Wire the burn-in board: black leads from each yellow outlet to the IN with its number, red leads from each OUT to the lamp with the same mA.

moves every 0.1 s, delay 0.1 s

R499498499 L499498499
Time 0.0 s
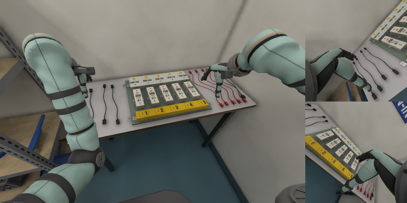C546 R558573341500600500479500598081t513490603i518589604m503590605e624552281 L441577344500600500521500402081t513510603i518411604m503410605e457593281 E487541

R499496498e501493499 L499496498e496498500
R499491498e502478494 L499490498e489494499
R500483497501500500500e502468492 L499483497501500500500e484488498
R500477497e501466493 L499478497e483482497
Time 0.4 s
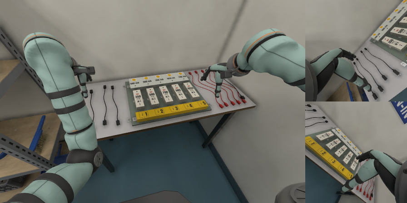C546 R558572342500600500479500598081t513490603i518589604m503590605e624546280 L441577345500600500521501402081t513510603i518411604m503410605e453593282 E487541

R499473497e500467496 L499474497e483477498
R499473499e499471498 L500474498e483476498
R500477500e499477499 L500478499e484478497
R499482499e499481499 L499482500e484480495
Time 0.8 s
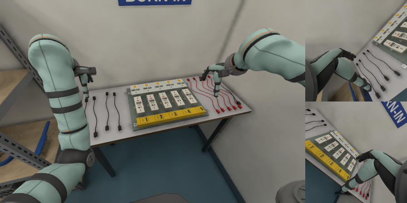C544 R557571346500600500479500598081t513490603i518589604m503590605e623544283 L440576348499600501521501402081t513510603i518411604m503410605e447594286 E487541

R499480499e499480499 L498480499e483479496
R499479499e499480499 L499480498e484479496
R499480498e499481500 L499481498e484479496
R499480499e499480500 L499480499e483478496
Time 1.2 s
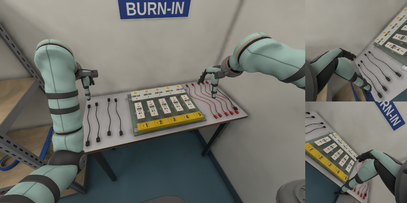C543 R556572349500600500479500598081t513490603i518589604m503590605e622544286 L439577352500600500521501402081t513510603i518411604m503410605e440594287 E487541

R499480499e499479500 L499479499e483476497
R499481499e499480500 L499481499e482477496
R499480499e499480500 L499481499e481476496
R499479499e499479500 L499480499e479474496
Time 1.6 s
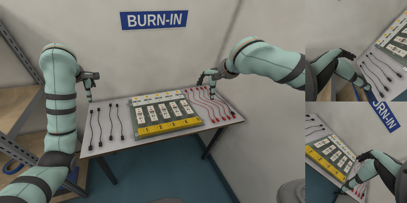C541 R555574352500600500479500598081t513490603i518589604m503590605e621542288 L438578355499600500521501402081t513510603i518411604m503410605e431592288 E487541

R499481499e499479500 L499481498e475473495
R499487499e499482500 L499487498e477476494
R499493499e499489500 Le487487496
hold
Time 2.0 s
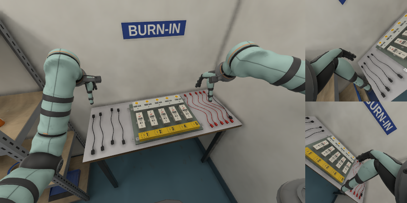C541 R555577354500600500479500598081t513490603i518589604m503590605e621543289 L438581357499600501521501402081t513510603i518411604m503410605e422591288 E487540

L499499499
hold
hold
hold
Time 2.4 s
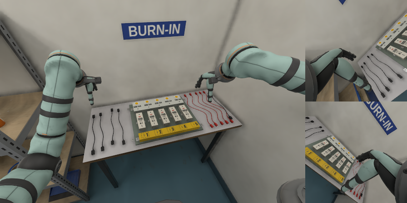C541 R555576354499600500479500598081t513490603i518589604m503590605e621542289 L438581357500600500521501402081t513510603i518411604m503410605e422591287 E487541

Lm500502500
L499498498499500500500i498500500m500517498
R499498498 Li496500500m500540486
Li496500500m501547466
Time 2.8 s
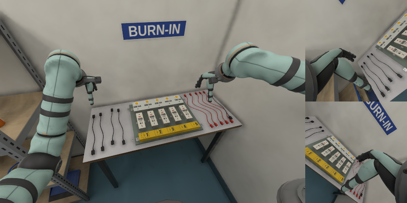C541 R555576354500600500479500598081t513490603i518589604m503590605e621542289 L438581357500600500521500402081t513510603i517411604m503421604e422591288 E487541

Li497500500m502534461
hold
hold
Lm500500496
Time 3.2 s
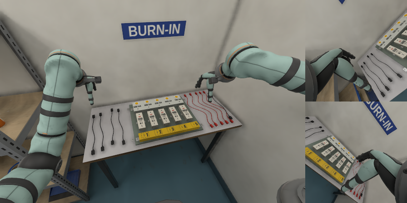C541 R555576354499600500479500598081t513490603i518589604m503590605e621542289 L438581357500600500521500402061t513510603i513411604m505464564e422591288 E487541

Lm500500498
Rm500498500
Ri498500500m500483498
Ri496500500m500460486
Ri496500500m501453466
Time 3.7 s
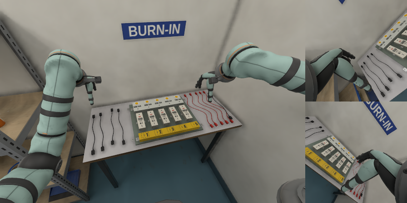C541 R555576354499600500479500598077t513490603i516589604m503570602e621542289 L438581357500600500521500402061t513511603i513411604m505464562e422591288 E487541

Ri497500500m502466461
Rm502486472
L499498498
Rm500499496
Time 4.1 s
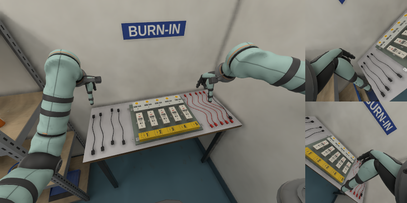C541 R555576354499600500479500598061t513490603i513589604m505537564e621542289 L438581357500600500521500402061t513511603i513411604m505464562e422591288 E487541

Rt500501500i500499500 Lt500499500i500501500
R495503499499500502500t500506501i500494501 L501501496501500498500t500494501i500506501
R488510499498500505500t500512501i500489501 L504505493501500497500t500488501i500511501
R480519500498500509500t500515501i500485501 L506509491501499496500t500485501i500515501e497510492
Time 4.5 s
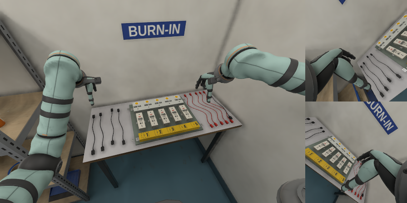C541 R552579354496600498479501598052t513495604i513582605m505536563e621544290 L439582355502600500521500402052t513505604i513418605m505464562e422592287 E487541

R474527501498500513500t500513500i500486500 L508511489502499495500t500487500i500514500e490510490
R469532501497500515500i500497500 L510513487502499493500i500503500e491513487
R465535500496500516500t500515499i500485499m500500498 L511516485501499492500t500485499i500515499m500500499
R464536500497500517500t500504500i500497500m500501500 L511517484501499493500t500496500i500503500m500499500
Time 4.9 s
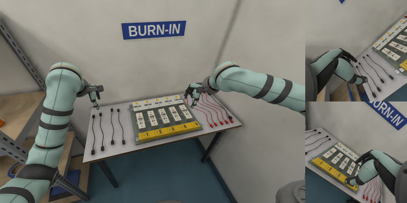C541 R539593355474596493479501598031t513510604i513570605m505536562e618557295 L444589350512599503523500403031t513490604i513430605m505464562e420599281 E487541

R465537501497501517500t501514499i501486499m500500499 L512517485502499493500t501486499i501514499m500500499
R467535500497501516500t500497500i500503500m500500501 L511515486502499493500t500503500i500497500m500500501
R470532500497500515500 L509513488501500494500
R475525500498500512500 L507510490501500495500
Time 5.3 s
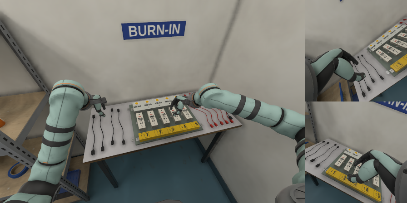C541 R525607356454588489479501598021t513516604i513563605m505536562e613571297 L449596345520598506524501403021t513484604i513437605m505463562e421605275 E487541

R482518500499501509500 L506508491501500496500
R489510499 L503505494501500497500
R496502499500500502500 L501501497
R499499499
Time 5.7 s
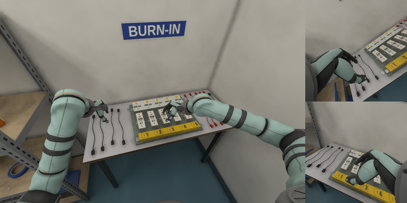C541 R518614356444582488480501598028t513511604i513567605m505536563e609582297 L452599343525596507524501403028t513489604i513433605m505463563e421610270 E487541

hold
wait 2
L499498498
R499497498 L498497497
R499496497
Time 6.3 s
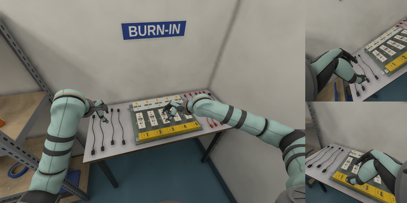C541 R518614356444582488480501598028t513511604i513567605m505536563e609582296 L451599342525596507524501403028t513489604i513433605m505463563e421610270 E487541

R499497498
hold
hold
Re498505499
Re492522494
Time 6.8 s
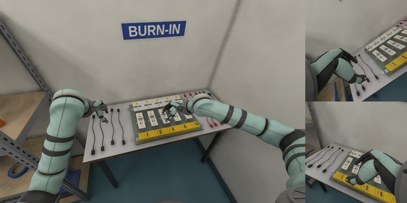C541 R518614356444582488480500598028t513511604i513567605m505536563e609582296 L451599342525596507524501403028t513489604i513433605m505463563e421610270 E487541

Re485538488
Re478544485
Re471545485
Re465543485
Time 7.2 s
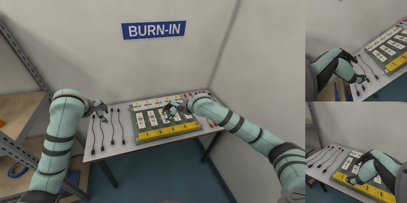C541 R518614356444582488479501598028t513511604i513567605m505536563e603595292 L451599342525596507524501403028t513489604i513433605m505463563e421610270 E487541

Re460540485
Re455535486
Re450531487
Re445525489
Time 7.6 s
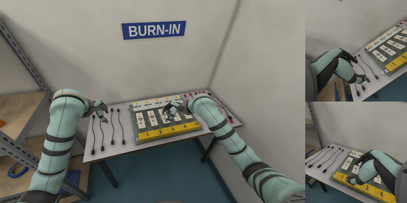C541 R518614356443582488479500598028t513511604i513567605m505536563e586613285 L451599342525596507524501403028t513489604i513433605m505463563e421610271 E487541

Re442518490
Re455510494
hold
hold
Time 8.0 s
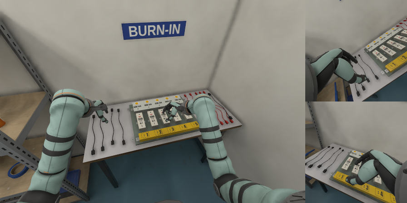C541 R518614356443582488479501598028t513511604i513567605m505536563e564621281 L451599342525596507524501403028t513489604i513433605m505463563e422610271 E487541

hold
hold
hold
B504496500
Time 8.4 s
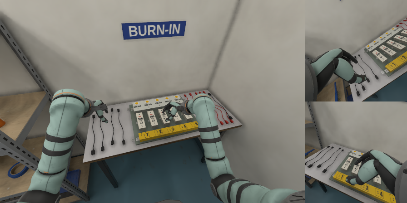C541 R518614356444582488480500598028t513511604i513567605m505536563e563621281 L451599342525596507524501403028t513489604i513433605m505463563e421610271 E487541

B510489501
B517482502
B525476502
B531469503
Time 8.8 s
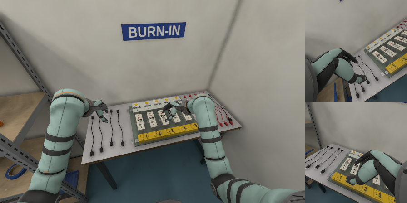C540 R519613357444582489480500598028t513511604i513567605m505536563e566621286 L452599343526596508524501403028t513489604i513433605m505463563e424610275 E487541

B536464504
B540460504
B543456504
B545454504
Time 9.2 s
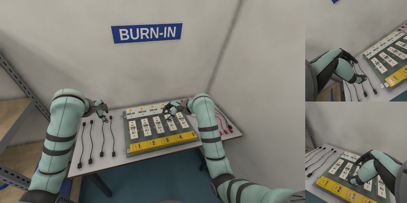C541 R518614356444582488480500598028t513511604i513567605m505536563e564621282 L451599343525596507524501403028t513489604i513433605m505463563e422609271 E487541

B546453504
B546453504
B545455504
B542458504
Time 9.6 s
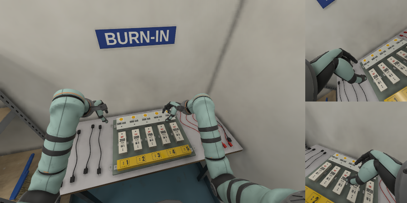C541 R518614356444582488480500598028t513511604i513567605m505536563e563621281 L451599343525596507524501403028t513489604i513433605m505463563e421610271 E487541

B539461504
B534466504
B528471503
B522478502
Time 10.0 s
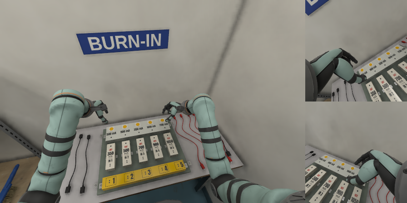C541 R518614355444582488480501598028t513511604i513567605m505536563e563621279 L451599342525597507524500403028t513489604i513433605m505463563e421610269 E487541

B515485501
B508492501
hold
hold
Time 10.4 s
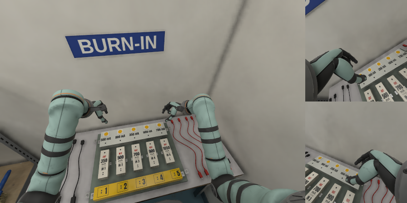C541 R518614355444582488480501598028t513511604i513567605m505536563e562621279 L451599341525597507524500403028t513489604i513433605m505463563e420610268 E487541

hold
hold
hold
E502502
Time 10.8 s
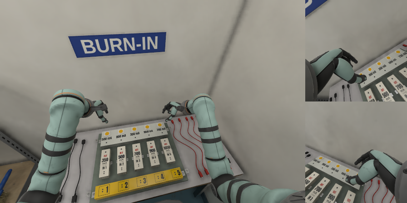C541 R518613356444582488480500598028t513511604i513567605m505536563e564621282 L452599343526596507524501403028t513489604i513433605m505463563e422610271 E487541

E514518
E532542
E547561
E547561
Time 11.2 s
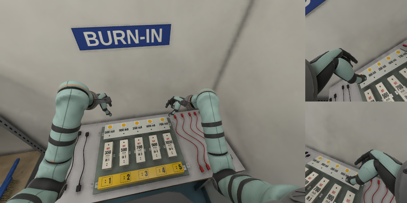C545 R525613356443582491485500599028t513511604i513567605m505536563e566620278 L457598346526596506519501402028t513489604i513433605m505463563e424608275 E490544

E533542
hold
hold
hold
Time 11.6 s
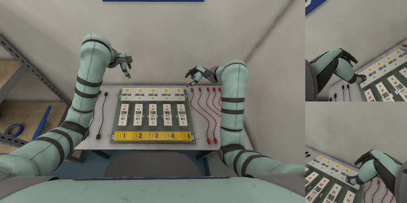C557 R546609353443582501502500600028t513511604i513567605m505536563e573616270 L477594354526596501502501400028t513489604i513433605m505463563e432605291 E500557

hold
hold
hold
R508506498499505496500e513500495 L503505499500499499500
R518515497497511492500e518501489 L507512500500499497500
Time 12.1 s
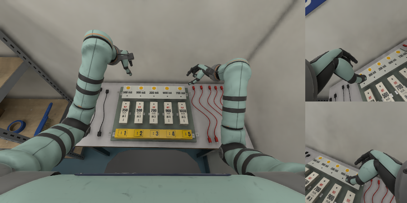C557 R548610353445583502506501600028t513511604i513567605m505536563e576616268 L479595355527596501502500400028t513489604i513433605m505463563e433605291 E500557

R528525495496516488500e509504484 L510516500501498496500
R536532494495520484500 L511519500501498495500
R540536494495523482500 L512523500501497494500e496508488
R541538495494524481500 L514527501501497493500e494508488
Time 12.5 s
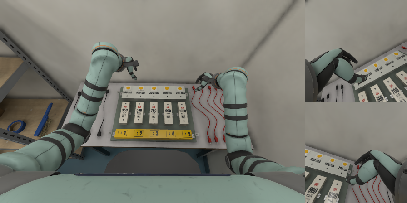C557 R563625351466594509535504594028t513511604i513567605m505536563e578619261 L484604356534594503506501400028t513489604i513433605m505463563e432609286 E500557

R542538495494525481500 L515530502501497493500e493507488
R542538495494525481500 L516531502501497493500e495507488
R543537491491524481500 L517531501501497492500e500508487
R544534486489524482500 L517530501501496492500e504509487
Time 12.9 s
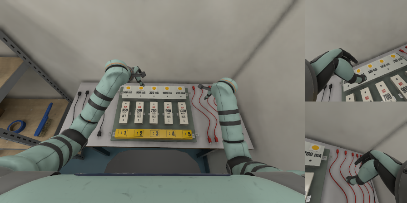C557 R581640349492599506564500577028t513511604i513567605m505536563e578620257 L491617357542590505510501400028t513489604i513433605m505463563e430611282 E500557

R543528477485524486500e497499505 L516529501501496493500
R543522469481523489500e501498507 L515528500501497493500e501504493
R544518464479522491500e500498508 L513524500501498494500e495500498
R544516461478522492500e497498509 L510520500500498495500e498500499
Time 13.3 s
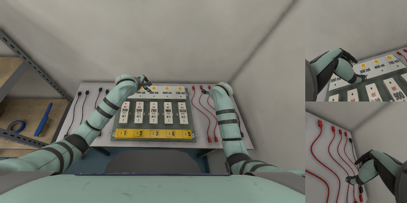C557 R604653334510597476589503546028t513511604i513567605m505536563e577619260 L499631357552585509515501401028t513489604i513433605m505463563e431614277 E500557

R542515460478522493500e499496512 L508515501500498495500
R542515460478521493500 L507512500501499496500
R541515461478520494500 L504506499
R538514464480519494500
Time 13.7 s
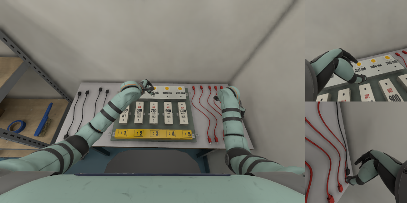C557 R622661316505582443599504514028t513511604i513567605m505536563e578617265 L502637358556582510517500401028t513489604i513433605m505463563e432615276 E500557

R530510472485515495500
R521507480489510497500
R510503489494505498500
R502499496
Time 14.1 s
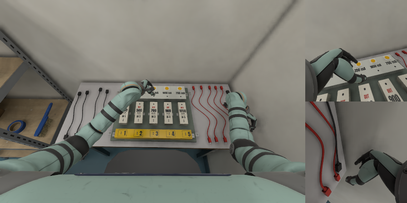C557 R632664306498571429600500497028t513511604i513567605m505536563e582613270 L502637358556582510517500401028t513489604i513433605m505463563e431615276 E500557

hold
R499498499500500500500
L499499499
R499498499
hold
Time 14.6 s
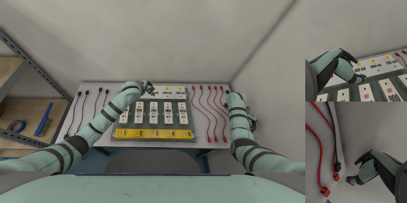C557 R632664306498571429600500497028t513511604i513567605m505536563e583613270 L502637358556582510517500401028t513489604i513433605m505463563e432615276 E500557

R499499499t500503500i500498500
R499505499500504500500t500506500i500495500
R500511498500507500500
R500513499500506500500t500505500i500495500
R500512499501505500500t500504500i500496500
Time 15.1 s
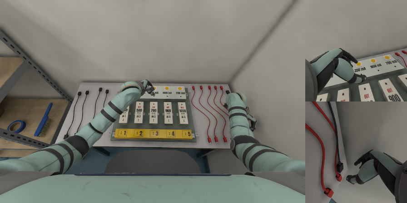C557 R632667306494570429600500491022t513515604i513563605m505536563e583612274 L502637358556582510517500401028t513489604i513433605m505463563e432615276 E500557

R500510499501504500500i500496500
R500509499t501510498i501490498m500500499
R499508499t500501500i500499500m501500500
R499507499t500509498i500491498m500500499
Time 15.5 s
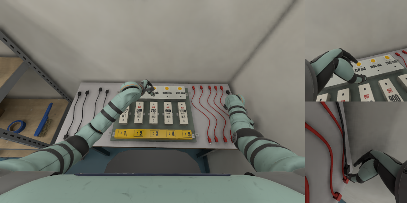C557 R632673306490570430599500486014t513520604i513557605m505536562e585608278 L502637358556582510517500401028t513489604i513433605m505463563e432615276 E500557

R502504499t499497501i499504501m500500501
R504501499
R503501498t500495501
R501502498
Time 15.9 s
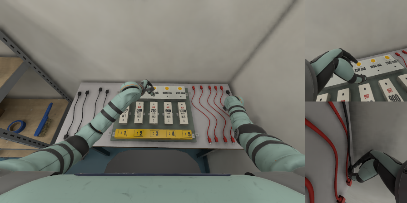C557 R633676306490571430599500486013t512521604i513558605m505536563e587605282 L502637358556582510517500401028t513489604i513433605m505463563e432615276 E500557

R500501499t500499500m500500499
hold
hold
hold
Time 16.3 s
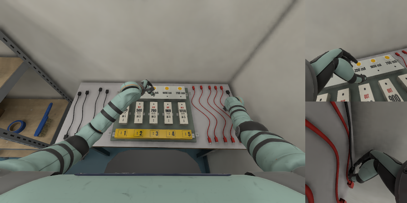C557 R633677306490571430599500486015t512520604i513559605m505536562e587604283 L502637358556582510517500401028t513489604i513433605m505463563e432615276 E500557

Rt501505500i500495500
R499498498
Ri500495500
Rt500504500i500495500
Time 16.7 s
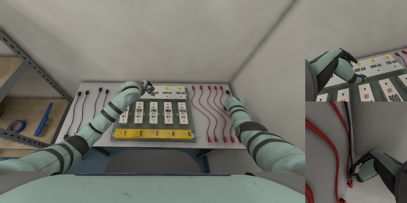C557 R634677305490571430599500486010t513523604i513555605m505536562e587604282 L502637358556582510517500401028t513489604i513433605m505463563e432615276 E500557

Rt500504500i500495500
Rt500499500i500498500
Rt501504499i501495498
Rt501509497i502490496m500500498
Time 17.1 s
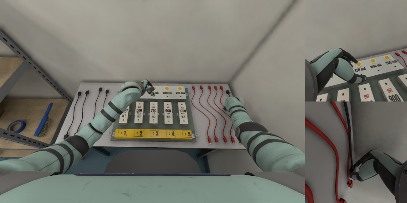C557 R633677305490571430599500486008t512524605i513553606m505536562e587604282 L502637358556582510517500401028t513489604i513433605m505463563e432615276 E500557

Rt501514496i502488496m500500497
Rt501509498i501493498
Rt501505499i500496499m500500497
hold
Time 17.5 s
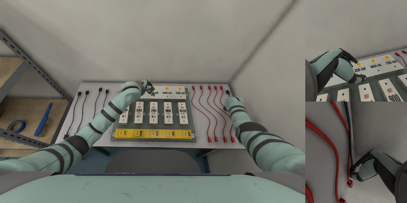C557 R633677305490571430599500486006t512525604i513551605m505536560e587604282 L502637358556582510517500401028t513489604i513433605m505463563e432615276 E500557

Rm500500497
hold
hold
Rm500501498
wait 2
R499491501503500500500
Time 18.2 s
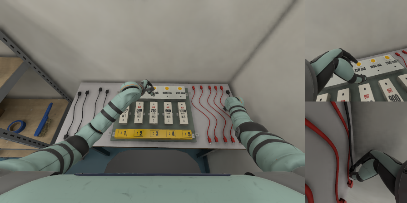C557 R633677305490571430599500486007t513525604i513552605m505538555e587604282 L502637358556582510517500401028t513489604i513433605m505463563e432615276 E500557

R498483505506500500500
R498474511510499499500 L499498499500499500500
R497467518515499498500t500507498i501493498
R497462526519498498500t500509498i501492498m500500499
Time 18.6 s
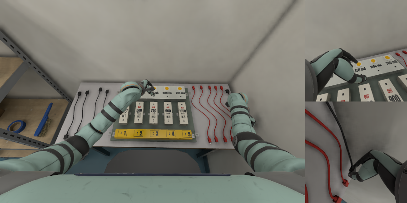C557 R633667311492581442599501487007t513525604i513552605m505538555e584611273 L502637358556582510518500402028t513489604i513433605m505463563e432615276 E500557

R497461535523496498500t501510497i502491497
R497459543527494498500t501511497i502489497m500500498
R496456549528493499500t501512496i502488496e504498502
R497455553529493499500e509493507
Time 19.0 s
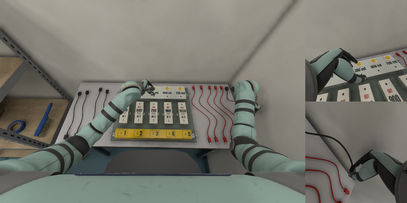C557 R633652328497596472600501494006t513526604i513551605m506538553e582613272 L502637358556582510518500402028t513489604i513433605m505463563e432615276 E500557

R498457555529492500500t502513496i502487495e510491510
R498460554528491501500e512489511
R498465551526491501500e514488510
R499467547522490502500
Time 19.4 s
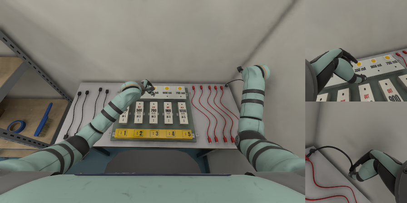C557 R632635354498599514600501507006t513526604i514551605m506538553e587609276 L502637358556582510518500402028t513489604i513433605m505463563e432615276 E500557

R501470539518490502500
R502470528513490502500
R502469517508489502500
R496466506505487501500t501511497i501489497
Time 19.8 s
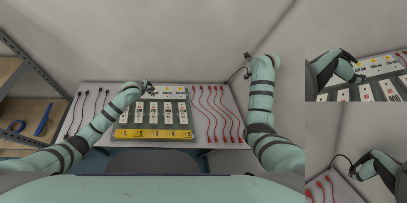C557 R633622370491593535597500523006t513526604i514551605m506538553e592603280 L502637358556582510518500402028t513489604i513433605m505463563e432615276 E500557

R487462498502483500500t500507498i500493498
R469459496500477500500i500494498m500500501e504497501
R451456497500472500500i501492497e499498504
R434456496500468501500t501509498i502490497e490498510
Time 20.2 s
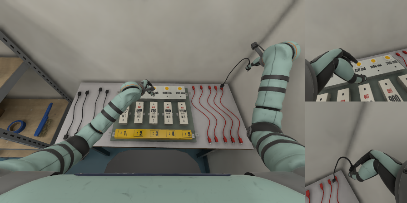C557 R623605371481592534586500551007t513526604i513552605m506538553e594601281 L502637358556582510518500402028t513489604i513433605m505463563e432615276 E500557

R422458496500465501500t501510497i502489496e483497516
R414463495500464501500t501512497i502488496m500500499e478496519
R411469494499464501500t501513496i502486496
R414478493499467500500i502487496
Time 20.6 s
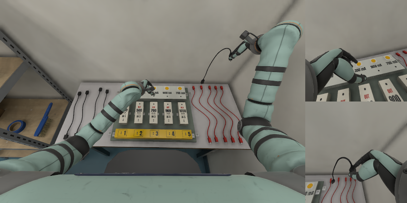C557 R583587369465592517543499590006t513526604i513551605m506538553e585600289 L502637358556582510518500402028t513489604i513433605m505463563e432615276 E500557

R419487492499470501500
R428493490499476501500
R438497490500482501500
R450498490500489501500e478502503
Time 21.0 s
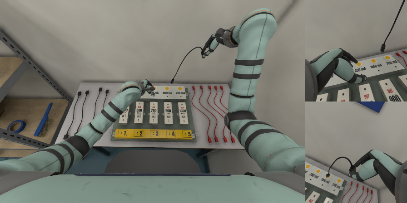C557 R555584366462592505511499599006t513526604i513551606m506537552e578599293 L502637358556582510518500402028t513489604i513433605m505463563e432615276 E500557

R462499490499495501500e487502501
R472499491t502511497i502489496e500500500 L500499499
R481499492t502512496i502487495e501500500
R490499495t502513496e499500500
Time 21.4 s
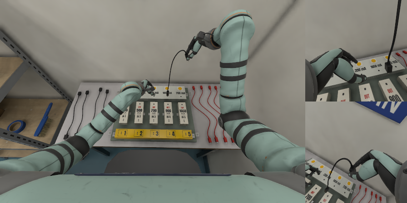C557 R539584362461592501503500600006t513526604i514551605m506537552e573600294 L502637358556582510518500402028t513489604i513433605m505463563e432615276 E500557

Rt501511497i501489496
Rt501507498i501493498
R500498499t501506499i501494499m500500501
R500498499
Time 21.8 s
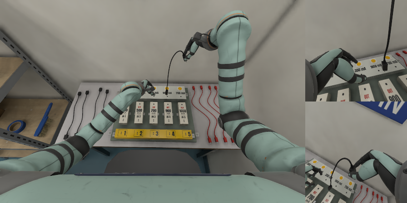C557 R537584362461592501503500600007t513526604i513552606m506537552e572600293 L502637358556582510518500402028t513489604i513433605m505463563e432615276 E500557

Rm500500502
Ri501493498
hold
hold
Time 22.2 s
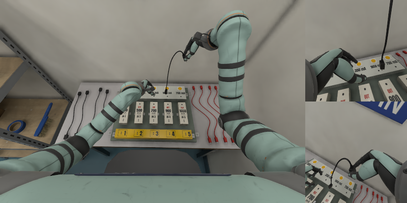C557 R537584362461592501503500600007t513525605i513552606m506537554e572600294 L502637358556582510518500402028t513489604i513433605m505463563e432615276 E500557

hold
hold
hold
hold
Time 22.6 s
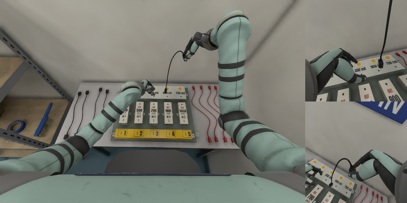C557 R537584362461592501503500600007t513525605i513552606m506537554e572600294 L502637358556582510518500402028t513489604i513433605m505463563e432615276 E500557

hold
hold
hold
hold
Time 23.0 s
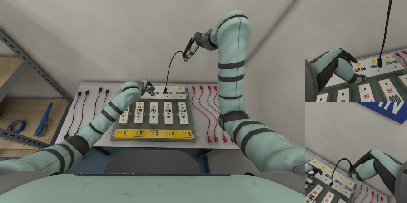C557 R537584362461592501503500600007t513525605i513552606m506537554e572600293 L502637358556582510518500402028t513489604i513433605m505463563e432615276 E500557

hold
hold
hold
hold
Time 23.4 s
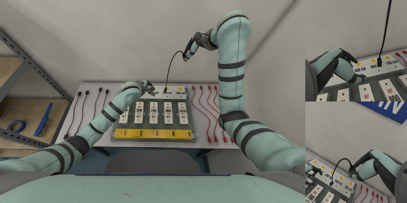C557 R537584362461592501503500600007t513525605i513552606m506537554e572600293 L502637358556582510518500402028t513489604i513433605m505463563e432615276 E500557

hold
hold
hold
L503500503499507499500
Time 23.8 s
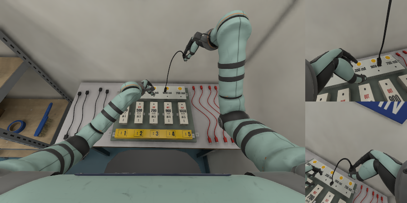C557 R537584362461592501503500600007t513525605i513552606m506537554e572600293 L502637358556582510518500402028t513489604i513433605m505463563e432615276 E500557

L507503508498515499500
L510505512497521499500
L512506515496525499500
L514506516496526498500
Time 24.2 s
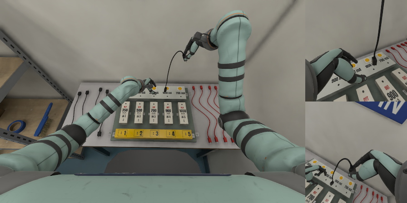C557 R538584362461592501503500600007t513525605i513552606m506537554e573600294 L507640362557581489488495401028t513489604i513433605m505463563e429606289 E500557

L515504514497525498500
L517500506499516498500
L519497497500506499500
L512498494
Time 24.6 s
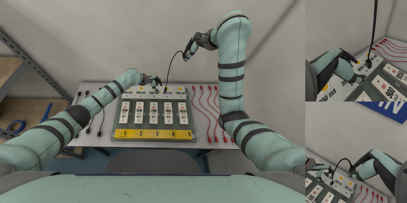C557 R537584361461592501503500600007t513525605i513552606m506537554e572600293 L515641364554579473464493407028t513489604i513433605m505463563e435598298 E500557

Rt500506498
hold
hold
L504498499t500498500i500501500
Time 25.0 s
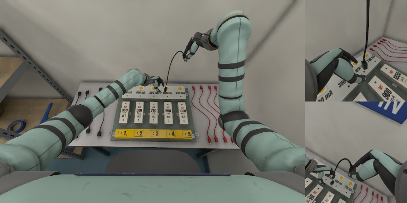C557 R538584362461592501503500600007t513525604i513552606m506537554e573600293 L516641364554580473464493407028t513489604i513433605m505463563e436598298 E500557

L509498498501501500500t500494500i500505500
L510498497502501500500
L509498497t500495500i500505500
L507497497501500500500t500496500i500504500
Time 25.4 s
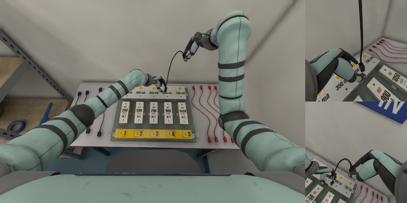C557 R537584361461592501503500600007t513525604i513552606m506537554e572600293 L519641364554580474463495407022t513484604i513437605m505463563e438598298 E500557

L505497497t500497500i500504500
L502498498t500497500i500504500
Lt500497500i500504500
Lt500497500i500504500
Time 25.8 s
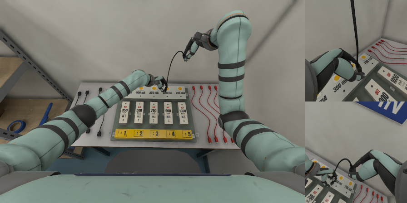C557 R537584361461592501503500600007t513525604i513552606m506537554e572600293 L521641363554580474463495407015t513480604i513442605m505463563e439598298 E500557

Lt500496500i500504500
Li500504500
Lt500496500i500504500
Lt500496500i500504500
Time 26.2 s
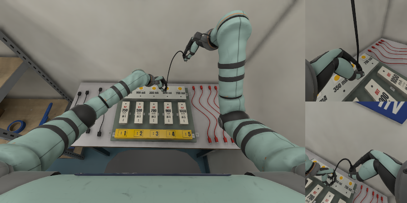C557 R537584361461592501503500600007t513525604i513552606m506537554e572600293 L521641363554580474463495407010t513477604i513446605m505463563e439598298 E500557

Li500504500
Lt500498499i500503499m500500499
Lt500494498i501507497m500500498
R499500498 L500499497t501488496i502512495m500500497
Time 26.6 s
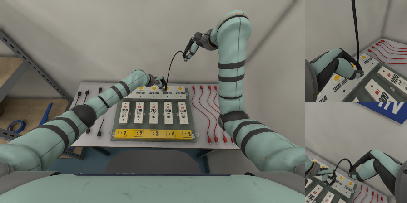C557 R537584361461592501503500600007t513525604i513552606m506537554e572600293 L521641363554580474463495407008t513476604i513448605m505463562e439598298 E500557

R498509492501500502500 L500498488500498500500t501487496
R497520484501500504500 L500498476501496500500m500500497
R497531476500501506500e509526466 L500498463502495501500
R495541469500501508500e512531454 L501498453502493501500m500500497
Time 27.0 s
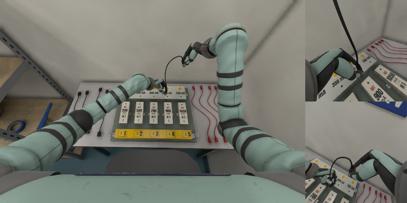C557 R536593355456590502504500600007t513525604i513552606m506537554e574608283 L521641353555581478468496405006t513475604i513449605m505463559e434604291 E500557

R495547466500501509500t500507499e505532444 L501498448502492500500
R495550465500501510500t500506499e510527439 L501498445502491500500
R494551465501501510500e509521436 L501498445502491500500m500500497
R494552466501501509500t501507498 L502499445501491500500
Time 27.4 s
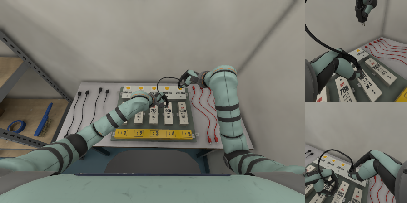C557 R533615341443582504506499600007t513525605i513551606m506537554e577620257 L521641331557582489482500402006t513475604i513449605m505463556e431617271 E500557

R494551467500501509500e499510438 L502503446501492500500e500516454
R494551468500501509500e507502445 L503508450502492500500m500499498e499511458
R493552472500501508500e505499454 L504514458502493500500e503508459
R493552478500501507500t500506499e498499465 L505520467501495500500
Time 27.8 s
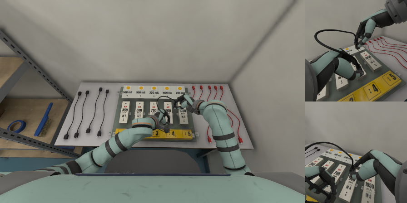C557 R531636329434575505508499600007t513525604i513552606m506537554e577622238 L522643312558582498493502400006t513475604i513449605m505462554e431622256 E500557

R493545488e495500482 L505525482
R493535497t500507498i501492497e495500495 L504526495
R494526501t500509498i501491497m500500499e496500501 L503522500
R496518502t501508498i501492498e497501502 L502516501
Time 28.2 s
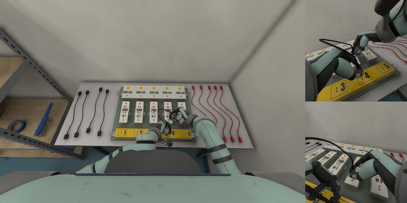C557 R527656325431572506508499600007t513525605i513551605m506537554e575622228 L524655306558582500496503400007t513475604i513449605m505462553e432624247 E500557

R498509501t501506498i501494498 L501508500
hold
Rm500500501
hold
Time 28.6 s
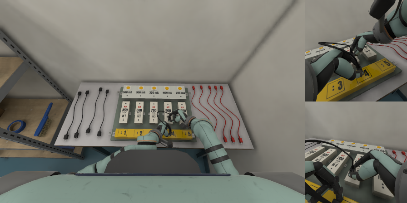C557 R527658325431572506508500600007t513525604i513552605m506537553e575622229 L524658305558582500496503400007t513475604i513449605m505462553e433624247 E500557

hold
hold
L500499501
R500499501 L500499502
hold
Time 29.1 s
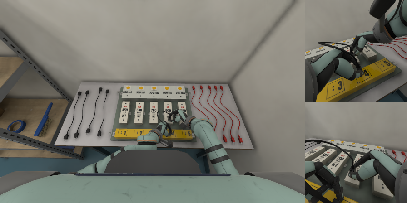C557 R527658325431572506508500600007t513525604i513552605m506537554e575622229 L524658306558582500496503400007t513475604i513449605m505462553e433624247 E500557

hold
hold
R499500500500498498500 L500501500499499503500
R499502500499497497500 L501503500497499506500
R500503500 L501504500
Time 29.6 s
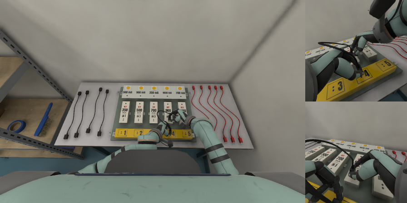C557 R527659325432573505507500600007t513525604i513552605m506537554e575622230 L525658306556583500497502400007t513475604i513449605m505462553e434624247 E500557

R500503500 L500503500
R499502500 L499503499
R499502500 L499502499
R499502500 L500502500
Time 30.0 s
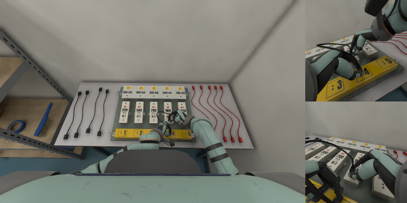C557 R527661325433574504506500600007t513525604i513552605m506537554e576622230 L525661306553585498497500400007t513475604i513449605m505462553e435624247 E500557

R500503499 L500502500
R500503499 L499503500
R500503500 L499503500
Rt499507498i501492498 L500502500
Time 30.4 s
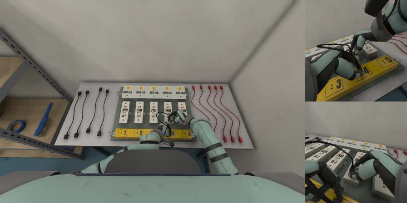C557 R527662326433574504506500600007t514525604i513552605m506537554e576622231 L525662306553584498497500400007t513475604i513449605m505462553e435624247 E500557

Rt499508498i501491497m500500499
R499501499t499510498i502489497
Rt499511497i502488496
Rt499512497i502487496
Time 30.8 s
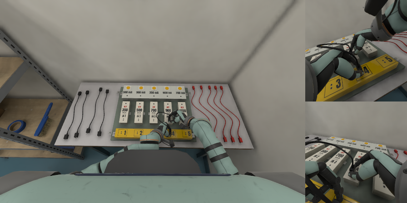C557 R527662326433574504506500600006t514526604i514551605m506537554e576622231 L525662306553584498497500400006t514474604i514449604m505462553e435624248 E500557

Rt499514496i501486495 Lt501486496i502512496
R500502500t500522492i503478491 L499501500t502479492i503520492
R500503500t501526489i504475488 L499502500t502475490i504523490
R500504499i505474487 L499504500i503523489
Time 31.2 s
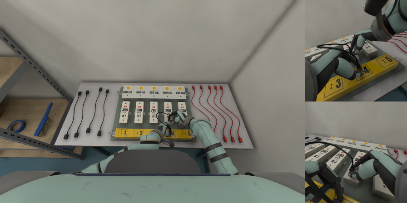C557 R527662326433574504506500600006t513526604i513551605m506537553e576622231 L525662306553584498497500400006t514474604i515449605m505462553e435624248 E500557

R500506499 L499506500
R500508500500500499500m500500499 L499508499
R500509500 L499509500
R499509499 L499507500
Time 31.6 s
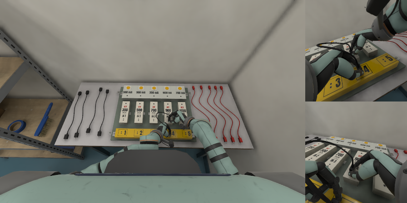C557 R527664326433574504506500600005t514527604i514551605m506537553e576622232 L525664306554584499497500400005t514473604i513449605m505462553e435624248 E500557

R500507499 L499507500
L499507500
Rt501525489
hold
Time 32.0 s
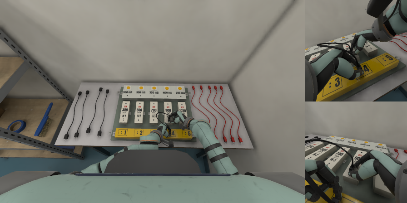C557 R527665326433574505506499600005t515527604i514551605m506537553e577622232 L525664307554584499497501400005t515473604i513449605m505462553e435624248 E500557

hold
R499502500 L499502500
R499499500 L500499500
R500498500 L500498500
R500497500 L500497500e499499503
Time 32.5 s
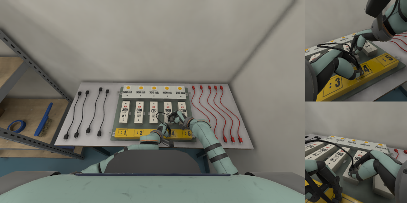C557 R527664326433574504506500600005t514527604i514551605m506537553e576622231 L525663306554584498497500400005t514473604i513449605m505462553e435624247 E500557

L500497500
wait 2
Rt501514496i502486495 Lt501487496i502512496
Rt500499500i500499500 Lt501500500i500501500
Ri500501500 Lt500501500i500499500
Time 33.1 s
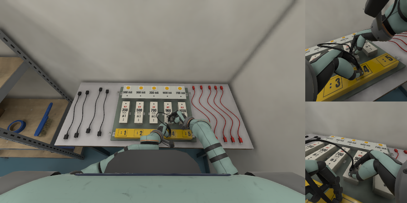C557 R527664326433574504506500600006t513526604i513551605m506537552e576622231 L525663306553585498497500400007t513475604i513449605m505462553e435624248 E500557

Rt500499500i500501500 Lt500501500i500499500
Rt500499500i500502500 Lt500501500i500498500
Rt500498500i500502500 Lt500502500i500498500
Rt500492500i500508500m500499504 Lt501509500i500491500m500501503
Rt500487500i500513500m500499506 Lt500513500i500487500
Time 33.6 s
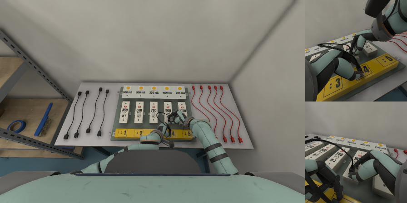C557 R527664326433574504506500600011t513523605i513554606m506537553e576622231 L525663306553585498497500400011t513477604i513446605m505462553e435624248 E500557

Rm500499506 Lt500510500m500502506
Rm500500505 Lm500501506
Rt499498500m499500504 Li500497500m500500505
Lm500499503
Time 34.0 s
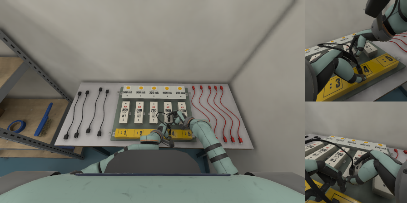C557 R527664325433574504506500600028t513511605i513567606m506536560e576622231 L525663306553585498497500400027t513488604i513433605m505464560e435624248 E500557

hold
Lm500500501
hold
Rm500500501
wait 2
R502495499 L495493500
R507489499 L487484500
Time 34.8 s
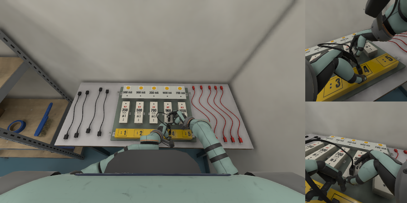C557 R528663325433574504506500600028t512511605i513567606m505536563e576622230 L524662306553585498497500400028t513489604i513432605m505464562e434624248 E500557

R510482500 L484476510499496503500
R511476501 L486470527497489506500
R511471501500501499500 L486468540495483509500e532500514
R509466502500502499500 L483469545493478512500e533496530
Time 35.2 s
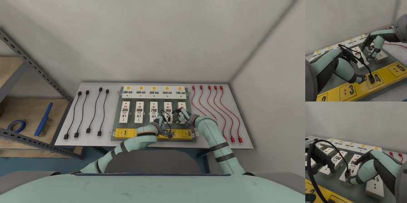C557 R532655326433575504506500600028t512511605i513567606m505536563e580621230 L518652314548588501508497400028t513489604i513432605m505464562e436624248 E500557

R507462504500502499500 L472476538493476513500e526494527
R504459506500502499500 L456486524494476514500e517497508
R498462510500503498500 L443494511494477513500e504500499
R488471515500503497500 L439499502494479512500e497502494
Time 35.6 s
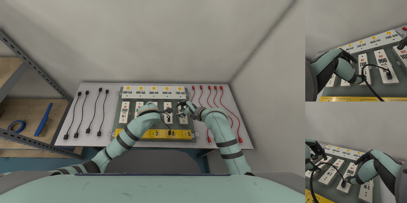C557 R534637328435576507511500599028t512511605i513567606m505536563e580621233 L499644328527596505547492412028t513489604i513432605m505464562e446622255 E500557

R481480521500504497500 L438502500494479512500e499502490
R476488525499504498500e484502532 L438503500494479512500e502502489
R473495528499504498500e496498537 L438503500494480512500e502501492
R472502529500504497500e497496537 L439503500494480512500e497501498
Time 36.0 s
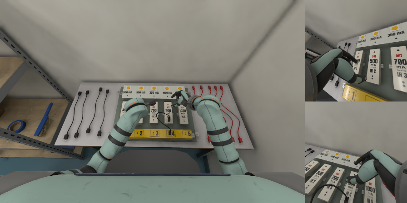C557 R527632338438578509516501599028t512511605i513567606m505536563e575623244 L475645329512599503569494428028t513489604i513432605m505464562e446623252 E500557

R473506528501503497500e495494535 L440503500494480512500e492500505
R473506526500503498500e491494532 L439503500494479512500e492499507
R474505523500503498500e492492531 L439505498493479511500
R477505521500503498500e498490531 L441508493489479511500
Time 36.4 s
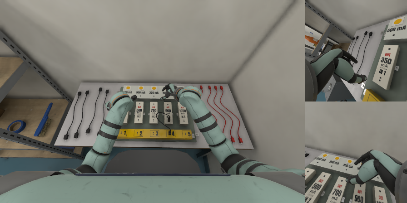C557 R515635351442581511521501598028t512511605i513567606m505536563e573620259 L447647329495600495588502453028t513489604i513432605m505464562e443623253 E500557

R482504517501503499500e498491526 L452514486484479509500e507497512
R486502513501502499500e495493519 L467521479479479505500e509496514
R491500509e496494513 L478524474477481502500e509496515
Re499497506 L484524473476483500500e509495515
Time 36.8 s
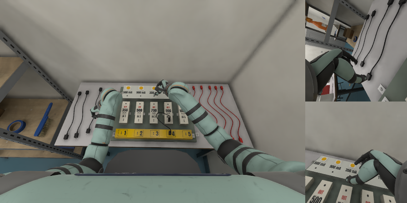C557 R507637358444582514524500597028t512511605i513567606m505536563e572616271 L429655322491594466598502482028t513489604i513432605m505464562e446622258 E500557

R500499499 L488521476479486500500e508495514
R500499498500500500500 L492515482485490500500
L496509488491494500500
R500498499 L498503495
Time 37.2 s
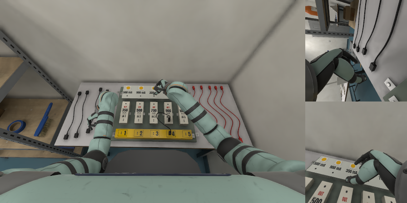C557 R507637359444582514524500597028t512511605i513567606m505536563e571616272 L424663312501580440600500501028t513489604i513432605m505464562e449620263 E500557

hold
hold
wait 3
R501499498 L501499498
hold
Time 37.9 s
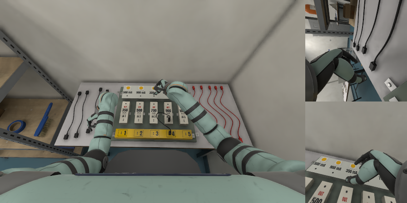C557 R507637359444582514524500597028t512511605i513567606m505536563e571616272 L424664311501579439600500502028t513489604i513432605m505464562e450620264 E500557

hold
L500498499
hold
L500500499t500497500i500503500
L500506499500499499500t500495500i500505500
L500512499499498499500t500495500
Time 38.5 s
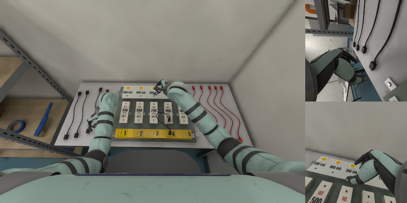C557 R507637359444582514524500597028t512511605i513567606m505536563e571616272 L424665311501579439600500502027t513488604i513434605m505464562e449620264 E500557

L500515500t500496500i500505500
L500515500500499500500t500496500i500505500
L501513500t500496500i500505500
L500512499t500496500i500505500
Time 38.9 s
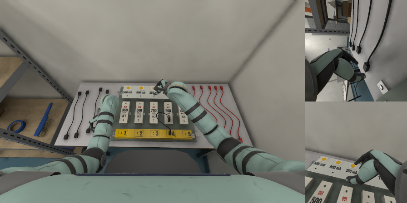C557 R507637359444582514524500597028t512511605i513567606m505536563e571616272 L424671311502579438600500504019t513483604i513439605m505464562e447619266 E500557

L500510499t500496500i500505500
L500508499t500496500i500505500
L500504499t500496500i500505500
Lt500496500i500505500
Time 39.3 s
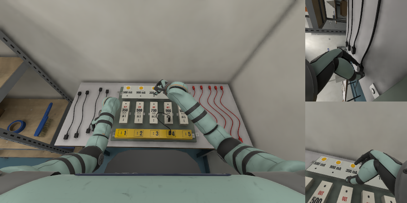C557 R507637358444582514524500597028t512511605i513567606m505536563e571616272 L424676311503579438600500504011t513478604i513445605m505464562e444619268 E500557

Lt500496500i500505500
Lt500496500i501506500
Lt500497499i501504499
Lt501492498i502509497m500500498
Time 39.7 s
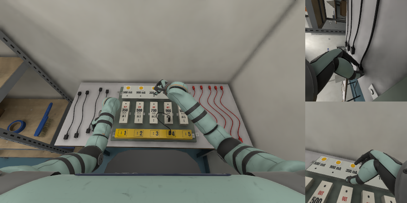C557 R507637359444582514524500597028t512511605i513567606m505536563e571616272 L424676311503579439600500504007t513476605i513448606m505464562e444619268 E500557

Lt501487496i502513495m500500497
L501500499t501487496i502514495
Lt501486496i502514495m500500497
L500498499
L500492501502500500500m500500497
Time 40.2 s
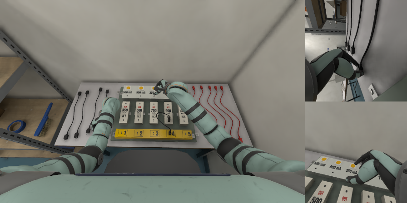C557 R507637359444582514524500597028t512511605i513567606m505536563e571616272 L424676311503579439600500504006t513475604i513449605m505463559e444619268 E500557

L500484505506500501500t501488497i502512496e498502495
L499475511511500501500t501492498i501508498m500500497e496503493
L499467518515501500500t501493498i501507498e498502495
L499463527519502501500t501491498i502509497m500500498e499501499
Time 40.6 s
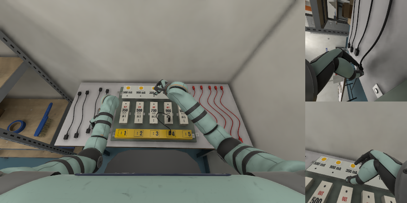C557 R507637358444582514524500597028t512511605i513567606m505536563e571616272 L424670314502584446600500504006t513475604i513449606m506463556e444620265 E500557

L497462535523503501500t501490497i502511496m500499498e493499504
L496459543527504501500t501488497i502512496e484497508
L495456549529505500500t501487496i501513495e476494513
L494455552529505499500t501485496i502514495e469491518
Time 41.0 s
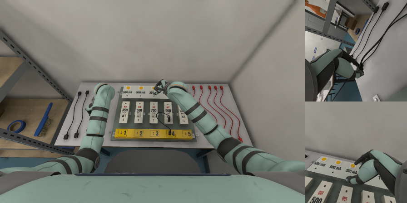C557 R507637359444582514524500597028t512511605i513567606m505536563e571616272 L423654331500598478600500499007t513475605i513450605m506462553e440620266 E500557

L494456554529506499500
L494461554528507498500
L493465552526508498500e463482519
L493468546522509498500e464480517
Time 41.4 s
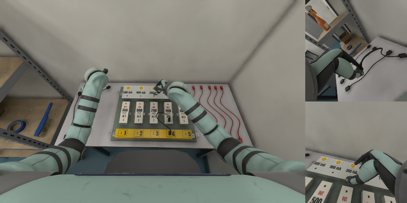C557 R507637358444582514524500597028t512511605i513567606m505536563e571616272 L421636357503598521599500490006t513475605i513450605m506462553e427615275 E500557

L493469539518510497500
L493469528513510497500
L495469516508510498500
L500465506504514499500e482489503
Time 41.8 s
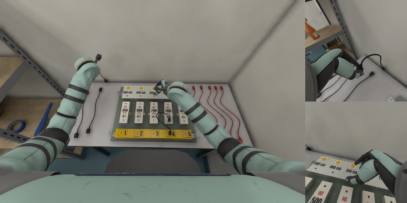C557 R507637358444582514524500597028t512511605i513567606m505536563e572616271 L418620376512588546597500474006t512475605i513449606m506462553e413606282 E500557

L506462499502518499500t502490497i502510497m500500499e481488502
L510459496501523499500t501492497i501509497e480486502
L514457496500528500500t502490497i502510497e478483504
L521457496500533500500t502489497i502512496
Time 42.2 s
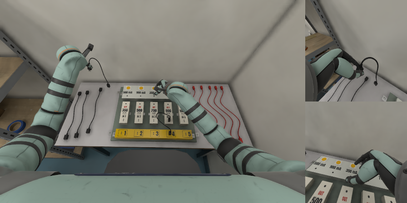C557 R507637358444582514524500597028t512511605i513567606m505536563e572616271 L421606376525587543587500450007t513475605i513449606m506462553e406602282 E500557

L530459496500536500500t502487496i502513495
L539463495500536499500t502486496i502514495
L546469494500536499500
L551477493500534499500
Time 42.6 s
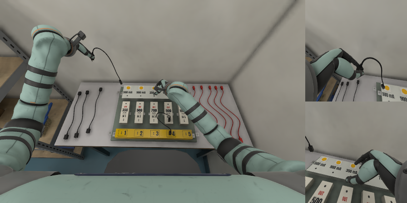C557 R507637358444582514524500597028t512511605i513567606m505536563e572616272 L437587373544587522544500410007t513475604i513450605m506462552e401591289 E500557

L552486492500530499500
L550493491500525499500
R501498499 L545498491499519500500e519501513
L538499490499511500500
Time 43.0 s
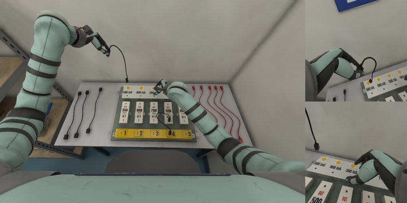C557 R507637358444582514524500597028t512511605i513567606m505536563e572616271 L459582369550587502504501400006t513475604i513450605m506462552e406589295 E500557

L531498490500505499500t501488497i502512496
L524498490t501492498i501508498
L517499492t500493498i500506498
L509499495m500500501
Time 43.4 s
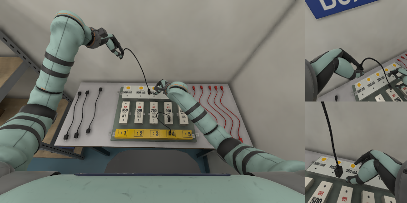C557 R507637358444582514524500597028t512511605i513567606m505536563e571616271 L470582365550587498496500400007t513475604i514449606m506462552e410590297 E500557

Li501507498m500500502
L501498499
hold
hold
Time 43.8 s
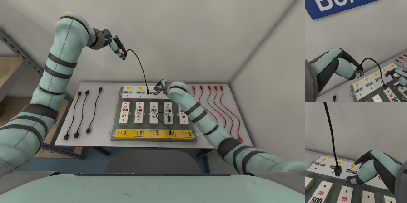C557 R507637358444582514524500597028t512511605i513567606m505536563e572616272 L473582364550587498496500400007t513475604i513449606m506462554e411590297 E500557

hold
hold
hold
L500499499
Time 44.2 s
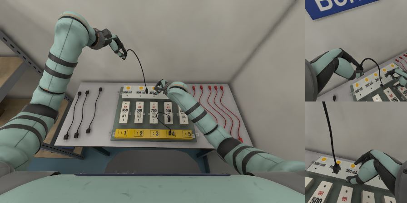C557 R507637358444582514524500597028t512511605i513567606m505536563e572616272 L473582364550587498496500400007t513475604i513449606m506462554e411590297 E500557

hold
hold
hold
hold
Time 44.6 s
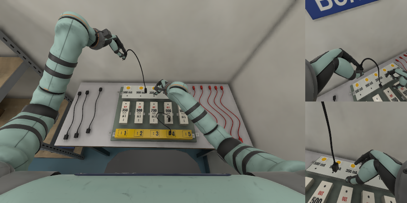C557 R507637358444582514524500597028t512511605i513567606m505536563e572616271 L472583364550587498496500400007t513475604i513449606m506462554e411590297 E500557

Lt502494499
hold
hold
hold
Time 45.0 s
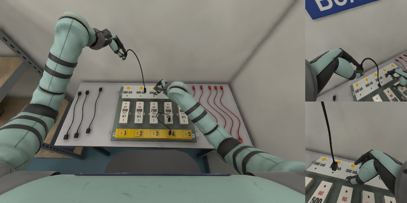C557 R507637358444582514524500597028t512511605i513567606m505536563e572616272 L472583364550587498496500400007t513475605i513449606m506462554e411590297 E500557

hold
hold
hold
hold
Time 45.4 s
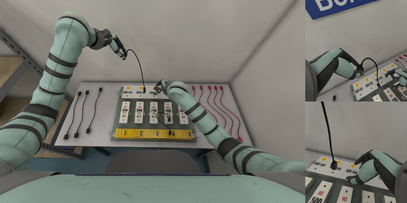C557 R507637358444582514524500597028t512511605i513567606m505536563e572616271 L472583364550587498496500400007t514475605i513449606m506462554e411590297 E500557

hold
hold
Lt500493498
hold
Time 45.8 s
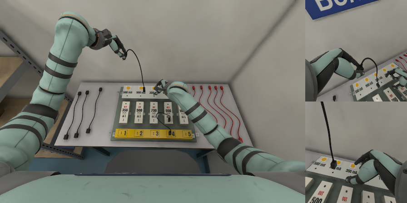C557 R507637358444582514524500597028t512511605i513567606m505536563e572616272 L472583364550587498496500400007t514475605i513449606m506462554e411590297 E500557

hold
hold
hold
hold
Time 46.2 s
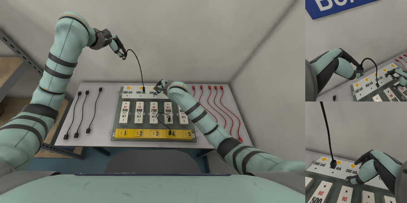C557 R507637358444582514524500597028t512511605i513567606m505536563e572616271 L472583364550587498496500400007t513475604i513449606m506462554e411590297 E500557

hold
hold
hold
hold
hold
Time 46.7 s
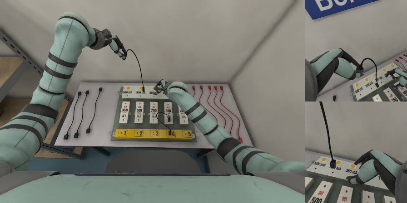C557 R507637358444582514524500597028t512511605i513567606m505536563e572616271 L472583364550587498496500400007t513475604i513449606m506462554e411590297 E500557

R496501503500494500500
R491504507501488501500
R485506510501484501500
R481506512501483501500
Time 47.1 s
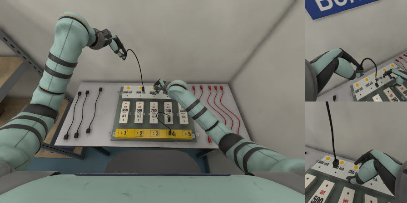C557 R504639361443582508512499599028t512511605i513567606m505536563e573614275 L472583364550587498496500400007t513475604i513449606m506462554e411590297 E500557

R481502507501489501500
R483499501
R490498498
hold
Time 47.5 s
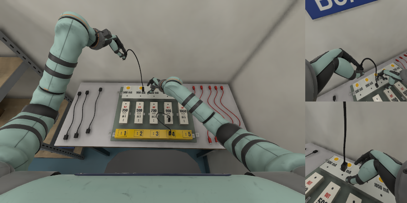C557 R496640363441581501499499600028t512511605i513567606m505536563e571609283 L472583364550587498496500400007t513475604i513449606m506462554e411590297 E500557

R500498499
hold
R500499499t500503500i499497500
R496499499t500505500i499495500
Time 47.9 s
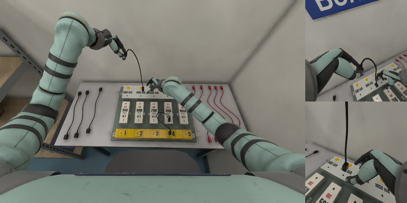C557 R496640363441581501499498600027t512512605i513566606m505536563e570609283 L472583364550587498496500400007t513475604i513449606m506462554e411590297 E500557

R491498499501500500500t500505500i500495500
R489498499t500505500i500494500e494496506
R489498499t500505500i500494500e497494508
R492499499t500505500i500494500e498495507
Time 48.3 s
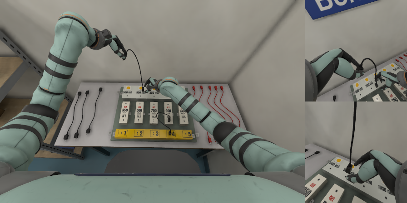C557 R492640363441581501499498600019t513517605i513561606m505536562e569609284 L472583364550587498496500400007t513475604i513449606m506462554e411590297 E500557

R495499499t500505500i500493500e499496506
Rt500505500i500493500
Rt500505500i500493500
Rt500505500i501493500
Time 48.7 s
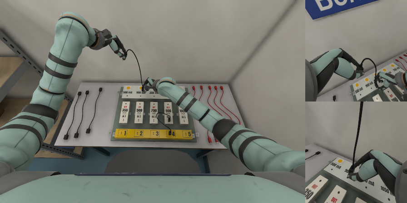C557 R490640363441581501499498600010t513522605i513553606m505536562e568607286 L472583364550587498496500400007t513475604i513449606m506462554e411590297 E500557

Rt500503500i501494500
Rt500506498i501493497m500500499
Rt501511496i502489495m500500498
Rt501516495i502486494m501500497
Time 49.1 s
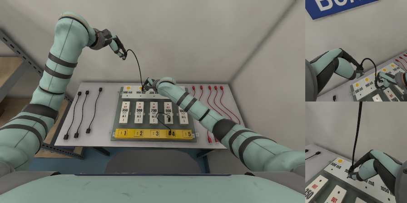C557 R490640363441581501499498600007t513524605i513550606m505536562e568607286 L472583364550587498496500400007t513475604i513449606m506462554e411590297 E500557

hold
Rt501514496m500500497
Rt502514496m500500497
R502498498 L502499498
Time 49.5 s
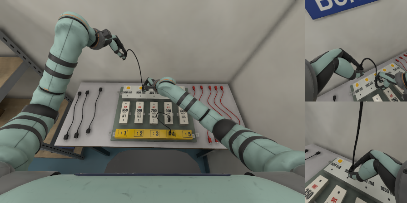C557 R490640363441581501499498600006t512524604i513550605m505536559e568607286 L472583364550587498496500400007t513475604i513449606m506462554e411590297 E500557

R508497492m500500497 L510504494500500499500
R517496484 L519510488500500497500
R526494476 L530517482501500495500
R533493469499501500500m500500498 L539523478501500494500e523528485
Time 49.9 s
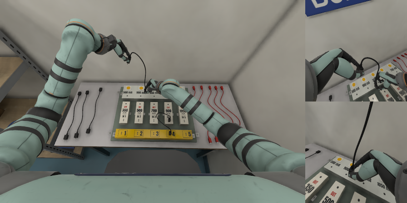C557 R497639357441581501499498600006t513524604i513550605m505536556e576610280 L480588360554584498496500400007t513475604i513449606m506462554e414595294 E500557

R538492465 L544526476501500494500
R540492464500501500500 L546528475501500493500
R540492463499501500500m500501498 L546528474501500493500
R540493462499501499500 L545528474501500493500
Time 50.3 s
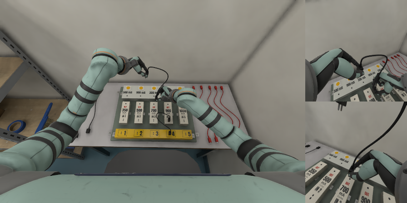C557 R511636344441581502501498600006t513524604i513550605m506537554e587612269 L497599351561579499497502400007t513475604i513449606m506462554e422605288 E500557

R540493462499501499500 L544528475501500492500
R540492463499501500500 L544528475501500492500e516514480
R540492463499501500500 L544528475501500493500t499494499e505505491
R539493463499501499500 L544529475501500493500t499492498i501509497e502501499
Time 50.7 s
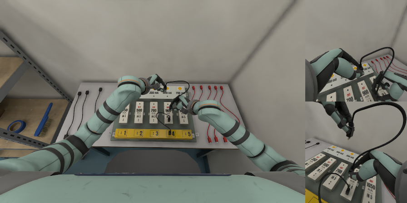C557 R529633327442582503503499600007t513524604i513550605m506538553e603609252 L518612340569572501497504400007t513475604i513449606m506462554e432615277 E500557

R538496463499501499500 L543530475501500493500t500491498i502510497e506501500
R537501464499501500500 L542531476500500493500t501489497i502512496m500500499e515505493
R532510468499501500500 L537536479500500494500t502488497i502513496e522509484
R525521473 L531543482501500495500t502486496i502514495e522510480
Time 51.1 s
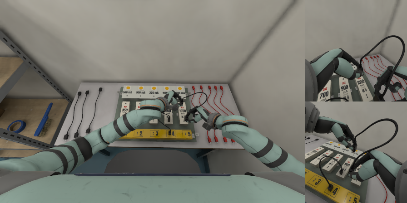C557 R545633311443582503505500600007t513524604i513550605m506538553e617598233 L538626329577564501498505400007t512475605i514450606m506462554e436616275 E500557

R513533483 L521548489e518507483
R502540492500501499500 L510550496500499499500e514504488
R497537498 L503545500
R496529500 L501535501
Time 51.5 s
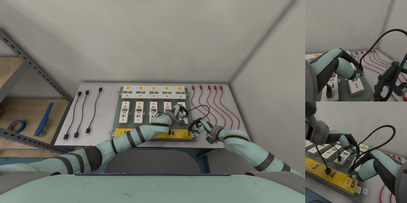C557 R550650305443582504506500600007t513524604i513550605m506538553e616598223 L546649325579561502498506400007t513475605i514450606m506462553e445619267 E500557

R497521500 L501525501
R498515499 L500517500500500500500
R498508499 L500508500t502490497i501510496m500500499
L499502500t501493499i500506498
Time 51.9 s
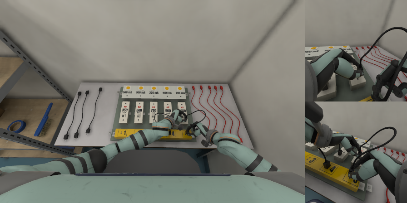C557 R549658305443582503506500600007t513524604i513550605m506538553e613600222 L547658325579561502498505400007t513475605i514450606m506462553e449620265 E500557

Lt501493498m500500501
hold
hold
hold
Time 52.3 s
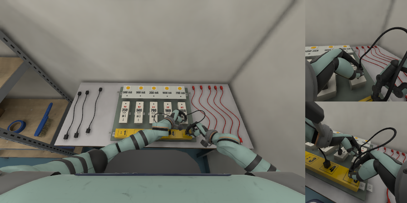C557 R549658305443582503506500600007t513524604i513550605m506538553e613601223 L547658325579561502498505400007t513475604i513449606m506462554e449620265 E500557

L498498500
hold
hold
L499499500
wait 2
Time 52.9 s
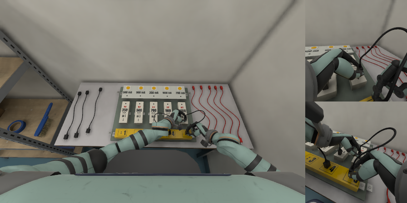C557 R549658305443582503506500600007t513524604i513550605m506538553e613601223 L547658325579561502498505400007t513475604i513449606m506462554e449620265 E500557

R498500500500498497500 L499500500500500505500
R498502501500497495500 L500501500500500510500
R499502501501499496500 L500502500501500507500
R499503500 L499503499
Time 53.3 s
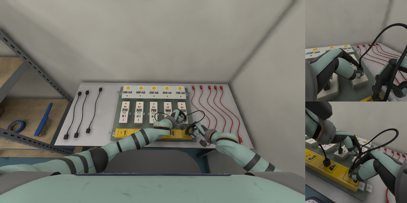C557 R549659305447585503504500600007t513524604i513550605m506538553e612602223 L547659325573568502498506400007t513475604i513449606m506462554e450619266 E500557

R499503499 L499502499
R499501499 L499501499
R499501499 L499502500
R499503500 L499503500
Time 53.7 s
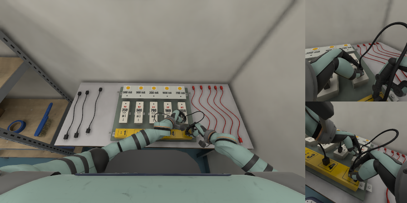C557 R549661305447585503504499600007t513524604i513550605m506538553e612602223 L547661325573568503498506400007t513475604i513449606m506462554e451619266 E500557

R499503500 L499503500e500499504
R499503499 L499503499e499498506
Lt500493498i502509497e500499503
R499502500 Lt499491498i501510497
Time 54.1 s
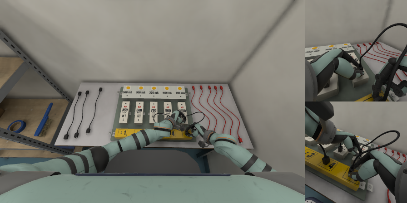C557 R549662306447585503504499600007t513524604i513550605m506538553e611603224 L547662325573568503498506400007t514475604i513449606m506462554e450619267 E500557

Lt499490497i501512496m500500499
Lt500488497i502513496
Rt502517494i503485494 Lt500484495i503517494
R499502499t503525490i505477489m500500501 L499502501t502476491i505524489
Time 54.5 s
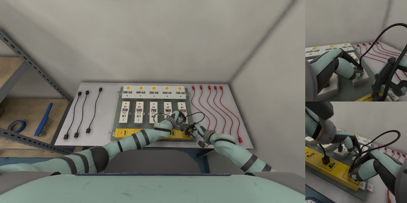C557 R549662306447585503504499600006t514525604i513550605m506538553e611603224 L547662325573568503498506400006t514475604i513450606m506462553e450619267 E500557

R500503499t503527489i505475488 L499503501t502474489i505526486
R500505499i505474487 L499505500t501473489i505527486
R500507499 L499507500e500499503
R500508499 L499508500e500499505
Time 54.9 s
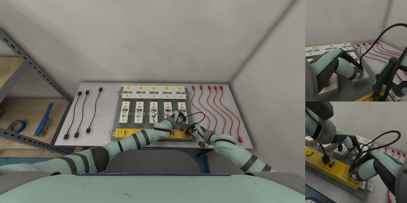C557 R549663306447585503504499600006t514526604i513550605m506538553e611603224 L547663325573568503498506400005t514474604i514450605m506462553e451619267 E500557

R500509499 L498509501e501499503
R500510500 L498509501
L499508501
R500506499
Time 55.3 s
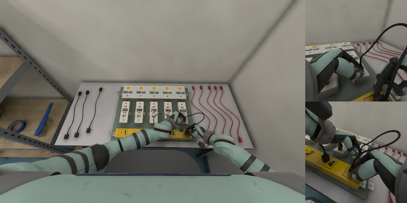C557 R550664306447585503504499600006t515526604i513549605m506538553e611603225 L547665326574568503498506400005t515474604i514450605m506462553e451618269 E500557

hold
hold
R500502500 L500502500
R499499500 L500498500
R499498500 L500497500
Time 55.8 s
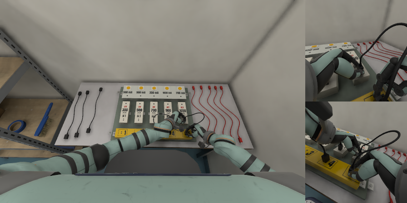C557 R549664306447585503504499600006t515525604i513549605m506538553e611603224 L547664325573568502498506400005t515474604i514450605m506462553e450618269 E500557

R500497499499500500500 L499497500
R500497499 L499497499t502473489
L499497499500500500500
hold
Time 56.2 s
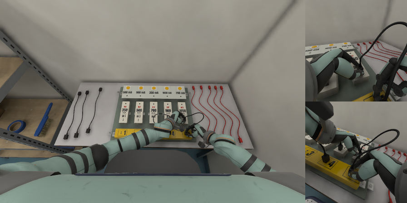C557 R549663305447585502504500600006t514525604i513550605m506538553e611603223 L547664325573568502498506400005t514474604i514450605m506462553e450618268 E500557

hold
Rt502520493i504479491m500500499 Lt502479492i503520491
Rt500507498i501493498m500500499 Lt501493498i501507498
Rt500499500i500501500m500500501 Lt500501500i500499500
Rt500499500i500501500m500500501 Lt500501500i499499500
Rt500498500i500501500 Lt500502500i500499500
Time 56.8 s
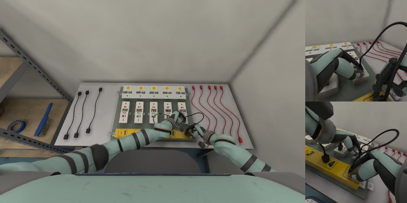C557 R549663305447585502504500600008t513524605i513551606m506537553e611603223 L547664325573568502498506400008t514476605i514448606m506462553e450618269 E500557

Rt500498500i500502500 Lt500502500i500499500
Rt500495499i500506499m500500501 Lt500505500i500494500m500500501
Rt500491500i500512499m500499504 Lt500509500i500488499m500501505
Rt500489500i500514500m500500504 Lt499512500i499486499m500500505
Rm500500505 Lt499508500m500500505
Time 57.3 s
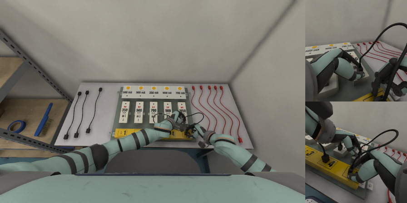C557 R549663305447585502504500600016t513519604i513558605m506537555e611603224 L547663325573568502498506400016t513481605i514442606m506463554e449618269 E500557

Rm500500505 Lm499500505
Li500499500
hold
Lm500500501
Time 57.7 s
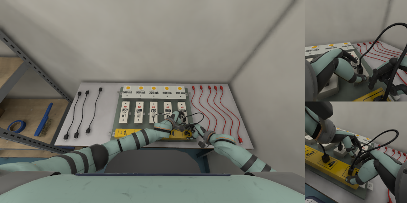C557 R549663305447585502504500600029t513510604i513568606m506537562e611603224 L547663325573568502498506400029t512489605i513433605m505463562e449618269 E500557

Rm500500501
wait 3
R500498500 L498497500
R504492500 L491490499
R509485500501500499500 L484480499500499501500
R509480503503499498500 L483464501497494504500e484500502
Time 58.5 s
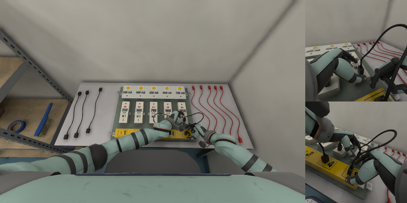C557 R550662305447585502504500600030t513510604i513568606m506537562e612602224 L545662325573568502498506400029t512489605i513433605m505463562e447618269 E500557

R508476508507499496500 L485450502494489508500e498501499
R508472513511498494500 L487443503492485512500e518501494
R507470516513498492500 L485443504490482514500e529498500
R505468520516498490500 L471454504490481515500e518494509
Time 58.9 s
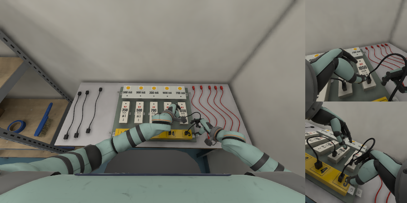C557 R555652309452587510502490599030t513510604i513568606m506537562e616598223 L538642326564577507513499401029t512489605i513433605m505463562e447619268 E500557

R502467523517497490500 L455469504490482515500e503495512
R497468525516497491500 L444484504491484513500e494500503
R492471526514498492500 L439496503492485511500e492506489
R488475527511499494500 L438500503493486511500e495507482
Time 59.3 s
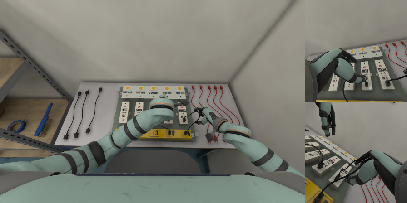C557 R556637321466589531494464593030t513510604i513568606m506537562e614601226 L516629329542590509542490410029t512489605i513433605m505463562e447619269 E500557

R484480527508500497500 L439501503493486511500e498506481
R477489526501501501500 L440502502493486511500e500505483
R471498525495502505500e482516538 L440502502493486512500e500504486
R467501525492502506500e479515539 L439502503493486512500e500503490
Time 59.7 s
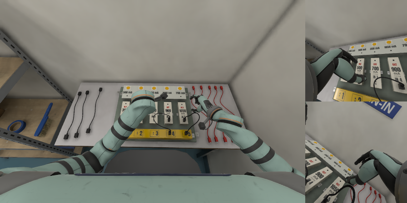C557 R550631332469587538492458590030t513510604i513568606m506537562e609606235 L493630330528596507559489420029t512489605i513433605m505463562e446621263 E500557

R466502525490502507500 L438502503492486511500e499502494
R465503524490502507500 L438502503492486511500e501501496
R465504522490502507500 L439502503493486511500e499500499
R465504522490502508500 L439502502493486512500e493499503
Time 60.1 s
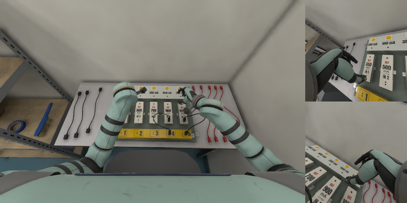C557 R533633344460588525500472596030t513510604i513568606m506537562e596613256 L462631332510600499577492437029t512489605i513433605m505463562e445622259 E500557

R466504522490502508500 L439502502493486512500e489499507
R468503522490503507500 L438503502493486511500e485498509
R470503520491503506500 L439505501492486511500e483497510
R473503518492502506500 L442512496488485511500e486496510
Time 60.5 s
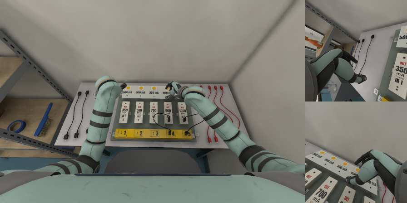C557 R519635355450586513506488599030t513510604i513568606m506537562e583614269 L435633333494599488589500454029t512489605i513433605m505463562e439621263 E500557

R477502515493501505500 L448523490483484509500e491497510
R482501512495501504500 L461535483479484506500e498497509
R486501509496502504500 L472545476475484504500e504497509
R493499505 L479547474475485503500e506496512
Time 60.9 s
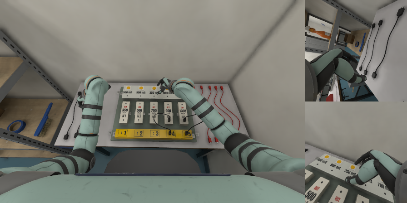C557 R510637361445583506508498600030t513510604i513568606m506537562e577612276 L416642329489593464596501474029t512489605i513433605m505463562e438620266 E500557

L482544476477486503500
L487534480482489502500
L491523486488493501500
R500499498 L495511492494497500500
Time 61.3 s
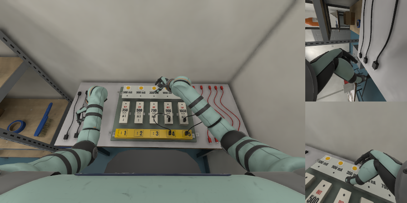C557 R508637362443582505509500600030t513510604i513568606m506537562e575612277 L407661318497574432600500495029t512489605i513433605m505463562e439617272 E500557

L499502497
hold
hold
hold
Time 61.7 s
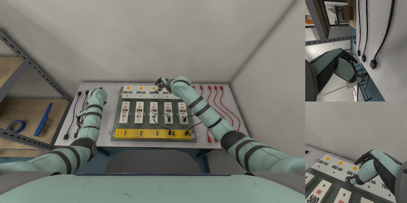C557 R508637362443582506509500600030t513510604i513568606m506537562e575612277 L406664316498570428600500497029t512489605i513433605m505463562e438616274 E500557

hold
hold
R501498499 L501498498
hold
hold
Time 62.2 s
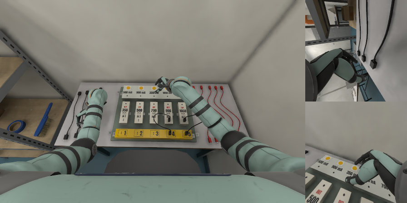C557 R508637362443582505509500600030t513510604i513568606m506537562e575612277 L407664316498570429600500497029t512489605i513433605m505463562e438616274 E500557

R501499499
hold
L501503500t500495500i500505500
L501510500
L500513500501499500500t500495500i500505500
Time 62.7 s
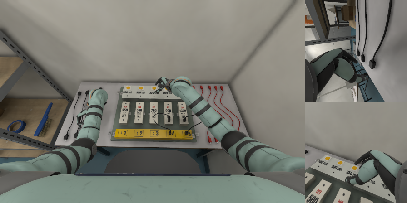C557 R508637362443582506509500600030t513510604i513568606m506537562e575612277 L407666316498570428600500497024t512486605i513436605m505463562e438616274 E500557

L501514500t500495500i500504500
L501514500t500496500i500504500
L500512500t500496500i500504500
L501511500t500495500i500504500
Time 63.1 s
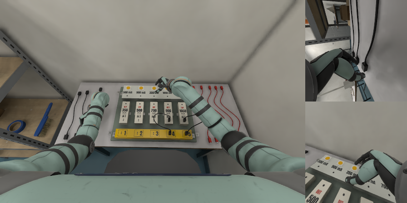C557 R508637362443582506509500600030t513510604i513568606m506537562e575612277 L407673317499570429600500498017t513481605i513440605m505463562e436615277 E500557

L501510499t500495500i500504500
L500506499t500495500i500504500
Lt500495500i500504500
Lt500495500i500504500
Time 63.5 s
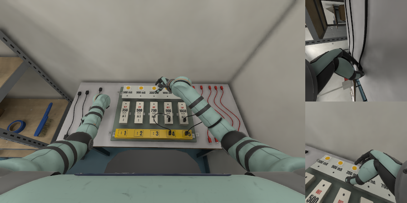C557 R508637362443582505509500600030t513510604i513568606m506537562e575612277 L407676317499570429600500498009t513476605i513445605m505463562e435614279 E500557

Lt500495500i500505500
Lt500499500i500501500
Lt501494498i501506498
Lt501489496i501510496m500500497
Lt501486495i502513495
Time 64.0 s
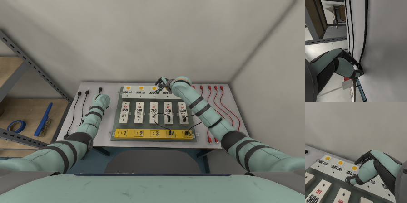C557 R508637362443582505509500600030t513510604i513568606m506537562e575612277 L407676317499571429600500498006t513473605i513446605m505463562e435614279 E500557

Li502512496
L500495500502500500500t500493498i501506499m500500497
L500488502504500500500t500495499i500505499
L501479508508500500500m500500497
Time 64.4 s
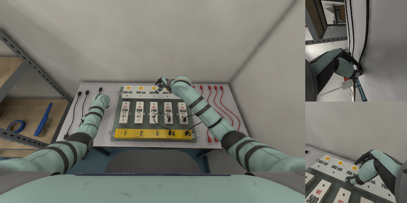C557 R508637362443582505509500600030t513510604i513568606m506537562e575612277 L407676317499571430600499498005t513472604i513447605m505463559e435614278 E500557

L501470515512501501500
L500464522517501500500t501494498i501507498m500500498e499503492
L500461530522502500500t501492498i501508498m500500498e493501496
L499459539525503500500t501491497i501509497
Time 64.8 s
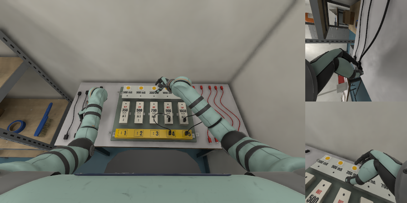C557 R508637362443582505509500600030t513510604i513568606m506537562e575612277 L407664324499583445600500497006t512473605i513446605m505463556e436616273 E500557

L498456545527504499500t501489497i502511497m500499498
L498454550529505498500t501488496i502512496
L498455554529506498500t501487496i502513496e477488515
L498458554528507497500e473485517
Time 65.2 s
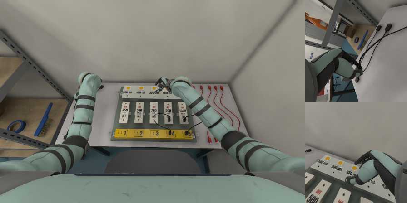C557 R508637362443582505509500600030t513510604i513568606m506537562e575612277 L407646345499599483600500491006t512473604i513447605m505462553e431614276 E500557

L497462553527507496500e473483516
L496466549524508496500t502487496
L495468542520509496500
L496469533516509497500
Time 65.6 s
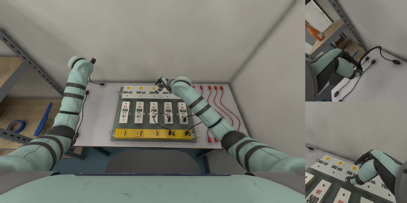C557 R508637362443582506509500600030t513510604i513568606m506537562e575612277 L406628373506597525598500478005t512472604i513447605m505462553e418605285 E500557

L496470522511509498500
L499467511506512498500
L506463501502515499500t501489497i502511497e487491502
L513460496501519500500t501493498i501507498e487491502
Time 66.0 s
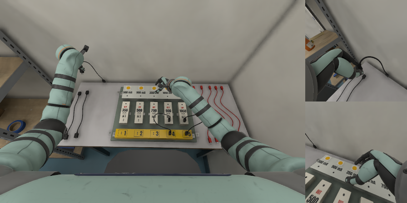C557 R508637362443582505509500600030t513510604i513568606m506537562e575612277 L406614381515592536592500462005t513472604i513447605m505462553e412601287 E500557

L518458494500525500500t501494498i501506498e487490503
L525457494500530499500t501492498i501508498
L534458493500533499500t501491497i502509497
L545461491500535500500t501489497i502510497
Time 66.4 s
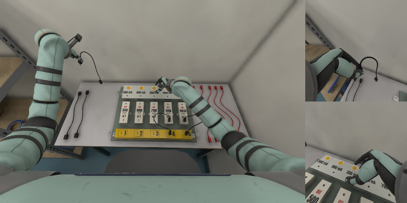C557 R508637362443582505509500600030t513510604i513568606m506537562e575612277 L414598380526592529575500433006t513473604i513447605m505462553e408598289 E500557

L554465490500536500500t501488496i502512496
L561473489500534499500t501487496i501513496
L564483488499531499500
L562491487499527499500
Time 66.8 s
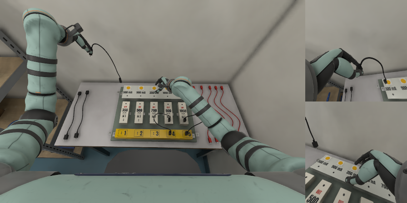C557 R508637362443582505509500600030t513510604i513568606m506537562e575612277 L436584375537592513531501405006t512472604i513447605m505462553e410593294 E500557

L558496486500521499500
L550498487500514499500
L541499487499507499500e519503506
L532498488499503500500
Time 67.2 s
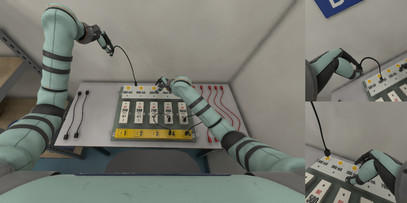C557 R508637362443582505509500600030t513510604i513568606m506537562e575612277 L461582368539592500499501400005t512472604i513447605m505462553e416592298 E500557

L525498490500501500500t502489497i502511497
L517499493t501490497i501509497
L507499496t501495499i501505499
hold
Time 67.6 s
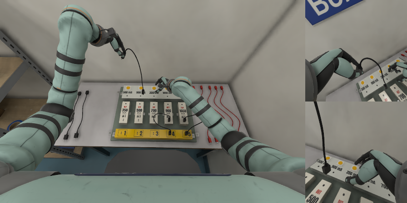C557 R508637362443582505509500600030t513510604i513568606m506537562e575612277 L473582364538592499497500400006t512473604i513447605m505462553e422593300 E500557

Lm500500501
Li501506498
hold
hold
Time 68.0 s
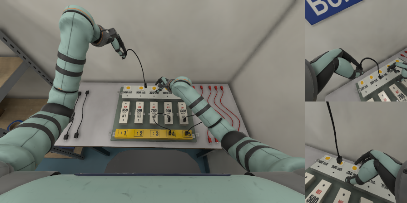C557 R508637362443582505509500600030t513510604i513568606m506537562e575612277 L473582364539592499497500400006t513473605i513446605m505462554e422593300 E500557

hold
hold
hold
hold
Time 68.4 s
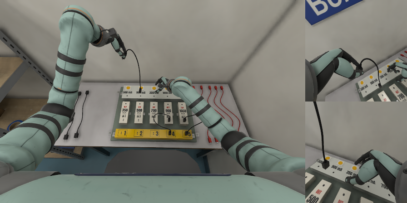C557 R508637362443582506509500600030t513510604i513568606m506537562e575612277 L473582364539592499497500400006t512473605i513447605m505462554e422593300 E500557

hold
hold
hold
hold
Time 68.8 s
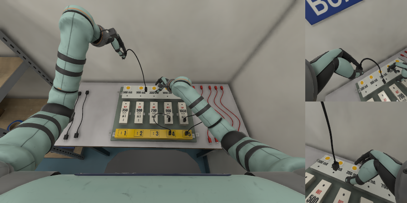C557 R508637362443582505509500600030t513510604i513568606m506537562e575612277 L473582364539592499497500400006t512473605i513447605m505462554e422593300 E500557

hold
hold
hold
hold
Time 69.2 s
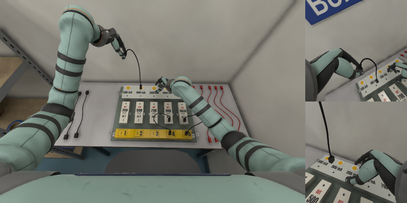C557 R508637362443582505509500600030t513510604i513568606m506537562e575612277 L473582364539592499497500400006t512473605i513447605m505462554e422593300 E500557

hold
hold
hold
hold
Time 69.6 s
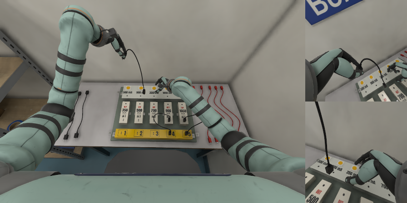C557 R508637362443582505509500600030t513510604i513568606m506537562e575612277 L473582364539592499497500400006t512473605i513447605m505462554e422593300 E500557

hold
hold
hold
hold
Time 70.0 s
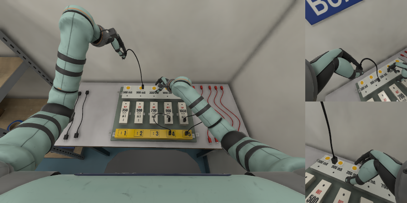C557 R508637362443582505509500600030t513510604i513568606m506537562e575612277 L473582364539592499497500400006t512473605i513447605m505462554e422593300 E500557

hold
hold
hold
hold
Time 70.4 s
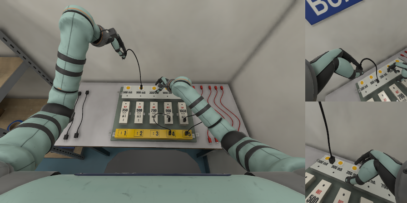C557 R508637362443582505509500600030t513510604i513568606m506537562e575612277 L473582364539592499497500400006t512473605i513447605m505462554e422593300 E500557

hold
hold
hold
hold
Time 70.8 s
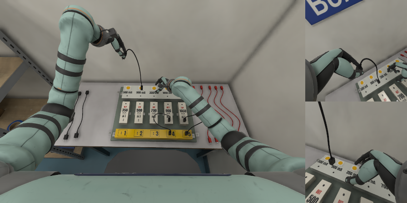C557 R508637362443582505509500600030t513510604i513568606m506537562e575612277 L473582364539592499497500400006t512473605i513447605m505462554e422593300 E500557

hold
hold
hold
hold
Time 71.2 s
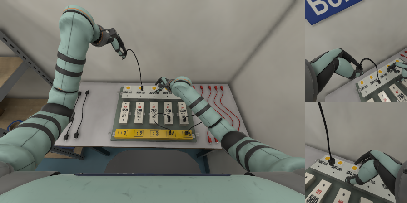C557 R508637362443582505509500600030t513510604i513568606m506537562e575612277 L473582364539592499497500400006t512473605i513447605m505462554e422593300 E500557

hold
hold
hold
hold
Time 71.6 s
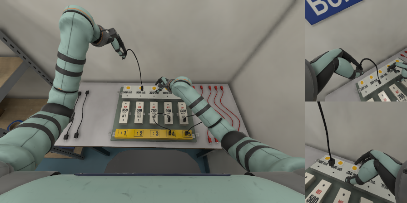C557 R508637362443582505509500600030t513510604i513568606m506537562e575612277 L473582364539592499497500400006t512473605i513447605m505462554e422593300 E500557

hold
R493502500501500501500
R485505501502500502500
R478507503503500502500e486500504
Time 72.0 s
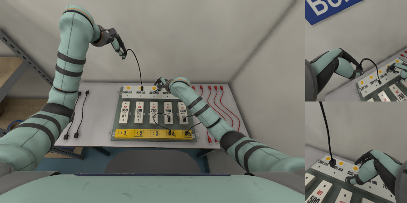C557 R506638362442581506509499600030t513510604i513568606m506537562e574612277 L472582364539592499497500400006t512473605i513447605m505462554e422593300 E500557

R474507503504500502500e488496509
R477503502e493493512
R483499500e495493512
R491499499e498495508
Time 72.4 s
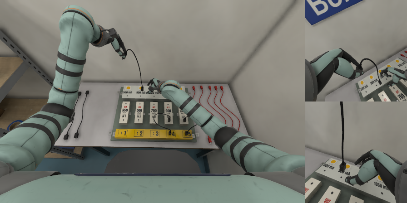C557 R495641364440580509509495599030t513510604i513568606m506537562e569610281 L473582364539592499497500400006t512473605i513447605m505462554e422593299 E500557

hold
R501498499
hold
hold
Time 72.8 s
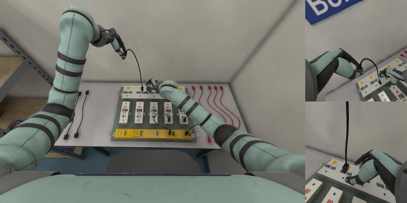C557 R494641364440580509509495599030t513510604i513568606m506537562e569610282 L473582364539592499497500400006t512473605i513447605m505462554e422593300 E500557

hold
R496498499500501500500t500505500i500495500
R492498498e496497505
R491498498i500495500e497495508
R492498498t499504500i499494500e496496507
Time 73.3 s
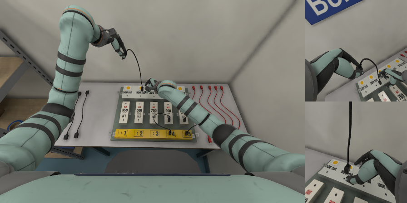C557 R492640364440580510510495599024t513514604i513564606m506537562e568609283 L473582364539592499497500400006t512473605i513447605m505462554e422593299 E500557

R493498499499500500500t499504500i499494500e495497505
R495498499i500494500e495498503
Rt500504500i501493500e497499502
Rt500504500i501493500
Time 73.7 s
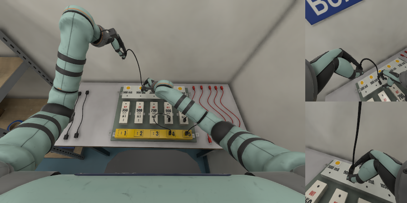C557 R489640364440580509510496599017t513517604i512558606m506537562e566608284 L473582364539592499497500400006t512473605i513447605m505462554e422593299 E500557

R500499499t500504500i500493500
Rt500504500i500493500
Rt500505500i501493500
Rt500501500i501497499
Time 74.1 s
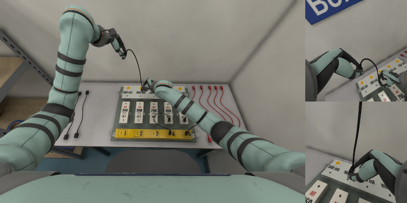C557 R489641364440580509510496599009t513521605i513550606m506537562e566608285 L473582364539592499497500400006t512473605i513447605m505462554e422593299 E500557

Rt500506499i501492497m500500499
Rt501512497i502488495m500500497
Rt501515495i502487494
Rm500500497
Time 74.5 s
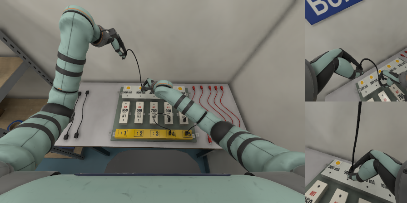C557 R489641364440580509510496599008t513521605i513548606m506537561e566608285 L473582364539592499497500400006t512473605i513447605m505462554e422593299 E500557

R501498497t502516496i503486495m500500497 L502500498500500499500
R504496489t502515496 L505506492500500498500
R508494479i502485495m500500497 L510515485500500496500
R512492467499499499500 L516525476500500494500
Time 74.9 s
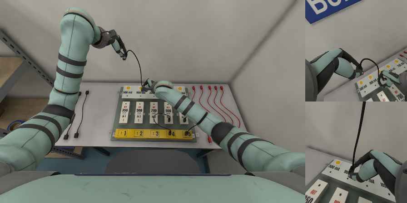C557 R489640362440580509510496599007t513523604i516548606m506537558e567609283 L474584363540592499497500400006t513473605i513447605m505462554e422595298 E500557

R514491458e521511476 L521533469500500492500e511535465
R516490453498499500500m500500498 L523538466500500491500
R517489451498499500500 L524540465500500490500
R517489449498498499500 L525541465500500490500
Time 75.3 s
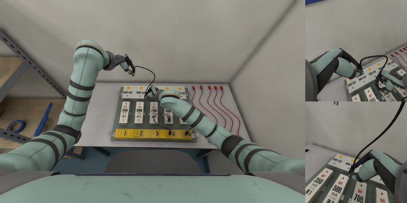C557 R495637345441580507509498600007t513523604i513548606m506537555e576615272 L482598351550586499497500400006t513473605i513447605m505462554e425609283 E500557

R517490449498498499500m500501498 L524541466500500490500
R517494450498498499500e521504466 L524541466500500490500e496517451
R515499451498498499500e521502465 L523542467500500490500e494512453
R512509456498499500500e518500465 L520546471500500491500t501493498m500501501e501509454
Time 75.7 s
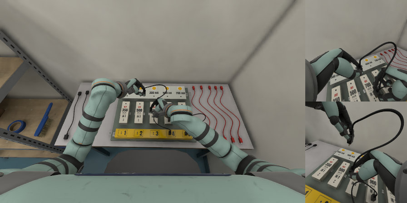C557 R503633321442581504507500600008t513523604i513548606m506538553e586619251 L494619334565576499497501400006t513473605i513447605m505462554e427621255 E500557

R508520465498499500500 L518549478500500493500i500505499e504506461
R503531478 L514552487e503503474
R499539490 L509552494i501506499e501501486
R497536497 L504543499500500499500t501493498i501509498m500499499
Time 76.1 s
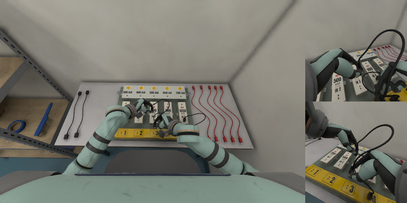C557 R506642309442582502506502600008t513523604i513548606m506538553e590618243 L501639327570571499497501400006t513472604i513446605m505463555e428623245 E500557

R497529499 L502534501t501491497i502510497
R498522500 L502524500t501490497i502511497
R498515500 L502516499t501491497i502509497m500500499
R499507499 L501508499t500495498i500506498
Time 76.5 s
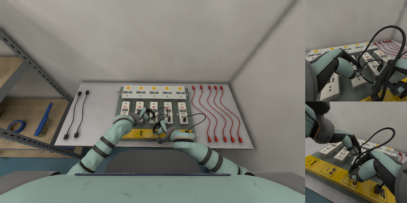C557 R505657307442582502506502600008t513523604i513548606m506538553e589619239 L503656326571570499497501400005t513472604i513446605m505462554e428623243 E500557

R500501499 Lm500500501
Lt500495499
hold
hold
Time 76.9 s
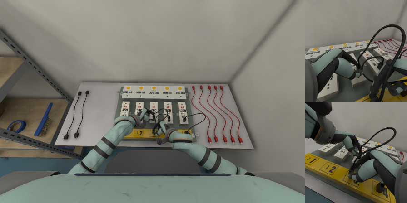C557 R504658307442582502506502600008t513523604i513548606m506538553e588619239 L503658326571570499497501400006t513473604i513446605m505462554e428623243 E500557

hold
hold
hold
R500500499503501497500 L499500500502500504500
R499502498506502496500 L499502500504500507500e501500500
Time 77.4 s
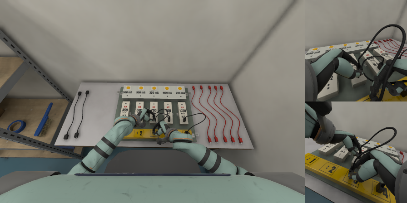C557 R504658307443582502506501600008t513523604i513548606m506538553e588619238 L503658326570571499497501400006t513473604i513446605m505462554e429623243 E500557

R499503497505502497500 L499503499503501505500
R499503499 L499503499e495499504
R499503500 L500502500e496499503
R500502500 L500502500e499500501
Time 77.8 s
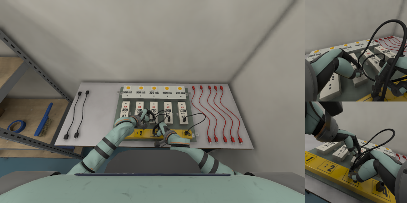C557 R504660307446584508508496600008t513523604i513548606m506538553e586620236 L502659326566575501496505400006t513473604i513446605m505462554e428623244 E500557

R500502500 L500503500
R500503499 L500503500
R500503499 L500503499
R500503500 L500503499t500493498
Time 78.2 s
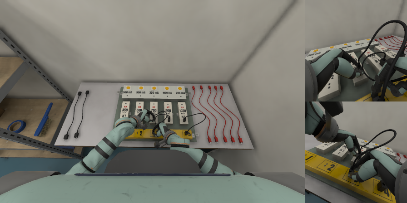C557 R504661307446584508508496600008t513523604i513548606m506538553e585620236 L502661326566575501496505400006t513473604i513447605m505462554e427623244 E500557

R500503500 Lt499492497i501508498
Lt499491497i501509498m500500499
Lt500490497i502511497
Lt500489497i502512497
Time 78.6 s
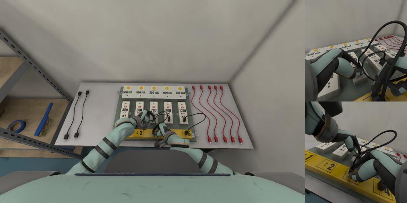C557 R504662307446584508508495600007t513523604i513548606m506538553e585620236 L502661326566575501496505400005t513472604i513446605m505462554e427623245 E500557

Rt501517495i504481492 L500502500t500485495i503516494
R500503500t502526490i505473486 Lt501477491i504524490
R500504500t502527489i506472485 L500503500t501475489i504525488
R500506500i506472485 L499505500
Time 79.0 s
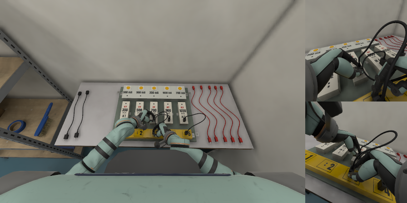C557 R504662307446584508508495600007t514524604i513548606m506538553e585620236 L502662326566575501496505400004t514472604i514447605m505462553e427623245 E500557

R500508500t502527489 L499507500
R500509500 L499509500
R500510500 L499509500
R500510500 L500509501
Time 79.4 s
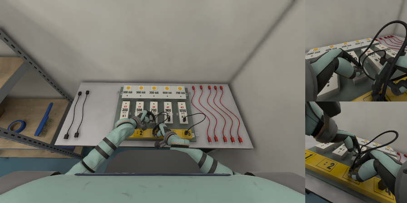C557 R504663308446583509508495600006t514524604i513548606m506538553e585620237 L502663327567574502496506400004t515471604i514447605m505462553e427623246 E500557

L500509501t501476489m500500499
hold
hold
R500506500
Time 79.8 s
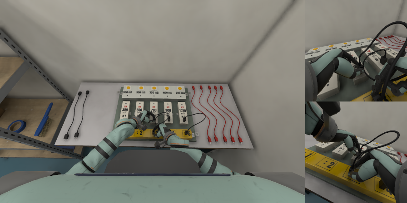C557 R504664308446583509508495600006t514525604i513548606m506538553e585620236 L502663327567574502496506400004t517471604i515447605m505462553e427623246 E500557

hold
Lt500475488i503527487
L499508500t500474487i504528486
Lt500473487
L500507500
L499507500
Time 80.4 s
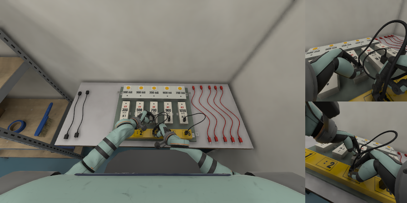C557 R504664308446583508508495600006t514525604i513548606m506538553e585620236 L502664326567574502496506400003t516470604i513447605m505462552e427623246 E500557

hold
L499507500
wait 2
R500502500 L500502500
R500499499 L500498499
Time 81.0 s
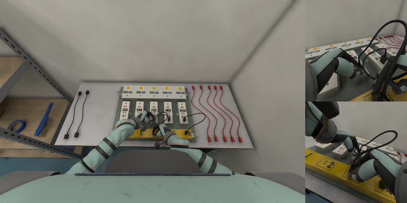C557 R504664308446583508508495600006t514525604i513548606m506538553e585620236 L502664326567574502496506400003t516470604i513447605m505462552e427623246 E500557

R500498499 L500497499
R501497499 L501496499
R501497499
Lt503475489i505526489
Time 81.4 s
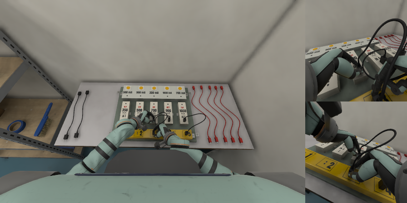C557 R504663307446584508508496600006t513524604i513548606m506538553e585620235 L503663325566575501496505400004t514471604i513447605m505462552e428623244 E500557

R501497499 L500497499t504473487i506528487
Rt502528489i506470485
Rt503527489i506471485 Lt503479491i504522491
Rt502518494i504481492m500500502 Lt501492498i501508498
Rt500501499i500502498m500499506 Lt500501500i500499500
Rt500488500i500517499 Lt500501500i499499500
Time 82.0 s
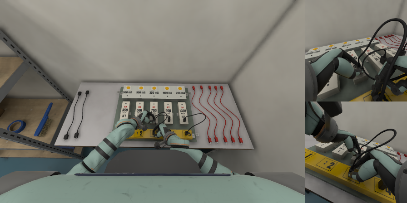C557 R504663307446584508508496600007t513524604i513549606m506538554e585620235 L503663325566575501496505400005t513472604i513446605m505462552e428623244 E500557

Rt500486500i500520499 Lt500501500i500498500
Rt500486500i500518499 Lt500502500i500498500
Rt500494500i500507500m499500504 Lt500507500i500495500m500500502
Rt500499500 Lt500513500i500489500m500501505
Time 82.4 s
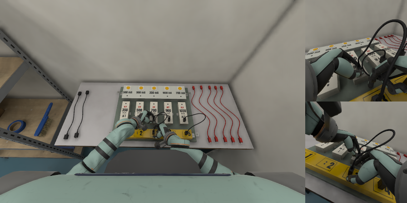C557 R505663307446584508508496600028t513512604i513567605m506537559e585620235 L502663326566575501496505400008t513473604i512443606m505462552e427623244 E500557

Lt500514500i500489500m500502506
Ri500499500m500500501 Li500494500m500501506
Lm500500505
Lm500499504
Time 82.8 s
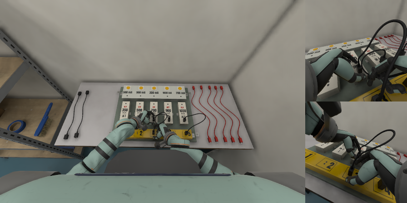C557 R505663307446584508508496600029t513511604i513568605m505537562e585620235 L502663325566575501496505400026t513487604i512432606m505464558e428623244 E500557

hold
hold
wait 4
R501498499 L499498500
R505493499e509497503 L492490499
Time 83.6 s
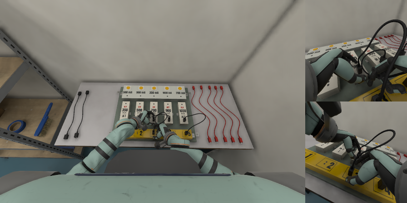C557 R505663307446584508508496600029t513511604i513568605m505537562e585620235 L502663326566575501496505400028t513489604i512432606m505463562e427623244 E500557

R510486500e514495503 L486481499500498501500
R511480504 L485472502496492505500e503501491
R510476508 L486466505492485510500e515503496
R510472514500500501500 L483467506490480513500e519503504
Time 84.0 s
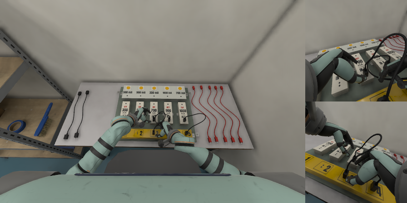C557 R509656308446584508508496600029t513511604i513568605m505537562e590618236 L497654326562579503505501400028t513489604i512432606m505463562e426623242 E500557

R509468520 L478472505490477515500e517502511
R506467523 L466481503489476516500e508500513
R504467526499500500500 L453491501489476516500e498499513
R502469529 L446497500489477515500e488497514
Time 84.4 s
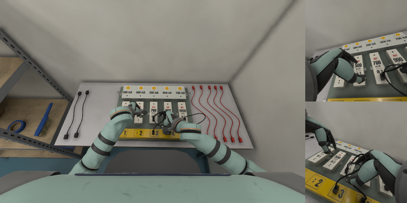C557 R512641318445583507508497600029t513511604i513568605m505537562e593616248 L480644328538592508544490411028t513489604i512432606m505463562e431623246 E500557

R500473531 L442501499489478515500e488497511
R499478534500500501500 L442502498490479515500e493498509
R499485536499501501500 L442503498490479515500e503500505
R497493538499501501500 L442502498489478515500
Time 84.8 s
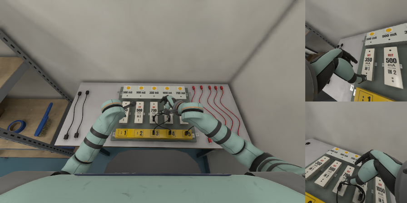C557 R513632331445583507508497600029t513511604i513568605m505537562e593614259 L457645328518598503569490428028t513489604i512432606m505463562e427622249 E500557

R494501539 L443503498489478515500
R493505539500500501500 L443504497489478515500
R493507536 L442505496488478515500e506499515
R493507531500501501500 L443509492485480513500e503497517
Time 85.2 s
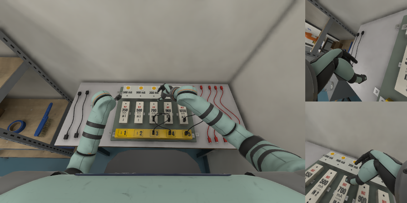C557 R510634351444582505508499600029t513511604i513568605m505537562e587610275 L428648327496599487592499460028t513489604i512432606m505463562e433623253 E500557

R494506527 L445514486481481510500e503497518
R495504522 L450519480477482506500e501496519
R497504516500500500500 L455522476476483503500e497495520
R499501508 L459523476476485502500
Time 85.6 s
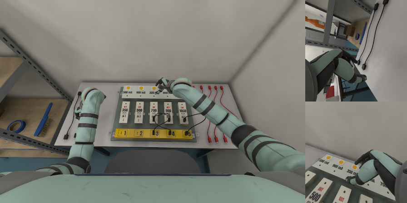C557 R508636360443582505509500600029t513511604i513568605m505537562e583607281 L408654320493591458599500484028t513489604i512432606m505463562e434622258 E500557

L462522477478487501500
L470516481483489501500
L480510486488493501500
L490505492494497500500
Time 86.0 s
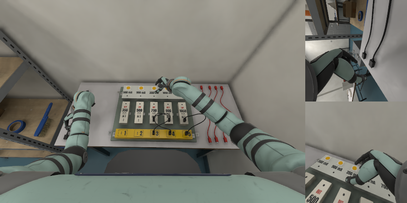C557 R508637362443582505509500600029t513511604i513568605m505537562e583607282 L393663310502574433600500503028t513489604i512432606m505463562e431619267 E500557

L497501497499499500500
R501499499
hold
L501499500500500500500t499497500i500503500
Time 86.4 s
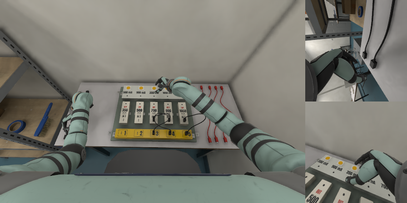C557 R508637362443582505509500600029t513511604i513568605m505537562e582607282 L391664309504572430600500505028t513489604i512432606m505463562e429618269 E500557

L500506500499499500500t499495500i500505500
L500513500499498500500t500495500i501505500
L500515500t500495500i500506500
L500514500500499500500t500496500i500506500
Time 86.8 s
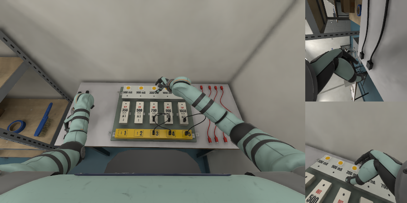C557 R508637362443582505509500600029t513511604i513568605m505537562e582607282 L391669309505571429600500507021t513484604i513438606m505463562e427616272 E500557

L500513500t500496500i500506500
L500512500t500496500i500507500
L501511499t500496500i500507500
L501508499t500496500i500507500
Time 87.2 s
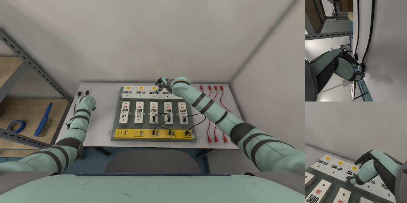C557 R508637362443582505509500600029t513511604i513568605m505537562e582607282 L391675310505570429600500508014t513480604i513445606m505463562e426615274 E500557

L500504499t500496500i501507499
Lt500496500i501507500
Lt500499500i500503499
Lt501495498i502508497m500500499
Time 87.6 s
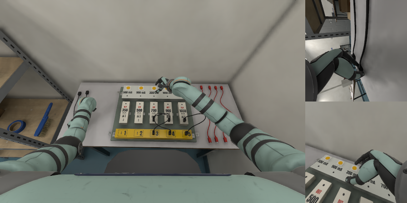C557 R508637362443582505509500600029t513511604i513568605m505537562e582607282 L391676310505571429600500507009t512477605i513449607m505463562e425614276 E500557

Lt501489497i502513495m500500497
Lt502487496i503515494
Lt501487497m500500497
Li503515495m500500497
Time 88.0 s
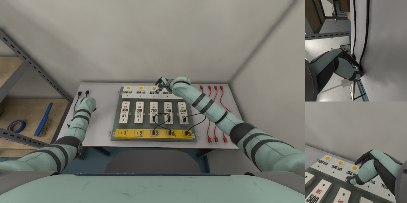C557 R508637362443582505509500600029t513511604i513568605m505537562e582607282 L391676310505571429600500507007t513476604i513451605m505463559e425614276 E500557

L502499499
L501493502503500500500m500500497
L500485505506500500500
L500474511510500500500t501489497i500512495m500500498e500505488
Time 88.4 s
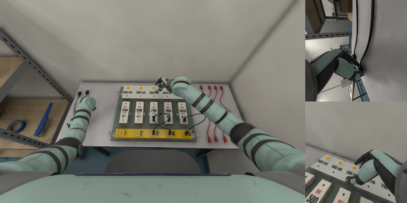C557 R508637362443582505509500600029t513511604i513568605m505537562e583607282 L391673311505574433600500507007t512476604i515451606m505463556e426615273 E500557

L499465518515501501500t502490497i500511496m500500498
L497461526520502502500t502488497i501512496m500500498
L496460534523503502500t502487496i502513495
L495456543526504502500t502486496m500499498
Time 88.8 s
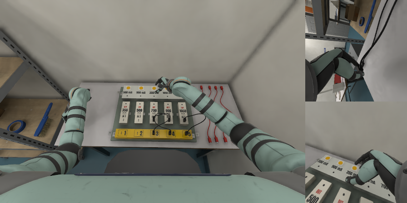C557 R508637362443582505509500600029t513511604i513568605m505537562e582607282 L390660322503588453600500505007t513477604i513451606m506463554e426617270 E500557

L495454548528505501500e483492508
L494454552529506500500e478488511
L492455554529506500500e476486513
L492458554528507499500e474483513
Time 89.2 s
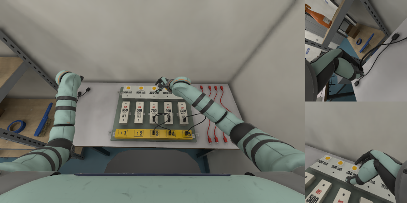C557 R508637362443582505509500600029t513511604i513568605m505537562e582607282 L388641345500600493600499497008t513477604i513452606m506462552e419613273 E500557

L492463551526508498500
L492466545522509498500
L493468537518510498500
L493469527514510498500
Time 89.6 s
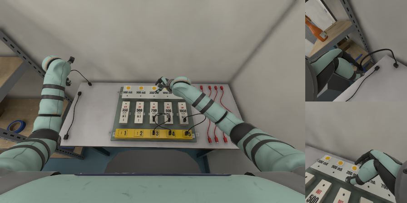C557 R508637362443582505509500600029t513511604i513568605m505537562e583607282 L384624370506595531598500482008t513477604i513452606m506462552e408604280 E500557

L495468517509511499500
L504465506504514499500e486489502
L514462499501518499500t502490498i502509497e488491500
L523458496501524500500t501491498i501508497e489491500
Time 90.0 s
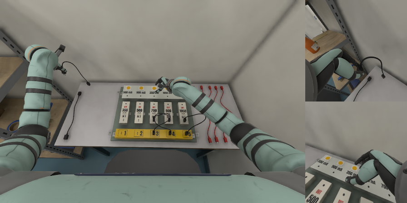C557 R508637362443582505509500600029t513511604i513568605m505537562e583607282 L386609375515592536592500461008t513477604i513451606m506462552e402599281 E500557

L530456496500529500500t501490498i501509497e490489503
L541457497500533500500t501488497i501511496e493488508
L553459497500536499500t501487496i502512495
L566463496500537499500t502486496i503514495
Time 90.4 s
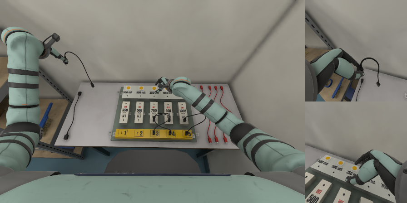C557 R508637362443582505509500600029t513511604i513568605m505537562e583607282 L401593373528592527568501427008t513477605i513451606m506462552e399596283 E500557

L576469496500537499500
L582478495499535499500
L583487494499532499500i501514495e524495523
L578493493500525499500e528500520
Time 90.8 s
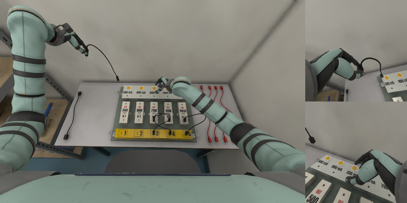C557 R508637362443582505509500600029t513511604i513568605m505537562e583607282 L435582371538592508521500402007t513476604i515451606m506462552e403591291 E500557

L571497492500519499500e528501517
L559499490500512499500e525502513
L547498490e521501509
L537498491e518501507
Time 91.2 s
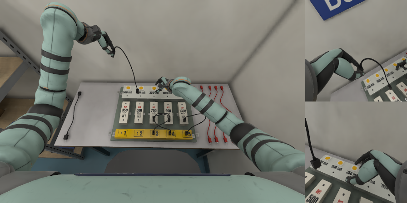C557 R508637362443582505509500600029t513511604i513568605m505537562e582607282 L465581366539592499497500400007t513476604i514451606m506462552e416592298 E500557

L528498493e515501506
L515499496
L504499498500501500500t502488497i502512496
Lt502493498i501507497
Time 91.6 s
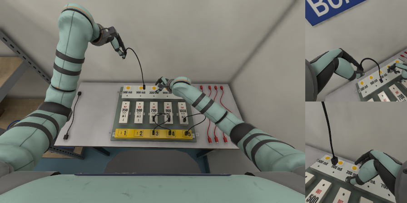C557 R508637362443582505509500600029t513511604i513568605m505537562e582607282 L473581364539592499497500400007t513476604i514451606m506462552e420592300 E500557

Lt501494499i500506498m500500501
hold
Lm500501502
hold
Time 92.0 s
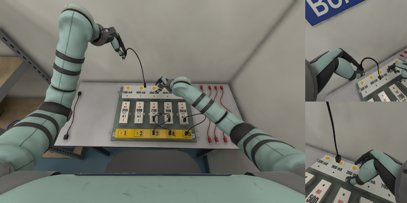C557 R508637362443582505509500600029t513511604i513568605m505537562e583607282 L473581364539592499496500400008t514477605i513450606m506462553e420592300 E500557

hold
hold
hold
hold
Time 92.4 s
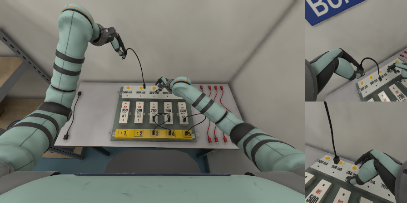C557 R508637362443582505509500600029t513511604i513568605m505537562e582607282 L473581364539592499496500400008t514477605i513450606m506463554e420592300 E500557

hold
hold
hold
hold
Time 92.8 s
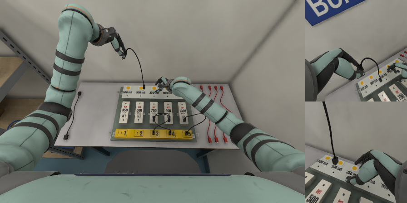C557 R508637362443582505509500600029t513511604i513568605m505537562e582607282 L473581364539592499496500400008t514477605i513450606m506463554e420592300 E500557

hold
hold
hold
hold
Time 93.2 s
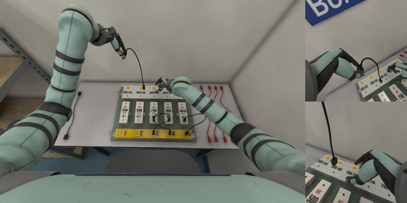C557 R508637362443582505509500600029t513511604i513568605m505537562e582607282 L473581364539592499496500400008t514477605i513450606m506463554e420592300 E500557

hold
Lt499494498i501507498
hold
hold
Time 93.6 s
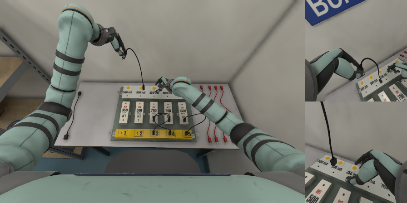C557 R508637362443582505509500600029t513511604i513568605m505537562e582607282 L473581364539592499496500400008t513477604i513450606m506463554e420592300 E500557

hold
hold
hold
hold
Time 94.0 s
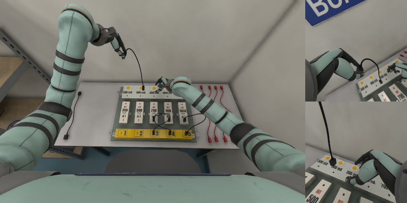C557 R508637362443582505509500600029t513511604i513568605m505537562e582607282 L473581364539592499496500400008t512477604i513451606m506463554e420592300 E500557

hold
hold
hold
hold
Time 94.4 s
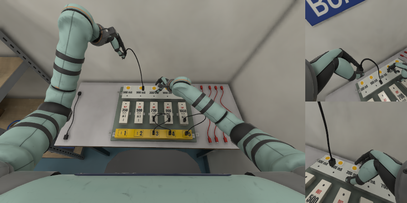C557 R508637362443582505509500600029t513511604i513568605m505537562e582607282 L473581364539592499496500400008t512477604i513451606m506463554e420592300 E500557

hold
hold
hold
R493500499501501501500
R486502499503501501500
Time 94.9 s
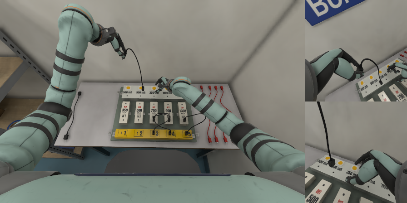C557 R507637362443582506510499600029t513511604i513568605m505537562e581607282 L473581364539592499496500400008t512477604i513451606m506463554e420592300 E500557

R480503500503500501500
R476503500503500501500
R479501500
R484499500
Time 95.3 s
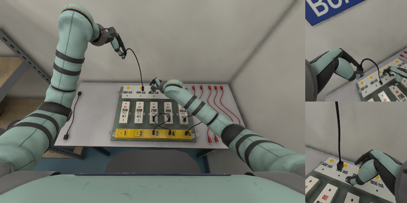C557 R498639363442581509510496599029t513511604i513568605m505537562e574609282 L473581364539592499496500400008t512477604i513451606m506463554e420592300 E500557

R492498500 Lt502493499
hold
hold
hold
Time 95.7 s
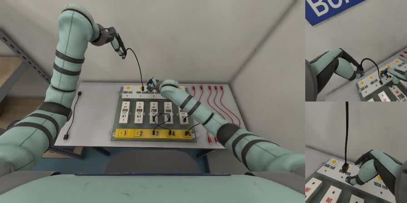C557 R495639363442581510510495599029t513511604i513568605m505537562e572609283 L473581364539592499496500400008t513477605i513451606m506463554e420592300 E500557

R496498499t500503500i500497500
R491498499t500505500i500495500
R489498499
R490499499t500504500i500495500
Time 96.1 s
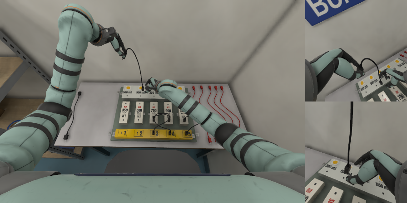C557 R492639363442581510510495599024t513514604i513564605m505537562e569609283 L473581364539592499496500400008t513477605i513450606m506463554e420592300 E500557

R493499499t500504500i500495500
R496498499i500495500
R498498499t500504500i500495500
Ri500495500
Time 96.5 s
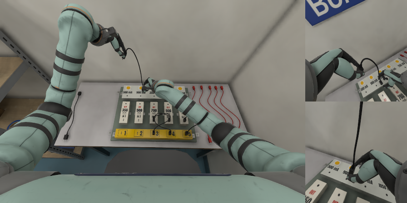C557 R490639363442581510510495599017t513518604i513558605m505537562e567609284 L473581364539592499496500400008t513477605i513450606m506463554e420592300 E500557

Rt500504500i500495500
Ri500495500 Lt500494498
Rt499504500i500495500
Rt499504500i500495500
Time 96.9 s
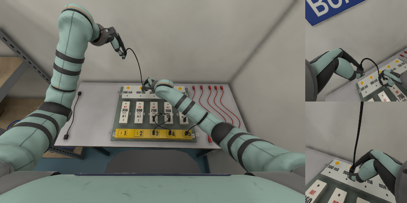C557 R490639363442581510510495599011t513522604i513553605m505537562e567609284 L473581364539592499496500400008t513477604i513450606m506463554e420592300 E500557

Rt499504500i500495500
Rt500501500i500497499
Rt501506498i501493497m500500499
Rt502512496i502488495m500500497
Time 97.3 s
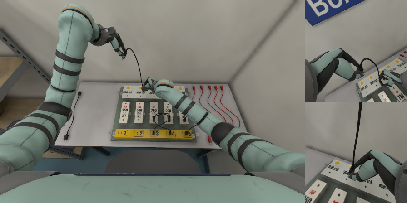C557 R490639363442581510510495599008t512523605i513550605m505537562e567609284 L473581364539592499496500400008t513477604i513451606m506463554e420592300 E500557

Rt502514496i502488496
R500498497i502488496m500500497e502498501 L501499497
R500497489m500500497e504502496 L501506492500500498500
R499495479499500500500e505507489 L502516485500499496500
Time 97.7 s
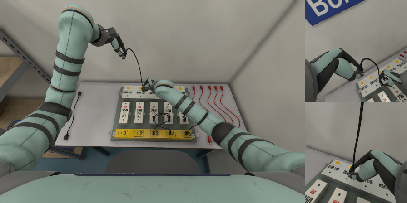C557 R489638361442581510510495599007t513524604i513549605m505537558e568610283 L473583363540592499496500400008t513477604i513451606m506463554e420594298 E500557

R498493467m500500497e505512482 L503527477501499493500
R497491458499499500500 L504535470501500491500
R497491452498499500500 L504540466501500490500
R497490450498499500500m500500498e504513472 L504543465501500490500
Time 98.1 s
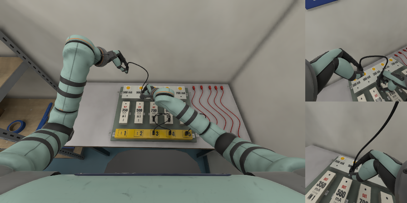C557 R488636347442581508509497600007t513524604i513549605m505537556e569614275 L474595353550587500497502400008t513477604i513451606m506463554e419604287 E500557

R496490449498499500500e508509477 L504544465501500490500
R496492448498499500500e508507479 L505544465501500489500
R496496449498499500500m500501498e504508474 L505545466501500490500
R496502451498499500500e501509470 L505546468501499491500
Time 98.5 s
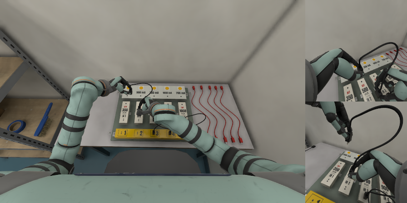C557 R486633325442581506509499600007t513524604i513549605m505537554e572619264 L476615338563578502498504400008t513477604i513451606m506463554e421619260 E500557

R495512458498498500500 L505548473501499492500t500492498i501508497
R494523467e501506472 L505551480501500494500t500494499i501507498
R495533481 L506551489t500492498i501508497
R496538493 L506549496500500499500t500491498i501509497m500499499
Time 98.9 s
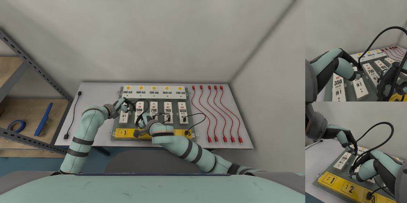C557 R483643308442581503507501600008t513524604i513549605m505538553e572622250 L478641328571571503499506400008t513477604i513451606m506463554e424622235 E500557

R497534499 L505540500t501489497i502511496
R498527500 L503530501t501488497i502512496e506501499
R498520500 L503522500t501487496i502513495m500500499e505501500
R499514500 L502515500t501486496i502514495
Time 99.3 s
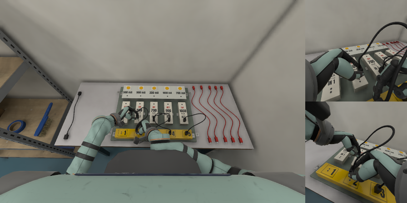C557 R482656307442581503507502600008t513524604i513549605m505538553e572623248 L480656327571570503499505400008t512477604i513451605m506462553e426623233 E500557

R500507499 L501507500t501488497i502512496
R500501499 Lt501493499i501508498
Lt501494499i501506498m500500501
hold
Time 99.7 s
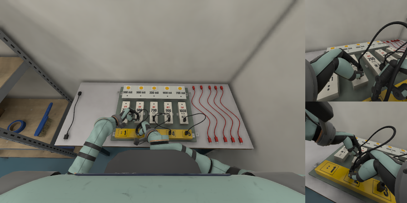C557 R482658308442581503507501600008t513524604i513549605m505538553e572623248 L480658328571570503499505400008t512477604i513451606m506462553e426623234 E500557

R500499500500500499500 L500499499500499501500
R500500500501499497500 L501500499500499506500e503500499
R500502500502499495500 L501501500499499510500e504501501
R500503500501499496500 L501501500499499507500
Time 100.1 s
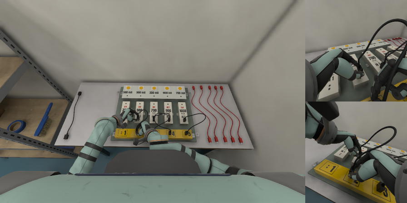C557 R482659308445584503506500600008t513524604i513549605m505538553e571623249 L480659328565576504500505400008t513477604i513451606m506462554e427623234 E500557

R500503500 L500502500500499503500
R500502500 L500502500
R500502500 L501502499
R500502500 L501502499
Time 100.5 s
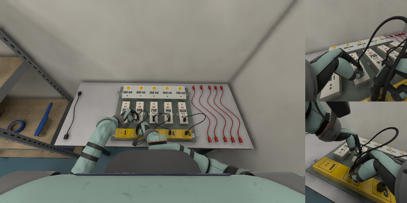C557 R482661308446584503505500600008t513524604i513549605m505538553e570623249 L480660328563577504501505400008t513477604i513451606m506462554e428623233 E500557

R500502499 L500503500
R501503499 L500503500
R501504500 L500503500
Lt500492498i501508498
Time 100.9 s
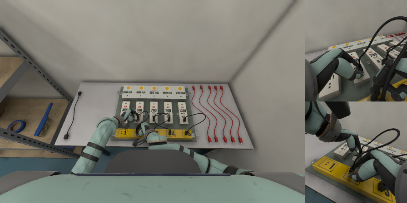C557 R482662308446584503505500600007t514524604i513549605m505538553e570623249 L480662328563577504501505400008t513477604i513451606m506462554e428623234 E500557

R500502500 Lt500491498i502509497
Re500499502 Lt500489497i502511496
Lt500488497i502512496m500500499
Lt500487496i502513495
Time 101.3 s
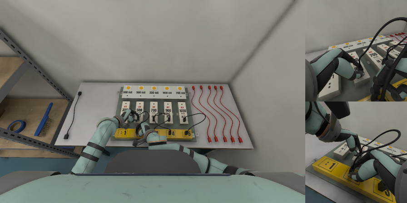C557 R481662308446584503505500600007t514524604i513549605m505538553e571623250 L480662328563577504501505400008t514477604i514451606m506462554e428623234 E500557

Rt500516495i503485494 Lt500483495i502516494
R500503500t501524491i504478489 L500502500t502475490i504524488
R501504500t501526490i504476488 L500503500t502474490i504526487
R501506500t501526489i503476488 L499505499t502474489
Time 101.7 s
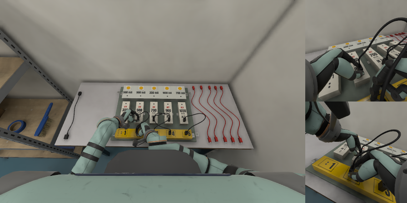C557 R481662308446584503505500600007t514524604i515549605m505538553e570623250 L480662328563577504501505400006t514475604i513451606m506462553e428623234 E500557

R501508500 L499507499i505527486
R501509500 L499508500
R501510500 L499509500
R500510500t501525490i504475487 L500509500
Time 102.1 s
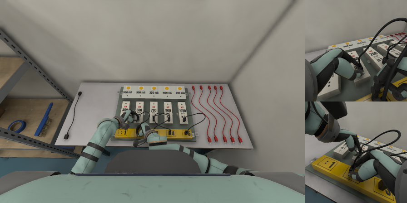C557 R482664309446584504505499600006t515525604i515549605m505538553e571623251 L480663329564577505501506400006t515475604i514451606m506462553e427623235 E500557

L500509500
hold
hold
hold
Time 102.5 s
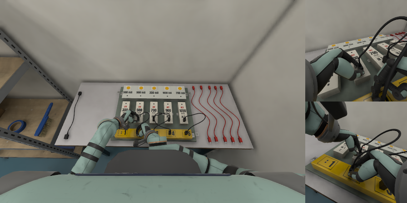C557 R482664308446584504505499600006t515525604i514549605m505538553e571623250 L480664328564577505501506400006t515475604i514451606m506462553e427623235 E500557

R500502500 L500502500
R500499499 L500498500
R501497499 L501497500
R501496499 L501497499
L500497499
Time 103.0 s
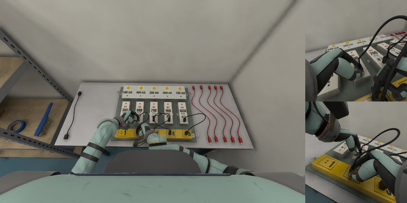C557 R482664307446584503505500600006t514525604i513549605m505538553e571623249 L480664327563577504501505400006t514475604i514451606m506462553e428623233 E500557

L500497499t502481494i503521491
Lt502479493i503522490
Lt503477491i504525488
Rt502520493i504481491 Lt502481493i503520491
Rt501507498i501493498 Lt501493499i501507498
Rt500499500i500501500 Lt500501500i501499500
Rt500499500i500501500 Lt500501500i501499500
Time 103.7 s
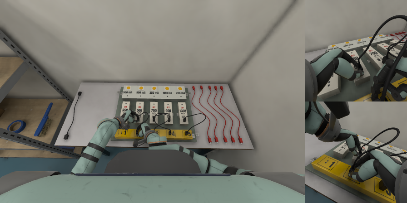C557 R482664307446584503505500600007t513524604i513550605m505538553e571623249 L480664327563577504501505400008t513476604i514450606m506462553e428623233 E500557

Rt500498500i500501500 Lt500502500i500498500
Rt500498500i500501500 Li499498500
Rt500495500i500506500m500500501 Lt500505499i499493499m500500501
Rt500490500i500514499m500499505 Lt500510500i499488499m500501505
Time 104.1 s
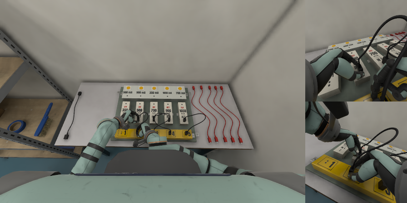C557 R482663307446584503505500600012t513521604i513554606m505538553e571623249 L480663327563577504501505400012t513479604i513446606m506462553e428623234 E500557

Rt500489500i500514499m500499504 Lt500512500i500486499m500501506
Rt500492500i500510500m500499506 Lt500508501i500490500
Rm500500505 Lt500503500m500500505
Rm500500504
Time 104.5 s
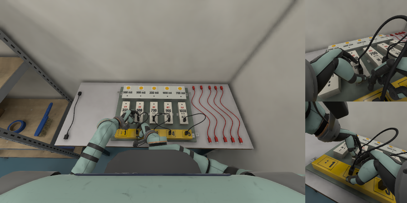C557 R482663307446584503505500600029t513511604i513568605m505537559e571623249 L480663327563577504501505400029t513490605i513433605m506463559e428623234 E500557

Rm500500503
hold
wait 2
R501498500 L499497500
R506491500e507499501 L493490499
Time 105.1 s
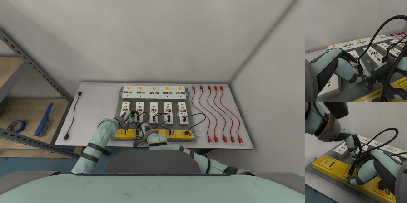C557 R482663307446584503505500600030t513511604i513568605m505537562e571623249 L480663327563577504501505400028t513489604i513433605m506463562e428623234 E500557

R512483500e512499501 L487480499499499500500
R513476506e512498504 L485467501494494505500e495500501
R511470514500501500500e508497510 L483459504488488510500e500501509
R510466520e505496515 L473465504485484513500e498500517
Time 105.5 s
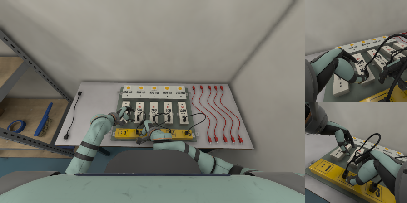C557 R487655310446584503506500600030t513511604i513568605m505537562e575622250 L474652328559581503507499400028t513489604i513433605m506463562e425622233 E500557

R508464525500500501500e502495519 L463476502483482515500e501501519
R507463529e499495523 L453488499483481516500e504501517
R507464531500501500500e498494525 L446498496483481516500e498500515
R509469533500501501500e499491527 L443503494483482515500e492498515
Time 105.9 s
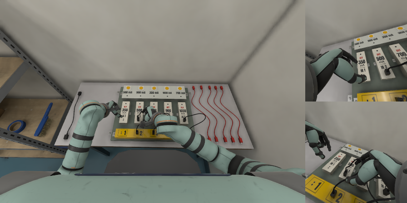C557 R491638323446584503507500600030t513510604i513568605m505537562e575619261 L452645327537593494540478411028t513489604i513433605m506463562e425623241 E500557

R511476537500501501500e503489528 L442503494483482515500e494498517
R515487540e507487527 L442504493483482516500e500499518
R519498541501501501500e511487523 L443506493482482516500e504499518
R520504541501502502500e511487520 L445509490482481516500
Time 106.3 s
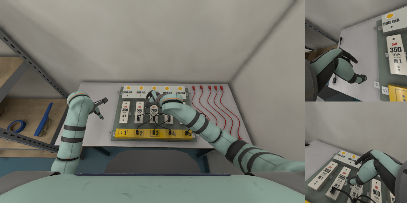C557 R497632340445583504507500600030t513510604i513568605m505537562e579614272 L426648325520595478568470433028t513489604i513433605m506463562e424622248 E500557

R520506540 L448512487482481517500
R519507536 L451514483482481517500
R517507531501501501500 L453516481482481517500
R513505525 L453518481482481517500
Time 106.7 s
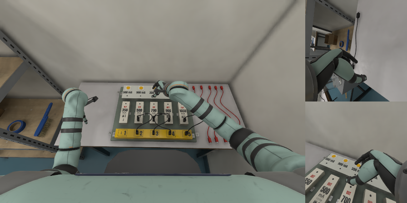C557 R505635355443582505509500600030t513510604i513568605m505537562e582609278 L405653319508591459588474460028t513489604i513433605m506463562e425621253 E500557

R509503518 L454518481482481516500
R505501509500501500500 L456517481483482515500
L460515483484484514500
L468511486487487512500
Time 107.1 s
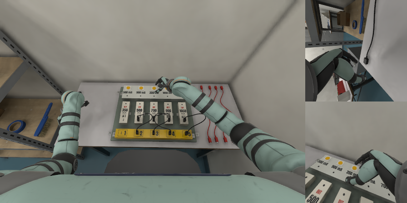C557 R508637362443582506510500599030t513510604i513568605m505537562e583607282 L383661310503576436600492495028t513489604i513433605m506463562e421618264 E500557

L479508490492491508500
L489504494496496504500
R501499499
hold
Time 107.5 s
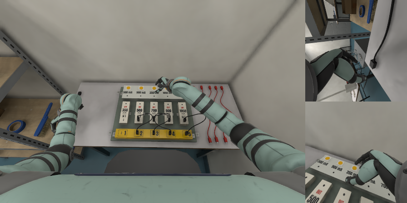C557 R508637362443582506510500599030t513510604i513568605m505537562e583607282 L377664307503571430600499504028t513489604i513433605m506463562e419615268 E500557

hold
L501506500500499501500t500497500i500503500
L501513501t500495500i500505500
L500514501499499500500
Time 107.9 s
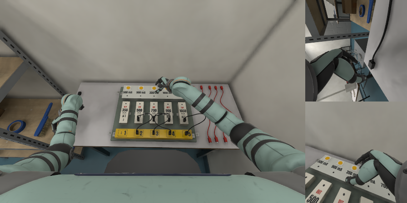C557 R508637362443582506510500599030t513510604i513568605m505537562e582607282 L377666307503571430600500505027t513488604i513434605m506463562e419615269 E500557

L501514500t500495500i500505500
L501513500i500505500
L501512500501499500500t500496500i500505500
L501510499t500497500i500505500
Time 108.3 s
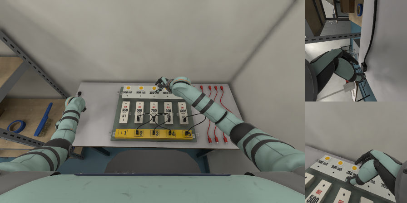C557 R508637362443582506510500599030t513510604i513568605m505537562e583607282 L377673308504570429600500506018t513483604i513440606m506463562e418613273 E500557

L501508499t499496500i499505500
Li500505500
L500500499t500496500i500506500
Lt500496500i500506500m499500501
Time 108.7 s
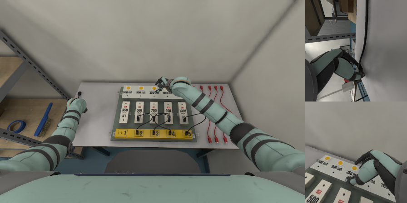C557 R508637362443582506510500599030t513510604i513568605m505537562e583607282 L377676308504571429600500506012t512479604i513446606m506463562e418611275 E500557

Lt501496500i501506500
Lt500496500i501507499
Lt500497499i501506498
Lt501492498i502510496m500500498
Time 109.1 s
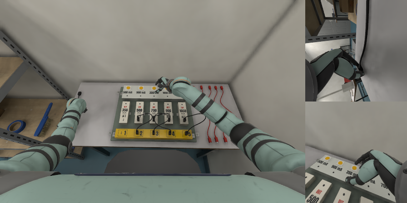C557 R508637362443582506510500599030t513510604i513568605m505537562e582607282 L377676308504571429600500506008t513476605i513449606m505463563e417611276 E500557

Lt501487496i502515494m500500497
Lt501486496
L501498499i502514495m500500497e497499499
L502492501502500500500e497501494
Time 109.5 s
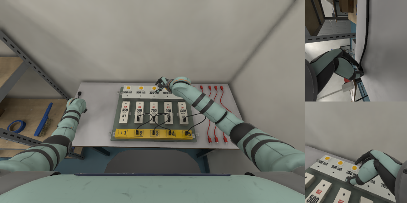C557 R508637362443582506510500599030t513510604i513568605m505537562e582607282 L377676308504571429600500506007t512476604i513451605m505463560e417611276 E500557

L501484504505500500500t501490497i501510497m500500497
L501475510510501500500t501494498i501506498
L502467517515501501500t501492498i501508498m500500497
L502462525519501502500t501491498i501509497
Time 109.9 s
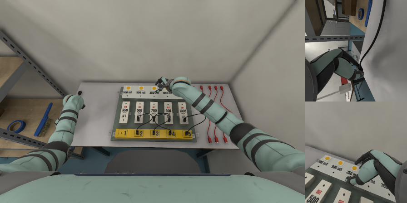C557 R508637362443582506510500599030t513510604i513568605m505537562e583607282 L378669312504579438600499505008t512477604i513450606m505463557e417614271 E500557

L501460534523502502500t502489497i502510496m500500498
L501457542526504501500t502488497i502512496m500500498
L501455547528505501500t501486496i502513495m500500498e489494506
L501454551529506500500e485490509
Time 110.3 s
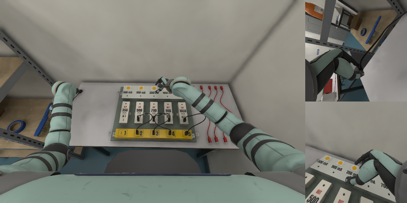C557 R508637362443582506510500599030t513510604i513568605m505537562e582607282 L378649333500597476600500500007t513476604i513451605m505463554e415614269 E500557

L501455554529507499500m500500498e484487512
L500459553528507499500t502486496e483485513
L500463551526508498500e482484512
L499466546523509498500
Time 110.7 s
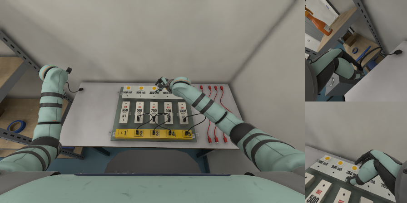C557 R508637362443582506510500599030t513510604i513568605m505537562e583607282 L378631358502598518599500488007t513476604i513451605m505463552e408607275 E500557

L498469539519509498500
L497469528513510498500
L497468518508510498500
L502465508505513499500t501488496i502511496
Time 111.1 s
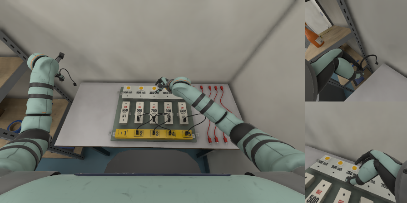C557 R508637362443582506510500599030t513510604i513568605m505537562e583607282 L378618372510593536597500474007t513476604i513451605m505463552e403601279 E500557

L511462500502518500500t501492498i501507498e487491499
L528459497500523500500t501493498i501506498m500500501e489492500
L545457497500528499500t501491498i501508498
L561457498500533499500t501490498i502510497
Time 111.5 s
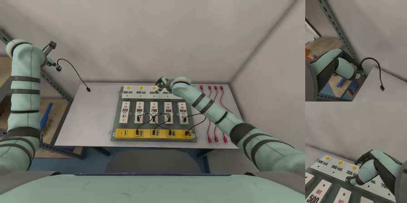C557 R508637362443582506510500599030t513510604i513568605m505537562e583607282 L390600372522592532582500443007t513476604i513450606m505463553e399598280 E500557

L574457499500536500500t501489497i502512496
L583463498500537500500t501488496i502513495
L588469497499537499500t501486496i502514495
L587477497499535499500
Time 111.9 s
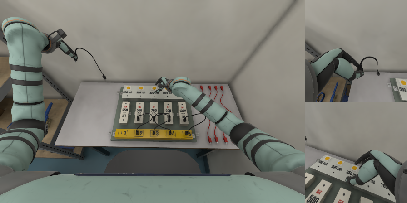C557 R508637362443582506510500599030t513510604i513568605m505537562e583607282 L425585370535592516540501408007t513476604i513451606m505463553e404594289 E500557

L583486496500532499500
L574493495500526499500m500499499
L565497494499520499500e528499516
L553498492499512499500e526501512
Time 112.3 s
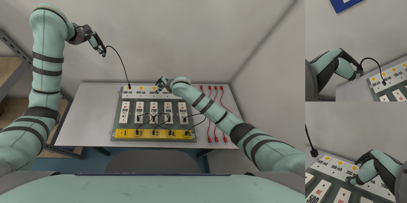C557 R508637362443582506510500599030t513510604i513568605m505537562e582607282 L457581368538592501501500400007t513475604i513450606m505462552e414592297 E500557

L541498492500505499500t501489497i502512496e520502507
L530499492t501487496i502513495
L522498493t501489497i502512496
L512499496t502490497i502511496
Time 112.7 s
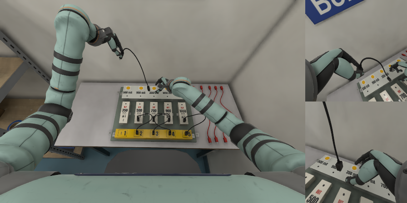C557 R508637362443582506510500599030t513510604i513568605m505537562e582607282 L472581364539592499497500400007t513476604i513450606m505462552e421593300 E500557

L504499498t501494499i501506498
Lm500501501
Lm500501502
hold
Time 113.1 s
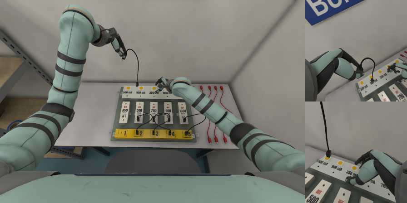C557 R508637362443582506510500599030t513510604i513568605m505537562e582607282 L473582364539592499497500400008t513476604i513450606m505462553e421593300 E500557

hold
hold
L500498498
hold
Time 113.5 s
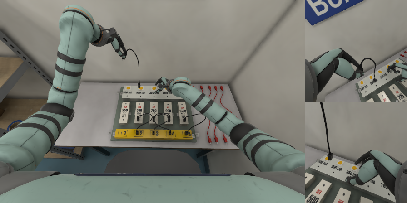C557 R508637362443582506510500599030t513510604i513568605m505537562e582607282 L473582364539592499497500400007t513476604i513450606m505463554e421593300 E500557

hold
hold
hold
hold
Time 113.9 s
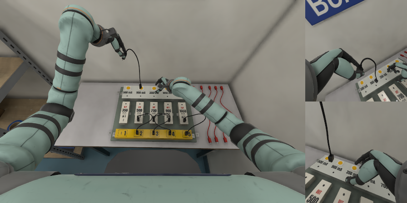C557 R508637362443582506510500599030t513510604i513568605m505537562e582607282 L473581364539592499497500400007t513476604i513450606m505463554e421593300 E500557

hold
hold
hold
hold
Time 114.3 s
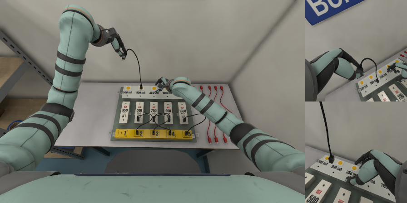C557 R508637362443582506510500599030t513510604i513568605m505537562e582607282 L473581364539592499497500400007t513476604i513450606m505463554e421593300 E500557

hold
hold
hold
hold
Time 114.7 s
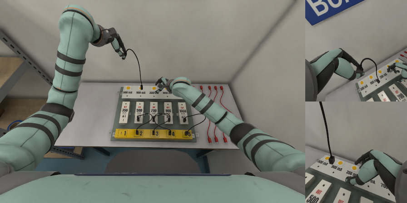C557 R508637362443582506510500599030t513510604i513568605m505537562e582607282 L473581364539592499497500400007t513476604i513450606m505463554e421593300 E500557

hold
hold
hold
hold
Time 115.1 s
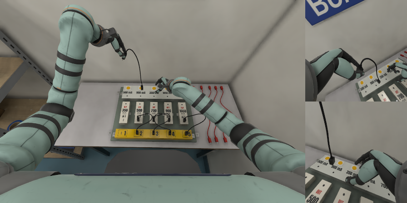C557 R508637362443582506510500599030t513510604i513568605m505537562e582607282 L473581364539592499497500400007t513476604i513450606m505463554e421593300 E500557

hold
hold
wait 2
R493501503501494501500
R486503508502488502500
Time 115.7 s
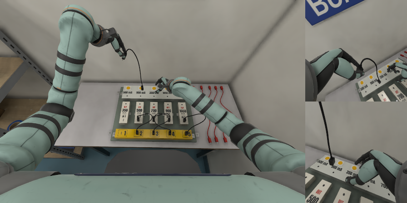C557 R507637362443582505509500600030t513510604i513568605m505537562e582606283 L473581364539592499497500400007t513476604i513450606m505463554e421593300 E500557

R480505511503484503500
R475505512503483503500
R477501507502489502500
R482498500
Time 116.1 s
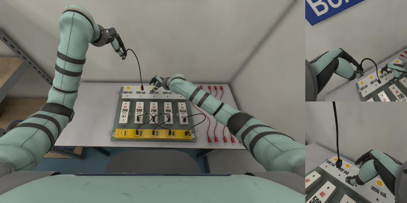C557 R499640366440580496488496599030t513510604i513568605m505537562e579600291 L473581364539592499497500400007t513476604i513450606m505463554e421593300 E500557

R489497497
hold
R500498498
hold
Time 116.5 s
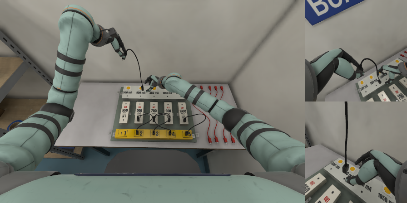C557 R494640366439579494485495599030t513510604i513568605m505537562e576600293 L473581364539592499497500400007t513476604i513450606m505463554e421593300 E500557

R500499499t500503500i500497500
R496499498t500505500i500495500
R493498496500500499500i500495500
R491497495500501499500t500504500i500495500
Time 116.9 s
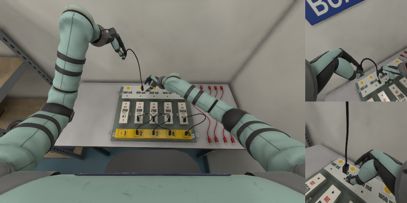C557 R493640366440580494485496599025t513513604i513565605m505537562e574600293 L473582364539592499497500400007t513476604i513450606m505463554e421593299 E500557

R491497496500501499500t500504500i500495500
R493498497i500495500
R495498498t500503500i500495500
R498499498t500503500i500495500
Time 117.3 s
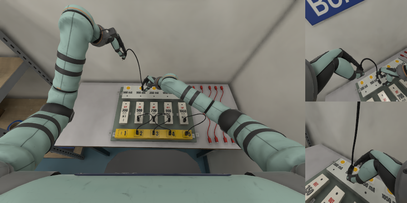C557 R489639365441580495486496599018t513517604i513559605m505537562e572601293 L473581364539592499497500400007t513476604i513450606m505463554e421593300 E500557

Rt500503500i500495500
Rt500503500i500495500
Rt499503500i500495500
Rt499504500i500494500
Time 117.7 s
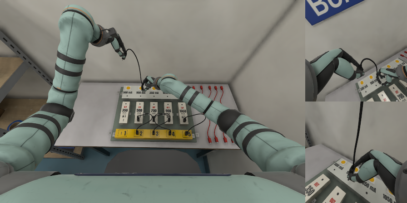C557 R489640365441580495486496599013t513520604i513554606m505537562e572601292 L473581364539592499497500400007t513476604i513450606m505463554e421593300 E500557

R500498499i500494500
Rt500502500
Rt501504499i501494498
Rt501510498i502490496m500500497
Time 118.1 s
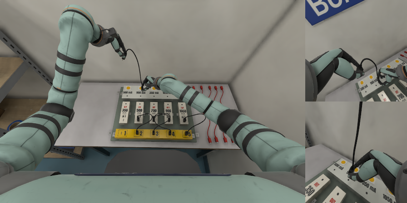C557 R489639365441580495486496599009t512522605i513550606m505537562e572601293 L473581364539592499497500400007t513476604i513450606m505463554e421593300 E500557

Rt501514496i502487494
Ri502488495
R499498496t501516496i502487496m500500497 L499500497
R496497488500501500500i502487495 L497508491500500498500
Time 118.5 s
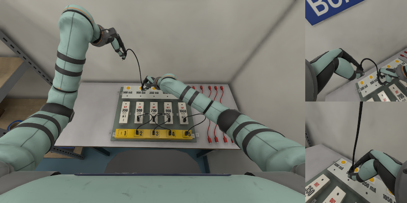C557 R489639365441580495486496599007t512523604i513548605m505537560e572601292 L473582364539592499497500400007t513476604i513450606m505463554e421593299 E500557

R491495478500502499500t502514496m500500497 L493517484500500495500
R485493466500503499500 L489527476501500493500
R481491457500504500500 L486535470501500492500e494537455
R479489452499505500500m500500498e492518477 L484539467501500491500t500492498i501507498e497538446
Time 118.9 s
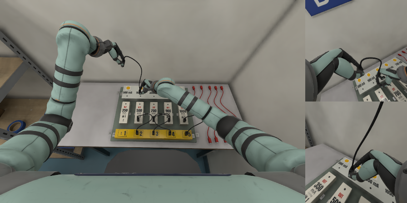C557 R485638356441581496488496599007t513523604i513548605m505537557e570606286 L470589358545589499497501400007t513476604i513450606m505463554e418601290 E500557

R478489449499505499500e491514481 L484542466501500490500t500491497i501508497e498534439
R478490448499505499500e485515477 L484543466501500490500t500489497i501510497m500500499e501528436
R478491449499505500500m500500498e479517471 L484543466500500490500t501489497i502511497e504522435
R477490449499505499500e475516467 L485543466500501490500t501488497i502513496e507515437
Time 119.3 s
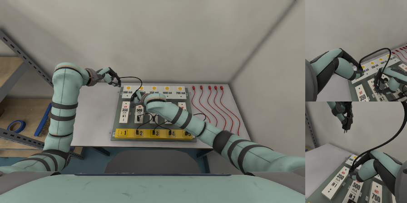C557 R474633332442581501498498600007t513523604i513548605m505537555e563616272 L462610342559580501497503400007t512475604i513450606m505463554e418619256 E500557

R478493450500504499500e474513466 L486545468501500491500t501486496i502514495e510510441
R479507455500504500500e480511468 L490549474500500493500m500499500e514506451
R481523463499504500500e486507474 L495551480500500495500e517504464
R487537479e495503487 L501552489e508500477
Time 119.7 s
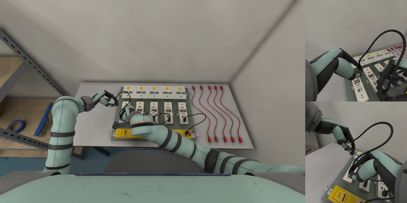C557 R464635312443582504505498600007t513523604i513548605m505537553e554621259 L456632330570572501498504400007t512475604i513450606m505462553e424622235 E500557

R494544494e502500498 L505549497e501499490
R498538500e503500502 L505540500e504501497
R499529501e501500503 L504530500e506502500
R499520500 L504521500e498500501
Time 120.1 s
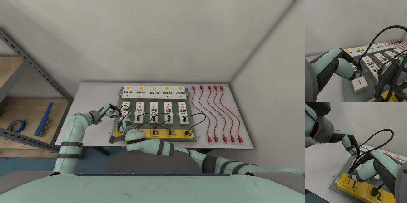C557 R460651309443582505506499600007t513523604i513548605m505537553e554621259 L457650328570571501498504400007t512475604i513450606m505462553e424622232 E500557

R500514499 L503514499t502489497i502512496e492498502
R500507499 L501507499500500500500t502490497i502510496e494498501
Lt501494498i501506498
hold
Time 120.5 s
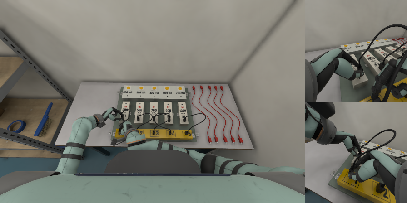C557 R459658309443582504506499600007t513523604i513548605m505537553e554621259 L458658328571571501498504400007t513475604i513450606m505462553e423622232 E500557

Lm500501501
hold
hold
L502498500
hold
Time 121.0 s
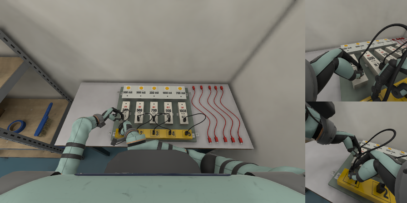C557 R459658309443582504506499600007t513523604i513548605m505537553e554621259 L458658328570571501498504400007t513476604i513450606m505463554e423622232 E500557

hold
R501499500500500499500
R501501500500500498500 L501500500501498504500
R501502500499499497500 L500501499502497508500
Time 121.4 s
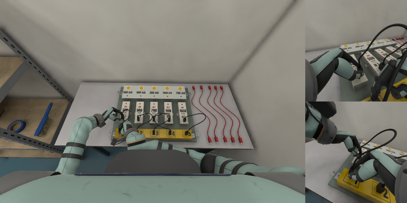C557 R460658309444583504506499600007t513523604i513548605m505537553e554621259 L458658328570572501498504400007t513476604i513450606m505463554e424622232 E500557

R501502499499499497500 L501502499
R501503499 L501503500
R500503500 L501502500
R500502500 L501501499
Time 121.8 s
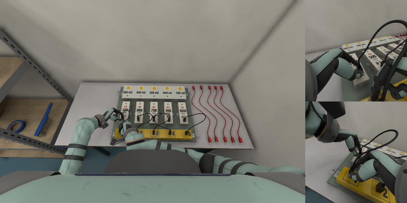C557 R460660309446584503505500600007t513523604i513548605m505537553e553621260 L458660328565576504500505400007t513476604i513450606m505463554e425622231 E500557

R501502500 L501502499
R501502499 L501503500
R501503499 L501502500
R501504500 L501503500i501508498m500500501
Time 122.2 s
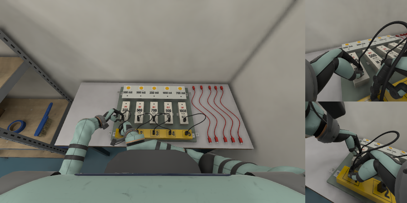C557 R459661309446584503505499600007t513523604i513548605m505537553e552621260 L458661328565576504500506400007t513476604i513450606m505463554e425622231 E500557

R501503500 L500503500500500501500t500492498i501509497
Lt500491498i502511497m500499499
Lt499489497i502512496
Lt499488497i502513496
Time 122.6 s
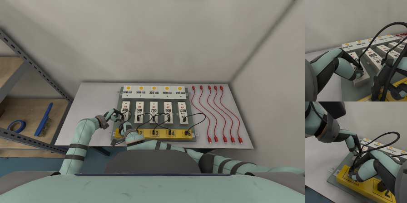C557 R459662309446584503505499600007t514523604i513548605m505537553e552621260 L458662329565576504500506400007t514475604i513450606m505462554e425622232 E500557

Rt501517495i503484494 Lt500484495i503517493
R501503500t502526490i505477489 L501502499t501476491i504525488
R501504500t502527489i505475487 L500503499t501475490i504527487
R501505500t502527489m500501499 L500505499
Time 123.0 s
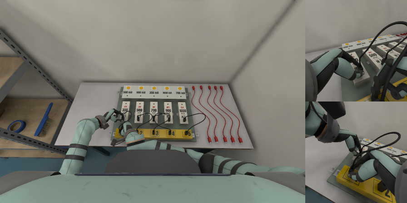C557 R459662309446584503505499600007t514524604i514548605m505537553e552621260 L458662329565576504500506400006t514475604i515450606m505462553e425622231 E500557

R501507500i505474487 L500507499
R501509500 L500508499
R500510500 L500509499
R500510501 L500509499
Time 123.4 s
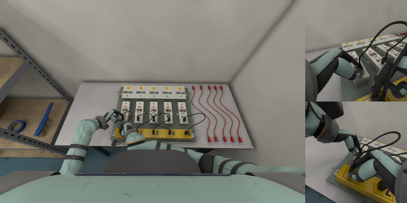C557 R459663309445584503505499600006t515525604i514549606m505538553e552621260 L457663329565576505500506400005t515474603i514450606m505462553e424622232 E500557

R500509501 Lt500476490i504528485
hold
L500508499
hold
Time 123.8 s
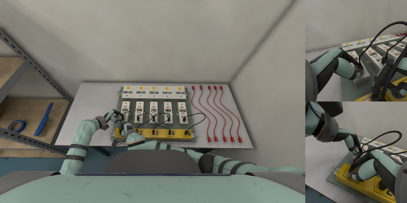C557 R459664309446584503505499600006t515525604i514549606m505538553e552621260 L457663329565576505500507400005t516473603i515450606m505462553e424622232 E500557

hold
L500508499t500474489i505530484
Lt500473488i505531483
L500509499
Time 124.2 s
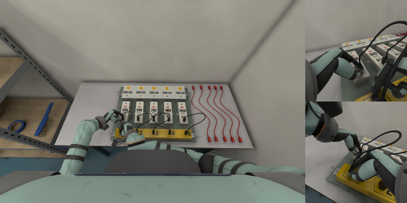C557 R459664309445584503505499600006t515525604i514549606m505538553e552621261 L457663329565575505500507400005t517473603i514450606m505462553e424622232 E500557

hold
L500508499
hold
L500506499
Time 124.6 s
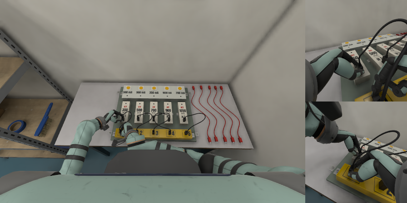C557 R459664309445584503505499600006t515525604i514549606m505538553e552621260 L457664329565576505500506400005t516473603i514450606m505462553e424622232 E500557

hold
L500505499
R500502500 L501502499
R501499500 L501498499
R501498499 L501497499
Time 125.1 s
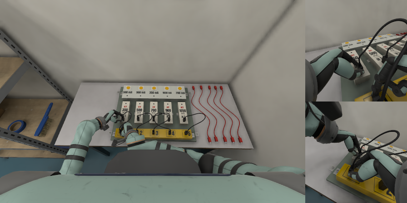C557 R459664309446584503505499600006t514525604i514549606m505538553e552621260 L457664328565576505500506400005t515473603i513450606m505462553e424622231 E500557

R501497499 L501496499
R501497499
L501497499
hold
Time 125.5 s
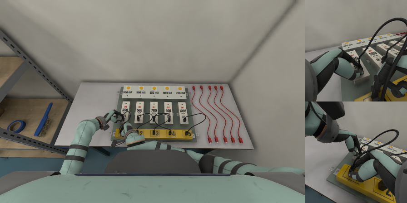C557 R460663308446584503505500600006t513525604i514549606m505538553e553621259 L458663328565576504500505400005t514474604i513450606m505462553e425622230 E500557

hold
Rt501514496i502485494 Lt502485495i503517493
Rt501500500i500499500 Lt501500500i500501500
Rt500499500i500501500 Lt500501500i500499500
Rt500499500i500502500 Lt500501500i500499500
Rt500499500 Lt500501499i500499499
Rt500498500i500502500 Lt500502500i500498500
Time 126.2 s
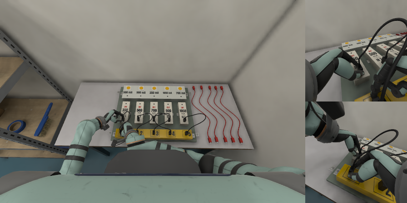C557 R460663308446584503505500600010t513522604i513552606m505538553e553621259 L458663328565576504500506400009t514476604i513447606m505462553e425622231 E500557

Rt500493500i500510499m500498503 Lt500508500i500490499m500501503
Rt500489500i500515499m500499503 Lt499511501i500486499
Rt500492500i500511499m500500505 Lt499508500i500490499m500501506
Rt500497500m500500505 Lt499504500m500500505
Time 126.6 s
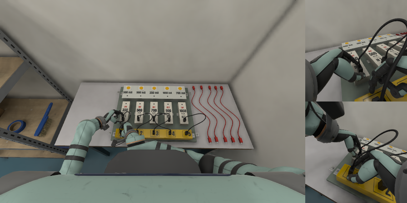C557 R460663308446584503505500600022t513515604i513563605m505537555e553621259 L458663328565576504500506400022t513484604i513437605m505463556e425622231 E500557

Rm500500505 Lm500500505
Rm500500504
Rm500500503 Li500501500m500500502
hold
hold
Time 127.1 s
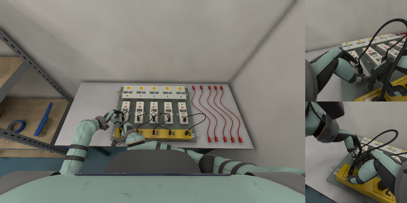C557 R460663308446584503505500600025t513514604i513565605m505537562e553621259 L458663328565576504500506400025t513486604i513435605m505463562e425622231 E500557

hold
R505493499 L498495499
R513484499e513502500 L493489499
R516473506499503499500e510501501 L490482499500499500500
R514461519498508496500e494499500 L490477500500498500500
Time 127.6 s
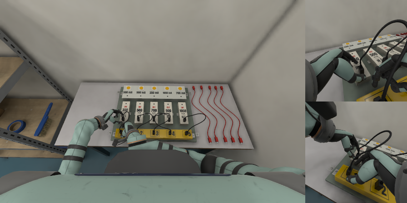C557 R463659308447584503506500600025t513514604i513565605m505537562e556621259 L455660328565576504500506400025t513486604i513435605m505463562e423621230 E500557

R511453529497512493500e481495510 L491471501499496500500
R508451534496514491500e475488528 L491466501499495501500
R513453534495515490500e478484535 L493463503499494501500e501500499
R526457530495517489500e484484530 L498460505499492501500e505502503
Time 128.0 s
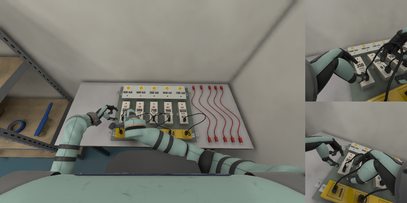C557 R469639321457590507524504597025t513514604i513565605m505537562e548617269 L451647328564577508507504400025t513486604i513435605m505463562e421621229 E500557

R541467520495517489500e497490521 L506462508499491501500
R553483506496516490500e514499509 L516470510499491501500e508504513
R561494498497515490500e518507491 L525478513499491501500e505503517
R562498495496514491500e513512477 L531486516499491501500e507503521
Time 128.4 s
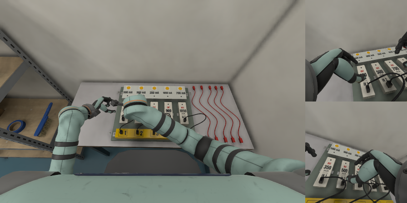C557 R485628328471595508545506589025t513514604i513565605m505537562e550615273 L454634332561578514519503402025t513486604i513435605m505463562e424622232 E500557

R562499494496514491500e507513469 L534493517499491501500e510503523
R562500494496514490500e504511469 L535499517499492501500e512502523
R561500494496514490500e505508474 L537502518499493501500e513501524
R561500494496514490500e507506479 L538503518499493501500e514500526
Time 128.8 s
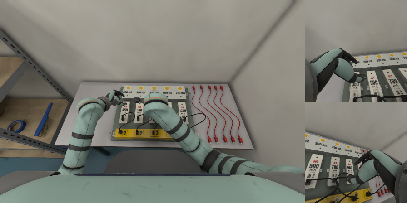C557 R516628325486599507564504576025t513514604i513565605m505537562e555621259 L470631341557579521533501406025t513486604i513435605m505463562e430623245 E500557

R563501494496515490500e508505482 L538504518499493501500e515499527
R563501494496515491500e509504485 L538504518499493501500e515498528
R562500494495514491500e508503487 L537503517500492501500e515496529
R562500494495514490500e509502490 L537503517500492500500e517494530
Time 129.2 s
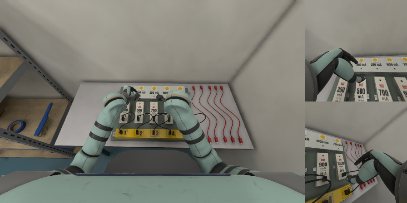C557 R543629322500600501579499561025t513514604i513565605m505537562e559623252 L487633349553580526543501410025t513486604i513435605m505463562e437622258 E500557

R561500494496514490500e512501493 L536502517499493500500e517491532
R562500494496514490500e513501495 L535502516499494501500e517489532
R558506491493515491500e512500496 L531502514499494501500e515488530
R552518486489516492500e508500496 L527502513499494500500e512487529
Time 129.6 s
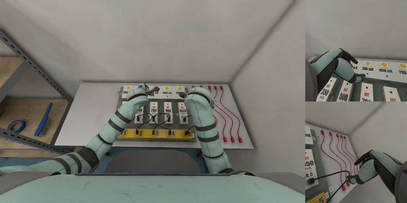C557 R567629320511599494589493546025t513514604i513565605m505537562e563623250 L501635356550581530552500414025t513486604i513435605m505463562e443619268 E500557

R538531481484517494500e494501495 L522501511500496500500e510487526
R518545476480517497500 L518500508500497500500e511489519
R504551473478516499500 L511500504500498500500e510493510
R499551473478514500500e485500503 L503499501500499500500e505498504
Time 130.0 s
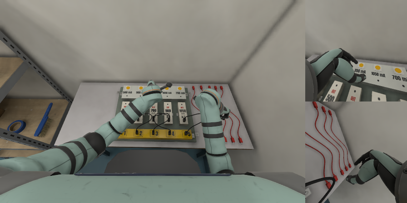C557 R584646309513592463598495521025t513514604i513565605m505537562e558623247 L512637361547582534558500419025t513486604i513435605m505463562e449613280 E500557

R497543477482512501500e492499506
R498531483487509501500
R500518490492505500500
R500507496497502500500 L500499499
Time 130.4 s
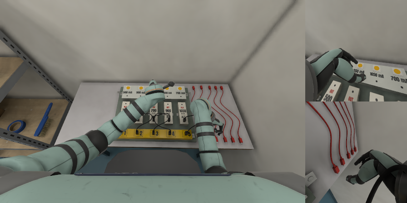C557 R583662300504581441600500506025t513514604i513565605m505537562e556623250 L512637362546582534559500419025t513486604i513435605m505463562e449613280 E500557

hold
hold
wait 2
R499499499
L498499499
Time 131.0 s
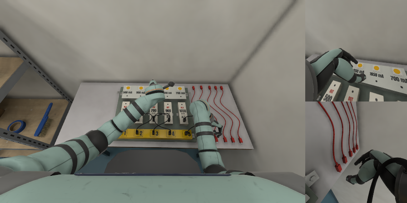C557 R583664299503579439600500505025t513514604i513565605m505537562e556623250 L512637362546582534559500419025t513486604i513435605m505463562e449613280 E500557

R499498499
hold
hold
hold
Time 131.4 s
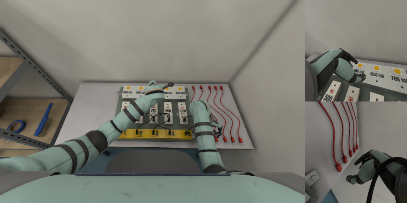C557 R583664299503579439600500505025t513514604i513565605m505537562e556623250 L512637362546582534559500419025t513486604i513435605m505463562e449613280 E500557

R500505499t500505500i500496500
R500512499500501500500e509500503
R499513499t500505500i500496500e509500503
R500512499500501500500t500504500i500496500
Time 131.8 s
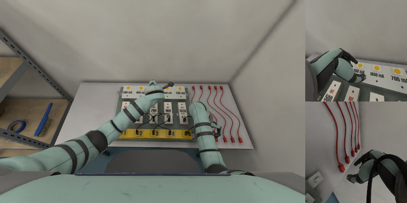C557 R583668299503579439600500504020t513517604i513562605m505537562e557623251 L512637362546582534559500419025t513486604i513435605m505463562e449613280 E500557

R500510499t500504500
R500509499i500497500
R500508499t500506499i500495499
R499507499t500501500i499500500
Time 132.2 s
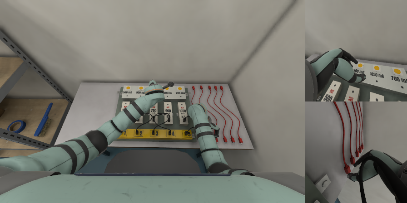C557 R583673299502579438600500503014t513521604i513558605m506537562e560623252 L512637362546582534559500419025t513486604i513435605m505463562e449613280 E500557

R499505499t500506499i500495499
R499504499t501514496i502487497m500500498
R498503499t500501500i500500501m499500500
R498502499t499494501m500500501
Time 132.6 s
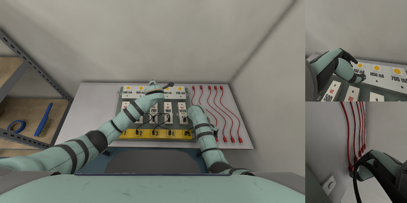C557 R583676299502579438600500503002t513529603i514551604m506537561e561623252 L512637362546582534559500419025t513486604i513435605m505463562e449613280 E500557

Rt500491502i499506502
Rt500494501
Ri500501500
Rt500499500
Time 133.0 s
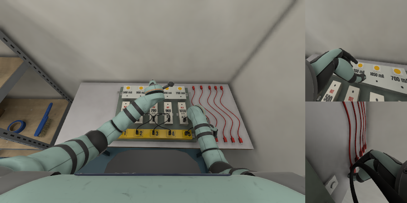C557 R582676299502579438600500503014t513521605i513557606m506537563e561623252 L512637362546582534559500419025t513486604i513435605m505463562e449613280 E500557

Rt500505500i500494499
Rt500506500i500494500
Ri500494500
Rt500505500i501495500
Rt500505500i501494500
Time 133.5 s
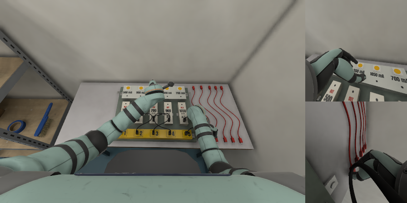C557 R582676299502579439600500503005t513526605i513551606m506537563e561623252 L512637362546582534559500419025t513486604i513435605m505463562e449613280 E500557

Rt500501500i500496500
Rt501505498i501493497m500500499
Rt501511496i502488495m500500497
Ri502490496
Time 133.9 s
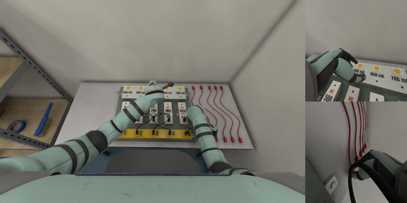C557 R582676299502579439600500503003t513527605i513549606m506537562e561623252 L512637362546582534559500419025t513486604i513435605m505463562e449613280 E500557

Rt501507498i501495498m500500497
Rm500500497
hold
Rt500506498m500500497
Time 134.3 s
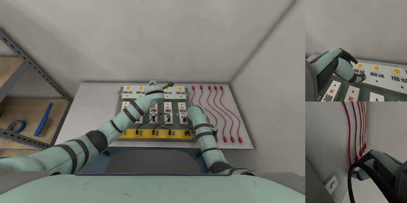C557 R582676299502579438600500503003t513528604i514549605m506537558e561623252 L512637362546582534559500419025t513486604i513435605m505463562e449613280 E500557

hold
hold
Rt500503499i500497499
Rt501500500i500501500m500500501
Rt500499500
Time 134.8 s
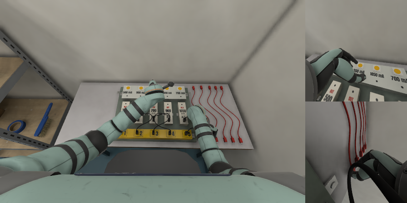C557 R582676299502579438600500503003t513528604i513549605m506537556e561623252 L512637362546582534559500419025t513486604i513435605m505463562e449613280 E500557

Rt500498500i500502500
Rt500498500i500502500
Rt500497500i500503500
Rt500492500i500509500m500500502
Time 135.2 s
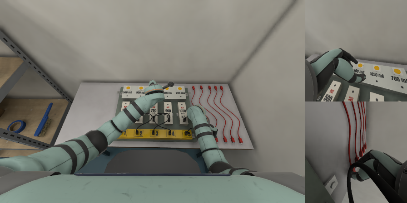C557 R582676299502579438600500503006t513526604i513551605m506537557e561623252 L512637362546582534559500419025t513486604i513435605m505463562e449613280 E500557

Rt500489500i499513500m500499503
Rm500499503
Rm500500503
hold
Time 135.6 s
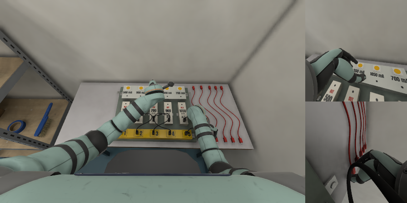C557 R582676299502579438600500503021t513516604i513563605m506536560e561623252 L512637362546582534559500419025t513486604i513435605m505463562e449613280 E500557

Rm500500502
hold
hold
R500495499
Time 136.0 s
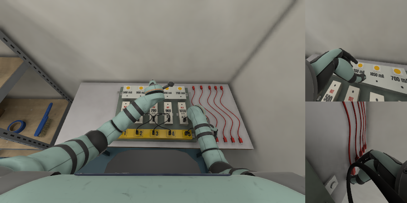C557 R582676299502579438600500503024t513514604i513565605m506536562e561623252 L512637362546582534559500419025t513486604i513435605m505463562e449613280 E500557

R500489499
R499483499
R499481499
R499481499
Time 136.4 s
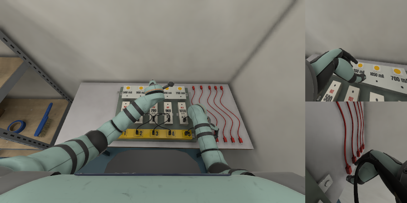C557 R582671299502579439600500503024t513514604i513565605m506536562e558623251 L512637362546582534559500419025t513486604i513435605m505463562e449613280 E500557

R499482499
R500487499
R500494499
hold
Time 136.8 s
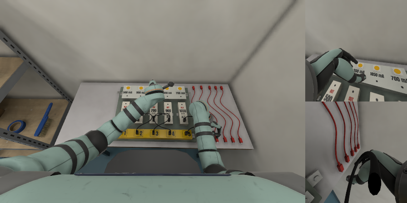C557 R583665299502579439600500503024t513514604i513565605m506536562e556623251 L512637362546582534559500419025t513486604i513435605m505463562e449613280 E500557

hold
R499505500500501500500t500505500i500495500
R499510500
R500510499500501500500t500505500i500495500e509500503
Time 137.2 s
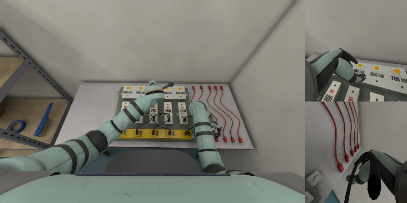C557 R582666299501579438600500502023t513515604i512564605m506536562e556623251 L512637362546582534559500419025t513486604i513435605m505463562e449613280 E500557

R501510499t500504500i500495500
R501509499t500501500i500498500
R500507499t500505499i501494499m500500499
R499506499t500499500i500499500m499500500
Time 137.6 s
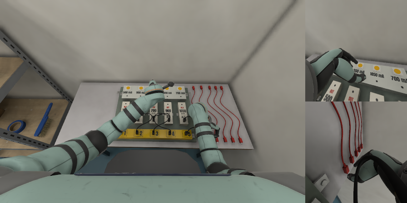C557 R583672299501579438600500502015t513520604i513558605m506536562e560623252 L512637362546582534559500419025t513486604i513435605m505463562e449613280 E500557

R499506499t500505499i501494499
R499505500t500500501i500501500
R499504500t500503499i500497499
R499503499t499499501i499503501
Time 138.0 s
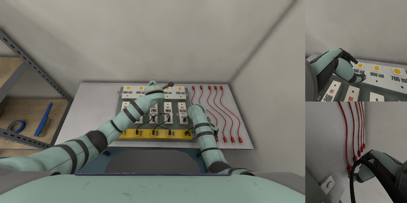C557 R583675299501579438600500501011t513522604i513555605m505536562e561623253 L512637362546582534559500419025t513486604i513435605m505463562e449613280 E500557

R499503499t500499500
hold
hold
hold
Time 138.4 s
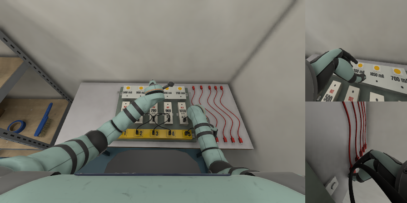C557 R582676299501579438600500501013t513522604i513557606m505536562e561623253 L512637362546582534559500419025t513486604i513435605m505463562e449613280 E500557

Rt500505500i500494499
hold
Ri500494500
Rt500504500i500496500
Rt500504500i500496500
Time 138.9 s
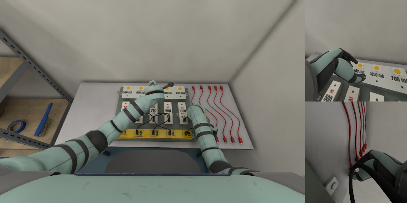C557 R582676299501579438600500501005t513526604i513551606m505536562e561623253 L512637362546582534559500419025t513486604i513435605m505463562e449613280 E500557

Ri501494500
Ri501496499
Rt501508497i502491496m500500498
Rt502514495i503486494m501500497
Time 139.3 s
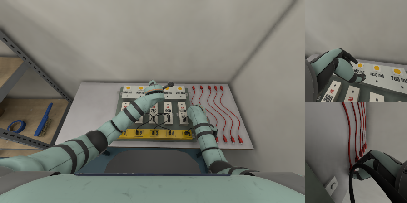C557 R582676299501579438600500501003t513527605i514549605m505536562e561623253 L512637362546582534559500419025t513486604i513435605m505463562e449613280 E500557

Rt502514495
Rt502514495i502486495m500500497
Rm500500497
hold
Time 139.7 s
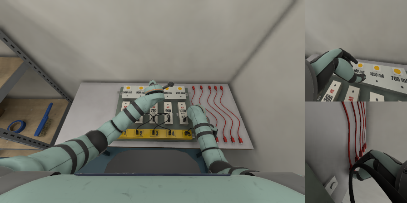C557 R582676299501579438600500501002t513529604i514549605m505536558e561623253 L512637362546582534559500419025t513486604i513435605m505463562e449613280 E500557

Rm500500497
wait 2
Rt501507498i501493498
Rt500499500i500499500m500500501
Ri500501500
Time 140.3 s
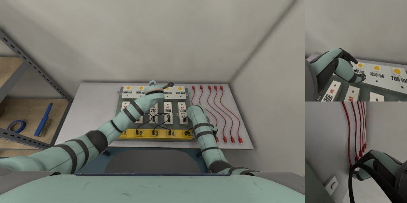C557 R582676299501579438600500501003t513527604i514549606m505536555e561623253 L512637362546582534559500419025t513486604i513435605m505463562e449613280 E500557

Rt500499500i500502500
Rt500499500i500503500
Rt500498500i500504500
Rt500491500i499512500m500500502
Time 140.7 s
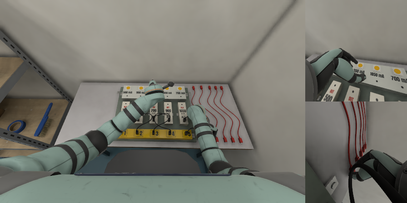C557 R582676299501579438600500501005t513526604i514550605m505536556e561623253 L512637362546582534559500419025t513486604i513435605m505463562e449613280 E500557

Rt500487500i499518500m500499503
Rt500490500i499519499m500499503
Ri499514499m500500504
Ri499503500
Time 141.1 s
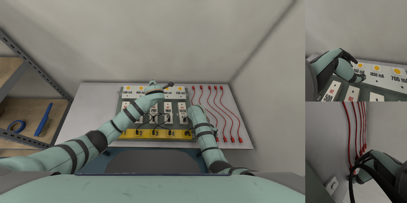C557 R582677299501579438600500501026t512514604i513570605m505536560e561623253 L512637362546582534559500419025t513486604i513435605m505463562e449613280 E500557

Ri500496501
Ri500494501m500501501
hold
R500495499i500498500
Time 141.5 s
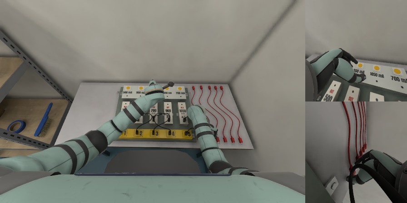C557 R582677299501579438600500501026t512513604i513566605m505537562e561623253 L512637362546582534559500419025t513486604i513435605m505463562e449613280 E500557

R500488499
R499483499
R499481499
R499481499
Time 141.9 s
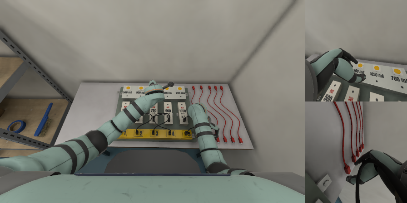C557 R582670299501579439600500502026t512513604i513566605m505537562e558623252 L512637362546582534559500419025t513486604i513435605m505463562e449613280 E500557

R499482499
R500487499
R500494499
hold
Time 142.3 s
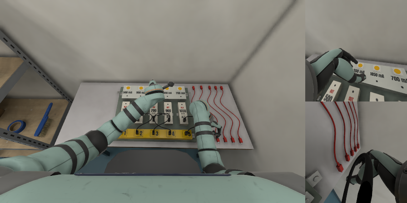C557 R583665299501579438600500502026t512513604i513566605m505537562e555623251 L512637362546582534559500419025t513486604i513435605m505463562e449613280 E500557

hold
R499505499t500505500i500495500
R499512499500499500500
R499514500500498500500i500495500e513501501
R499512500t500504500i500495500
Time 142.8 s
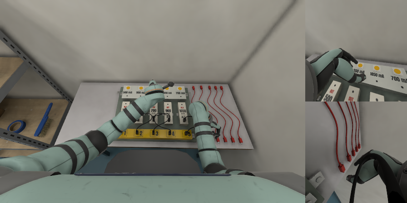C557 R582669299502579438600500503020t513517604i513562605m505537562e558623252 L512637362546582534559500419025t513486604i513435605m505463562e449613280 E500557

R499511500t500504500i500495500
R500510499t500504500i500494500 L499498499
R500509499t500504500i500494500
R499508499t500504500i500494500
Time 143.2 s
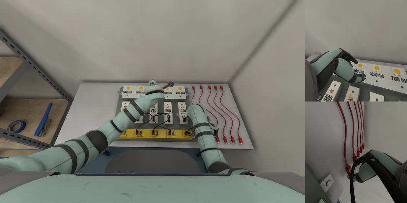C557 R582674299502578438600500503013t513521605i513556606m505537562e561623253 L512637362546582534559500419025t513486604i513435605m505463562e449613280 E500557

R500504499t500504500i500494500
Rt500504500i501494500
Rt501505500i501494500
Rt500505500i501493499
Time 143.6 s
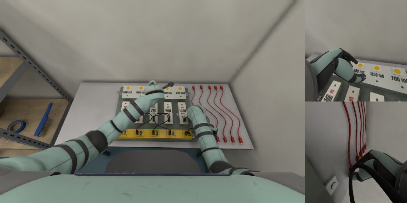C557 R583676299502579438600500503006t513525605i513550606m505537562e562623253 L512637362546582534559500419025t513486604i513435605m505463562e449613280 E500557

Rt500501500
Rt500506498i501491497
Rt501512496i502486495m500500497
Rt502516494i503483493
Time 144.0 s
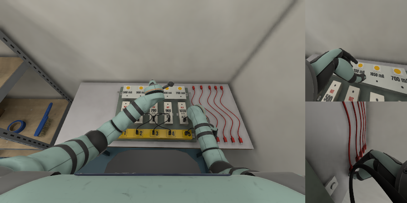C557 R583676299502579438600500503004t513526605i513548606m505537562e562623253 L512637362546582534559500419025t513486604i513435605m505463562e449613280 E500557

R499498499
R498494500502499500500t502515495i503482493m500500497
R499487503503499500500t502513496i503485494
R499477507506500500500t501509498i500490497m500500497
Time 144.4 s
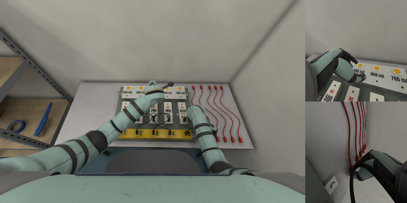C557 R582675299502579439600500504002t513527604i515547606m505537559e562623252 L512637362546582534559500419025t513486604i513435605m505463562e449613280 E500557

R499469511508500500500t502508498i497492497m500500497
R499464517511497501500i499491497
R500461523513495501500t503511497i502489496m500500498
R501460529515492501500t502512496i502488495m500501498
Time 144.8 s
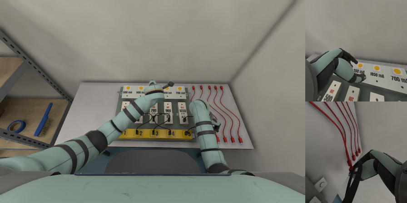C557 R582661307503588452600501507003t513527605i513547606m505537555e559623252 L512637362546582534559500419025t513486604i513435605m505463562e449613280 E500557

R502460534518490502500t502514496i502486495
R503457540519488504500t502515495i502485494
R504454545520485505500t502516494i503484493
R504452550520483506500e538488525
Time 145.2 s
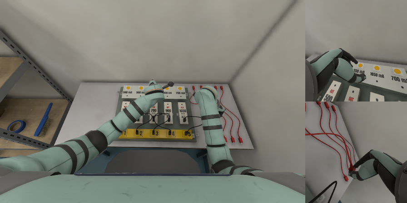C557 R584646322505597475598501521003t513527604i513547606m505538553e565622256 L512637362546582534559500419025t513486604i513435605m505463562e449613280 E500557

R504451552520483507500t502516495e543482529
R505453555520482509500e545477529
R505455556519481511500e545472528
R505458556517480512500
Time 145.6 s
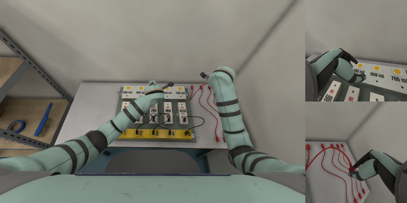C557 R586626346497600505589500546003t513527604i514547606m505538553e583615268 L512637362546582534559500419025t513486604i513435605m505463562e449613280 E500557

R506461555516480512500
R505463551514481512500
R504465547512482511500
R505467541509483510500
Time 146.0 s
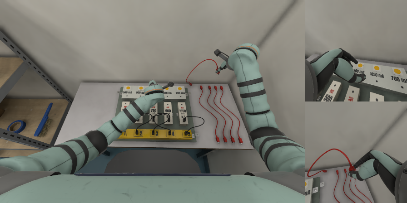C557 R588607374473593525569501573003t513527605i514547606m505538553e598598282 L512637361546582534559500419025t513486604i513435605m505463562e449613279 E500557

R504467534507484508500
R503468525505486506500
R502469516503488504500
R498468508501489502500e505477513
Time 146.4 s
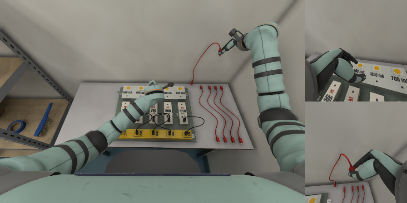C557 R589594387459588525552500586003t513527605i514547606m505538553e600589289 L512637361546582534559500419025t513486604i513435605m505463562e449613279 E500557

R493467502501490501500t502512496i502489496e507477511
R490465498501490500500t501508498i501492498
R488464497500490500500
R484464496500490500500
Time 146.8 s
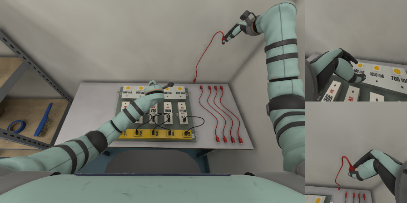C557 R587580389454587519537500593003t513527605i514548606m505538553e602579294 L512637361546582534559500419025t513486604i513435605m505463562e449613279 E500557

R480465495500490500500m500500501
R476466493500491500500
R472469491500491501500
R468473489500492500500t501509498i502490497
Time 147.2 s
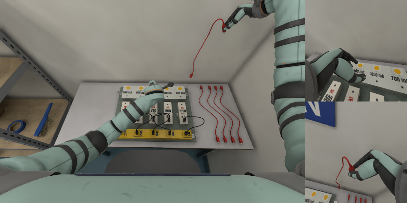C557 R577564387451587511521500598004t513527605i513548606m505538554e601569300 L512637361546582534559500419025t513486604i513435605m505463562e449613279 E500557

R466477488500492500500t501511497i502489496
R465483487500493501500t501509497i502490496m500500499
R466489487500494501500t501511497i502489496
R468494487500494500500t501512496i502488495e489504505
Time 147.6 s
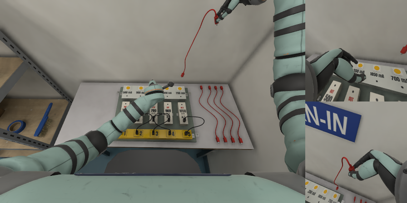C557 R564556382450587506511500599004t513527605i514547606m505538554e599567303 L512637361546582534559500419025t513486604i513435605m505463562e449613279 E500557

R469497488500495500500t501514496i502486495
R473498489500497500500t501512496i501488495
R477498490500498500500t501508498i500492498
R481498491 L500499499
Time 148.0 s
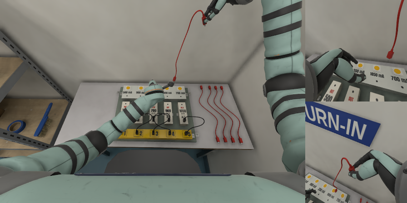C557 R551555378450587502504500600003t513527605i514548606m505538553e595568304 L512637361546582534559500419025t513486604i513435605m505463562e449613279 E500557

R485498493i501491497
R488498494m500500501
R490498494 L499498499
R493498496
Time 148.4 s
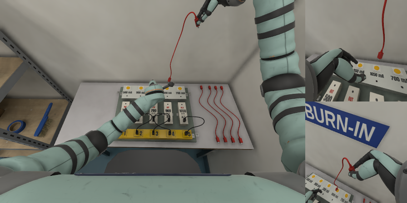C557 R545555375450587502503500600004t513527605i513548606m505538553e594568305 L512637361546582534559500419025t513486604i513435605m505463562e449613279 E500557

hold
hold
hold
hold
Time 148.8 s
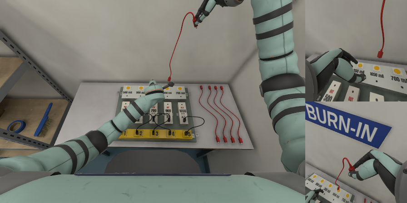C557 R543555374450587502503500600004t513527605i513548606m505538554e594568305 L512637361546582534559500419025t513486604i513435605m505463562e449613279 E500557

hold
hold
hold
hold
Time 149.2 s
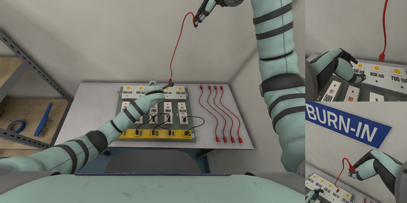C557 R543555374450587502503500600004t513527605i513548606m505538554e594568305 L512637361546582534559500419025t513486604i513435605m505463562e449613279 E500557

hold
hold
hold
hold
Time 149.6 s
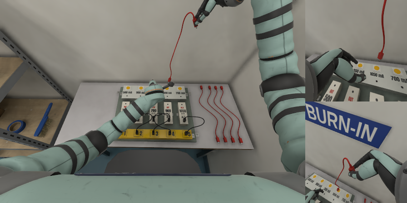C557 R543555374450587502503500600004t513527605i513548606m505538554e594568305 L512637361546582534559500419025t513486604i513435605m505463562e449613279 E500557

hold
hold
hold
hold
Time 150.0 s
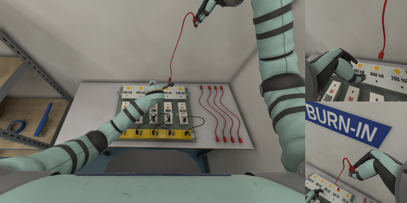C557 R543555374450587502503500600004t513527605i513548606m505538554e594568305 L512637361546582534559500419025t513486604i513435605m505463562e449613279 E500557

hold
hold
hold
L506498507496500503500e508490515
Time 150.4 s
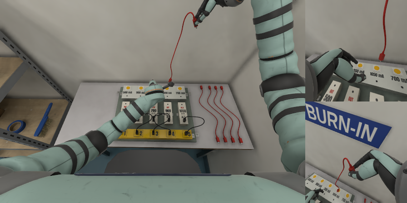C557 R543555374450587502503500600004t513527605i513548606m505538554e594568305 L512637361546582534559500419025t513486604i513435605m505463562e449613279 E500557

L514498517493500505500e516478530
R499499499 L520499525491500507500e524465540
L524499528490500508500e531454542
L522499522493500505500e529458532
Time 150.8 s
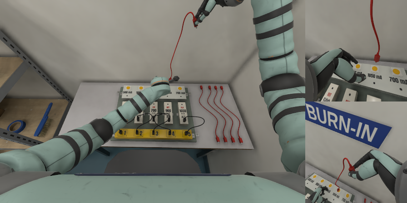C557 R543555374450587502503500600004t513527605i513548606m505538554e594568305 L518637368540588526559497419025t513486604i513435605m505463562e456604291 E500557

L516499514e522469519
L507498506e512484509
L500497500500500500500
hold
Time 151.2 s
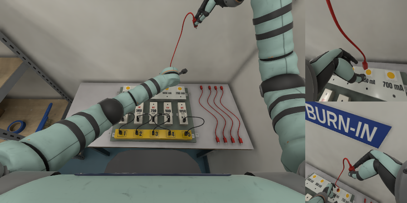C557 R543555374450587502503500600004t513527605i513548606m505538554e593569304 L525638375536591520559495420025t513486604i513435605m505463562e465591299 E500557

hold
hold
hold
hold
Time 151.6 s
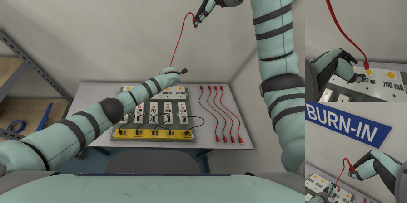C557 R543555374450587502503500600004t513527605i513548606m505538554e594569305 L525638375536591520559495420025t513486604i513435605m505463562e466591300 E500557

hold
hold
hold
hold
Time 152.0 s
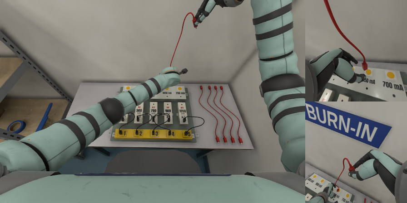C557 R543555374450587502503500600004t513527605i513548606m505538554e593569305 L525638375536591520559495420025t513486604i513435605m505463562e465591299 E500557

hold
hold
hold
hold
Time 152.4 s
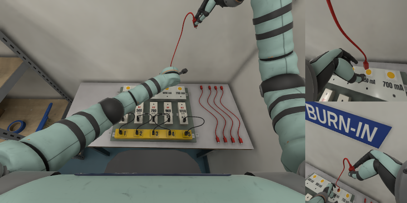C557 R543555374450587502503500600004t513527605i513548606m505538554e593569305 L525638375536591520559495420025t513486604i513435605m505463562e466591299 E500557

hold
hold
hold
hold
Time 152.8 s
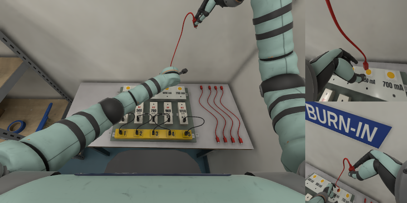C557 R543555374450587502503500600004t513527605i513548606m505538554e594569305 L525638375536591520559495420025t513486604i513435605m505463562e466591299 E500557

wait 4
Rt500509497
hold
Lt500499500i500501500
L502500501500501500500t500496500i500504500
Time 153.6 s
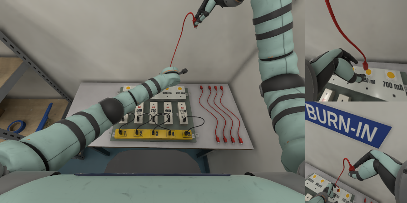C557 R543555374450587502503500600004t513527604i513548606m505538554e594569305 L525638375536591520559495420025t513486604i513435605m505463562e466591299 E500557

L505501503
L507501504501501500500t500496500i500504500e510486506
L506501505501502500500t500496500i500504500e510485506
L504499505e510487504
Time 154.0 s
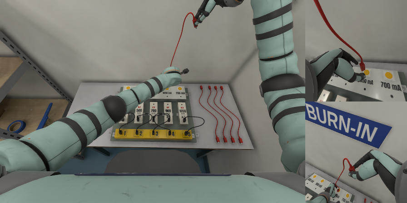C557 R543555374450587502503500600003t513527604i513548606m505538554e594569305 L528639377536591520558495418019t513482604i513439605m505463562e470586301 E500557

L503498502t500497500i500503500e509489502
L501498500t500497500i500504500
Lt500497500
Lt500497500i500504500
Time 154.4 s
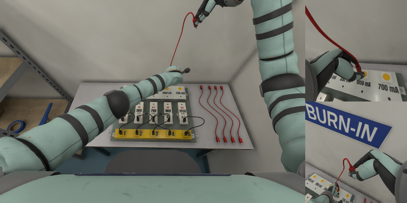C557 R543555374450587502503500600003t513527604i513548606m505538554e593569305 L530639378536591520557495418014t513479604i513443605m505463562e472583302 E500557

Lt500497500i500504500
Lt500497500
Lt500497500i500504500
Lt499497500i500504500
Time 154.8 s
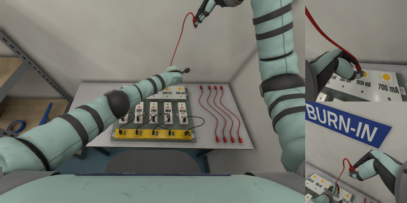C557 R543555374450587502503500600003t513527604i513548606m505538554e593569305 L530639379536591520557495418009t513476604i513447605m505463562e472583302 E500557

Lt499497500i500504500
Lt500496500i501504500
Lt500499500i500501500
Lt501496498i501505498m500500499
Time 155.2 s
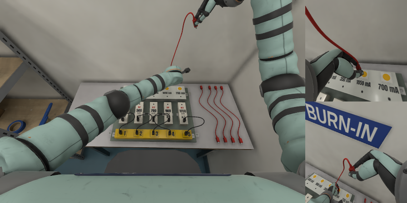C557 R543555374450587502503500600003t513527604i513548606m505538554e593569305 L530639379536591520557495418004t512473605i513450606m505463562e472583302 E500557

Lt501492497i501509496m500500497
Lt501490497i501510496
Lm500500497
Li501508497m500500497
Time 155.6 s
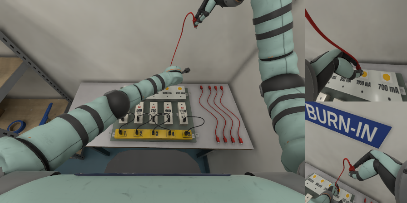C557 R543555374450587502503500600003t513527604i513548606m505538554e593569305 L530639379536591520557495418003t513473604i513452605m505463559e472583302 E500557

hold
Lm500500497
hold
R496502497500500501500 L495498498
R491510495500499502500 L487498497501502499500m500500498e478507506
R484521493500498503500 L478498496501505498500e462512508
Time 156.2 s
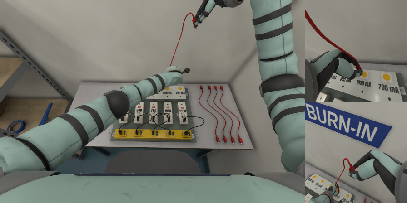C557 R542556374450586502503500600003t513527604i513548606m505538554e593569305 L529639379536591520557495418003t513473604i513452605m505463555e471584302 E500557

R475534491500498504500 L469499495501507498500e453515505
R470542489500497505500 L463500494501509498500m500499498e448515502
R468545487500496506500 L459500493501510497500e445513498
R468547487500496506500 L456499494501510497500e446511493
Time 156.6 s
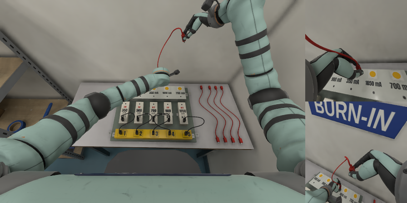C557 R531573370443582500499500600003t513527604i513548606m505538554e588587298 L515639377541589517547496412003t513473604i513452605m505462553e444591304 E500557

R468548487501497506500 L454499494501510497500
R468548486501497506500 L454500494502511497500
R468548487500496506500e477533475 L454500494502511497500
R468548488500496506500 L454499495501511497500
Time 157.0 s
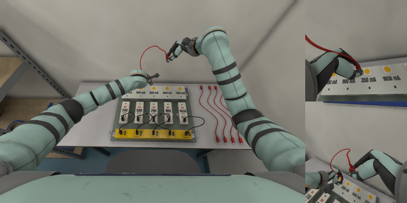C557 R519592366437577498495499600004t513527604i513548606m505538554e582599291 L498640375547587513534496406003t513473604i513452605m505462552e426593301 E500557

R468548487500496506500 L454499495501511497500
R469548487500497506500t501508498 L454500494501511497500e458482489
R469548487500497507500t502510498i502490497e490513483 L454501494502511497500e462478491
R469548487500496507500t502511497i502488496m500500499e497507490 L458505495502510497500
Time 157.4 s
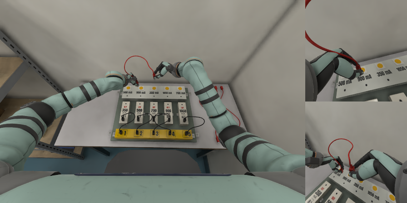C557 R502617360429570493488498599004t513527604i513548606m505538554e572612279 L475640373553585506515497401003t513473604i513452605m505462552e402586295 E500557

R470549488501496506500t501513496i502487495e496505494 L465511496501509497500
R472549489501497506500t501514495i502485494e496501500 L474516496500508498500
R476549491500498505500t501516495i503484494e498495508 L483520497501505499500
R483547494500499503500t502516494e495493511 L491521498501503499500
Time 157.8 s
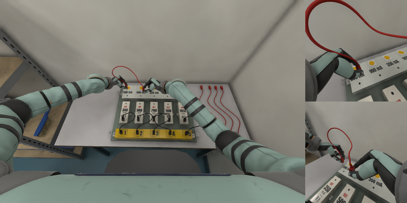C557 R490636356424564490484496599003t513527605i513547606m506538553e571613277 L462645371556583500503499400003t513473604i513452605m505462552e396580294 E500557

R491539497 L498520498
R496529499i502483493 L503517499
R498521500 L505514498
R499514500 L504509498
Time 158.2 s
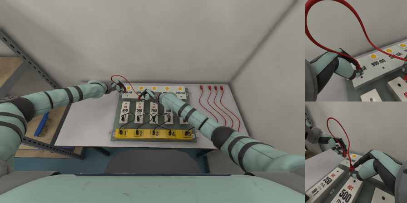C557 R484655354422562489483495598003t513528604i515548606m506538553e567611281 L459655371557582500500499400003t513473604i513452605m505462552e399581295 E500557

Rt501514496i502485494 L502504499
Rt501509497i501489496m500500499
R501498499t501507498i501492497
Rt501508498m500500501 L501498498
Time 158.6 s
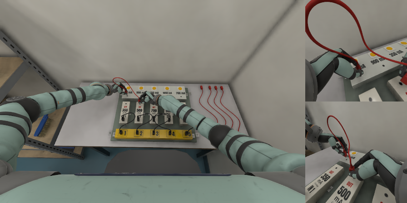C557 R483659355422562490483495598003t513527604i513547606m506538553e565610282 L460658371557582500500499400003t513473604i513452605m505462552e401583296 E500557

hold
hold
hold
L503498499
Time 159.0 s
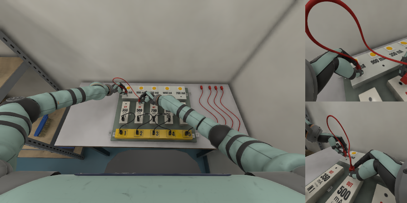C557 R483659355422562490483495598004t513527605i513548606m506538554e565610282 L460658371557582500500499400003t513473604i513452605m505462552e401583296 E500557

R502497498
hold
R501498499
Lt502490497
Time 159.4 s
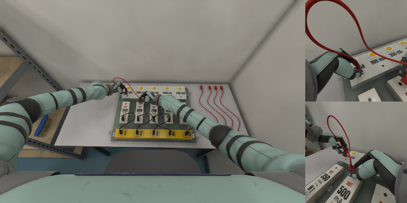C557 R484659355422562490483495598004t513527605i513548606m506538554e565611282 L460658371557582500500499400003t513473604i513452605m505462552e401583296 E500557

hold
R500499499499500499500 L501499498500500501500
R500501500499500498500 L501501499501500502500
R500502501499500498500 L501503499501500502500
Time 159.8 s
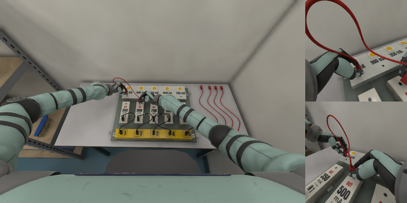C557 R484659355423563489483496598004t513527605i513548606m506538554e565610282 L460658371557582499500499400003t513473604i513452605m505462552e401583296 E500557

R500503500 L500503499
R501503499 L501502499
R501501498 L501501499
R501501498 L501501498
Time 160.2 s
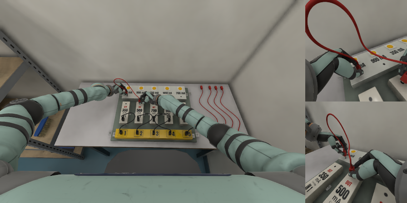C557 R484661355424564488483497598004t513527605i513548606m506538554e564610283 L460660371555583500500500400003t513473604i513452605m505462552e403585296 E500557

R501502499 L501502498
R500502499 L501503499
R500503499 L501503499
Rt500510497
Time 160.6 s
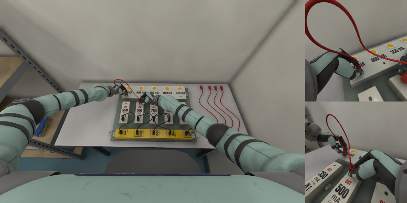C557 R483662356424564489483497598004t514527605i513547606m506538554e562610283 L460662372555583500500500400003t514472604i513452605m505462552e404585297 E500557

R501501499t500511497i502490497
Rt500513496i502488496m500500499
Rt499514496i502486495
Rt499515495i502484494
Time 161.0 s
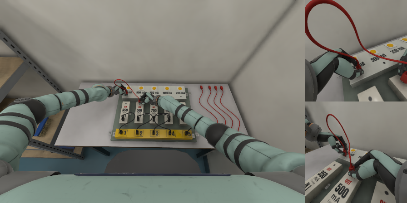C557 R483663356424564489483497599003t515528604i513548606m506538553e562610283 L460662372555583500500500400003t514472604i513452605m505462552e404585297 E500557

Rt500520492i504479490 L500501498t500486495i502513495m500501501
R501502498t501526488i506472486 L500502498t501477490i504521490
R501503498t501527488 L500503498t501476489i504523489
R502505497 L499505498
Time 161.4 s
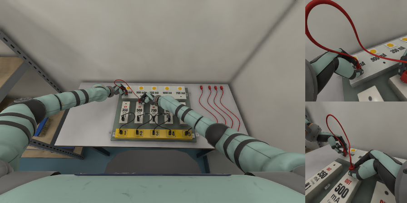C557 R483663356424564489483497599002t515529604i513548606m506538553e562610283 L460662372555583500500500400002t515471603i514452605m505463553e404585297 E500557

R502507497i506472485 L498507498i504523488
R501509497 L499508498500500501500m500499499
R500509497 L499508498t500478490i504524487
R500509498 L500506498
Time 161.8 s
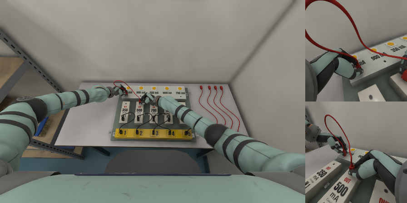C557 R484664356423563489483497599001t516529604i513548606m506538553e561610284 L460664372555583501500501400001t515470603i514451605m505463553e405585298 E500557

L500506498
hold
hold
R501502498 L501502498
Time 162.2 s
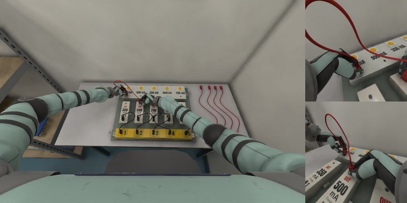C557 R483665356423563489483497599002t516529604i514547606m506538553e559610284 L460664372555583501500501400002t515471603i514452604m505462552e405585299 E500557

R501498498 L501498498
R501496498 L501497498
R501496498 L501496498
R501496498
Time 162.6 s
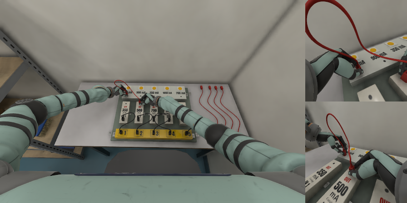C557 R484664355424564489483497599002t515528604i513547606m506538553e562610283 L460664371555584500500500400002t514471603i513452604m505462552e404586296 E500557

Rt502523490i505474487 L501496498
Rt502520492i505477490
Rt502523490i505475487
Rt503525489i506472486
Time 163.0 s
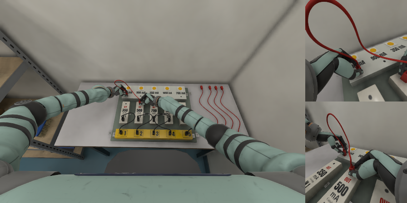C557 R484664355424564489483497599002t514528604i513548606m506538553e562610282 L460663371555584500500500400002t513471603i513452604m505462552e404587295 E500557

Rt503526488i506471485
L501496498
L501495497
hold
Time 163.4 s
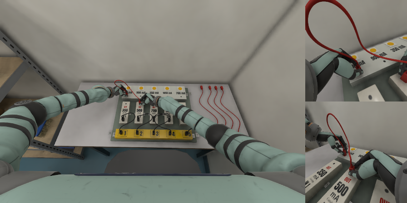C557 R484664355424564489483497599002t514528604i513548606m506538553e562610282 L460663371555584500500500400002t513471603i513452604m505462552e404587295 E500557

hold
hold
Rt502514495i503485494 Lt501488496i502512495
Rt500499500i500499500 Lt501500500i500501500
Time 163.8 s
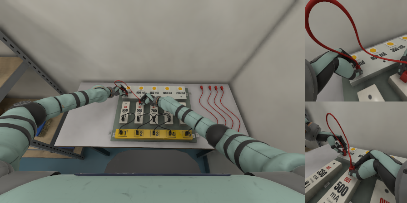C557 R484664355424564489483497599002t514528604i513548606m506538553e563610282 L460663370555584500500500400002t512471603i513452604m505462552e404587294 E500557

Ri500501500 Lt500501500i500499500
Rt500499500i499501500 Lt500501500i500499500
Rt500499499i499501499 Lt500501500i500498500
Rt500498499i499502499 Lt500502500i500498500
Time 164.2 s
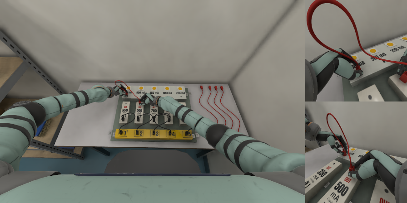C557 R484664355424564489483497599005t514526605i513550607m506538553e562610282 L460663371555584500500500400005t512473604i513450605m505462552e403587295 E500557

Rt499493500i499509498m500499503 Lt501509500i500491500m500501504
Rt499488500i500516498 Lt501512500i500487500m500500504
Rt499488500i500514499m500499506 Lm500501504
Rt499493500i500508500m500500505 Lm500500505
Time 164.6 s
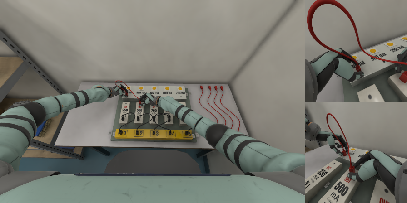C557 R484664355424564488483497598019t513518604i513561605m506537556e562610283 L460663371555584500500500400019t512482604i513439605m505462556e403587295 E500557

Ri500502501m500500505 Lt500503500m500500505
Rm500500504 Lt500502501m500500504
Lm500501503
hold
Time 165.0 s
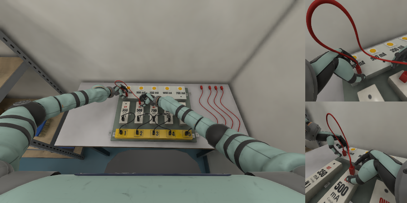C557 R484664355424564488483497598026t512513604i513566606m506537562e562610283 L460663371555584500500500400025t512487604i513435605m505463562e403587295 E500557

hold
hold
R505493500 L499495499
R512485501 L494489499
R516474500500502498500 L492484498501500500500
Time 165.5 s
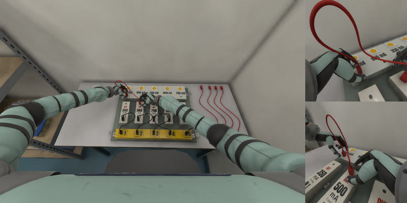C557 R486661355424564488483498599025t512513604i513566606m506537562e566610283 L459661371555584500500500400025t512487605i513435605m506464562e402585295 E500557

R514463499500505496500 L493481497503500501500
R511453499501509493500 L494478496506500503500
R509446499501514490500e497511483 L494472497510499505500
R509441499501518487500e497503496 L494467497513498505500
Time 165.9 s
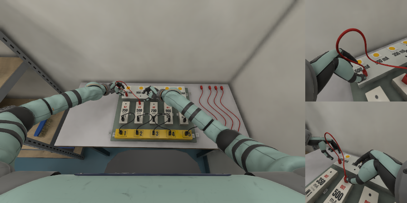C557 R491645355429571496493498600025t512513604i513566606m506537562e571612278 L456653370552585506500507400025t512487605i513435605m506464562e396586290 E500557

R515442498501521485500e496498505 L495464497516498506500
R526451496501522485500e498497507 L498463498517497507500
R541469493501522484500e501501498 L501463498517497508500
R552485490501522484500e502507487 L505463497516496507500
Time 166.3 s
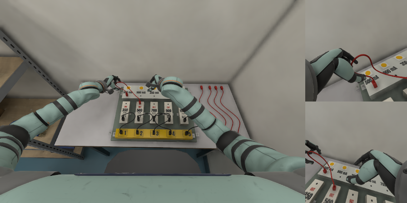C557 R505623355452586519528494596025t512513604i513566606m506537562e572613276 L453636371541586531502533406025t512487605i513435605m506464562e393595276 E500557

R556494489500520485500e502509482 L510464496515495505500
R557499489500519485500e503508482 L515467495511494503500
R556501489500520484500e504507483 L523474494505493500500
R555501489500520484500e504506484 L530481495500492497500
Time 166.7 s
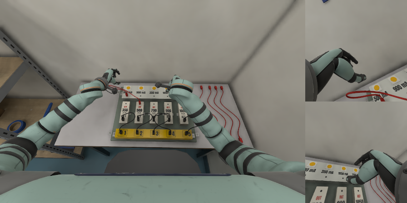C557 R530622351480593531554484583025t512513604i513566606m506537562e573617269 L459622369534581548509548413025t512487605i513435605m506464562e399603271 E500557

R556501490500519485500e503506484 L536486495496491494500
R557502490500519485500e501506484 L538488495494491493500
R557502490500520484500e503504487 L539489494492491493500
R556502490500520484500e507501491 L539491494492491492500
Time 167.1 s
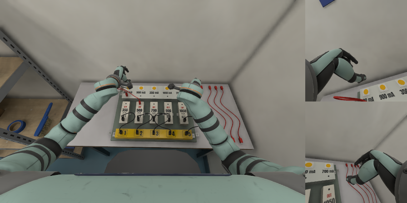C557 R553622346507594533569472566025t512513604i513566606m506537562e574619263 L473617367535582546523540411025t512487605i513435605m506464562e411610273 E500557

R556502490499520485500e510500493 L538491494492491492500
R554505489498520486500e508500494 L538492494491491492500e542504511
R550512484493520488500e500502493 L537492495491491492500e534497516
R541520477487521493500e490504492 L536492495492491492500e530493518
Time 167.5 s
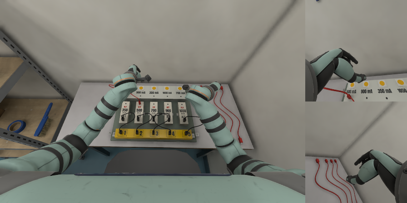C557 R581624340538590521580456542025t512513604i513566606m506537562e578620258 L492614365540583539542522412025t512487605i513435605m506464562e434613279 E500557

R526529470481520499500 L534492494493492492500e527491517
R513535466477518505500 L531492494493493493500e525490516
R507539464475516508500 L526493495493493494500e522490514
R505539464475516509500 L522494496495494495500e519491511
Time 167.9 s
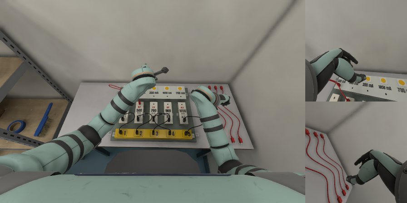C557 R589637326536592487590469530025t512513604i513566606m506537562e570622255 L505611362544583535553508415025t512487605i513435605m506464562e443611284 E500557

R505539464475516509500 L519495497496496496500e514491510
R506539464476516509500e480499504 L514496497497497496500e509492509
R506537466477515509500e491498507 L507497498498498498500e504496505
R505532470480514508500e498498508
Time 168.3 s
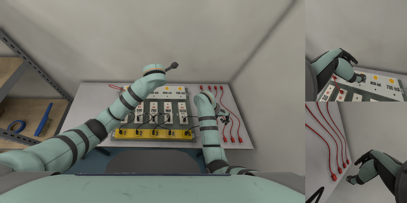C557 R592654309515583447599490514025t512513604i513566606m506537562e559622254 L512610361547582534558500419025t512487605i513435605m506464562e450607289 E500557

R503524477485511505500e501498508
R502515484490507503500
R501506492496503502500
hold
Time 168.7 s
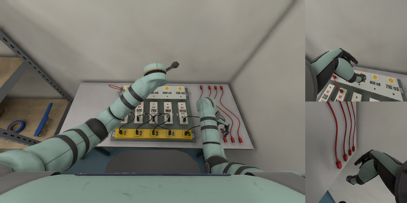C557 R593664300501571430600499500025t512513604i513566606m506537562e558622257 L512610361546582533558500419025t512487605i513435605m506464562e450606289 E500557

hold
R499498499500500500500
hold
L499499500
L498500500
L497500500
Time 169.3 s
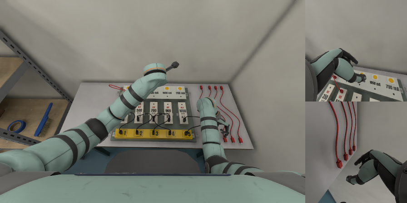C557 R593664300500571430600500500025t512513604i513566606m506537562e558622257 L512610362546582533558500419025t512487605i513435605m506464562e450606289 E500557

hold
hold
R503506499t500501500i500498500
R505513499t500505500i500494500
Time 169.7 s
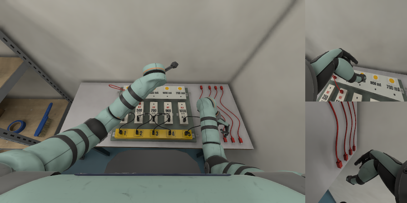C557 R593664300500571430600500500025t512513604i513565606m506537562e559622257 L512611362546582533558500419025t512487605i513435605m506464562e450607289 E500557

R504514500
R503514500500500500500t500504500i500494500
R502513499t500504500i500494500
R501512499i500494500
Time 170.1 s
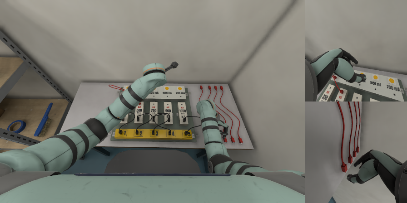C557 R595671300500571429600500500018t512518604i513559606m506537562e563621259 L512611362546582533558500419025t512487605i513435605m506464562e449607289 E500557

R500511499t500504500i500494500
R500508499t500504500i500494500
R500504499t500504500i501494500
Rt500504500i501493500
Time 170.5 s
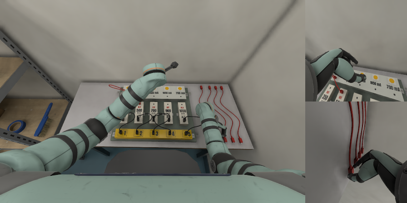C557 R595676300500571429600500500011t513521604i513553606m506537562e565621260 L512611362546582533558500419025t512487605i513435605m506464562e450607289 E500557

R499498499t500504500i501493500
Rt500504500i501493499
Rt500502499i500495498
Rt501508498i502491496m500500498
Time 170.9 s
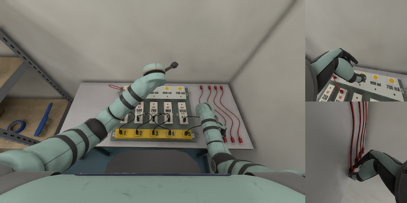C557 R595676300500571429600500500005t513524605i514547606m506537562e565621260 L512611362546582533558500419025t512487605i513435605m506464562e450607289 E500557

Rt501514495i502487494m500500497
Rt502516495i503486494
Rt502516495m500500497
Ri502486494m500500497
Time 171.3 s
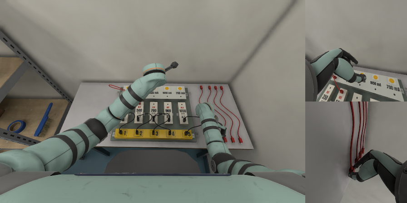C557 R595676300500571429600500500004t513525604i514545605m506537560e565621260 L512611362546582533558500419025t512487605i513435605m506464562e450607289 E500557

Ri499486494
Rt504514496i498485494m500500497
hold
hold
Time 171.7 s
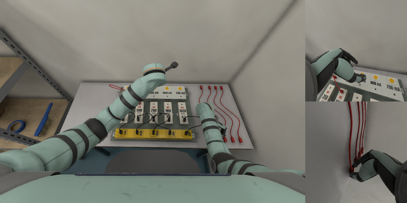C557 R596675300501571429600499500002t511525604i519544605m506537556e565621260 L512611362546582533558500419025t512487605i513435605m506464562e450606290 E500557

Rt506515495m500500498
hold
R498501500
R498496502502500501500t508515495i497486493m500501499
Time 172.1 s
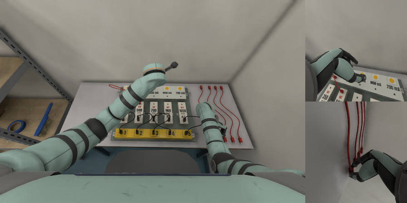C557 R596675300501571429600499500002t511525604i520543605m506537554e565621261 L512611362546582533558500419025t512487605i513435605m506464562e450607290 E500557

R498487504504500501500
R499475508506500500500
R499467512509499500500i502488495m500500499
R500462518512496500500
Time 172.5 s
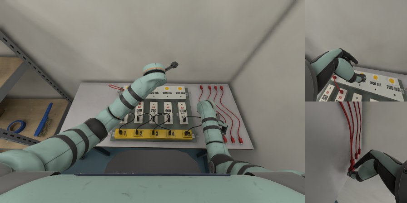C557 R595670302500575434600500500004t517525604i514544605m506538553e563621258 L512611362546582533558500419025t512487605i513435605m506464562e449606289 E500557

R501460524514493501500t499516495
R502460531516491502500
R503459537517489502500t498514496i503486494
R503456542519487503500e524494514
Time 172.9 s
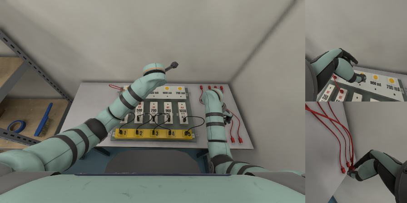C557 R596651316505589455599501512003t518526604i513546606m506538553e565621260 L512611362546582533558500419025t512487605i513435605m506464562e450607289 E500557

R504453547520485505500
R505452550521483506500t498514496i500484493
R506451553521481507500
R506453555520480509500e539477525
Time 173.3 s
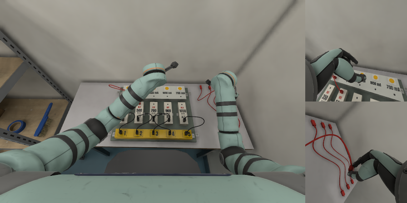C557 R598634336506598481595501532004t515526604i517546606m506538552e575617266 L512611362546582533558500419025t512487605i513435605m506464562e450607289 E500557

R506456556518480510500t503515495i500485493e541472525
R506460556517480511500
R506463554516480512500
R506466550513481512500i502486494
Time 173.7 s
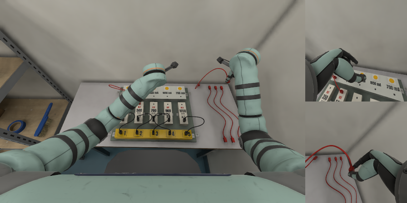C557 R601615362493599509580501559004t515525604i514545605m506538552e591606278 L512611362546582533558500419025t512487605i513435605m506464562e449607289 E500557

R506467545511482511500
R505468539509483509500
R504467531507484507500
R503466522504486505500t500515495
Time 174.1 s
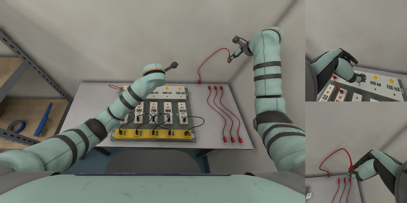C557 R603601383473594519561501580004t516526604i514546605m506538552e598592288 L512611362546582533558500419025t512487605i513435605m506464562e449607289 E500557

R501463513503488503500
R495457505502489502500
R490451500501490501500
R485446498500490500500
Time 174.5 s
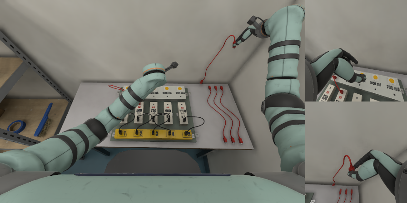C557 R603585390465592517544500590004t515526604i514546605m506538552e599580296 L512611361546582533558500419025t512487605i513435605m506464562e449607288 E500557

R482441496500490500500
R477438495500490500500t499514495
R471438493500490500500
R466441491500491500500
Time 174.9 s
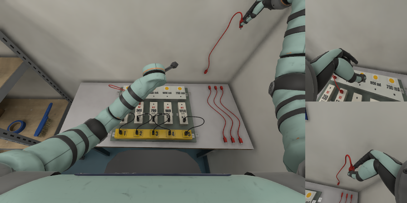C557 R596560389463592512529500596004t515526604i514546605m506538552e598565303 L512611362546582533558500419025t512487605i513435605m506464562e449607289 E500557

R462445489500491500500
R458452488500492500500
R456461487500492501500
R455472486500493501500
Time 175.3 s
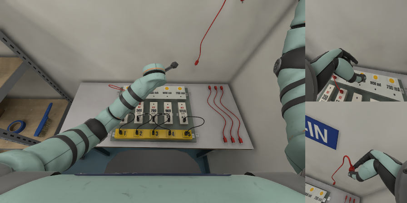C557 R577535384462592506514500599004t514526604i514546605m506538552e591549310 L512611361546582533558500419025t512487605i513435605m506464562e449607289 E500557

R456483486500494500500
R458492487500495500500
R462497488500496501500e486505505
R467498488500497501500
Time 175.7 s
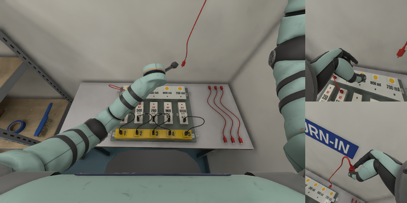C557 R560529380462592503507500600004t514526604i514546605m506538552e587547312 L512611362546582533558500419025t512487605i513435605m506464562e450607289 E500557

R472498490
R477498491
R481498492
R485499493500499500500
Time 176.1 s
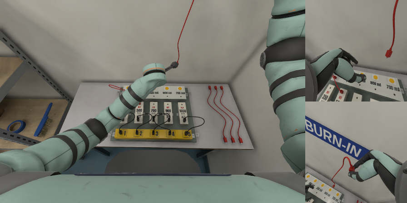C557 R547529375461592502504500600004t514526604i514546605m506538552e583549313 L512610361546582533558500419025t512487605i513435605m506464562e450607289 E500557

R489499495
R494498497
R498498498
hold
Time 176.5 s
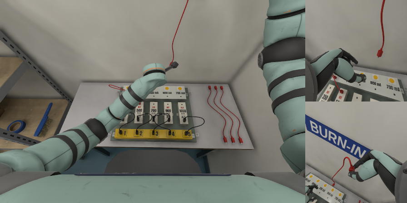C557 R543529374461592502503500600004t514526604i514546605m506538552e582549314 L512610361546582533558500419025t512487605i513435605m506464562e450607289 E500557

hold
hold
hold
R498498498
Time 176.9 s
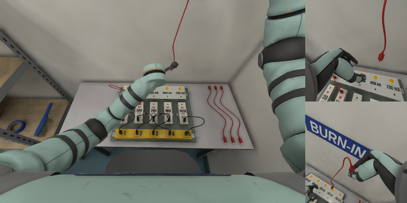C557 R543529374461592502503500600004t514526604i514546605m506538552e582549314 L512610361546582533558500419025t512487605i513435605m506464562e450607289 E500557

Rt500514496
R498499498
hold
hold
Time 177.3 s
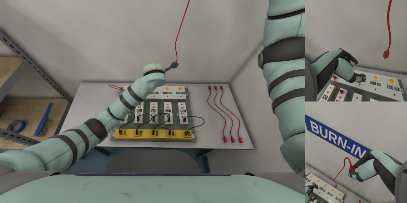C557 R543529374461592502503500600004t513525604i514546605m506538552e582549314 L512610361546582533558500419025t512487605i513435605m506464562e450607289 E500557

hold
hold
hold
hold
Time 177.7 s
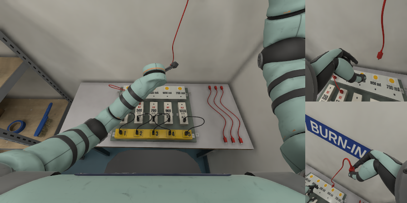C557 R543529374461592502503500600004t512525604i514546605m506538552e582549314 L512610361546582533558500419025t512487605i513435605m506464562e450607289 E500557

hold
hold
hold
hold
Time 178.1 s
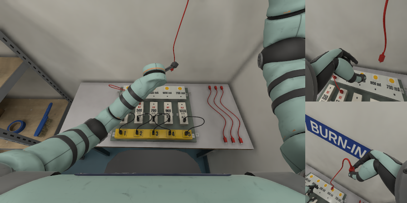C557 R543529374461592502503500600004t512525604i514546605m506538552e582549314 L512610361546582533558500419025t512487605i513435605m506464562e450607289 E500557

hold
hold
hold
hold
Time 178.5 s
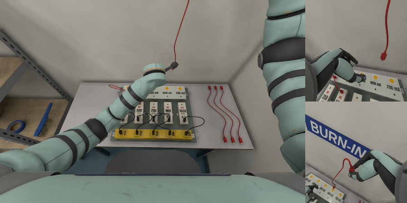C557 R543529374461592502503500600004t512525604i514546605m506538552e582549314 L512610361546582533558500419025t512487605i513435605m506464562e450607289 E500557

hold
hold
hold
hold
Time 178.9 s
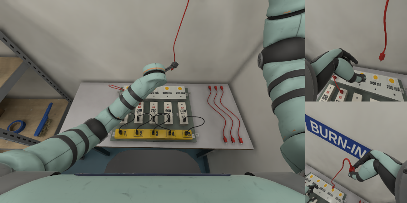C557 R543529374461592502503500600004t512525604i514546605m506538552e582549314 L512610361546582533558500419025t512487605i513435605m506464562e450607289 E500557

hold
hold
hold
hold
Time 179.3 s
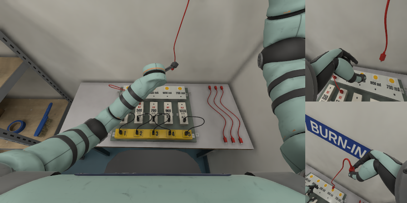C557 R543529374461592502503500600004t512525604i514546605m506538552e582549314 L512610361546582533558500419025t512487605i513435605m506464562e450607289 E500557

hold
hold
L507498507497501502500e505488513
L515498516494502505500e512475525
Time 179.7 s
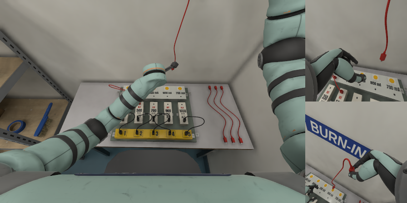C557 R543529374461592502503500600004t512525604i514546605m506538552e582549314 L512611362546583532558499419025t512487605i513435605m506464562e450607289 E500557

L521498524492502508500e521465531
Rt502515495 L526498527490502508500e525456533
L524499521493501505500e520460527
L517499513e513471517
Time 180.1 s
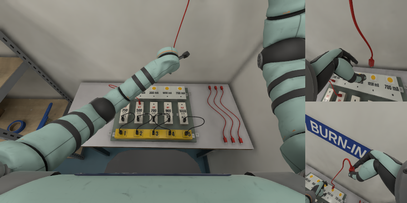C557 R543529374461592502503500600004t513526604i514546605m506538552e582549313 L523611373537591520556495418025t512487605i513435605m506464562e460588303 E500557

R498497497 L508499506e506484508
R497497497500500500500
hold
hold
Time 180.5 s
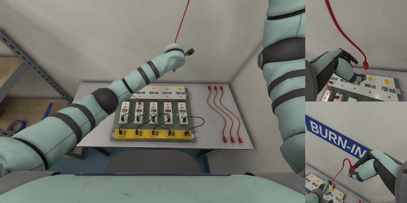C557 R543529374461592501503500600003t513526604i514546605m506538552e582549314 L526611375537591520556495417025t512487605i513435605m506464562e461584305 E500557

hold
hold
R500498498
hold
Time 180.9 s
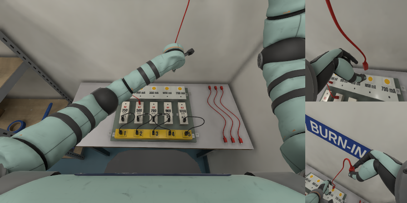C557 R543529374461592501503500600003t513526604i514546605m506538552e582549313 L526612375537591520556495417025t512487605i513435605m506464562e461584305 E500557

hold
hold
hold
hold
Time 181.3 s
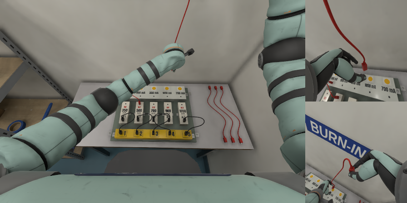C557 R543529374461592501503500600003t513526604i514546605m506538552e582549314 L526611375537591520556495417025t512487605i513435605m506464562e462584305 E500557

hold
hold
hold
R498498498
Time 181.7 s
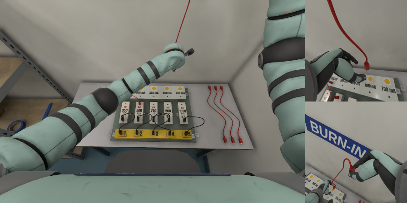C557 R543529374461592501503500600003t513526604i514546605m506538552e582549313 L526611375537591520556495417025t512487605i513435605m506464562e462584305 E500557

hold
hold
hold
hold
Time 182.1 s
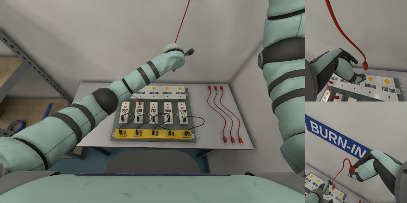C557 R543529374461592501503500600003t513526604i514546605m506538552e582549314 L526611375537591520556495417025t512487605i513435605m506464562e462584305 E500557

hold
hold
hold
hold
hold
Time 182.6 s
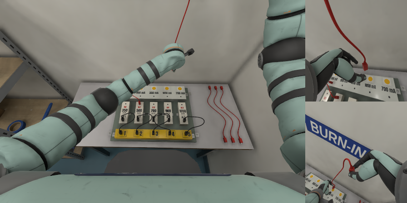C557 R543529374461592501503500600003t513526604i514546606m506538552e582549314 L526611375537591520556495417025t512487605i513435605m506464562e462584305 E500557

hold
hold
L503499501500501500500t500498500
L506500503t500494500i499504500e504489505
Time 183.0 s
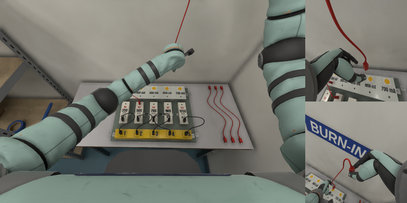C557 R543529374461592501503500600003t513526604i514546605m506538552e582549314 L527612375537591519556495417025t512487605i513435605m506464562e462584305 E500557

L507500504501501500500e504487507
L507500505501502499500t501495500i500504500e505488506
L505499504t500495500i500504500e504489505
L503499501t500495500i500504500e504491504
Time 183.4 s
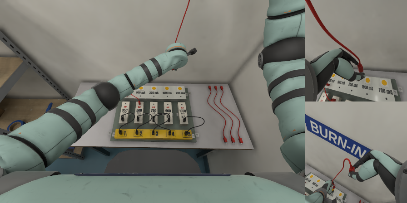C557 R543529374461592501503500600003t513526604i514546606m506538552e582549313 L530612378538591519554495416016t513481605i513440605m506464562e464579308 E500557

L501499500500500500500t500495500i500504500
Lt500495500i500504500
Lt500495500i500504500
L498498498t500495500i500504500
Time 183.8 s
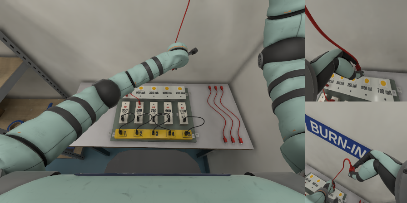C557 R543529374461592501503500600003t513526604i514546605m506538552e582549314 L531612378538591519554495416008t513475605i513445605m506464562e464578308 E500557

Lt500495500i500504500
Lt500495500i500504500
Lt500495499i501504500
Lt500497499i500502499
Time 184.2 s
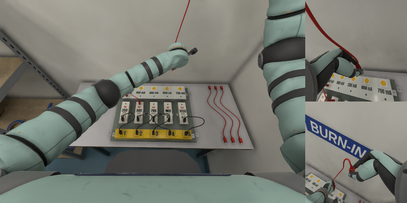C557 R543529374461592501503500600003t513526604i514546605m506538552e582549313 L531612378538591519554495416002t513471605i513448606m506464562e464578308 E500557

Lt500494498i501506498m500500499
Lt501490496i502510496m500500497
Lt501489496i502510497
Li501510497m500500497
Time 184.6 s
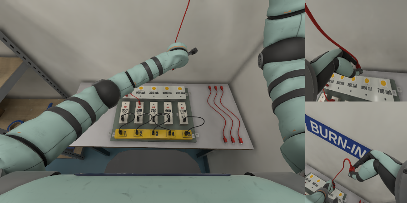C557 R543529374461592501503500600003t513526604i514546605m506538552e582549314 L531612378538591519554495416001t513469604i513449605m506464561e464578308 E500557

Li501510497m500500497
L499498498
Lm500500497
Rt503515495i502486495
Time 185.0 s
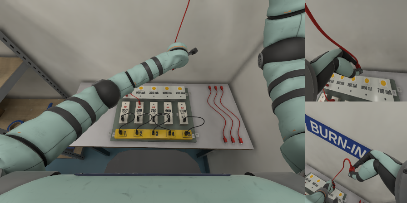C557 R543529374461592501503500600003t513526604i514546605m506538552e582549313 L531612378538591519554495416001t513469604i513448605m506464557e464578308 E500557

hold
Lm500500498
hold
R498500498 L497498498
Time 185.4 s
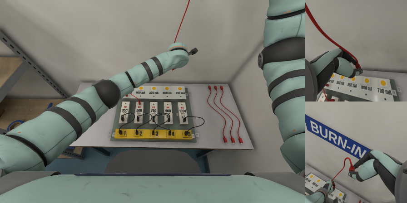C557 R543529374461592501503500600003t514526604i513547606m506538552e582549314 L531612378538591519554495416001t513469604i513448605m506463555e464578308 E500557

R495509497500500501500 L489499496500503499500m500499498
R491521497501500503500e495526499 L479501493501506499500
R485535496502501504500e493540496 L469503490502509498500
R481545496502501505500e493548492 L462505488502511497500
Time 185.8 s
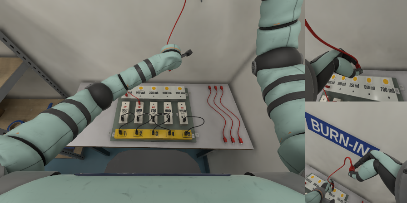C557 R540536374458591503504499600003t514526604i513547606m506538552e581554313 L524613376540590518548496413001t513469604i513448605m506462553e457581308 E500557

R480551495502500505500e491552487 L456505486502513497500
R480555494501500506500i503484493e489554483 L453506484502515497500
R480554494502501506500 L453505483502515497500
R480555495502501506500 L452506484502515497500
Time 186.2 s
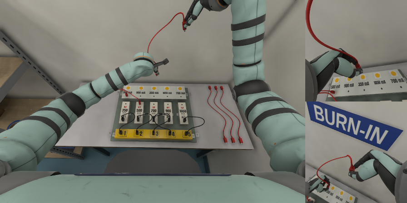C557 R532560372450587506505496600003t514526604i513546606m506538552e578577307 L506616370547587512529497404001t513469604i513448605m506462553e432589305 E500557

R480555495502500506500 L452505484502516497500
R480555495502500506500 L452506484502516497500e444490477
R481555495502501506500t500514496 L452506485502515497500
R481555495502501506500e495530469 L451506485502515497500
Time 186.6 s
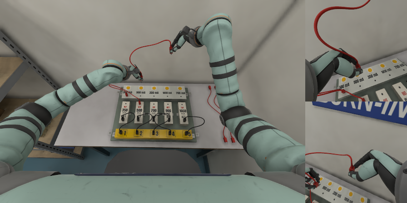C557 R523585371443581509506494600003t514526604i514546606m506538552e574597296 L485619363552585503506500400001t513469604i513448605m506462553e407589295 E500557

R481555495502501506500e501524471 L452507485502516497500
R482555495502501506500e500520473 L454510485502515497500
R483556495502501506500e503516477 L462520488501512497500
R484556496502500506500e501513480 L472529491501510498500
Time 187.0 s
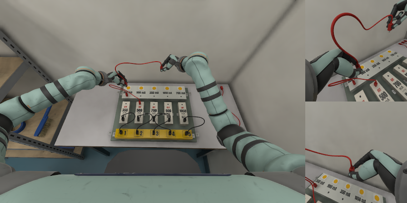C557 R513613370435575513509491599004t513526604i514546606m506538552e573611280 L463626357556582493482504402001t513469604i513448605m506462553e386579283 E500557

R487557497502500505500e496511483 L483538494501507499500
R490557498t502515495i502486494e500505491 L492542496501504500500
R494556499e501501498 L499541497
R497553499500500501500e496501500 L503538498
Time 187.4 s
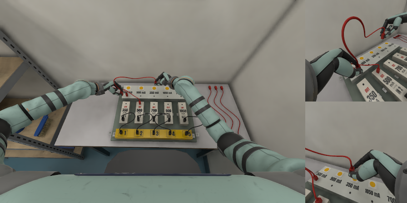C557 R508636369432572514509490599004t513526604i513546606m506538552e572613276 L458641355557582490475505403001t513469604i513448605m506462553e386583281 E500557

R498543499e493500502 L504531499
R498533499e494498504 L503524499
R499524499 L502518499
R500516499 L502513499
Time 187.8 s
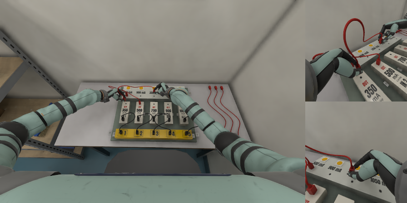C557 R506655369432572514509490599003t513526604i513546606m506538552e570613276 L459655355557582490475505403001t513469604i513448605m506462553e392591280 E500557

R500507500 L502507499
hold
R501499499
hold
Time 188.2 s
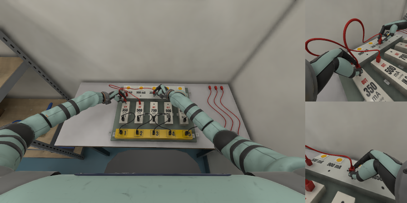C557 R506659369432572514509490599003t513526604i513546606m506538552e569613277 L459658355556582490475505403001t513469604i513448605m506462553e395594280 E500557

hold
hold
R501498499 L501498499
R502498500 L502498499
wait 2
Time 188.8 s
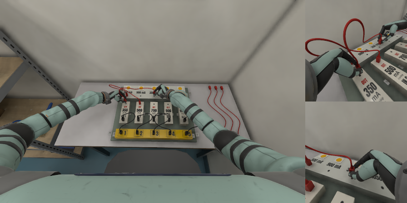C557 R507659370432572514510490599003t513526604i514546606m506538552e569613278 L460658355556582490475505403001t513469604i513448605m506462553e395594280 E500557

hold
R501500500496500502500 L500500499
R501503500493500504500 L500502499499500501500
R501503500495500503500 L500503499
R501502500 L501502499
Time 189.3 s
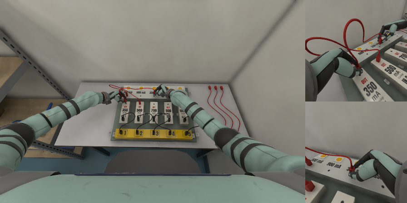C557 R507660370429570510510496599003t513526604i514546606m506538552e570611281 L460659355556582489475504403001t513469604i513448605m506462553e395594280 E500557

R500502499 L501501499
R500501499 L501501499
R500501499 L501502499
R500502499 L501503499
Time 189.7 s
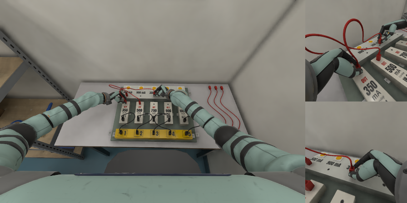C557 R507661370429570509510497599003t513526604i514546606m506538552e570610281 L460661355556582489475504403001t513469604i513448605m506462553e396595280 E500557

R501503499 L500503499
R501503499 L500503499
hold
hold
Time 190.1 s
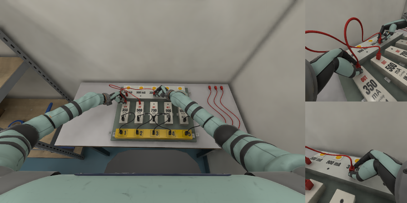C557 R507662370429570509510497599003t514526604i514546606m506538552e570610282 L459662355556582489475504403001t514469604i513448605m506462553e397596280 E500557

R500503499 L500502499
R500504498t501521492i504479490m500500501 L499503499t500484494i503517494m500500501
R500505498t501525489i505475487 L499505499t501476489i504524489
R501507498t501525489i505474486 L499507498t501475488i504525488
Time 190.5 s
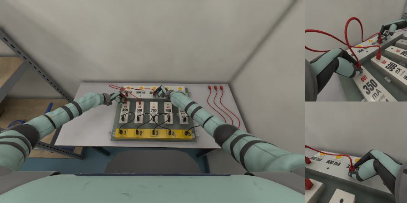C557 R507663371429570509510497599003t514526604i514546606m506538553e569610283 L459662356556582489475504403001t514469604i513448605m506462553e397597280 E500557

R501508498499500499500 L499508498m500500499
R500509499m500500499 L499509499
R499509499 L499509499t500477489i503525488
L499508499t500476489
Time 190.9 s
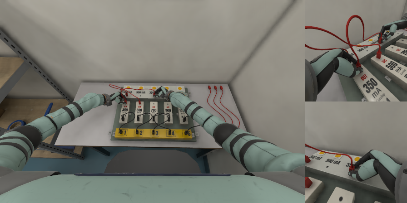C557 R506665371429569509510497599002t515527604i514546606m506538553e568609285 L459664356556582490475505403000t516467604i515448605m506462553e398598280 E500557

R500506499
hold
L500505499499500501500
hold
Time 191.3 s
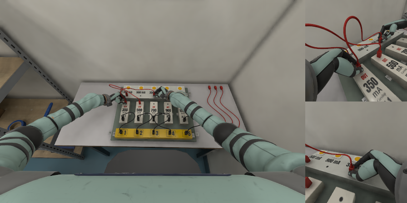C557 R507665371429569509510497599002t515527604i514546606m506538552e569609285 L459664356556582490475505403000t516467604i514448605m506462552e399599280 E500557

hold
R500502499 L501501499
R500498499 L501498499
R501497499 L501497499
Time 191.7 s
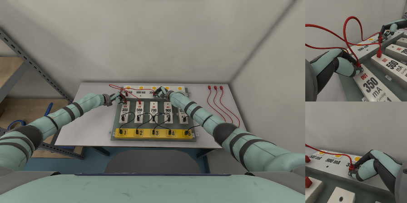C557 R507664371429570509510497599002t515527604i514546606m506538552e569610283 L459664356556582489475504403000t516467604i513448605m506462552e398598280 E500557

R501496498 L501496499
hold
hold
Lt502475487
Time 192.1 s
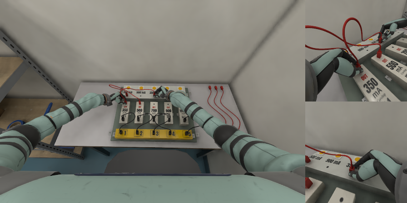C557 R507664370429570509510498599003t513527604i514546606m506538552e569610281 L459664355555583489475504403000t515468604i513449605m506463552e398597279 E500557

hold
L501496498
hold
hold
Rt501519493i504479490 Lt502481492i504520492
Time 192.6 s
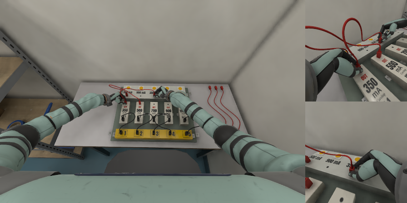C557 R507664369429570509510498599003t513527604i514546606m506538552e569610281 L459663354555583489475504403000t514467604i513448605m506463552e397597279 E500557

Rt500507498i501493497 Lt500493498i501507498
Rt500499500i500501500 Lt500501500i498500500
Rt500499500i500501500 Li494498500
Rt500498500i500501500 Lt501501499i498498499
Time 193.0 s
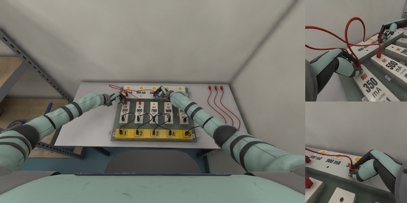C557 R507664370429570509510497599005t513526604i513548606m506538552e570610281 L459663355555582489475504403002t513470604i514447606m506463552e397597279 E500557

Rt500498500i500501500 Lt501501499i499498499
Rt501495500i500506499m500500501 Lt501507500i500495500m500500502
Rt500490500i499514498m500500502 Lt500515500i500489500m500501505
Rt500488500i499516499m500500505 Lt500515500i500489500m500501507
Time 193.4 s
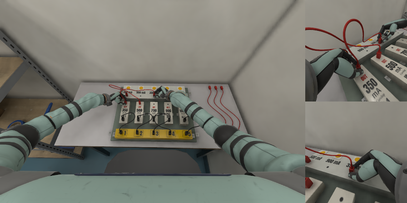C557 R507664370429570509510498599010t513522604i513552606m506538553e569610281 L459663355555582489475504403009t514474604i513443605m506463553e397597279 E500557

Rt500492500i500511500m500498507 L501498499t499510500i500494500m500501506
Rt500497500m500499507 Lm499500505
hold
hold
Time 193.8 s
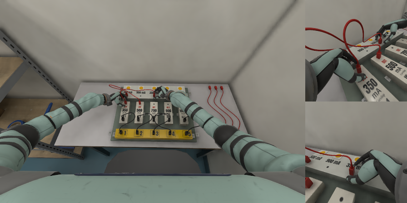C557 R507664370429570509510498599025t513513604i513565605m506536560e570610281 L459663355555582489475504403024t513486604i513435605m506464560e397597280 E500557

Rm499500501
hold
Rm500500501
R502497499 L500497499
R509489498 L495491500
R515478497 L490484501501500501500
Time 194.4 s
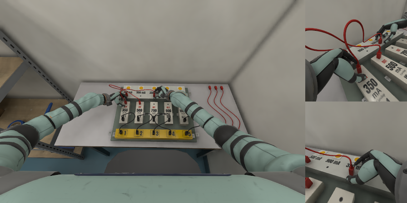C557 R508663370429570509510498599025t513513604i513565605m505536562e570610281 L459662355555582489475504403025t513487604i513435605m505464562e397597279 E500557

R514462496499504497500 L489476500505499502500
R512448496498509492500 L491470499509498504500
R511440498497514489500e495504493 L493464497512497505500
R510437498496517487500e498495509 L495460497516496506500
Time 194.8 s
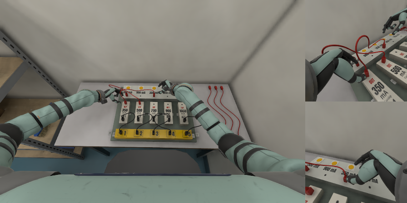C557 R514645368436576513519499598025t513513604i513565605m505536562e573614274 L454651356552586498477512403025t513487604i513435605m505464562e390590278 E500557

R517442494495520484500e496494513 L497457498519496507500
R529452489495522482500e497494513 L499457498520495508500
R543470484495522482500e498498504 L506458499518492507500
R553486480494522482500 L513460500515489505500
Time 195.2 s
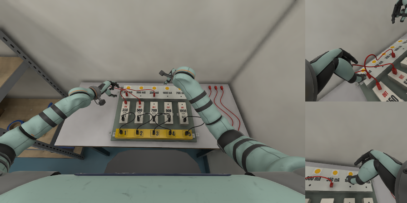C557 R525623365462590523547498588025t513513604i513565605m505536562e573612278 L453633356542587526481536409025t513487604i513435605m505464562e387595265 E500557

R556496478494522482500 L523466501508488502500
R557499478494522482500 L531474502502487498500
R557500478494522482500 L538481504497486494500
R556501479494522482500 L542486505494485492500
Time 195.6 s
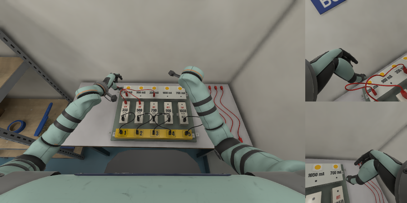C557 R553622355498598521575488566025t513513604i513565605m505536562e569616272 L465619358536584541502543410025t513487604i513435605m505464562e408613262 E500557

R556501479493522481500 L544488504492485491500
R556501478493522482500e503502494 L545490504491486490500e557509518
R555504476492521483500 L545491503490487490500e542499524
R552509474490521485500 L545491503490486490500e536493528
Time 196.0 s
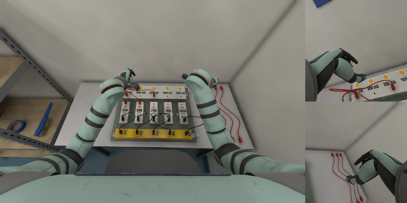C557 R576623346524597509586474544025t513513604i513565605m505536562e569618268 L483616360539584538524530408025t513487604i513435605m505464562e428619266 E500557

R543520469486519491500 L542491504491486490500e535490527
R533530464482517498500 L539491504491487490500e535489523
R525537460480515503500 L536491502492489491500e532487521
R520541459479514506500 L532492502493490492500e526486520
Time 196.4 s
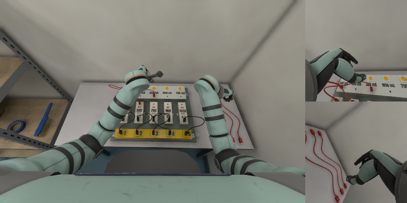C557 R594636328529592474594476524025t513513604i513565605m505536562e567620261 L503612361545583534548510413025t513487604i513435605m505464562e448613279 E500557

R518542459479514507500 L526494501494492494500e519487517
R517542459480513508500 L518495501496494496500e514489513
R516539461481512507500 L509496500498497497500e507494507
R516536464482512506500 L502498499
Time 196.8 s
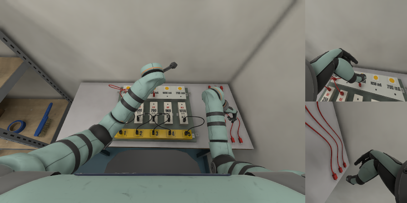C557 R602655309511581443599493509025t513513604i513565605m505536562e564621258 L512610362547582532556500417025t513487604i513435605m505464562e454609285 E500557

R512528472486510505500
R508519480491506504500 L499498499500500500500
R504509489495503502500
hold
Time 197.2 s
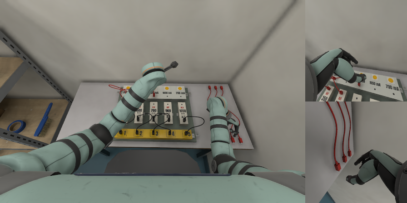C557 R605664299499572430600500498025t513513604i513565605m505536562e565621258 L512610362547582532557500418025t513487604i513435605m505464562e454609285 E500557

hold
hold
hold
L498499499
L497500500
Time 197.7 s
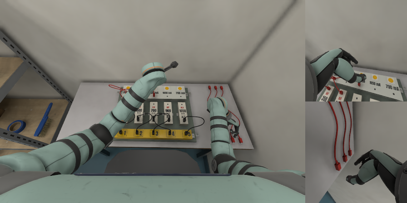C557 R605664299499571430600500498025t513513604i513565605m505536562e565621258 L512610362547582532556500417025t513487604i513435605m505464562e454609285 E500557

hold
L498499499
hold
hold
R499506499500501500500t500501500i500499500
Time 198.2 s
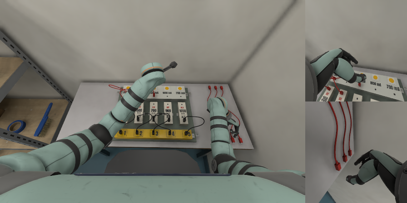C557 R605664299499571430600500498025t513513604i513565605m505536562e565621258 L511611362547582532557500417025t513487604i513435605m505464562e454609285 E500557

R499513499500502500500t500505500i500496500
R500514499500502500500
R500514499500502500500i500496500
R499513500t500503500i500496500
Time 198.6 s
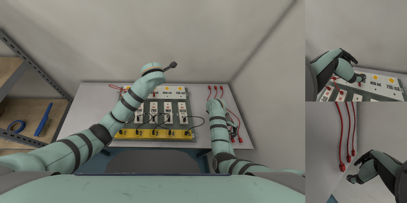C557 R606670299497571429600500495019t513517604i513562605m505536562e567620261 L511611362547582532556500417025t513487604i513435605m505464562e454609285 E500557

R499512499t500503500i500496500
R500510499t500503500i500496500
R500508499t500503500i500496500
R499504499t500503500i500496500
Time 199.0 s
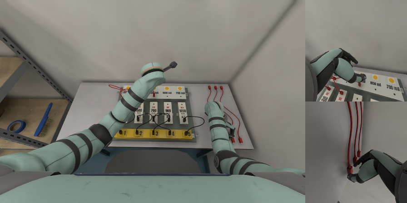C557 R606675299496571429600500495015t513520604i513558605m505536562e568620262 L511611362547582532556500417025t513487604i513435605m505464562e454609285 E500557

Rt500503500i500496500
Rt500503500i500496500
Rt500504500i500496500
Ri500495500
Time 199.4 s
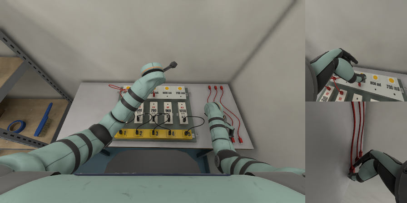C557 R606676299496571429600500495009t513523604i513553605m506536562e569620262 L511611362547582532556500417025t513487604i513435605m505464562e454609285 E500557

Rt500504500i500495500
Rt500504500i501495500
Rt499500500i500498500
R499498499t500505498i501493497m500500499
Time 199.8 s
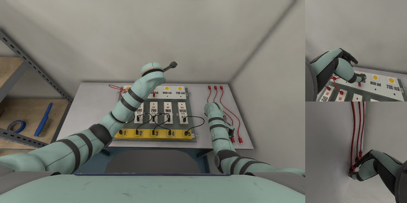C557 R606676299496571430600500495004t513526605i513549606m506536562e569620262 L511611362547582532556500417025t513487604i513435605m505464562e454609285 E500557

R499493501501500500500t501511496i502488495m500500497
R499486503503500500500t502515495i503486494
R499477507506500500500t501510497i501492497m500500497e499502495
R500469511508499499500t501505499i500496499m500500497
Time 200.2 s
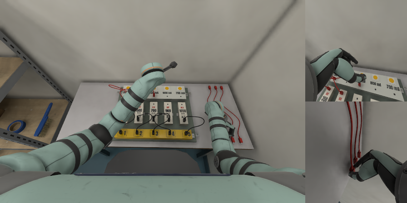C557 R605674300496572431600500495003t513526604i514547605m506536560e568620261 L511611362547582532556500417025t513487604i513435605m505464562e454609285 E500557

R501464517511497499500t501507499i500494498
R502461523513495500500t501508498i501492497m500500497
R503460529515492501500t501510497i501490496
R504459535517489501500t502511496i502489495m500500497
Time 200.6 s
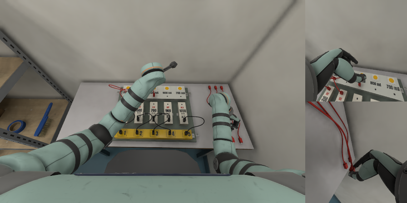C557 R606659308499583444600500499003t513527604i514548605m506536557e567621260 L511610362547582532556500417025t513487604i513435605m505464562e454609285 E500557

R505457540519486502500t501513496i502488495e522494508
R506454544520484503500i502487495m500500498e528491511
R507452549521483505500t501513496m500501498e530487517
R508451552521482506500t502513496e533483520
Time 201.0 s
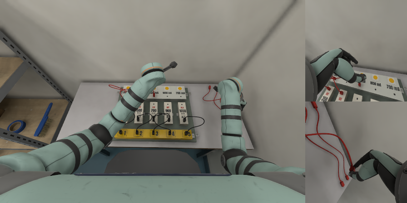C557 R610639330505597475597501523003t513527604i513547605m506537554e579617266 L511611362547582532556500417025t513487604i513435605m505464562e454609285 E500557

R509452555520480508500e535478522
R509455556519479509500e536474523
R509459556518479510500e534470522
R509462555517479511500
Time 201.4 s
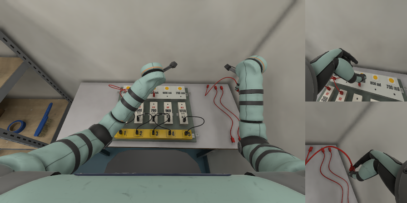C557 R613621353499600501588501548003t513527604i513547605m506538553e590609273 L511610362547582532556500417025t513487604i513435605m505464562e454609285 E500557

R509464551515480512500
R508467547512481511500
R507468541510482509500
R506468534508483508500
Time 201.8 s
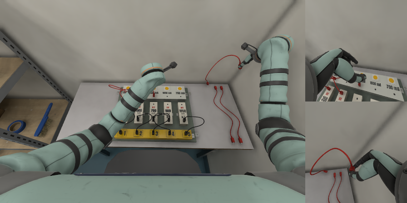C557 R617604379477596519566501575003t513527604i513547605m506538553e601590287 L511611362547582532556500417025t513487604i513435605m505464562e453609284 E500557

R504467524505485506500
R502464516503487504500
R496459508502489502500t502511497i502490496
R489453501501490500500t501506498i501494498
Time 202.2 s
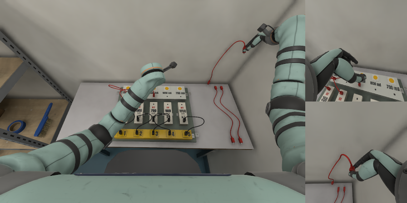C557 R619590389466592518548500588003t513527604i513547605m506538553e602576296 L511611362547582532557500417025t513487604i513435605m505464562e453609284 E500557

R484446498500490500500t501505499i501495499
R479441497500490500500i501495498m500500501
R473439496500490500500i501494498
R467439494500490500500t501508498i501492497
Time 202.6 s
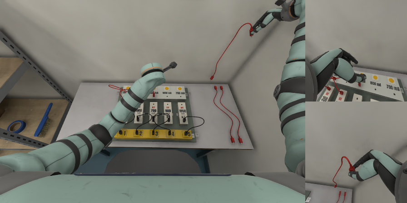C557 R611566389464592513533500594004t513526604i514548605m506538553e601563302 L511611362547582532557500418025t513487604i513435605m505464562e453609284 E500557

R460440492500490501500t501509497i501491497
R454443490500490501500t501511496i502490496m500500499
R449449489500491500500t501512496i502488495
R445457488500492500500t501513496i502486495 Le495498505
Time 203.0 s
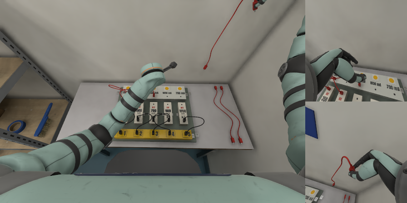C557 R593541386462592508519500598003t513527604i514548605m506538553e594551308 L511611362547582532557500418025t513487604i513435605m505464562e453609284 E500557

R443469487500492500500i502487495
R443480487500493501500
R447489487500494501500
R451496487500495501500
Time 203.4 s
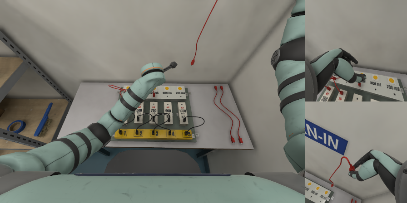C557 R569529381462592504508499600003t513527604i513548605m506538553e587548312 L511611362547582532556500417025t513487604i513435605m505464562e453609285 E500557

R457499488e485506505
R463500489500498501500e485505505
R470500491
R476499492
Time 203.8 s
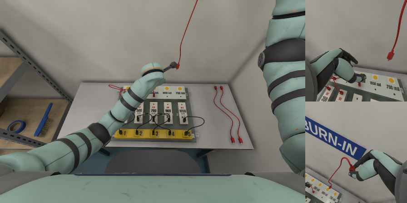C557 R552529377461592502504499600003t513527604i513548605m506538553e582550314 L511611362547582532556500417025t513487604i513435605m505464562e452609285 E500557

R480499493
R484499495t500508498i501491497
R491498496t500504499i501495498
hold
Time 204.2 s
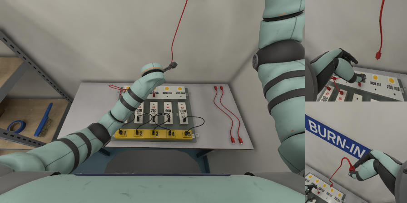C557 R544529375461592502504499600003t513527604i513548605m506538553e580550314 L511611362547582532556500417025t513487604i513435605m505464562e452609285 E500557

R499498498m500500501
hold
hold
hold
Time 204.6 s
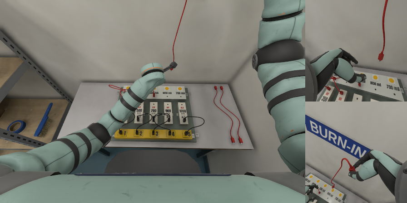C557 R543529375461592502503499600004t513527604i514548605m506538553e580550314 L511611362547582532556500417025t513487604i513435605m505464562e452609285 E500557

hold
R498498497
hold
hold
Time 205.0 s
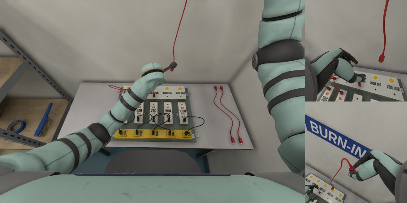C557 R543529374461592502503499600004t513527604i514548605m506538554e580550314 L511611362547582532556500417025t513487604i513435605m505464562e452609285 E500557

hold
hold
hold
hold
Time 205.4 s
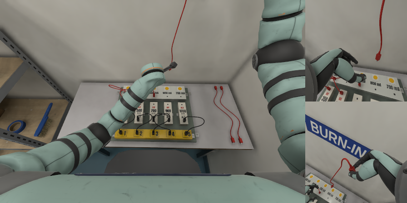C557 R543529374461592502503499600004t513527604i514548605m506538554e580550314 L511611362547582532556500417025t513487604i513435605m505464562e452609285 E500557

hold
hold
hold
hold
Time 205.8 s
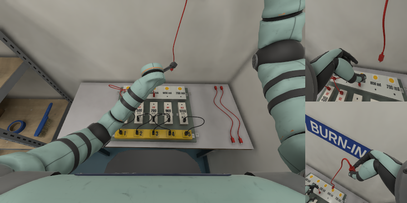C557 R543529374461592502503499600004t513527604i514548605m506538554e580550314 L511611362547582532556500417025t513487604i513435605m505464562e452609285 E500557

hold
hold
hold
hold
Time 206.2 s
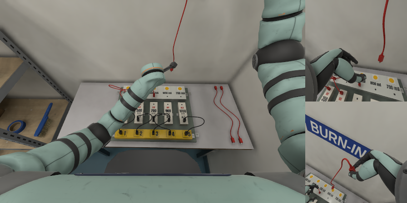C557 R543529374461592502503499600004t513527604i514548605m506538554e580550314 L511611362547582532556500417025t513487604i513435605m505464562e452609285 E500557

hold
hold
hold
hold
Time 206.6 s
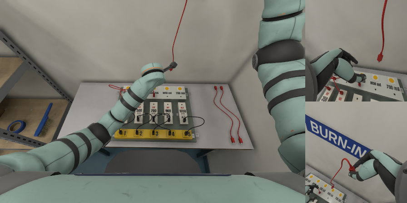C557 R543529374461592502503499600004t513527604i514548605m506538554e580550314 L511611362547582532556500417025t513487604i513435605m505464562e452609285 E500557

hold
hold
hold
L507499506497496502500e510490512
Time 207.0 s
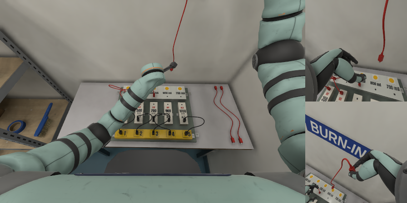C557 R543529374461592502503499600004t513527604i514548605m506538554e580550314 L511611362547582532556500417025t513487604i513435605m505464562e452609285 E500557

L515500514493493505500e522478523
L522501520491491507500e530465530
L526501523490490508500e533455532
L522501519494493505500e524459526
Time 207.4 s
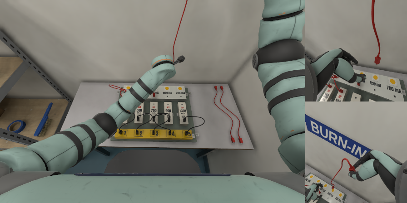C557 R543529374461592502503499600004t513527604i514548605m506538554e580550314 L518612368539588528564497423025t513487604i513435605m505464562e461600294 E500557

L514500513e512472519
L506498506500499500500e504484510
R497498497
L498498499
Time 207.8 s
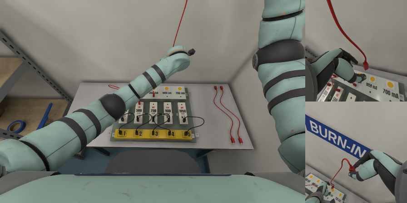C557 R543529374461592502503500600004t513527604i514548605m506538554e579550314 L524613374532591526569496428025t513487604i513435605m505464562e467587301 E500557

hold
hold
hold
hold
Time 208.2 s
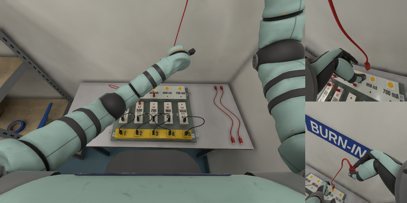C557 R543529374461592502503499600004t513527604i514548605m506538554e580550314 L525613374532591526569496428025t513487604i513435605m505464562e468586302 E500557

hold
hold
hold
hold
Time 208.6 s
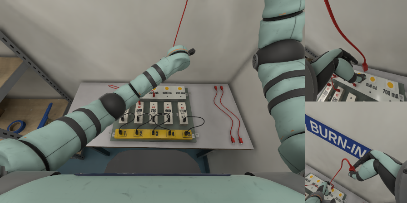C557 R543529374461592502503499600004t513527604i514548605m506538554e580550314 L525613374532591526569496428025t513487604i513435605m505464562e468587301 E500557

Rt501506498
hold
hold
hold
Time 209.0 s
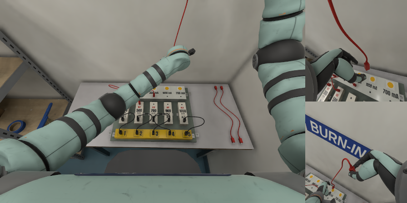C557 R543529374461592502503499600004t513527604i514548605m506538554e580550314 L525613374532591526569496428025t513487604i513435605m505464562e468586301 E500557

hold
hold
hold
hold
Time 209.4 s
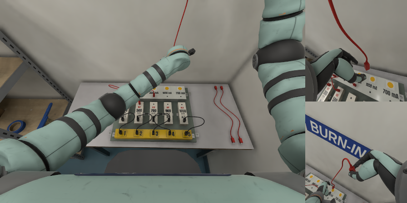C557 R543529374461592502503499600004t513527604i514548605m506538554e580550314 L525613374532591526569496428025t513487604i513435605m505464562e468586301 E500557

hold
hold
L502499501500502500500t500498500i500501500
L506500505500503500500t500494500i500505500e502488507
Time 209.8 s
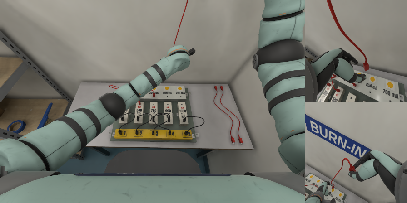C557 R543529374461592502503499600004t513527604i514548605m506538554e580550314 L525613374532591526569496428025t513487604i513435605m505464562e468586301 E500557

L507501506500503500500e502485508
L506500506500502499500i500505500e502487507
L504499504t500496500i500505500e503489505
L502499502e502491504
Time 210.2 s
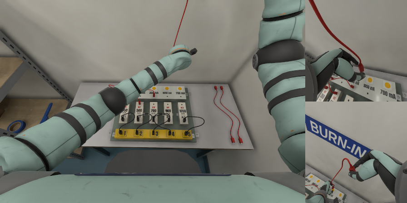C557 R543529374461592502503499600004t513527604i514548605m506538554e580550314 L528614377534591524566496425017t513481604i513439605m505464562e469581304 E500557

Lt499497500i499505500
Lt499497500i499505500
Lt500497500i500505500
Lt500496500i501506500m500500501
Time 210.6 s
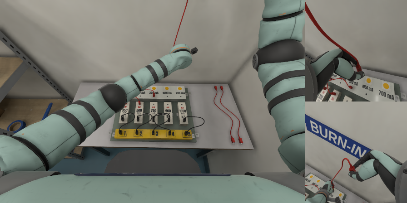C557 R543529374461592502503499600004t513527604i514548605m506538554e580550314 L529614378534591524566495425011t513478604i513445605m505464562e469580305 E500557

Lt500496500i501506500
Lt500496500i501506500
Lt500496500i500506500
Lt500498500i500503499
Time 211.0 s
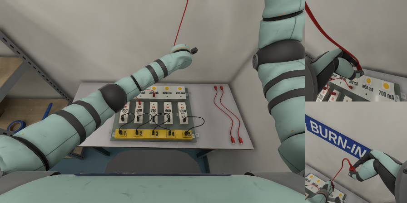C557 R543529374461592502503499600004t513527604i514548605m506538554e580550314 L529614378534591524566495425005t513474605i514451606m505464563e469580305 E500557

Lt501494498i501507497m500500498
Lt501490497i502510496m500500497
Lt501489496i502510496
Lt501488496i502511496m500500497
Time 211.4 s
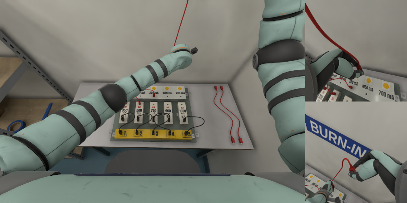C557 R543529374461592502503499600004t513527604i514548605m506538554e580550314 L529614378534591524566495425003t513474604i514453605m505463561e469580305 E500557

R498502497 L496499499500502500500t501489497
R497512495500499502500 L489500498501504499500m500500497e482505505
R496525492500498503500e500530496 L481501496501507498500e468509506
R494538490500497505500e500543492 L475503495501510498500e461513503
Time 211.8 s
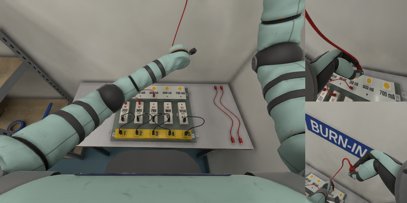C557 R542532373460591502503499600004t513527604i514548605m506538554e580553314 L527614378535591524564496423003t513473604i514453605m505463558e465581306 E500557

R492548488500497506500e500551487 L471503495502511497500m500500497e457515500
R492553486499496506500t501508498i501493498e497556482 L467504494502513497500e452515498
R493555485499496507500t501509497i501491497e493556477 L464505493502515497500e449515493
R493555485500496507500t501510497i502490496m500500499e490554473 L461506493502516496500m500499498e449513489
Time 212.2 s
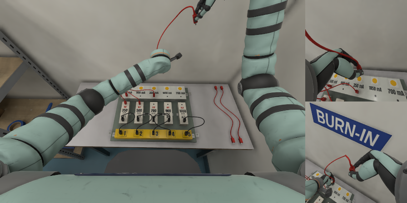C557 R540553369452588500498499600004t513527604i514548605m506538554e580575308 L515616376542589520550496413003t513473604i514453605m505463555e446588306 E500557

R493555486500496507500t501512496i502488495e487550469 L459506493502516496500e448507487
R492556486500496507500t501513496i502487495e485546466 L459506493502516496500
R492556486500496506500 L460507493502516496500
R493556486499496506500e498534463 L461509494502516496500
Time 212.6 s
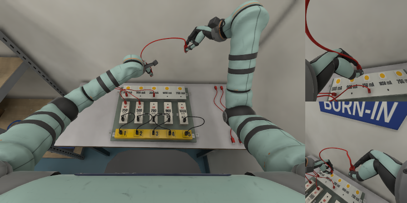C557 R537578363442582497492498600003t513528604i513548605m506538553e575599294 L498619373551585511527497404003t513473604i514453605m505462553e423592301 E500557

R494555486499495507500t501511497i502489496e506528462 L465512495502515497500
R494556486500496507500t500506498i501493498e505524462 L474522495502512497500
R495556487500496507500t500504499i501495499e507519464 L483530496501508498500
R495556488500496506500m500500501e503516468 L489533498501505499500
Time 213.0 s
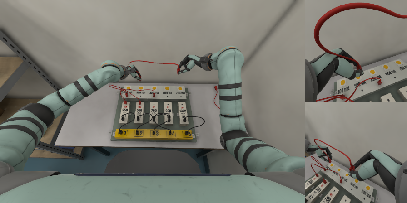C557 R533604357435575493487497599003t513528604i513548605m506538553e575612277 L484627371557582502505499400003t513473604i514453605m505462553e407590295 E500557

R495556490500497505500t500506498i501493497e503512473 L495535498501504499500
R494556493500498504500t500508498i501491497e500509479 L499536498
R495556495t501510497i502490496e501505486 L502533499
R495555497t501511496i502489496m500500499e499503492 L503527499
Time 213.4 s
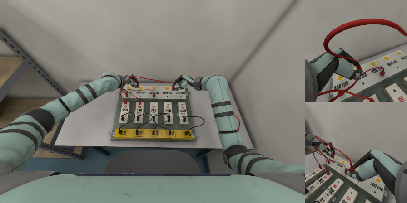C557 R530629353429570490482496598003t513527604i513548605m506538554e576618265 L481642371558582499499500400003t513473604i514453605m505462553e408594292 E500557

R496549498t501512496i502488495e500500498 L502521499
R497539499t502513496i502487495e501499502 L501517499
R498529499 L501514499
R499521499 L502512499
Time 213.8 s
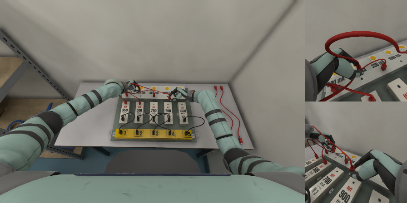C557 R528653353429569490482496598003t513528604i514548605m506538553e576618263 L481654371558582499499500400003t513473604i514453605m505462553e413598292 E500557

R499513499 L501508499
R499505499t501509498i501491497 L500503499
Rt500504499i500495499
hold
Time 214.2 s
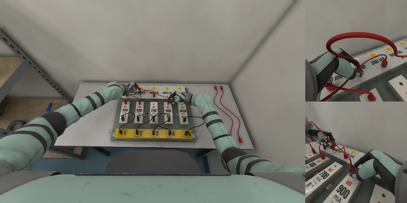C557 R528659353429569490482496598003t513528604i514548605m506538553e574618263 L482658371558582499499500400003t513473604i514453605m505462553e414599292 E500557

Ri501494498m500500501
hold
hold
R501498500 L502498498
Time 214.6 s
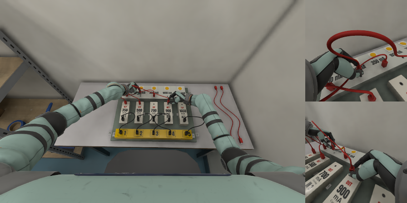C557 R528659353429570490482496598004t513527604i514548605m506538553e574618263 L482658371558582499499500400003t513473604i514453605m505462553e414599292 E500557

hold
hold
R500501500498500503500 L500500499499500502500
R500503501497500506500 L499502499498500503500
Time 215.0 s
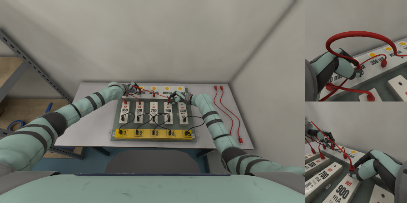C557 R528659353428569490482496598004t513527604i514548605m506538554e574618264 L482658371557582499499500400003t513473604i514453605m505462553e415599292 E500557

R501502501498500504500 L500503500498500502500
R501502500e503498504 L500503499
R500503499e506498503 L500502499
R500502498e505498503 L500502499
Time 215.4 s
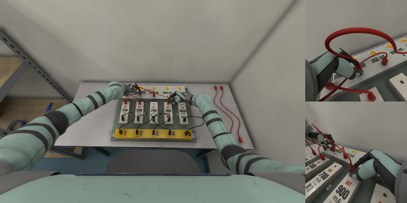C557 R528660354425565488482498598004t513527604i514548605m506538554e575617266 L482660371555583497499498400003t513473604i514453605m505462553e416599292 E500557

R500501499 L500502498
R500502499 L500502498
R500503499 L500503499
R500503499 L500503499
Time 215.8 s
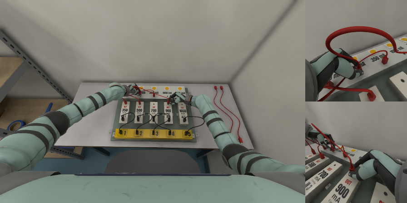C557 R528662354425565488482498598004t513527604i514548605m506538554e576617266 L482661371555583497499498400003t513473604i514453605m505462553e416599293 E500557

Rt501507498
Rt501509497i501492497
Rt500510497i501491497
Rt500511497i501489496m500500499
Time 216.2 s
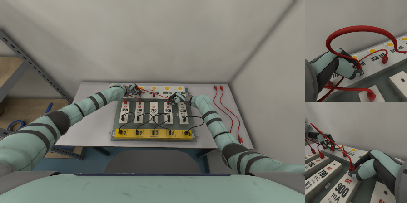C557 R528662354425565488482498598003t515527604i514548605m506538554e575617267 L482662371555583498499498400003t513473604i514453605m505462553e417599293 E500557

Rt500512496i502488495
hold
Rt500513496i502487495
R500501499t501520492i503480491 Lt501481493i503519492
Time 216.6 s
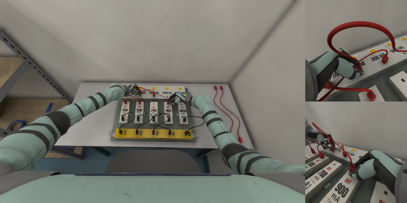C557 R528662354425565488482498598003t515528604i514548605m506538553e575617267 L482662371555583498499498400003t513473604i514453605m505462553e417599293 E500557

R500502499t501524489i504477488 L499502499t502474489i504525487
R499504498t501524489i505476488 L499504499t503473488i505526486
R499506497 L498506499
R500508497 L498508499
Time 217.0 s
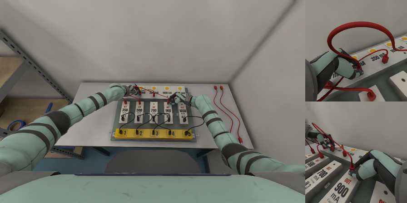C557 R528663354425565488483498598001t515529603i513548605m506538553e575617267 L482662371555583498499498400002t513473604i514453605m505462553e417599293 E500557

R500509498 L499509499t502474489
R499509498 L499509499
R499509497i505474487 L499507499
hold
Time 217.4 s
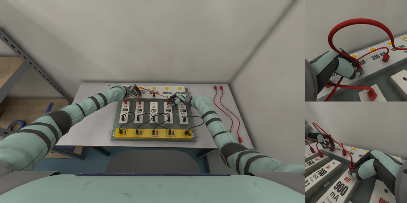C557 R528665355425565489483497598001t517530603i513548605m506538553e574617268 L482664372556583498499498400002t514473604i514454605m505462553e418599294 E500557

hold
hold
R500502499 L500502499
R500498499 L500498499
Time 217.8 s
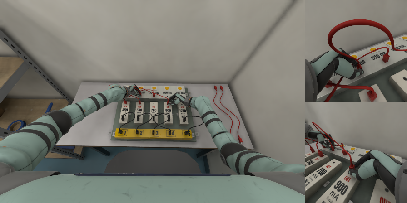C557 R528665355425565489483497598001t517530603i514549605m506538553e574617268 L482664372556583498499498400002t514473604i514453605m505462553e418599294 E500557

R500497499 L501497499
R500496499 L501496499
Lt503473488i505526486
Rt501521491i504478489
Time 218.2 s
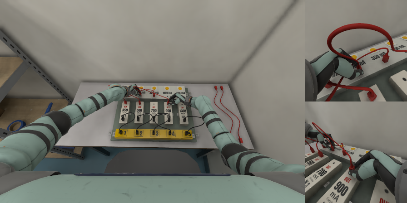C557 R528664354425565488483498598002t515529603i514548605m506538553e575617266 L482663371555583497499498400002t513473604i514454605m505462553e418599292 E500557

Rt502522490i505476487 L500497498
Rt502524490i505475487
Rt502518493i504480491
Rt500507498i501493498 Lt502482493i503517492m500500502
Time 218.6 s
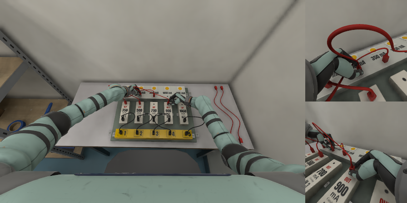C557 R528664353425565488483498598002t515528604i513548605m506538553e575617266 L482663370555583497499498400002t512473604i514453605m505462553e418599292 E500557

Rt500500499i500501500 Lt501500499i500497499m500503504
Rt500499500i500501500 Lt500512500i499483500m500501508
Rt500498500i500502500 Lt501514500i499481500
Rt500498500i500502500 Lt500514500i499483500
Rt500495500i500506499m500500501 Lt500506500i499493500m500500502
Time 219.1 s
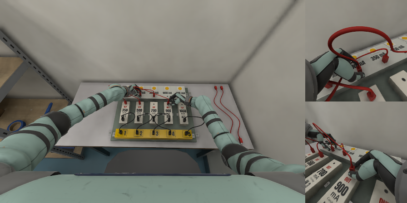C557 R528664354425565488482498598006t515526604i513551606m506538553e575617266 L482663371555583497499498400023t513485604i513436605m505464561e417599292 E500557

Rt499489500i500512499m500500502 Li500499500
Rt499489501i500513500m500499506 Lm500500501
Li500501500
Rt499496500m499500505
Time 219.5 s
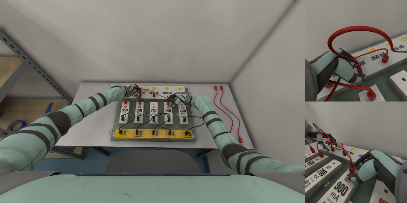C557 R528664354425565488482498598023t513515604i513564605m506537557e575617266 L482663371555583497499498400025t513487604i513435605m505464562e417599292 E500557

Rt499498500m499500505
hold
hold
hold
hold
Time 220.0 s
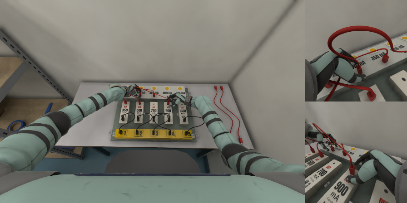C557 R528664354425565488482498598025t513513604i513565605m505536562e575617266 L482663371555583497499498400025t513487604i513435605m505464562e417599292 E500557

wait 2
R501497499 L499497499
R508490500 L495493499
R515480501 L492488499
R516466502500503497500 L491482499502499500500
R514453501500507494500 L490478498504498501500
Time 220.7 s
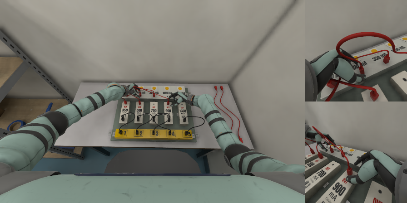C557 R532660354425565488482498598025t513513604i513565605m505536562e578617266 L480660371555583497499498400025t513487604i513435605m505464562e415598292 E500557

R510444500500509491500e521496492 L492473497506498502500
R507440499500511489500e515495497 L492468498508497502500
R512442496501514486500e512495500 L494465498510496502500
R521448494501516484500e511495502 L496463498512495503500
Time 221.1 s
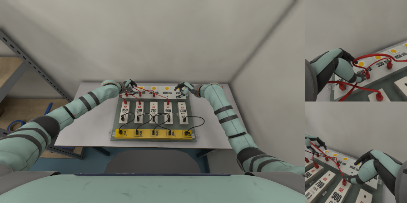C557 R537637355434575497496500600025t513513604i513565605m505536562e587615262 L476649371553585507502507400025t513487604i513435605m505464562e408599287 E500557

R533466490500519482500 L499463497512494503500
R543483487500521480500 L503463497511493503500
R548493485500521479500 L506463496510492502500e508510491
R550499484500521478500 L509465495509492502500
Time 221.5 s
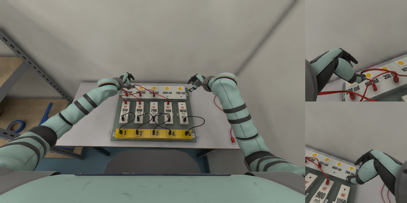C557 R555622350463592515527495596025t513513604i513565605m505536562e593614259 L475631371547584529512526404025t513487604i513435605m505464562e409605280 E500557

R551501484500521478500 L518471494504490499500
R550502484499521478500 L527478492498488496500
R549506482497522479500 L531482491495487495500
R546510479494522481500 L533485491494487495500e548512503
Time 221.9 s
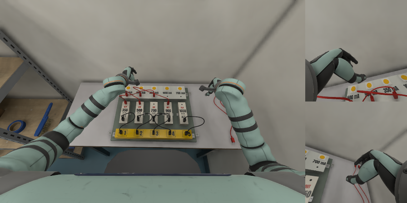C557 R578622344501598520553483583025t513513604i513565605m505536562e593615253 L484619368544582538528528408025t513487604i513435605m505464562e423612279 E500557

R539519475489523486500 L535487491493487494500e544504508
R532527471484524491500 L535489491493487494500e537497512
R526532469480523494500 L532489491493488494500e533493514
R522534468479523496500 L529490491493489494500e530492513
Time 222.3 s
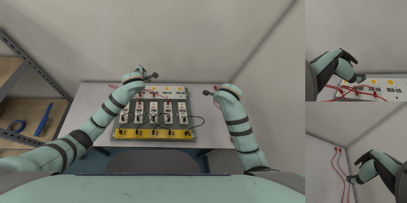C557 R595632331522598498576484563025t513513604i513565605m505536562e584619250 L499615364543582538548515414025t513487604i513435605m505464562e440611283 E500557

R521535467479523497500 L525491493494490495500e527492511
R522535467479523498500 L522492494495492496500e523492509
R522536467480523499500 L518494494496493497500e517492508
R522536467480523498500 L514495495497495497500e512492508
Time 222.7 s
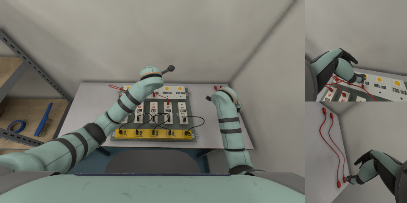C557 R606647316518591462594497535025t513513604i513565605m505536562e574622252 L510611361544582537561503421025t513487604i513435605m505464562e451608287 E500557

R520534468480522498500 L507496497498497498500e506495505
R518531471482520499500 Le502498502
R514525477486515500500
R509517483490510500500
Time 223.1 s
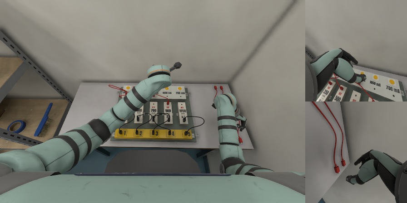C557 R614661302503576435600500504025t513513604i513565605m505536562e572621258 L513611360544582537564500423025t513487604i513435605m505464562e453607288 E500557

R504508490495505500500
hold
hold
hold
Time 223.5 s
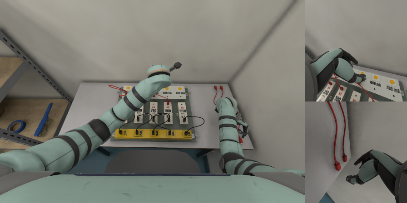C557 R616664299498571430600500497025t513513604i513565605m505536562e572620259 L513611361544582537564500423025t513487604i513435605m505464562e453607288 E500557

hold
R499499499
L498498499
R498499499 L498498499
L498499499
hold
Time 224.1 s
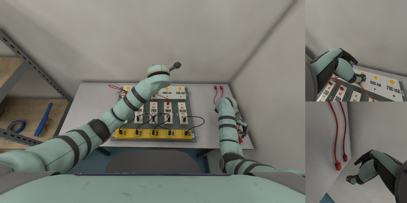C557 R616664299498571430600500497025t513513604i513565605m505536562e572620259 L513610361544582537564500423025t513487604i513435605m505464562e452607288 E500557

hold
R500506499500501500500t500503500i499497500
R501513499500502500500t500505500i499495500
R500514500500502500500t500505500i500495500
R499514499t500505500i500494500
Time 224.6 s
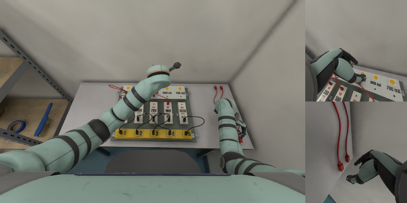C557 R616668299497571430600500495021t513516604i512562606m505536562e573619261 L513611361544582537564500423025t513487604i513435605m505464562e452607288 E500557

R499513499t500504500i500494500
R499512499500500500500t500504500i500494500
R500510499t500504500i500494500
R500507499t500504500i500494500
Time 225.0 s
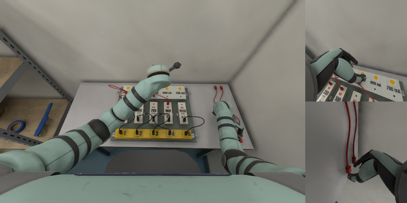C557 R616675299496570429600500495013t513521605i513556606m505536562e575618263 L513611361544582537564500423025t513487604i513435605m505464562e452607288 E500557

R499504499t500504500i501494500
Rt500504500i501493500
Rt500505500i501493500
Rt500505500i501492499
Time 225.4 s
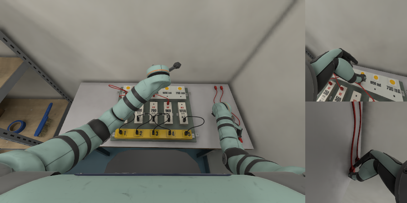C557 R616677299496571429600500495007t513525605i513551606m505536562e575618263 L513611361544582537564500423025t513487604i513435605m505464562e452607288 E500557

R499499499t500501500i501494499
Rt501506498i502490497m500500499
Rt502512496i503485494m500500497
Rt502516494i503482492
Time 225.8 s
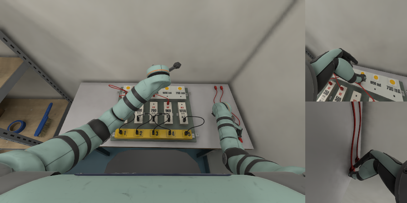C557 R617677299496571429600500495004t513526605i513548607m505536562e575618263 L513611361544582537564500423025t513487604i513435605m505464562e452607288 E500557

R498498499i503483493m500500497
R498495501502500500500t501516495i501483493m500500497
R498491504504500501500i497483493
R499480507506500501500t505515495i495485493m500500497
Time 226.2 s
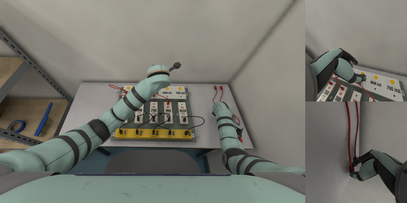C557 R617675300497571430600499495000t510528604i521545606m505537558e576618264 L513611361544582537564500423025t513487604i513435605m505464562e453607289 E500557

R499469511508499500500t507509498i495488495e497503494
R499462517511497499500t508511497i499486494m501500498e500501496
R499459522513495500500t507514496i501484494m501500498e501500499
R500459528515492501500t504517494i503483493m500500498
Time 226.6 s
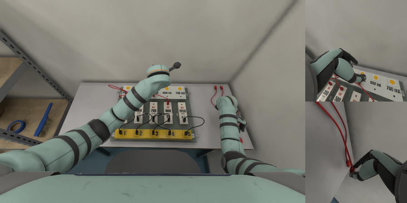C557 R616662306499581442600500498003t513526605i513546606m505537555e574620260 L513611360544582537564500423025t513487604i513435605m505464562e452607288 E500557

R502459535517489501500t501517494m500501498
R504456541519486502500
R504454545521484503500e522491511
R504451549521483505500e527486515
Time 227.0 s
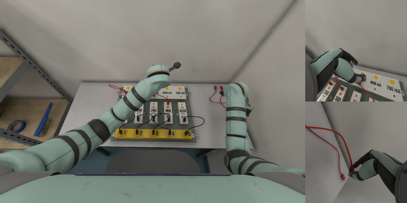C557 R618646321504593463599501514003t512527604i516546606m506537553e578618262 L513611361544582537564500423025t513487604i513435605m505464562e452607288 E500557

R505450552521482506500e529482519
R506451554520480508500e530478521
R506455555519479509500e530474522
R506459556518480510500e528471523
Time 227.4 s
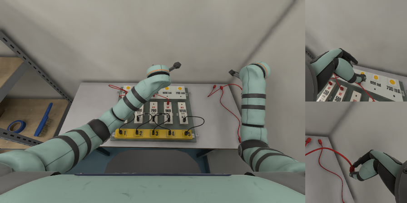C557 R621625346502600494591501541002t510527604i517546606m506538553e590610270 L513610361544582537564500423025t513487604i513435605m505464562e452607288 E500557

R506462555517480511500
R506465551514480511500
R506467547512480510500
R505467541510481509500
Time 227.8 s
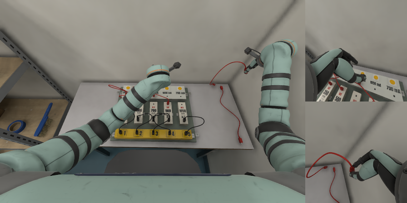C557 R623609371484598515574501567002t510528604i517546606m506538553e600597281 L512610360544582537564500423025t513487604i513435605m505464562e452607288 E500557

R504467533508483508500
R503466524505486506500
R502464515503487504500t506515495
R497459507502488502500
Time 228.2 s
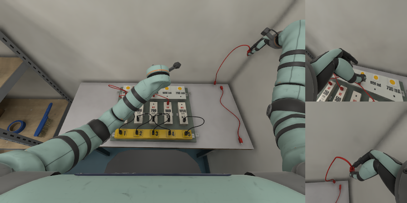C557 R626593387467593519552500585002t510528604i517546606m506538553e603576295 L512611360544582537564500423025t513487604i513435605m505464562e452607288 E500557

R490453501501490501500t505511497i499487495
R480446498500490500500t504507498i498491496
R471442497500490500500
R462439497500490500500t503509498
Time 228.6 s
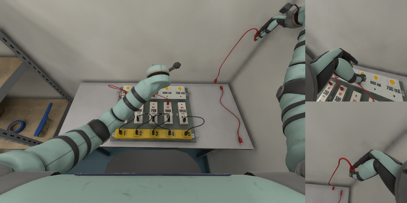C557 R621575388464592515539500592003t511526604i514547606m506538553e603567299 L512610360544582537564500423025t513487604i513435605m505464562e452607288 E500557

R454438495500490500500t501511497i502489496
R447440492500490500500t501513496i502487495
R443443490500490500500t501514496i503486495
R440450489500491501500t501516495i503484494
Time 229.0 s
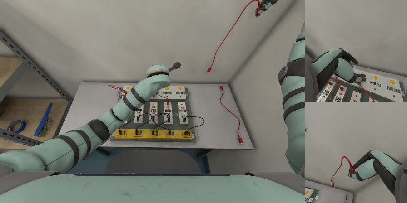C557 R602549387462592510524499597004t512526605i513546606m506538553e597556306 L512611360544582537564500423025t513487604i513435605m505464562e452607288 E500557

R438457488500492501500t501517495i503483493
R439468487499492501500
R441480487499493501500
R446490487500494501500i503483493
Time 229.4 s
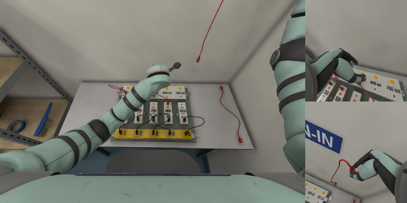C557 R573530382462592504510500599003t509526604i513546606m506538553e586547312 L513610360544582537564500423025t513487604i513435605m505464562e452607288 E500557

R452496487500495501500e482505506
R458499488e483506505
R464500490500498501500e487504504
R472499491
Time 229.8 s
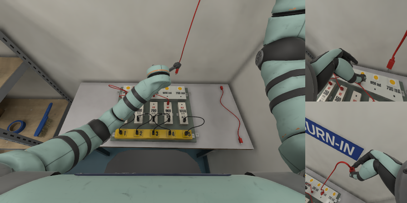C557 R555528378461592502505499600002t509527604i516546606m506538553e581549314 L513611360544582537564500423025t513487604i513435605m505464562e452607288 E500557

R478498492
R483499493e501499500
R486499494t505511497i499488495e505497499
R492498496t506513496i500487494e501498500
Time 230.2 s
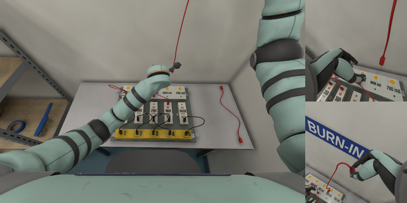C557 R545528375461592502504499600002t509527604i516546606m506538553e579550315 L513611360544582537564500423025t513487604i513435605m505464562e453607288 E500557

R497498497t506511497i501488495
R499499498t503508498i501491497
Ri501491497
Rm500500501
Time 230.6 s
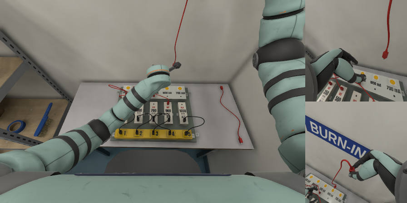C557 R543528375461592502504500600004t511526605i514546606m506538553e580549314 L513610360544582537564500423025t513487604i513435605m505464562e452607288 E500557

Rt501508498
hold
R499498497 L500498498
hold
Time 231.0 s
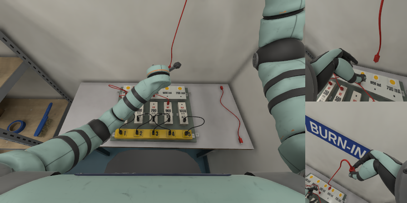C557 R543528374461592502504500600004t511526605i514547606m506538554e580550314 L513610360544582537564500423025t513487604i513435605m505464562e453607288 E500557

R499498498
hold
Rt500509498
hold
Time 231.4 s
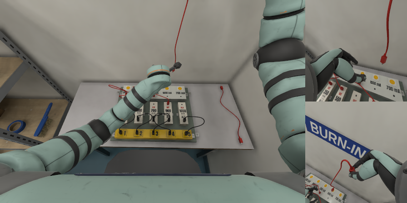C557 R543528374461592502504500600004t511526605i514547606m506538554e580549314 L513610360544582537564500423025t513487604i513435605m505464562e453607288 E500557

hold
hold
hold
hold
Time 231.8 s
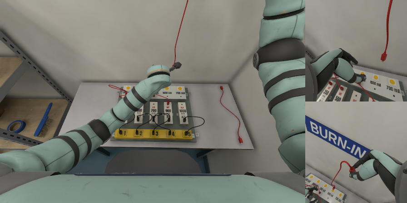C557 R543528374461592502504500600004t509526605i514547606m506538554e580549314 L513610360544582537564500423025t513487604i513435605m505464562e453607288 E500557

hold
hold
hold
hold
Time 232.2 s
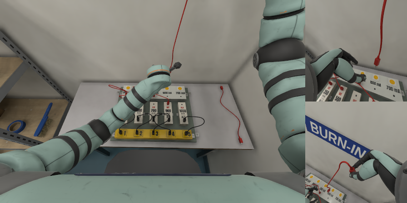C557 R543528374461592502504500600004t509526605i514547606m506538554e580549314 L513610360544582537564500423025t513487604i513435605m505464562e453607288 E500557

hold
hold
hold
hold
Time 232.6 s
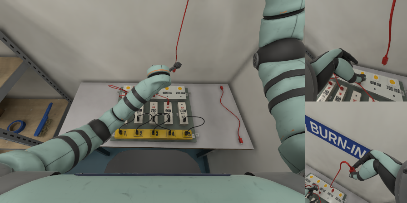C557 R543528374461592502504500600004t509526605i514547606m506538554e580549314 L513610360544582537564500423025t513487604i513435605m505464562e453607288 E500557

hold
hold
hold
hold
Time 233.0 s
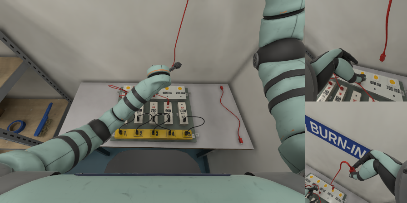C557 R543528374461592502504500600004t509526605i514547606m506538554e580549314 L513610360544582537564500423025t513487604i513435605m505464562e453607288 E500557

hold
hold
hold
hold
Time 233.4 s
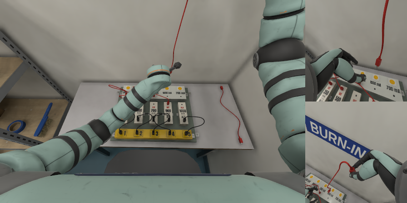C557 R543528374461592502504500600004t509526605i514547606m506538554e580549314 L513610360544582537564500423025t513487604i513435605m505464562e453607288 E500557

hold
hold
hold
hold
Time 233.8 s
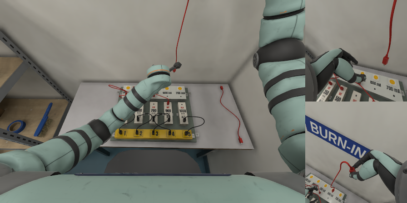C557 R543528374461592502504500600004t509526605i514547606m506538554e580549314 L513610360544582537564500423025t513487604i513435605m505464562e453607288 E500557

hold
hold
hold
hold
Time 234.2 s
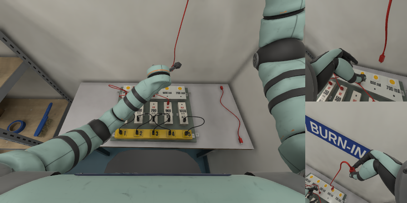C557 R543528374461592502504500600004t509526605i514547606m506538554e580549314 L513610360544582537564500423025t513487604i513435605m505464562e453607288 E500557

hold
hold
hold
hold
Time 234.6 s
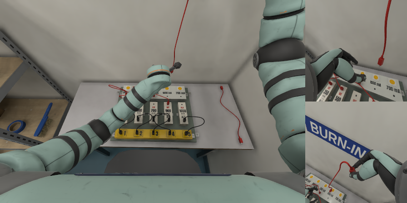C557 R543528374461592502504500600004t509526605i514547606m506538554e580549314 L513610360544582537564500423025t513487604i513435605m505464562e453607288 E500557

hold
hold
hold
hold
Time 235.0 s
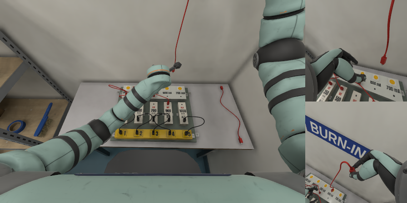C557 R543528374461592502504500600004t509526605i514547606m506538554e580549314 L513610360544582537564500423025t513487604i513435605m505464562e453607288 E500557

hold
hold
hold
hold
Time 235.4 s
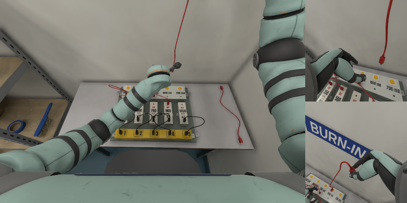C557 R543528374461592502504500600004t509526605i514547606m506538554e580549314 L513610360544582537564500423025t513487604i513435605m505464562e453607288 E500557

hold
hold
hold
hold
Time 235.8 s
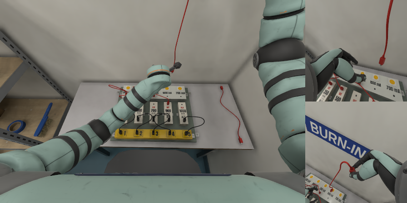C557 R543528374461592502504500600004t509526605i514547606m506538554e580549314 L513610360544582537564500423025t513487604i513435605m505464562e453607288 E500557

hold
hold
hold
hold
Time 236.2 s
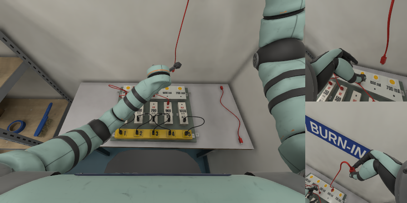C557 R543528374461592502504500600004t509526605i514547606m506538554e580549314 L513610360544582537564500423025t513487604i513435605m505464562e453607288 E500557

hold
hold
hold
hold
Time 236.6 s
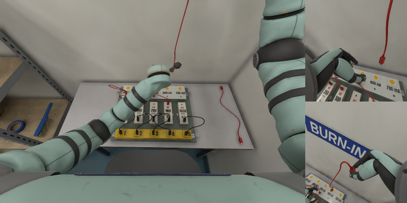C557 R543528374461592502504500600004t509526605i514547606m506538554e580549314 L513610360544582537564500423025t513487604i513435605m505464562e453607288 E500557

hold
hold
hold
hold
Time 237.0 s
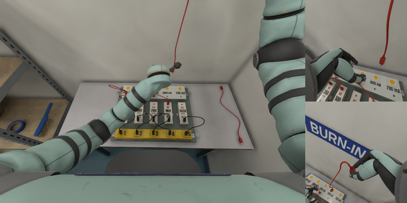C557 R543528374461592502504500600004t509526605i514547606m506538554e580549314 L513610360544582537564500423025t513487604i513435605m505464562e453607288 E500557

hold
hold
hold
hold
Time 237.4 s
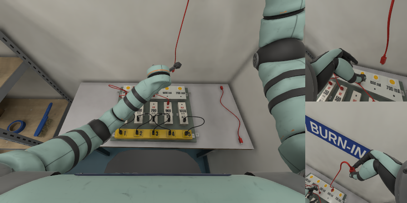C557 R543528374461592502504500600004t509526605i514547606m506538554e580549314 L513610360544582537564500423025t513487604i513435605m505464562e453607288 E500557

hold
hold
hold
hold
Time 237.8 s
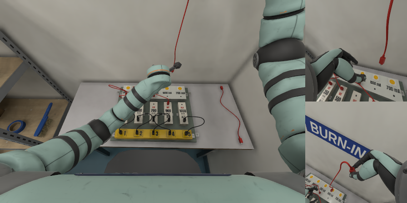C557 R543528374461592502504500600004t509526605i514547606m506538554e580549314 L513610360544582537564500423025t513487604i513435605m505464562e453607288 E500557

hold
Le491494509
Le478484523
Le472474531
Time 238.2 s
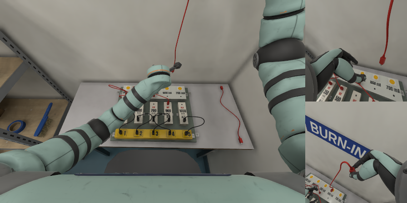C557 R543528374461592502504500600004t509526605i514547606m506538554e580549314 L513610360544582537564500423025t513487604i513435605m505464562e448604292 E500557

Le473468533
Le476462532
Le480458531
L501498500498499500500e490459527
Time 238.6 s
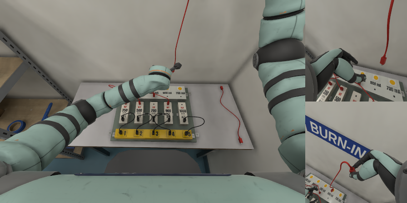C557 R543529374461592502504500600004t509526605i514547606m506538554e580550314 L513611360544582537564501423025t513487604i513435605m505464562e438588306 E500557

L508498503495494502500
L516497507492488505500
L525496511489482507500e565499494
L529497513488481507500e575492489
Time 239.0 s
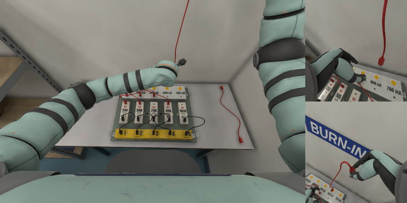C557 R543528374461592502504500600004t509526605i514547606m506538554e580549314 L517610362537586536572498430025t513487604i513435605m505464562e447582310 E500557

L525502513491488505500e555479494
L515503513497495502500e530473502
L504500509
hold
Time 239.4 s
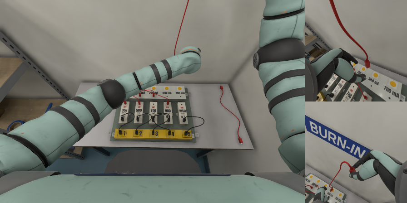C557 R543529374460592502504500600004t509526605i514547606m506538554e579549314 L526612369524592530584496446025t513487604i513435605m505464562e469574307 E500557

hold
L499499498
L501499498500500500500
L502499500t500496500i500505500
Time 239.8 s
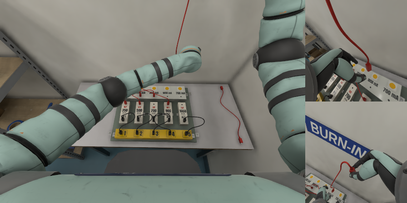C557 R543528374461592502504500600004t509526605i514547606m506538554e580550314 L527612369524592531584496446025t513487604i513435605m505464562e471574307 E500557

L504500503501501498500t500495500
L506501506502502497500i500505500e504490503
L506501507t500496500i500505500e507487502
L505500506501501498500t500497500i500505500e508489501
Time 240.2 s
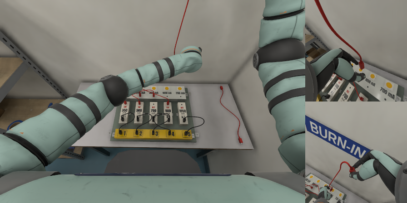C557 R543528374460592502504500600004t509526605i514547606m506538554e579550314 L529612371526591531583495445019t513483604i513439605m505464562e472572308 E500557

L504499504t500497500i500505500e506491500
L502498502t500497500i500506500e505493499
L500498500t500496500i500506500
L499498499501500500500t500496500i500506500
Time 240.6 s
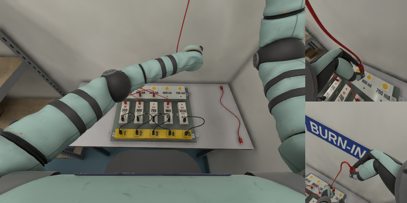C557 R543528374461592502504500600004t509526605i514547606m506538554e580549314 L531613374528591532583494444013t513480604i513445606m505464562e475568308 E500557

Lt500496500i501506500
Lt500496500i501506500
Lt500496500i501506500
Lt500499500i500503499
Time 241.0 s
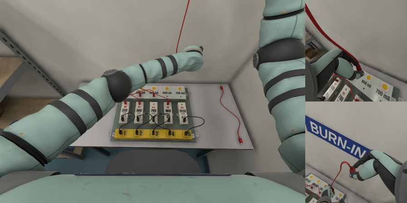C557 R543528374461592502504500600004t509526605i514547606m506538554e580550314 L531613374528590533583495444006t513476604i513452606m505464562e475568308 E500557

Lt500496499i501506498m500500499
Lt501491497i502510495m500500497
Lt501487496i501509495
Lm500500497
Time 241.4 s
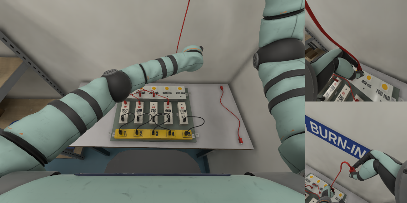C557 R543528374461592502504500600004t509526605i514547606m506538554e580550314 L531613374528590533583495444005t513476605i514455606m505464561e475568308 E500557

Lt501486496i502512496m500500497
R499501498 L498498498500501499500t501487497
R500510495499500501500 L497499498501504499500
R501522493498499503500 L496501497501507499500i502514495m500500497e485501506
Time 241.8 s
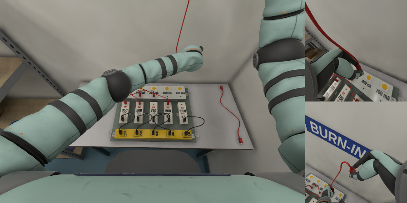C557 R543530374460592502504500600004t509526605i514547606m506538554e581552314 L531613374529590532582494443003t513474604i513454606m505463557e473569308 E500557

R503536490498499504500 L495503497501510499500e479503507
R505546488498499505500 L495504497502513498500e474506507
R506552487497499506500t502509497e506552483 L494504496503515498500m500499498
R506554486496499506500t503511497i502488496e502552479 L493504495503517498500
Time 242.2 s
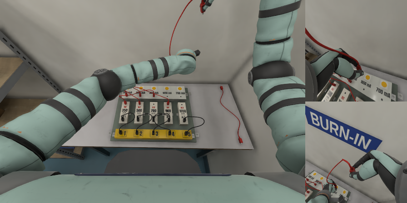C557 R545545370455589499503502600004t509526605i514547606m506538554e584565310 L530615373535589530573494432003t512474605i513454606m505463555e465570311 E500557

R505556485496499506500t503513496i502487495m500500499e499551475 L493505495502518498500
R505555485497499506500t503514496i502486495e497549472 L493505496502518497500
R506556486497499506500t503515495i502484494e494546470 L493505496503518497500
R506556487496499506500t503517494i503483493e491541468 L493506496503519498500
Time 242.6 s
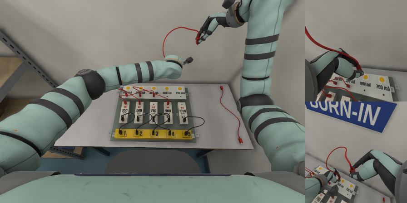C557 R548573364445583494501508600003t509526604i514546606m506538553e583594295 L528618372546586522549496413004t512474605i513454606m505462553e448573314 E500557

R506555487496499506500e489537467 L493507497503519498500
R506556486497499506500e488533466 L493509497503518497500
R506556486497499506500e488530466 L494514496503516497500
R505555486497499506500e488524468 L496519497502515498500
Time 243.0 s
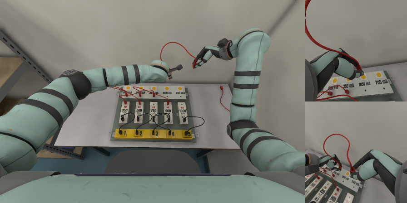C557 R550595359438578490499512599003t508527604i514546606m506538553e579606284 L526622370553584513525499403004t512474605i513454606m505462553e440574314 E500557

R505556487497499505500e498519469 L498529498502512498500
R504556489497500504500e500514472 L500536498501509498500
R501557492498500503500t504514496i502486494e502510477 L502539498
R498557495499500502500t505516495i503484493e502507482 L502537499
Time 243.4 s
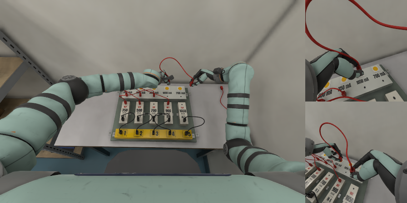C557 R552621354432572486496516599003t508527604i514545606m506538553e577615270 L525635370557582505507501400004t512474605i513454606m505462553e438579312 E500557

R497555497e503505487 L502533499
R496551498 L502528498
R496541499e497501498 L501522498501500500500
R496530499e503499500 L500517499
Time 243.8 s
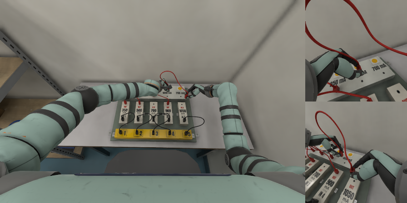C557 R551646353430570485496517598003t508527604i514545606m506538553e577618263 L527650369557582504506501400004t512474605i513454606m505462553e445586308 E500557

R497522499e503499501 L500513499
R498515499 L500510498
R499506499t504512497i501489496 L500504499t502487496i502513495m500500499
R499500499t504508498i501492497
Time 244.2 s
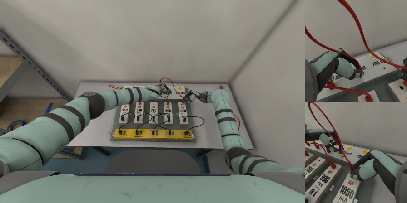C557 R550657353430570485496517598003t508527604i514545606m506538553e577618263 L527657369557582504506501400004t512474605i513454606m505462553e449590305 E500557

hold
Rm500500501
Rt503509498
hold
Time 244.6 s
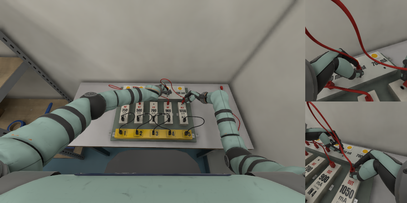C557 R550658353430570485496517598003t509526604i514546606m506538553e577618263 L527658369557582504506501400004t513474605i513454606m505462552e450590305 E500557

hold
R499498500
hold
hold
L499499498
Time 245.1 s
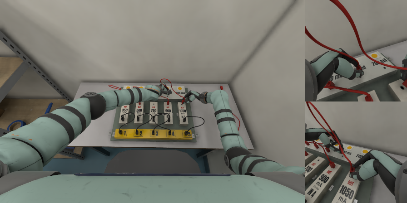C557 R550658353430570485496517598004t509526604i515546606m506538554e577618263 L527658369557582504506501400004t513474605i513454606m505462552e450590305 E500557

R499501500499500499500 L499501498501500501500
R499503500498500499500 L498502499502500502500
R499503500499500499500 L498503499
R499502500 L499503499
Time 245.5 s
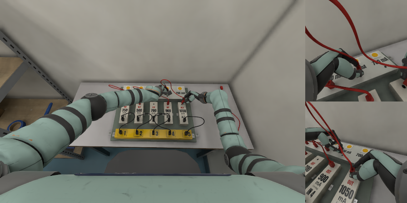C557 R550659353431570484496519598004t509526604i515546606m506538554e577617264 L527659369556583506506503400004t513474605i513454606m505462552e450590304 E500557

R499502499 L499502499501500500500
R499502499 L499502499
R499502499 L499502498
R499502499 L499502498
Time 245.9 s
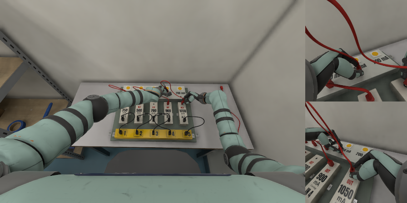C557 R550661353431571484496519598004t509526604i515546606m506538554e577617265 L527661369556583506506504400004t513474605i513454606m505462552e452592303 E500557

R499502499 L499502499
R499503499 L499503499
Rt502511497i501491497
Rt502513496i501490496m500500499
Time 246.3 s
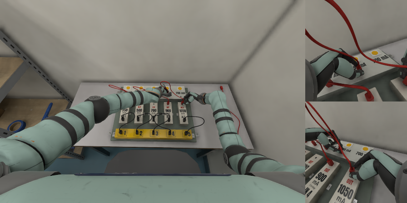C557 R550662354431571484497518598004t510526605i515546606m506538554e577617266 L527662370556583506506504400004t514474605i513454606m505462552e453592303 E500557

Rt502514496i501488496
Rt502516495i502486495
Rt502519493i502482492 Lt501484495i503515494m500500501
R500502499t503527488i503474486 L499502499t502476491i505523489
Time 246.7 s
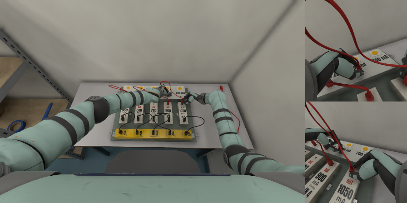C557 R550662354431571484497519598002t510527604i517545606m506538553e577617266 L527662370556583506506504400003t514474605i514454606m505462553e453592303 E500557

R500502499t504528488 L498503499t503472488i506528485
R500504498i502475486 L498504500
R500507498 L498507500m500500499
R500509499 L498508499
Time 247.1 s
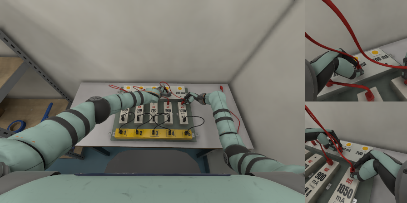C557 R550663354431571485497518598002t507526604i515543605m506538553e577617267 L527663370556583507506504400002t515473604i514454606m505462553e454593303 E500557

R500510499 L499509499
R500510499t508528488i504475485 L500508500
R499510498
L499506500
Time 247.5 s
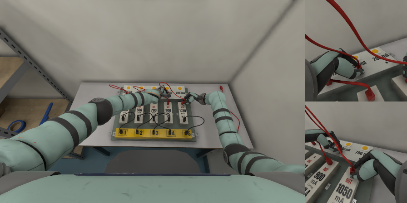C557 R551664355431571485497518598002t507525604i515542605m506538553e577617268 L527664371556582507506505400002t516473604i513454606m505462552e456593303 E500557

Lt499473488i506529484
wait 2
R500508498t508529489i503478487
R499505498t504514496i501489495
R499502499t500499500i499500500
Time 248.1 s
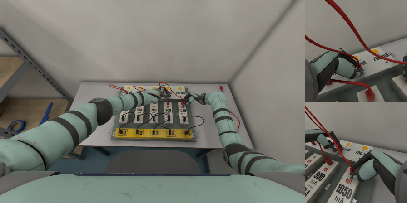C557 R551663355431571485497518598003t507525604i515542605m506538553e577617268 L527664371556582507506504400002t516473604i514454606m505462552e456593303 E500557

R499501499500500500500i500501500
R500499499501499500500t501499500i501501500
R499495499505493495500t501499500i501501500
R498491499509487489500t501497500i500502500
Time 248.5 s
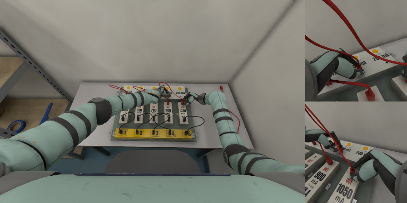C557 R550663354432572484495517598006t507523604i515545605m506538553e577617267 L527664370556582507506504400002t516473604i514455606m505462552e455593302 E500557

R498488499511484486500t503495500i499510499m500499504
R498488499511483486500t504498500i498512499m500500505
R498489499511482487500t504501500m500500505
R498490500510484488500t503503500i499504500m500500505
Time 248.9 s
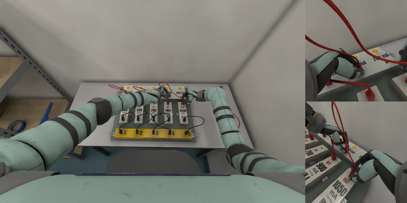C557 R550659354453587483472504596014t510519604i514555604m506537557e579617267 L527664370556582507506504400002t516473604i514454606m505462552e455593302 E500557

R498494500506490492500i499500501m500499504
R499497500
R500499501
Rm499500501
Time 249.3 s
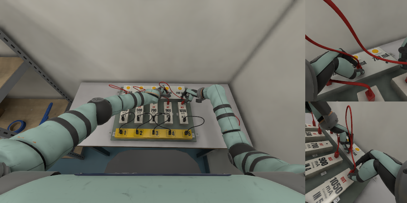C557 R550657353464592485461500592012t512522604i513556605m506536561e581616267 L527664370556582507506504400002t516473604i514454606m505462552e455593302 E500557

Rt501502500i500497500
R501499500t500504500i500495500
R502498499t500504500i500494500
Rt500504500i500494500
Rt500504500i500494500
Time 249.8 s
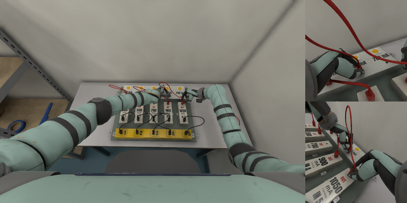C557 R551657353464592485461500592007t512525604i513552606m505536562e581616267 L527664370556582507506504400002t516473604i514455606m505462552e455593302 E500557

Rt500504500i501494500
Rt500504500i501494499
Rt500504500i501495499
Rt500504500i500499500
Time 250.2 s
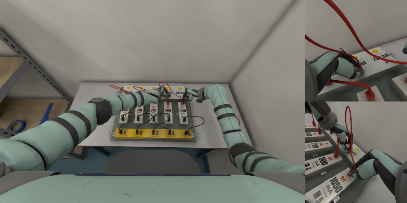C557 R551657353464592485461500592000t513529604i514546606m505536562e581616267 L527664370556582507506504400002t516473604i514455606m505462552e455593302 E500557

R500501501t500505500
R500503501t501504499i501494498
R499505502t501509497i502489496m501500498
R499507502t501511496i502487495m501500497
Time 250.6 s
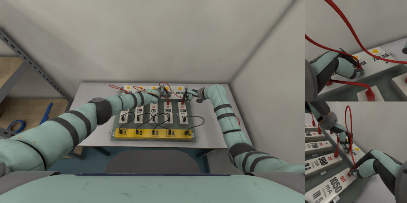C557 R551657353464592485461500592000t513531605i514546606m505536562e581616267 L527664370556583507506504400002t516473604i514454606m505462552e455593302 E500557

R499509501i502487496
R499511500t500513496m500500497
R500511499i502487495m500500497
R500511499
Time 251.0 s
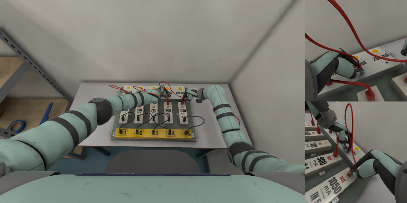C557 R551659355463592485461499592000t514531605i515544606m506536559e581616269 L527664371556582507506504400002t516473604i514454606m505462552e456593303 E500557

Rm500500497
hold
hold
R499511498m500501498
R498512497
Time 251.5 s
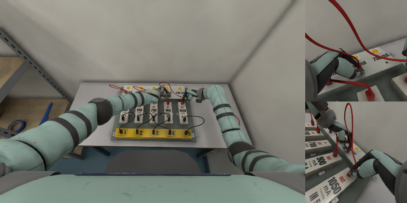C557 R551659355463592486461499592000t514530605i514543605m506536555e581615269 L527664371556582507506504400002t516473604i514454606m505462552e456593303 E500557

R496513497
R496512498
R498512497e493503497
R499513497
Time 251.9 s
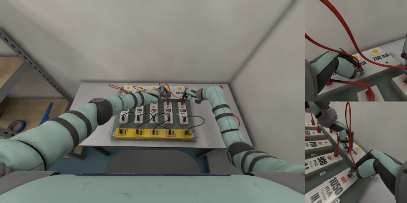C557 R550660355463592486461499592000t514530605i514543605m506537553e579616268 L527664371556582507506504400002t516473604i514454606m505462552e456593303 E500557

hold
R499514498
hold
R499514497
hold
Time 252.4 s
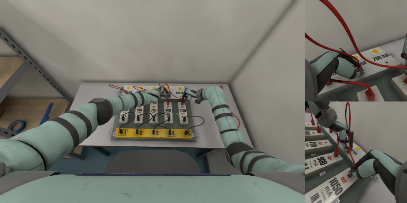C557 R550660355463592486461499592000t514530605i514543605m506537553e579616269 L527664371556583507506505400002t516473604i514454606m505462552e456593303 E500557

hold
R499507498t499512496i501491496
R499501498t499503498i500500499m500499503
R499497499t499494499i499510500m500499507
R500494500t499490500i499513500m500499507
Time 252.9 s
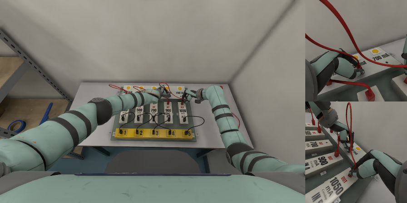C557 R549659354464592485461500592000t513530605i514545605m506537555e579616268 L527664370556582507506504400002t516473604i514455606m505462552e455593302 E500557

R500494500t499489500i499514500
Rt500494500i500508500
Ri500503500m500500502
hold
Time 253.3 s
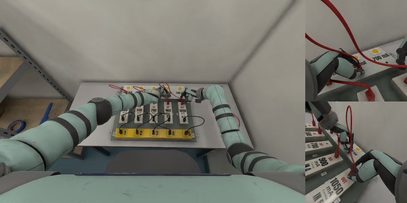C557 R549658353464592485461500592015t513520604i513559605m506536562e579616267 L527664370556583507506504400002t516473604i514455606m505462552e455593302 E500557

R499499501i500499500
hold
R500500502
hold
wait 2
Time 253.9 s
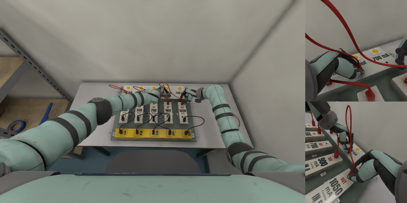C557 R549658354464592485461500592015t513520604i513558605m506536562e579616268 L527664370556583507506504400002t516473604i514455606m505462552e455593302 E500557

L499502499
L500498498
R499499501 L500497499
L500497498t502473488
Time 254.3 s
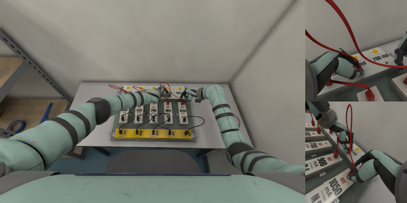C557 R549658354464592484461500592015t513520604i513558605m506536562e579616267 L527663369556583506506504400003t515474604i514455606m505462552e454593302 E500557

L499497498
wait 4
L499497498
hold
hold
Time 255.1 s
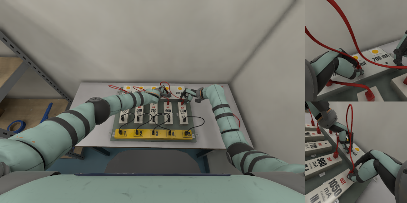C557 R549658353464592485461500592015t513520604i513558605m506536562e579616266 L527663369555583507506504400003t515473604i514454606m505462552e453593301 E500557

Rt500494500i500506500 Lt501485495i503515494
Ri500507500 Lt501500500i500501500
Lt500501500i499499500
Rt500497500 Lt500502500i497499500
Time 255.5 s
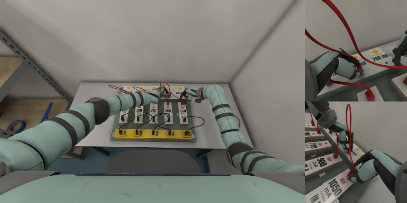C557 R549658353464592485461500592020t513516604i513562605m506536562e579616266 L527663369555583506506504400004t515474605i517453607m505462552e453593301 E500557

L499498499t500502500i499499499
Lt500502499i499497499
Lt500507499i498487498m500501504
L499498498t499511500i498478497m500500505
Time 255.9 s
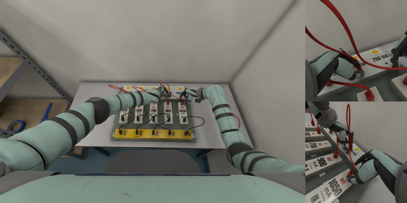C557 R549658353464592485461500592024t513514604i513565605m506536562e579616267 L527663369556583506506504400008t514477604i514452607m505462552e453593302 E500557

Lt499511500m500501506
Lt499506500i500490499m500500503
Lt500501500i501499501m500500505
Lt500499500m500500504
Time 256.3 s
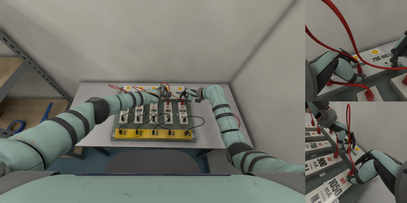C557 R549658353464592485461500592024t513514604i513565605m506536562e579616267 L527663369556583506506504400027t513488604i512433604m505463559e453593302 E500557

hold
Li500501500
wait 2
R505495501 L496494499
R514489505500502499500 L489486498e480493508
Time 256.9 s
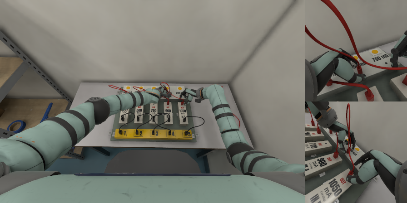C557 R549658353464592485461500592024t513514604i513565605m506536562e579616267 L527663369556583506506504400025t513487604i513435605m505463562e453593302 E500557

R517479507497507495500 L486475496504499502500
R514468505493515490500 L487464495510498505500
R515468499491521486500 L489455495517497507500
R522476493490524484500e502498503 L492451495521496509500e482502497
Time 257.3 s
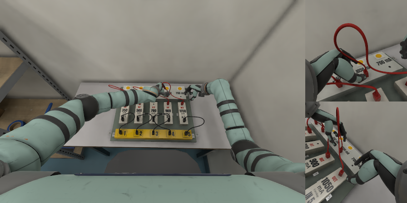C557 R556650356469594483473508596025t513514604i513565605m506536562e583614268 L522653368552584513507511401025t513487604i513435605m505463562e441591304 E500557

R528485488490524483500e499500501 L495448495522493509500e490502497
R533494484489524483500 L496448493521491507500e497506496
R535500482489525483500 L497452493515488503500e503509494
R536501482489525483500 L497459492507484499500e511512491
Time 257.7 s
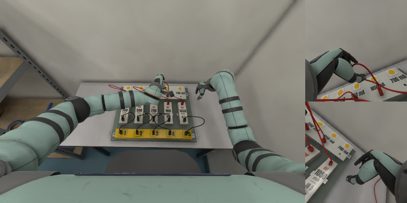C557 R569643351485596477513525596025t513514604i513565605m506536562e584614269 L519631367539581544513543411025t513487604i513435605m505463562e435593303 E500557

R536501480489524483500 L496469490498482494500e516515488
R537503477489524483500 L496479489491481489500e521517485
R537508472488524483500 L497485489488481487500e525518483
R538513466488524483500 L497486489487481486500e528516482
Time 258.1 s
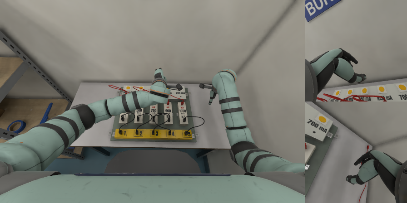C557 R586644342498593464554531578025t513514604i513565605m506536562e582615268 L517617364533579552539539417025t513487604i513435605m505463562e441599298 E500557

R539517461489524484500 L497488490487482486500e529513483
R538519458489523484500 L497489490487483487500e528509485
R538521456489523484500 L497491491489485489500e522503491
R539521456489523484500 L498493493492489492500e514499498
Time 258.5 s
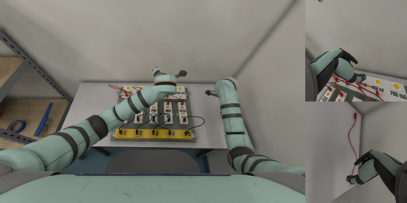C557 R605652323503585447587524543025t513514604i513565605m506536562e579618262 L515611359537582544568509427025t513487604i513435605m505463562e454605290 E500557

R538520458489522484500 L499495496495493495500e508498501
R535520459489521485500
R530516465491518488500 L499498499
R523512473494514491500
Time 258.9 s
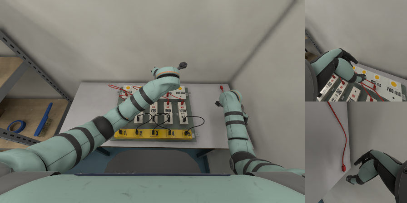C557 R621661305501574433599507509025t513514604i513565605m506536562e581618259 L515610358538582542574500433025t513487604i513435605m505463562e456604290 E500557

R513507482496508494500
R504502491
R500500497
R499499499500500500500
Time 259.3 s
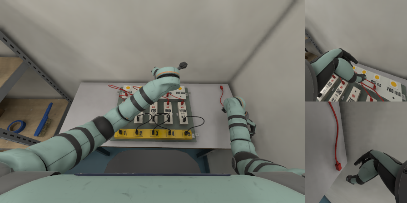C557 R626664299499571430600500498025t513514604i513565605m506536562e582618259 L515610358538582542574500433025t513487604i513435605m505463562e456605290 E500557

hold
hold
hold
R499498498 L499499500
hold
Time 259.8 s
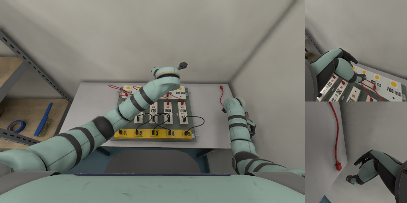C557 R626664299499571430600500498025t513514604i513565605m506536562e582618259 L515610358538582542574500433025t513487604i513435605m505463562e456605290 E500557

hold
hold
R500506498500501500500t500506500i500495500
R501513498500502500500
R501514499500502500500i500495500
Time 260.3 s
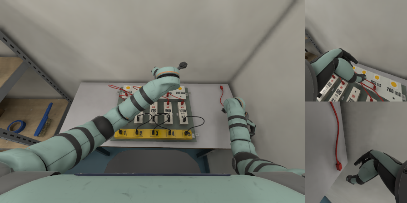C557 R627665298498571429600500497023t513514604i513564605m506536562e583618260 L515610358538582542574500433025t513487604i513435605m505463562e456604290 E500557

R500514499500502500500t500504500i500495500
R500513499t500503500i500495500
R499511499t500503500i500495500e506495506
R499510499t500504500i500495500
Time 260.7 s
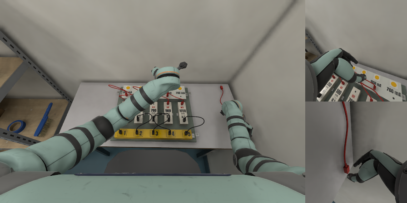C557 R627672298496570429600500495014t513520604i513557605m506536562e584616263 L515610358538582542574500433025t513487604i513435605m505463562e456604290 E500557

R500508499t500504500i500495500
R499504499t500504500i500495500
Rt500504500i500494500
Rt500504500i501494500
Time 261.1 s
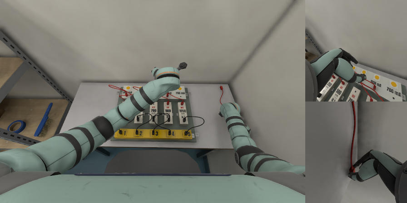C557 R627677298496571429600500495007t513525604i513551606m506536562e585615264 L515611358538582542574500433025t513487604i513435605m505463562e456604290 E500557

Rt500504500i501493500
Rt500502499i501495498
Rt501508498i502490496m500500498
Rt502514495i503486493m500500497
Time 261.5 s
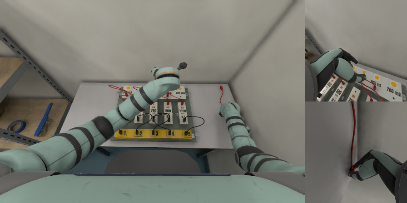C557 R627677298496571429600500495004t513526605i513549607m506536562e585615264 L515611358538582542574500433025t513487604i513435605m505463562e456604290 E500557

Rt502516495i503485494
R499498499m500500497
R498494501502500500500i502485494m500500497
R498487503503500500500
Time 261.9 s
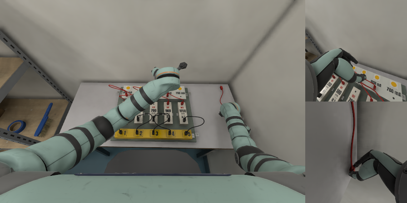C557 R627676298496571430600500495002t513528604i516548606m506536559e585615264 L515611358538582542574500433025t513487604i513435605m505463562e456604290 E500557

R498477507505500500500t502512496i500487495m500500497
R497469511508499500500t502508498i499491497
R497463517511497500500t502509497i499490496m500500497
R497460522514495500500t503511497i501488496
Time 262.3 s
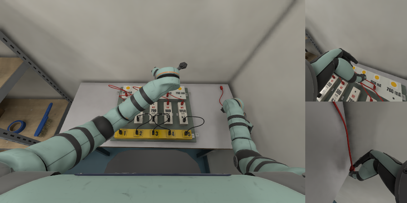C557 R626668302497577436600501496002t512528604i515548606m506536556e583617261 L515611358538582542574500433025t513487604i513435605m505463562e456604290 E500557

R497459529516492500500t503512496i502486495m500501498e506499499
R497459535517489500500t502514495i502485494e511496503
R498456541519487502500t502515495e514493507
R498453546520485504500m500501499e517489511
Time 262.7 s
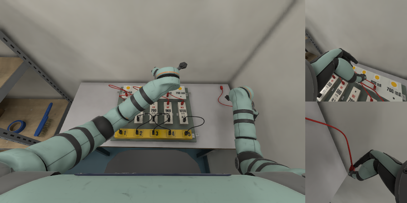C557 R626649318504591459599500510003t514527604i513547606m506537553e587616261 L515610358538582542574500433025t513487604i513435605m505463562e456604290 E500557

R498451549520483505500e521485514
R498450552521481506500
R498452555521480508500
R499454556519480509500 Le497498504
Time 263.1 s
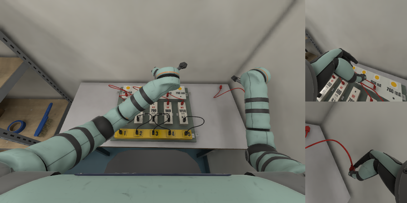C557 R626630339504599487594501533003t514527604i513547606m506538552e594610266 L515610358538582542574500433025t513487604i513435605m505463562e456604290 E500557

R499458556518479510500
R499462555517479511500
R500465551514480511500
R501467547512481510500
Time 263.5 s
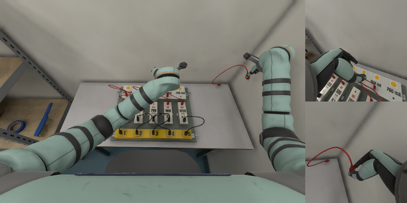C557 R625612365489599512579501562003t514527604i513547606m506538552e603598277 L515610358538582542574500433025t513487604i513435605m505463562e455604291 E500557

R501467541510482509500
R500467534508483508500
R500466525505485506500
R501464516503487503500
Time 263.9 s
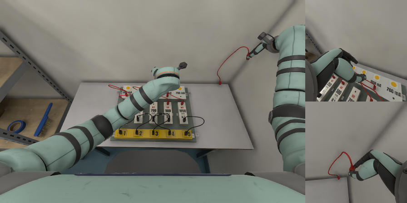C557 R625598384471594520558500581003t514527604i513547606m506538552e605583289 L515610358538582542574500433025t513487604i513435605m505463562e455604290 E500557

R501459507502488502500
R497453501501489501500t500510497i502489496
R478446498500490500500t499506498i501493498
R456442497500490500500m500500501
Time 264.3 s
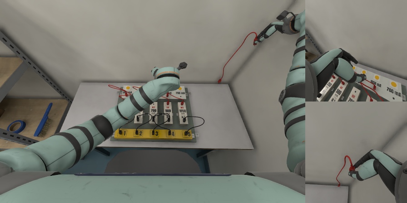C557 R625581389464592517542500591003t514527604i513547606m506538552e605568297 L515610358538582542574500433025t513487604i513435605m505463562e455604290 E500557

R439439497500490500500t500508498i501492497
R429438496500490500500t501509497i502490496
R424440493500490500500t502511497i502489496
R425443491500491501500t502513496i502488495
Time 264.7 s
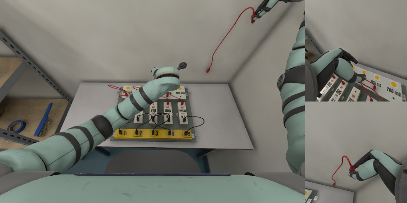C557 R601555388463592511527499596004t513527604i513548606m506538553e599560304 L515610358538582542574500433025t513487604i513435605m505463562e455604290 E500557

R428449489500491501500t501514496i502486495m500500499
R433457487500491501500t502515495i503485494
R440469486499492501500
R448480487499494501500
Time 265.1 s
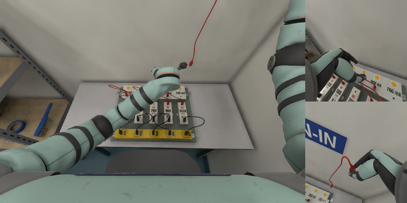C557 R571533384462592506514499599003t513528604i514548606m506538553e588550311 L515610358538582542574500433025t513487604i513435605m505463562e456604290 E500557

R457489487500495500500
R464496487500495500500
R472499488500496501500
R478499489
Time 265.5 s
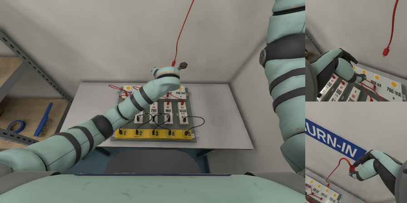C557 R550528379461592502505500600003t513528604i516548606m506538552e582548314 L515610358538582542574500433025t513487604i513435605m505463562e456604290 E500557

R484499491t503512496i500486494
R489498492t503507498i499491496e495503501
R493498493t503506498i498492497
R495498494m500500501
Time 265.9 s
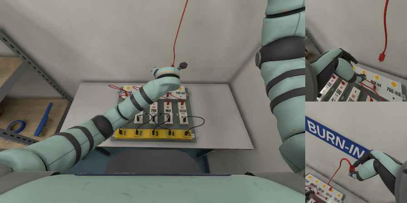C557 R544528375461592502504499600003t513527604i515548606m506538552e580549314 L515610358538582542574500433025t513487604i513435605m505463562e456604290 E500557

R497499496i500493498
hold
hold
hold
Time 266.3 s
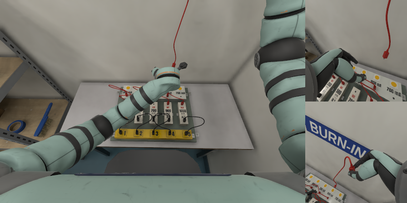C557 R543528375461592502504500600004t515527604i513548606m506538553e580549314 L515610358538582542574500433025t513487604i513435605m505463562e456604290 E500557

Rt499506499m500499501
hold
R498497497
hold
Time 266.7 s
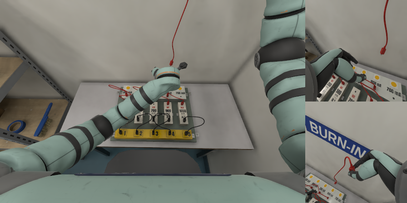C557 R543528375461592502504500600004t514527604i513548606m506537554e580549314 L515610358538582542574500433025t513487604i513435605m505463562e456604290 E500557

hold
hold
hold
hold
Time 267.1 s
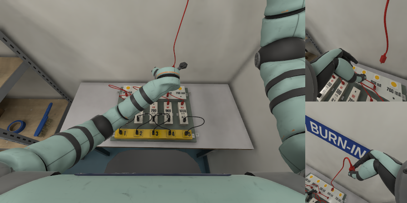C557 R543528374461592502504500600003t514527605i513548606m506537554e580549314 L515610358538582542574500433025t513487604i513435605m505463562e456604290 E500557

hold
hold
hold
hold
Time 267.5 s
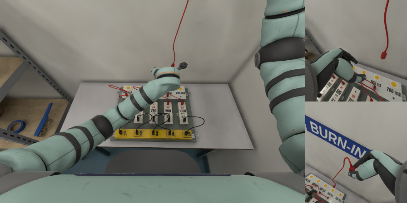C557 R543528374461592502504500600003t514527605i513548606m506537554e580549314 L515610358538582542574500433025t513487604i513435605m505463562e456604290 E500557

hold
hold
hold
hold
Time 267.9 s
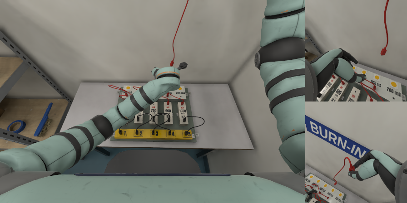C557 R543528374461592502504500600003t514527605i513548606m506537554e580549314 L515610358538582542574500433025t513487604i513435605m505463562e456604290 E500557

hold
hold
Rt499507498
hold
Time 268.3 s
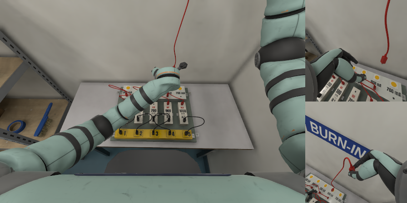C557 R543528374461592502504500600003t514527605i513548606m506537554e580549314 L515610358538582542574500433025t513487604i513435605m505463562e456604290 E500557

hold
hold
hold
hold
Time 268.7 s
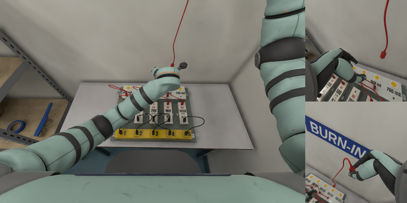C557 R543528374461592502504500600003t513527604i513548606m506537554e580549314 L515610358538582542574500433025t513487604i513435605m505463562e456604290 E500557

hold
hold
hold
hold
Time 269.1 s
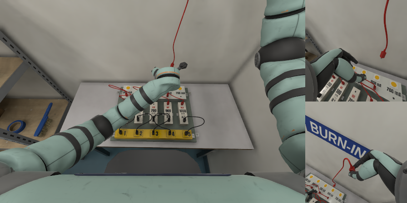C557 R543528374461592502504500600003t513527604i513548606m506537554e580549314 L515610358538582542574500433025t513487604i513435605m505463562e456604290 E500557

hold
hold
hold
hold
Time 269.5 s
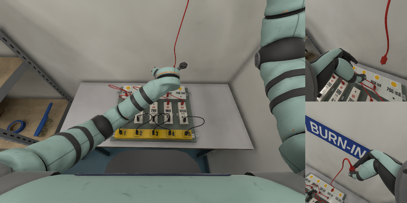C557 R543528374461592502504500600003t513527604i513548606m506537554e580549314 L515610358538582542574500433025t513487604i513435605m505463562e456604290 E500557

hold
hold
hold
hold
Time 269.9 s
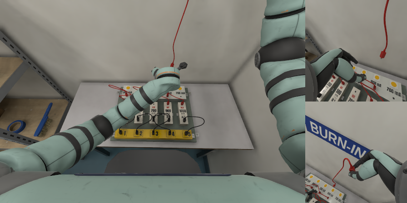C557 R543528374461592502504500600003t513527604i513548606m506537554e580549314 L515610358538582542574500433025t513487604i513435605m505463562e456604290 E500557

hold
hold
hold
hold
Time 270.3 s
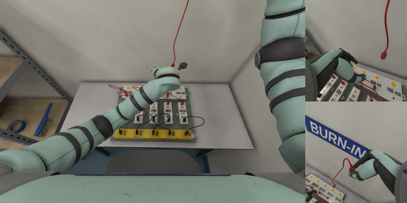C557 R543528374461592502504500600003t513527604i513548606m506537554e580549314 L515610358538582542574500433025t513487604i513435605m505463562e456604290 E500557

hold
hold
hold
hold
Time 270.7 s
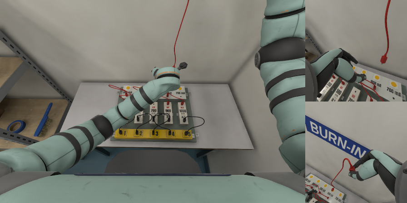C557 R543528374461592502504500600003t513527604i513548606m506537554e580549314 L515610358538582542574500433025t513487604i513435605m505463562e456604290 E500557

hold
hold
hold
hold
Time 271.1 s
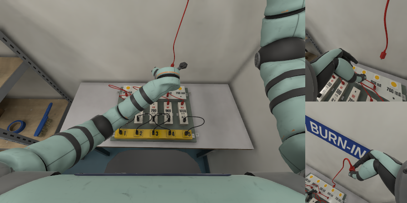C557 R543528374461592502504500600003t513527604i513548606m506537554e580549314 L515610358538582542574500433025t513487604i513435605m505463562e456604290 E500557

hold
hold
hold
hold
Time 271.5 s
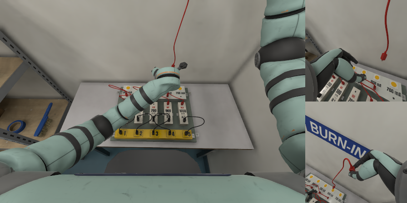C557 R543528374461592502504500600003t513527604i513548606m506537554e580549314 L515610358538582542574500433025t513487604i513435605m505463562e456604290 E500557

hold
hold
Rt501507498
hold
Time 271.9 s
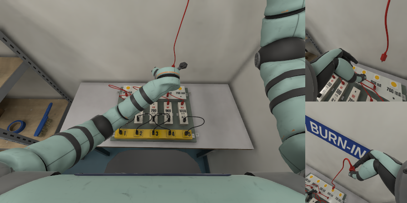C557 R543528374461592502504500600003t513527604i513548606m506537554e580549314 L515610358538582542574500433025t513487604i513435605m505463562e456604290 E500557

hold
hold
hold
hold
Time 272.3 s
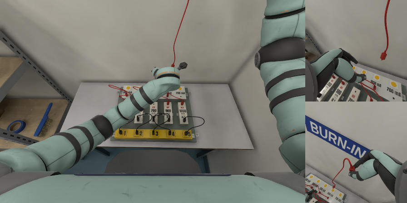C557 R543528374461592502504500600003t513527604i513548606m506537554e580549314 L515610358538582542574500433025t513487604i513435605m505463562e456604290 E500557

hold
hold
hold
hold
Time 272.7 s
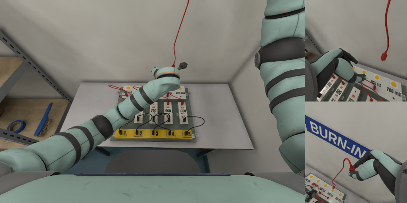C557 R543528374461592502504500600003t513527604i513548606m506537554e580549314 L515610358538582542574500433025t513487604i513435605m505463562e456604290 E500557

hold
hold
L503498510497505502500
L508498522493512504500
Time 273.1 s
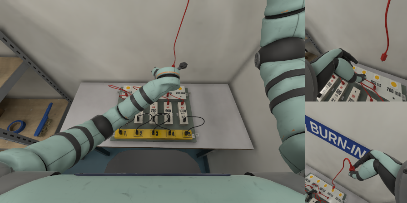C557 R543528374461592502504500600003t513527604i513548606m506537554e580549314 L515610359538583541573500432025t513487604i513435605m505463562e456602292 E500557

L513498532490516506500
L516498536489517506500e506458534
L517499529493512504500
L516499517498505501500e512473515
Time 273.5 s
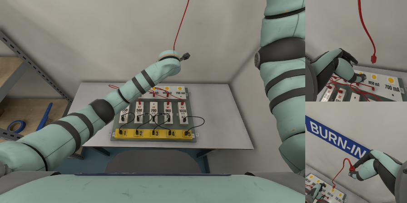C557 R543528374461592502504500600003t513527604i513548606m506537554e580549314 L521611370537590522559496419025t513487604i513435605m505463562e458591302 E500557

L510499506
hold
hold
hold
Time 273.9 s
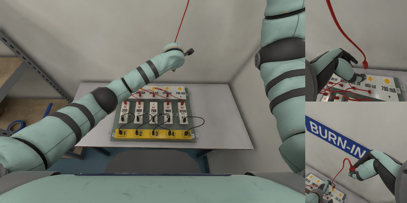C557 R543528374461592502504500600003t513527604i513548606m506537554e580549314 L526611375537591519555495417025t513487604i513435605m505463562e461584306 E500557

hold
hold
hold
hold
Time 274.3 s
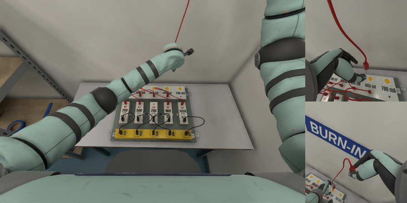C557 R543528374461592502504500600003t513527604i513548606m506537554e581549314 L526612375537591519555495417025t513487604i513435605m505463562e461584306 E500557

hold
hold
hold
hold
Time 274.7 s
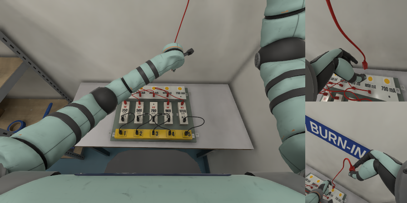C557 R543528374461592502504500600003t513527604i513548606m506537554e580549314 L526611375537591519555495417025t513487604i513435605m505463562e461584306 E500557

hold
hold
L499498499
hold
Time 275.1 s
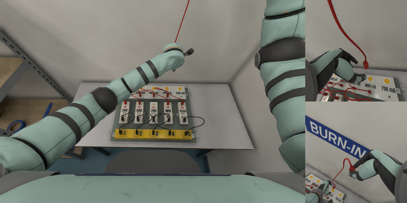C557 R543528374461592502504500600003t513527604i513548606m506537554e580549314 L526611375537591519555495417025t513487604i513435605m505463562e461584306 E500557

hold
hold
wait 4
L503499501500501500500t500497500i500503500
L506500504t500495500i500505500e505488505
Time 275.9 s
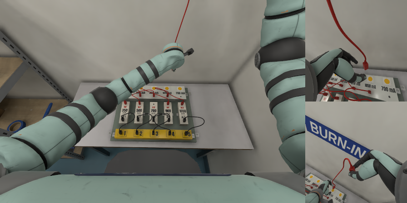C557 R543528374461592502504500600003t513527604i513548606m506537554e581549314 L527612376537591519555495416024t513486604i513435605m505463562e462583306 E500557

L507500506e505485506
L506500506501500500500t500496500i500504500e506487505
L505500503t500497500i500504500e505490504
L503499501t500497500i500504500e504491503
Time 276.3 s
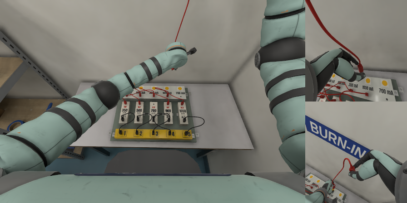C557 R543528374461592502504500600003t513527604i513548606m506537554e580549314 L530612378537591519554495416018t513482604i513440605m505463562e463579308 E500557

Lt499497500i500504500
L499498499t499496500i500504500
Li500505500
Lt500496500i500505500
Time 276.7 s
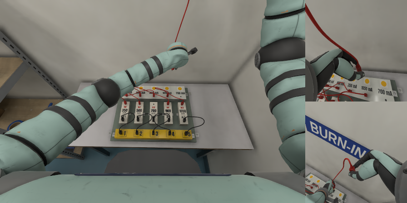C557 R543528374461592502504500600003t513527604i513548606m506537554e580549314 L530613379537591519554495416012t513478604i513444605m505463562e464577308 E500557

Lt500496500i500505500
Lt500496500i500505500
Lt500496500i500505500
Lt500496500i501505500
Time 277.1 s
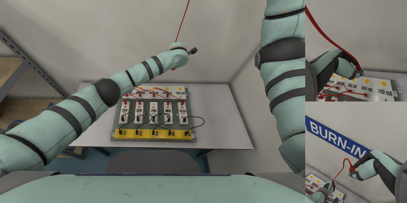C557 R543528374461592502504500600003t513527604i513548606m506537554e580549314 L530613379537591519554495416005t513474605i513450606m505463562e464577308 E500557

Lt500497499i500503499
Lt500493498i501507497m500500498
Lt501489496i502511495m500500497
Li502510496
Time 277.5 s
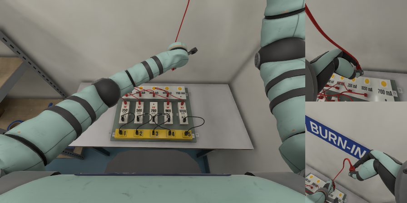C557 R543528374461592502504500600003t513527604i513548606m506537554e580549314 L530613379537591519554495416003t512473604i513452605m505463561e464577308 E500557

R499500498 Li502510497m500500497
R500508497500500501500 L495500496500503499500t501489497
R502519496500500503500 L490501492501507498500i501511496m500500497
R503533496500500504500e503538493 L487502489501510498500
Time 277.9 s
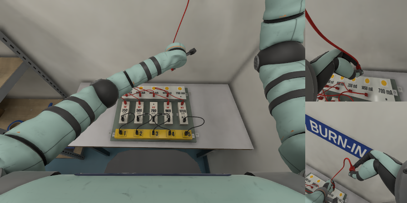C557 R543533374459591502504500600003t513527604i513548606m506537554e582554313 L529613377539590518550495413002t512472604i514452606m505463558e460579309 E500557

R504545495501500505500e502549489 L485504487501512497500
R505552495501500506500t502508498i501492497e502555484 L482505485501513497500t502489497m500500498
R506555494501500506500e500555479 L480505483501515497500
R506556494501500506500t502509497i502490497m500501499e497553475 L478505482501517496500
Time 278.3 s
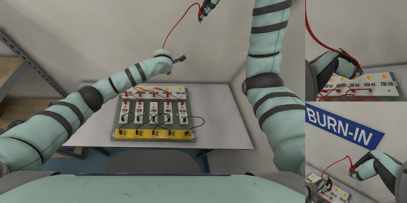C557 R546556372451587504504498600003t514527604i513548606m506537554e583577306 L522616371546588511531495405003t513473604i513452605m505463555e444586307 E500557

R506556494500500506500t501511496i502489496e495549472 L477505481502517496500m500500498
R506557494500500506500t501512496i502488496e493546470 L477507481502518496500
R506556495501500506500t501513496i502486495e492542468 L478507482501518496500
R506556495501500507500t501515495i502485494e491537467 L478506482501518496500
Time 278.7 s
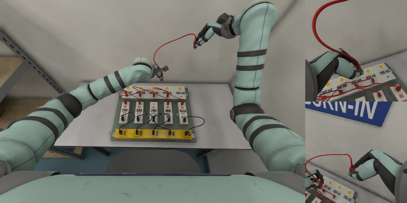C557 R549578370443582505505498600003t514528604i513548606m506538553e581594296 L513619364552586502508497400003t513473604i513452605m505463554e429589304 E500557

R507556495500501507500e491532467 L479508482501517496500
R507557494500501506500i503485494e490527468 L482517485501515496500
R507557494501500506500e491523470 L486527488501513497500
R506556495501500506500e501517472 L490532490501510498500
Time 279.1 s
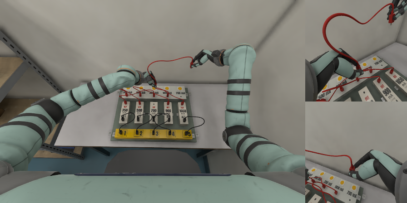C557 R552604369435576506506497600003t514528604i514548606m506538553e577609281 L505625357555583490484499401003t513473604i513452605m505463554e415590299 E500557

R505557496501500505500e502513476 L494535492500507499500
R502557497501500503500e503509481 L499536496500504499500
R499556497500501502500e502506486 L502537498
R498554498500501501500 L502532499
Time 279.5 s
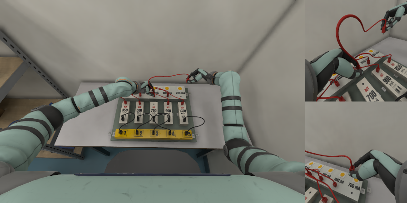C557 R553633367430571507506497600003t513528604i515548606m506538553e577616269 L503644355556582485474500403003t513473604i513452605m505463554e414595295 E500557

R496551499e498502497 L502525499
R495542499e500500501 L502520499
R497532498 L501516499
R498523499 L501513499
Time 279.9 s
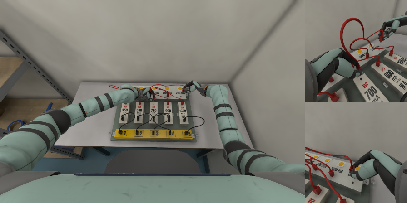C557 R551653367429571507506496600003t513528604i515548606m506538553e576616268 L504654355556582485475500403003t513473604i513452605m505463554e418598294 E500557

R498516499 L500511498
R498508499e502498503 L500506498
Rt502510497i500489496m500500499
Rt502506498i499493497
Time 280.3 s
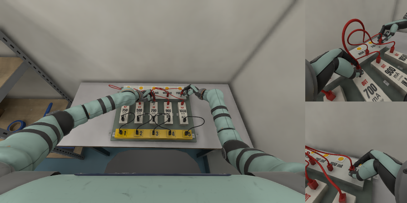C557 R551658367430571507507496600003t513528604i515548606m506538553e576616269 L505658354556582486475500403003t513473604i513452605m505463554e420600293 E500557

Rm499500500
R500498499i501493498
Rm500499501
hold
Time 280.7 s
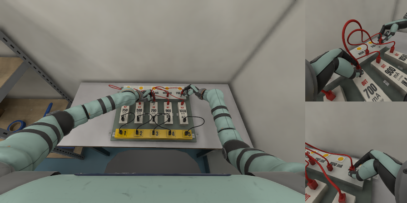C557 R551658368430571507507496600004t514527604i513548606m505538553e576616269 L504658354556582486475500403003t513473604i513452605m505463554e420600293 E500557

R501498500
hold
hold
hold
R500501499505500502500 L499500499501500501500
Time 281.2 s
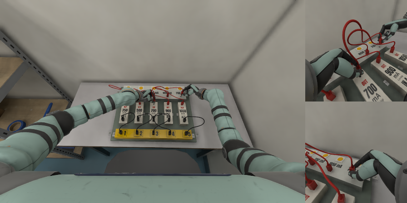C557 R551658368430571507507496600003t514527604i513548606m506537553e576615270 L504658354556582486475500403003t513473604i513452605m505463554e420600293 E500557

R500504499509500503500e498502497 L499502499502500501500
R500504499507501502500e501501498 L499503499502500501500
R500503499e503499501 L500502499
R500502499 L500502499
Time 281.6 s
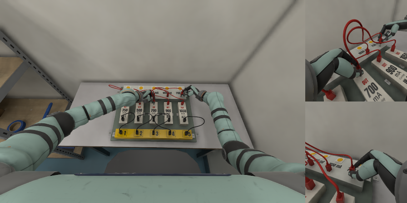C557 R551660368428568514508487599003t514527604i513548606m506537553e576616269 L504659355554583487475502403003t513473604i513452605m505463554e421601292 E500557

R500501499t499507498i501492497m500500501 L500502499
R499502499 L500502499
R499502499 L500502499
R500502499 L500502498
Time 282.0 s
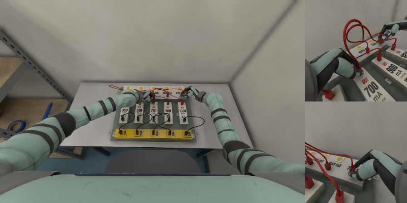C557 R551662368428568514508487599003t514527604i513548606m506537554e576616269 L504661355554583487475502403003t513473604i513452605m505463554e421601292 E500557

R500503499 L500503499
hold
Rt500509498i502490497m500501499
Rt500510497i502489496
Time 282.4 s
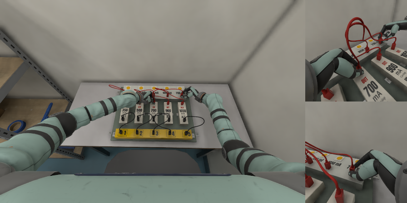C557 R551663368428568514508487599003t514527604i513548606m506537554e576616270 L504662355555583488475502403003t514473604i513452605m505463554e422601293 E500557

Rt499512497i502487495 L499501499
Rt499513496i502485494m500500499
Rt500516495i503483493 Lt500486495i502512496m500499499
R499501499t501524490i505476488 L499502499t501478491i504520491m500499500
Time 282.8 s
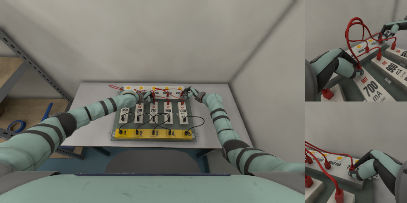C557 R551663368428568514508487599003t515527604i513548606m506538553e576616270 L504662355555583488475502403003t514473604i513452605m505463554e422601293 E500557

R499503499t501526488i505474486 L498503499t501473488i505524488
R499505499 L497505499i505525487
R499506498t500525489i505473486 L497507499m500500499
R499507498 L498508499i505526486
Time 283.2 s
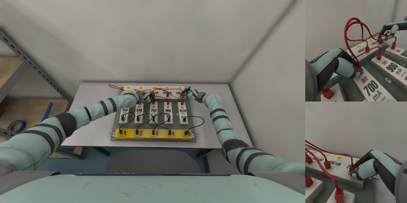C557 R551663369428567514508487599002t516529604i514548606m506538553e576615271 L504662355555583488475502403002t514471604i513452605m505462553e422601293 E500557

R499508499 L498509499
R499507500 L498509499
R499506499 L498509499
hold
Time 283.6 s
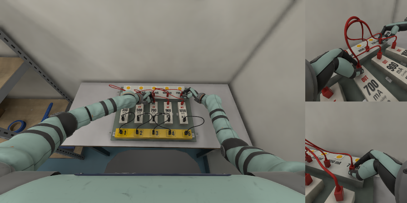C557 R551665369427567515508487599001t516529604i514548606m506538553e575615273 L504663356555582488475503403001t516471604i514452605m505462552e423601294 E500557

R499506500
Rt498523490i505472485
hold
Lt501474488i505528485
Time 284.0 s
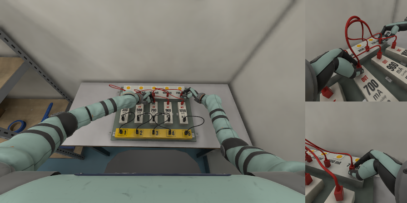C557 R551665369427567515508487599001t516529604i514548606m506538553e575615273 L504663356555582488475503403001t516471604i514452605m505462552e423601294 E500557

Lt501472487i505529484
L497509499
Lt500472486
hold
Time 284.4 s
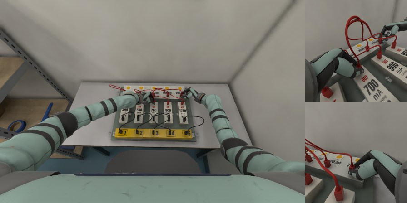C557 R551665369427567515508487599001t516529604i514548606m506538553e575615273 L504663356555583488475503403001t517471604i514452605m505462552e422601294 E500557

Rt500524489
hold
hold
R499502499 L499502499
R499498499 L499498499
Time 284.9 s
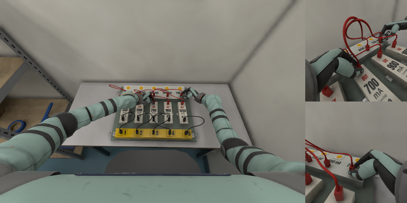C557 R551665369427567515508487599001t516529604i514548606m506538553e575615272 L504664355555583488475503403001t516470604i514451606m505462552e422601294 E500557

R500497499 L500497499
R500496498 L500496499
hold
hold
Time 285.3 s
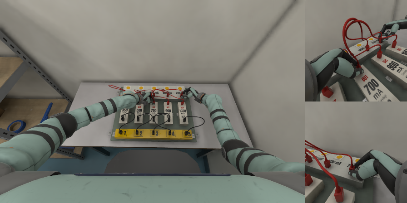C557 R551664368428568514508488599002t514529604i513548606m506538553e576616269 L504663354554583487475502403001t515471604i513452606m505462552e422602292 E500557

R500497498500499500500t501519492i504479490 Lt501478491i504523489
Rt500507498i501492498 Lt500492497i501508497
Rt500499500i500501500 Lt500501500i500499500
Rt500499500 L499497498t500501500i500499500
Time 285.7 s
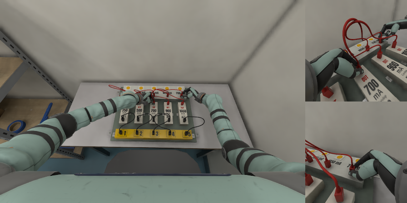C557 R551664367428568513507488599002t514528604i513548606m506538553e576616269 L504663354554583488475502403002t515471604i514452606m505462552e422602291 E500557

R500498499t500498500i500501500 Lt500501500i500499500
Rt500498500i500501500 Lt500502500i500499500
Rt500494500i499506499m500500501 Lt500505499i500495499m500500501
Rt500490500i500512499m500500502 Lt499510500i499488499m500500502
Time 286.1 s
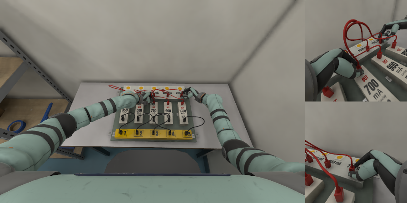C557 R551664368428568513507488599007t514526604i513551606m506538553e576615270 L504663354554583488475502403006t515474604i513448606m505462552e422602292 E500557

Rt499485500i500516499m500499506 Lt499514500i500484499m500501506
Rt499485500i500515500m500499504 Lt499515501i500485500m500502507
Rt499491500m500499506 Lt499510500i500491500m500501506
Rm500500505 Lm500500504
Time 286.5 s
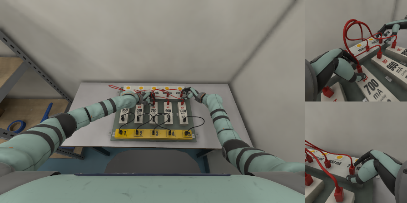C557 R551664368428568513507488599027t513512604i513566605m506537557e576615270 L504663354554583487475502403026t514486604i513434605m505463558e422601292 E500557

hold
Lm500500502
hold
hold
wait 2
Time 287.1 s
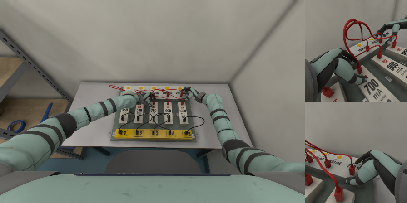C557 R551664368428568513507488599033t513508604i513570606m506537562e576615270 L504663354554583487475502403032t513492604i513430605m505464562e422601292 E500557

R501497499 L499497499
R506491498 L493490500
R512484496 L487480501501500501500
R514473496503501498500 L487467500508500504500
R512463496507502495500 L489455499515499509500
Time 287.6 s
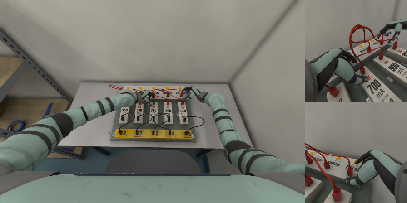C557 R555659367428568514507487599033t513508604i513570606m506537562e580616266 L500657355553584489475504403032t513492604i513430605m505464562e415600290 E500557

R509455496510502492500 L492448498521498512500
R506451496512502491500 L494446498524497513500
R504450494511503490500e505503485 L492445497523496513500e495505490
R502450492509503490500e501504487 L485447495519494511500e492502492
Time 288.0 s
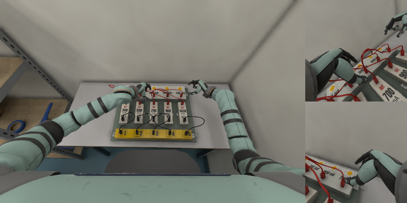C557 R559640366438574527508472596033t513508604i513570606m506537562e584617258 L496635356537591519475530408032t513492604i513430605m505464562e411603284 E500557

R498453486504505491500e497504489 L470457492507489505500e486500488
R495457480498507492500e494504491 L456468489495485498500e479498485
R493464472490509494500e492504495 L449477486487484492500e474494483
R491471467484510496500e491503501 L446482485483483489500e472491482
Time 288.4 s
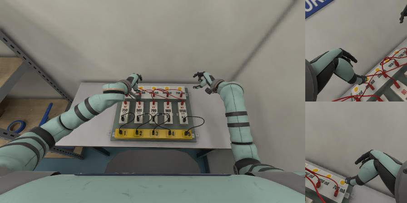C557 R559620359452581533512469594033t513508604i513570606m506537562e582619254 L481618352529591529490533406032t513492604i513430605m505464562e402602278 E500557

R491478467482510497500e490501507 L447484485482483489500e472488484
R492483471482509498500 L452487487482485490500
R493487477485507499500 L464490490486488492500
R496491483489505499500 L475492493490491495500
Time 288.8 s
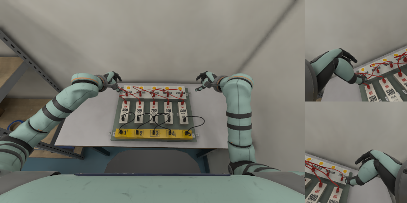C557 R556612345458589518526493596033t513508604i513570606m506537562e578620258 L459612347539591513517507402033t513492604i513430605m505464562e391597272 E500557

R498495490494503499500 L487495496
L497497498498499499500
hold
hold
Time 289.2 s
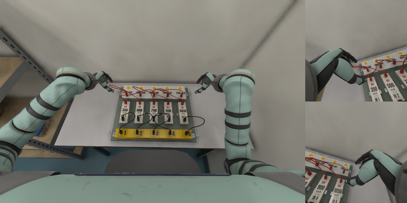C557 R555610342460591513530499595033t513508604i513570606m506537562e576620259 L454610345541591509522500403033t513492604i513430605m505464562e389595271 E500557

hold
hold
L501500499
hold
hold
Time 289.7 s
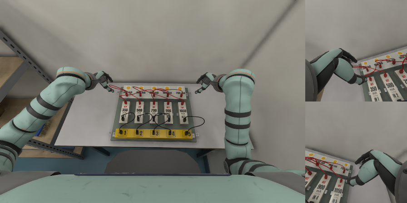C557 R555610342460591513530500596033t513508604i513570606m506537562e576620259 L454610345541591509522500403033t513492604i513430605m505464562e389595271 E500557

hold
hold
hold
hold
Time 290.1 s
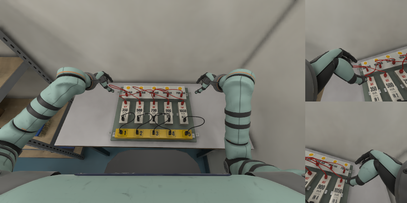C557 R555610342460591513530500596033t513508604i513570606m506537562e576620259 L454610345541591509522500403033t513492604i513430605m505464562e389595271 E500557

hold
hold
hold
hold
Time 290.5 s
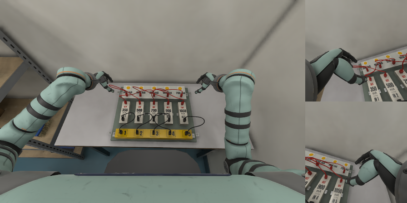C557 R555610342460591513530500596033t513508604i513570606m506537562e576620259 L454610345541591509522500403033t513492604i513430605m505464562e389595271 E500557

done
